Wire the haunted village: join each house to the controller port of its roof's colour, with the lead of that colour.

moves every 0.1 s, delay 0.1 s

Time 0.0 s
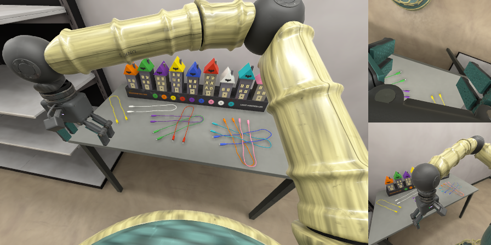C543 R428583323500600500401500513112e546514344 E507544

hold
B502500504
B507500516
B514500531
R498501501 B520501545
B525501557
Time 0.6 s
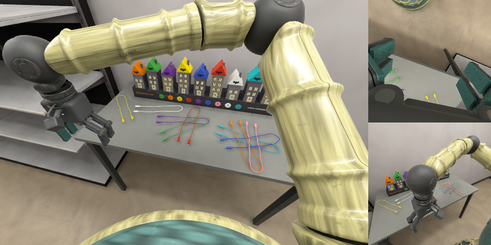C543 R428583323500600500401500513112e548514341 E507544

B528502564
B530502568
B531502569
B530502565
B527502559
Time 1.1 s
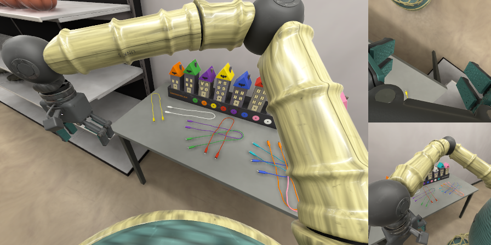C543 R428583323500600500401500513112e546514343 E507544

B523501549
B517501536
B510500523
R501499499
R501499499
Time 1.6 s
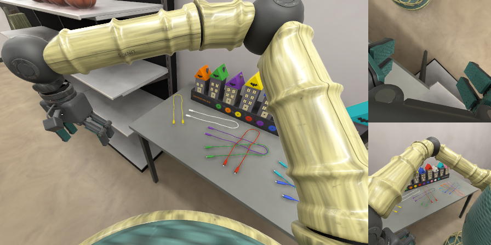C543 R428583323500600500401500513112e546514343 E507544

hold
hold
hold
hold
hold
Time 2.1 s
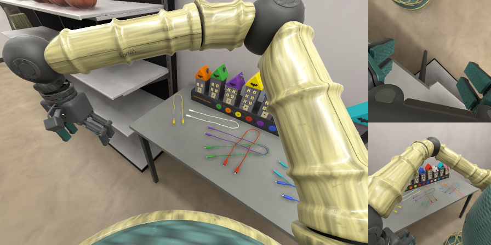C543 R428583323500600500401500513112e546514344 E507544

E488501
E461503
E429505
E406507
E401507
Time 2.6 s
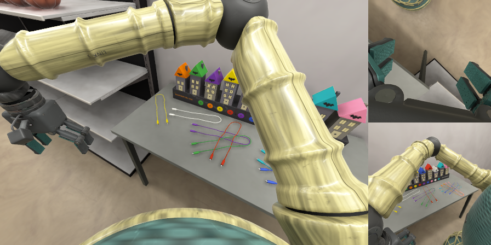C544 R407583304500600500401500489112e517514352 E493545

E417506
E448504
hold
hold
hold
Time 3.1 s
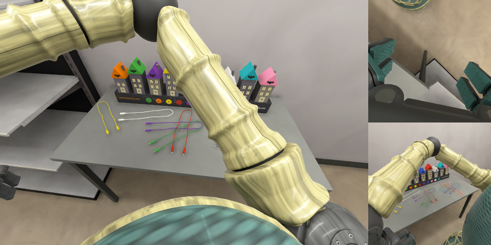C546 R390583274500600500408500461112e482514352 E477546

hold
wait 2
R502501504500505500500
R505503510500511500500
R509505518500519500500
R513507525500527500500
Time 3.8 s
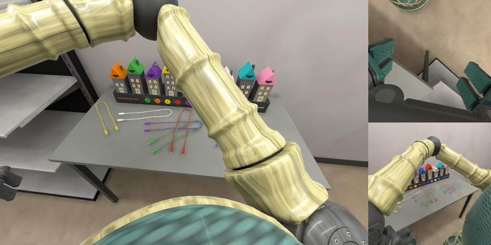C546 R392584277500600500404500472112e485512354 E476546

R515509530500533500500
R516510532500535500500
R516510533500536500500
R516509533500536500500
R516509532500536500500
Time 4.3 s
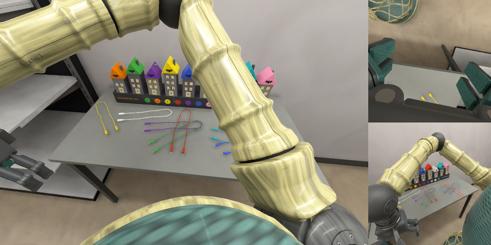C546 R400589294500600500407500536112e501506359 E476546

R516510532500536500500
R516510533500536500500
R517510533500536500500
R517509533500536500500
R516509533500536500500
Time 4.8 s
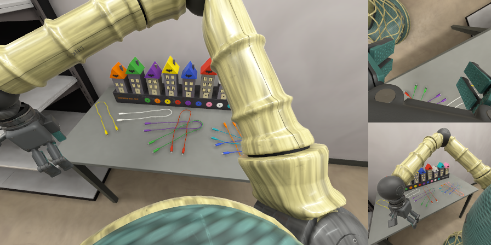C546 R409595312500600499452500587112e516501361 E476546

R516509533501536500500
R516510533501536500497e519486495
R516510532500536500500e518487495
R516509532500536500493
R516510533500536499500
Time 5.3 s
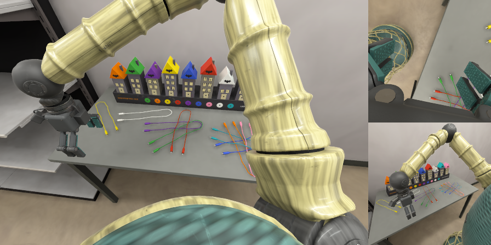C546 R419601333499600500527500596112e527494359 E476546

R516510533500535500489
R516510533501535500500
R516509532501536500496
R515509532500536500500
R515509532500536500497
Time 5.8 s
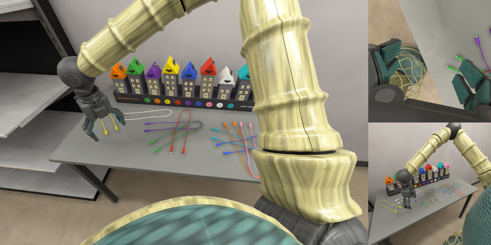C546 R428607351499600500582501557097e534490357 E476546

R516510533500536500500
R517510533500536500496
R516509533501536499500
R516509532501536499496e498491492
R515510532500535500500e498493493
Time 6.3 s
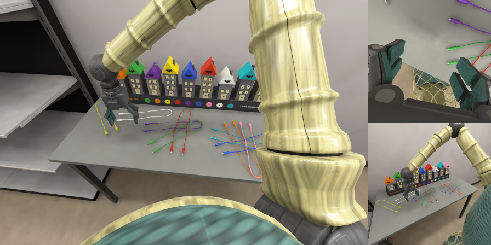C546 R437612369500600500599500490085e536487354 E476546

R516510532500535500497e497495494
R516509533501536500500
R515509532501536500500
R515510532500536500500
R516510532500536500500
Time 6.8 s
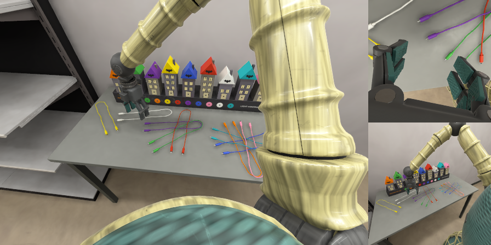C546 R445617386500600500574500433081e534485352 E476546

R517510533500535500500
R515509531501534500500
R512508526501529499500
R510506520500523499500
R507504514500515500500
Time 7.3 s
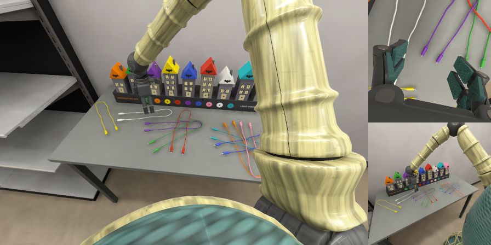C546 R453622402500600500521500402081e530486353 E476546

R504502508501509500500
R502500504501504500500
hold
R500500500500500500500
hold
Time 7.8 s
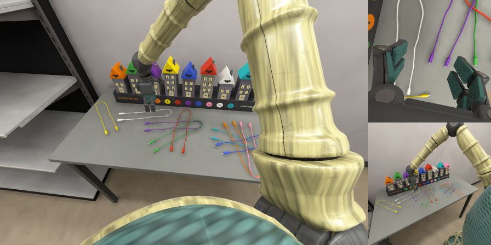C546 R455623406500600500509500400081e529486353 E476546

R499501499500500500460
R499506497500499500460
R499513495500499500460
R499526493500499500460
R499536491500499500482
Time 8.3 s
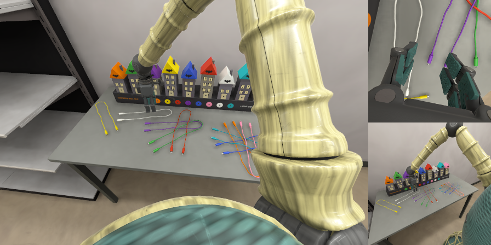C546 R455627404500600500509500400034e527489354 E476546

R499540492
R499537496
R500531499
R500524500e487512506
R500515500
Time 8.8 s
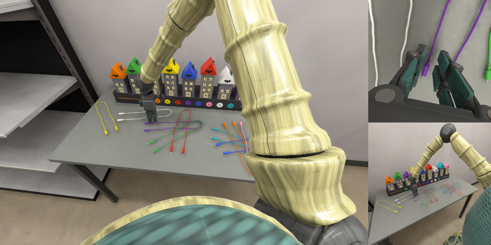C546 R455647402500600500510500401024e519498359 E476546

R500509499
hold
R500501500
hold
hold
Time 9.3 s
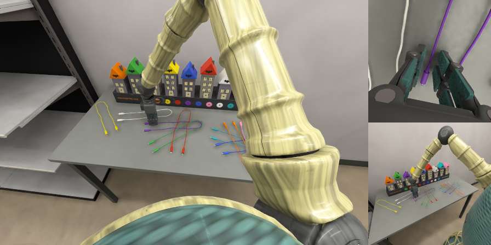C546 R455651402500600500510500401024e518499360 E476546

R502501500500500500497
R503504499
R502505499
R500504500
hold
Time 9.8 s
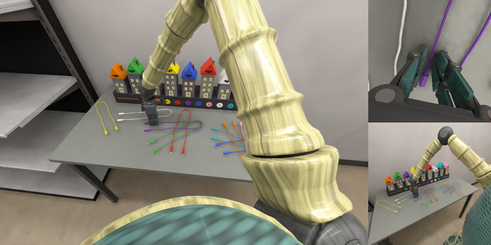C546 R455653401500600500510500401021e518500361 E476546

hold
R500501499501499500479
hold
R500501500500500500500
hold
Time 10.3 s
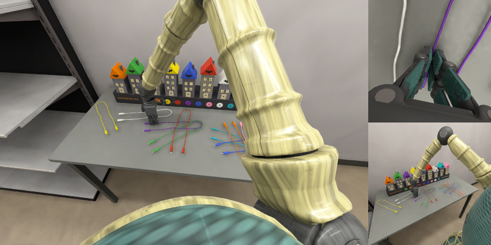C546 R455653401500600500511500401005e517500361 E476546

hold
hold
R500495500
R502487500
R504475500500496500500
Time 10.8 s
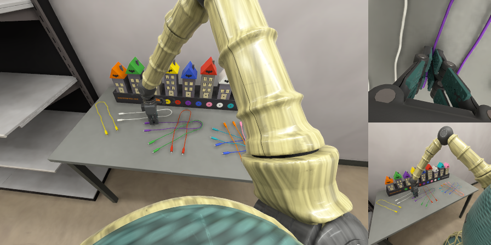C546 R456649401500600500512500401005e519498360 E476546

R507466499500491500500
R511471498500480499500
R513480496500468500500
R514491495499464500500
R513497495499463500500
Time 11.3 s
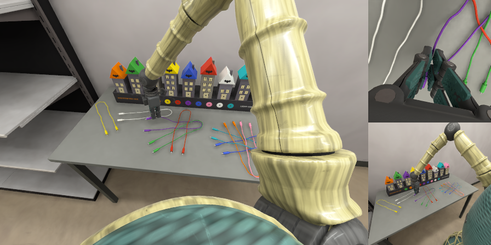C546 R462638400500600500553500415005e536494360 E476546

R512501495500463499500
R512500497500463500500
R513500498500463500500e529511509
R514501500500463500500e527512508
R513500502500463499500
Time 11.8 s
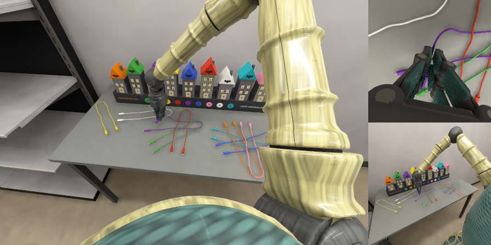C546 R469638399500600500596500471005e552500365 E476546

R513500503500464499500
R513500504500463500500
R514500504499463500500
R514500503500463500500
R512500502500463500500
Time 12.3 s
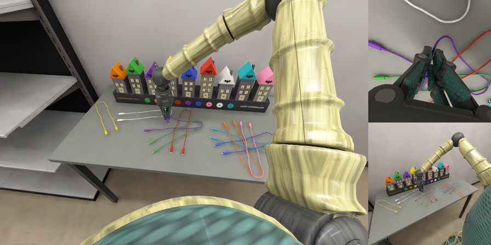C546 R476638401500600500591500540005e568509369 E476546

R512500501500463499500
R513500501500463500500
R514500500500463500500
R513499499500463500500
R512500499500463499500
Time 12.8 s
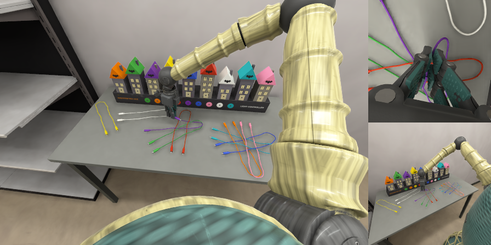C546 R484638401500600500537500593005e581516370 E476546

R512500499500463499500
R513500499500463499500
R513500500500463500500
R513500500499462500500
R512499500500463500500
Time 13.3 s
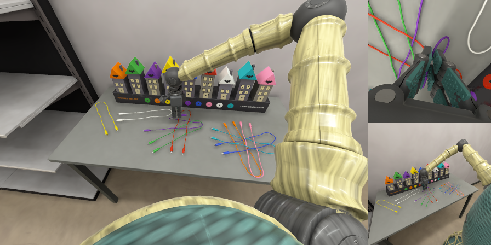C546 R491638401501600500473500596005e591522369 E476546

R513500499500463499500
R513500499500463499500
R512500500500463500500
R513500500500463500500
R513502500500464499500
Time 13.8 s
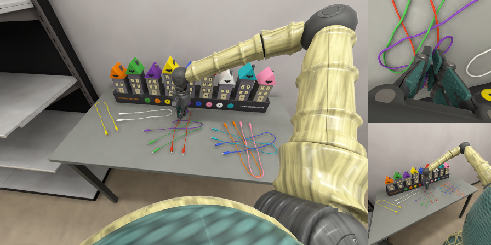C546 R499638401500600501413500550005e601528367 E476546

R511505502500467499500
R508510505500473500500
R507514507500479500500
R505513506500487500500
R502509504501494500500
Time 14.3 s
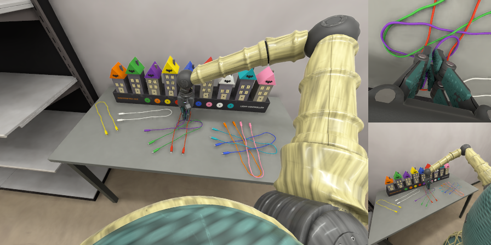C546 R503644404500600501401500512005e605533367 E476546

R500504502501498500500
hold
hold
R500499505
R501499511500499500500
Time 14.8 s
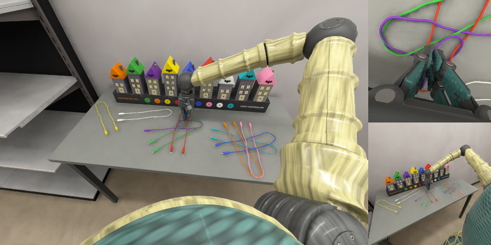C546 R503644406500600501401500511005e604534368 E476546

R502499519499498500500
R502500526499498500500
R502500527500498500500
R502499523501498500500
R502498515
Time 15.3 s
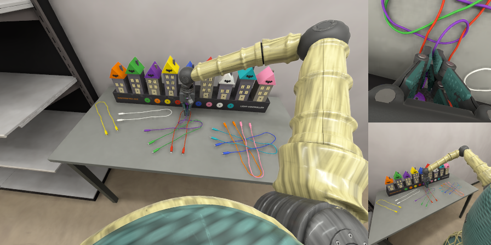C546 R504645417500600500400500507005e602535369 E476546

R501499509
R500500504
hold
hold
hold
hold
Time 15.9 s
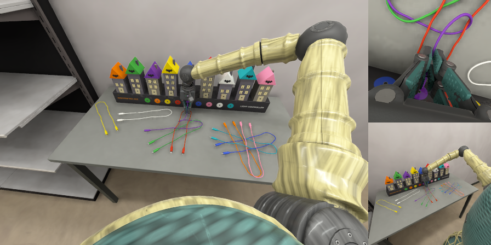C546 R505644420500600501400500507005e602536370 E476546

R499500503500501500500
R499499505500502500500
R499499505
R500500504
R500500504
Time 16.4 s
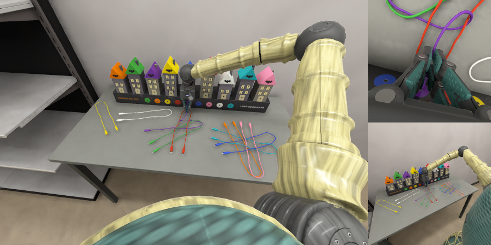C546 R505644423500600501400500508005e601536371 E476546

R500499503
hold
R500499502
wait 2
R500499503
R500499505
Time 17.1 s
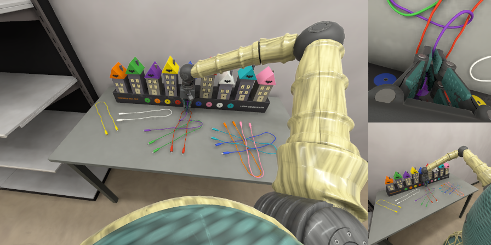C546 R505644423500600500400500508005e601536371 E476546

R500499506
R501499507
R501500506
hold
R500500504
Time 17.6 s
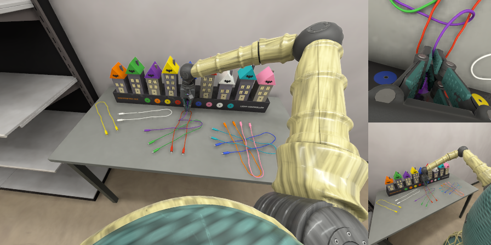C546 R505644425500600500400500508005e600537371 E476546

hold
hold
R500500506
R501500507
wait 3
R500500503
R500500499
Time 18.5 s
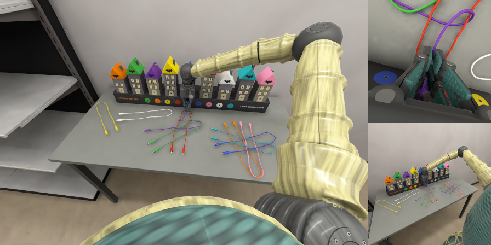C546 R505644425500600499400500508005e600537371 E476546

hold
hold
R499499498
R499499497
hold
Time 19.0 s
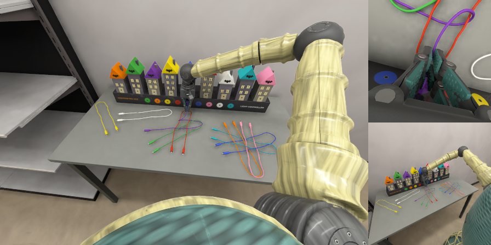C546 R505644424500600501400500509005e601536370 E476546

hold
R499499499500500500500
hold
hold
hold
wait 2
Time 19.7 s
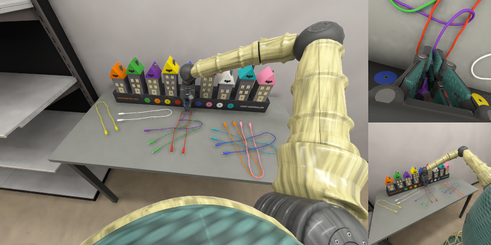C546 R505644424500600501400500509005e600536371 E476546

hold
hold
R500499500500500500514
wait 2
R499500499
R499499499
R499493497
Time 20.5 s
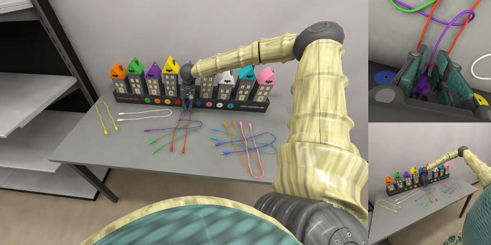C546 R505644424500600501400500509020e601536371 E476546

R499484494
R501472491
R505464489500499500500
R516463483500498500500
R527469478499497500500
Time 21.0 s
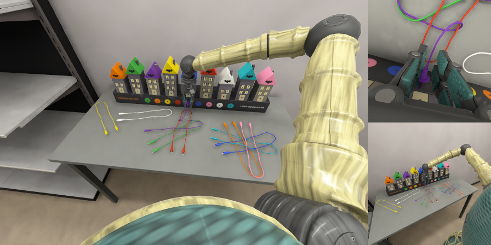C546 R508629419500600502400500507020e609530365 E476546

R537481476499495500500
R542492476499494499510
R544498475499494499500
R545500475499495499521
R545501474499495500500
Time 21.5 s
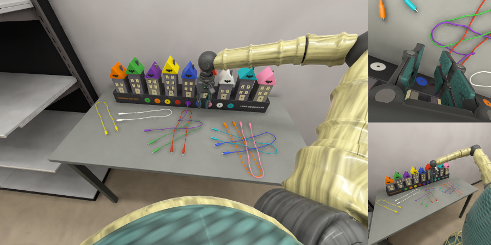C546 R530624405500600501400500497041e633536349 E476546

R545501474500494500512
R546502475499494499500
R544505475499494499508
R540513477499494499500
R535521480499495499500
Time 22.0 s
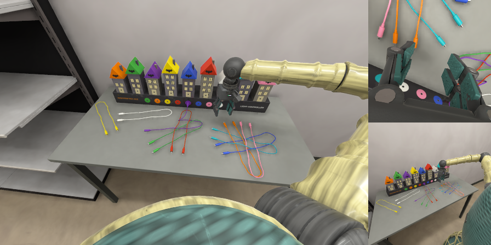C546 R554626392499600501401499486060e657559328 E476546

R524527487499496499500
R513527493
R505520496500499499500
R501511498500499499500
R500505499
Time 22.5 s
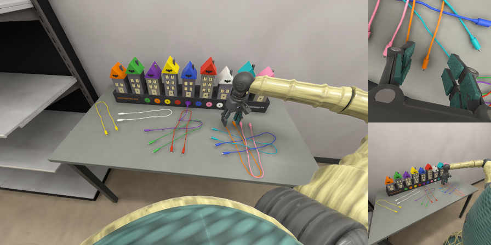C546 R562638388500600500402500481060e662569321 E476546

hold
hold
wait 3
R499499499
R498499499
hold
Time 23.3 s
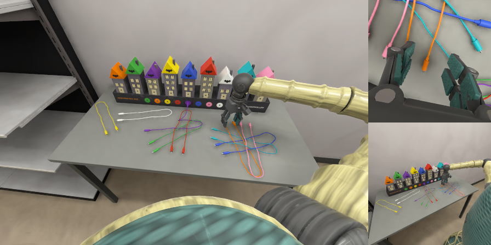C546 R562638388500600500402500482060e661569321 E476546

R499499500
hold
R500499500500500500460
R500503499500500501460
R501508499500500502460
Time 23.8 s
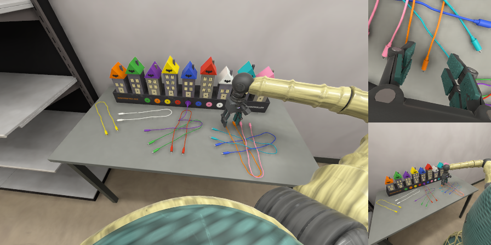C546 R562638388499600500402499481042e662569321 E476546

R502516499500500503473
R502524499499499505500
R501525499499499506500
R500522499499500505500
R500515500499500504500
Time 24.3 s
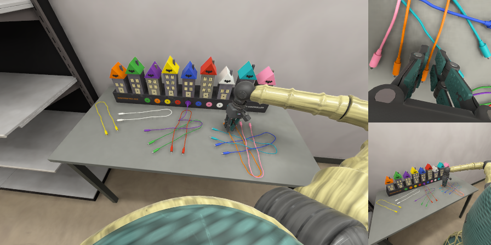C546 R562650387491600498402491481015e663575318 E476546

R499509500500500503500
R499505499
R500504499500500500485
hold
hold
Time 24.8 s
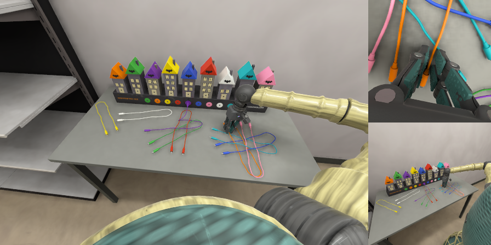C546 R562652387488599497403488481006e664576317 E476546

hold
R501503500
hold
hold
hold
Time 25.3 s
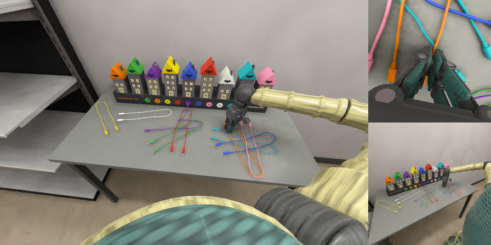C546 R562652388488599497403487481006e664576317 E476546

R500498500
R500491500
R498478500501500499500
R495465501
R490456502500500499500
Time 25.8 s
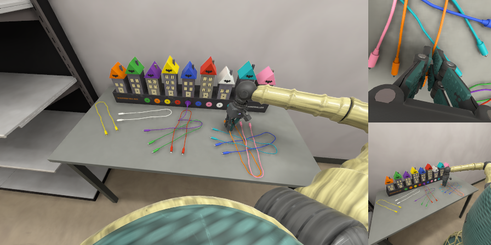C546 R561641388489599498402489481006e664575317 E476546

R484453504500500498500
R473459507500501498500
R462469510500503499500
R453481512500503499500
R449491513500503499500e461451541
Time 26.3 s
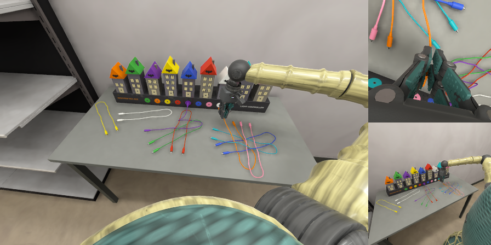C546 R542624393492600499401492485006e652552332 E476546

R449498514501504500500e456460540
R449500514501504500500
R449500514501504500500
R448499514501504500500
R448500514501504500500
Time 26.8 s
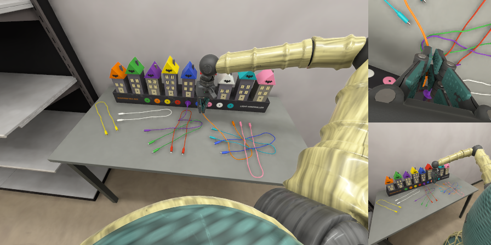C546 R517624400494600500401494491006e626532353 E476546

R449500514501503500500
R449500514501503499500
R448499514500504499500
R449500514500504500500
R449500514501504500500
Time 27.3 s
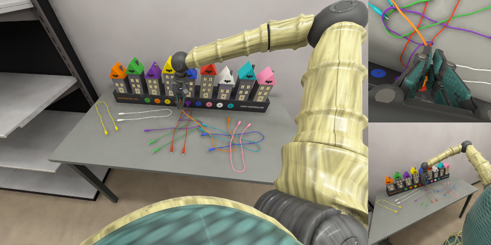C546 R486624409497600500400497499006e596523368 E476546

R450500514501504499500
R449501514501504499500
R451507515501503500500
R455514515501503500500
R465525515501503499500
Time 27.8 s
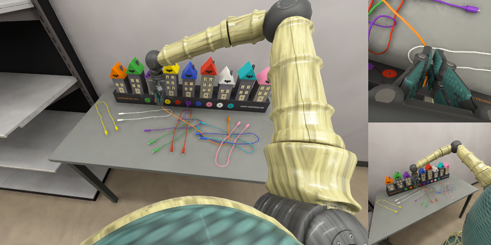C546 R459628417499600501400499505006e567524377 E476546

R475533514501503499500
R487533510501503500500
R496528507
R500520504
R500511503500501500500
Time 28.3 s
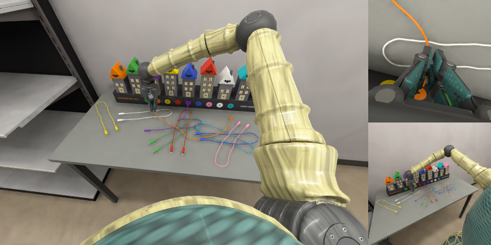C546 R454643421500600501400500509006e555532381 E476546

R500505501
hold
hold
hold
hold
hold
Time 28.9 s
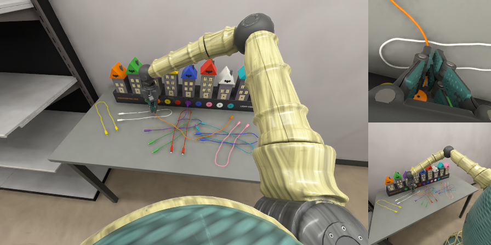C546 R454644421500600501400500509006e555533381 E476546

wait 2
R500500504
R500500509
R500500510
R499500510
R500500508
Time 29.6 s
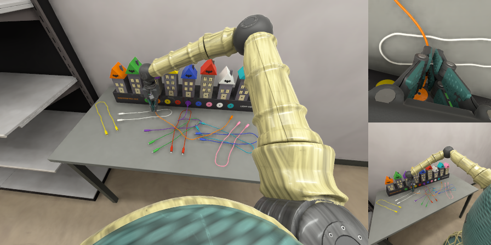C546 R454644425500600501400500509006e554535382 E476546

R500500507
R501500506
R501500505
R500499505
R500499506
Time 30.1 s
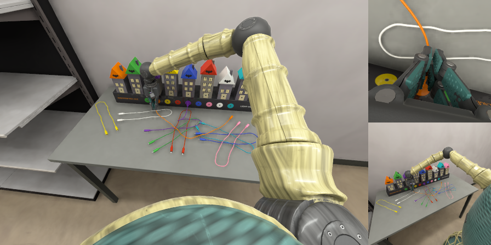C546 R454644428500600501400500509006e553536382 E476546

R501499507
R501499508
R501499508
R501499509
hold
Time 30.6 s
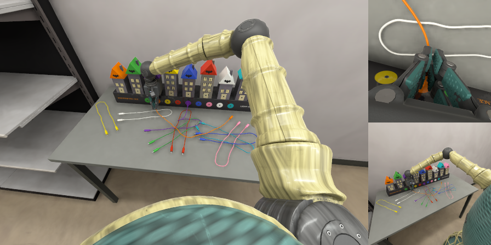C546 R454644431500600500400500509006e553537383 E476546

R501499505
R500499501
R500499497
R500499496
hold
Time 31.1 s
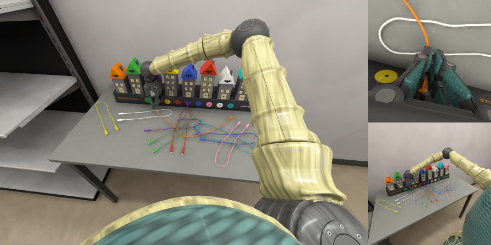C546 R454644430500600501400500509006e554536382 E476546

hold
R500499499500500500500
hold
hold
hold
R500500500
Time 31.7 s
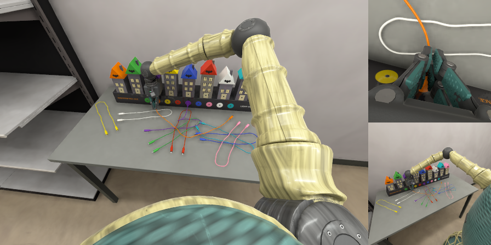C546 R454644430500600501400500509006e554536382 E476546

hold
hold
hold
R500500500500500500514
hold
hold
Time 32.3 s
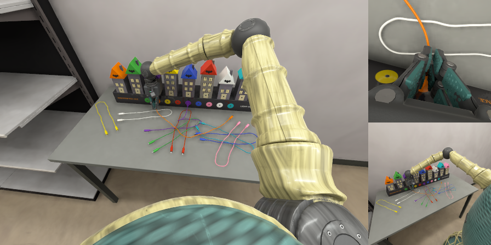C546 R454644431500600501400500509020e554536382 E476546

hold
R499497498
R499491496
R499482494500501500500
R499468491499503500500
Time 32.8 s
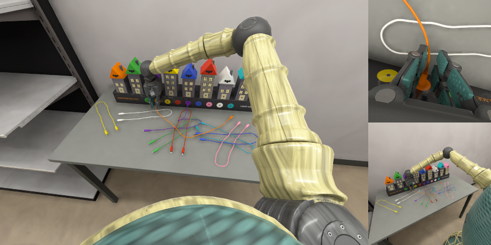C546 R454640429500600502400500510020e555534381 E476546

R499460488499508500500
R499463486500520500500
R499473485500531499500
R499485486499535500500
R500495488499537500500e495481492
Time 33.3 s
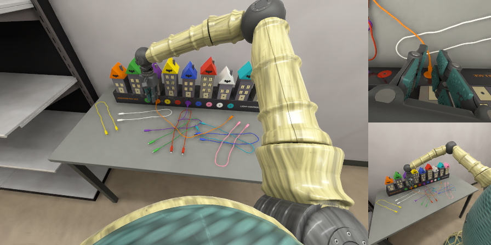C546 R454624422500600501413500550020e557522377 E476546

R502500489500538500500
R501500489500537500500
R500499488500537500500
R500499489500537500500
R501500489499538500500e492482491
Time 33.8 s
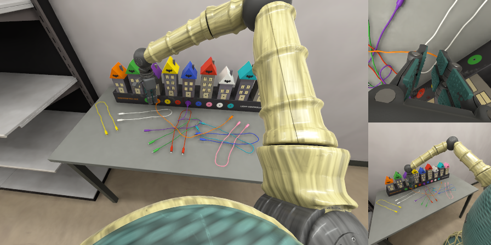C546 R455624415501600500475500597020e553513373 E476546

R501500489500538501500e491481490
R500499489500537500500e490482489
R501499489500537500510e489482489
R501500489500537500500e489482489
R501499489500537500516e488481488
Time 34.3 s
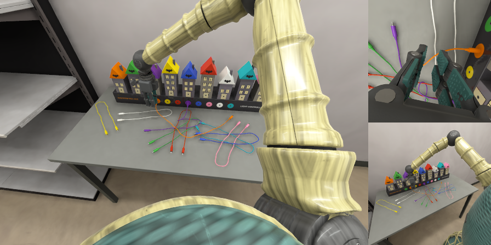C546 R455624410501600500538500592030e548502367 E476546

R500500488500537500500e486481486
R500499488500537500508e484481485
R500499489500537500500e484481484
R501499489500537501507e482481484
R501500489500537501500e481481483
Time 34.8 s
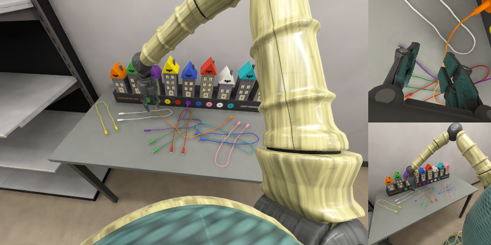C546 R456624404500600500589500545053e539491358 E476546

R501500489500538500507
R501500489500537500500e489489489
R500499489500537500508e498494494
R501500489499537500500e502497498
R501500489499537500507e500496496
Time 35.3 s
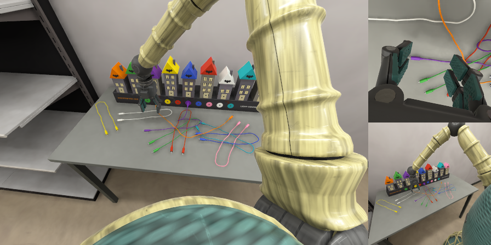C546 R456624397500600500594500467072e534486353 E476546

R501500489500537500500e498494494
R500500488500537500504e496493493
R500499489500537500500e498495495
R501500489500537500500e502497498
R501502489500537500500e497496495
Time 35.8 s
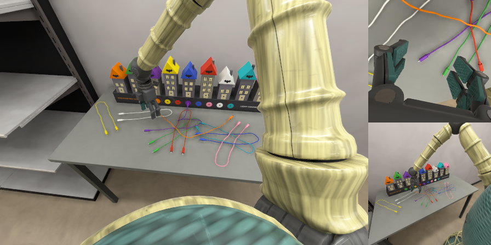C546 R457624391500600500550500413080e533483350 E476546

R501505489500535500500
R500511490500530500500
R499514493500523500500
R500514496500515500500
R501511498500507500500
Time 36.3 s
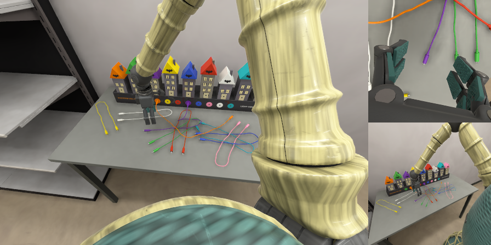C546 R457630387500600500509500400080e523480345 E476546

R500506499500502500500
hold
hold
R500501500500500500460
R501507500500500500460
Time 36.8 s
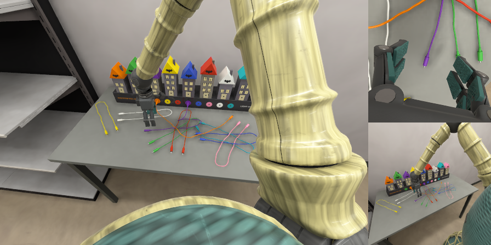C546 R457632387500600501507501400071e522481346 E476546

R501516500500499501460
R500528500499498501462
R501536500499498501500
R501535500500499501500
R500528500
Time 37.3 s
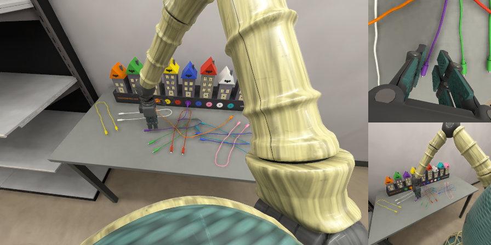C546 R458648387499600499509500400022e517490352 E476546

R499518499501500501500
R499511499
R500505500500500501500
hold
hold
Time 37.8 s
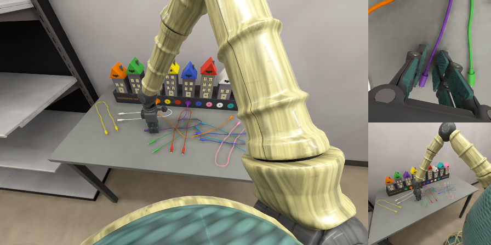C546 R457652387497600500509500400022e515493355 E476546

R500501500500500500478
hold
hold
hold
hold
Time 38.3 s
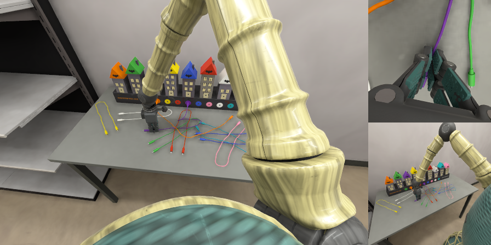C546 R457653387497600500509500400005e515493355 E476546

hold
R500494501
R500486502
R499474502
R499464503
R499455505500496500500
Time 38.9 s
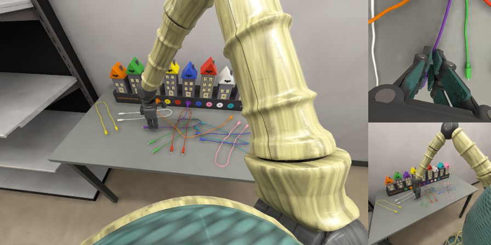C546 R457642388497600500509500400005e520488352 E476546

R498451508500490500500
R498459509500479500500
R498473510499469500500e531504510
R498487510499463500500e527513516
R498497509500463500500e523519519
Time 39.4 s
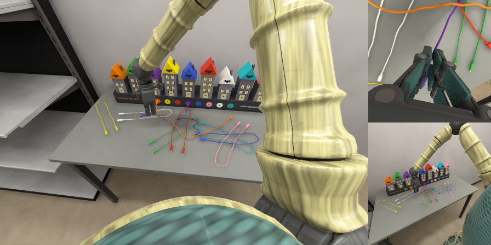C546 R456624393497600498552500414005e537486353 E476546

R498500508500463500500
R498500507500463500500
R498500507500462500500
R498501508500463500500
R498501508500463500500
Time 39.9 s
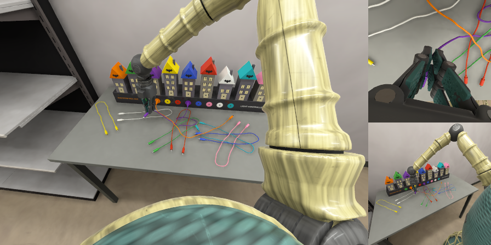C546 R455624398500600497595499470005e548497363 E476546

R498500507500463500500
R498500507500463500500
R498500508500463500500
R498500508500463500500e507515509
R498500507500463500500e506514508
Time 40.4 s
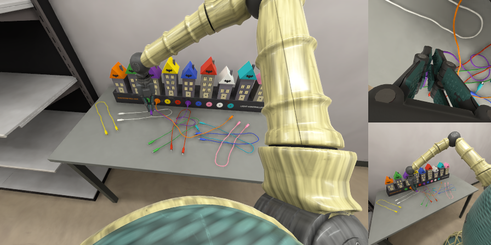C546 R454624403502600497589500546005e553507370 E476546

R498499507500463500500e506515509
R498500507500463500500e505515508
R498500508500463500500e504514507
R498500508500463500500
R498499508500463500500
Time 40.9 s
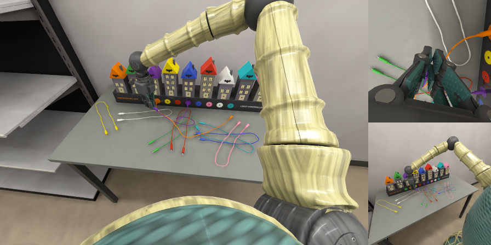C546 R453624407504600498543500590005e556516374 E476546

R498501507500463500500
R498500507500463500500
R498500508500463500500
R498499508500463500500
R498500507501463499500
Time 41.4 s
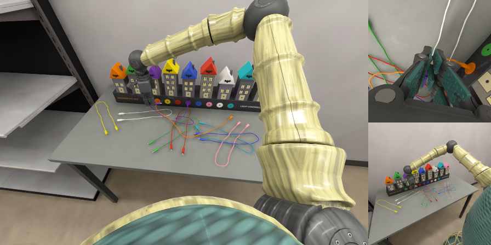C546 R452624411504600501467500595005e558523377 E476546

R498500507501463500500
R498500508500463500500
R498500508500463500500
R498500508501463500500
R498501507501464500500
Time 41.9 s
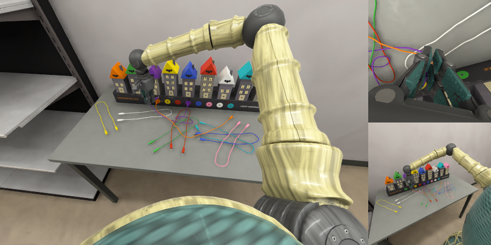C546 R451624415502600504417500556005e560529379 E476546

R498502508500467499500
R499504510500473499500
R500507511500479500500
R500508509500486500500
R500506507501492500500
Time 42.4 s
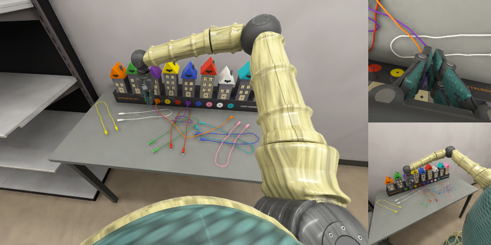C546 R451627421501600504401500513005e560535381 E476546

R500504503
R500501500
hold
hold
R500500504499498500500
R500500509499497500500
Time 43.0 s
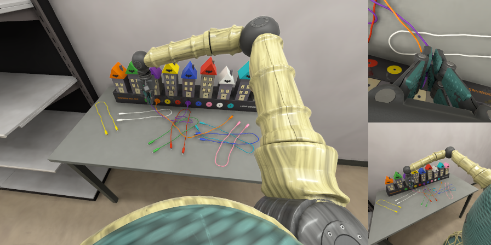C546 R451628423501600505400500509005e560536382 E476546

R499500510500498500500
R498499510
R499499508
R500499507
R500500506
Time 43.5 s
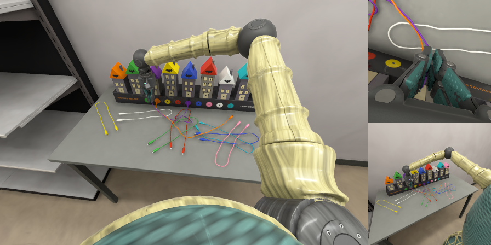C546 R451628428501600504400500507005e558537382 E476546

R500500505
R500499505
R501498506
R501499507
R501499509
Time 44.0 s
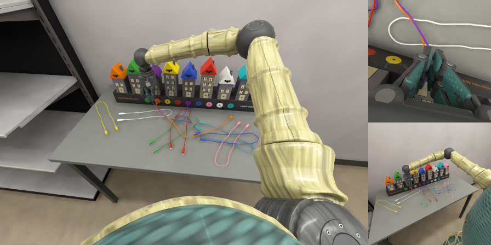C546 R451628430501600504400500507005e558538383 E476546

R501499509
R501499508
R501499509
R501499508
R501500504
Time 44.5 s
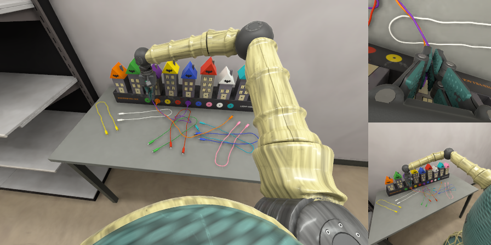C546 R451627431501600502400501507005e557538383 E476546

R500500500
R500500499
hold
R500499499
hold
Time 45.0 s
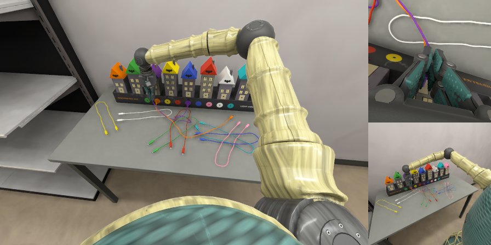C546 R451628431501600504400500507005e558538382 E476546

R500499499500500500514
hold
hold
hold
R500499500
R499493497
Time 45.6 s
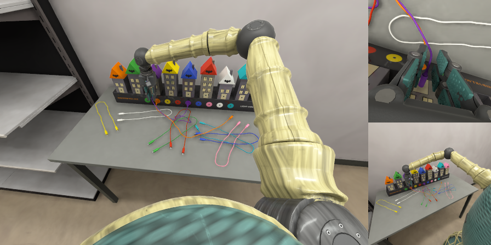C546 R451627430501600504400500507020e558537382 E476546

R501486494
R512479489500502500500
R526477486500504500500
R541485486499506500500
R550495488499508500500
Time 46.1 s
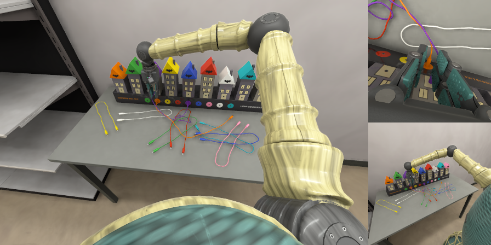C546 R462618425501600504401500512020e570532379 E476546

R554501490499509500500
R555503490499509500500
R554503490498508500500
R554504490498508500505
R555504491499509499500
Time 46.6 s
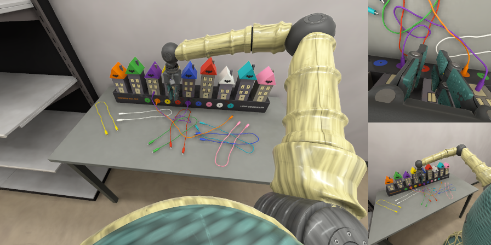C546 R495620419500600503404499530025e598533370 E476546

R554503491499509499510
R553503490499508500500
R554503490499508500508
R554503490499508499500
R554504490499509499508
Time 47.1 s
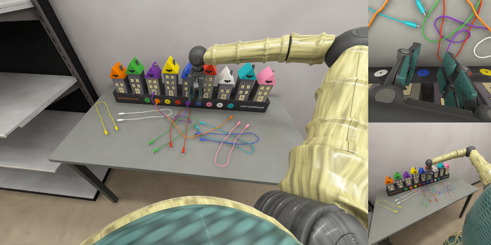C546 R521621414500600502410499543041e625539357 E476546

R553504491499509500500
R554503491499508500507
R554503490499508499500
R553505490499509499500
R550513491499509500503
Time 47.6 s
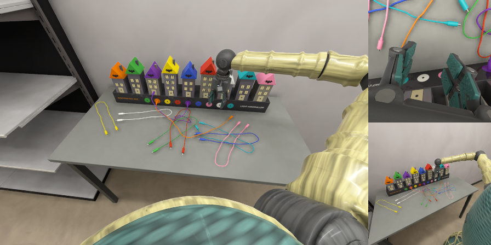C546 R554624408500600501419499559059e648552338 E476546

R545520492499509500500
R532527495499508499500
R517529497500506499500
R506522498500504499500
R501513498
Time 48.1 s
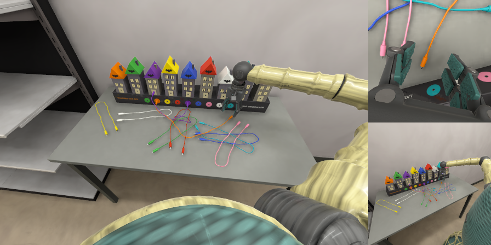C546 R565637406500600500426500567060e656564328 E476546

R499505499500501500500
hold
hold
hold
R500505500500501499462
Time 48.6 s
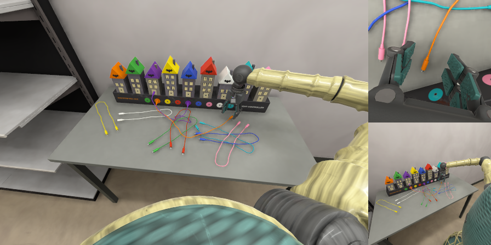C546 R566638406500600500427500568060e657564329 E476546

R499511499501502499500
R498518498501502499500
R498524498501502499500
R498523499501502499500
R499519499
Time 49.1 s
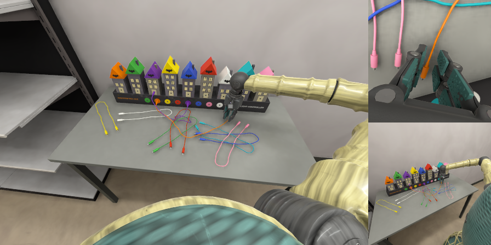C546 R565649406502600501429500571022e655564331 E476546

R500512499
R500507499
R499503500
hold
hold
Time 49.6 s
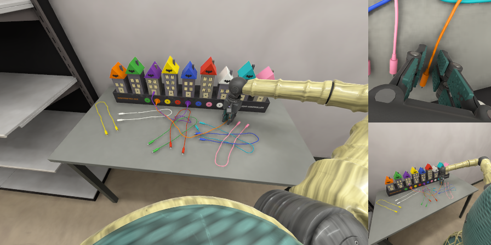C546 R565652406502600501429500571022e655564332 E476546

R499501500501500500490
R500501500501500500490
R500501500500500499479
hold
hold
hold
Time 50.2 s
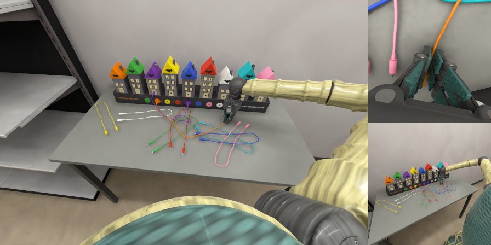C546 R565652406502600501429501571006e655564332 E476546

hold
hold
R499495500
R498487500
R496475500
R494464499
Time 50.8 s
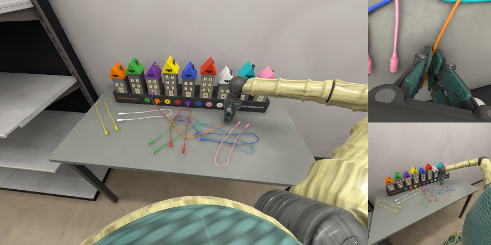C546 R565649406502600502429500571006e655563331 E476546

R491455500
R487451501500499500500e497490503
R476454502500498500500e488482513
R465463504500497500500e480475522
R454476505500496499500
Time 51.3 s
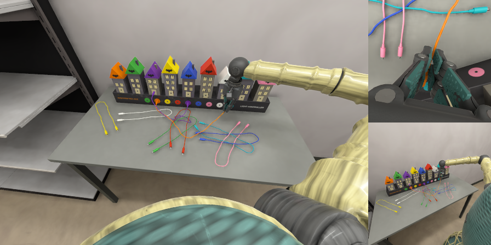C546 R554623407502600502427500569006e650555336 E476546

R448489505500495500500
R446495506500494500500
R446498506500494501500
R445499506501494501500
R446499505501494501500
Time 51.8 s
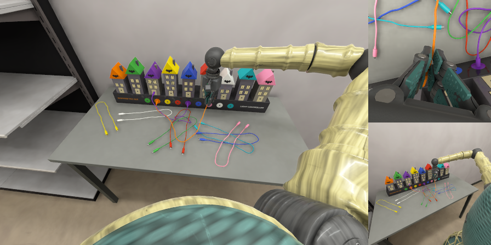C546 R525620410503600502420501560006e628539354 E476546

R447498505500494501500
R446498506500495501500
R446499506501495500500
R446499506501494500500
R446498506501494501500e454496520
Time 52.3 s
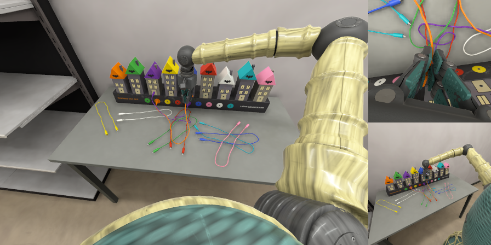C546 R498620413503600503415501552006e601531368 E476546

R446498506501494501500
R447499506500494501500
R446498506500494500500
R446498506501495500500
R447498506501495501500
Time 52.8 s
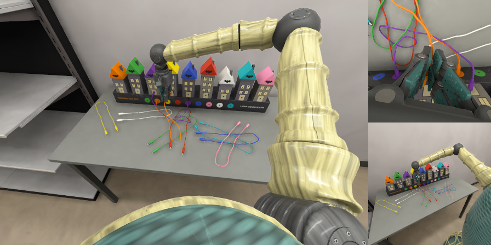C546 R468619416503600503409501542006e574529377 E476546

R446499505501494501500
R446499506501494501500
R447499506501494500500
R447498506501494500500
R447499506501495501500
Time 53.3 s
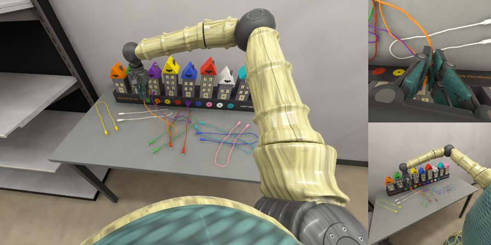C546 R439618420502600503405501532006e545531381 E476546

R446498507501495501500
R447499507501494500500
R448500507501494500500
R451505508501494501500
R457511509501493501500
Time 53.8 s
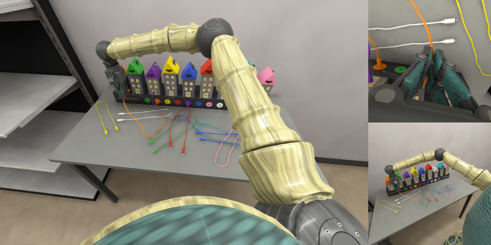C546 R406619424502600503402501520006e516539379 E476546

R471518510501493501500
R485521510501495501500
R495517508501497501500
R499511506501498500500
R500504503
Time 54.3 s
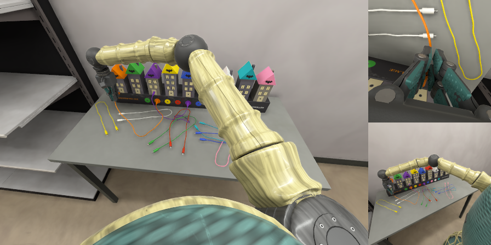C546 R397628428501600504401500512006e505547378 E476546

hold
hold
R501500500
hold
hold
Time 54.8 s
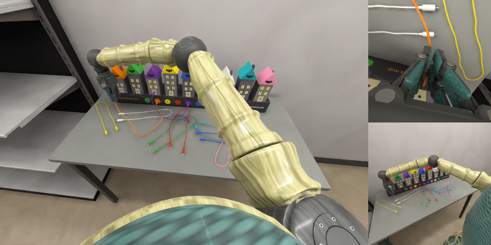C546 R397628428501600505401500511006e505548378 E476546

R500499504
R499499509
R499499511
R499500510
R500500508
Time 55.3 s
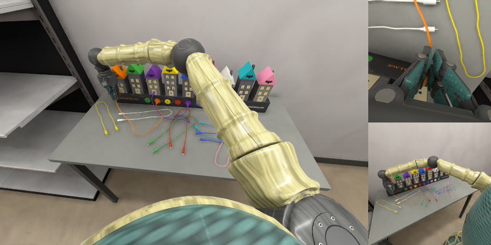C546 R397628433501600504401500511006e503549377 E476546

R500500506
R500499506
R500499506
R501499506
R501499506
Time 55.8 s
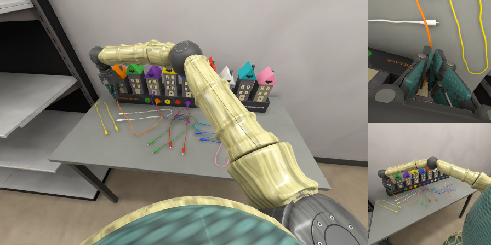C546 R397628436501600504401500511006e502551377 E476546

R501499507
R501499508
R502499509
R502499510
hold
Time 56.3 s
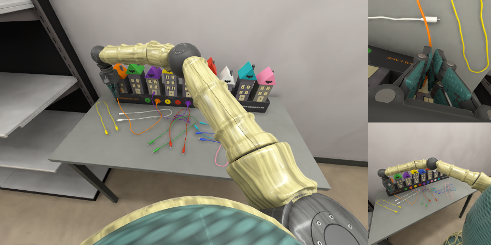C546 R397628438501600503401500511006e500552377 E476546

hold
R501500502
R501500498
R501500497
hold
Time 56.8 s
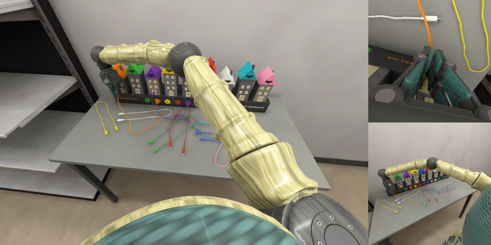C546 R398628437501600505401500511006e502551377 E476546

R500499498500500500500
hold
R500499499
hold
hold
hold
R500499499
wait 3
R500499499500500500514
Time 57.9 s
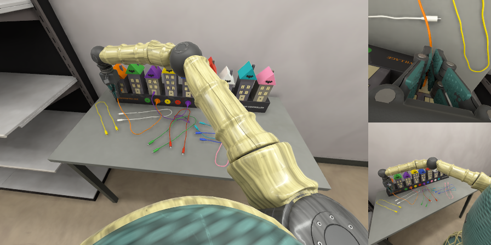C546 R398628437500600505401500511006e502551377 E476546

hold
R500500500
hold
R500500500
R500495498
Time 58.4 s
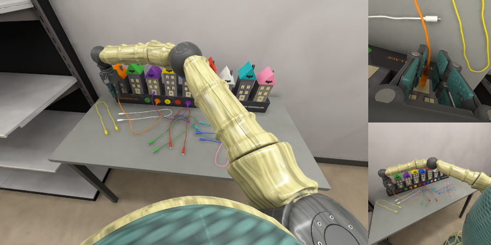C546 R398628437500600504401500511020e502551377 E476546

R499489494
R506482490
R518476486500502500500
R533478485499503500500
R545487486499504500500
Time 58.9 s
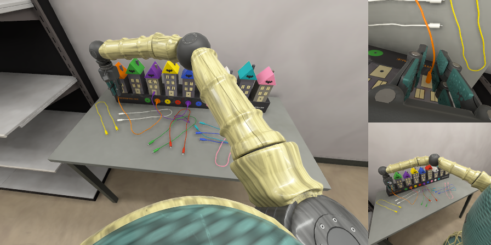C546 R405618431500600505401500513020e513542379 E476546

R550497487499505500500
R552500488499505500500
R553500488499505500500
R553501488498505500500
R553501489498505499500
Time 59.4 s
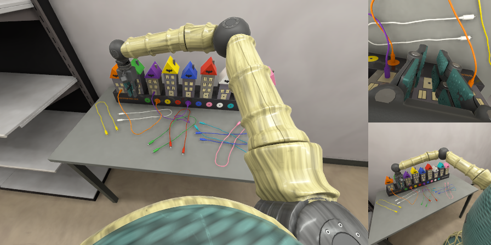C546 R433618425500600504403499522020e544535382 E476546

R553502489499504499500
R552501488499504500500
R553501487499505500500
R552501488499505499500
R552501489499505499506
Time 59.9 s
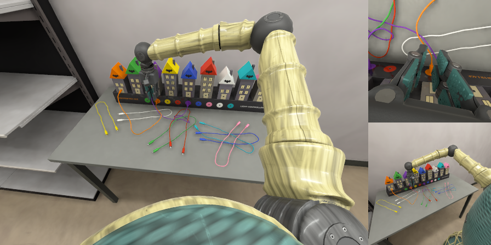C546 R462618418501600504405499531020e572532379 E476546

R552501489499505500500
R553501488498505500508
R553501488499505499500
R552502489499505499505
R552501488499505500500
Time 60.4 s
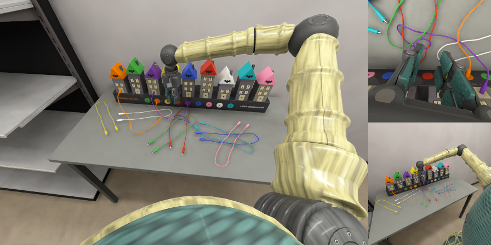C546 R491619412501600503408499540037e600533370 E476546

R552501488499504500505
R552501488499504499500
R552501488499505499505
R552501489499505499500
R553501489499505500505
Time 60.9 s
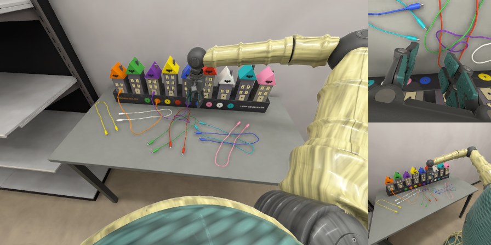C546 R523620405500600502412500548050e627540355 E476546

R552501488499505500500
R551501488499505499505
R552501488499505499500
R552501489500505499500
R552502489500505499500
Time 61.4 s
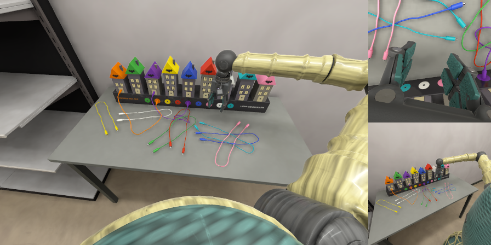C546 R549620399500600501417499555058e651555335 E476546

R551505488499505499500
R547513489499505500500
R542523491499506500503
R531530493499505499500
R517532496500504499500
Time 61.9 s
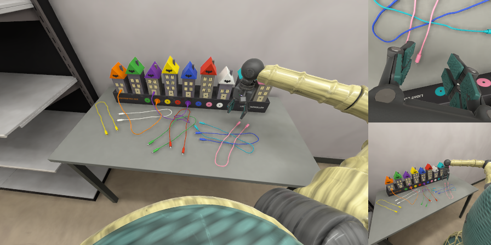C546 R573631393499600500423499564061e664575316 E476546

R507526498500503499500
R502516499500502499500
R499507499
R499503499
hold
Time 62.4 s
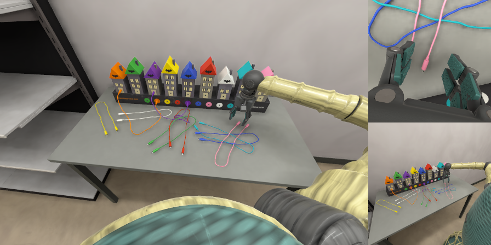C546 R574638393500600500425500566061e665577314 E476546

hold
R500500500500501500461
R500505500
R499511500500501500500
R498519499500501500500
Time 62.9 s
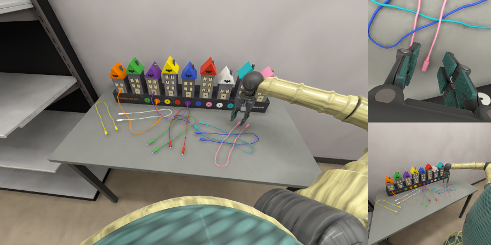C546 R574642393500600500426500567022e665577314 E476546

R499524499500502500500
R499523499
R499519499
R499512500
R500507499
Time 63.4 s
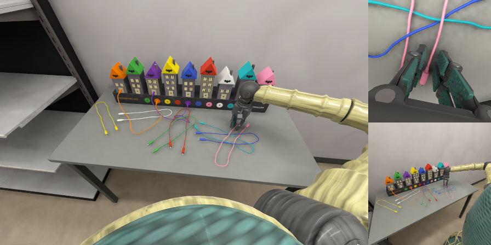C546 R574652393500600500427500568022e664577316 E476546

R500503499
hold
hold
R500501500500500500490
R500501499500500500490
R499501500500500500490
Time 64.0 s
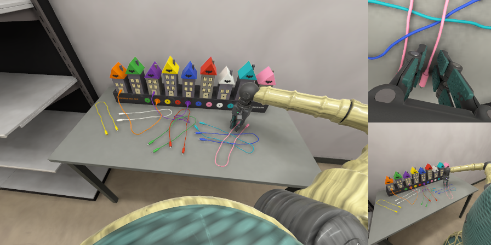C546 R574652393500600500427500568014e665577315 E476546

R499501500500500500488
hold
hold
R500500499
hold
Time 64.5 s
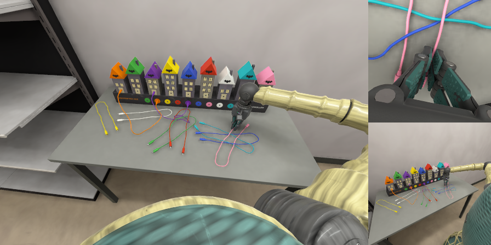C546 R574653393500600500427500568006e664577316 E476546

hold
R499494500
R498486501
R495474502500499500500
R491464503500498500500
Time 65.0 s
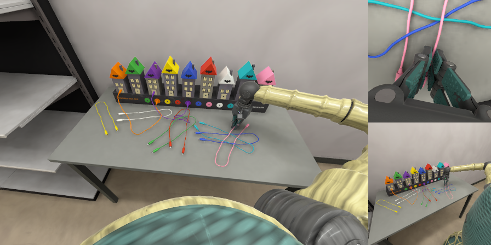C546 R574648393500600500427500568006e664576315 E476546

R482459507500493500500
R472460512500487500500
R461468517500481499500
R454479519500476500500e468459543
R452488520500474500500e467465541
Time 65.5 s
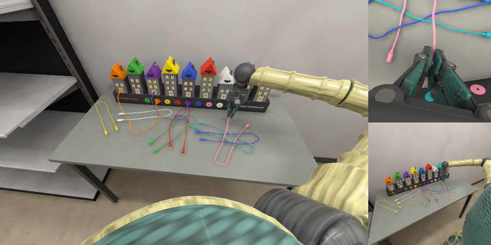C546 R556628401501600500410501544006e654560332 E476546

R454497521500475500500
R463514520500479501500
R474530518501484501500
R486535513501491501500
R495531508501496501500
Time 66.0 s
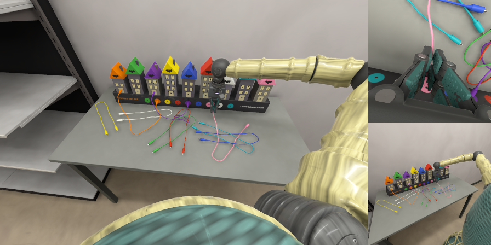C546 R539636410501600499401501511006e638550349 E476546

R499522505501498501500
R499513502
R500506500500499500500
R500501500
hold
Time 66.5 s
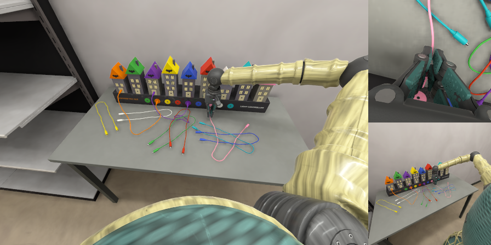C546 R538645412500600500400500508006e636551351 E476546

hold
R499500504501501500500
R499499508
R499499510501500500500
R499500510
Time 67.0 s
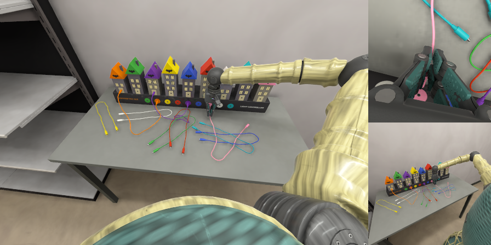C546 R538645416500600501400500508006e635551352 E476546

R499500508
R500499506
R500499505
R500499505
R500499505
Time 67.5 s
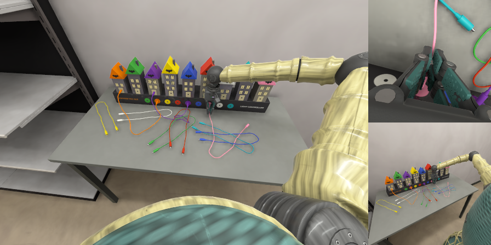C546 R538645419500600501400500508006e633550353 E476546

R501499506
R501499507
R501499508
R501499509
R501499508
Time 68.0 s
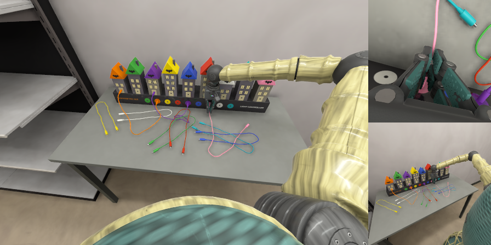C546 R539644421500600500400500508006e632550355 E476546

R501499507
hold
R500500503
R500500499
R500499498
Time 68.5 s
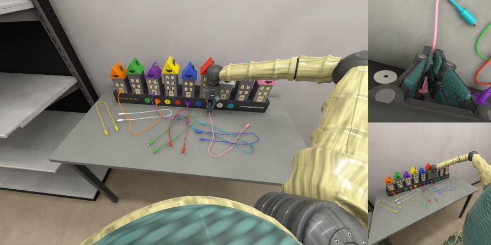C546 R538645421500600501400500508006e632550354 E476546

R500499498
hold
hold
R499499499
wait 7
R499499499500500500514
hold
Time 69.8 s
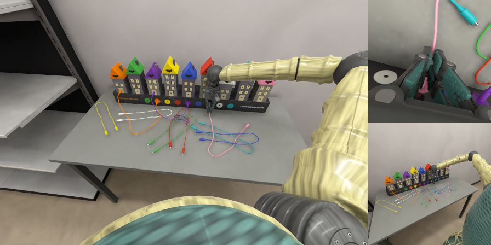C546 R538645421500600501400500508006e632550354 E476546

hold
hold
R500498500
R500492498
R500483495
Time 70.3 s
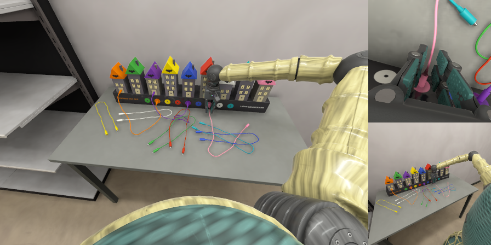C546 R538643421500600501400500508020e633550353 E476546

R501470492500501499500
R505461488500503500500
R515462481500507500500
R528469476499512500504
R537483475499516500500
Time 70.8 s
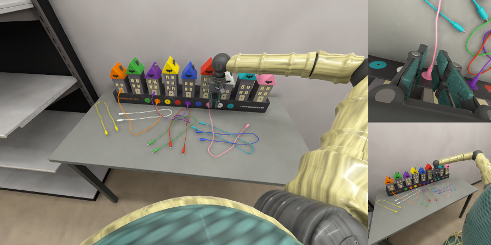C546 R547624411500600501402499522024e643550344 E476546

R542495474499518500514
R544500473499518500500
R545500473499518499514
R544501474499519499500
R543503474499519500512
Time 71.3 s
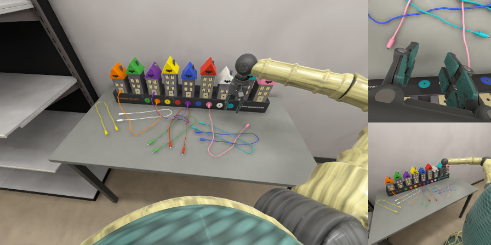C546 R572624397500600501416499554053e662570321 E476546

R540511476499518500500
R535520479499517499500
R523527486499513499500
R511528492499508499500
R504522496499505499500
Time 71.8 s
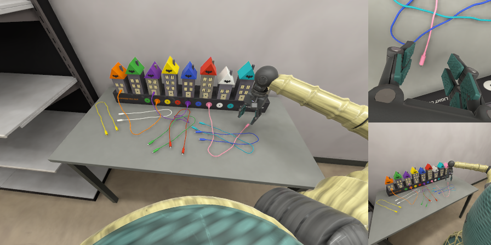C546 R585635389499600500431500572060e668588303 E476546

R501513498
R500505499
hold
hold
hold
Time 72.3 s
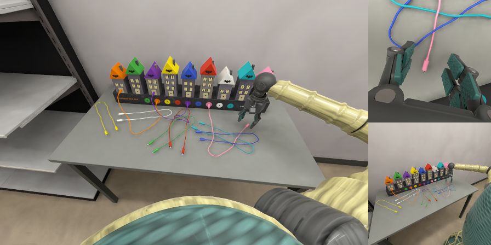C546 R585638389500600500432500573060e669589303 E476546

R500505499501500500460
R500512499501499500460
R499519499501498499460
R499524499501498498478
R499524499
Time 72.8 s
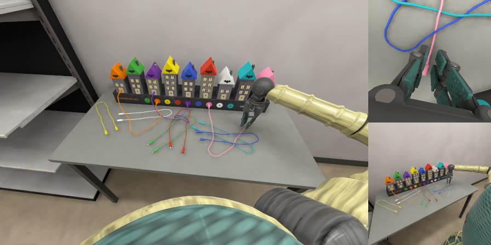C546 R585646389501600501430500572015e669589303 E476546

R500519500
R500512500501500500500
R499507499
hold
R499502500500500500485
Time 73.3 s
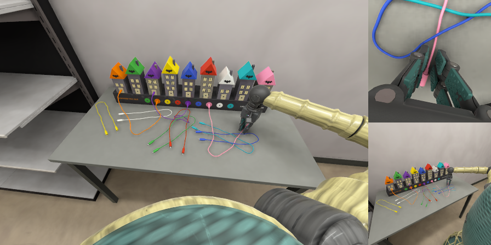C546 R585652389502600502430500572015e669589303 E476546

hold
hold
hold
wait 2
R501495499
R501489500
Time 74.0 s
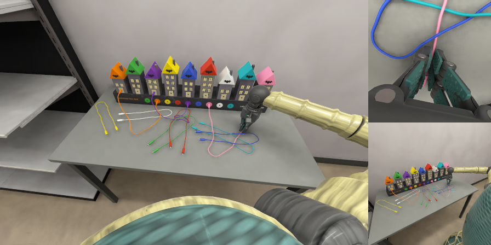C546 R585652389502600502430500572006e669589302 E476546

R502477501
R505467502501498499500
R514460503501490499500
R523460505500482499500
R532470506500474499500
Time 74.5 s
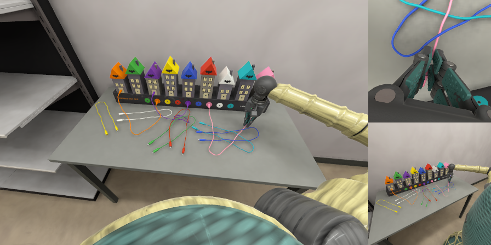C546 R590636390502600503423499564006e670592299 E476546

R537482508500468499500
R537489513500468499500
R533493519500471499500
R523496523501480499500
R513498523501490499500
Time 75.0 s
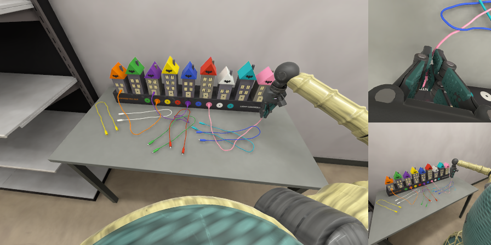C546 R610628399500600504401499513006e670595295 E476546

R505498517501496499500
R500498511
R498498504
hold
hold
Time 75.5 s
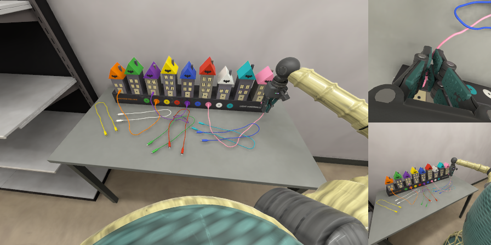C546 R610628404500600505400500509006e668592298 E476546

hold
hold
R497499499
R496499499
R496500499
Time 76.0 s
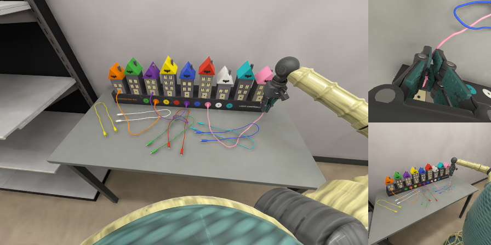C546 R608628403500600505400500509006e667592298 E476546

hold
R499500499
hold
R500501500
R501501504
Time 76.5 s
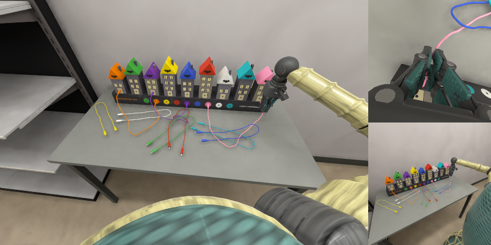C546 R608628403500600505400500509006e668592298 E476546

R503501509
R502501511
R501501511
R500500510
R501500508
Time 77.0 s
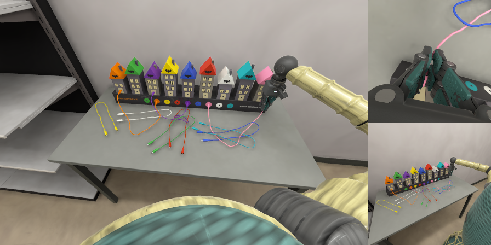C546 R610628409500600505400500509006e668588303 E476546

R501500505
R500500504
R500499504
R499499503
hold
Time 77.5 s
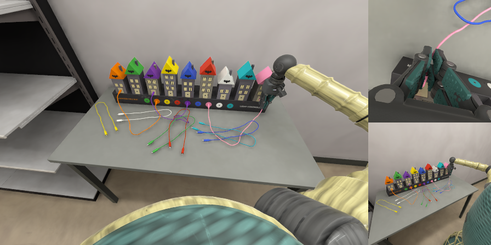C546 R611628412500600504400500509006e667586304 E476546

hold
R499498502
R499498504
R499498506
R499498507
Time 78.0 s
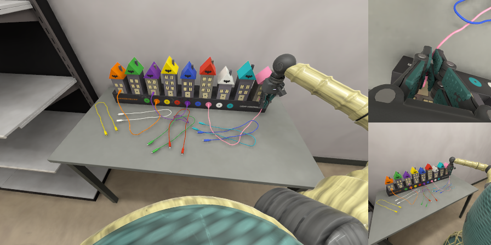C546 R611628413500600504400500510006e667585306 E476546

R500498507
R500499507
R500499507
hold
R500500502
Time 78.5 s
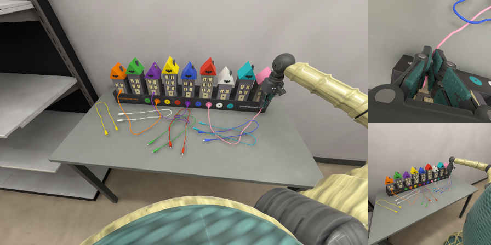C546 R612627414501600503400500509006e668584308 E476546

R500500499
R499500498
hold
R498499499
hold
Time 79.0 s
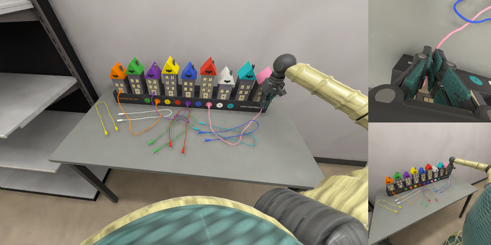C546 R611628413500600505400500509006e667586305 E476546

hold
R498499498
R498499497
hold
hold
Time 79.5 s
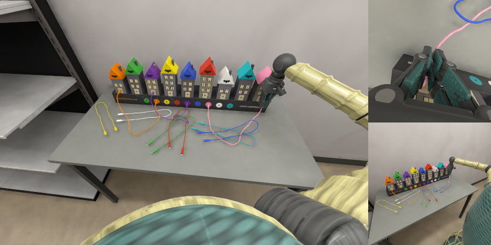C546 R610628412500600505400500509006e666586304 E476546

R498498498
hold
hold
hold
R498499498
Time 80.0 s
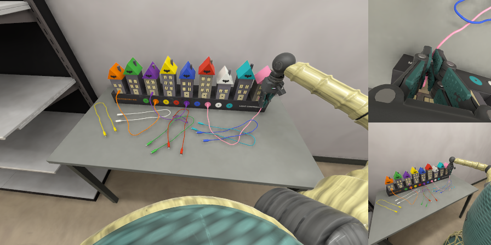C546 R608628412500600505400500509006e664585304 E476546

hold
hold
hold
R498499498500500500514
hold
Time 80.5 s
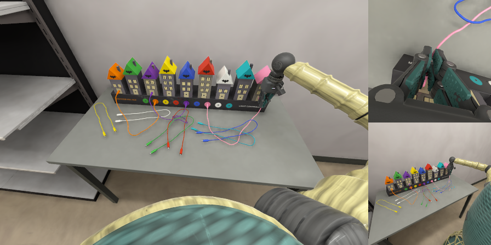C546 R607628411500600505400500509011e663585304 E476546

hold
hold
R499499499
R499493496
R498486492499503500500
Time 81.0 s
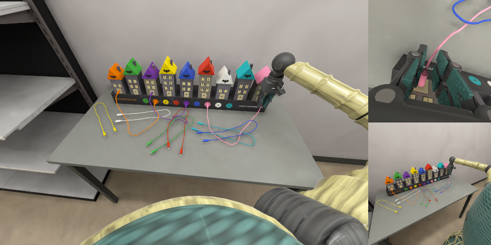C546 R607627411500600505400500509020e664586304 E476546

R492480489499512500500
R486478489500523500500
R482486492500531500500
R481496494499536500500
R480501496499537500500
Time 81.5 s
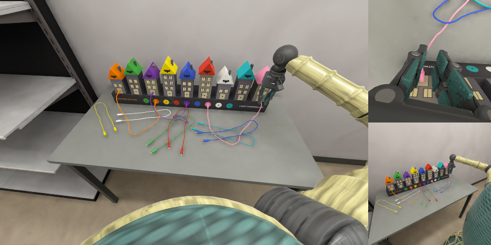C546 R602618406502600504411500546020e665584306 E476546

R480502497499538501500
R481502497500538501500
R482502497500538500500
R481502497500537501500
R481503498500538501500
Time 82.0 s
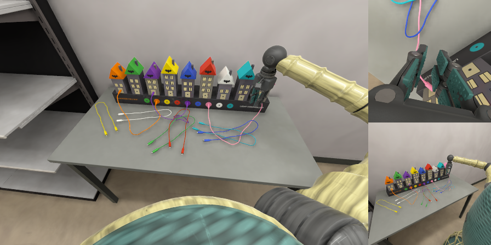C546 R593618405504600502465500594020e665578312 E476546

R482502498500538501500
R482502497500538501500
R481502497500538501500
R480500497500537501506
R479500496500537501500
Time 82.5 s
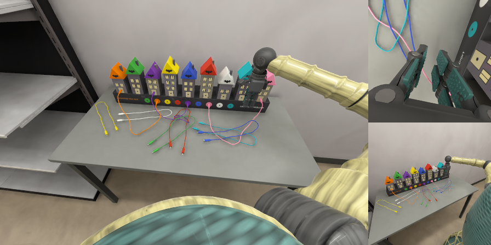C546 R583619404503600499536500593020e663572318 E476546

R478500495500538500513
R479500496500538500500
R479500496500538500507
R479501496501538501500
R480501497501538501507
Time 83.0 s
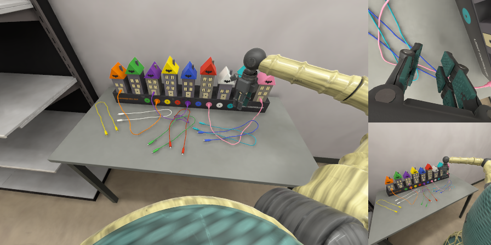C546 R571620402501600498592500540041e660566323 E476546

R481501497500538500500
R481501497500538500506
R479501496501538500500
R479500495501538500507
R480500496500537500500
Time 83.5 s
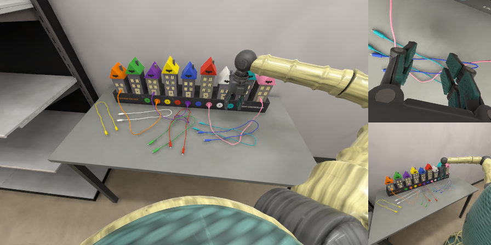C546 R561621401500600499597499475058e656560329 E476546

R480500497500537501507
R480501497501538501500e491492510
R480501497501538500507e491493511
R480500497500537500500
R479500496500538500503
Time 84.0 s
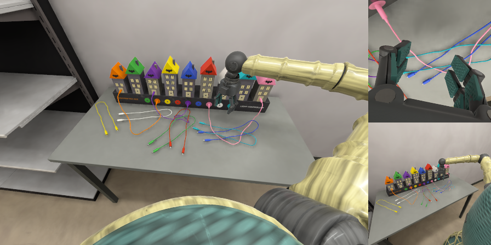C546 R550621399499600500556500417077e651555335 E476546

R480501496500538500500
R480502496500538500500
R480504497500537500500
R480506497500533500500
R483507497500520500500e485474509
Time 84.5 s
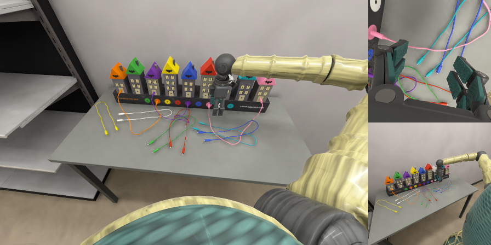C546 R539623397500600500488500401080e644548342 E476546

R490506498500509500500e484458503
R499502499500505500500e483450497
R499502498500504500500e477444496
R495504498499503501500e467438498
R496505499499504500500e460435497
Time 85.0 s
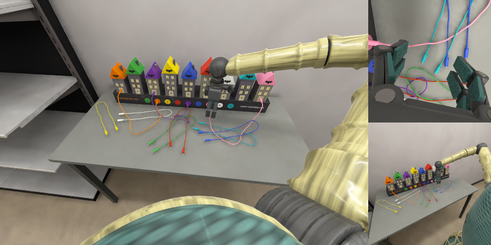C546 R535627396499600499471499404080e631519342 E476546

R502502501501506499500e460441494
R503501501501505500500e469458495
R500502500501504500500e477474499
R498504500500504500500e479481501
R497507500500504500500e476482502
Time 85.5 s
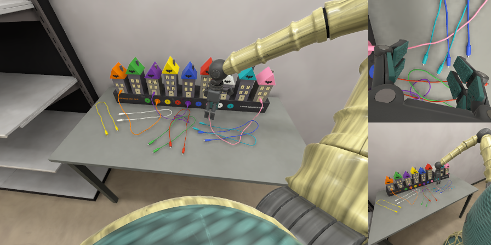C546 R536629397500600500462500408080e614499341 E476546

R498509500500504500500e472481503
R498506499e478486502
R499502500500501500500e491494501
Re499499500
hold
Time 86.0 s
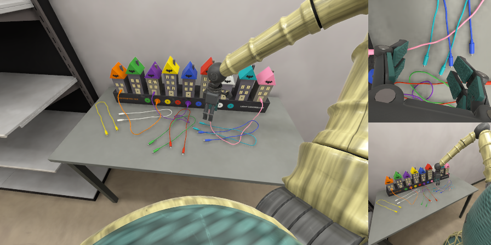C546 R535631397500600500458500409080e606493342 E476546

R499500499
hold
R500500499
R502500500
R501500500
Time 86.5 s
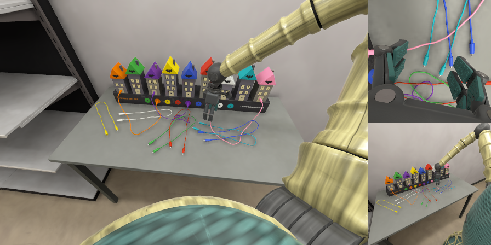C546 R536632397500600500458500409080e606493342 E476546

hold
hold
hold
R497504501500500500460
R493510503500499500460e481496509
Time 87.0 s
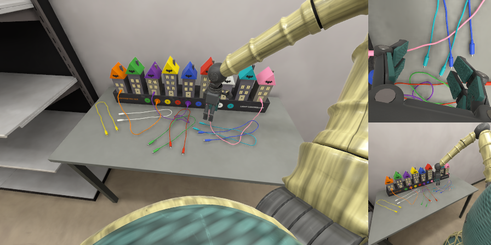C546 R536632397500600500458500409080e605493343 E476546

R488518505500498499460e462491515
R484524506501497499463e451492519
R487528505e449494518
R494528503500499501500e453497516
R498524501e461499512
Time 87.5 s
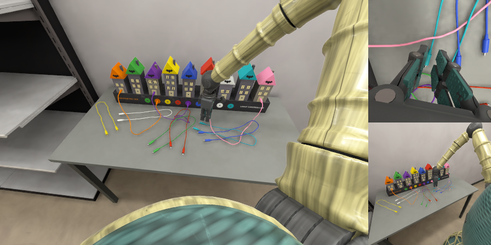C546 R530646399500600500461500408018e581490352 E476546

R499518500e469500509
R500512500e478500506
R501507500e485499503
R503503498
R506500496
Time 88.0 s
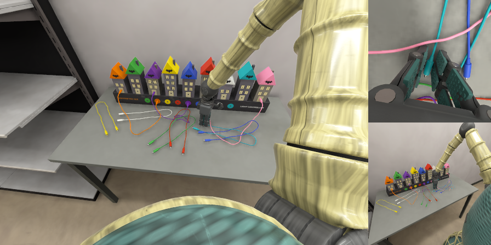C546 R530652400500600500461500408018e570490355 E476546

R510499495e499495496
R513500494e501495496
R510499495e505497497
R508499496500500499506e505498497
R505495498e504497496
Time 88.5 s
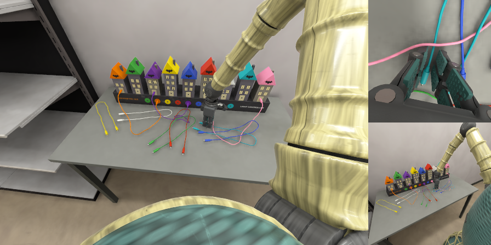C546 R535652397500600500461500408018e572488353 E476546

R501492499
R499493500
hold
hold
hold
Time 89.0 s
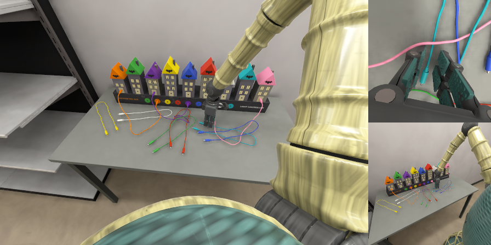C546 R536650397500600500461500408024e573487352 E476546

hold
hold
hold
R501499500
R501499500
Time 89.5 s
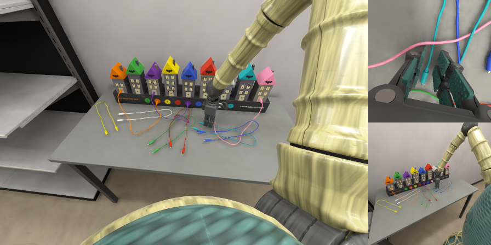C546 R536650397500600500461500408024e573487351 E476546

hold
hold
R499503500500499500494
R499506500
R499507500
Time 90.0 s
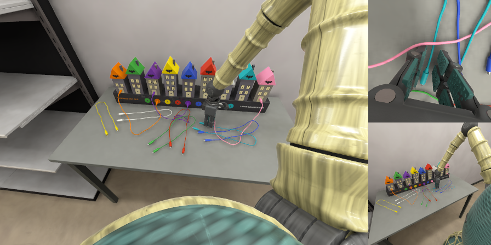C546 R536652397500600500462500407018e573488352 E476546

R500506500
R500504499
hold
R500501499500500500482
hold
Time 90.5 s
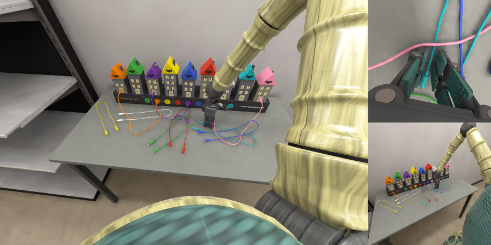C546 R536653397500600500462500407013e572489354 E476546

hold
hold
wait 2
R499494500
R499485500
R500473500
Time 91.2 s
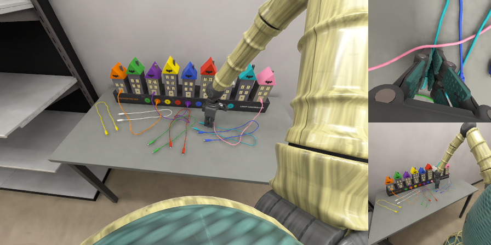C546 R536651397500600500462500407005e573487352 E476546

R500464499
R500463499
R499468500
R499478500
R500486500500500500500
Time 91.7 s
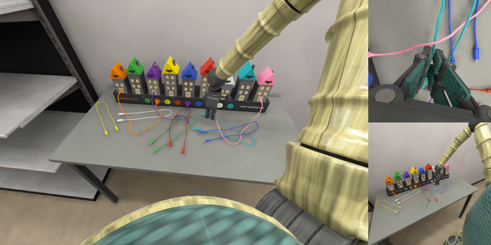C546 R536633397500600500462500407005e581479341 E476546

R500494500
hold
hold
hold
R500494500
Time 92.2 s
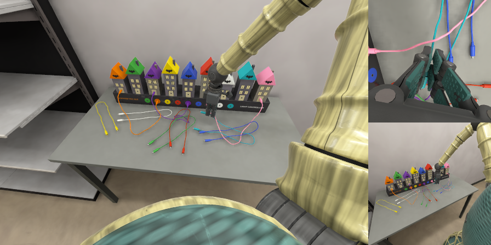C546 R536632397500600500462500407005e582478340 E476546

R501488500500498500500
R504483500500489500500
R507483501500480500500
R508489502500472500500
R508495502500466500500
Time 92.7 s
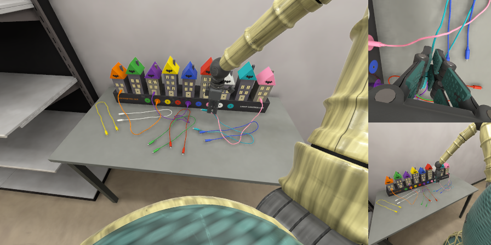C546 R538625398500600500483500401005e594479335 E476546

R508498502500463499500
R508499502500463499500
R508499501500463500500
R509500501500463500500
R508500502500463500500
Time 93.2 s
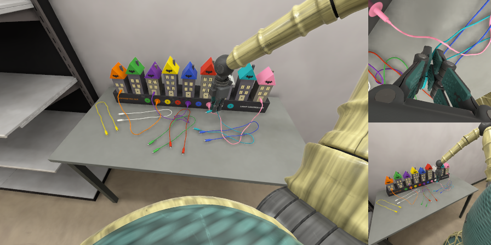C546 R544624399500600500557500418005e612491335 E476546

R508500502500464500500
R508500501500464500500
R508500500500463500500
R508500501500463499500
R507500502501464499500
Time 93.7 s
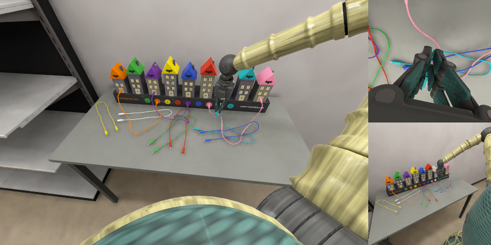C546 R548624400500600500597500475005e626503334 E476546

R507500502500463500500
R508500501500463500500
R509499501500463500500
R508499501500463500500
R507500501500463500500
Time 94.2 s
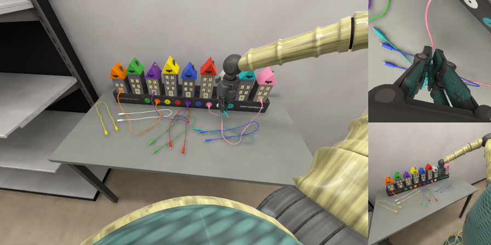C546 R552624401500600500593500538005e637514332 E476546

R508500501500464499500
R508500502500463499500
R508499502500463500500
R508499501500463500500
R508500501500463500500
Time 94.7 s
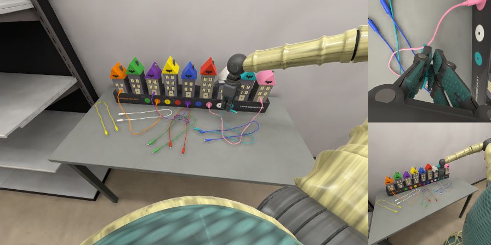C546 R557624402500600500546500589005e644523330 E476546

R507500501500464500500
R507500501500464499500
R508500501500463499500
R508500501500463500500
R508499502500463500500
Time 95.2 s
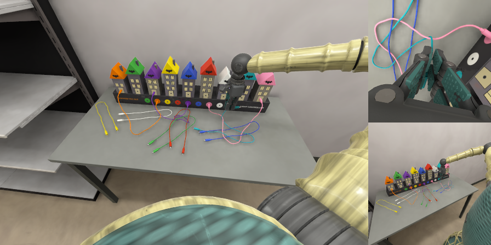C546 R562624402500600500477500597005e650532327 E476546

R508499502501463500500
R508499501500463500500
R507501501500463499500e513533497
R508505503500463499500e516551498
R510513504500465500500e512547498
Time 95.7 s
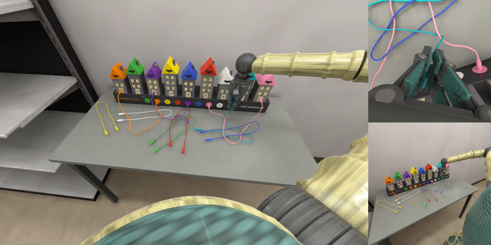C546 R567625404500600500415500553005e656549326 E476546

R510525506500469500500e505526500
R508535507500475499500e500511504
R505535507501484499500e497504506
R502529506501493500500e497501505
R501519503501497500500e498500503
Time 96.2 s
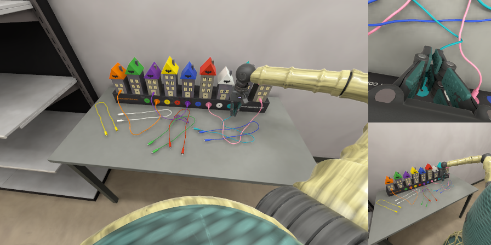C546 R570642407500600500401500516005e655555327 E476546

R500510501
R500504500500499500500
hold
hold
hold
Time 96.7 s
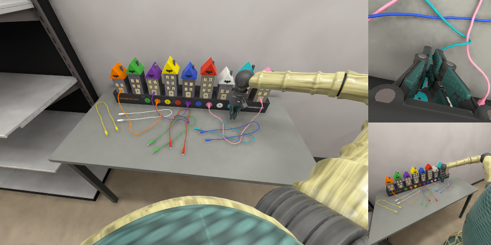C546 R572645408500600500401500515005e656555328 E476546

hold
hold
R499499504501498500500
R499499508501496500500
R499499510500497500500
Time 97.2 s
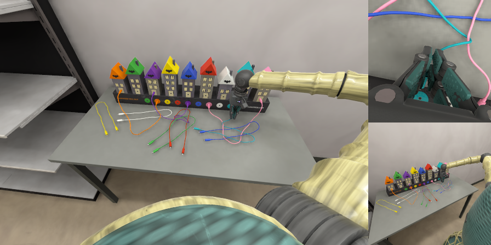C546 R572645410500600501401500512005e655554329 E476546

R499499510
R500499508
R500499507
R500499505
R500499505
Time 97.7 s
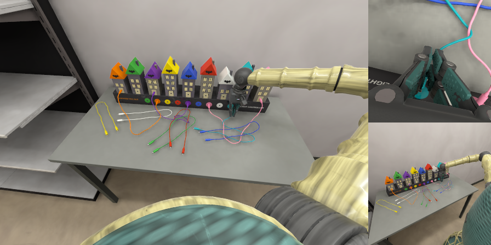C546 R572645414500600500401500511005e652550332 E476546

R500499505
R501499506
R501499507
R501499509
R501499510
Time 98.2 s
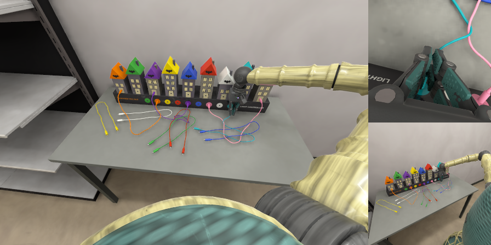C546 R572645417500600499401500510005e650548335 E476546

R501499509
hold
R501499508
R500499504
R500500500
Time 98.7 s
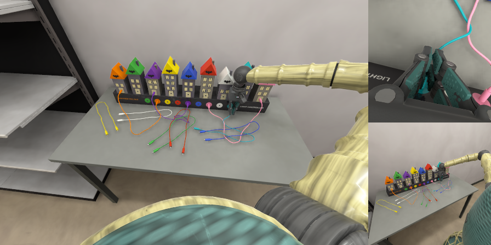C546 R572645418500600498401500510005e650548335 E476546

R500500499
hold
R499499499
hold
R499499499500500500514
hold
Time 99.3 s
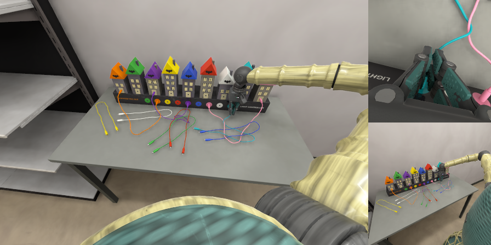C546 R572645417500600500401500511015e650549334 E476546

hold
hold
R499499500
R499493498
R499484496
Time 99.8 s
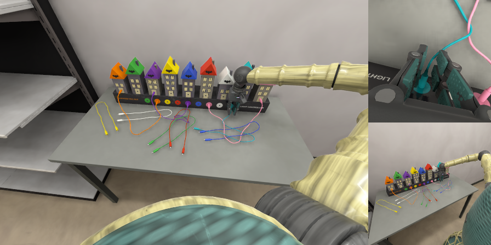C546 R572642416500600500401500511020e651549333 E476546

R499470493500502500500
R497460491500506500500
R494461489500517500500
R490469487500529500500
R489482489499535500500
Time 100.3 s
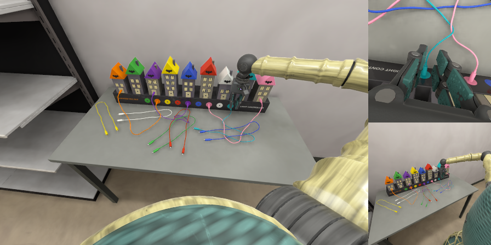C546 R570626412500600501407499536020e655549328 E476546

R489493491499536500500
R489499492499537500500
R489500492500537500500
R489500492500537500500
R489499492500537500500
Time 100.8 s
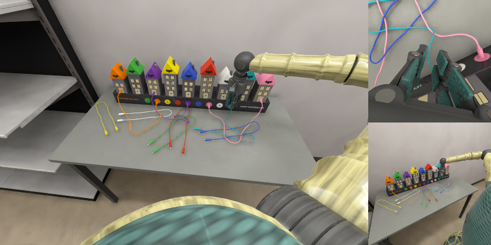C546 R563624407500600500459500591020e653544329 E476546

R490499492500536500500
R490499492500536500500
R489499492500537501500
R489499492500537501510
R489500492500537500500
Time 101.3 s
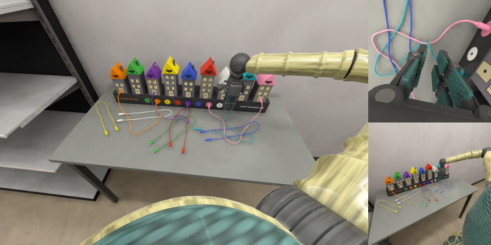C546 R558624403500600500521500598021e651540330 E476546

R489500492500536500516
R489499492500537500500
R489499492500537500508
R489499492500537501500
R490499492500537501507
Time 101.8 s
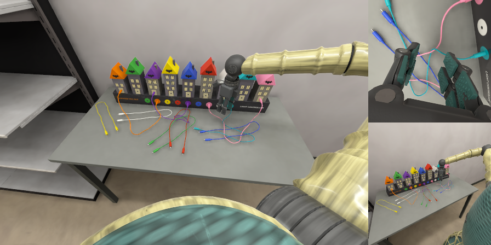C546 R552624399500600500579500561045e647533332 E476546

R490499492500537500500
R489500492500537500507
R488500492500537500500e493491503
R489499492500537501508e492491503
R490499492500536501500e492487502
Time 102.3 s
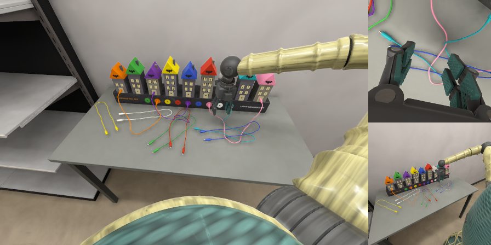C546 R547624394500600500600500494069e643526333 E476546

R490499492500536500507e491486503
R489500491499537500500
R489500492500537500504
R489499492500537500500
R489499492500536501500
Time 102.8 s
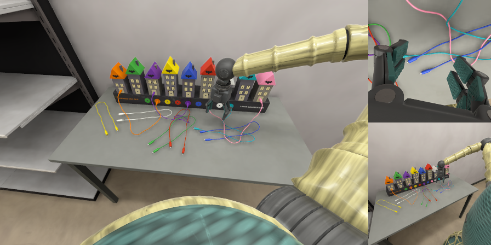C546 R540624390500600500567500426080e636517335 E476546

R490501492500535501500
R490505492500535500500
R492510494500530500500
R493514496500524500500
R496514497500515500500e492500507
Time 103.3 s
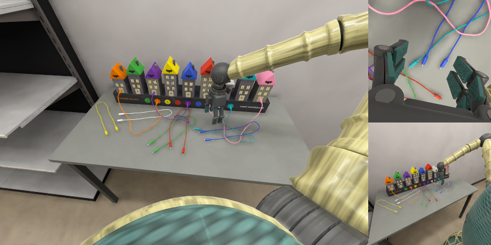C546 R536629387500600500518500402080e628510338 E476546

R498511498500507500500
R499506499
hold
R499500499500500500500
hold
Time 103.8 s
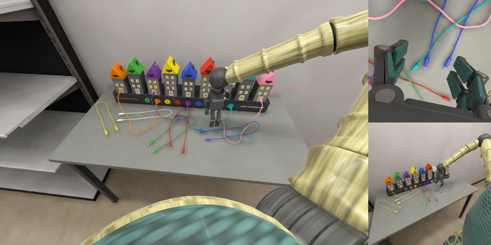C546 R536631386500600500514500401080e627510340 E476546

R500500499
R502499495
R504499490500501500500
R506499481500502500500
R509500474500502500500
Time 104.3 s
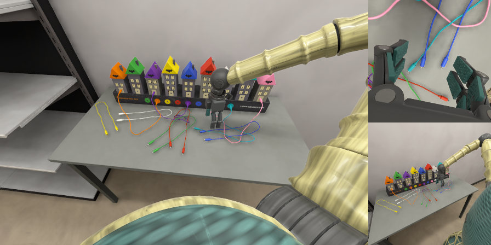C546 R538631380500600500512500401080e630510337 E476546

R509500473500502500500
R508500477500502500500
R505500484
R503500491
R501499496
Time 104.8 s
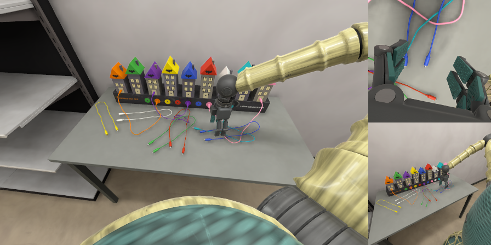C546 R541631371500600501510501401080e636511330 E476546

hold
hold
hold
R500508500500501500460
R500517500500501500460e497508510
R499529500500500500460e494512517
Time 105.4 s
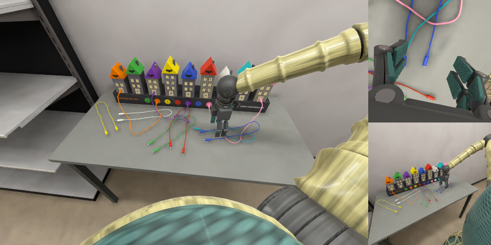C546 R542634371500600500509500400074e635512332 E476546

R499537501500500500460
R500535501500500500482
R500528500
R500519499
R499510499
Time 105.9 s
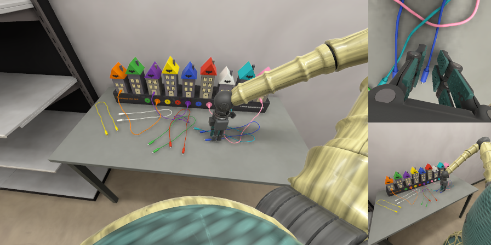C546 R542651371500600500509500400022e630518342 E476546

R499504499
hold
hold
R500502500500500500478
hold
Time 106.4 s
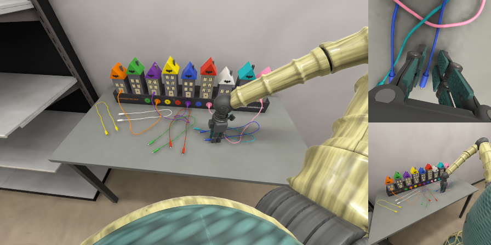C546 R542653371500600500509500400022e630518343 E476546

hold
hold
hold
hold
R499495500
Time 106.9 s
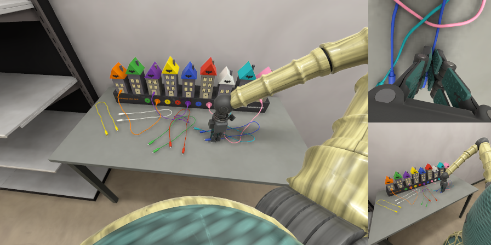C546 R542653371500600500509500400006e630519342 E476546

R499488501
R498476502
R497464503e509489483
R497455505500497500500
R496452507499491500500
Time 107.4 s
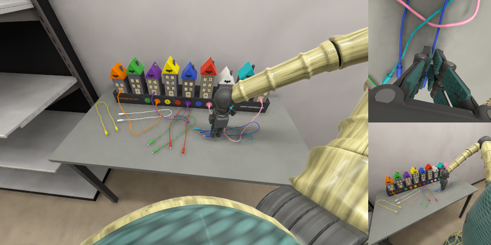C546 R541638373500600501511501401006e634514335 E476546

R494459509499480500500
R493470511500470499500
R494484512500465499500e502507503
R494495511500464500500
R495500510500463501500
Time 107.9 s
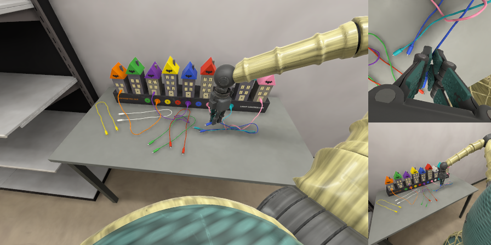C546 R538624378500600500556500417006e636513333 E476546

R495500510500463500500
R494500509501464500500
R493500510501464500500
R495500509500463500500
R495500509500463500500
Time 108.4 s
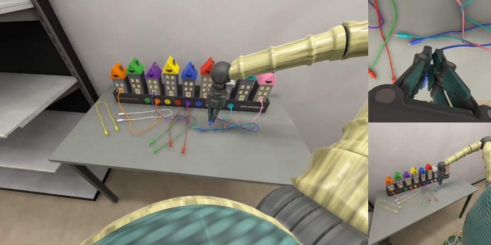C546 R535624384500600500596500473006e634517337 E476546

R494500510500464500500
R494499510500464500500
R494499509500463501500
R495500509501463501500
R495500510501463500500
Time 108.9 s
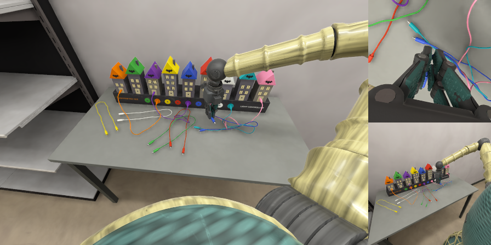C546 R532624390500600500588500548006e633521341 E476546

R494500510500464500500
R493499509500464500500
R494500509501463500500
R495500510501463500500e497507507
R494500510500464500500e496508508
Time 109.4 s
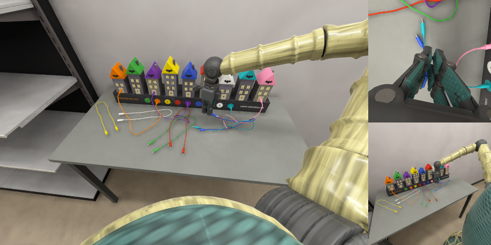C546 R529624395500600500542500591006e630523345 E476546

R494499509500464500500
R494499509500463500500
R495499509500463500500
R494500509501463500500
R494500510501464500500
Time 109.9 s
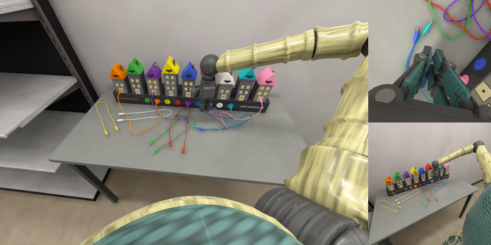C546 R526624401500600500467500594006e627526349 E476546

R494500509500463500500
R494499509500463500500
R495500510501464500500
R495505511501464500500
R494513512500464500500
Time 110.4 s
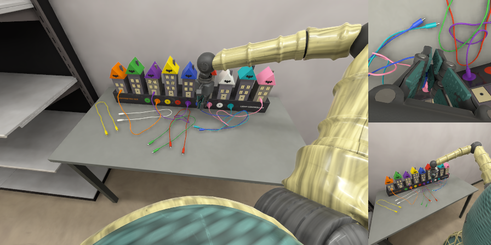C546 R523625406500600500414500551006e624528353 E476546

R495526514500470500500
R496536514500477500500
R497535512501485500500
R498528509501493500500
R499519505501497500500
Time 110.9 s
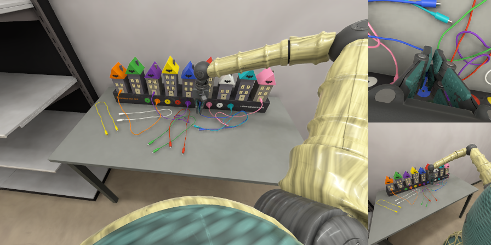C546 R521641413500600500401500515006e617534360 E476546

R499511502
R499504501500499500500
R499501500
hold
hold
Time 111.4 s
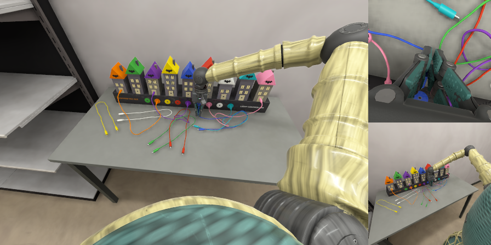C546 R521645414500600500401500513006e616535361 E476546

R500499503500499500500
R500499508500497500500
R500499510
R499500509
R499500508
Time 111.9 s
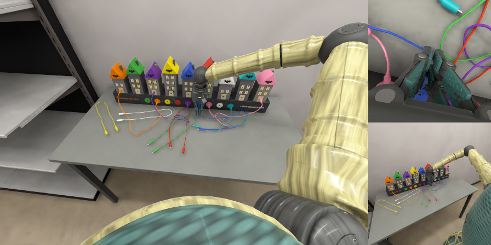C546 R521645417500600500401500510006e615535363 E476546

R500499507501500500500
R501499505
R501499505
R500499505
R500499506
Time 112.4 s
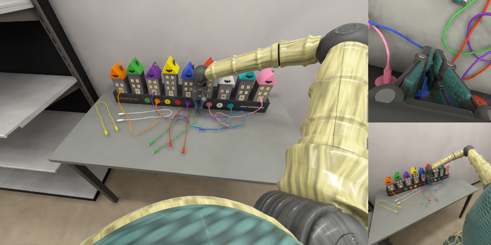C546 R521645421500600500401500510006e614536363 E476546

R501499508
R501499509
R501499510
R501499509
R501499508
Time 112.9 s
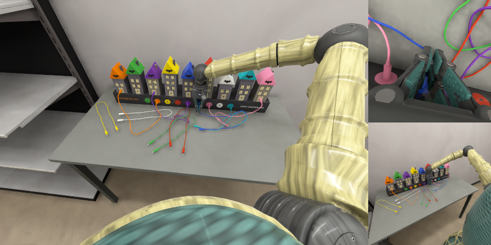C546 R522644423500600499401500510006e613536364 E476546

R501500507502500500500
R501500503
R500500499
R500500498
hold
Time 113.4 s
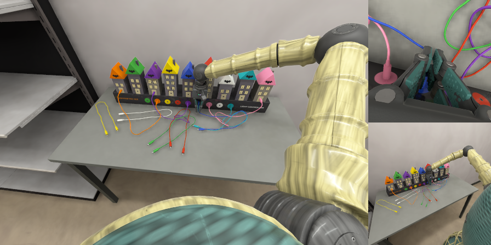C546 R522644422500600500401500510006e614536363 E476546

hold
R500499499500500500514
hold
hold
hold
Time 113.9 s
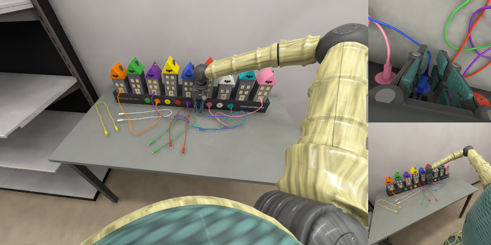C546 R522644423500600500401500510020e614536363 E476546

R499496498
R499489497
R499477495500501500500
R499463491500504500500
R500459488500513500500
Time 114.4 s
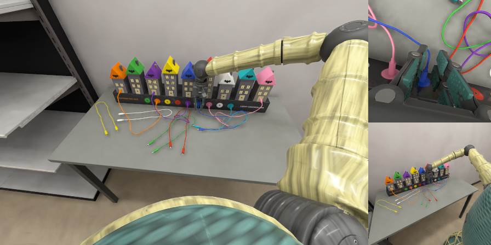C546 R522635420500600500401500513020e617532360 E476546

R501465487500525500500
R502477488499534500500
R503490490499537500500
R504497491499537500500
R504499492500537500500
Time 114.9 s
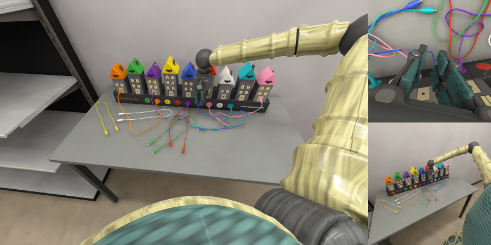C546 R523624414500600500426500567020e620526355 E476546

R503500492500538500500
R503500491499538500500
R503500491499538500500
R503499492500537500500
R503499491500537500500
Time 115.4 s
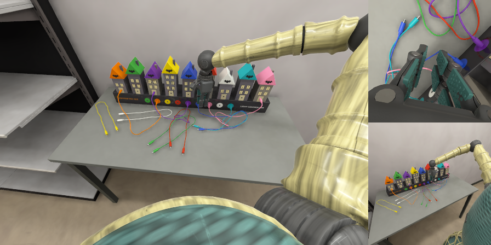C546 R525624409500600500497500600020e622522352 E476546

R503500491500538500500
R503499492500538500510
R504499491499537500500
R503499491499537500513e502494495
R503500492500538500500e501494495
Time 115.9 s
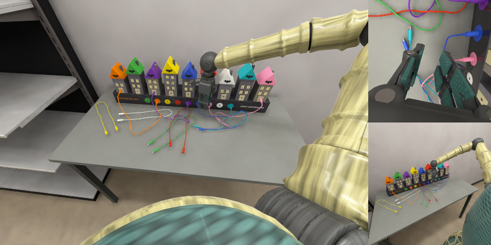C546 R528624405500600500564500577037e623518349 E476546

R503500492500538500507e500492495
R504500491500537500500
R503499491500538500507
R503499491500538500500
R503499492499538500508
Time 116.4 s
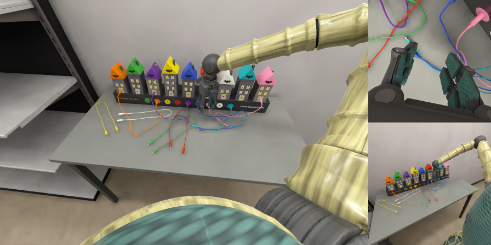C546 R530624400499600500599501515055e623513345 E476546

R503499492499537500500
R504500491500537499507
R504500491500538499500
R503499491500538500508
R503499492500537500500
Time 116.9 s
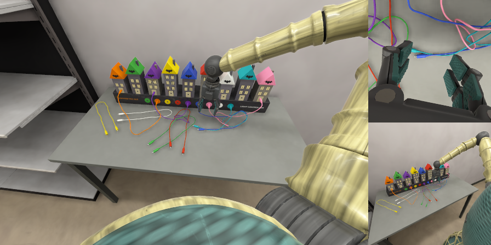C546 R532624396500600500584500446076e620505342 E476546

R503500492500537500503
R503500491500538500500
R503500491500538500500
R503502491500537500500
R503507492500533500500e489488497
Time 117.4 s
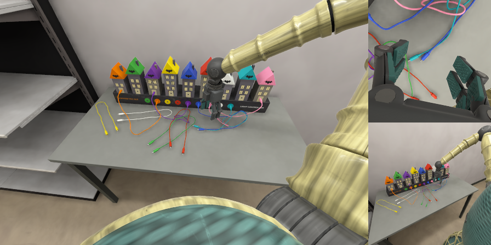C546 R534625391500600500534500406080e614495338 E476546

R503512494499528500500e489493501
R502515495499520500500
R501514497500511500500
R500509498500505500500
R500503499
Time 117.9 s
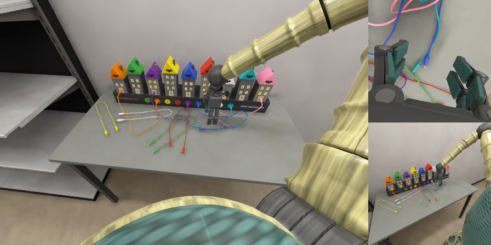C546 R535631389500600500501500400080e609493339 E476546

hold
hold
hold
R496506499500499500460
R492513500501499500460
R489522501501498500460
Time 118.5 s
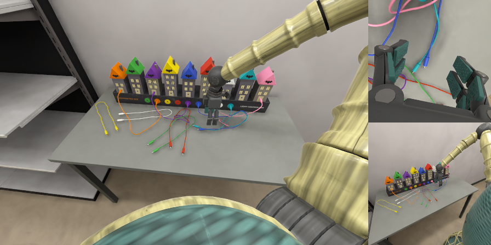C546 R534633389500600500502500400072e606493342 E476546

R488529500500498500462
R492529499500499500500
R497524500
R499515500
R500509499
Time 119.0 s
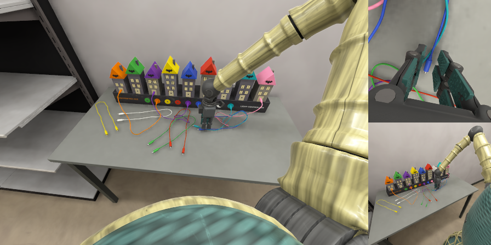C546 R530648389500600500504500400024e598498351 E476546

R500504500
hold
hold
hold
R500503498500500500494
R500507497
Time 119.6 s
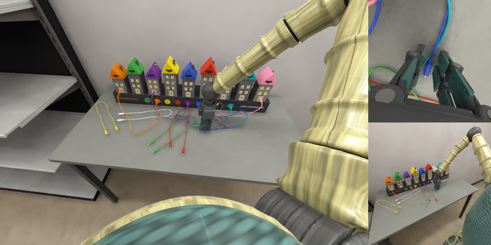C546 R530649389500600500504500400024e597499352 E476546

R499508498
R499507499
R500504500
R500503500
R500504500500500500482
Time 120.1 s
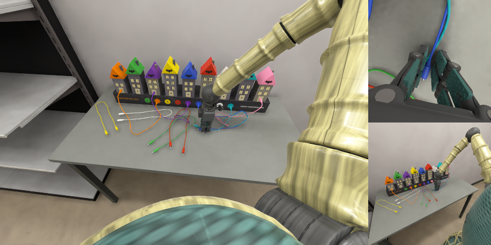C546 R530652389500600501504501400018e596500354 E476546

hold
hold
R500503498
R500503498499499499500
hold
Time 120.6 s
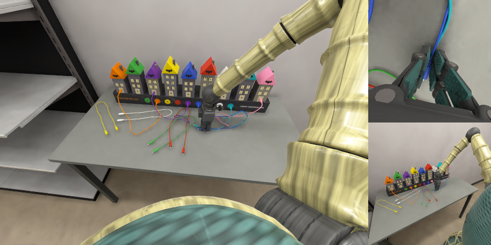C546 R530652389499600501504501400011e596499354 E476546

hold
hold
hold
R500498498
R500492496
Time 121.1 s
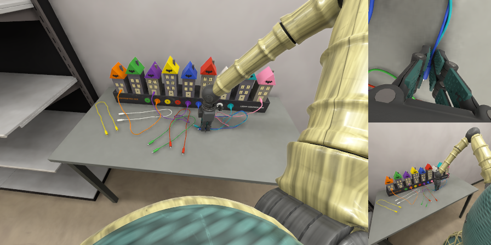C546 R530652389500600501505501400011e596499353 E476546

R499487491499496500500
R499485484500491500500
R499490478500488500500
R498498476500487499500
R498508482500490499500e499502503
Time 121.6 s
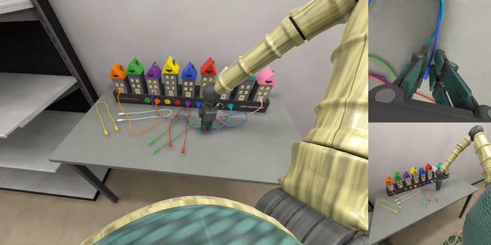C546 R529646381500600500519500402011e599495349 E476546

R499515489499494500500e497507508
R500514494499497501500e496507508
R499509498500499500519e496504506
R499504499e497502503
hold
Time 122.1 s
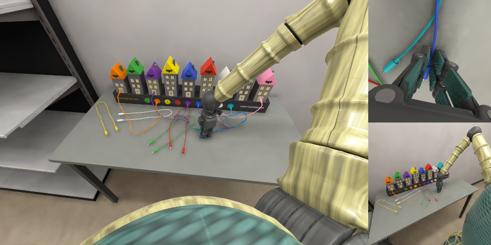C546 R529653377500600500527500404025e597498352 E476546

hold
R500499500500500500504
R500494500
R501488500500500500512
R504483500
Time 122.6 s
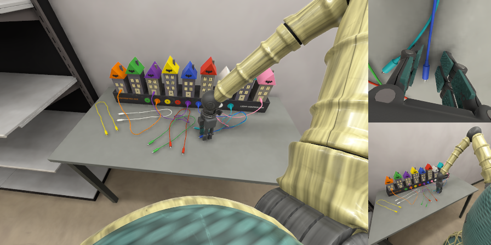C546 R529650377500600500527500404045e599497350 E476546

R507482501500500500509
R509485502
R508489502
R505494501500500500500
R502497501
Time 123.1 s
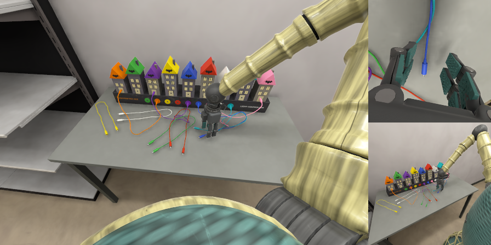C546 R533643378500600500527500404054e606495344 E476546

hold
hold
hold
R499501500501497500464
R499504501503494501500
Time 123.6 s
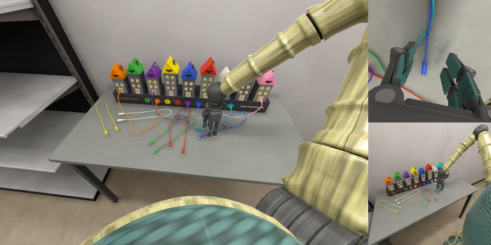C546 R533643378499600501530501405051e606495344 E476546

R499508503505491502500
R499511504506488502500
R499515503505490502500
R499518501504494502500
R500515500503497501500
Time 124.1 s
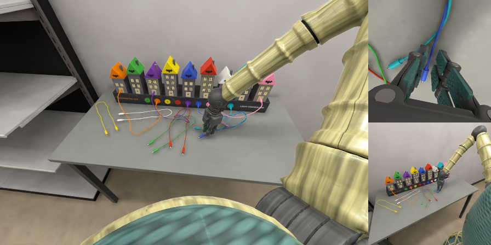C546 R533651379495599509545510411018e604497347 E476546

R500510500502499501500
R499504500
R499503500500500500482
R500503500500500500500
hold
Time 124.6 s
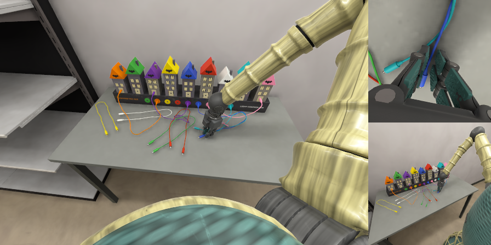C546 R533652380495599511545512412006e604498348 E476546

hold
R500501499
hold
hold
hold
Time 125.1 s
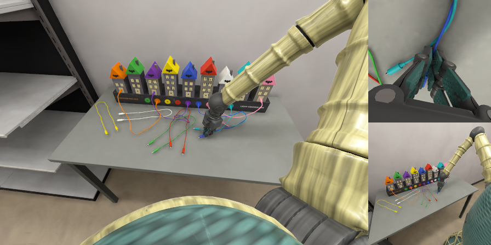C546 R533652380494599511545512412005e603498348 E476546

R500496499
R499489500
R498476502
R497464503499500500500
R495455504499497500500
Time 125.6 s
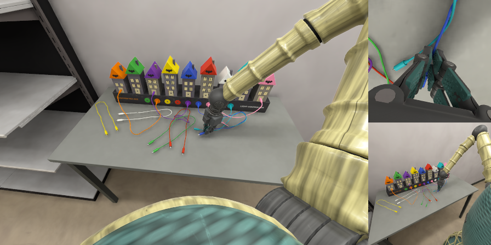C546 R532642380494599510545512412005e607494342 E476546

R494452506499491499500
R492458509499480499500
R490471510498470499500
R490485511499465499500
R491496510499464500500
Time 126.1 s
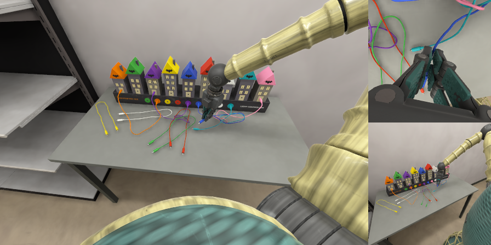C546 R528624385492600505578509438005e619497335 E476546

R491500509499463500500
R491500509500463499500
R491500509500463499500
R491500509500463499500
R492500509500463499500
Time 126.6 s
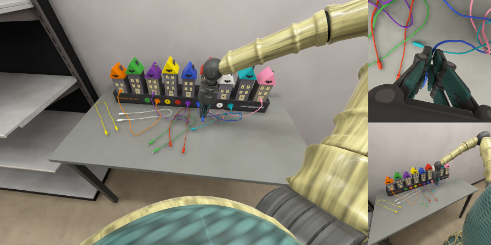C546 R523624390493600498600507503005e621508343 E476546

R492500509500464499500
R491500509500464499500
R491500509500463499500
R491499509501463500500
R491500509501463500500
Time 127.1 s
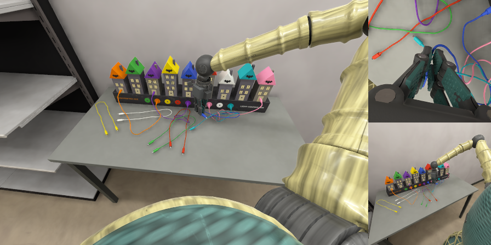C546 R519624396497600494574506567005e618513350 E476546

R492500509501463499500
R491500509501463499500
R491499509501463499500
R491499509501464499500
R491499509501464500500
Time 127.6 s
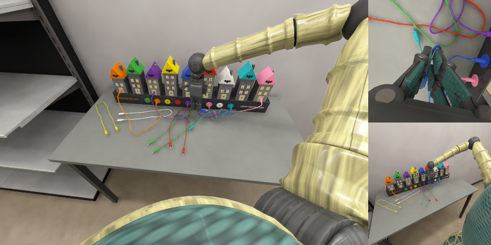C546 R514624401503600496506504600005e612517356 E476546

R491500509501463500500
R492500509502464500500
R492500509502464500500
R491499509501463500500
R491500509501463500500
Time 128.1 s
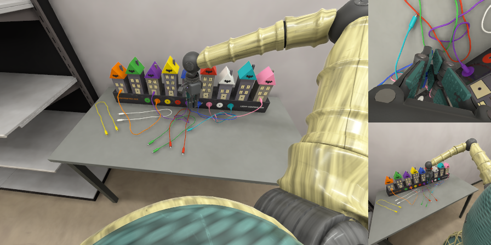C546 R509624407504600500440502580005e609520360 E476546

R491500509501464500500
R491500509502464500500
R491500510502465501500
R493502510501467501500
R495505511500473501500
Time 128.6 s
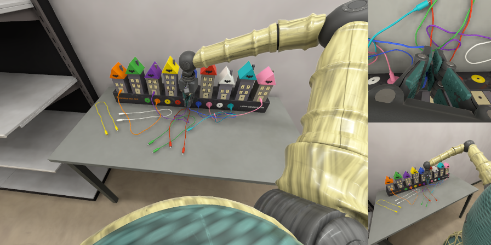C546 R505624413501600504404500526005e607524363 E476546

R496508511500479500500
R498509509501487500500
R499506506501493501500
R500503502
hold
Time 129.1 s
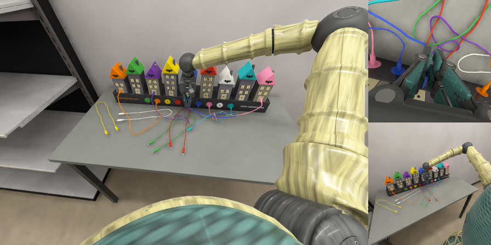C546 R505628416500600505400499509005e606527365 E476546

R499500500
hold
R499499500
R499499504500502499500
R498500508500503499500
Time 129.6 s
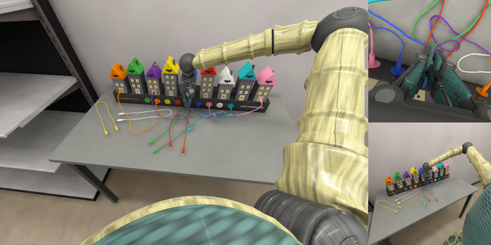C546 R504628417500600505401500510005e605527365 E476546

R498500510
R499500510
R500499508
R500499507
R500500505
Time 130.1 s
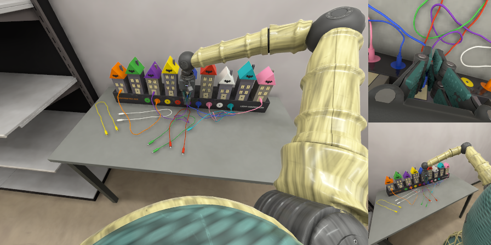C546 R504628422501600505401500512005e603528366 E476546

R500500505
R500498505
R500497506
R500498508
R501498509
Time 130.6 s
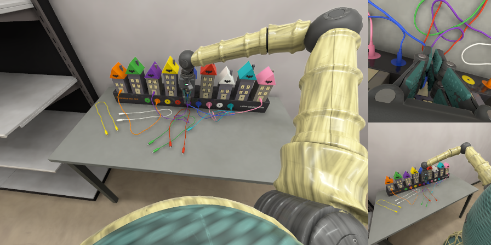C546 R504628424501600503401500512005e602528367 E476546

R501499511
R501499512
hold
hold
R500499504
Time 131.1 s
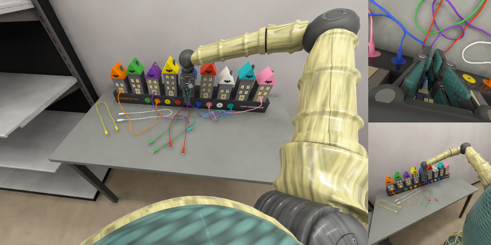C546 R504628426501600502401501512005e602529368 E476546

R500500500
R500500499
hold
R499499499
hold
R499499499500500500514
hold
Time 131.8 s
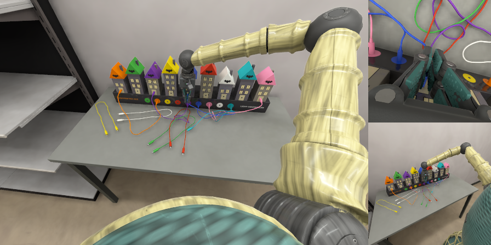C546 R504628425501600504401500512006e602528367 E476546

hold
hold
R500499499
R500493497
R499486494500502500500
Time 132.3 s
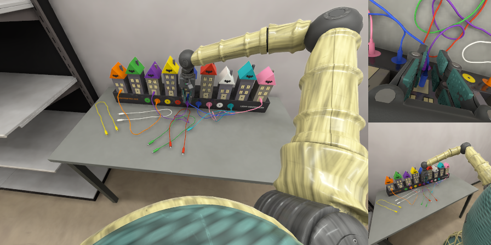C546 R504626424501600504401500512020e603527366 E476546

R500478489500511500500
R501474485500522500500
R502481486500530500500
R503492489499535500500
R503498491499537500500
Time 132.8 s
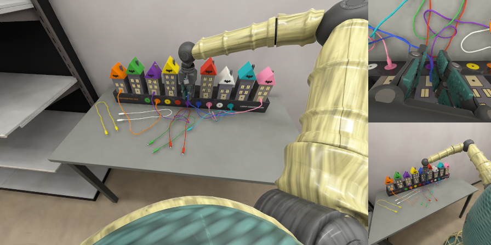C546 R506617418502600503419500559020e605521362 E476546

R503500491499537500500
R503499491500538501500
R503499491500538501500
R503499491499537500500
R504500491499538500504
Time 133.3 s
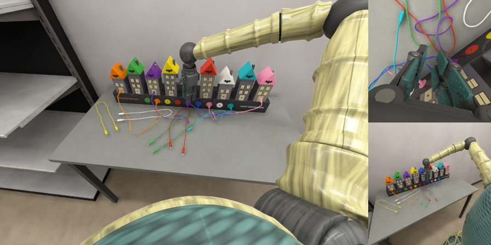C546 R508617413503600500479500598021e604515359 E476546

R504500491500538501500
R504499491500537501510
R503499491500538500500
R503499492500538500509
R503500491500537500500
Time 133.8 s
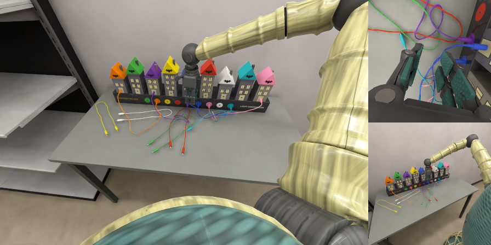C546 R510617408502600499549500587043e605510356 E476546

R503499491500538500509
R503499491500538500500
R503500491501538501509
R504500491501537500500
R504499492500537500510
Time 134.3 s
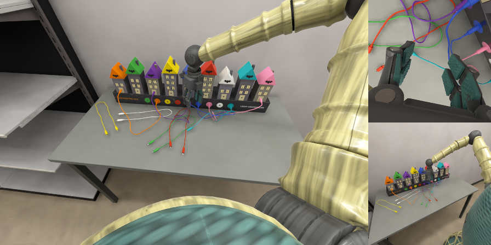C546 R512617403501600499594500533065e603502351 E476546

R503499491500537500500
R503499491500538500508
R503499491500538500500e488479490
R503500491500537500500
R503500492501536500500
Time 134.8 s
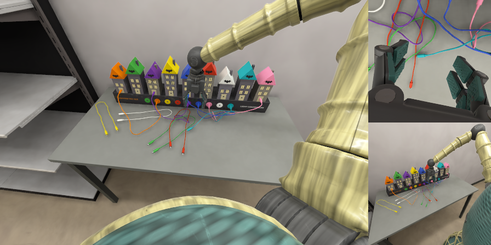C546 R514617399500600499595500469079e598492346 E476546

R503501492501536500500
R503503493500531499500
R502506494500525499500
R501508497500517500500
R500508498500510500500
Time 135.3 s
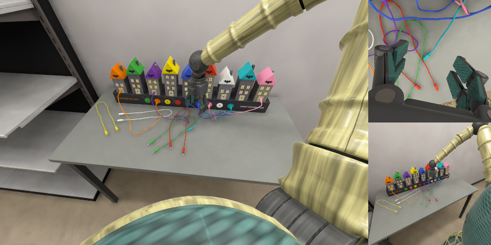C546 R515620396500600500566500425079e591484342 E476546

R501506499
R500502499500501500500
hold
hold
R500503499500502500462
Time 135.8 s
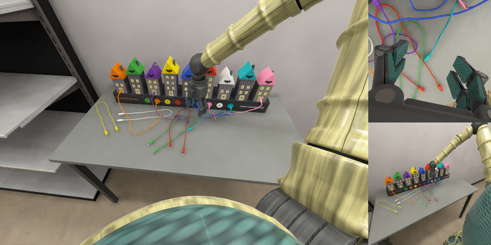C546 R515621395500600500562500422079e589484343 E476546

R500506498500505500460
R501512496500510500460
R502517495500514500462
R502520494500516500500
R501523494500516500500
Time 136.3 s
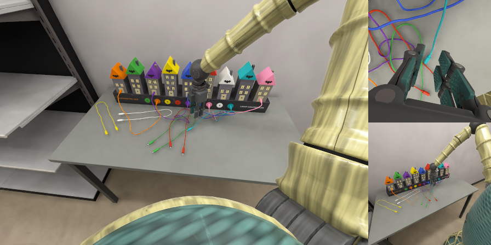C546 R516629393500600500545500411028e583483345 E476546

R501529495500512500500
R500533497500507500500
R501531499
R500525500
R499515499
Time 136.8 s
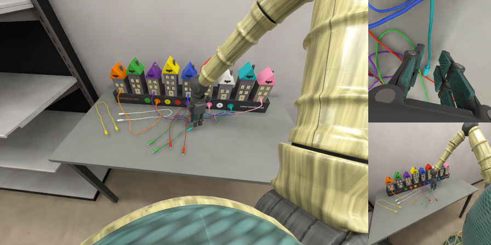C546 R517646392500600500533500406028e572488352 E476546

R500509499
R500504500
hold
hold
hold
R499502499500497500500
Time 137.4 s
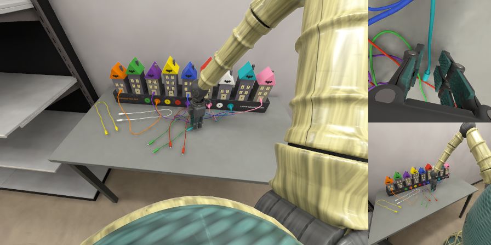C546 R517648392500600500534500406028e571489354 E476546

R499505499500495500500
R500506500
R500505500
hold
R499501500
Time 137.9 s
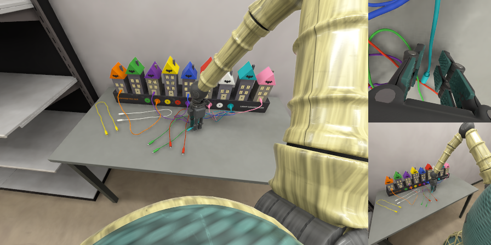C546 R517650392500600500538500407028e570491356 E476546

R499500500500500500472
R500500500
hold
hold
hold
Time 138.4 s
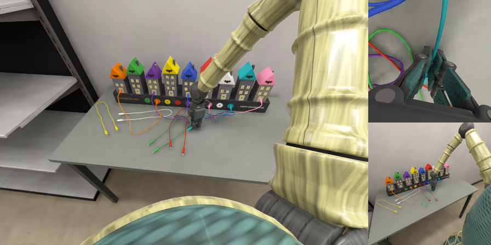C546 R517650392500600500538500407005e570491356 E476546

hold
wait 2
R500502500
R501504500
R501505500
R501506500
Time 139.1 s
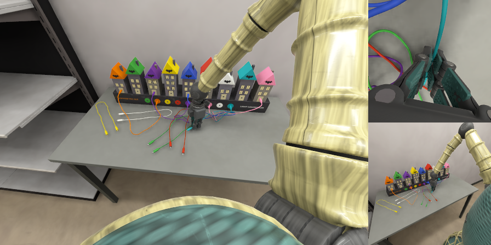C546 R517652392500600500538500407005e570492356 E476546

R500505500
hold
hold
hold
R503496501
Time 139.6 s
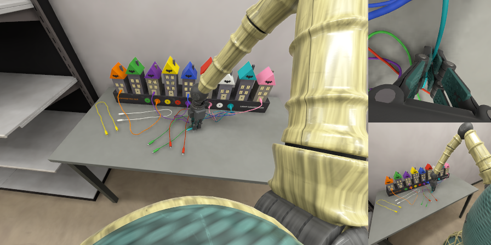C546 R517653392500600500538500407005e570492357 E476546

R506490502
R507478502
R507466502
R507456501
R508450501500498500500
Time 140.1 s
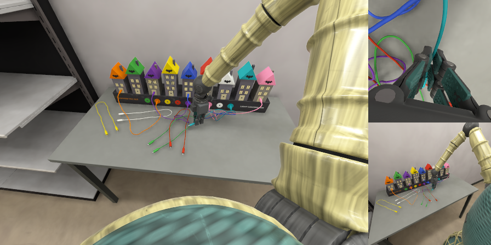C546 R521638393500600500538500407005e581486348 E476546

R511449501500491500500
R514453502499483500500
R517468503499474500500
R519485504499467500500
R519497504499464500500
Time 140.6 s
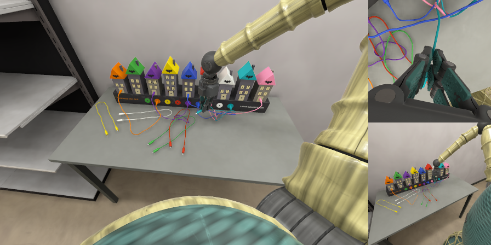C546 R530618395499600499575500433005e605487336 E476546

R518501503499464500500
R518502502500464500500
R518502502500464500500
R518502503499464499500
R518502503499463499500
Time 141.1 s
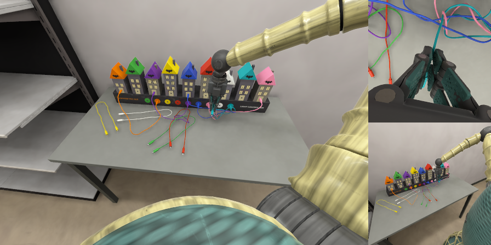C546 R540619396500600497599500490005e623501335 E476546

R517502503500463500500
R518502502500464500500
R518502502499464499500
R518502503499464499500
R518502503500463499500
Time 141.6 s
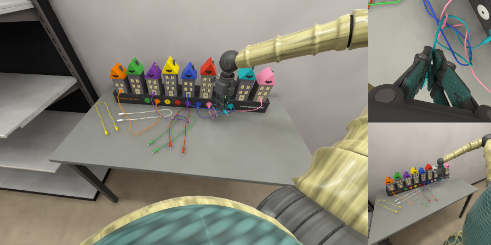C546 R551620398502600497578500562005e636513333 E476546

R518502502500464499500
R518502502500464499500
R517502502500463499500
R517501502500464498500
R518501503500464498500
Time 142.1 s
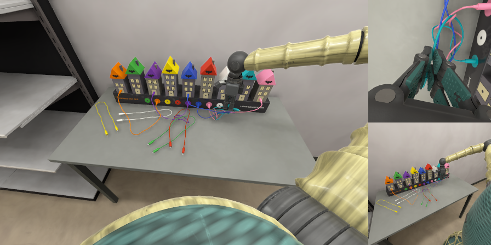C546 R560621399505600499527500596005e645524328 E476546

R518501503500464499500
R518502502500464499500
R518502502500463499500
R517502502500465499500
R513501502500471499500e515532492
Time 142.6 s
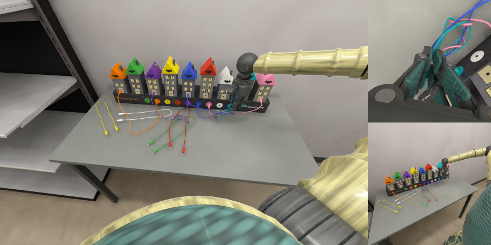C546 R570622401505600503459499591005e655537322 E476546

R510501502500478498500e517550495
R509501502500481499500e516558495
R511502502500479499500e513559494
R513501502500473499500e511562493
R515502502500468499500e508556490
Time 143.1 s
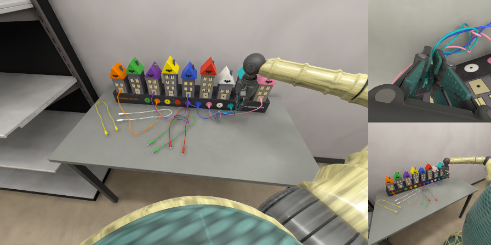C546 R577623403504600505420500559005e663569318 E476546

R516503502501467499500e506538489
R514503504501469499500e504522490
R513508506501470499500e504512491
R509509507501479499500e502500496
R505508507500488499500
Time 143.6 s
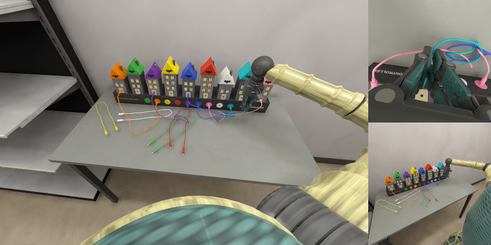C546 R584627405502600508401500517005e665581314 E476546

R502506506500494500500
R500503503
hold
hold
hold
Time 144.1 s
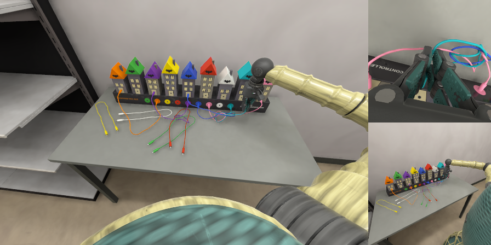C546 R585628407501600508401500512005e665580314 E476546

R499499504501498500500
R499499509501496500500
R499499510
R499499510
R500499508
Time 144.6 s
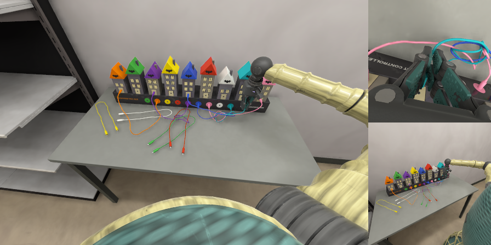C546 R585628411501600508400500508005e664575316 E476546

R500499506
R500499505501500500500
R500499505
R500499505
R500499506
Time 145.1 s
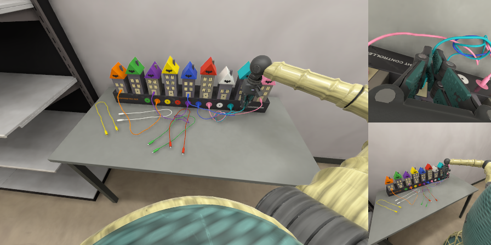C546 R585628414501600509400500508005e663572318 E476546

R500499507
R500499509
R500499509
R500498509
hold
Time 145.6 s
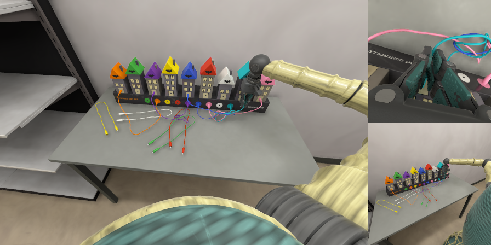C546 R585628417501600507400500508005e662569321 E476546

R501498508
R501499504
R499499500
R499499499
hold
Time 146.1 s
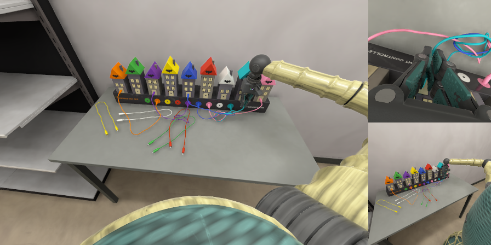C546 R585628416501600509400500509005e662571319 E476546

hold
R498498498
R498498497
hold
hold
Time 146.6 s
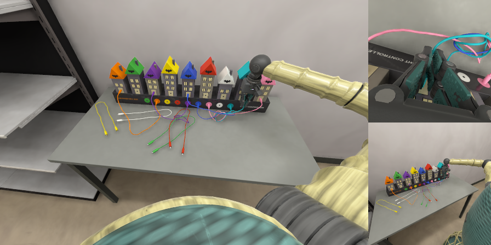C546 R584628415501600509400500508005e662571318 E476546

R498498499
hold
hold
hold
R498499499
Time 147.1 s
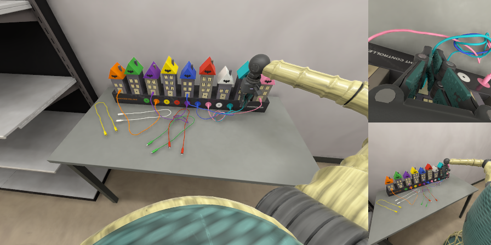C546 R583628415501600509400500508005e660570318 E476546

hold
hold
hold
R499499499500499500514
hold
R499499499500500500500
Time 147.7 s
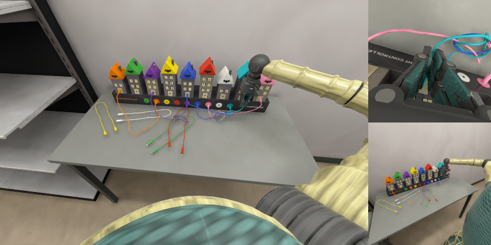C546 R583628415501600509400500508020e661570319 E476546

hold
R500499499
R500493496
R497486492500502500500
R487478490499509500500
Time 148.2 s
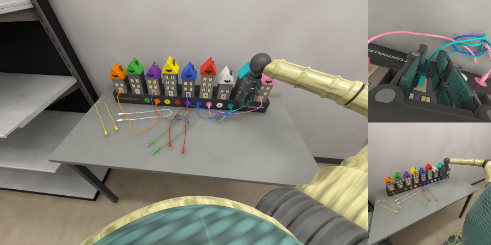C546 R584624414501600509400500510020e663571318 E476546

R475475490499518500500
R460482493499528500500
R450491496499535500500
R446496497500538500500
R445498498500538501500
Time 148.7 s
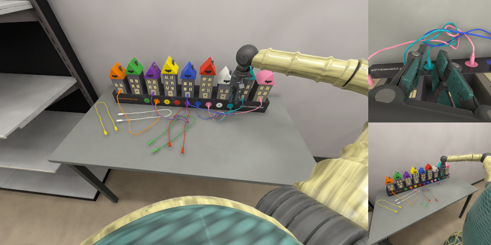C546 R561617410505600506420501560020e650548331 E476546

R445499498500538501500
R446499498500538501500
R448500499500538502500
R450501500500538503500
R450502500500538502500
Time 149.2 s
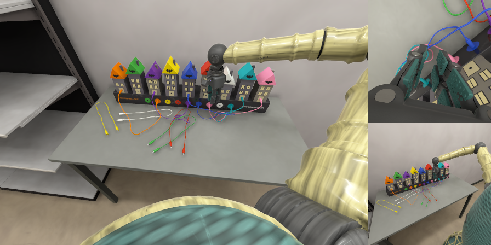C546 R534617410507600502480500598020e628526349 E476546

R448500499500537502505
R446499498501537502500
R447499498501538502513
R448499499500538502500
R448500499500538502508
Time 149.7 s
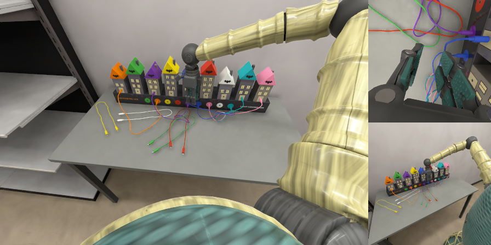C546 R505617409505600498550500587033e601514360 E476546

R447500500501538501500
R447499499501538501508
R447499498501538501500
R448499499501538501508
R448500499502538501500
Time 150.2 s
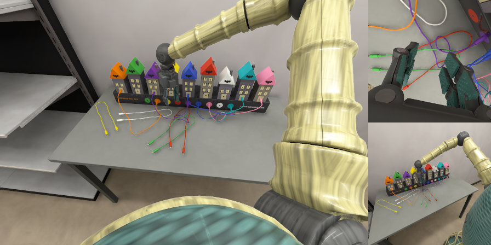C546 R476617409502600496595499531058e572505365 E476546

R448500499502537501508
R448499499501537501500
R449499500501538501508
R449500500502538501500
R448500499502537501505
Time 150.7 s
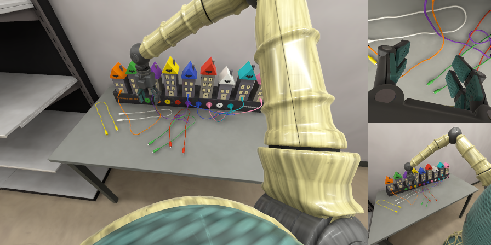C546 R445618409500600499589499454078e541499364 E476546

R447499498501537500500
R449500499501537500500
R449500499501538500500e450505491
R452501499501536500500e458511495
R462504499501530500500
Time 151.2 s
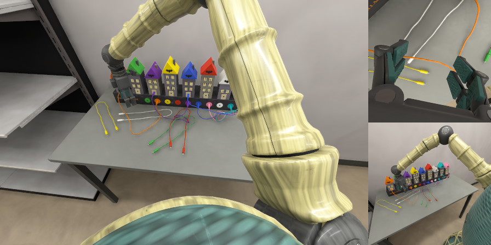C546 R420618408501600500543500410080e512501359 E476546

R473507499501524500500
R485508499501517501500
R495508500500510501500
R500505501
hold
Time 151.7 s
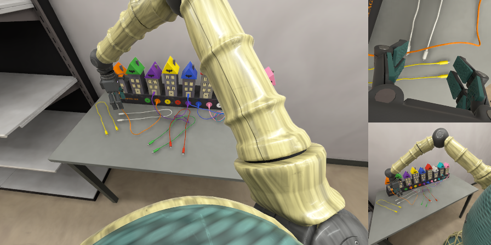C546 R412622408500600500516500401080e503503357 E476546

R500500499
hold
hold
hold
R500500500
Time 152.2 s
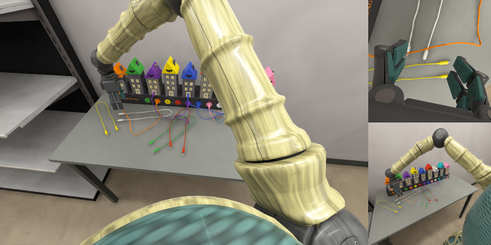C546 R412622408500600500517500401080e503503357 E476546

R500500500
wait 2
R500500499500500500463
R495501497
R489503494500500500460
R479507489500500500462
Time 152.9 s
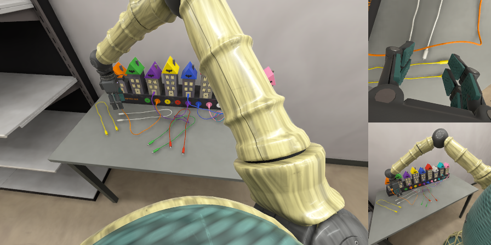C546 R410623407500600500517500401039e501504357 E476546

R474514486
R481528490
R492542496500501500500
R499548499
R503545501
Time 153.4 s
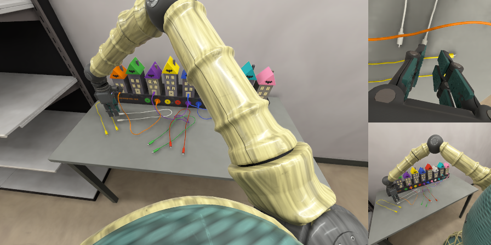C546 R402640403501600500516499401024e491514359 E476546

R511530506
R519516512
R522506514
R519502511
R512499507
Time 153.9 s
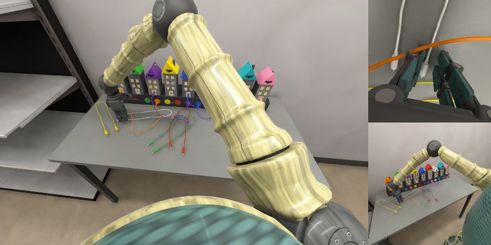C546 R411649408500600500516500401024e495519363 E476546

R507499504
hold
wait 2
R500499500
hold
R500499500
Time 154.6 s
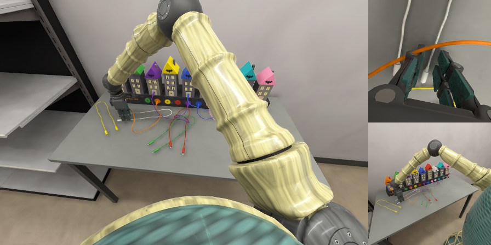C546 R413649409500600500516500401024e497518364 E476546

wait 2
R500503499500500500497
R500507498
R500508499
R500507500
R500504500
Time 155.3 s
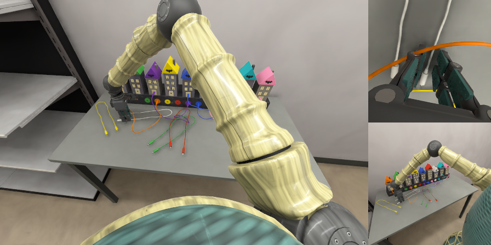C546 R413652409500600500516500401021e496520365 E476546

R500502499
R500501499501500500479
hold
hold
hold
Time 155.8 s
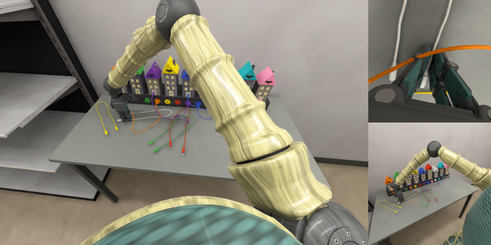C546 R413653409500600501516501401005e496520364 E476546

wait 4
R499500500
hold
hold
hold
R496499497
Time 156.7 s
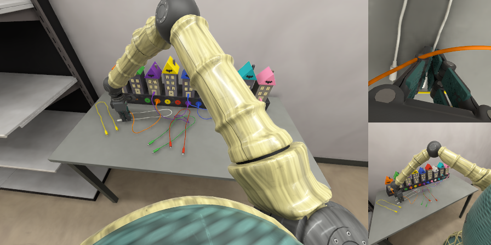C546 R412653409500600501516501401005e496520364 E476546

R490497493e491498494
R480492487e485496490
R474486483e483495489
R479473487e491488489
R489460494e503480490
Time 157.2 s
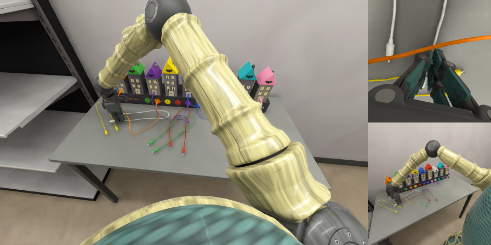C546 R403644403500600501516501401005e490517359 E476546

R497453497499500500500e510477492
R500456499e511478492
R499463500
R500471500
R500481500
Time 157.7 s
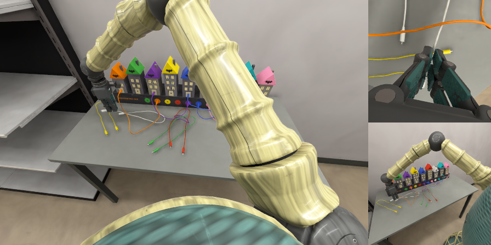C546 R402624402500600500516500401005e495506355 E476546

R500489500
R499495500
hold
R500500499
hold
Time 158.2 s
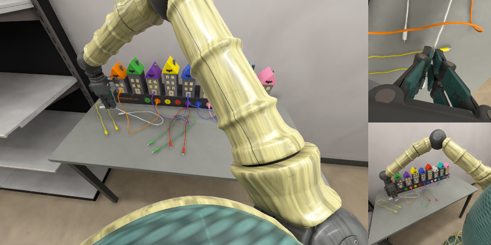C546 R402621402501600500516500401005e495504355 E476546

hold
R501494500
R505489500500497500500
R516488500500488500500
R527491500500479500500
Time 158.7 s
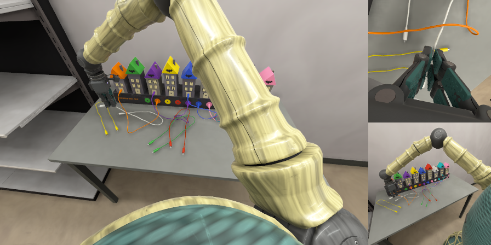C546 R405618402501600500524500403005e499502355 E476546

R537494502500471500500
R542497502499466500500
R543499501499464500500
R544501501500464500500
R544501501500464499500
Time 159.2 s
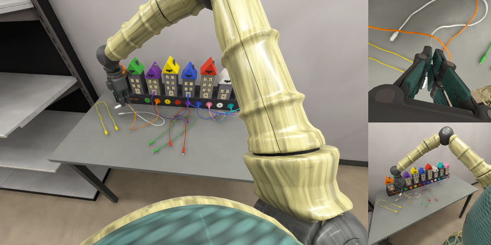C546 R427617403499600500577501436005e525500363 E476546

R543500501500464499500e546504510
R543500501499464499500e547505509
R544500501499463499500
R544500502500463500500
R543500502500464500500
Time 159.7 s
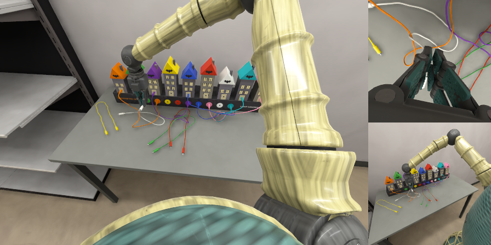C546 R452617404500600500600500501005e553504367 E476546

R542500501500464499500
R543501501500464499500
R544500501500464499500
R544499501499464499500
R542500501499464499500
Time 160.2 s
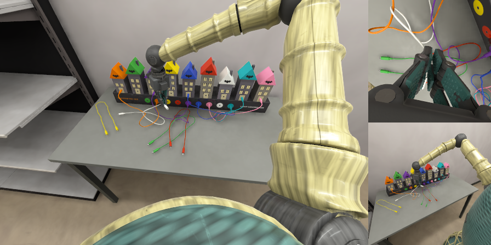C546 R476617404500600500576500565005e580511367 E476546

R542501501500463499500
R543500501500464499500
R544499500500464499500
R543500501500463500500
R543501501500463499500
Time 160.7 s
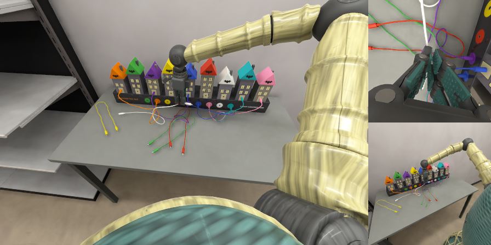C546 R500617405500600500516500599005e606521362 E476546

R543500501500464499500
R543500501500464499500
R543500501500463499500
R543500500500463499500
R542500501500464499500
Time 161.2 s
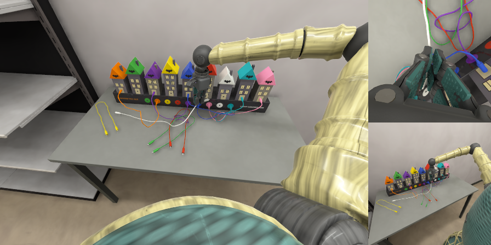C546 R524617405500600501448499586005e629533351 E476546

R542500501500464499500
R543501501500463499500
R542504501500464499500
R538517503500467499500
R533531505500472499500
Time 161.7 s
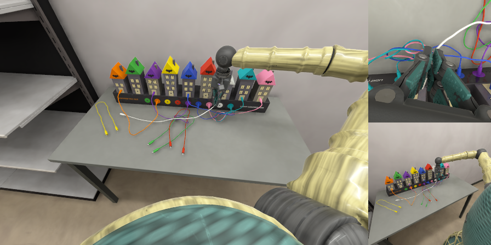C546 R547621407500600501406499534005e646547339 E476546

R522541506500481499500
R512543506501489499500
R505537505501494499500
R503528504501497500500
R502519502
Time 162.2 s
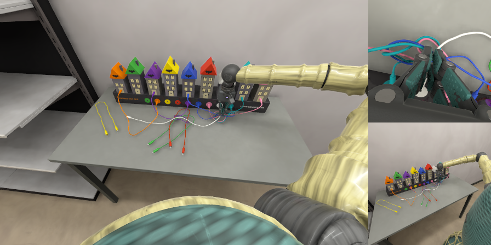C546 R555641410501600501401500513005e648553339 E476546

R502512501500499500500
R500505500500499500500
hold
hold
hold
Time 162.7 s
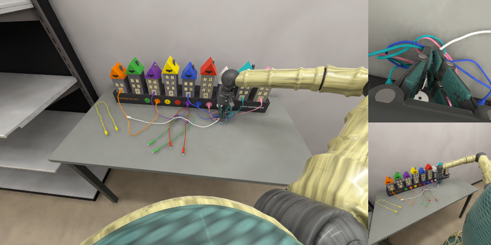C546 R555644410500600501401500512005e647554339 E476546

hold
R499501504500497500500
R499502508499495500500
R499501510
R499500510500499500500
R500500508
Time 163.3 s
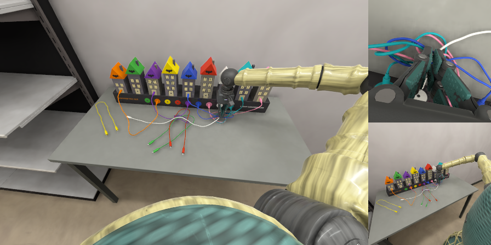C546 R555645413500600500400500508005e645552342 E476546

R500500506
R500500506
R500499505
R500499506
R500498508
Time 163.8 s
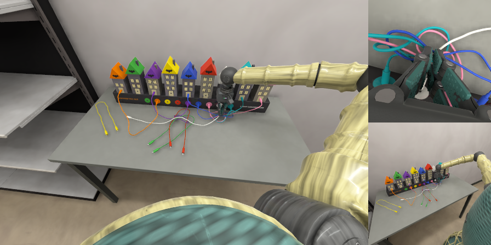C546 R555645417500600499400500508005e643551344 E476546

R501498509
R501499511
R501499513
R501499513
hold
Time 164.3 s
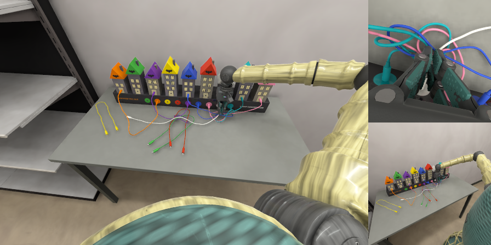C546 R555645419500600498400500508005e642550346 E476546

hold
R501500506
R500501501
R500501500
hold
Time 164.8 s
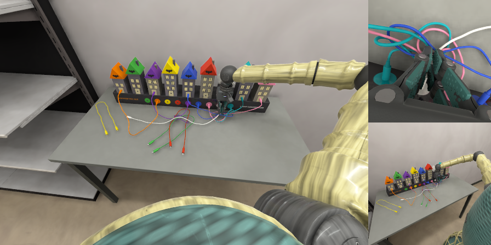C546 R555645418500600500400500508005e643551344 E476546

hold
R499500499
R499500498
R499500497
hold
hold
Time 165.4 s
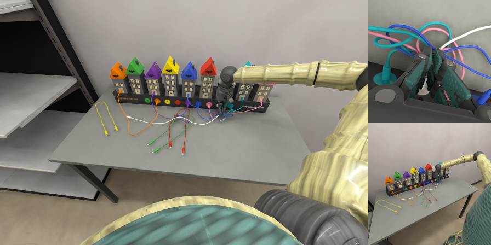C546 R555645418500600501400500508005e643551343 E476546

R499499499500500500500
hold
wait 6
R500499499500500500514
hold
hold
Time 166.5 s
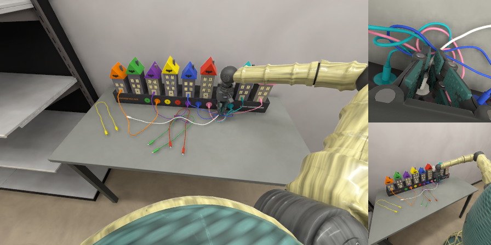C546 R555645418500600500400500508020e643551344 E476546

R499500500
R499499500
R499494498
R499487495
R499477494
R499467494
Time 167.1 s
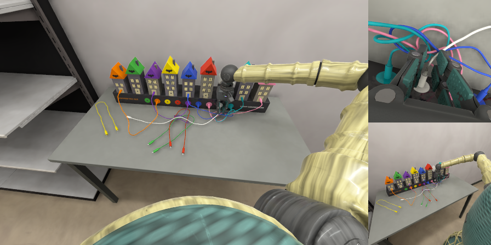C546 R555641417500600500400500508020e645550342 E476546

R499462494
R499461494
R499466495499500500500
R499474496
R499483497
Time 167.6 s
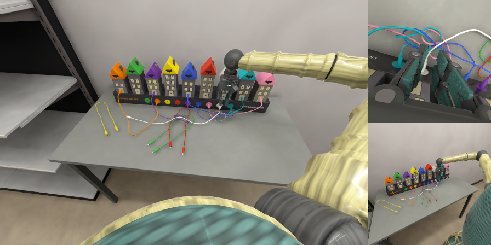C546 R555620414500600500400500508020e647548338 E476546

R499490499
R499496499
hold
hold
R499499500
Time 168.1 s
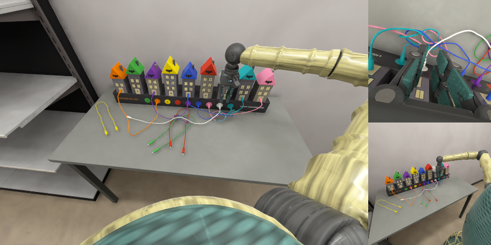C546 R555618413500600500400500508020e647547337 E476546

R493499500500498500500
R484499499500496500500
R471499499500493500500
R459499498500490500500
R450499498500488500500
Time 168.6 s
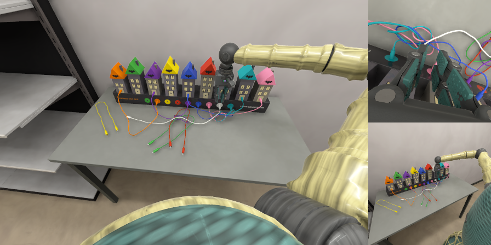C546 R543618413500600500400500497020e639541344 E476546

R447499498500487500500
R447499498501487500500
R447499498501487501500
R447499498500487501500e460489525
R446499498500486500503
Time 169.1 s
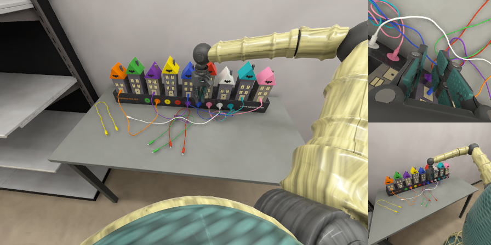C546 R514618413500600500404500473020e617530359 E476546

R447500498500486500500
R447499498500487501511
R447499498500487501500
R447499499500487501512
R446499499501487501500
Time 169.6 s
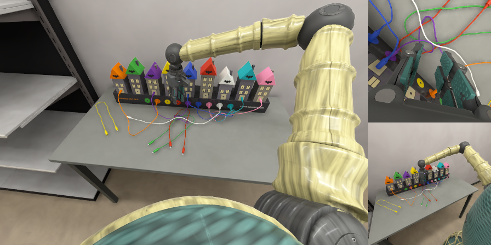C546 R482618412500600500415500447045e592526370 E476546

R446499498501487501512
R447499498500487500500
R448500498500487500511
R448500498500487501500
R447499498500487501511
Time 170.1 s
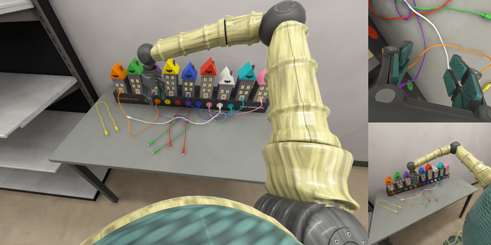C546 R452618411500600499431500427070e566526377 E476546

R447499498501487501500
R448502499501486501503
R452510499501486500500
R458518499501486500500
R472525499500489501500
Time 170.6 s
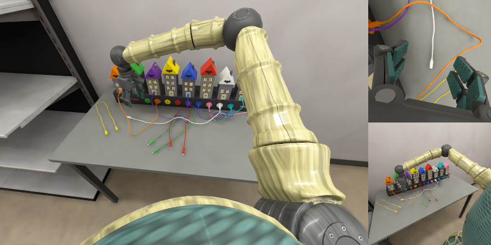C546 R428622410501600500451500413080e540532381 E476546

R485528500500492501500
R495522501501495501500
R499514500501497500500
R500505500
hold
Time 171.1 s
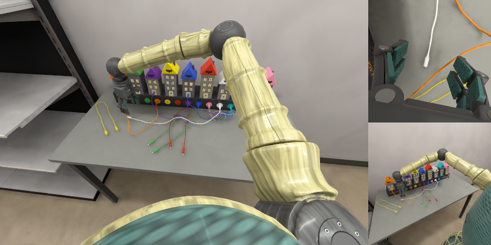C546 R424632410501600500459500409080e535538382 E476546

hold
R501493500
R502484499500501500500
R505472498500507500500e508482495
R508465497500515500500e510476493
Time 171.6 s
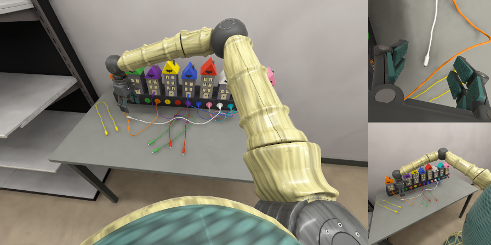C546 R425623410500600500452500412080e537534381 E476546

R509473497500525500500e509478493
R509487498500533500500e507483494
R508496498499536500500e505486495
R508499498499537500500
R508499498500537500500
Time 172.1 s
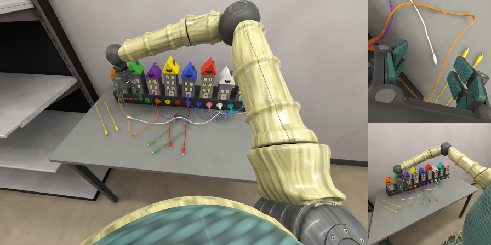C546 R430617409500600500412500453080e541524378 E476546

R508500498500536500500
R508499498500536500500
R508499497500536500500
R509500497500536500500e501484492
R508500497500537500500
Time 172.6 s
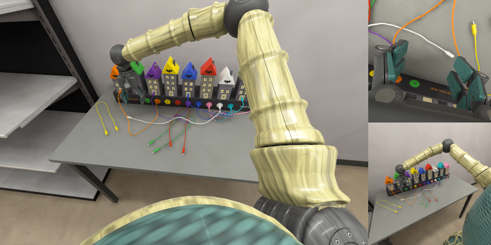C546 R435617407500600500402500521080e542517375 E476546

R508499498500537500500
R508499498500537500500
R508500498500536500500
R508500497500536500500e498484491
R508499498500537500500e497482490
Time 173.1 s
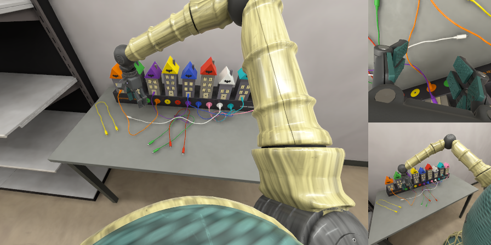C546 R439617406500600500439500579080e542508370 E476546

R508499498500536500500e497483490
R509500498500536500500e496483489
R508500497499536500500e495483488
R508498497500537500500
R508499498500537500500
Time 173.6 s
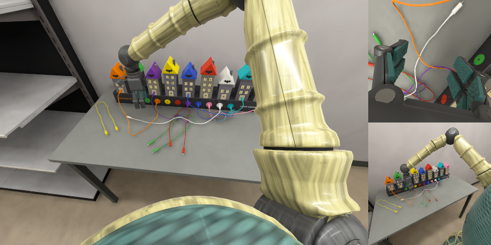C546 R444617405500600500505500600080e540499364 E476546

R508500497500536500500
R508500498500536500500e491483486
R508499498500537500500e489482485
R508499497500536500500e488483485
R509500498500536500500
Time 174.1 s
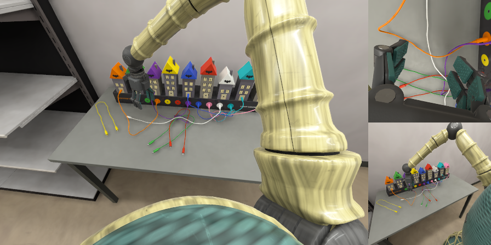C546 R449617404500600500574500567080e535490357 E476546

R508500498500536500500e498491492
R508500498500536500500e504496497
R509500498500536500500e505497497
R508499498500536500500e503495496
R508499497500537500500e503495496
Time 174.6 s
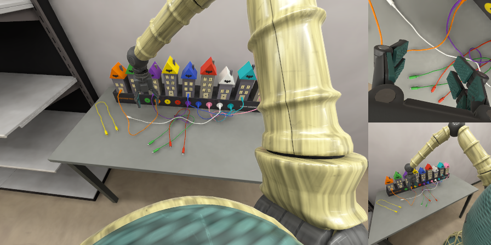C546 R453617403500600500599500511080e535486353 E476546

R508500497500537500500e506498499
R509500498499536500500e505498498
R509500498499536500500e505497498
R508499497500537500500e507498499
R507499498500537500500e505497498
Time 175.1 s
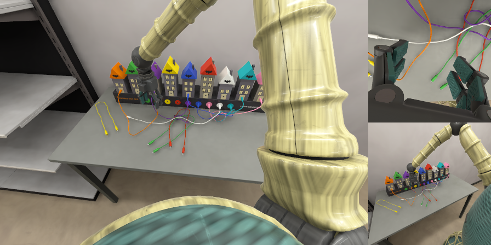C546 R459617402500600500578500438080e539484352 E476546

R508500498500536500500e506498498
R508500497500536500500e501495495
R508500497500537500500e502495496
R508500498500536500500e498494495
R508502498500534500500e490491490
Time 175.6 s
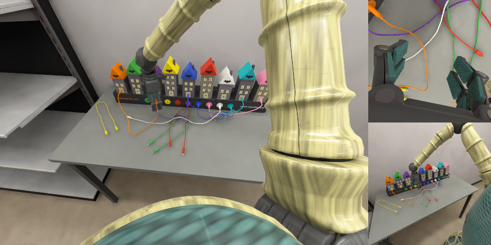C546 R463618401500600500527500404080e540482350 E476546

R506504498500530500500e485491489
R504506498500524500500e486494492
R503508499500516500500e488498496
R503508500500509500500e491501499
R501505500500504500500
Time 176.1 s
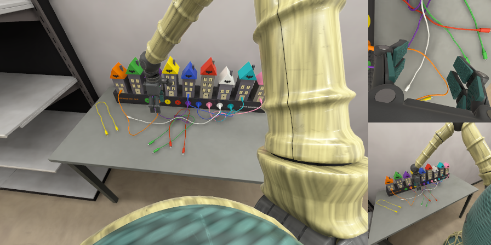C546 R465621400500600500487500401080e533479346 E476546

hold
hold
hold
R493502502500499500460
R487506503500498500460
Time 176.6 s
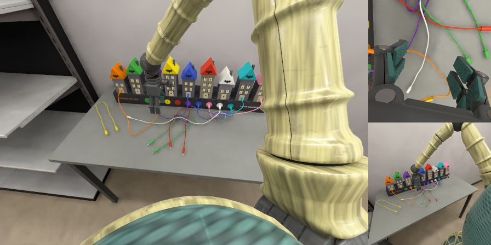C546 R464622400500600500486500401074e532480347 E476546

R483518504500497500460
R483531505500497500471
R489540503
R496542501
R500538500
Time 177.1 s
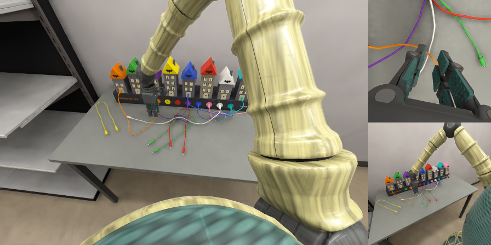C546 R458639402500600500490500401024e522491354 E476546

R500532500
R500526500
R500520499
R500513499
R501508499
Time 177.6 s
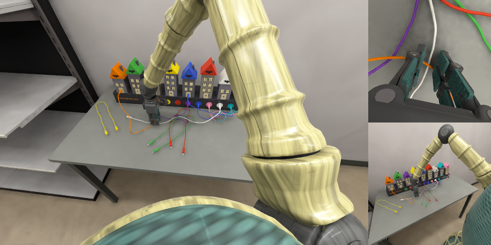C546 R458652402500600500490500401024e517498359 E476546

R500503500
R500504500500500499490
R500503500500500499490
R500503500500500500490
R501503501500500500493
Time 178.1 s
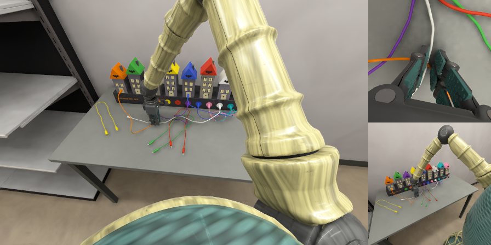C546 R458652402499600500490499400014e517499360 E476546

R501503501500500499493
R500502501
R500502501501501499495
hold
hold
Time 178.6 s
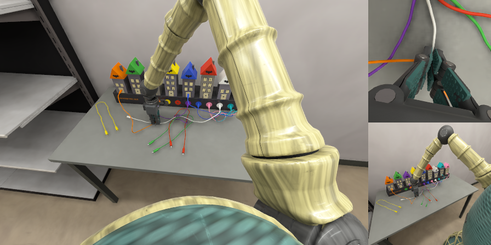C546 R458653402500600500490500401003e517499360 E476546

hold
hold
R500502501500500500500
hold
hold
R500502500
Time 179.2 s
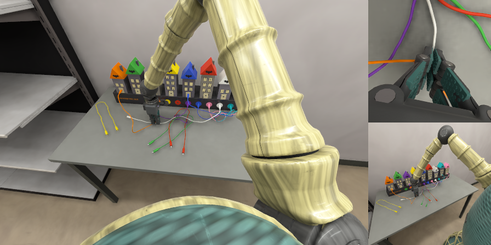C546 R458653402500600500490500401003e517499360 E476546

R500499500
R500493500
R501482500
R502468499
R513466494500501500500
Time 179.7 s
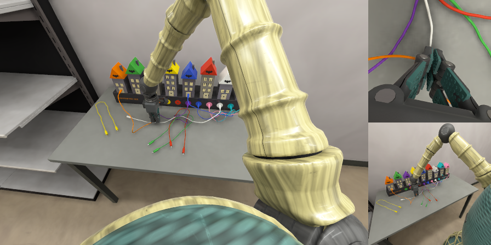C546 R459643402500600500490500401002e520494357 E476546

R530475488500502500500
R544487483500503500500
R551495479499503499500
R555498471497503498500
R559498463496504497500e528483487
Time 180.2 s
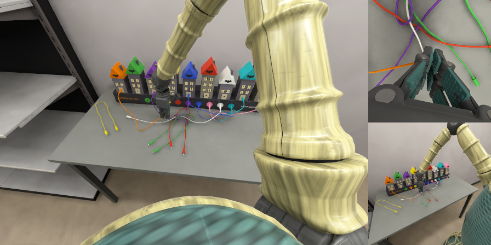C546 R478638397496600505486504401004e536482347 E476546

R501495494501500500500 B500500500
R506492491
R511493485
hold
R508499486
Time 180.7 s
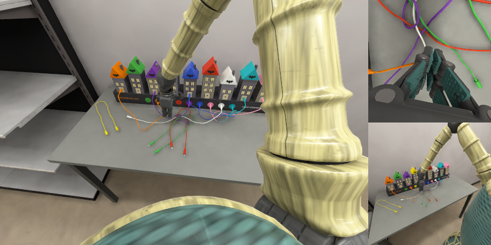C546 R476637400493599509487508401003e535481347 E476546

hold
R507502489
R508499488
R508497488
R507498488
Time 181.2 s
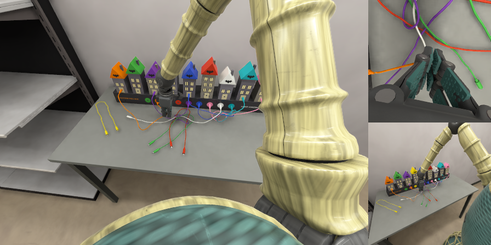C546 R476637401494600508487507401003e535483350 E476546

R506499489
R506499490
R506498490498501499500
R505498490
R505499491
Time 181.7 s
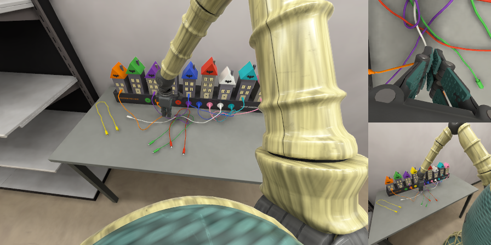C546 R475638402494600508487507401003e535483350 E476546

R504499492
R500500493497501498500
R493503496497501497500
R483507501496500497500
R473509506496500497500
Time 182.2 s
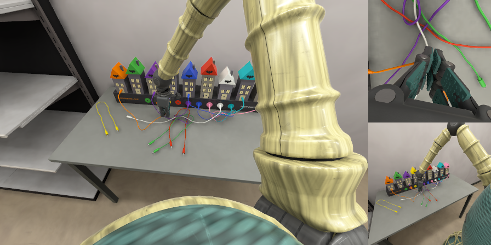C546 R471640403497600504487504401002e531487354 E476546

R467512512496500497500
R466513514497500497500
R470511512498500498500
R478507508499500499500
R487504506499500500500
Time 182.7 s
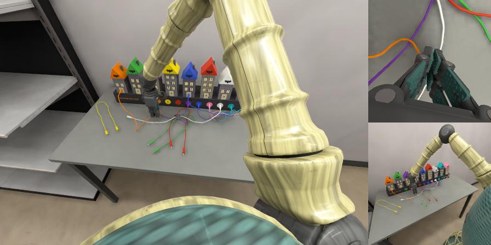C546 R454645409502600498487498401002e519499360 E476546

R493502504500500500523
R497501502500500500500
hold
hold
R501498500500500500504
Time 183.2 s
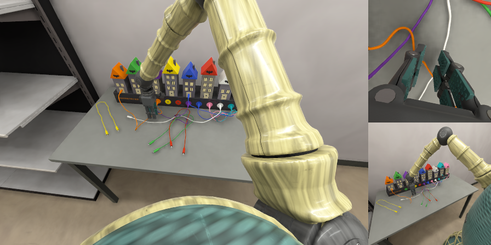C546 R453646410502600498487498401026e518500361 E476546

R500493500
R500487499
R502480498
R507477496500500500520
R516479490
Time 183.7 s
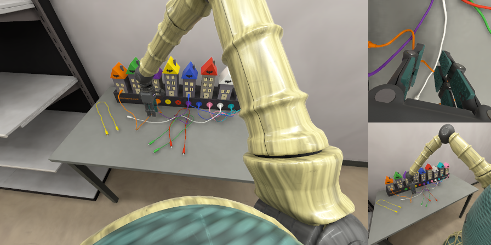C546 R455638409502600498487498401041e521495358 E476546

R525483485500500500531
R531488481
R531492481500500500519
R525496485
R518499490
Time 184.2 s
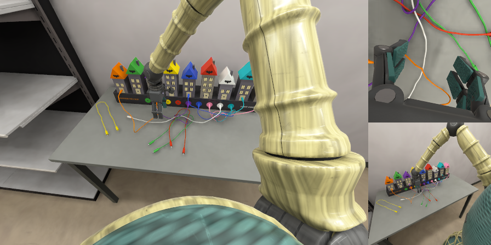C546 R469632401501600499487499401080e533485352 E476546

R510500494
hold
hold
R500500499
hold
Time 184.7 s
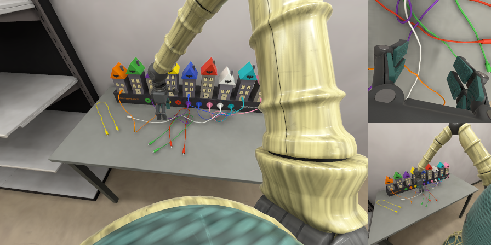C546 R472632399502600498487498401080e535484351 E476546

hold
R499503502500498500460
R498507504500496500460
R497513506500492500460
R497517508500489500460
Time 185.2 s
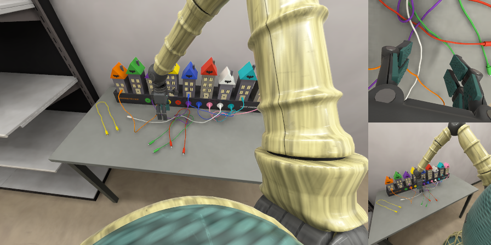C546 R472635401502600498493498400044e534487354 E476546

R497521509500488500476
R497523509500489501500
R498524507500492501500
R499524503501496500500
R499520500501498500500
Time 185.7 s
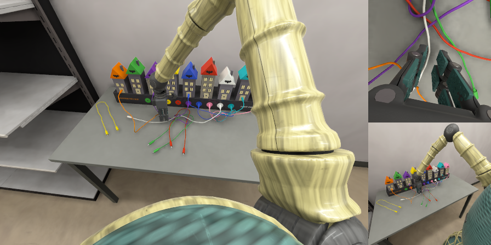C546 R470648404502600498510498401020e532497362 E476546

R499515499
R500510500e494505502
R501506500e495502500
R500502500
hold
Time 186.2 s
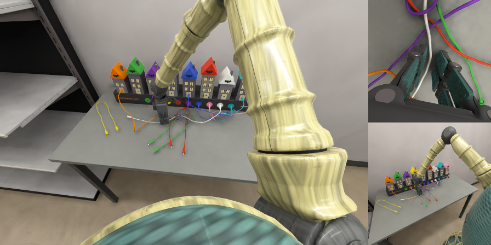C546 R470653405501600499511499401020e530500363 E476546

hold
R500501499500500500480
hold
hold
R499500500
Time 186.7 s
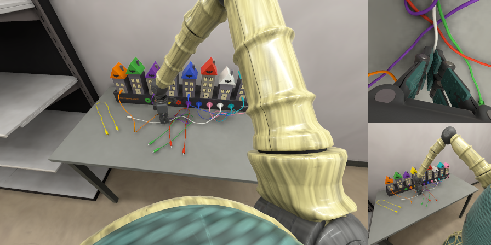C546 R471653404501600499511499401003e530499363 E476546

hold
hold
R500495500
R500490500
R501481498
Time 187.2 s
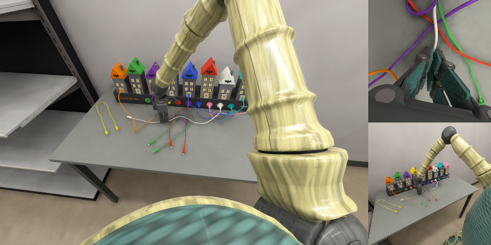C546 R471650404501600499511499401003e531498362 E476546

R502476495
R505477491
R507484488
R506489490
R503495493
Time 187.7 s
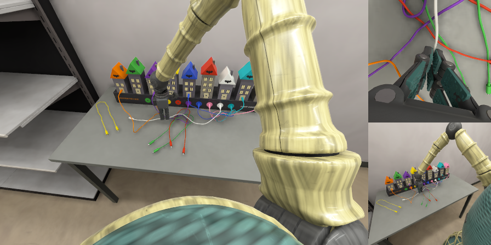C546 R473641400501600499511499401003e536490357 E476546

R501498497
hold
hold
R504499497500501500500
R510497493
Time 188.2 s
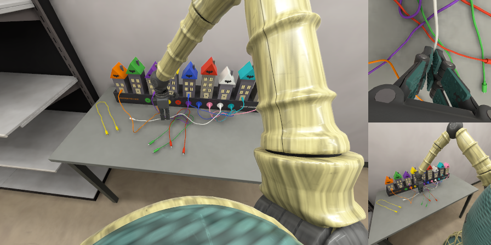C546 R475640398501600499510499401003e537489356 E476546

R519495488500502500500
R527493483500504500500
R536492477500505500500
R540491474500505500500
R543492474500506500500
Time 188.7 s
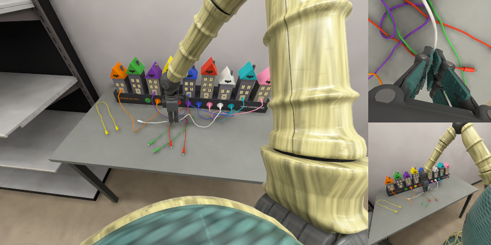C546 R490637388500600499503499400003e546480349 E476546

R545493474500506499500
R546494476499505499500
R547496479499505499500
R549500481500505499500
R549502483500505499500
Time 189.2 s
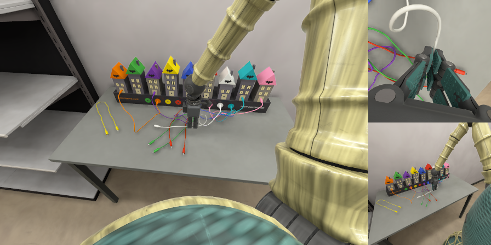C546 R516635376500600499493499400003e561472338 E476546

R549502484500505499500
R550503485500505499500
R550503485500505499500
R549503485500505499500
R549503484500505499500
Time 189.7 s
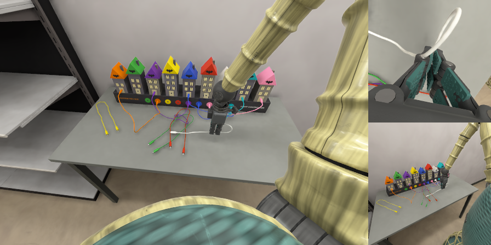C546 R546636366500600499482499402003e576469330 E476546

R550503485500505499500
R549506485500504499500
R548511486500504499500
R541518489500503499500
R532522492500502499500
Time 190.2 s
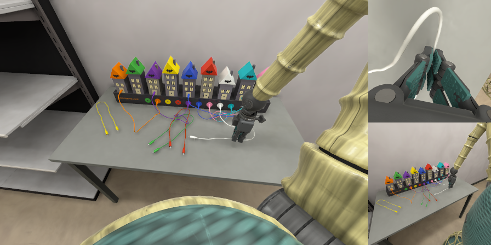C546 R571643358499600499475499403003e589470325 E476546

R522523495
R514521497
R509515498
R505508498500500499524
R502503499
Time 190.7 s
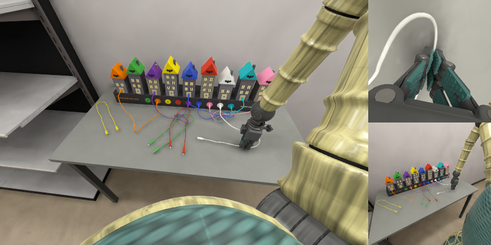C546 R577651357501600499475499403020e585475335 E476546

hold
hold
R499498500500500500504
R498490500
R495480501500500500513
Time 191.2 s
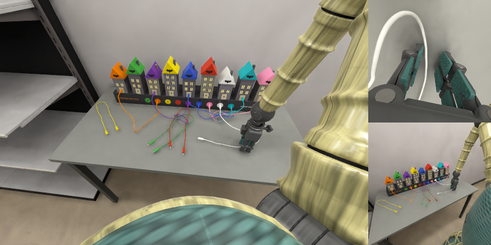C546 R576648357501600499475499403035e586474332 E476546

R486470503
R475465506500500500522
R464468509
R456475512500500500523
R453483513
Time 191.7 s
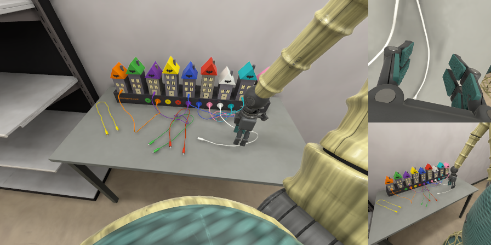C546 R559632362501600499475500403080e586466320 E476546

R454490513
R462496510
R471500508
R483501505
R492501502
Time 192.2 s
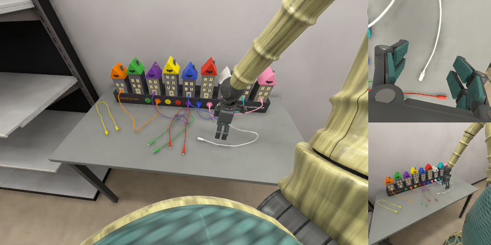C546 R543631366502600499475500403079e575465324 E476546

R497500501
hold
hold
hold
R495504500500501501460
R489509500500502501460
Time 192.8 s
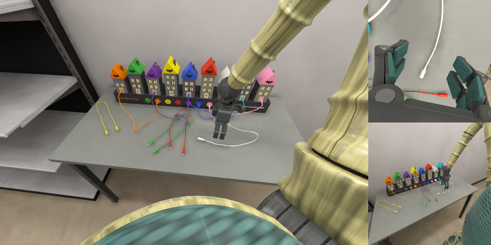C546 R542631367501600499474499403079e575466326 E476546

R481517502500504500460
R475524503501506501460
R478529502501505501481
R487530501501503501500
R495527500
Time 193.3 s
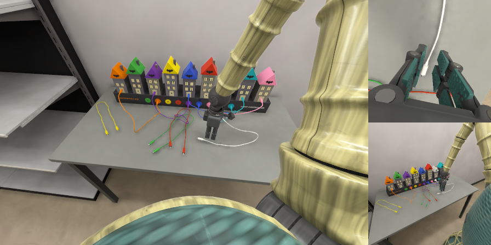C546 R532645368499600500467500406022e555472339 E476546

R498522500
R500514500500500501500
R500508499
R500503499
R500501500
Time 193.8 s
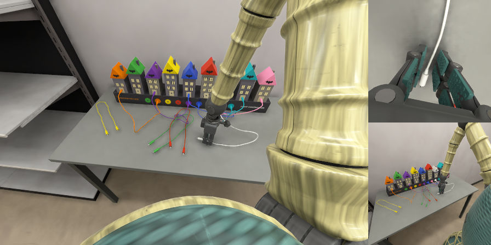C546 R531652367498600500466499406022e550477345 E476546

hold
R500500500500500500478
hold
hold
hold
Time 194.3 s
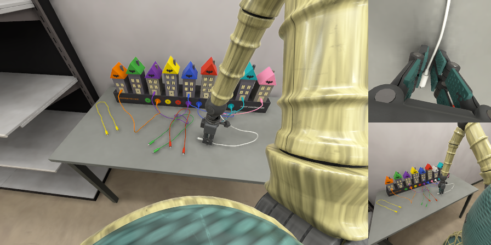C546 R531652368498600500466500406006e550477346 E476546

hold
hold
R500494500
R501486501
R502474502
R502463503500499500500
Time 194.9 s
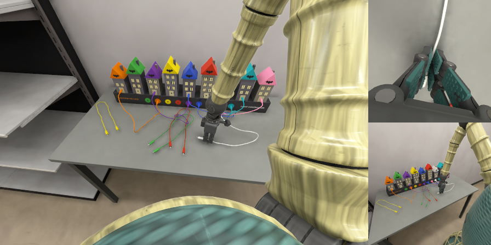C546 R532646368498600500466500406006e556473340 E476546

R503453505500495501500
R505450507500489500500
R507461509500478500500
R507475511500468500500
R507489512500463500500
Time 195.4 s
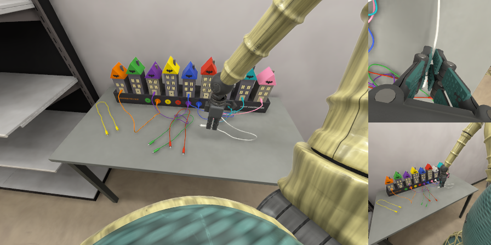C546 R535624373497600500498500400006e586468324 E476546

R507497511500462500500
R506500510500462500500
R505500509500462500500
R506500509500463500500
R506500510500463500500
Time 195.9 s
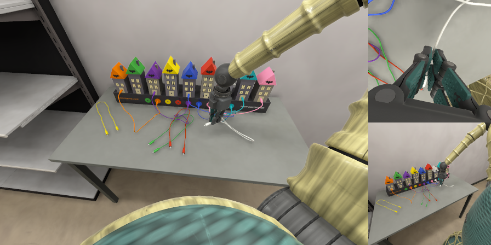C546 R538624378497600498560500420006e609482327 E476546

R507500509500463500500
R506500509500463500500
R506500509500463500500
R506500509500462500500
R506500510500462500500
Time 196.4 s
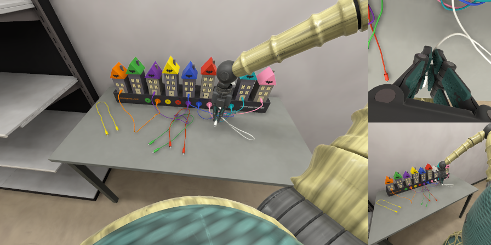C546 R542624383499600496598500480006e624496330 E476546

R506500510500463500500
R506500509500463500500
R506500509501462500500
R506500509501462500500
R506499509500463499500
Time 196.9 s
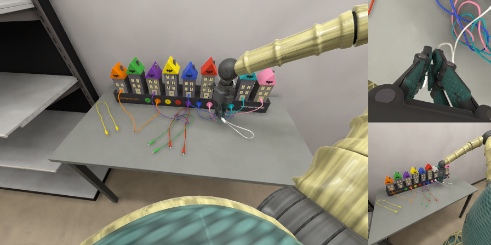C546 R546624389502600497583500556006e632508332 E476546

R506499509500462499500
R506500509500462500500
R507500509500463500500
R507500509500462500500
R505500510500462500500
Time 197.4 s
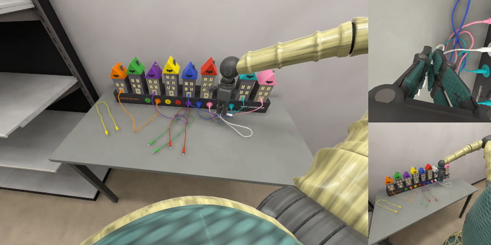C546 R550624394503600498532500595006e638517332 E476546

R506500510500462499500
R506499509500462499500
R506499509500462500500
R506500509501463500500
R506500510501463500500
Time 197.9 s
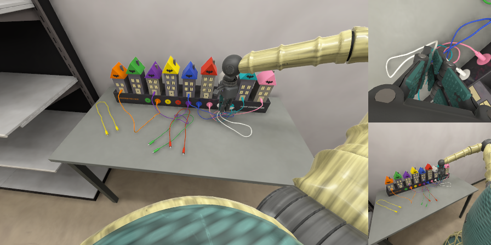C546 R553624399504600501461501592006e643524332 E476546

R506499510500462500500
R506500509500462499500
R506501509501464499500
R505501510501466500500
R504504510500472500500
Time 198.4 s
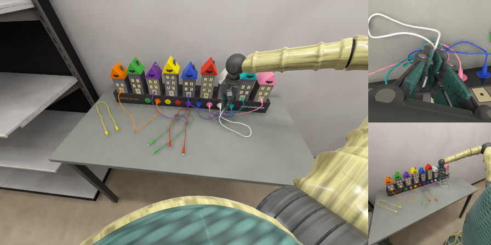C546 R557624406502600504408500539006e646531332 E476546

R503507511500478500500
R502507510500486500500
R501506507500493500500
R500503503501497500500
hold
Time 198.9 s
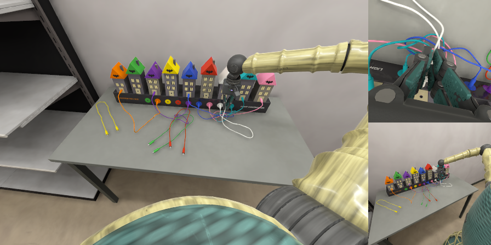C546 R558628410501600504401500516006e645533334 E476546

hold
hold
hold
R500500504500498500500
R500500509500496500500
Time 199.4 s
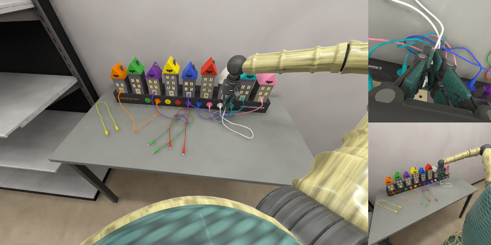C546 R558628411501600505401500514006e645533334 E476546

R499500511
R498500509
R499499508
R500499507
R501500505
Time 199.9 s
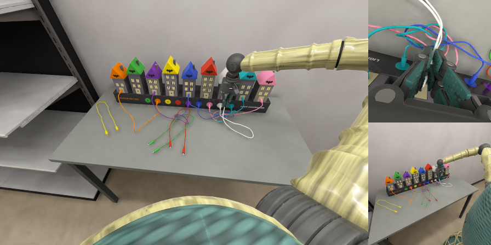C546 R558628416500600505401500512006e642531337 E476546

R501499505
R500498505
R500498506
R500498508
R501498509
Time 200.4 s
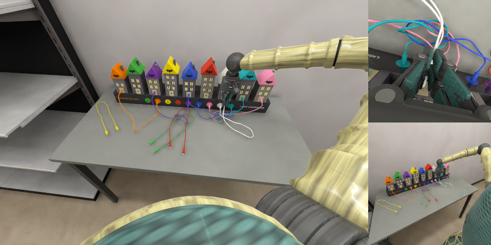C546 R559628418500600503401500512006e641531338 E476546

R501499510
R501499511
hold
hold
R500499503
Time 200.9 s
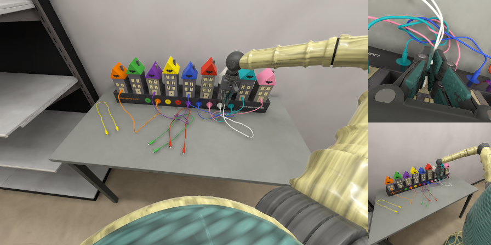C546 R559628420500600503401500512006e640530339 E476546

R500500499
R500500498
hold
R499499499
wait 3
R499499499500500500514
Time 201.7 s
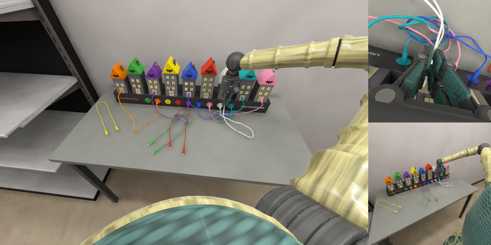C546 R559628419500600505401500512006e641531338 E476546

hold
hold
hold
R500496498
R499490495
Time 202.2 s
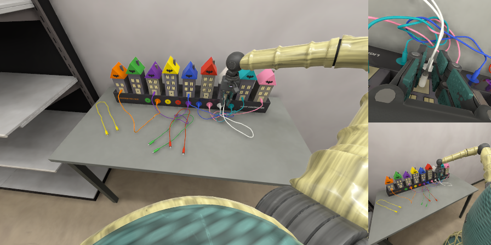C546 R559626418500600505401500512020e642531337 E476546

R495483490499505500500
R489476482499514500500
R483478478500523499500
R478488476500531500500
R476497477499535500500
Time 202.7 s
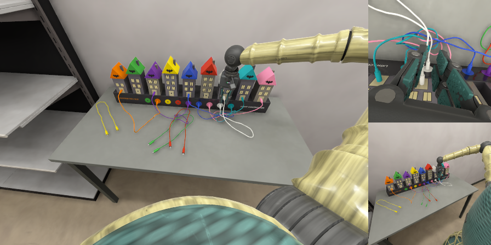C546 R552618409502600504410500544020e641524335 E476546

R476500479499536500500
R476501479499537501500
R475501477499537501500e480477505
R475501478499537501503e478475505
R475501479500537501500
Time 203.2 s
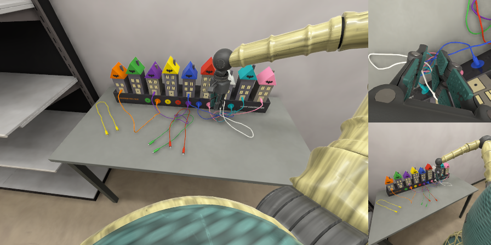C546 R537619396503600501466500594022e630511338 E476546

R476501479500537501514
R476501478500536501500
R476501478500536501512
R475501478500537501500
R475501478500537501511
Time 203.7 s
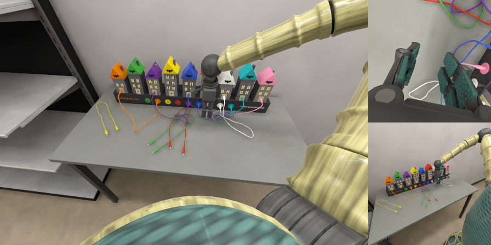C546 R525619385503600500529500596045e615498340 E476546

R476500479500536501500
R476500479500536501511e466474498
R476501479500536501500e463472497
R476501478500537501512e461473496
R476501478500537501500e458473494
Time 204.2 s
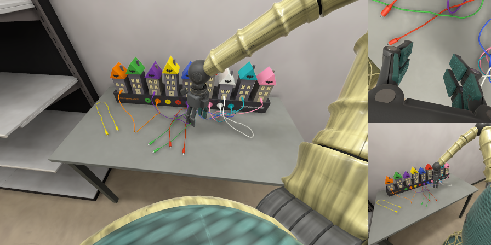C546 R511620372501600499588500548079e595483339 E476546

R476503479500536501500
R477507480501535501500
R480514483501531500500
R486521487500524500500
R492522493500516501500
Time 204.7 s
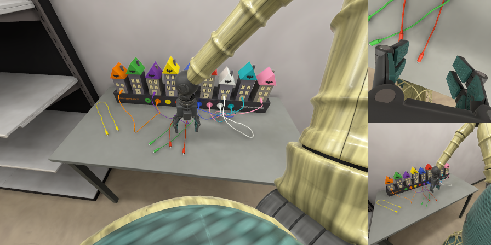C546 R501627364501600500600499497078e567472337 E476546

R497517497500509501500
R499509498
hold
R500500500500500500500
R500500500
hold
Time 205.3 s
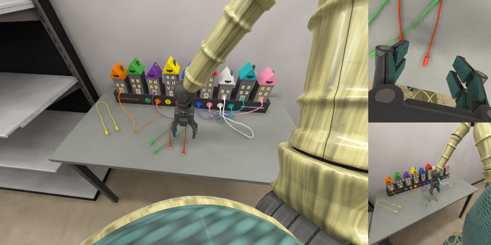C546 R500631363500600500599500488078e560472339 E476546

R500504499500500500460
R500511499500500500460
R500522500500499500460
R500534500500499500469e463512516
R499537499e457514517
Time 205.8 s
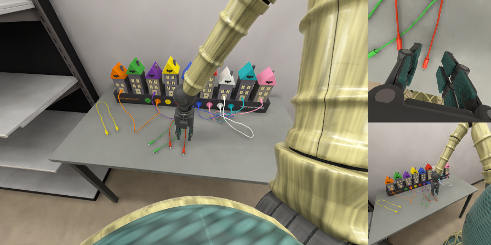C546 R500641362500600499599500489023e551476344 E476546

R499532499
R500523500
R501515500
R500508500
hold
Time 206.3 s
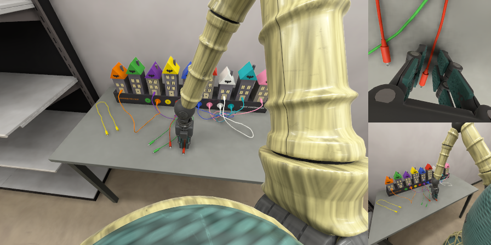C546 R501653362500600499599500489022e538481349 E476546

R499501500500500500490
R499501500500500500478
hold
hold
hold
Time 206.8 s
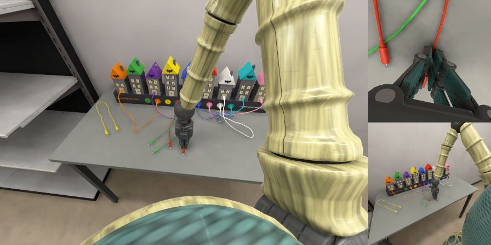C546 R500653362500600500599500489006e537481349 E476546

hold
R500495501
R499487501
R499475502
R500464504
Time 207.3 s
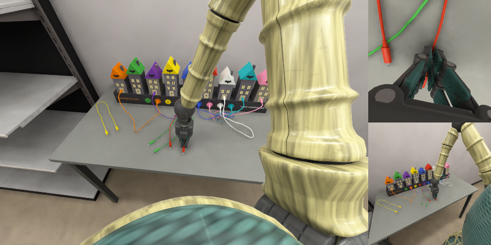C546 R500647363500600500599500489006e544478347 E476546

R499455506500499500500
R498451508500495500500
R496453512500485500500e554497486
R496462516499475500500e549507496
R496477519499468499500e539517508
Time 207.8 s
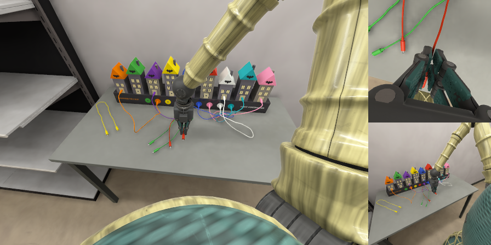C546 R499623369500600500599500511006e573475339 E476546

R495490520500465499500e529523517
R495498520500463500500e522525519
R495499519500463500500e519525519
R495499518500464500500e517524517
R495499519500463500500e514523516
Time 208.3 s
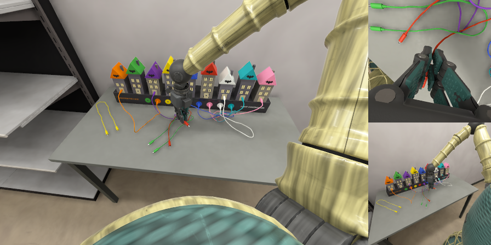C546 R496620379501600499574500567006e586488348 E476546

R495499519500463500500
R495498519501463500500
R495499518501464501500
R495499518500463500500
R495498518500463500500
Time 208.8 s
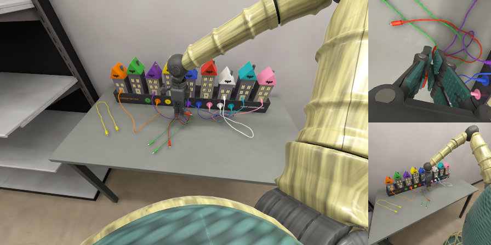C546 R494619390500600500505500600006e591500356 E476546

R495499518500463500500
R495499518500463500500
R495498519500463500500
R495498519501463500500e500513508
R495499518501464500500e499512508
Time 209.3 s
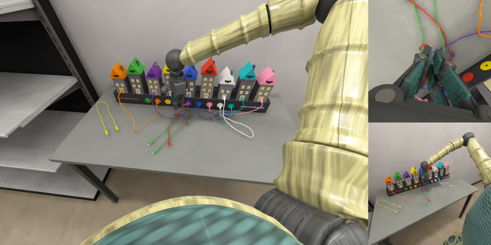C546 R491618400501600499445501583006e593510362 E476546

R495499518500464500500e499514509
R495503519500464500500e498516510
R495517520500465500500e495520513
R496530521500468500500
R497540519501478500500
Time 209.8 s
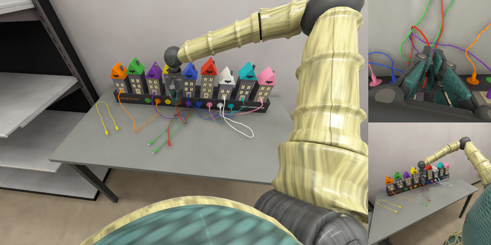C546 R489625412501600499403501525006e590520369 E476546

R498543514501488501500
R499538509501494501500
R500530507501497500500
R500520504501498500500
R499511502
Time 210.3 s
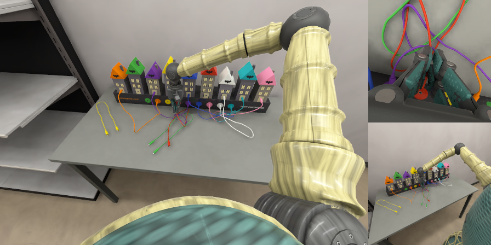C546 R488643417500600500401500512006e586530374 E476546

R499505501
R500501500500500500500
hold
hold
R499500503500499500500
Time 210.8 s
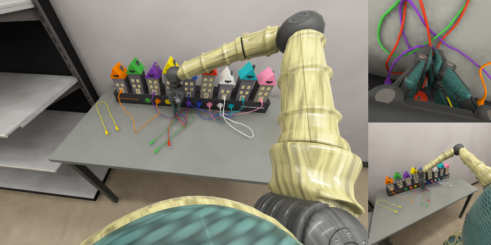C546 R488645418500600500401500511006e586531375 E476546

R499500508500498500500
R499500510
R499499510
R500499508
R500500506
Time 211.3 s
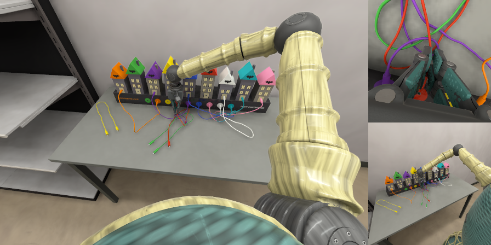C546 R488645423500600500400500509006e585532375 E476546

R500500505
R500500505
R501499506
R501499506
R501499507
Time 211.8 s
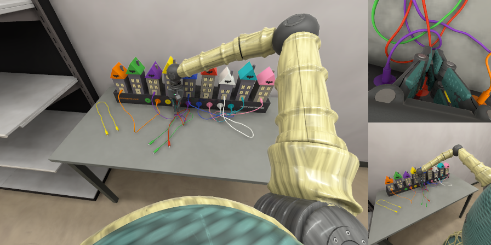C546 R488645425500600499400500509006e584533376 E476546

R501499508
R501499509
R501499508
R500499507
R500500506
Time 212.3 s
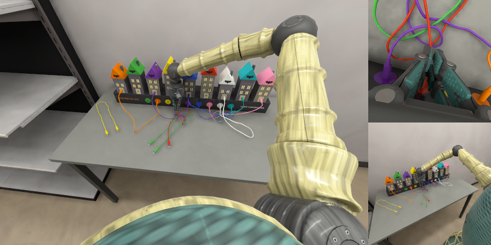C546 R489645427500600499400500509006e584534377 E476546

R500500502
R500500499
R500500498
hold
hold
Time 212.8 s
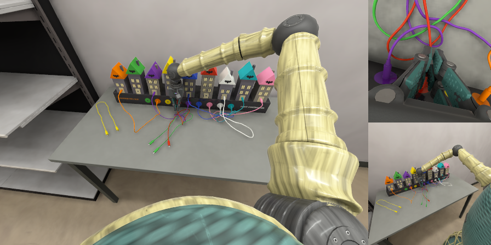C546 R488645426500600500400500509006e584533376 E476546

R499499498500500500514
hold
hold
R500500499
R500496499
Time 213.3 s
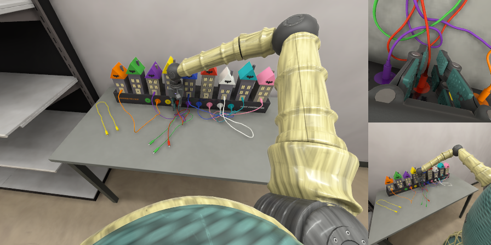C546 R488645426500600500400500509020e584533376 E476546

R500489498
R499477496
R499463494
R498452490500505500500
R497450484499514500500
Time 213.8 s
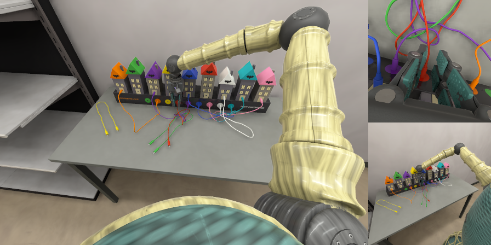C546 R488626422499600500401499515020e588526372 E476546

R496459480499523500500e502471486
R495477478500532499500
R494491478500537499500
R495497479499538500500
R496500479499537500503
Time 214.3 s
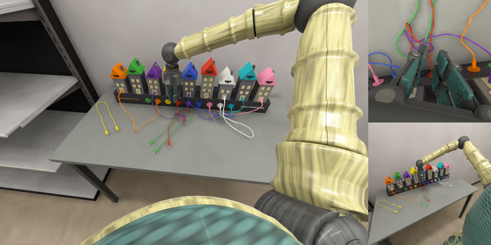C546 R486617411500600500430500571020e587513366 E476546

R495500478500538500500
R495499479500538500511
R495499479500538500500
R495499478500538500511e487478489
R495500479499538500500e486477488
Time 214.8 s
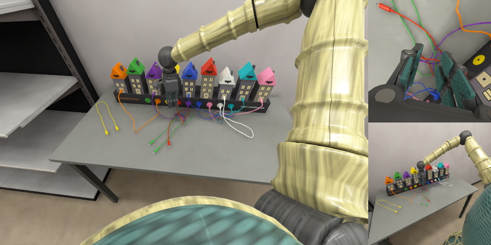C546 R483617400500600500488500599044e581502361 E476546

R494499479499538501512e485477488
R495499479500538500500
R496500478500537500511
R495500478500537500500
R495499479500538500511
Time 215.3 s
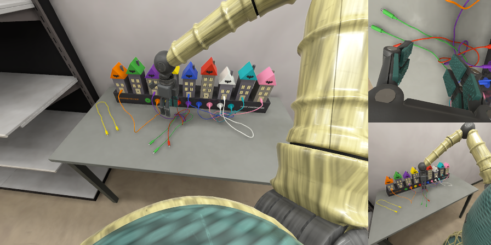C546 R481617387500600500563500578070e572489353 E476546

R495500479500538500500e476475482
R495504479500537500503e471476482
R495511479499537500500e466479483
R496520482499532500500e464486489
R497527487500522500500e466496498
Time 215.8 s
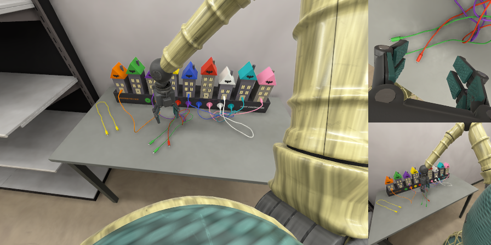C546 R478624377500600500597500523080e555477345 E476546

R498528492500514500500
R499520496500507500500
R500510498
hold
hold
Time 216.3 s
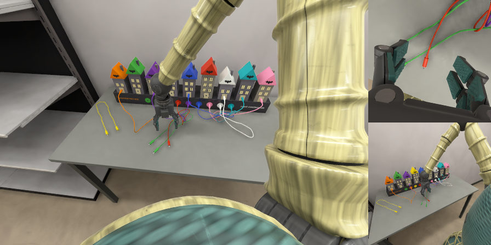C546 R478631375500600500599500514080e546478346 E476546

R499500500
R499500500
hold
R500500500500500500460
R499506499500500500460
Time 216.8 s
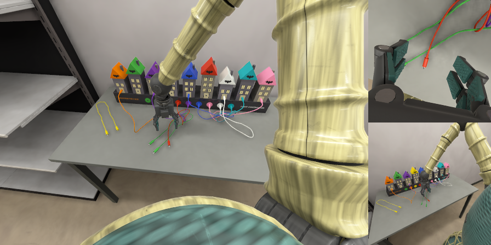C546 R478632375500600500599500514079e546478347 E476546

R498513498500499500460
R498523497500498500460
R499530497500497500500
R499529498
R499524500
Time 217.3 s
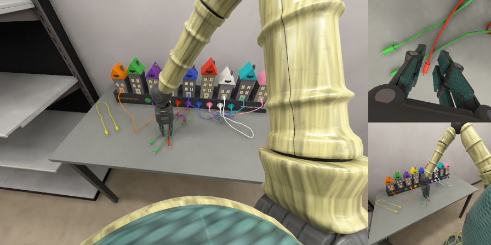C546 R477645374500600499599500517024e537484352 E476546

R500516500
R500508500
R500504499
hold
hold
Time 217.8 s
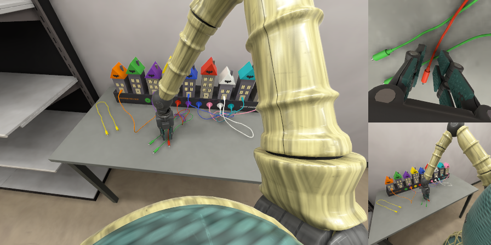C546 R477649374500600500599500517024e534487354 E476546

R500499500
R500500500500500500490
R501503500e494500499
R502507500e492501500
R501508500501500500500e493503502
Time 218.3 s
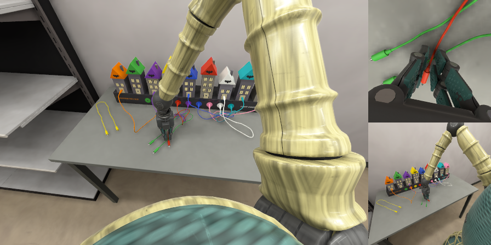C546 R478651374500600500599500517014e532487354 E476546

R500507500e495503502
R500504500e496502501
R500503500500500500493e497502501
R500503500500500500493e497502501
R500503500500500500493e497502500
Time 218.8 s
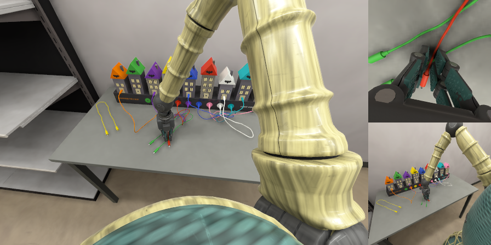C546 R478652374500600500599500517007e531488355 E476546

Re497501500
hold
hold
hold
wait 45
R501497500
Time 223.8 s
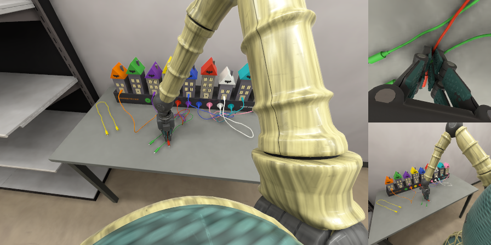C546 R478652374500600500599500517007e531488355 E476546

R502490501
R502477502500500500500
R503465502
R505456502499499500500e537481485
R507451504499497500500
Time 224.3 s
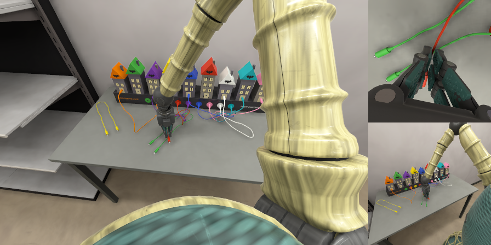C546 R479640375500600500599500517007e544481349 E476546

R512452508499488500500
R518458511499478499500
R522474514499470499500
R523489516500466499500
R522497516500464499500e540521509
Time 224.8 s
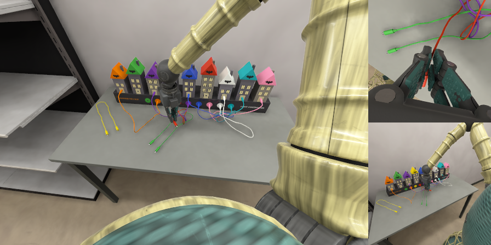C546 R488620381500600499586500552007e573483348 E476546

R523499516500463499500e538522509
R523499515500463499500e537522508
R523499515500464499500e535522506
R523500515500464499500e534522504
R523499515500463499500e532522502
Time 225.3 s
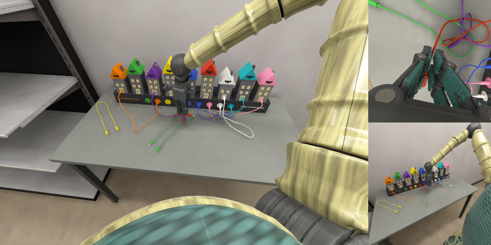C546 R501619389502600500532500595007e594495351 E476546

R522498514500463499500e530521501
R522499514500464499500e529520500
R523499515500464499500e527519499
R523498515501463499500
R522498515501463499500
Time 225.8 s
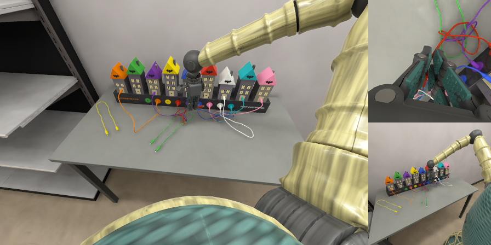C546 R513618398503600501463500593007e610507350 E476546

R522499515501464499500
R522499515500464499500
R522500515500464499500
R521505516501466499500
R519512516501468499500
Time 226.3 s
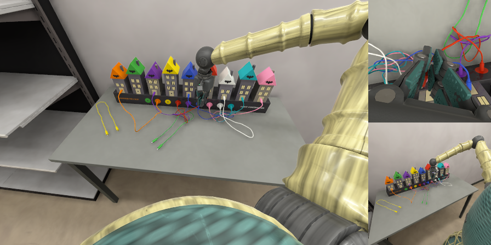C546 R527619407501600504409500542007e623518348 E476546

R513518514501476500500
R508520512501484500500
R504517508501491499500
R501510504500496499500
R500504501500499500500
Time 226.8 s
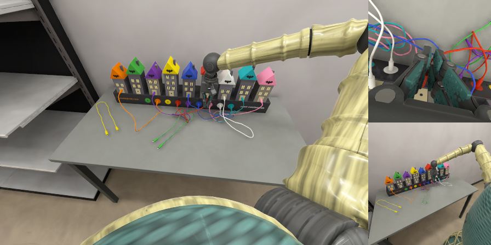C546 R532628413501600504401500516007e625524350 E476546

hold
hold
hold
hold
hold
R499499500
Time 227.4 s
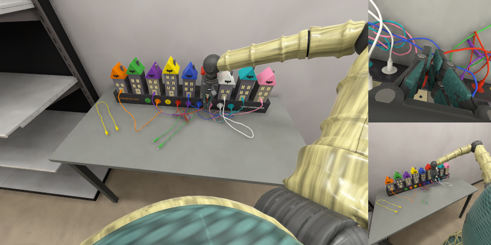C546 R532628413500600505401500516007e625525350 E476546

hold
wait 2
R500500503500497500500
R500500508500495500500
R499500510
R499500509
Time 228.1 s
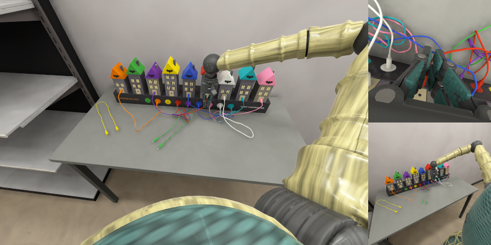C546 R532628416500600504401500511007e624525351 E476546

R500500508
R500500506
R500499505
R500499505
R500498506
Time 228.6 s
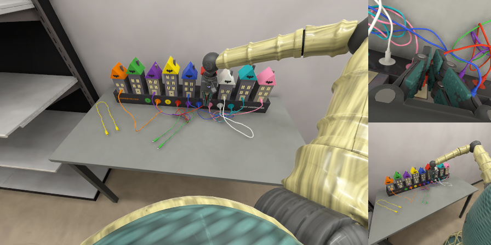C546 R532628420500600504401500511007e622525353 E476546

R500496506
R501497506
R501498508501500500500
R501499508
R501499507
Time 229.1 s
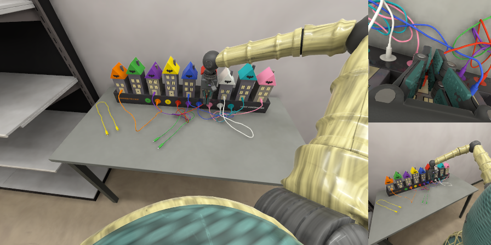C546 R532627422500600504401500511007e622525354 E476546

R500500506
R500500505
R500500501
R499500497
hold
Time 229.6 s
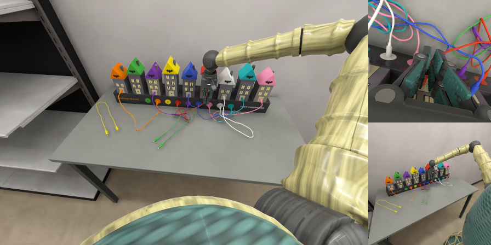C546 R532627422500600504401500511007e622525353 E476546

R499500497
hold
hold
R500499499
hold
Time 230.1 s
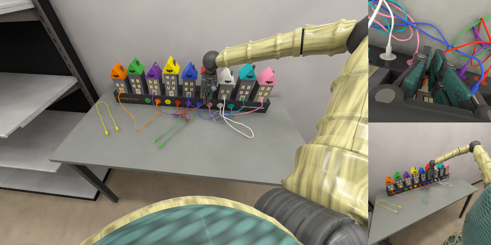C546 R532628422500600505401500511007e622525353 E476546

hold
hold
R499499499500500500513
hold
hold
hold
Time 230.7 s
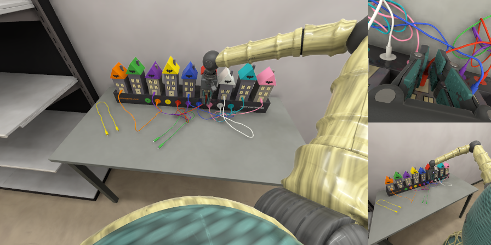C546 R532627422500600505401500511020e622525353 E476546

hold
R500494498
R498487494500500502500
R488479492500500504500
R476474491500500505500
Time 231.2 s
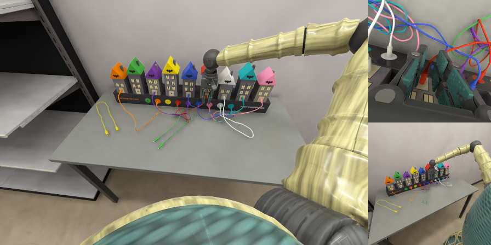C546 R531624420498600505401497511020e624524351 E476546

R461479495500500506500
R450489500500500508500
R445497504500499508500
R445501505500499508500
R444501505500500508500
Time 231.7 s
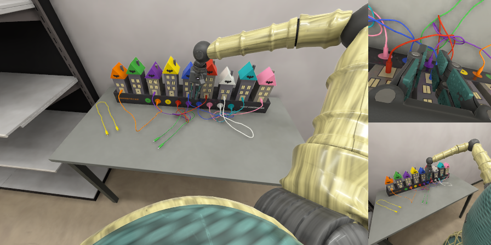C546 R504617420484599505402484510020e611521358 E476546

R445501505500500508500
R445503505501500509500
R445506506501500509500
R449514507500500508500e467508518
R453523508500500508500e468513518
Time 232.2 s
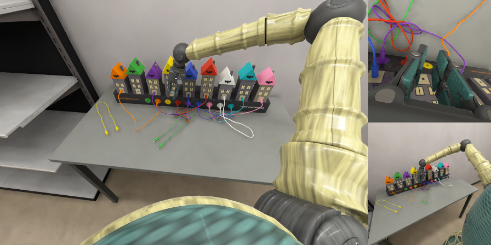C546 R477618423471596505405471510020e592523369 E476546

R462532509501500508500
R473537510501500508500
R481537509501500507500
R485533508501500506500
R487526505501500505500
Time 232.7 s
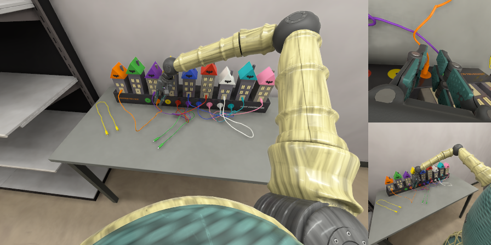C546 R460636427459591505409459510020e582535377 E476546

R490520504500500504500
R494514503500500503500
R496510501
R497505500
R499503500
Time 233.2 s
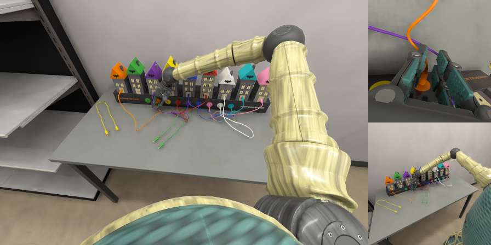C546 R456644429454589505412454510020e580540379 E476546

hold
R500502500500500500480
hold
hold
hold
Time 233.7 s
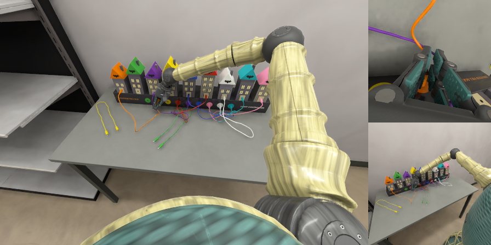C546 R456644429454589505412454510006e580541379 E476546

hold
hold
hold
R500500502
R500500504
R500500507e496499501
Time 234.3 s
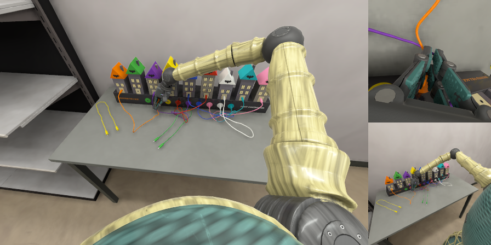C546 R456644430454589504412454510006e580541380 E476546

R500501509
hold
hold
hold
R501500503
R501500499
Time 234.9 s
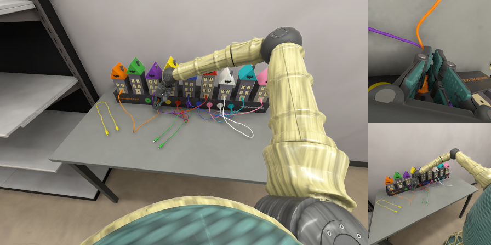C546 R456645430454589504412454510006e580541380 E476546

R500501498
hold
hold
R499502500
R500501500500500500510
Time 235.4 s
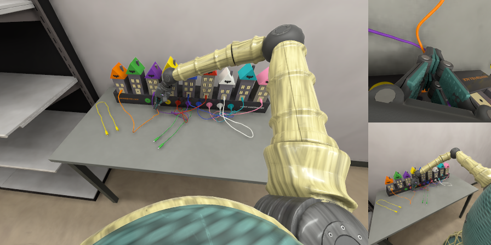C546 R456644429454589506412454510000e580540379 E476546

R502497500500500499503
R505490499499500497500
R510478497499500494500
R516468494499500492540
R518463489499500491540
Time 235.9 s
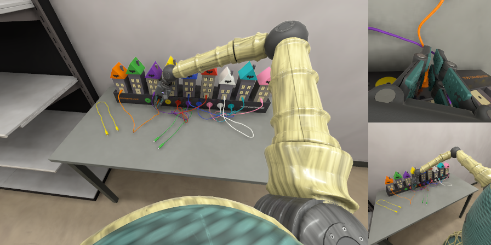C546 R461636428461592505409461511012e582533377 E476546

R518463487499500490540e504469487
R515468487499499491536e502472488
R511475488499500493500
R508483492499500495500
R505490495
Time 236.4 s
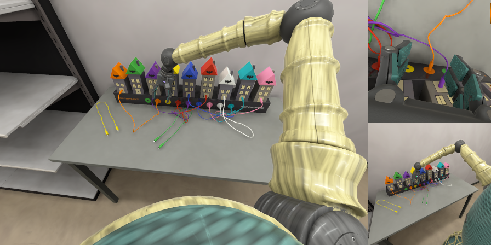C546 R468621422473596504404473511070e584520371 E476546

hold
R500499499500500499500
hold
hold
R495496498500504499500
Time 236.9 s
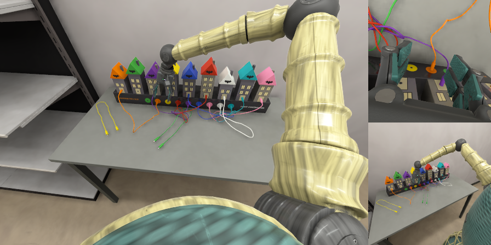C546 R469619422475597503404475511070e584520371 E476546

R489494497499509499500
R478494493499519498500
R470497490499529497500
R464498488499534497500e444465492
R462499488499536497500
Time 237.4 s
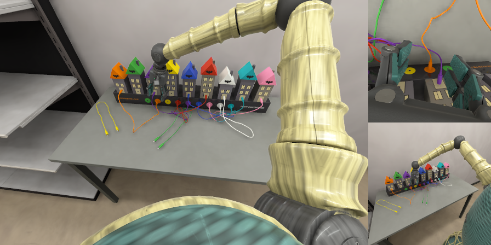C546 R458618418481598509413479544070e566508369 E476546

R461499487498538497500
R461500487498538498500
R462499488497537498500e438483485
R462499487497537499503e439487484
R461499487497537499500e443492484
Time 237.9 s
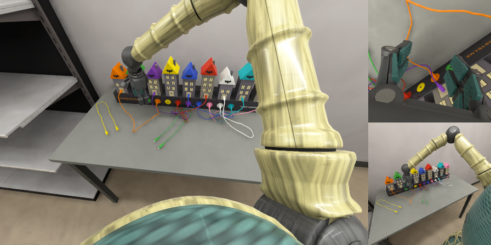C546 R437617412495599513462486592070e531496361 E476546

R461500487496538500504e446497485
R462500488496537501500
R462500487497537501500
R462500487497537501500e463509492
R462501487497537501504e470515498
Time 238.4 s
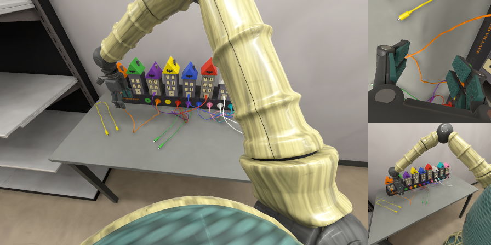C546 R414617404503600506540493592076e505498355 E476546

R463509488497537502500e477522505
R466518489497535503500e482528511
R475525492498526503500e486525510
R486529496499516502500
R494523497500509502500
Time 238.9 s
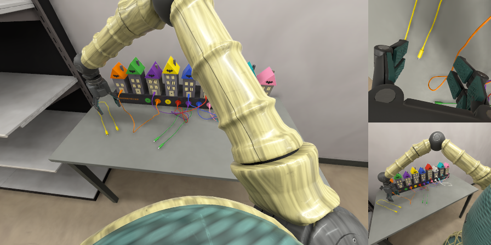C546 R399626399502600500580498559080e494510358 E476546

R498515499500504502500
R500506500
hold
hold
R500507499500500500460
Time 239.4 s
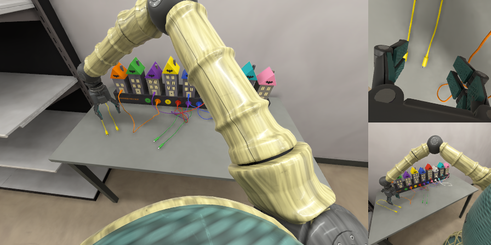C546 R398632399500600500584500554080e493512359 E476546

R500517499500500500460
R499529499500499500460
R499537500500499500467
R500535500e491519505
R500528500e491514502
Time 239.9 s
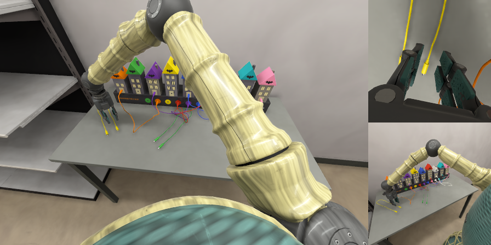C546 R398646399500600500583500555022e490521361 E476546

R500518499
R500511499
hold
R500501500
R500500500500500500478
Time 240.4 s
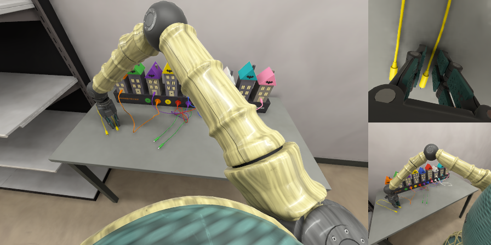C546 R398653398500600500583500555022e488524362 E476546

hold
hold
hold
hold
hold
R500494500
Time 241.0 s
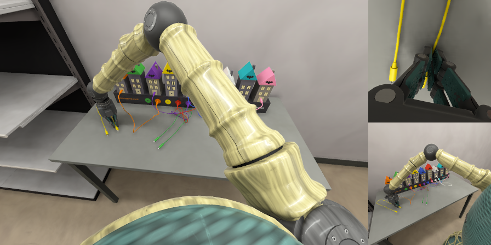C546 R398653399500600500584500555005e488524362 E476546

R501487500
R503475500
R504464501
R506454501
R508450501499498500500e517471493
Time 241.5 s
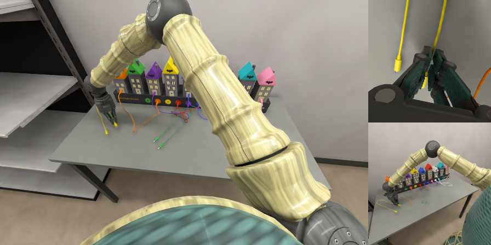C546 R399638399500600500583500555007e494515360 E476546

R514449503499492499500
R521454505500485499500
R529470507500475500500
R535484509500467500500
R536495509499464499500
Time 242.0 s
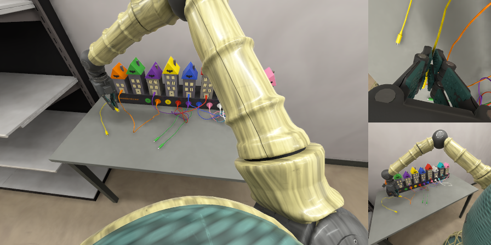C546 R412618402500600501558500582005e512505362 E476546

R536499509499463499500e540505514
R536501508500463500500
R536500508500464500500
R536500508500464499500
R536501509500463499500
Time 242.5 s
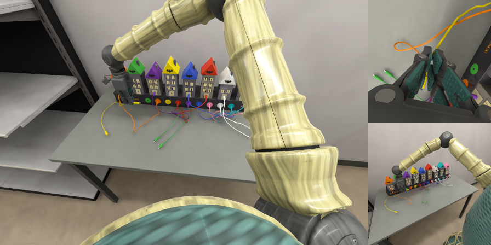C546 R430617406500600500498500600005e535509370 E476546

R535500508500463499500e539509508
R536499508500463499500e539509506
R536499508500464500500e539511506
R536500508500464500500
R536502508500464499500
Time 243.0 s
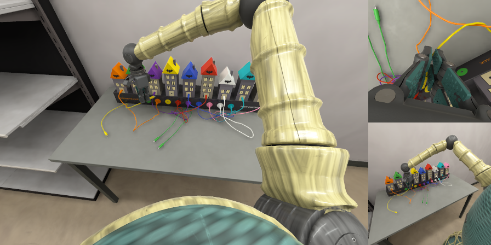C546 R450617411500600500434499575005e558515373 E476546

R535505508500463499500
R533517510500466499500
R529530511500471499500
R520540510500480500500
R511543508500489500500
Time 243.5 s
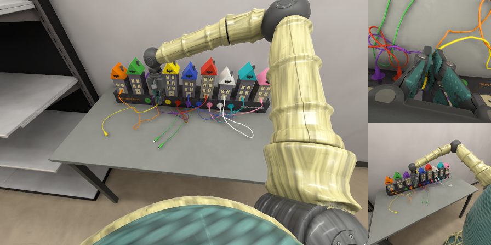C546 R469630417500600500402500520005e573526376 E476546

R506538506500494500500
R503530505500496500500
R502519503
R501511501501499500500
R500504500
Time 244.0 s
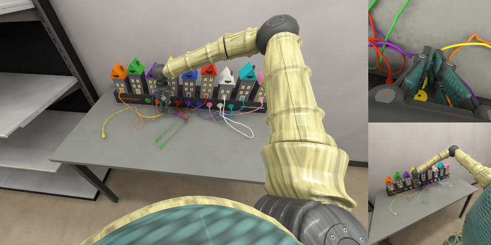C546 R471644419500600500401500513005e572534379 E476546

hold
hold
R500501504
R500501508500499500500
R500501510
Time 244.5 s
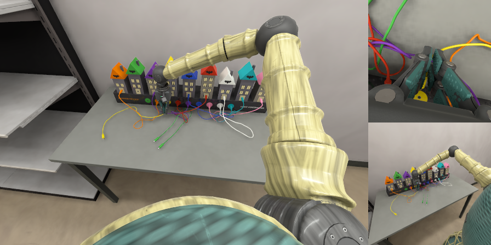C546 R471645421500600500401500512005e572535380 E476546

R499500510
R499500508
R500499507
R501499506
R501499505
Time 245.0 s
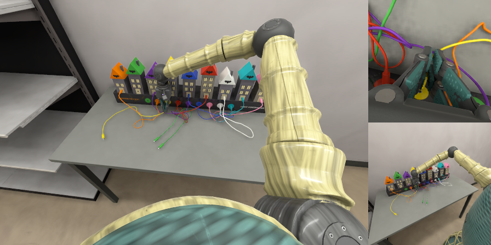C546 R471645425500600500401500512005e571536380 E476546

R500499505
R500498506
R501498507
R501498508
R501498509
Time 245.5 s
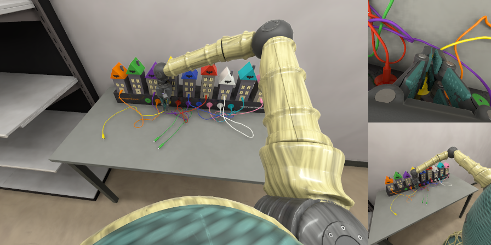C546 R471645428500600499401500512005e570537381 E476546

R501499509
hold
R501499508
R500499504
R500499499
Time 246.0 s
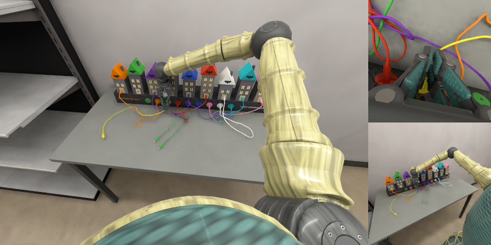C546 R471645429500600498401500512005e570538381 E476546

hold
R500499499
R500499499
hold
R500499499500500500514
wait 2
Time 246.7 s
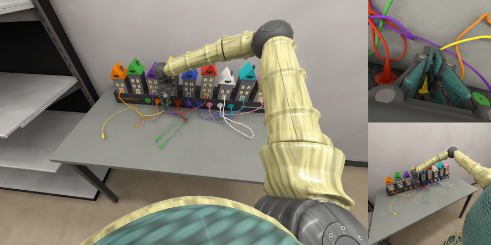C546 R471645428500600500401500512005e571537380 E476546

hold
hold
hold
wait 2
R500499500
R499493499
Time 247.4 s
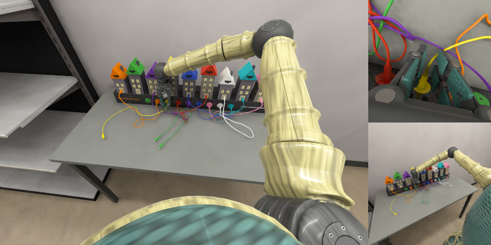C546 R472644428500600500401500512020e571537380 E476546

R499484497
R499469494e503483494
R497458492500501499500e504476491
R490452489500507500500e499474491
R482455486500514500500
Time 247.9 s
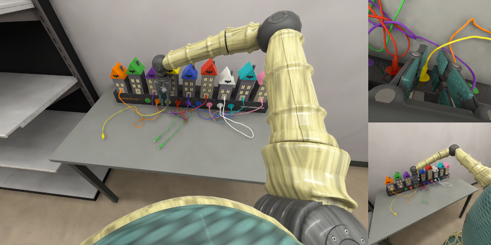C546 R470630425500600500401500514020e572527377 E476546

R470469482499524500500
R459485479499532500500
R454495480500536499500
R453500480500537500508
R454501480500537501500e454485494
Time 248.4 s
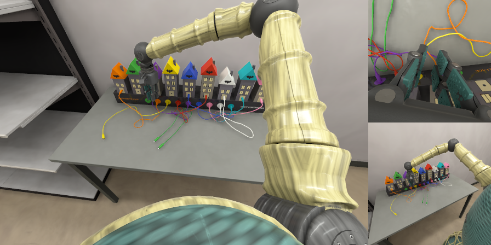C546 R451618415501600500423500563020e553517375 E476546

R456501480500537500516
R455501480500538500500
R454501480500538501513
R455501479500537501500
R455501480500537501513e451489484
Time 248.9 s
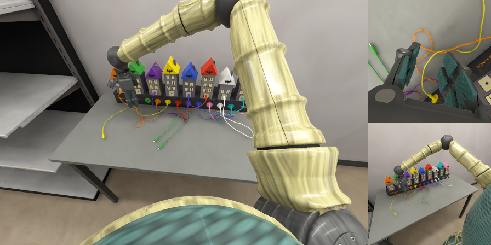C546 R423619403500600500491500600052e527510369 E476546

R455502480500537500500
R454501480501538500513
R455501480501537500500
R456501480500537501505
R456505480500536501500e454500477
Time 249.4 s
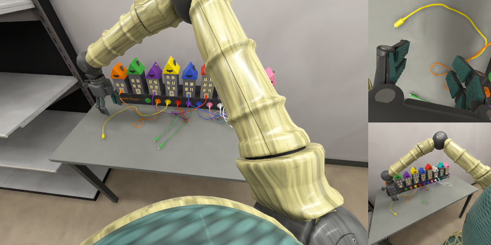C546 R398620392501600500559500581080e500507359 E476546

R459511482500535501500e458507482
R470520486501528500500e472517494
R483525492501519500500
R493522497500511501500
R497513498500505501500e498510506
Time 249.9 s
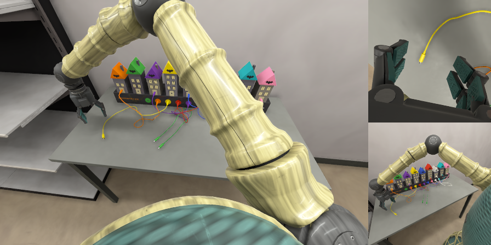C546 R384630386501600500589499546080e484513354 E476546

R499506499
hold
hold
hold
R501507499500501500460
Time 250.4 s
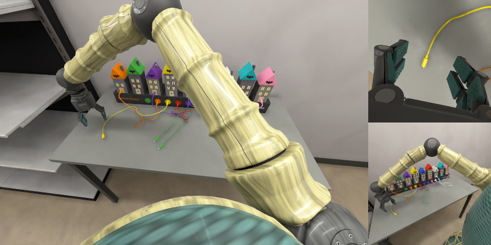C546 R384632386500600500589500545080e485515355 E476546

R501517499499502500460
R501529498499502499460
R501537498499502499460
R500535499
R500529500
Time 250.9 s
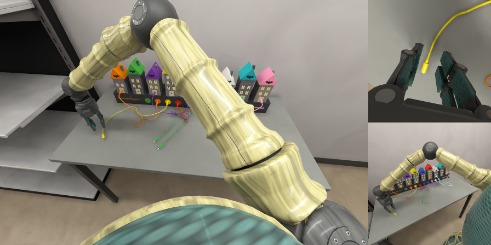C546 R384645385501600498591500542022e481524358 E476546

R500519500499500500500
R500511499
R500504500e497500498
Re497498497
R500500499
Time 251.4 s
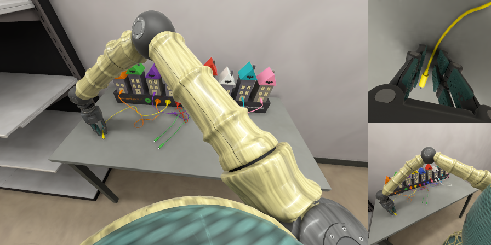C546 R384653385501600497591500542022e479528358 E476546

R500500499500500500478
R500500500
hold
hold
hold
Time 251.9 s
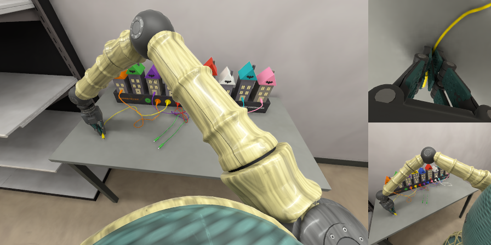C546 R384653385501600497591500542006e479528358 E476546

hold
hold
hold
R501500500
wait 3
R501494500
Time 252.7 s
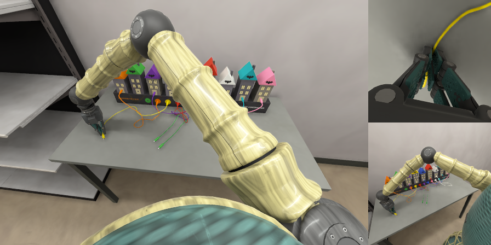C546 R384653385501600497591500542006e480528359 E476546

R501487500
R503475501
R504464501
R506454502500499500500
R510450503500497499500
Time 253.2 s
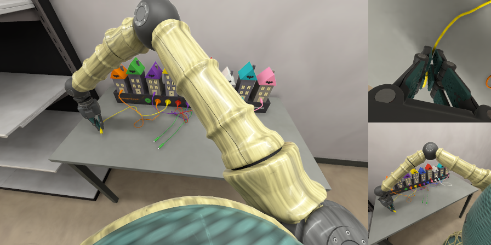C546 R387637386501600498590500543006e485518357 E476546

R519453506499489499500e527473500
R529460510499480500500
R539475513499472500500
R545489515499466499500
R546498516500463499500
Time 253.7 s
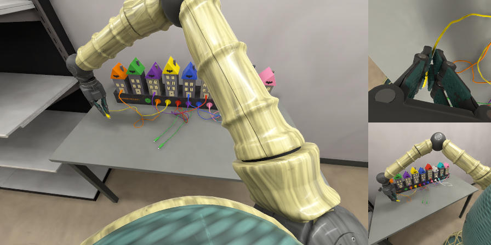C546 R404620391502600498565500576006e506509363 E476546

R546499515500463499500e546502516
R547499514500463499500e546503514
R546498515500463499500e547505514
R546499515499463499500e547506513
R546500515499463499500
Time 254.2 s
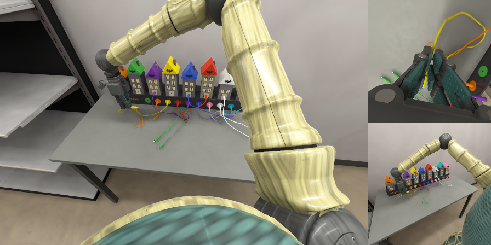C546 R429619400503600500499500600006e533510370 E476546

R547499515500463499500
R546498515500464499500
R545498515500463499500
R546499515500462499500
R546499515500463499500
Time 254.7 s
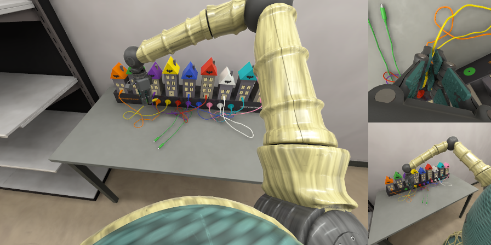C546 R458618409503600503428500570006e561516374 E476546

R545499515501464499500
R542504515501465500500
R537510516500467500500
R526518514500476499500
R514521512500485499500
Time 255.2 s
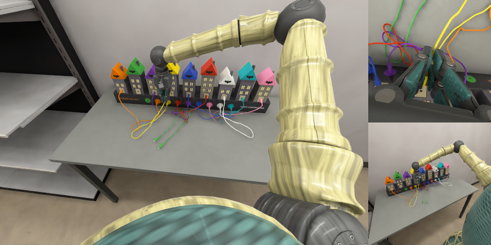C546 R476623417500600504403499523006e582526374 E476546

R505518507500491499500
R502510504501496500500
R501505501
R500501500500500500500
hold
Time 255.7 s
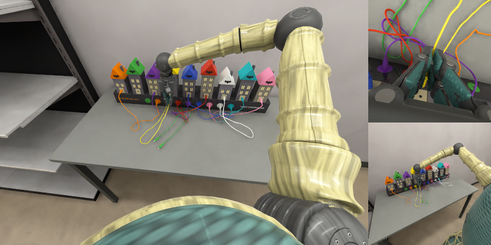C546 R478628419500600505401500514006e583529375 E476546

hold
R500499499
hold
R500500502
R500500506500499500500
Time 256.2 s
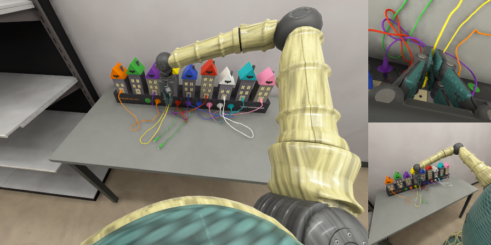C546 R478628419501600505401500515006e583529375 E476546

R499500509500498500500
R499499510
R499499509
R500499507
R500500506
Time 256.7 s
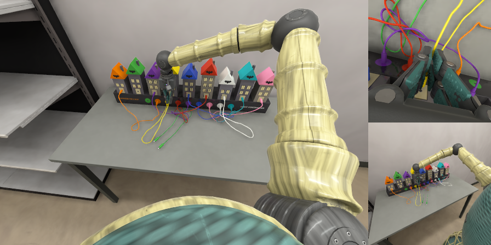C546 R478628424500600504401500513006e582530376 E476546

R500500505
R500499505
R501498505
R501498507
R501499509
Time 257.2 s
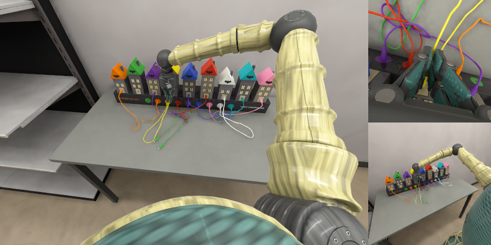C546 R478628427500600503401500513006e581531376 E476546

R501499510
R501500511
R501500508
R501499508
R501499506
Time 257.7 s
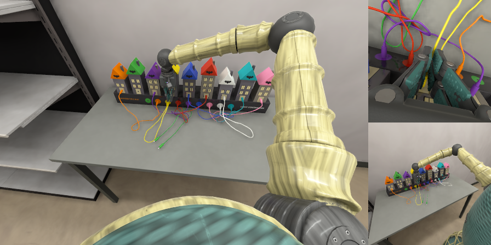C546 R479628428500600503401500513006e581531377 E476546

R500499501
R500499499
R500499498
hold
hold
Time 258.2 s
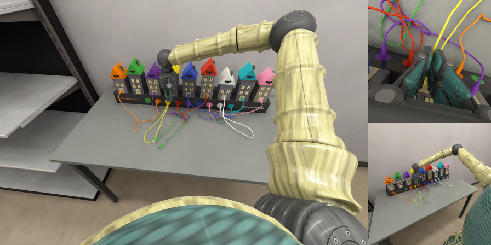C546 R478628428500600504401500513006e581531376 E476546

R500499499
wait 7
R500499499500500500514
hold
hold
hold
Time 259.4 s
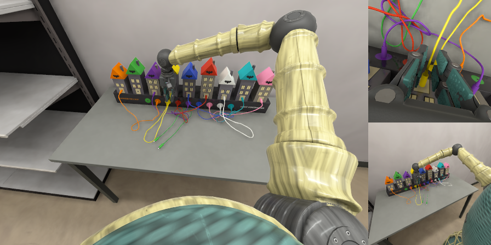C546 R478628428500600504401500513020e581531376 E476546

R499499499
R499492497
R499484492500503500500
R498478485500513500500
R496476481500523500500
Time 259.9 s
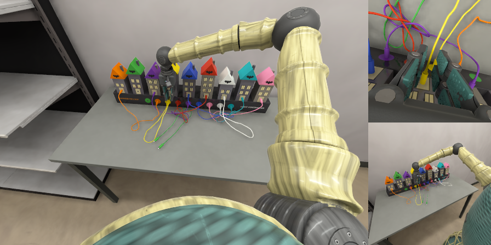C546 R478622424500600505402500521020e582527374 E476546

R495483480499531500500
R496493482499536500500
R496499484499538500500
R496500484499538500500
R496499484499538500500
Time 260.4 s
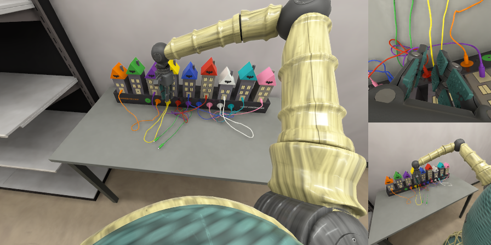C546 R476618414503600502437500578020e579518371 E476546

R496499484500538501500
R496500484500538501500
R497499484500538501509
R496500484500538500500
R496499484499538500519
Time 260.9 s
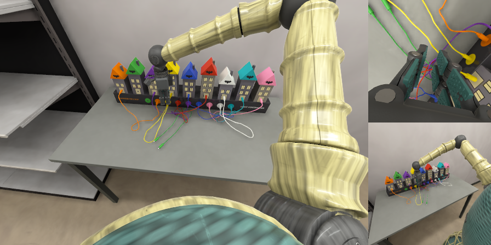C546 R474618406503600500505499600029e576510368 E476546

R496500484500538501500e491482492
R496499484500538501510e490480490
R496499484500537501500
R496499484500538500510
R496500484500538500500
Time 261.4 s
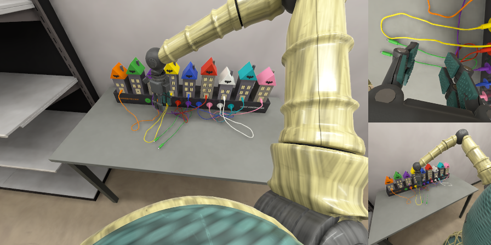C546 R472618396501600499575500566059e570500363 E476546

R496500484500538501510
R496499484500538501500
R496499484500538500510
R495499484500538500500e477475482
R496502484500538500500e475475481
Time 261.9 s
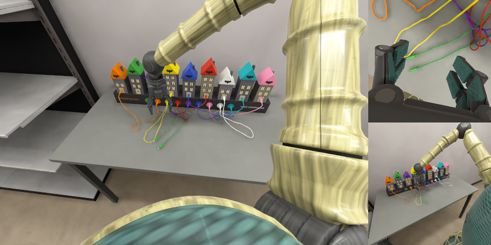C546 R470618388500600499600500506079e561488355 E476546

R496508484501538500500e472479484
R497516485501535500500e468484487
R497525488500527500500e467493494
R498529492500517500500
R499523496500509500500
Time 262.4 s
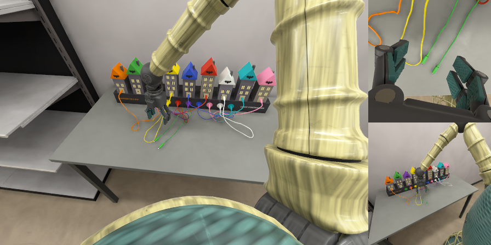C546 R469630381500600500587500450079e545482350 E476546

R500514498500504500500
hold
R499501499
hold
R500500500
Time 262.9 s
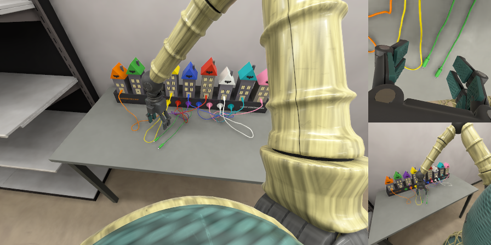C546 R468632381500600500586500449079e541483351 E476546

R501500500500501500460
R501501498500503500460
R502503495500505500460
R504507491500509500463
R505514490500512500500
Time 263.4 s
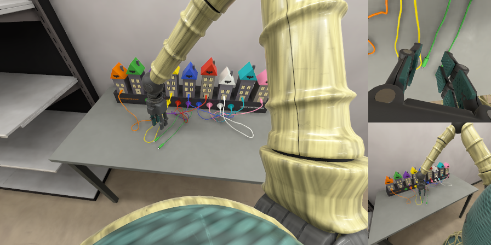C546 R469634379500600500581500441025e539482350 E476546

R503525493500508500500
R500533498
R499531502
R498522504
R498511504
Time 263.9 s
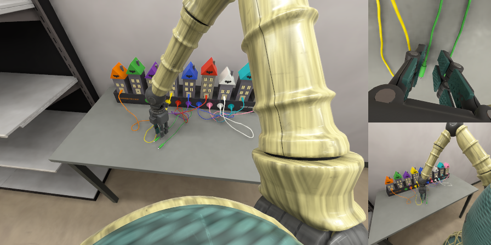C546 R470648378500600500576500436024e529488354 E476546

R497504504
R498501503
hold
hold
R500500499500500500497
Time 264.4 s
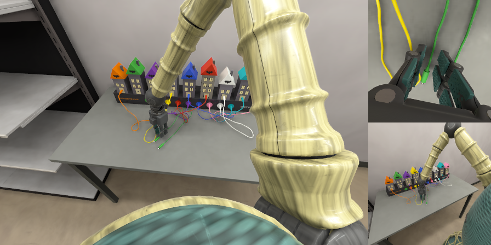C546 R469649379500600500577500436024e528489355 E476546

R501504499
R501508498
R501508498
R500506499
R500504500
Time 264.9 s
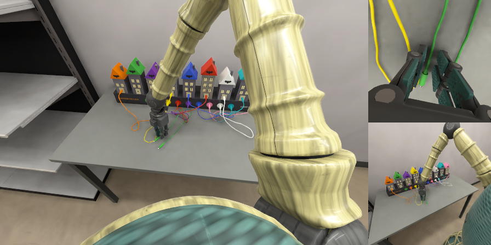C546 R470653379500600500577500436021e527491356 E476546

R500503500
hold
hold
R500503500500500499479
hold
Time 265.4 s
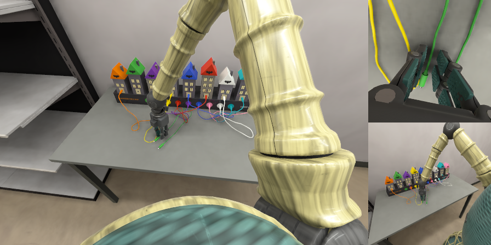C546 R469653379499600500577500436021e527491356 E476546

hold
hold
hold
hold
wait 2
R502496495
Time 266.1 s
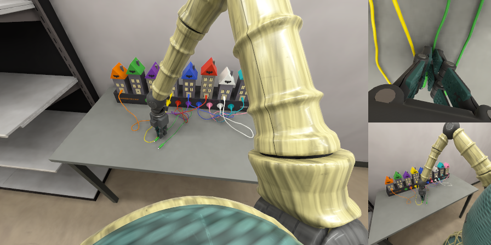C546 R469653379499600500577501436006e526491356 E476546

R503489493
R502475494
R502463496e521478484
R502462497e522479484
R500467498e521485488
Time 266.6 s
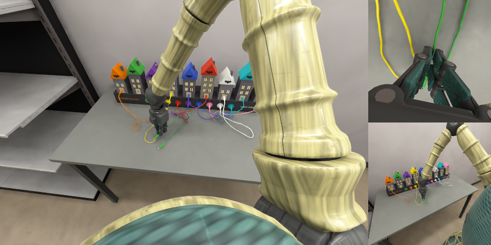C546 R471639377500600500577500436006e534482349 E476546

R499478500
R499487501
R500494500
hold
hold
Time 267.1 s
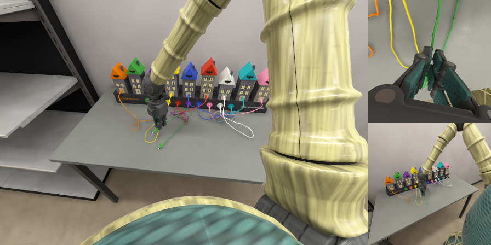C546 R471632376500600500577500436006e539479347 E476546

hold
R499494501
R499487502500499500500
R497478504500493500500
R493473507500485500500
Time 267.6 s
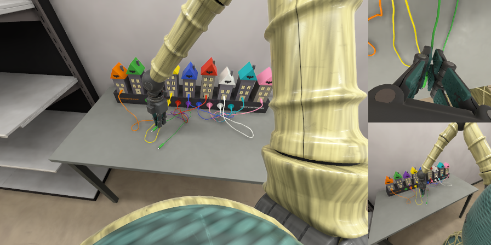C546 R469625378500600500581500442006e543478346 E476546

R490479512500475500500
R489489514500467500500
R489496515500463500500
R488498515500462500500
R488499514500462500500e509522519
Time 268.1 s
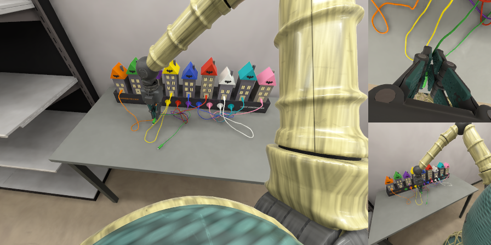C546 R464620385500600500600500496006e554487355 E476546

R488500513500463500500
R488499513500463500500
R489499514500463500500
R490499514500463500500
R489499514500463500500
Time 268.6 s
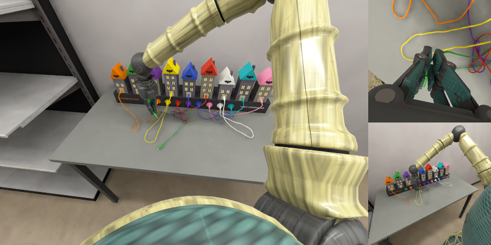C546 R457619394501600500573500569006e557500364 E476546

R488499514501462501500
R488499514500463501500
R489499514500463500500
R489499514501463500500
R488499513501462500500
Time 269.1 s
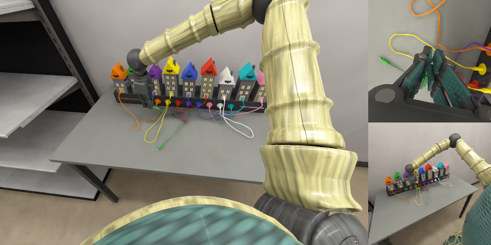C546 R452619401500600500517500599006e557511372 E476546

R488499513500462500500e495515508
R489499514500463500500
R489499514500463500500
R489499513500463500500
R488499513500463500500
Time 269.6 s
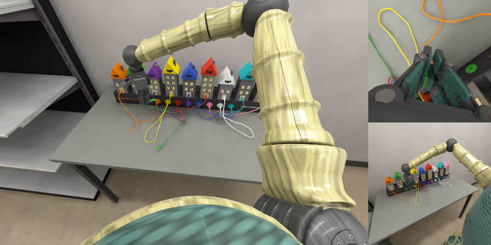C546 R445618409500600500447501585006e554521376 E476546

R488500514501462500500
R489503515501462500500
R489514516500464500500
R489526518500466500500
R491538517500476500500
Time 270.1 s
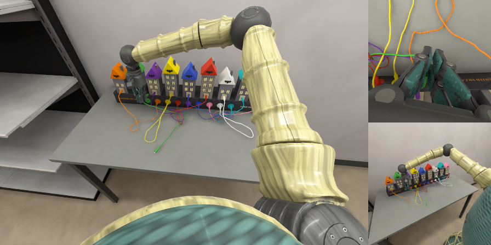C546 R439624418501600500405501532006e548532381 E476546

R495544513501486501500
R497540509501493501500
R498531507501496500500
R499520504501498500500
R499512502
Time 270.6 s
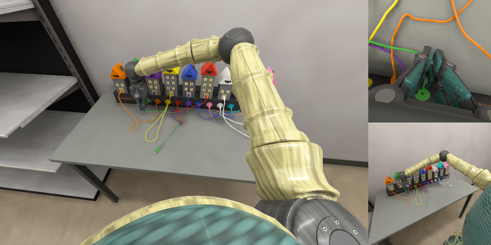C546 R438643423500600500401500517006e544544384 E476546

R500505501
R500502500500499500500
hold
hold
R500498504500499500500
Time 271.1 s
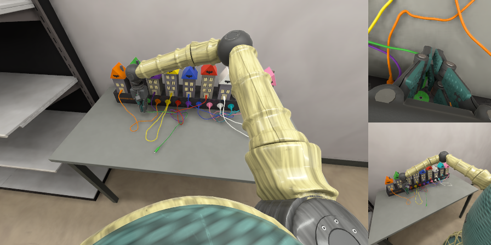C546 R437644423500600500401500516006e544545385 E476546

R500499508500498500500
R499500510500498500500
R499500510
R499499508
R500499507
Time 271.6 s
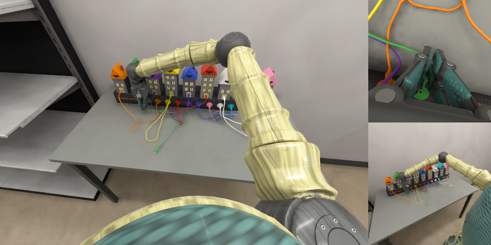C546 R437644428500600500401500514006e542546385 E476546

R501500505
R501500505
R500499505
R500499506
R501499508
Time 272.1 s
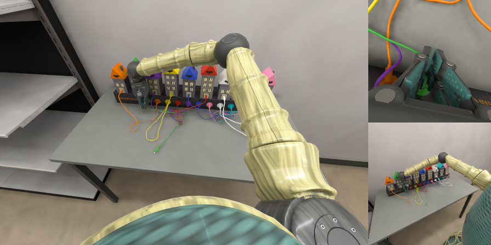C546 R438644431500600499401500513006e542547385 E476546

R501499509
R501499511
R501499512
hold
hold
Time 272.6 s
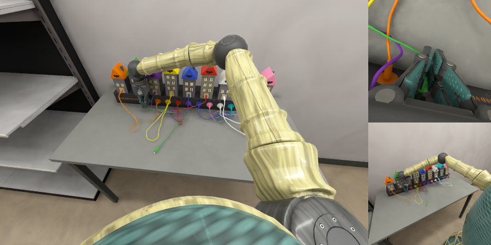C546 R438644433501600498401501513006e541549386 E476546

R501499503
R501499499
R500499498
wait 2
R500499499500500500514
hold
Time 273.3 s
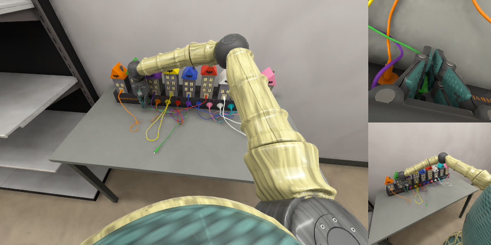C546 R438644432500600500401500513006e542548385 E476546

hold
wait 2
R500499499
hold
hold
R500496499500500501500
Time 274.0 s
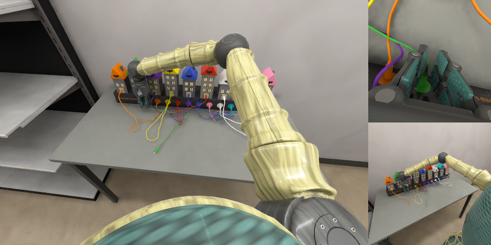C546 R438644432500600500401500513020e542547385 E476546

R500489498500500502500
R499478497501500503500
R499465496501500505500
R501454495501500508500
R504450494501500509500e529478494
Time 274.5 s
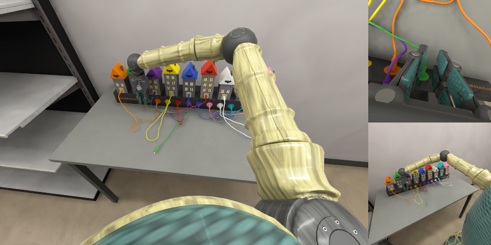C546 R438629430492600502401492513020e550541384 E476546

R516458494501500509500e538481493
R534475494500499508500
R548491495500499509500
R553500496500499509500
R546512497501499509500
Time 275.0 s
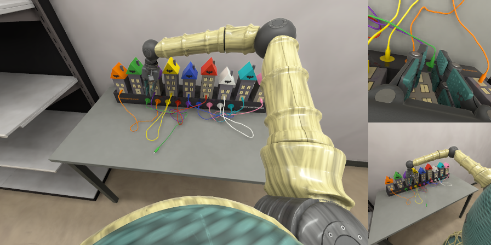C546 R459618427473596504404473511020e579538379 E476546

R531526499501499508500
R513537501500499508500
R494540504500500508500
R484537504501500507500
R482531503501500505500
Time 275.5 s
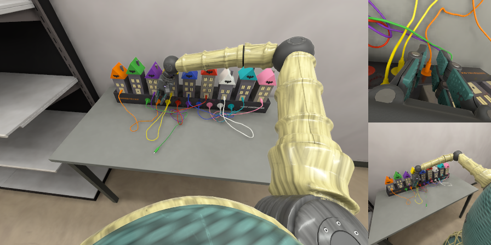C546 R461637428460591505409459510020e591550378 E476546

R485525503501500504500
R489520503501500504500
R492515502500500503500
R495508501500500502500
R497504500
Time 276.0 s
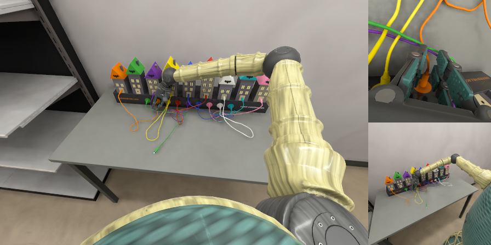C546 R456645429455589505411455510020e587557381 E476546

hold
R499500500
R499500500500500500480
hold
hold
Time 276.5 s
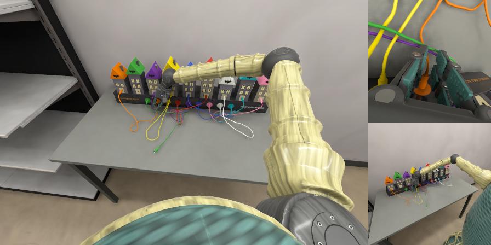C546 R456646429455589505412454510005e587557381 E476546

hold
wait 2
R500499503
R501499506
R501499510
R501499512
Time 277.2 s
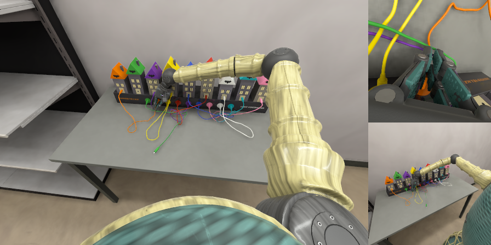C546 R456646430455589503411455510005e586558381 E476546

R502500512
hold
R502501512503502501500
hold
hold
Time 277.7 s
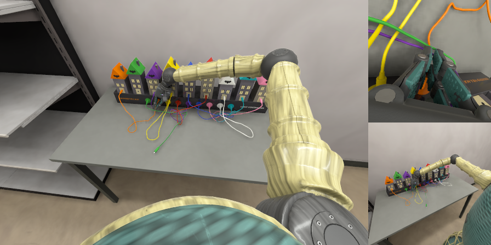C546 R456645431454589503412454510005e587558382 E476546

R501501506
R501501501
R501501500
hold
hold
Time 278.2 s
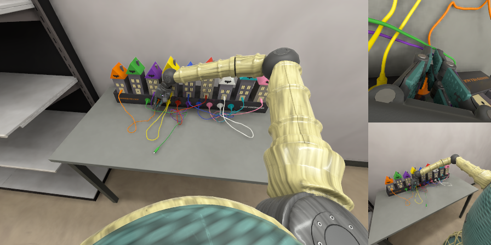C546 R456646430454589505412454510005e587557381 E476546

R501500500
R500500499
hold
hold
R500500499500500499514
hold
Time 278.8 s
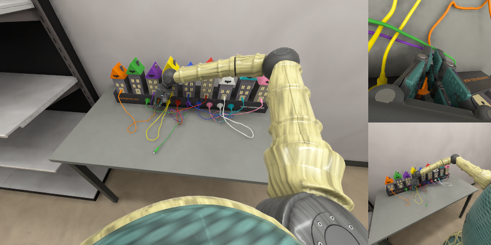C546 R456646430454589505412454510010e587557381 E476546

R500499499
hold
R501497499
R504492498
R509481497499500499500
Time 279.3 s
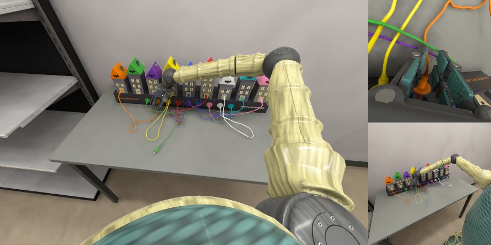C546 R457643429455589505411455510020e588556380 E476546

R515469495499500497500
R519461494500500496500
R521456493500500496500
R521457489499506496500
R520461486498516496500
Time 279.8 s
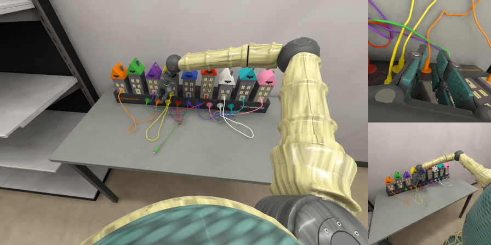C546 R467624426460592507409460514020e598545374 E476546

R514472482498525496500
R507487481498530496500
R501498481498533496500
R500501481498535496500
R500501480497536497500
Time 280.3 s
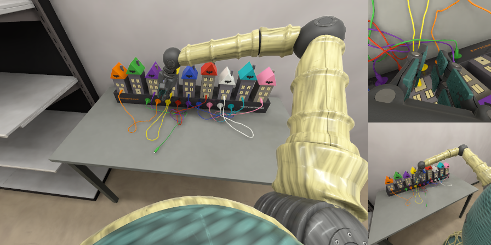C546 R471617416475594522429467562020e597530370 E476546

R499501480497535498500
R499502480496535498505e478484502
R500501480496536498500e478486502
R500502480496535498514
R500501480496535499500
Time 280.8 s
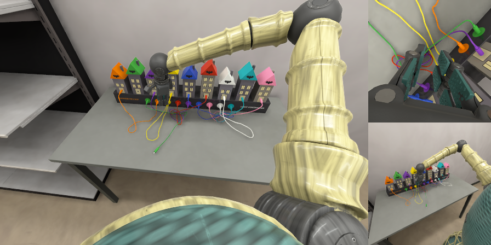C546 R471618404497597525490475596034e586521371 E476546

R499501480496535500508
R499501479495535501500
R500502479495536501508
R500502480496536501500
R499502480497535502508
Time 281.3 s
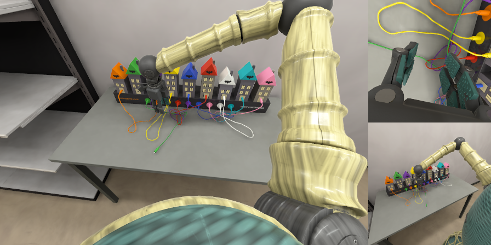C546 R471619393510598515554482582054e577515371 E476546

R499501480497535503500
R499501480497535503507e497498500
R499501480497535503500
R499502480497535503508
R499501480498535504500
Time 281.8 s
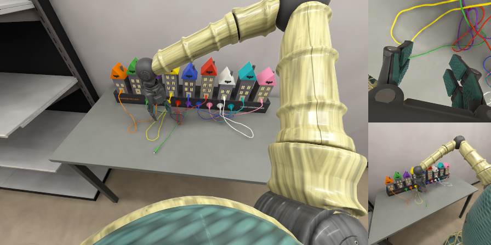C546 R471620381510599503595490530075e575513370 E476546

R499501479499535504505
R499502479499535504500
R499505479500534504500
R499511477501534504500
R498517477501530503500e496496499
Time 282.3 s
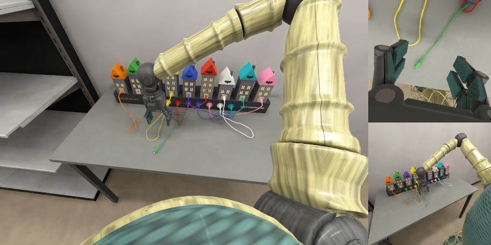C546 R471623371503600500596497472080e575508367 E476546

R498521480500521503500e493502502
R498522486500511502500e493503504
R499515491500505501500
R499508494500502501500
hold
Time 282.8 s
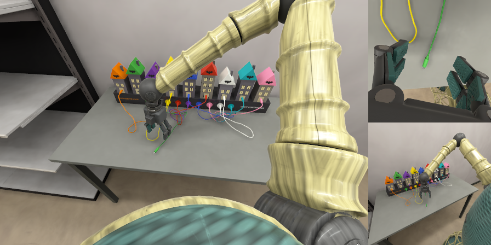C546 R470632364500600500587500451080e571509368 E476546

hold
hold
R500508499500501500460
R500517499500501500460
R499529499499501500460
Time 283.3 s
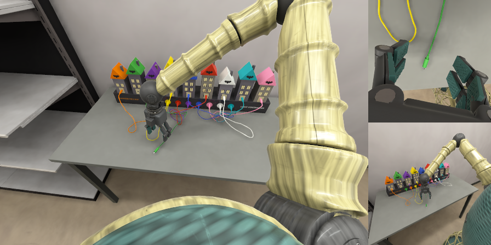C546 R470636363500600500587500450062e570510370 E476546

R499536499499501501460
R500535498
R500528499
R499519499
R500511500499500500500
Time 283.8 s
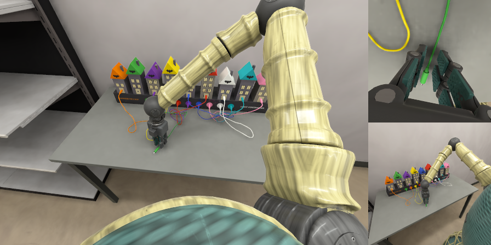C546 R470652363499600498586500449022e563518374 E476546

R500505500
hold
hold
R500501500500500500490
R500501500500500501490
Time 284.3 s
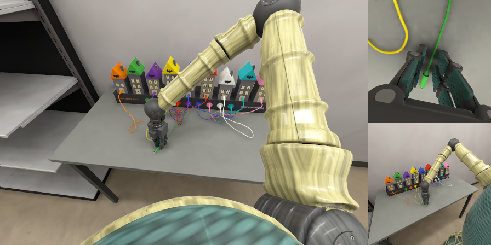C546 R470653363499600498586500449016e563519375 E476546

R500501500500500501492
R500501500500500500494
R500500500500500500493
hold
hold
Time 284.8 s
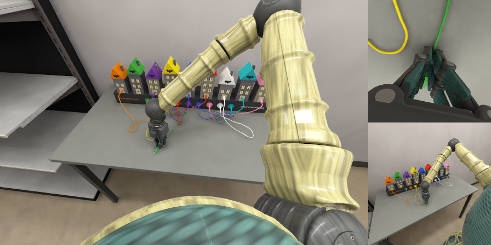C546 R470653363498600498586500449005e563519375 E476546

hold
R499494500
R498487501
R498475502
R497464503
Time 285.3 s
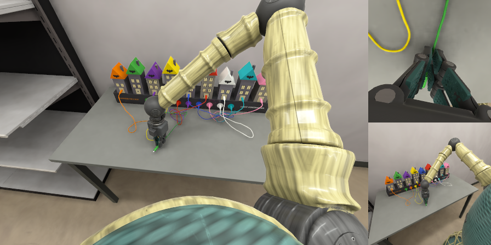C546 R469647363498600498586501449005e565516373 E476546

R496454505499499500500e517483488
R494449507499495500500e518484488
R490453512500485500500e512492493
R486463518500474499500
R484479521500467499500
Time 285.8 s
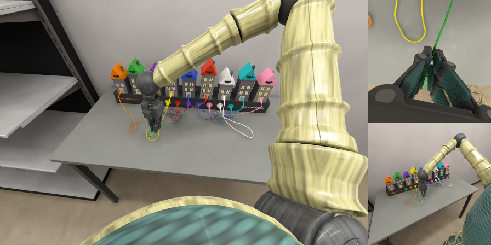C546 R464622371499600497597500476005e572510369 E476546

R483492521500464500500
R483498520500463500500
R483499520500463500500
R483499520500462500500
R484499520500462500500
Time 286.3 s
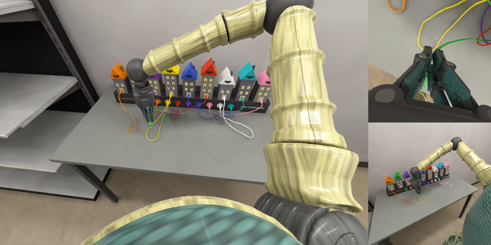C546 R456620381501600497592500539005e567518374 E476546

R484499520500463500500
R484499520500463500500
R484499520501463500500
R484499520501462500500e488517508
R484499520500462500500e487516507
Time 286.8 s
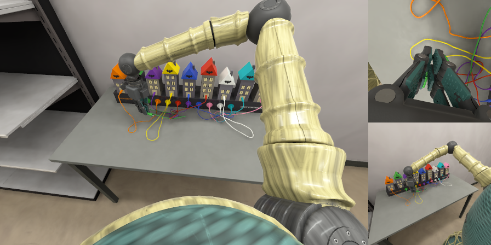C546 R447619392504600498543500590005e559526379 E476546

R484499521500463500500e486513506
R483498520500463500500
R484498520501462500500
R484499520501462500500
R484498520501463500500
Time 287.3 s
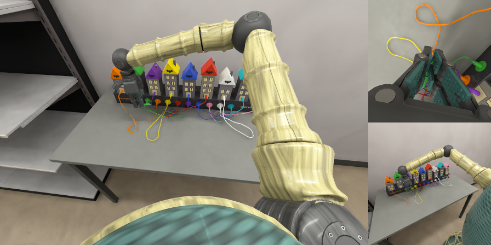C546 R437619405504600501466500594005e551533381 E476546

R483499520500463500500
R485499518500465500500
R491499511501478500500
hold
hold
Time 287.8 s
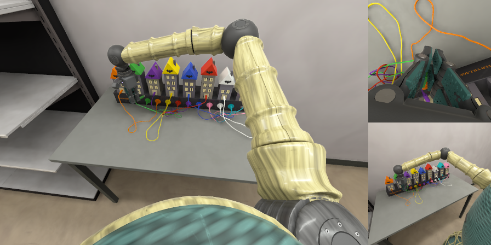C546 R432618411504600503432500573005e545537382 E476546

hold
hold
R499500501
R499500501500498500500
R498500502500495500500
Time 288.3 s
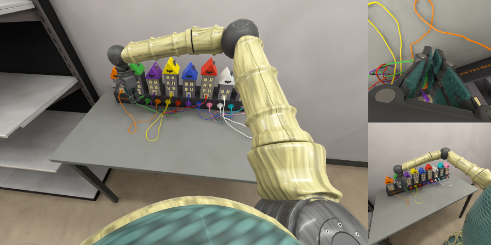C546 R432618412503600503431500573005e545537383 E476546

R497499503500493500500
R496499504500492500500
R496500504500492500500
R497500504500491500500
R497500504500491501500
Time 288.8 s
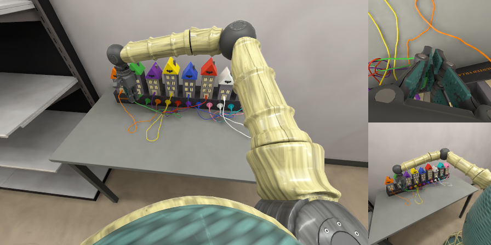C546 R430618414503600503420500560005e543538383 E476546

R496500504500492501500
R496500504500492500500
R496500504500492500500
R496499504501492500500
R496499504501491500500
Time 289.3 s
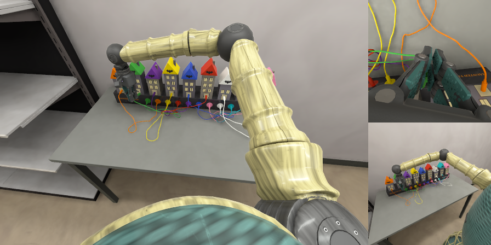C546 R428619416502600504412500548005e542540383 E476546

R496499504500491500500
R496500504500492500500
R496500504500492500500
R497500504500491500500
R497500504500492500500
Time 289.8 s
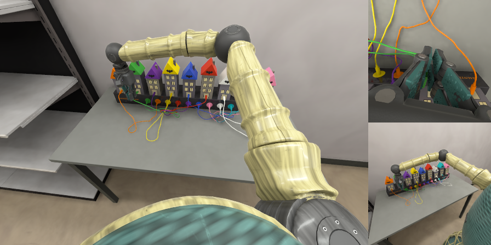C546 R426618419501600504405500533005e540541384 E476546

R496500504501492500500
R496500504501491500500
R496499504500491500500
R497499504500493500500
R498500503500496500500
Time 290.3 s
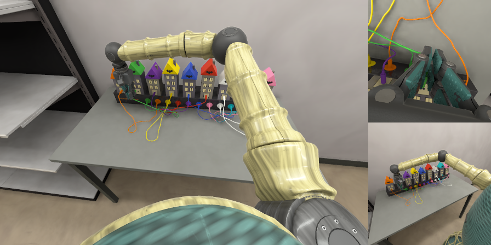C546 R424618421501600505402500518005e538543384 E476546

R498500501500498500500
hold
R500499499
hold
hold
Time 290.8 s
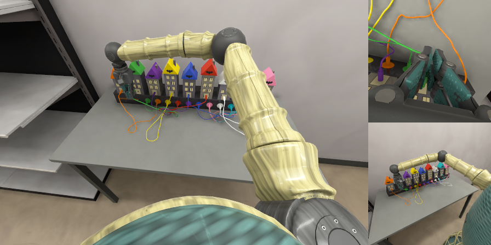C546 R424618421501600505401500516005e538543384 E476546

R500503501
R500508503500499500500
R500515505
R500521507
R500520506
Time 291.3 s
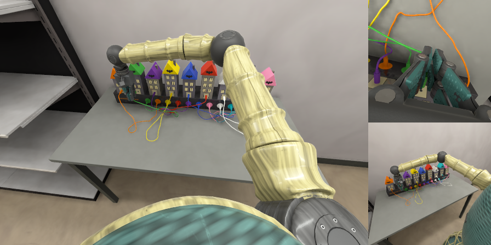C546 R424625424501600504401500515005e537546384 E476546

R501514504
R501506502
R500502500
hold
hold
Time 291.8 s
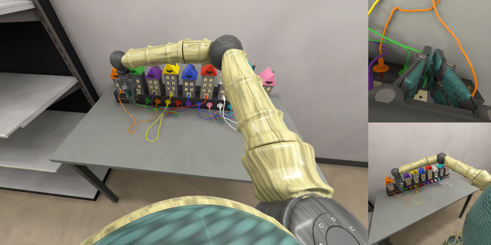C546 R425629425501600505401500515005e536548385 E476546

R500500501
R500499504500499500500
R499500507500498500500
R499500510
R499500510
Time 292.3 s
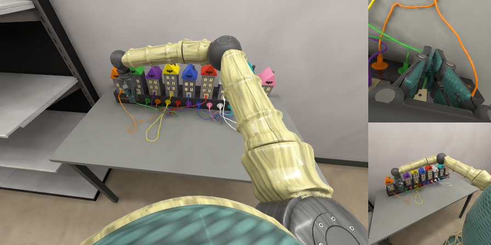C546 R424629428501600504401500513005e535549385 E476546

R500500508
R501499507
R501499506
R500499505
R500499505
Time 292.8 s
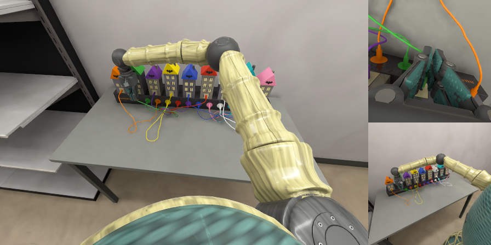C546 R424629432501600504401500513005e534550385 E476546

R500498506
R501498508
R502498509
R502499511
R502499512
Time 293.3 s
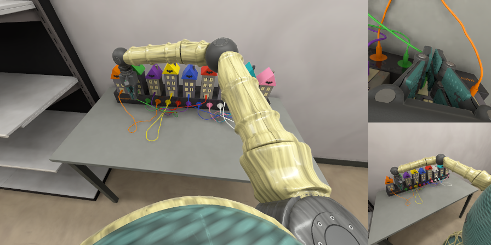C546 R425628434501600503401500513005e533551385 E476546

hold
hold
R501499503
R501500499
R501499498
hold
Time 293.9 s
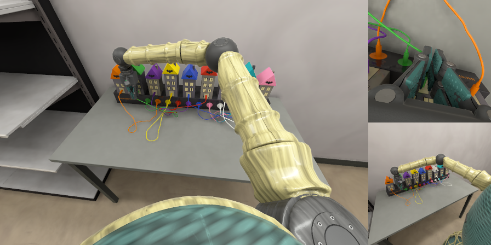C546 R425628434501600504401500513005e534550385 E476546

R500499499
hold
R500499499500500500514
hold
hold
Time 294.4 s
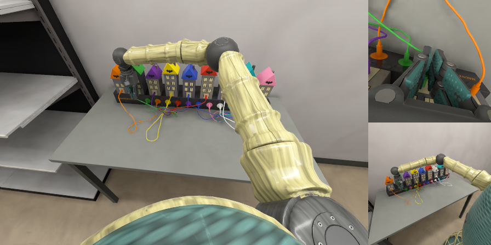C546 R425628434501600504401500513020e534550385 E476546

hold
R500499500
R500494498
R500487496
R503475492
R508467487499500500510
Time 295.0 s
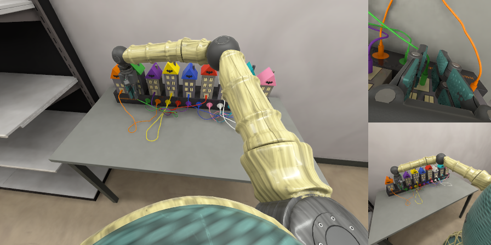C546 R425624432501600504401500513020e536547384 E476546

R521470481
R534479476499500500537
R542487476498500500500e549492498
R544491476498500500540
R545493476498500500527
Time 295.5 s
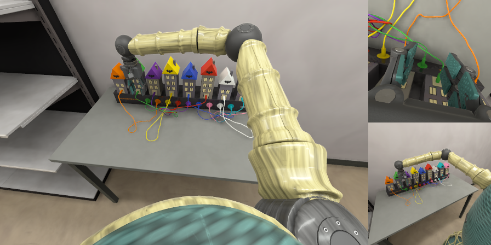C546 R441612421500600503401500513061e558539383 E476546

R545493475498500500531
R543494476498500500500
R541495477
R535495481498500499500
R528496485
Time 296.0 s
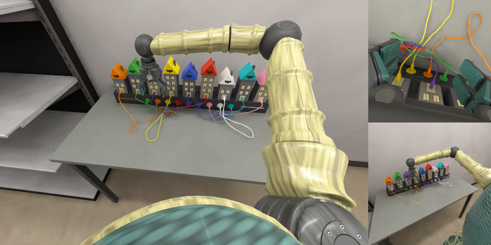C546 R466608407499600502401499513100e582537378 E476546

R518498489
R511498493
R505499497499500500500
hold
hold
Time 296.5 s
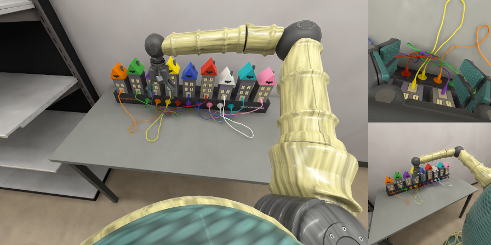C546 R472607404499600500401499513100e589537376 E476546

hold
hold
hold
hold
hold
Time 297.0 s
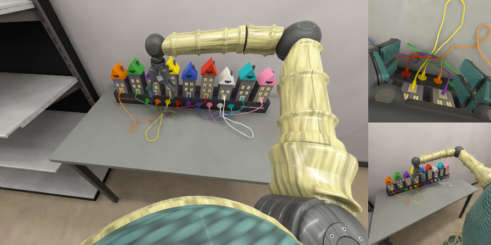C546 R472607404500600500401499513100e589537376 E476546

hold
hold
hold
hold
hold
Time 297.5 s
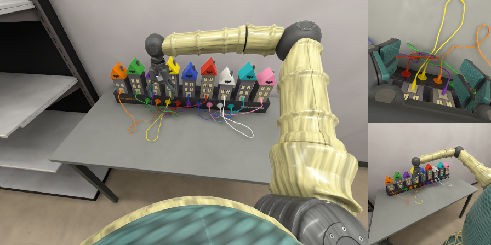C546 R472607404500600500401499513100e589537376 E476546

done
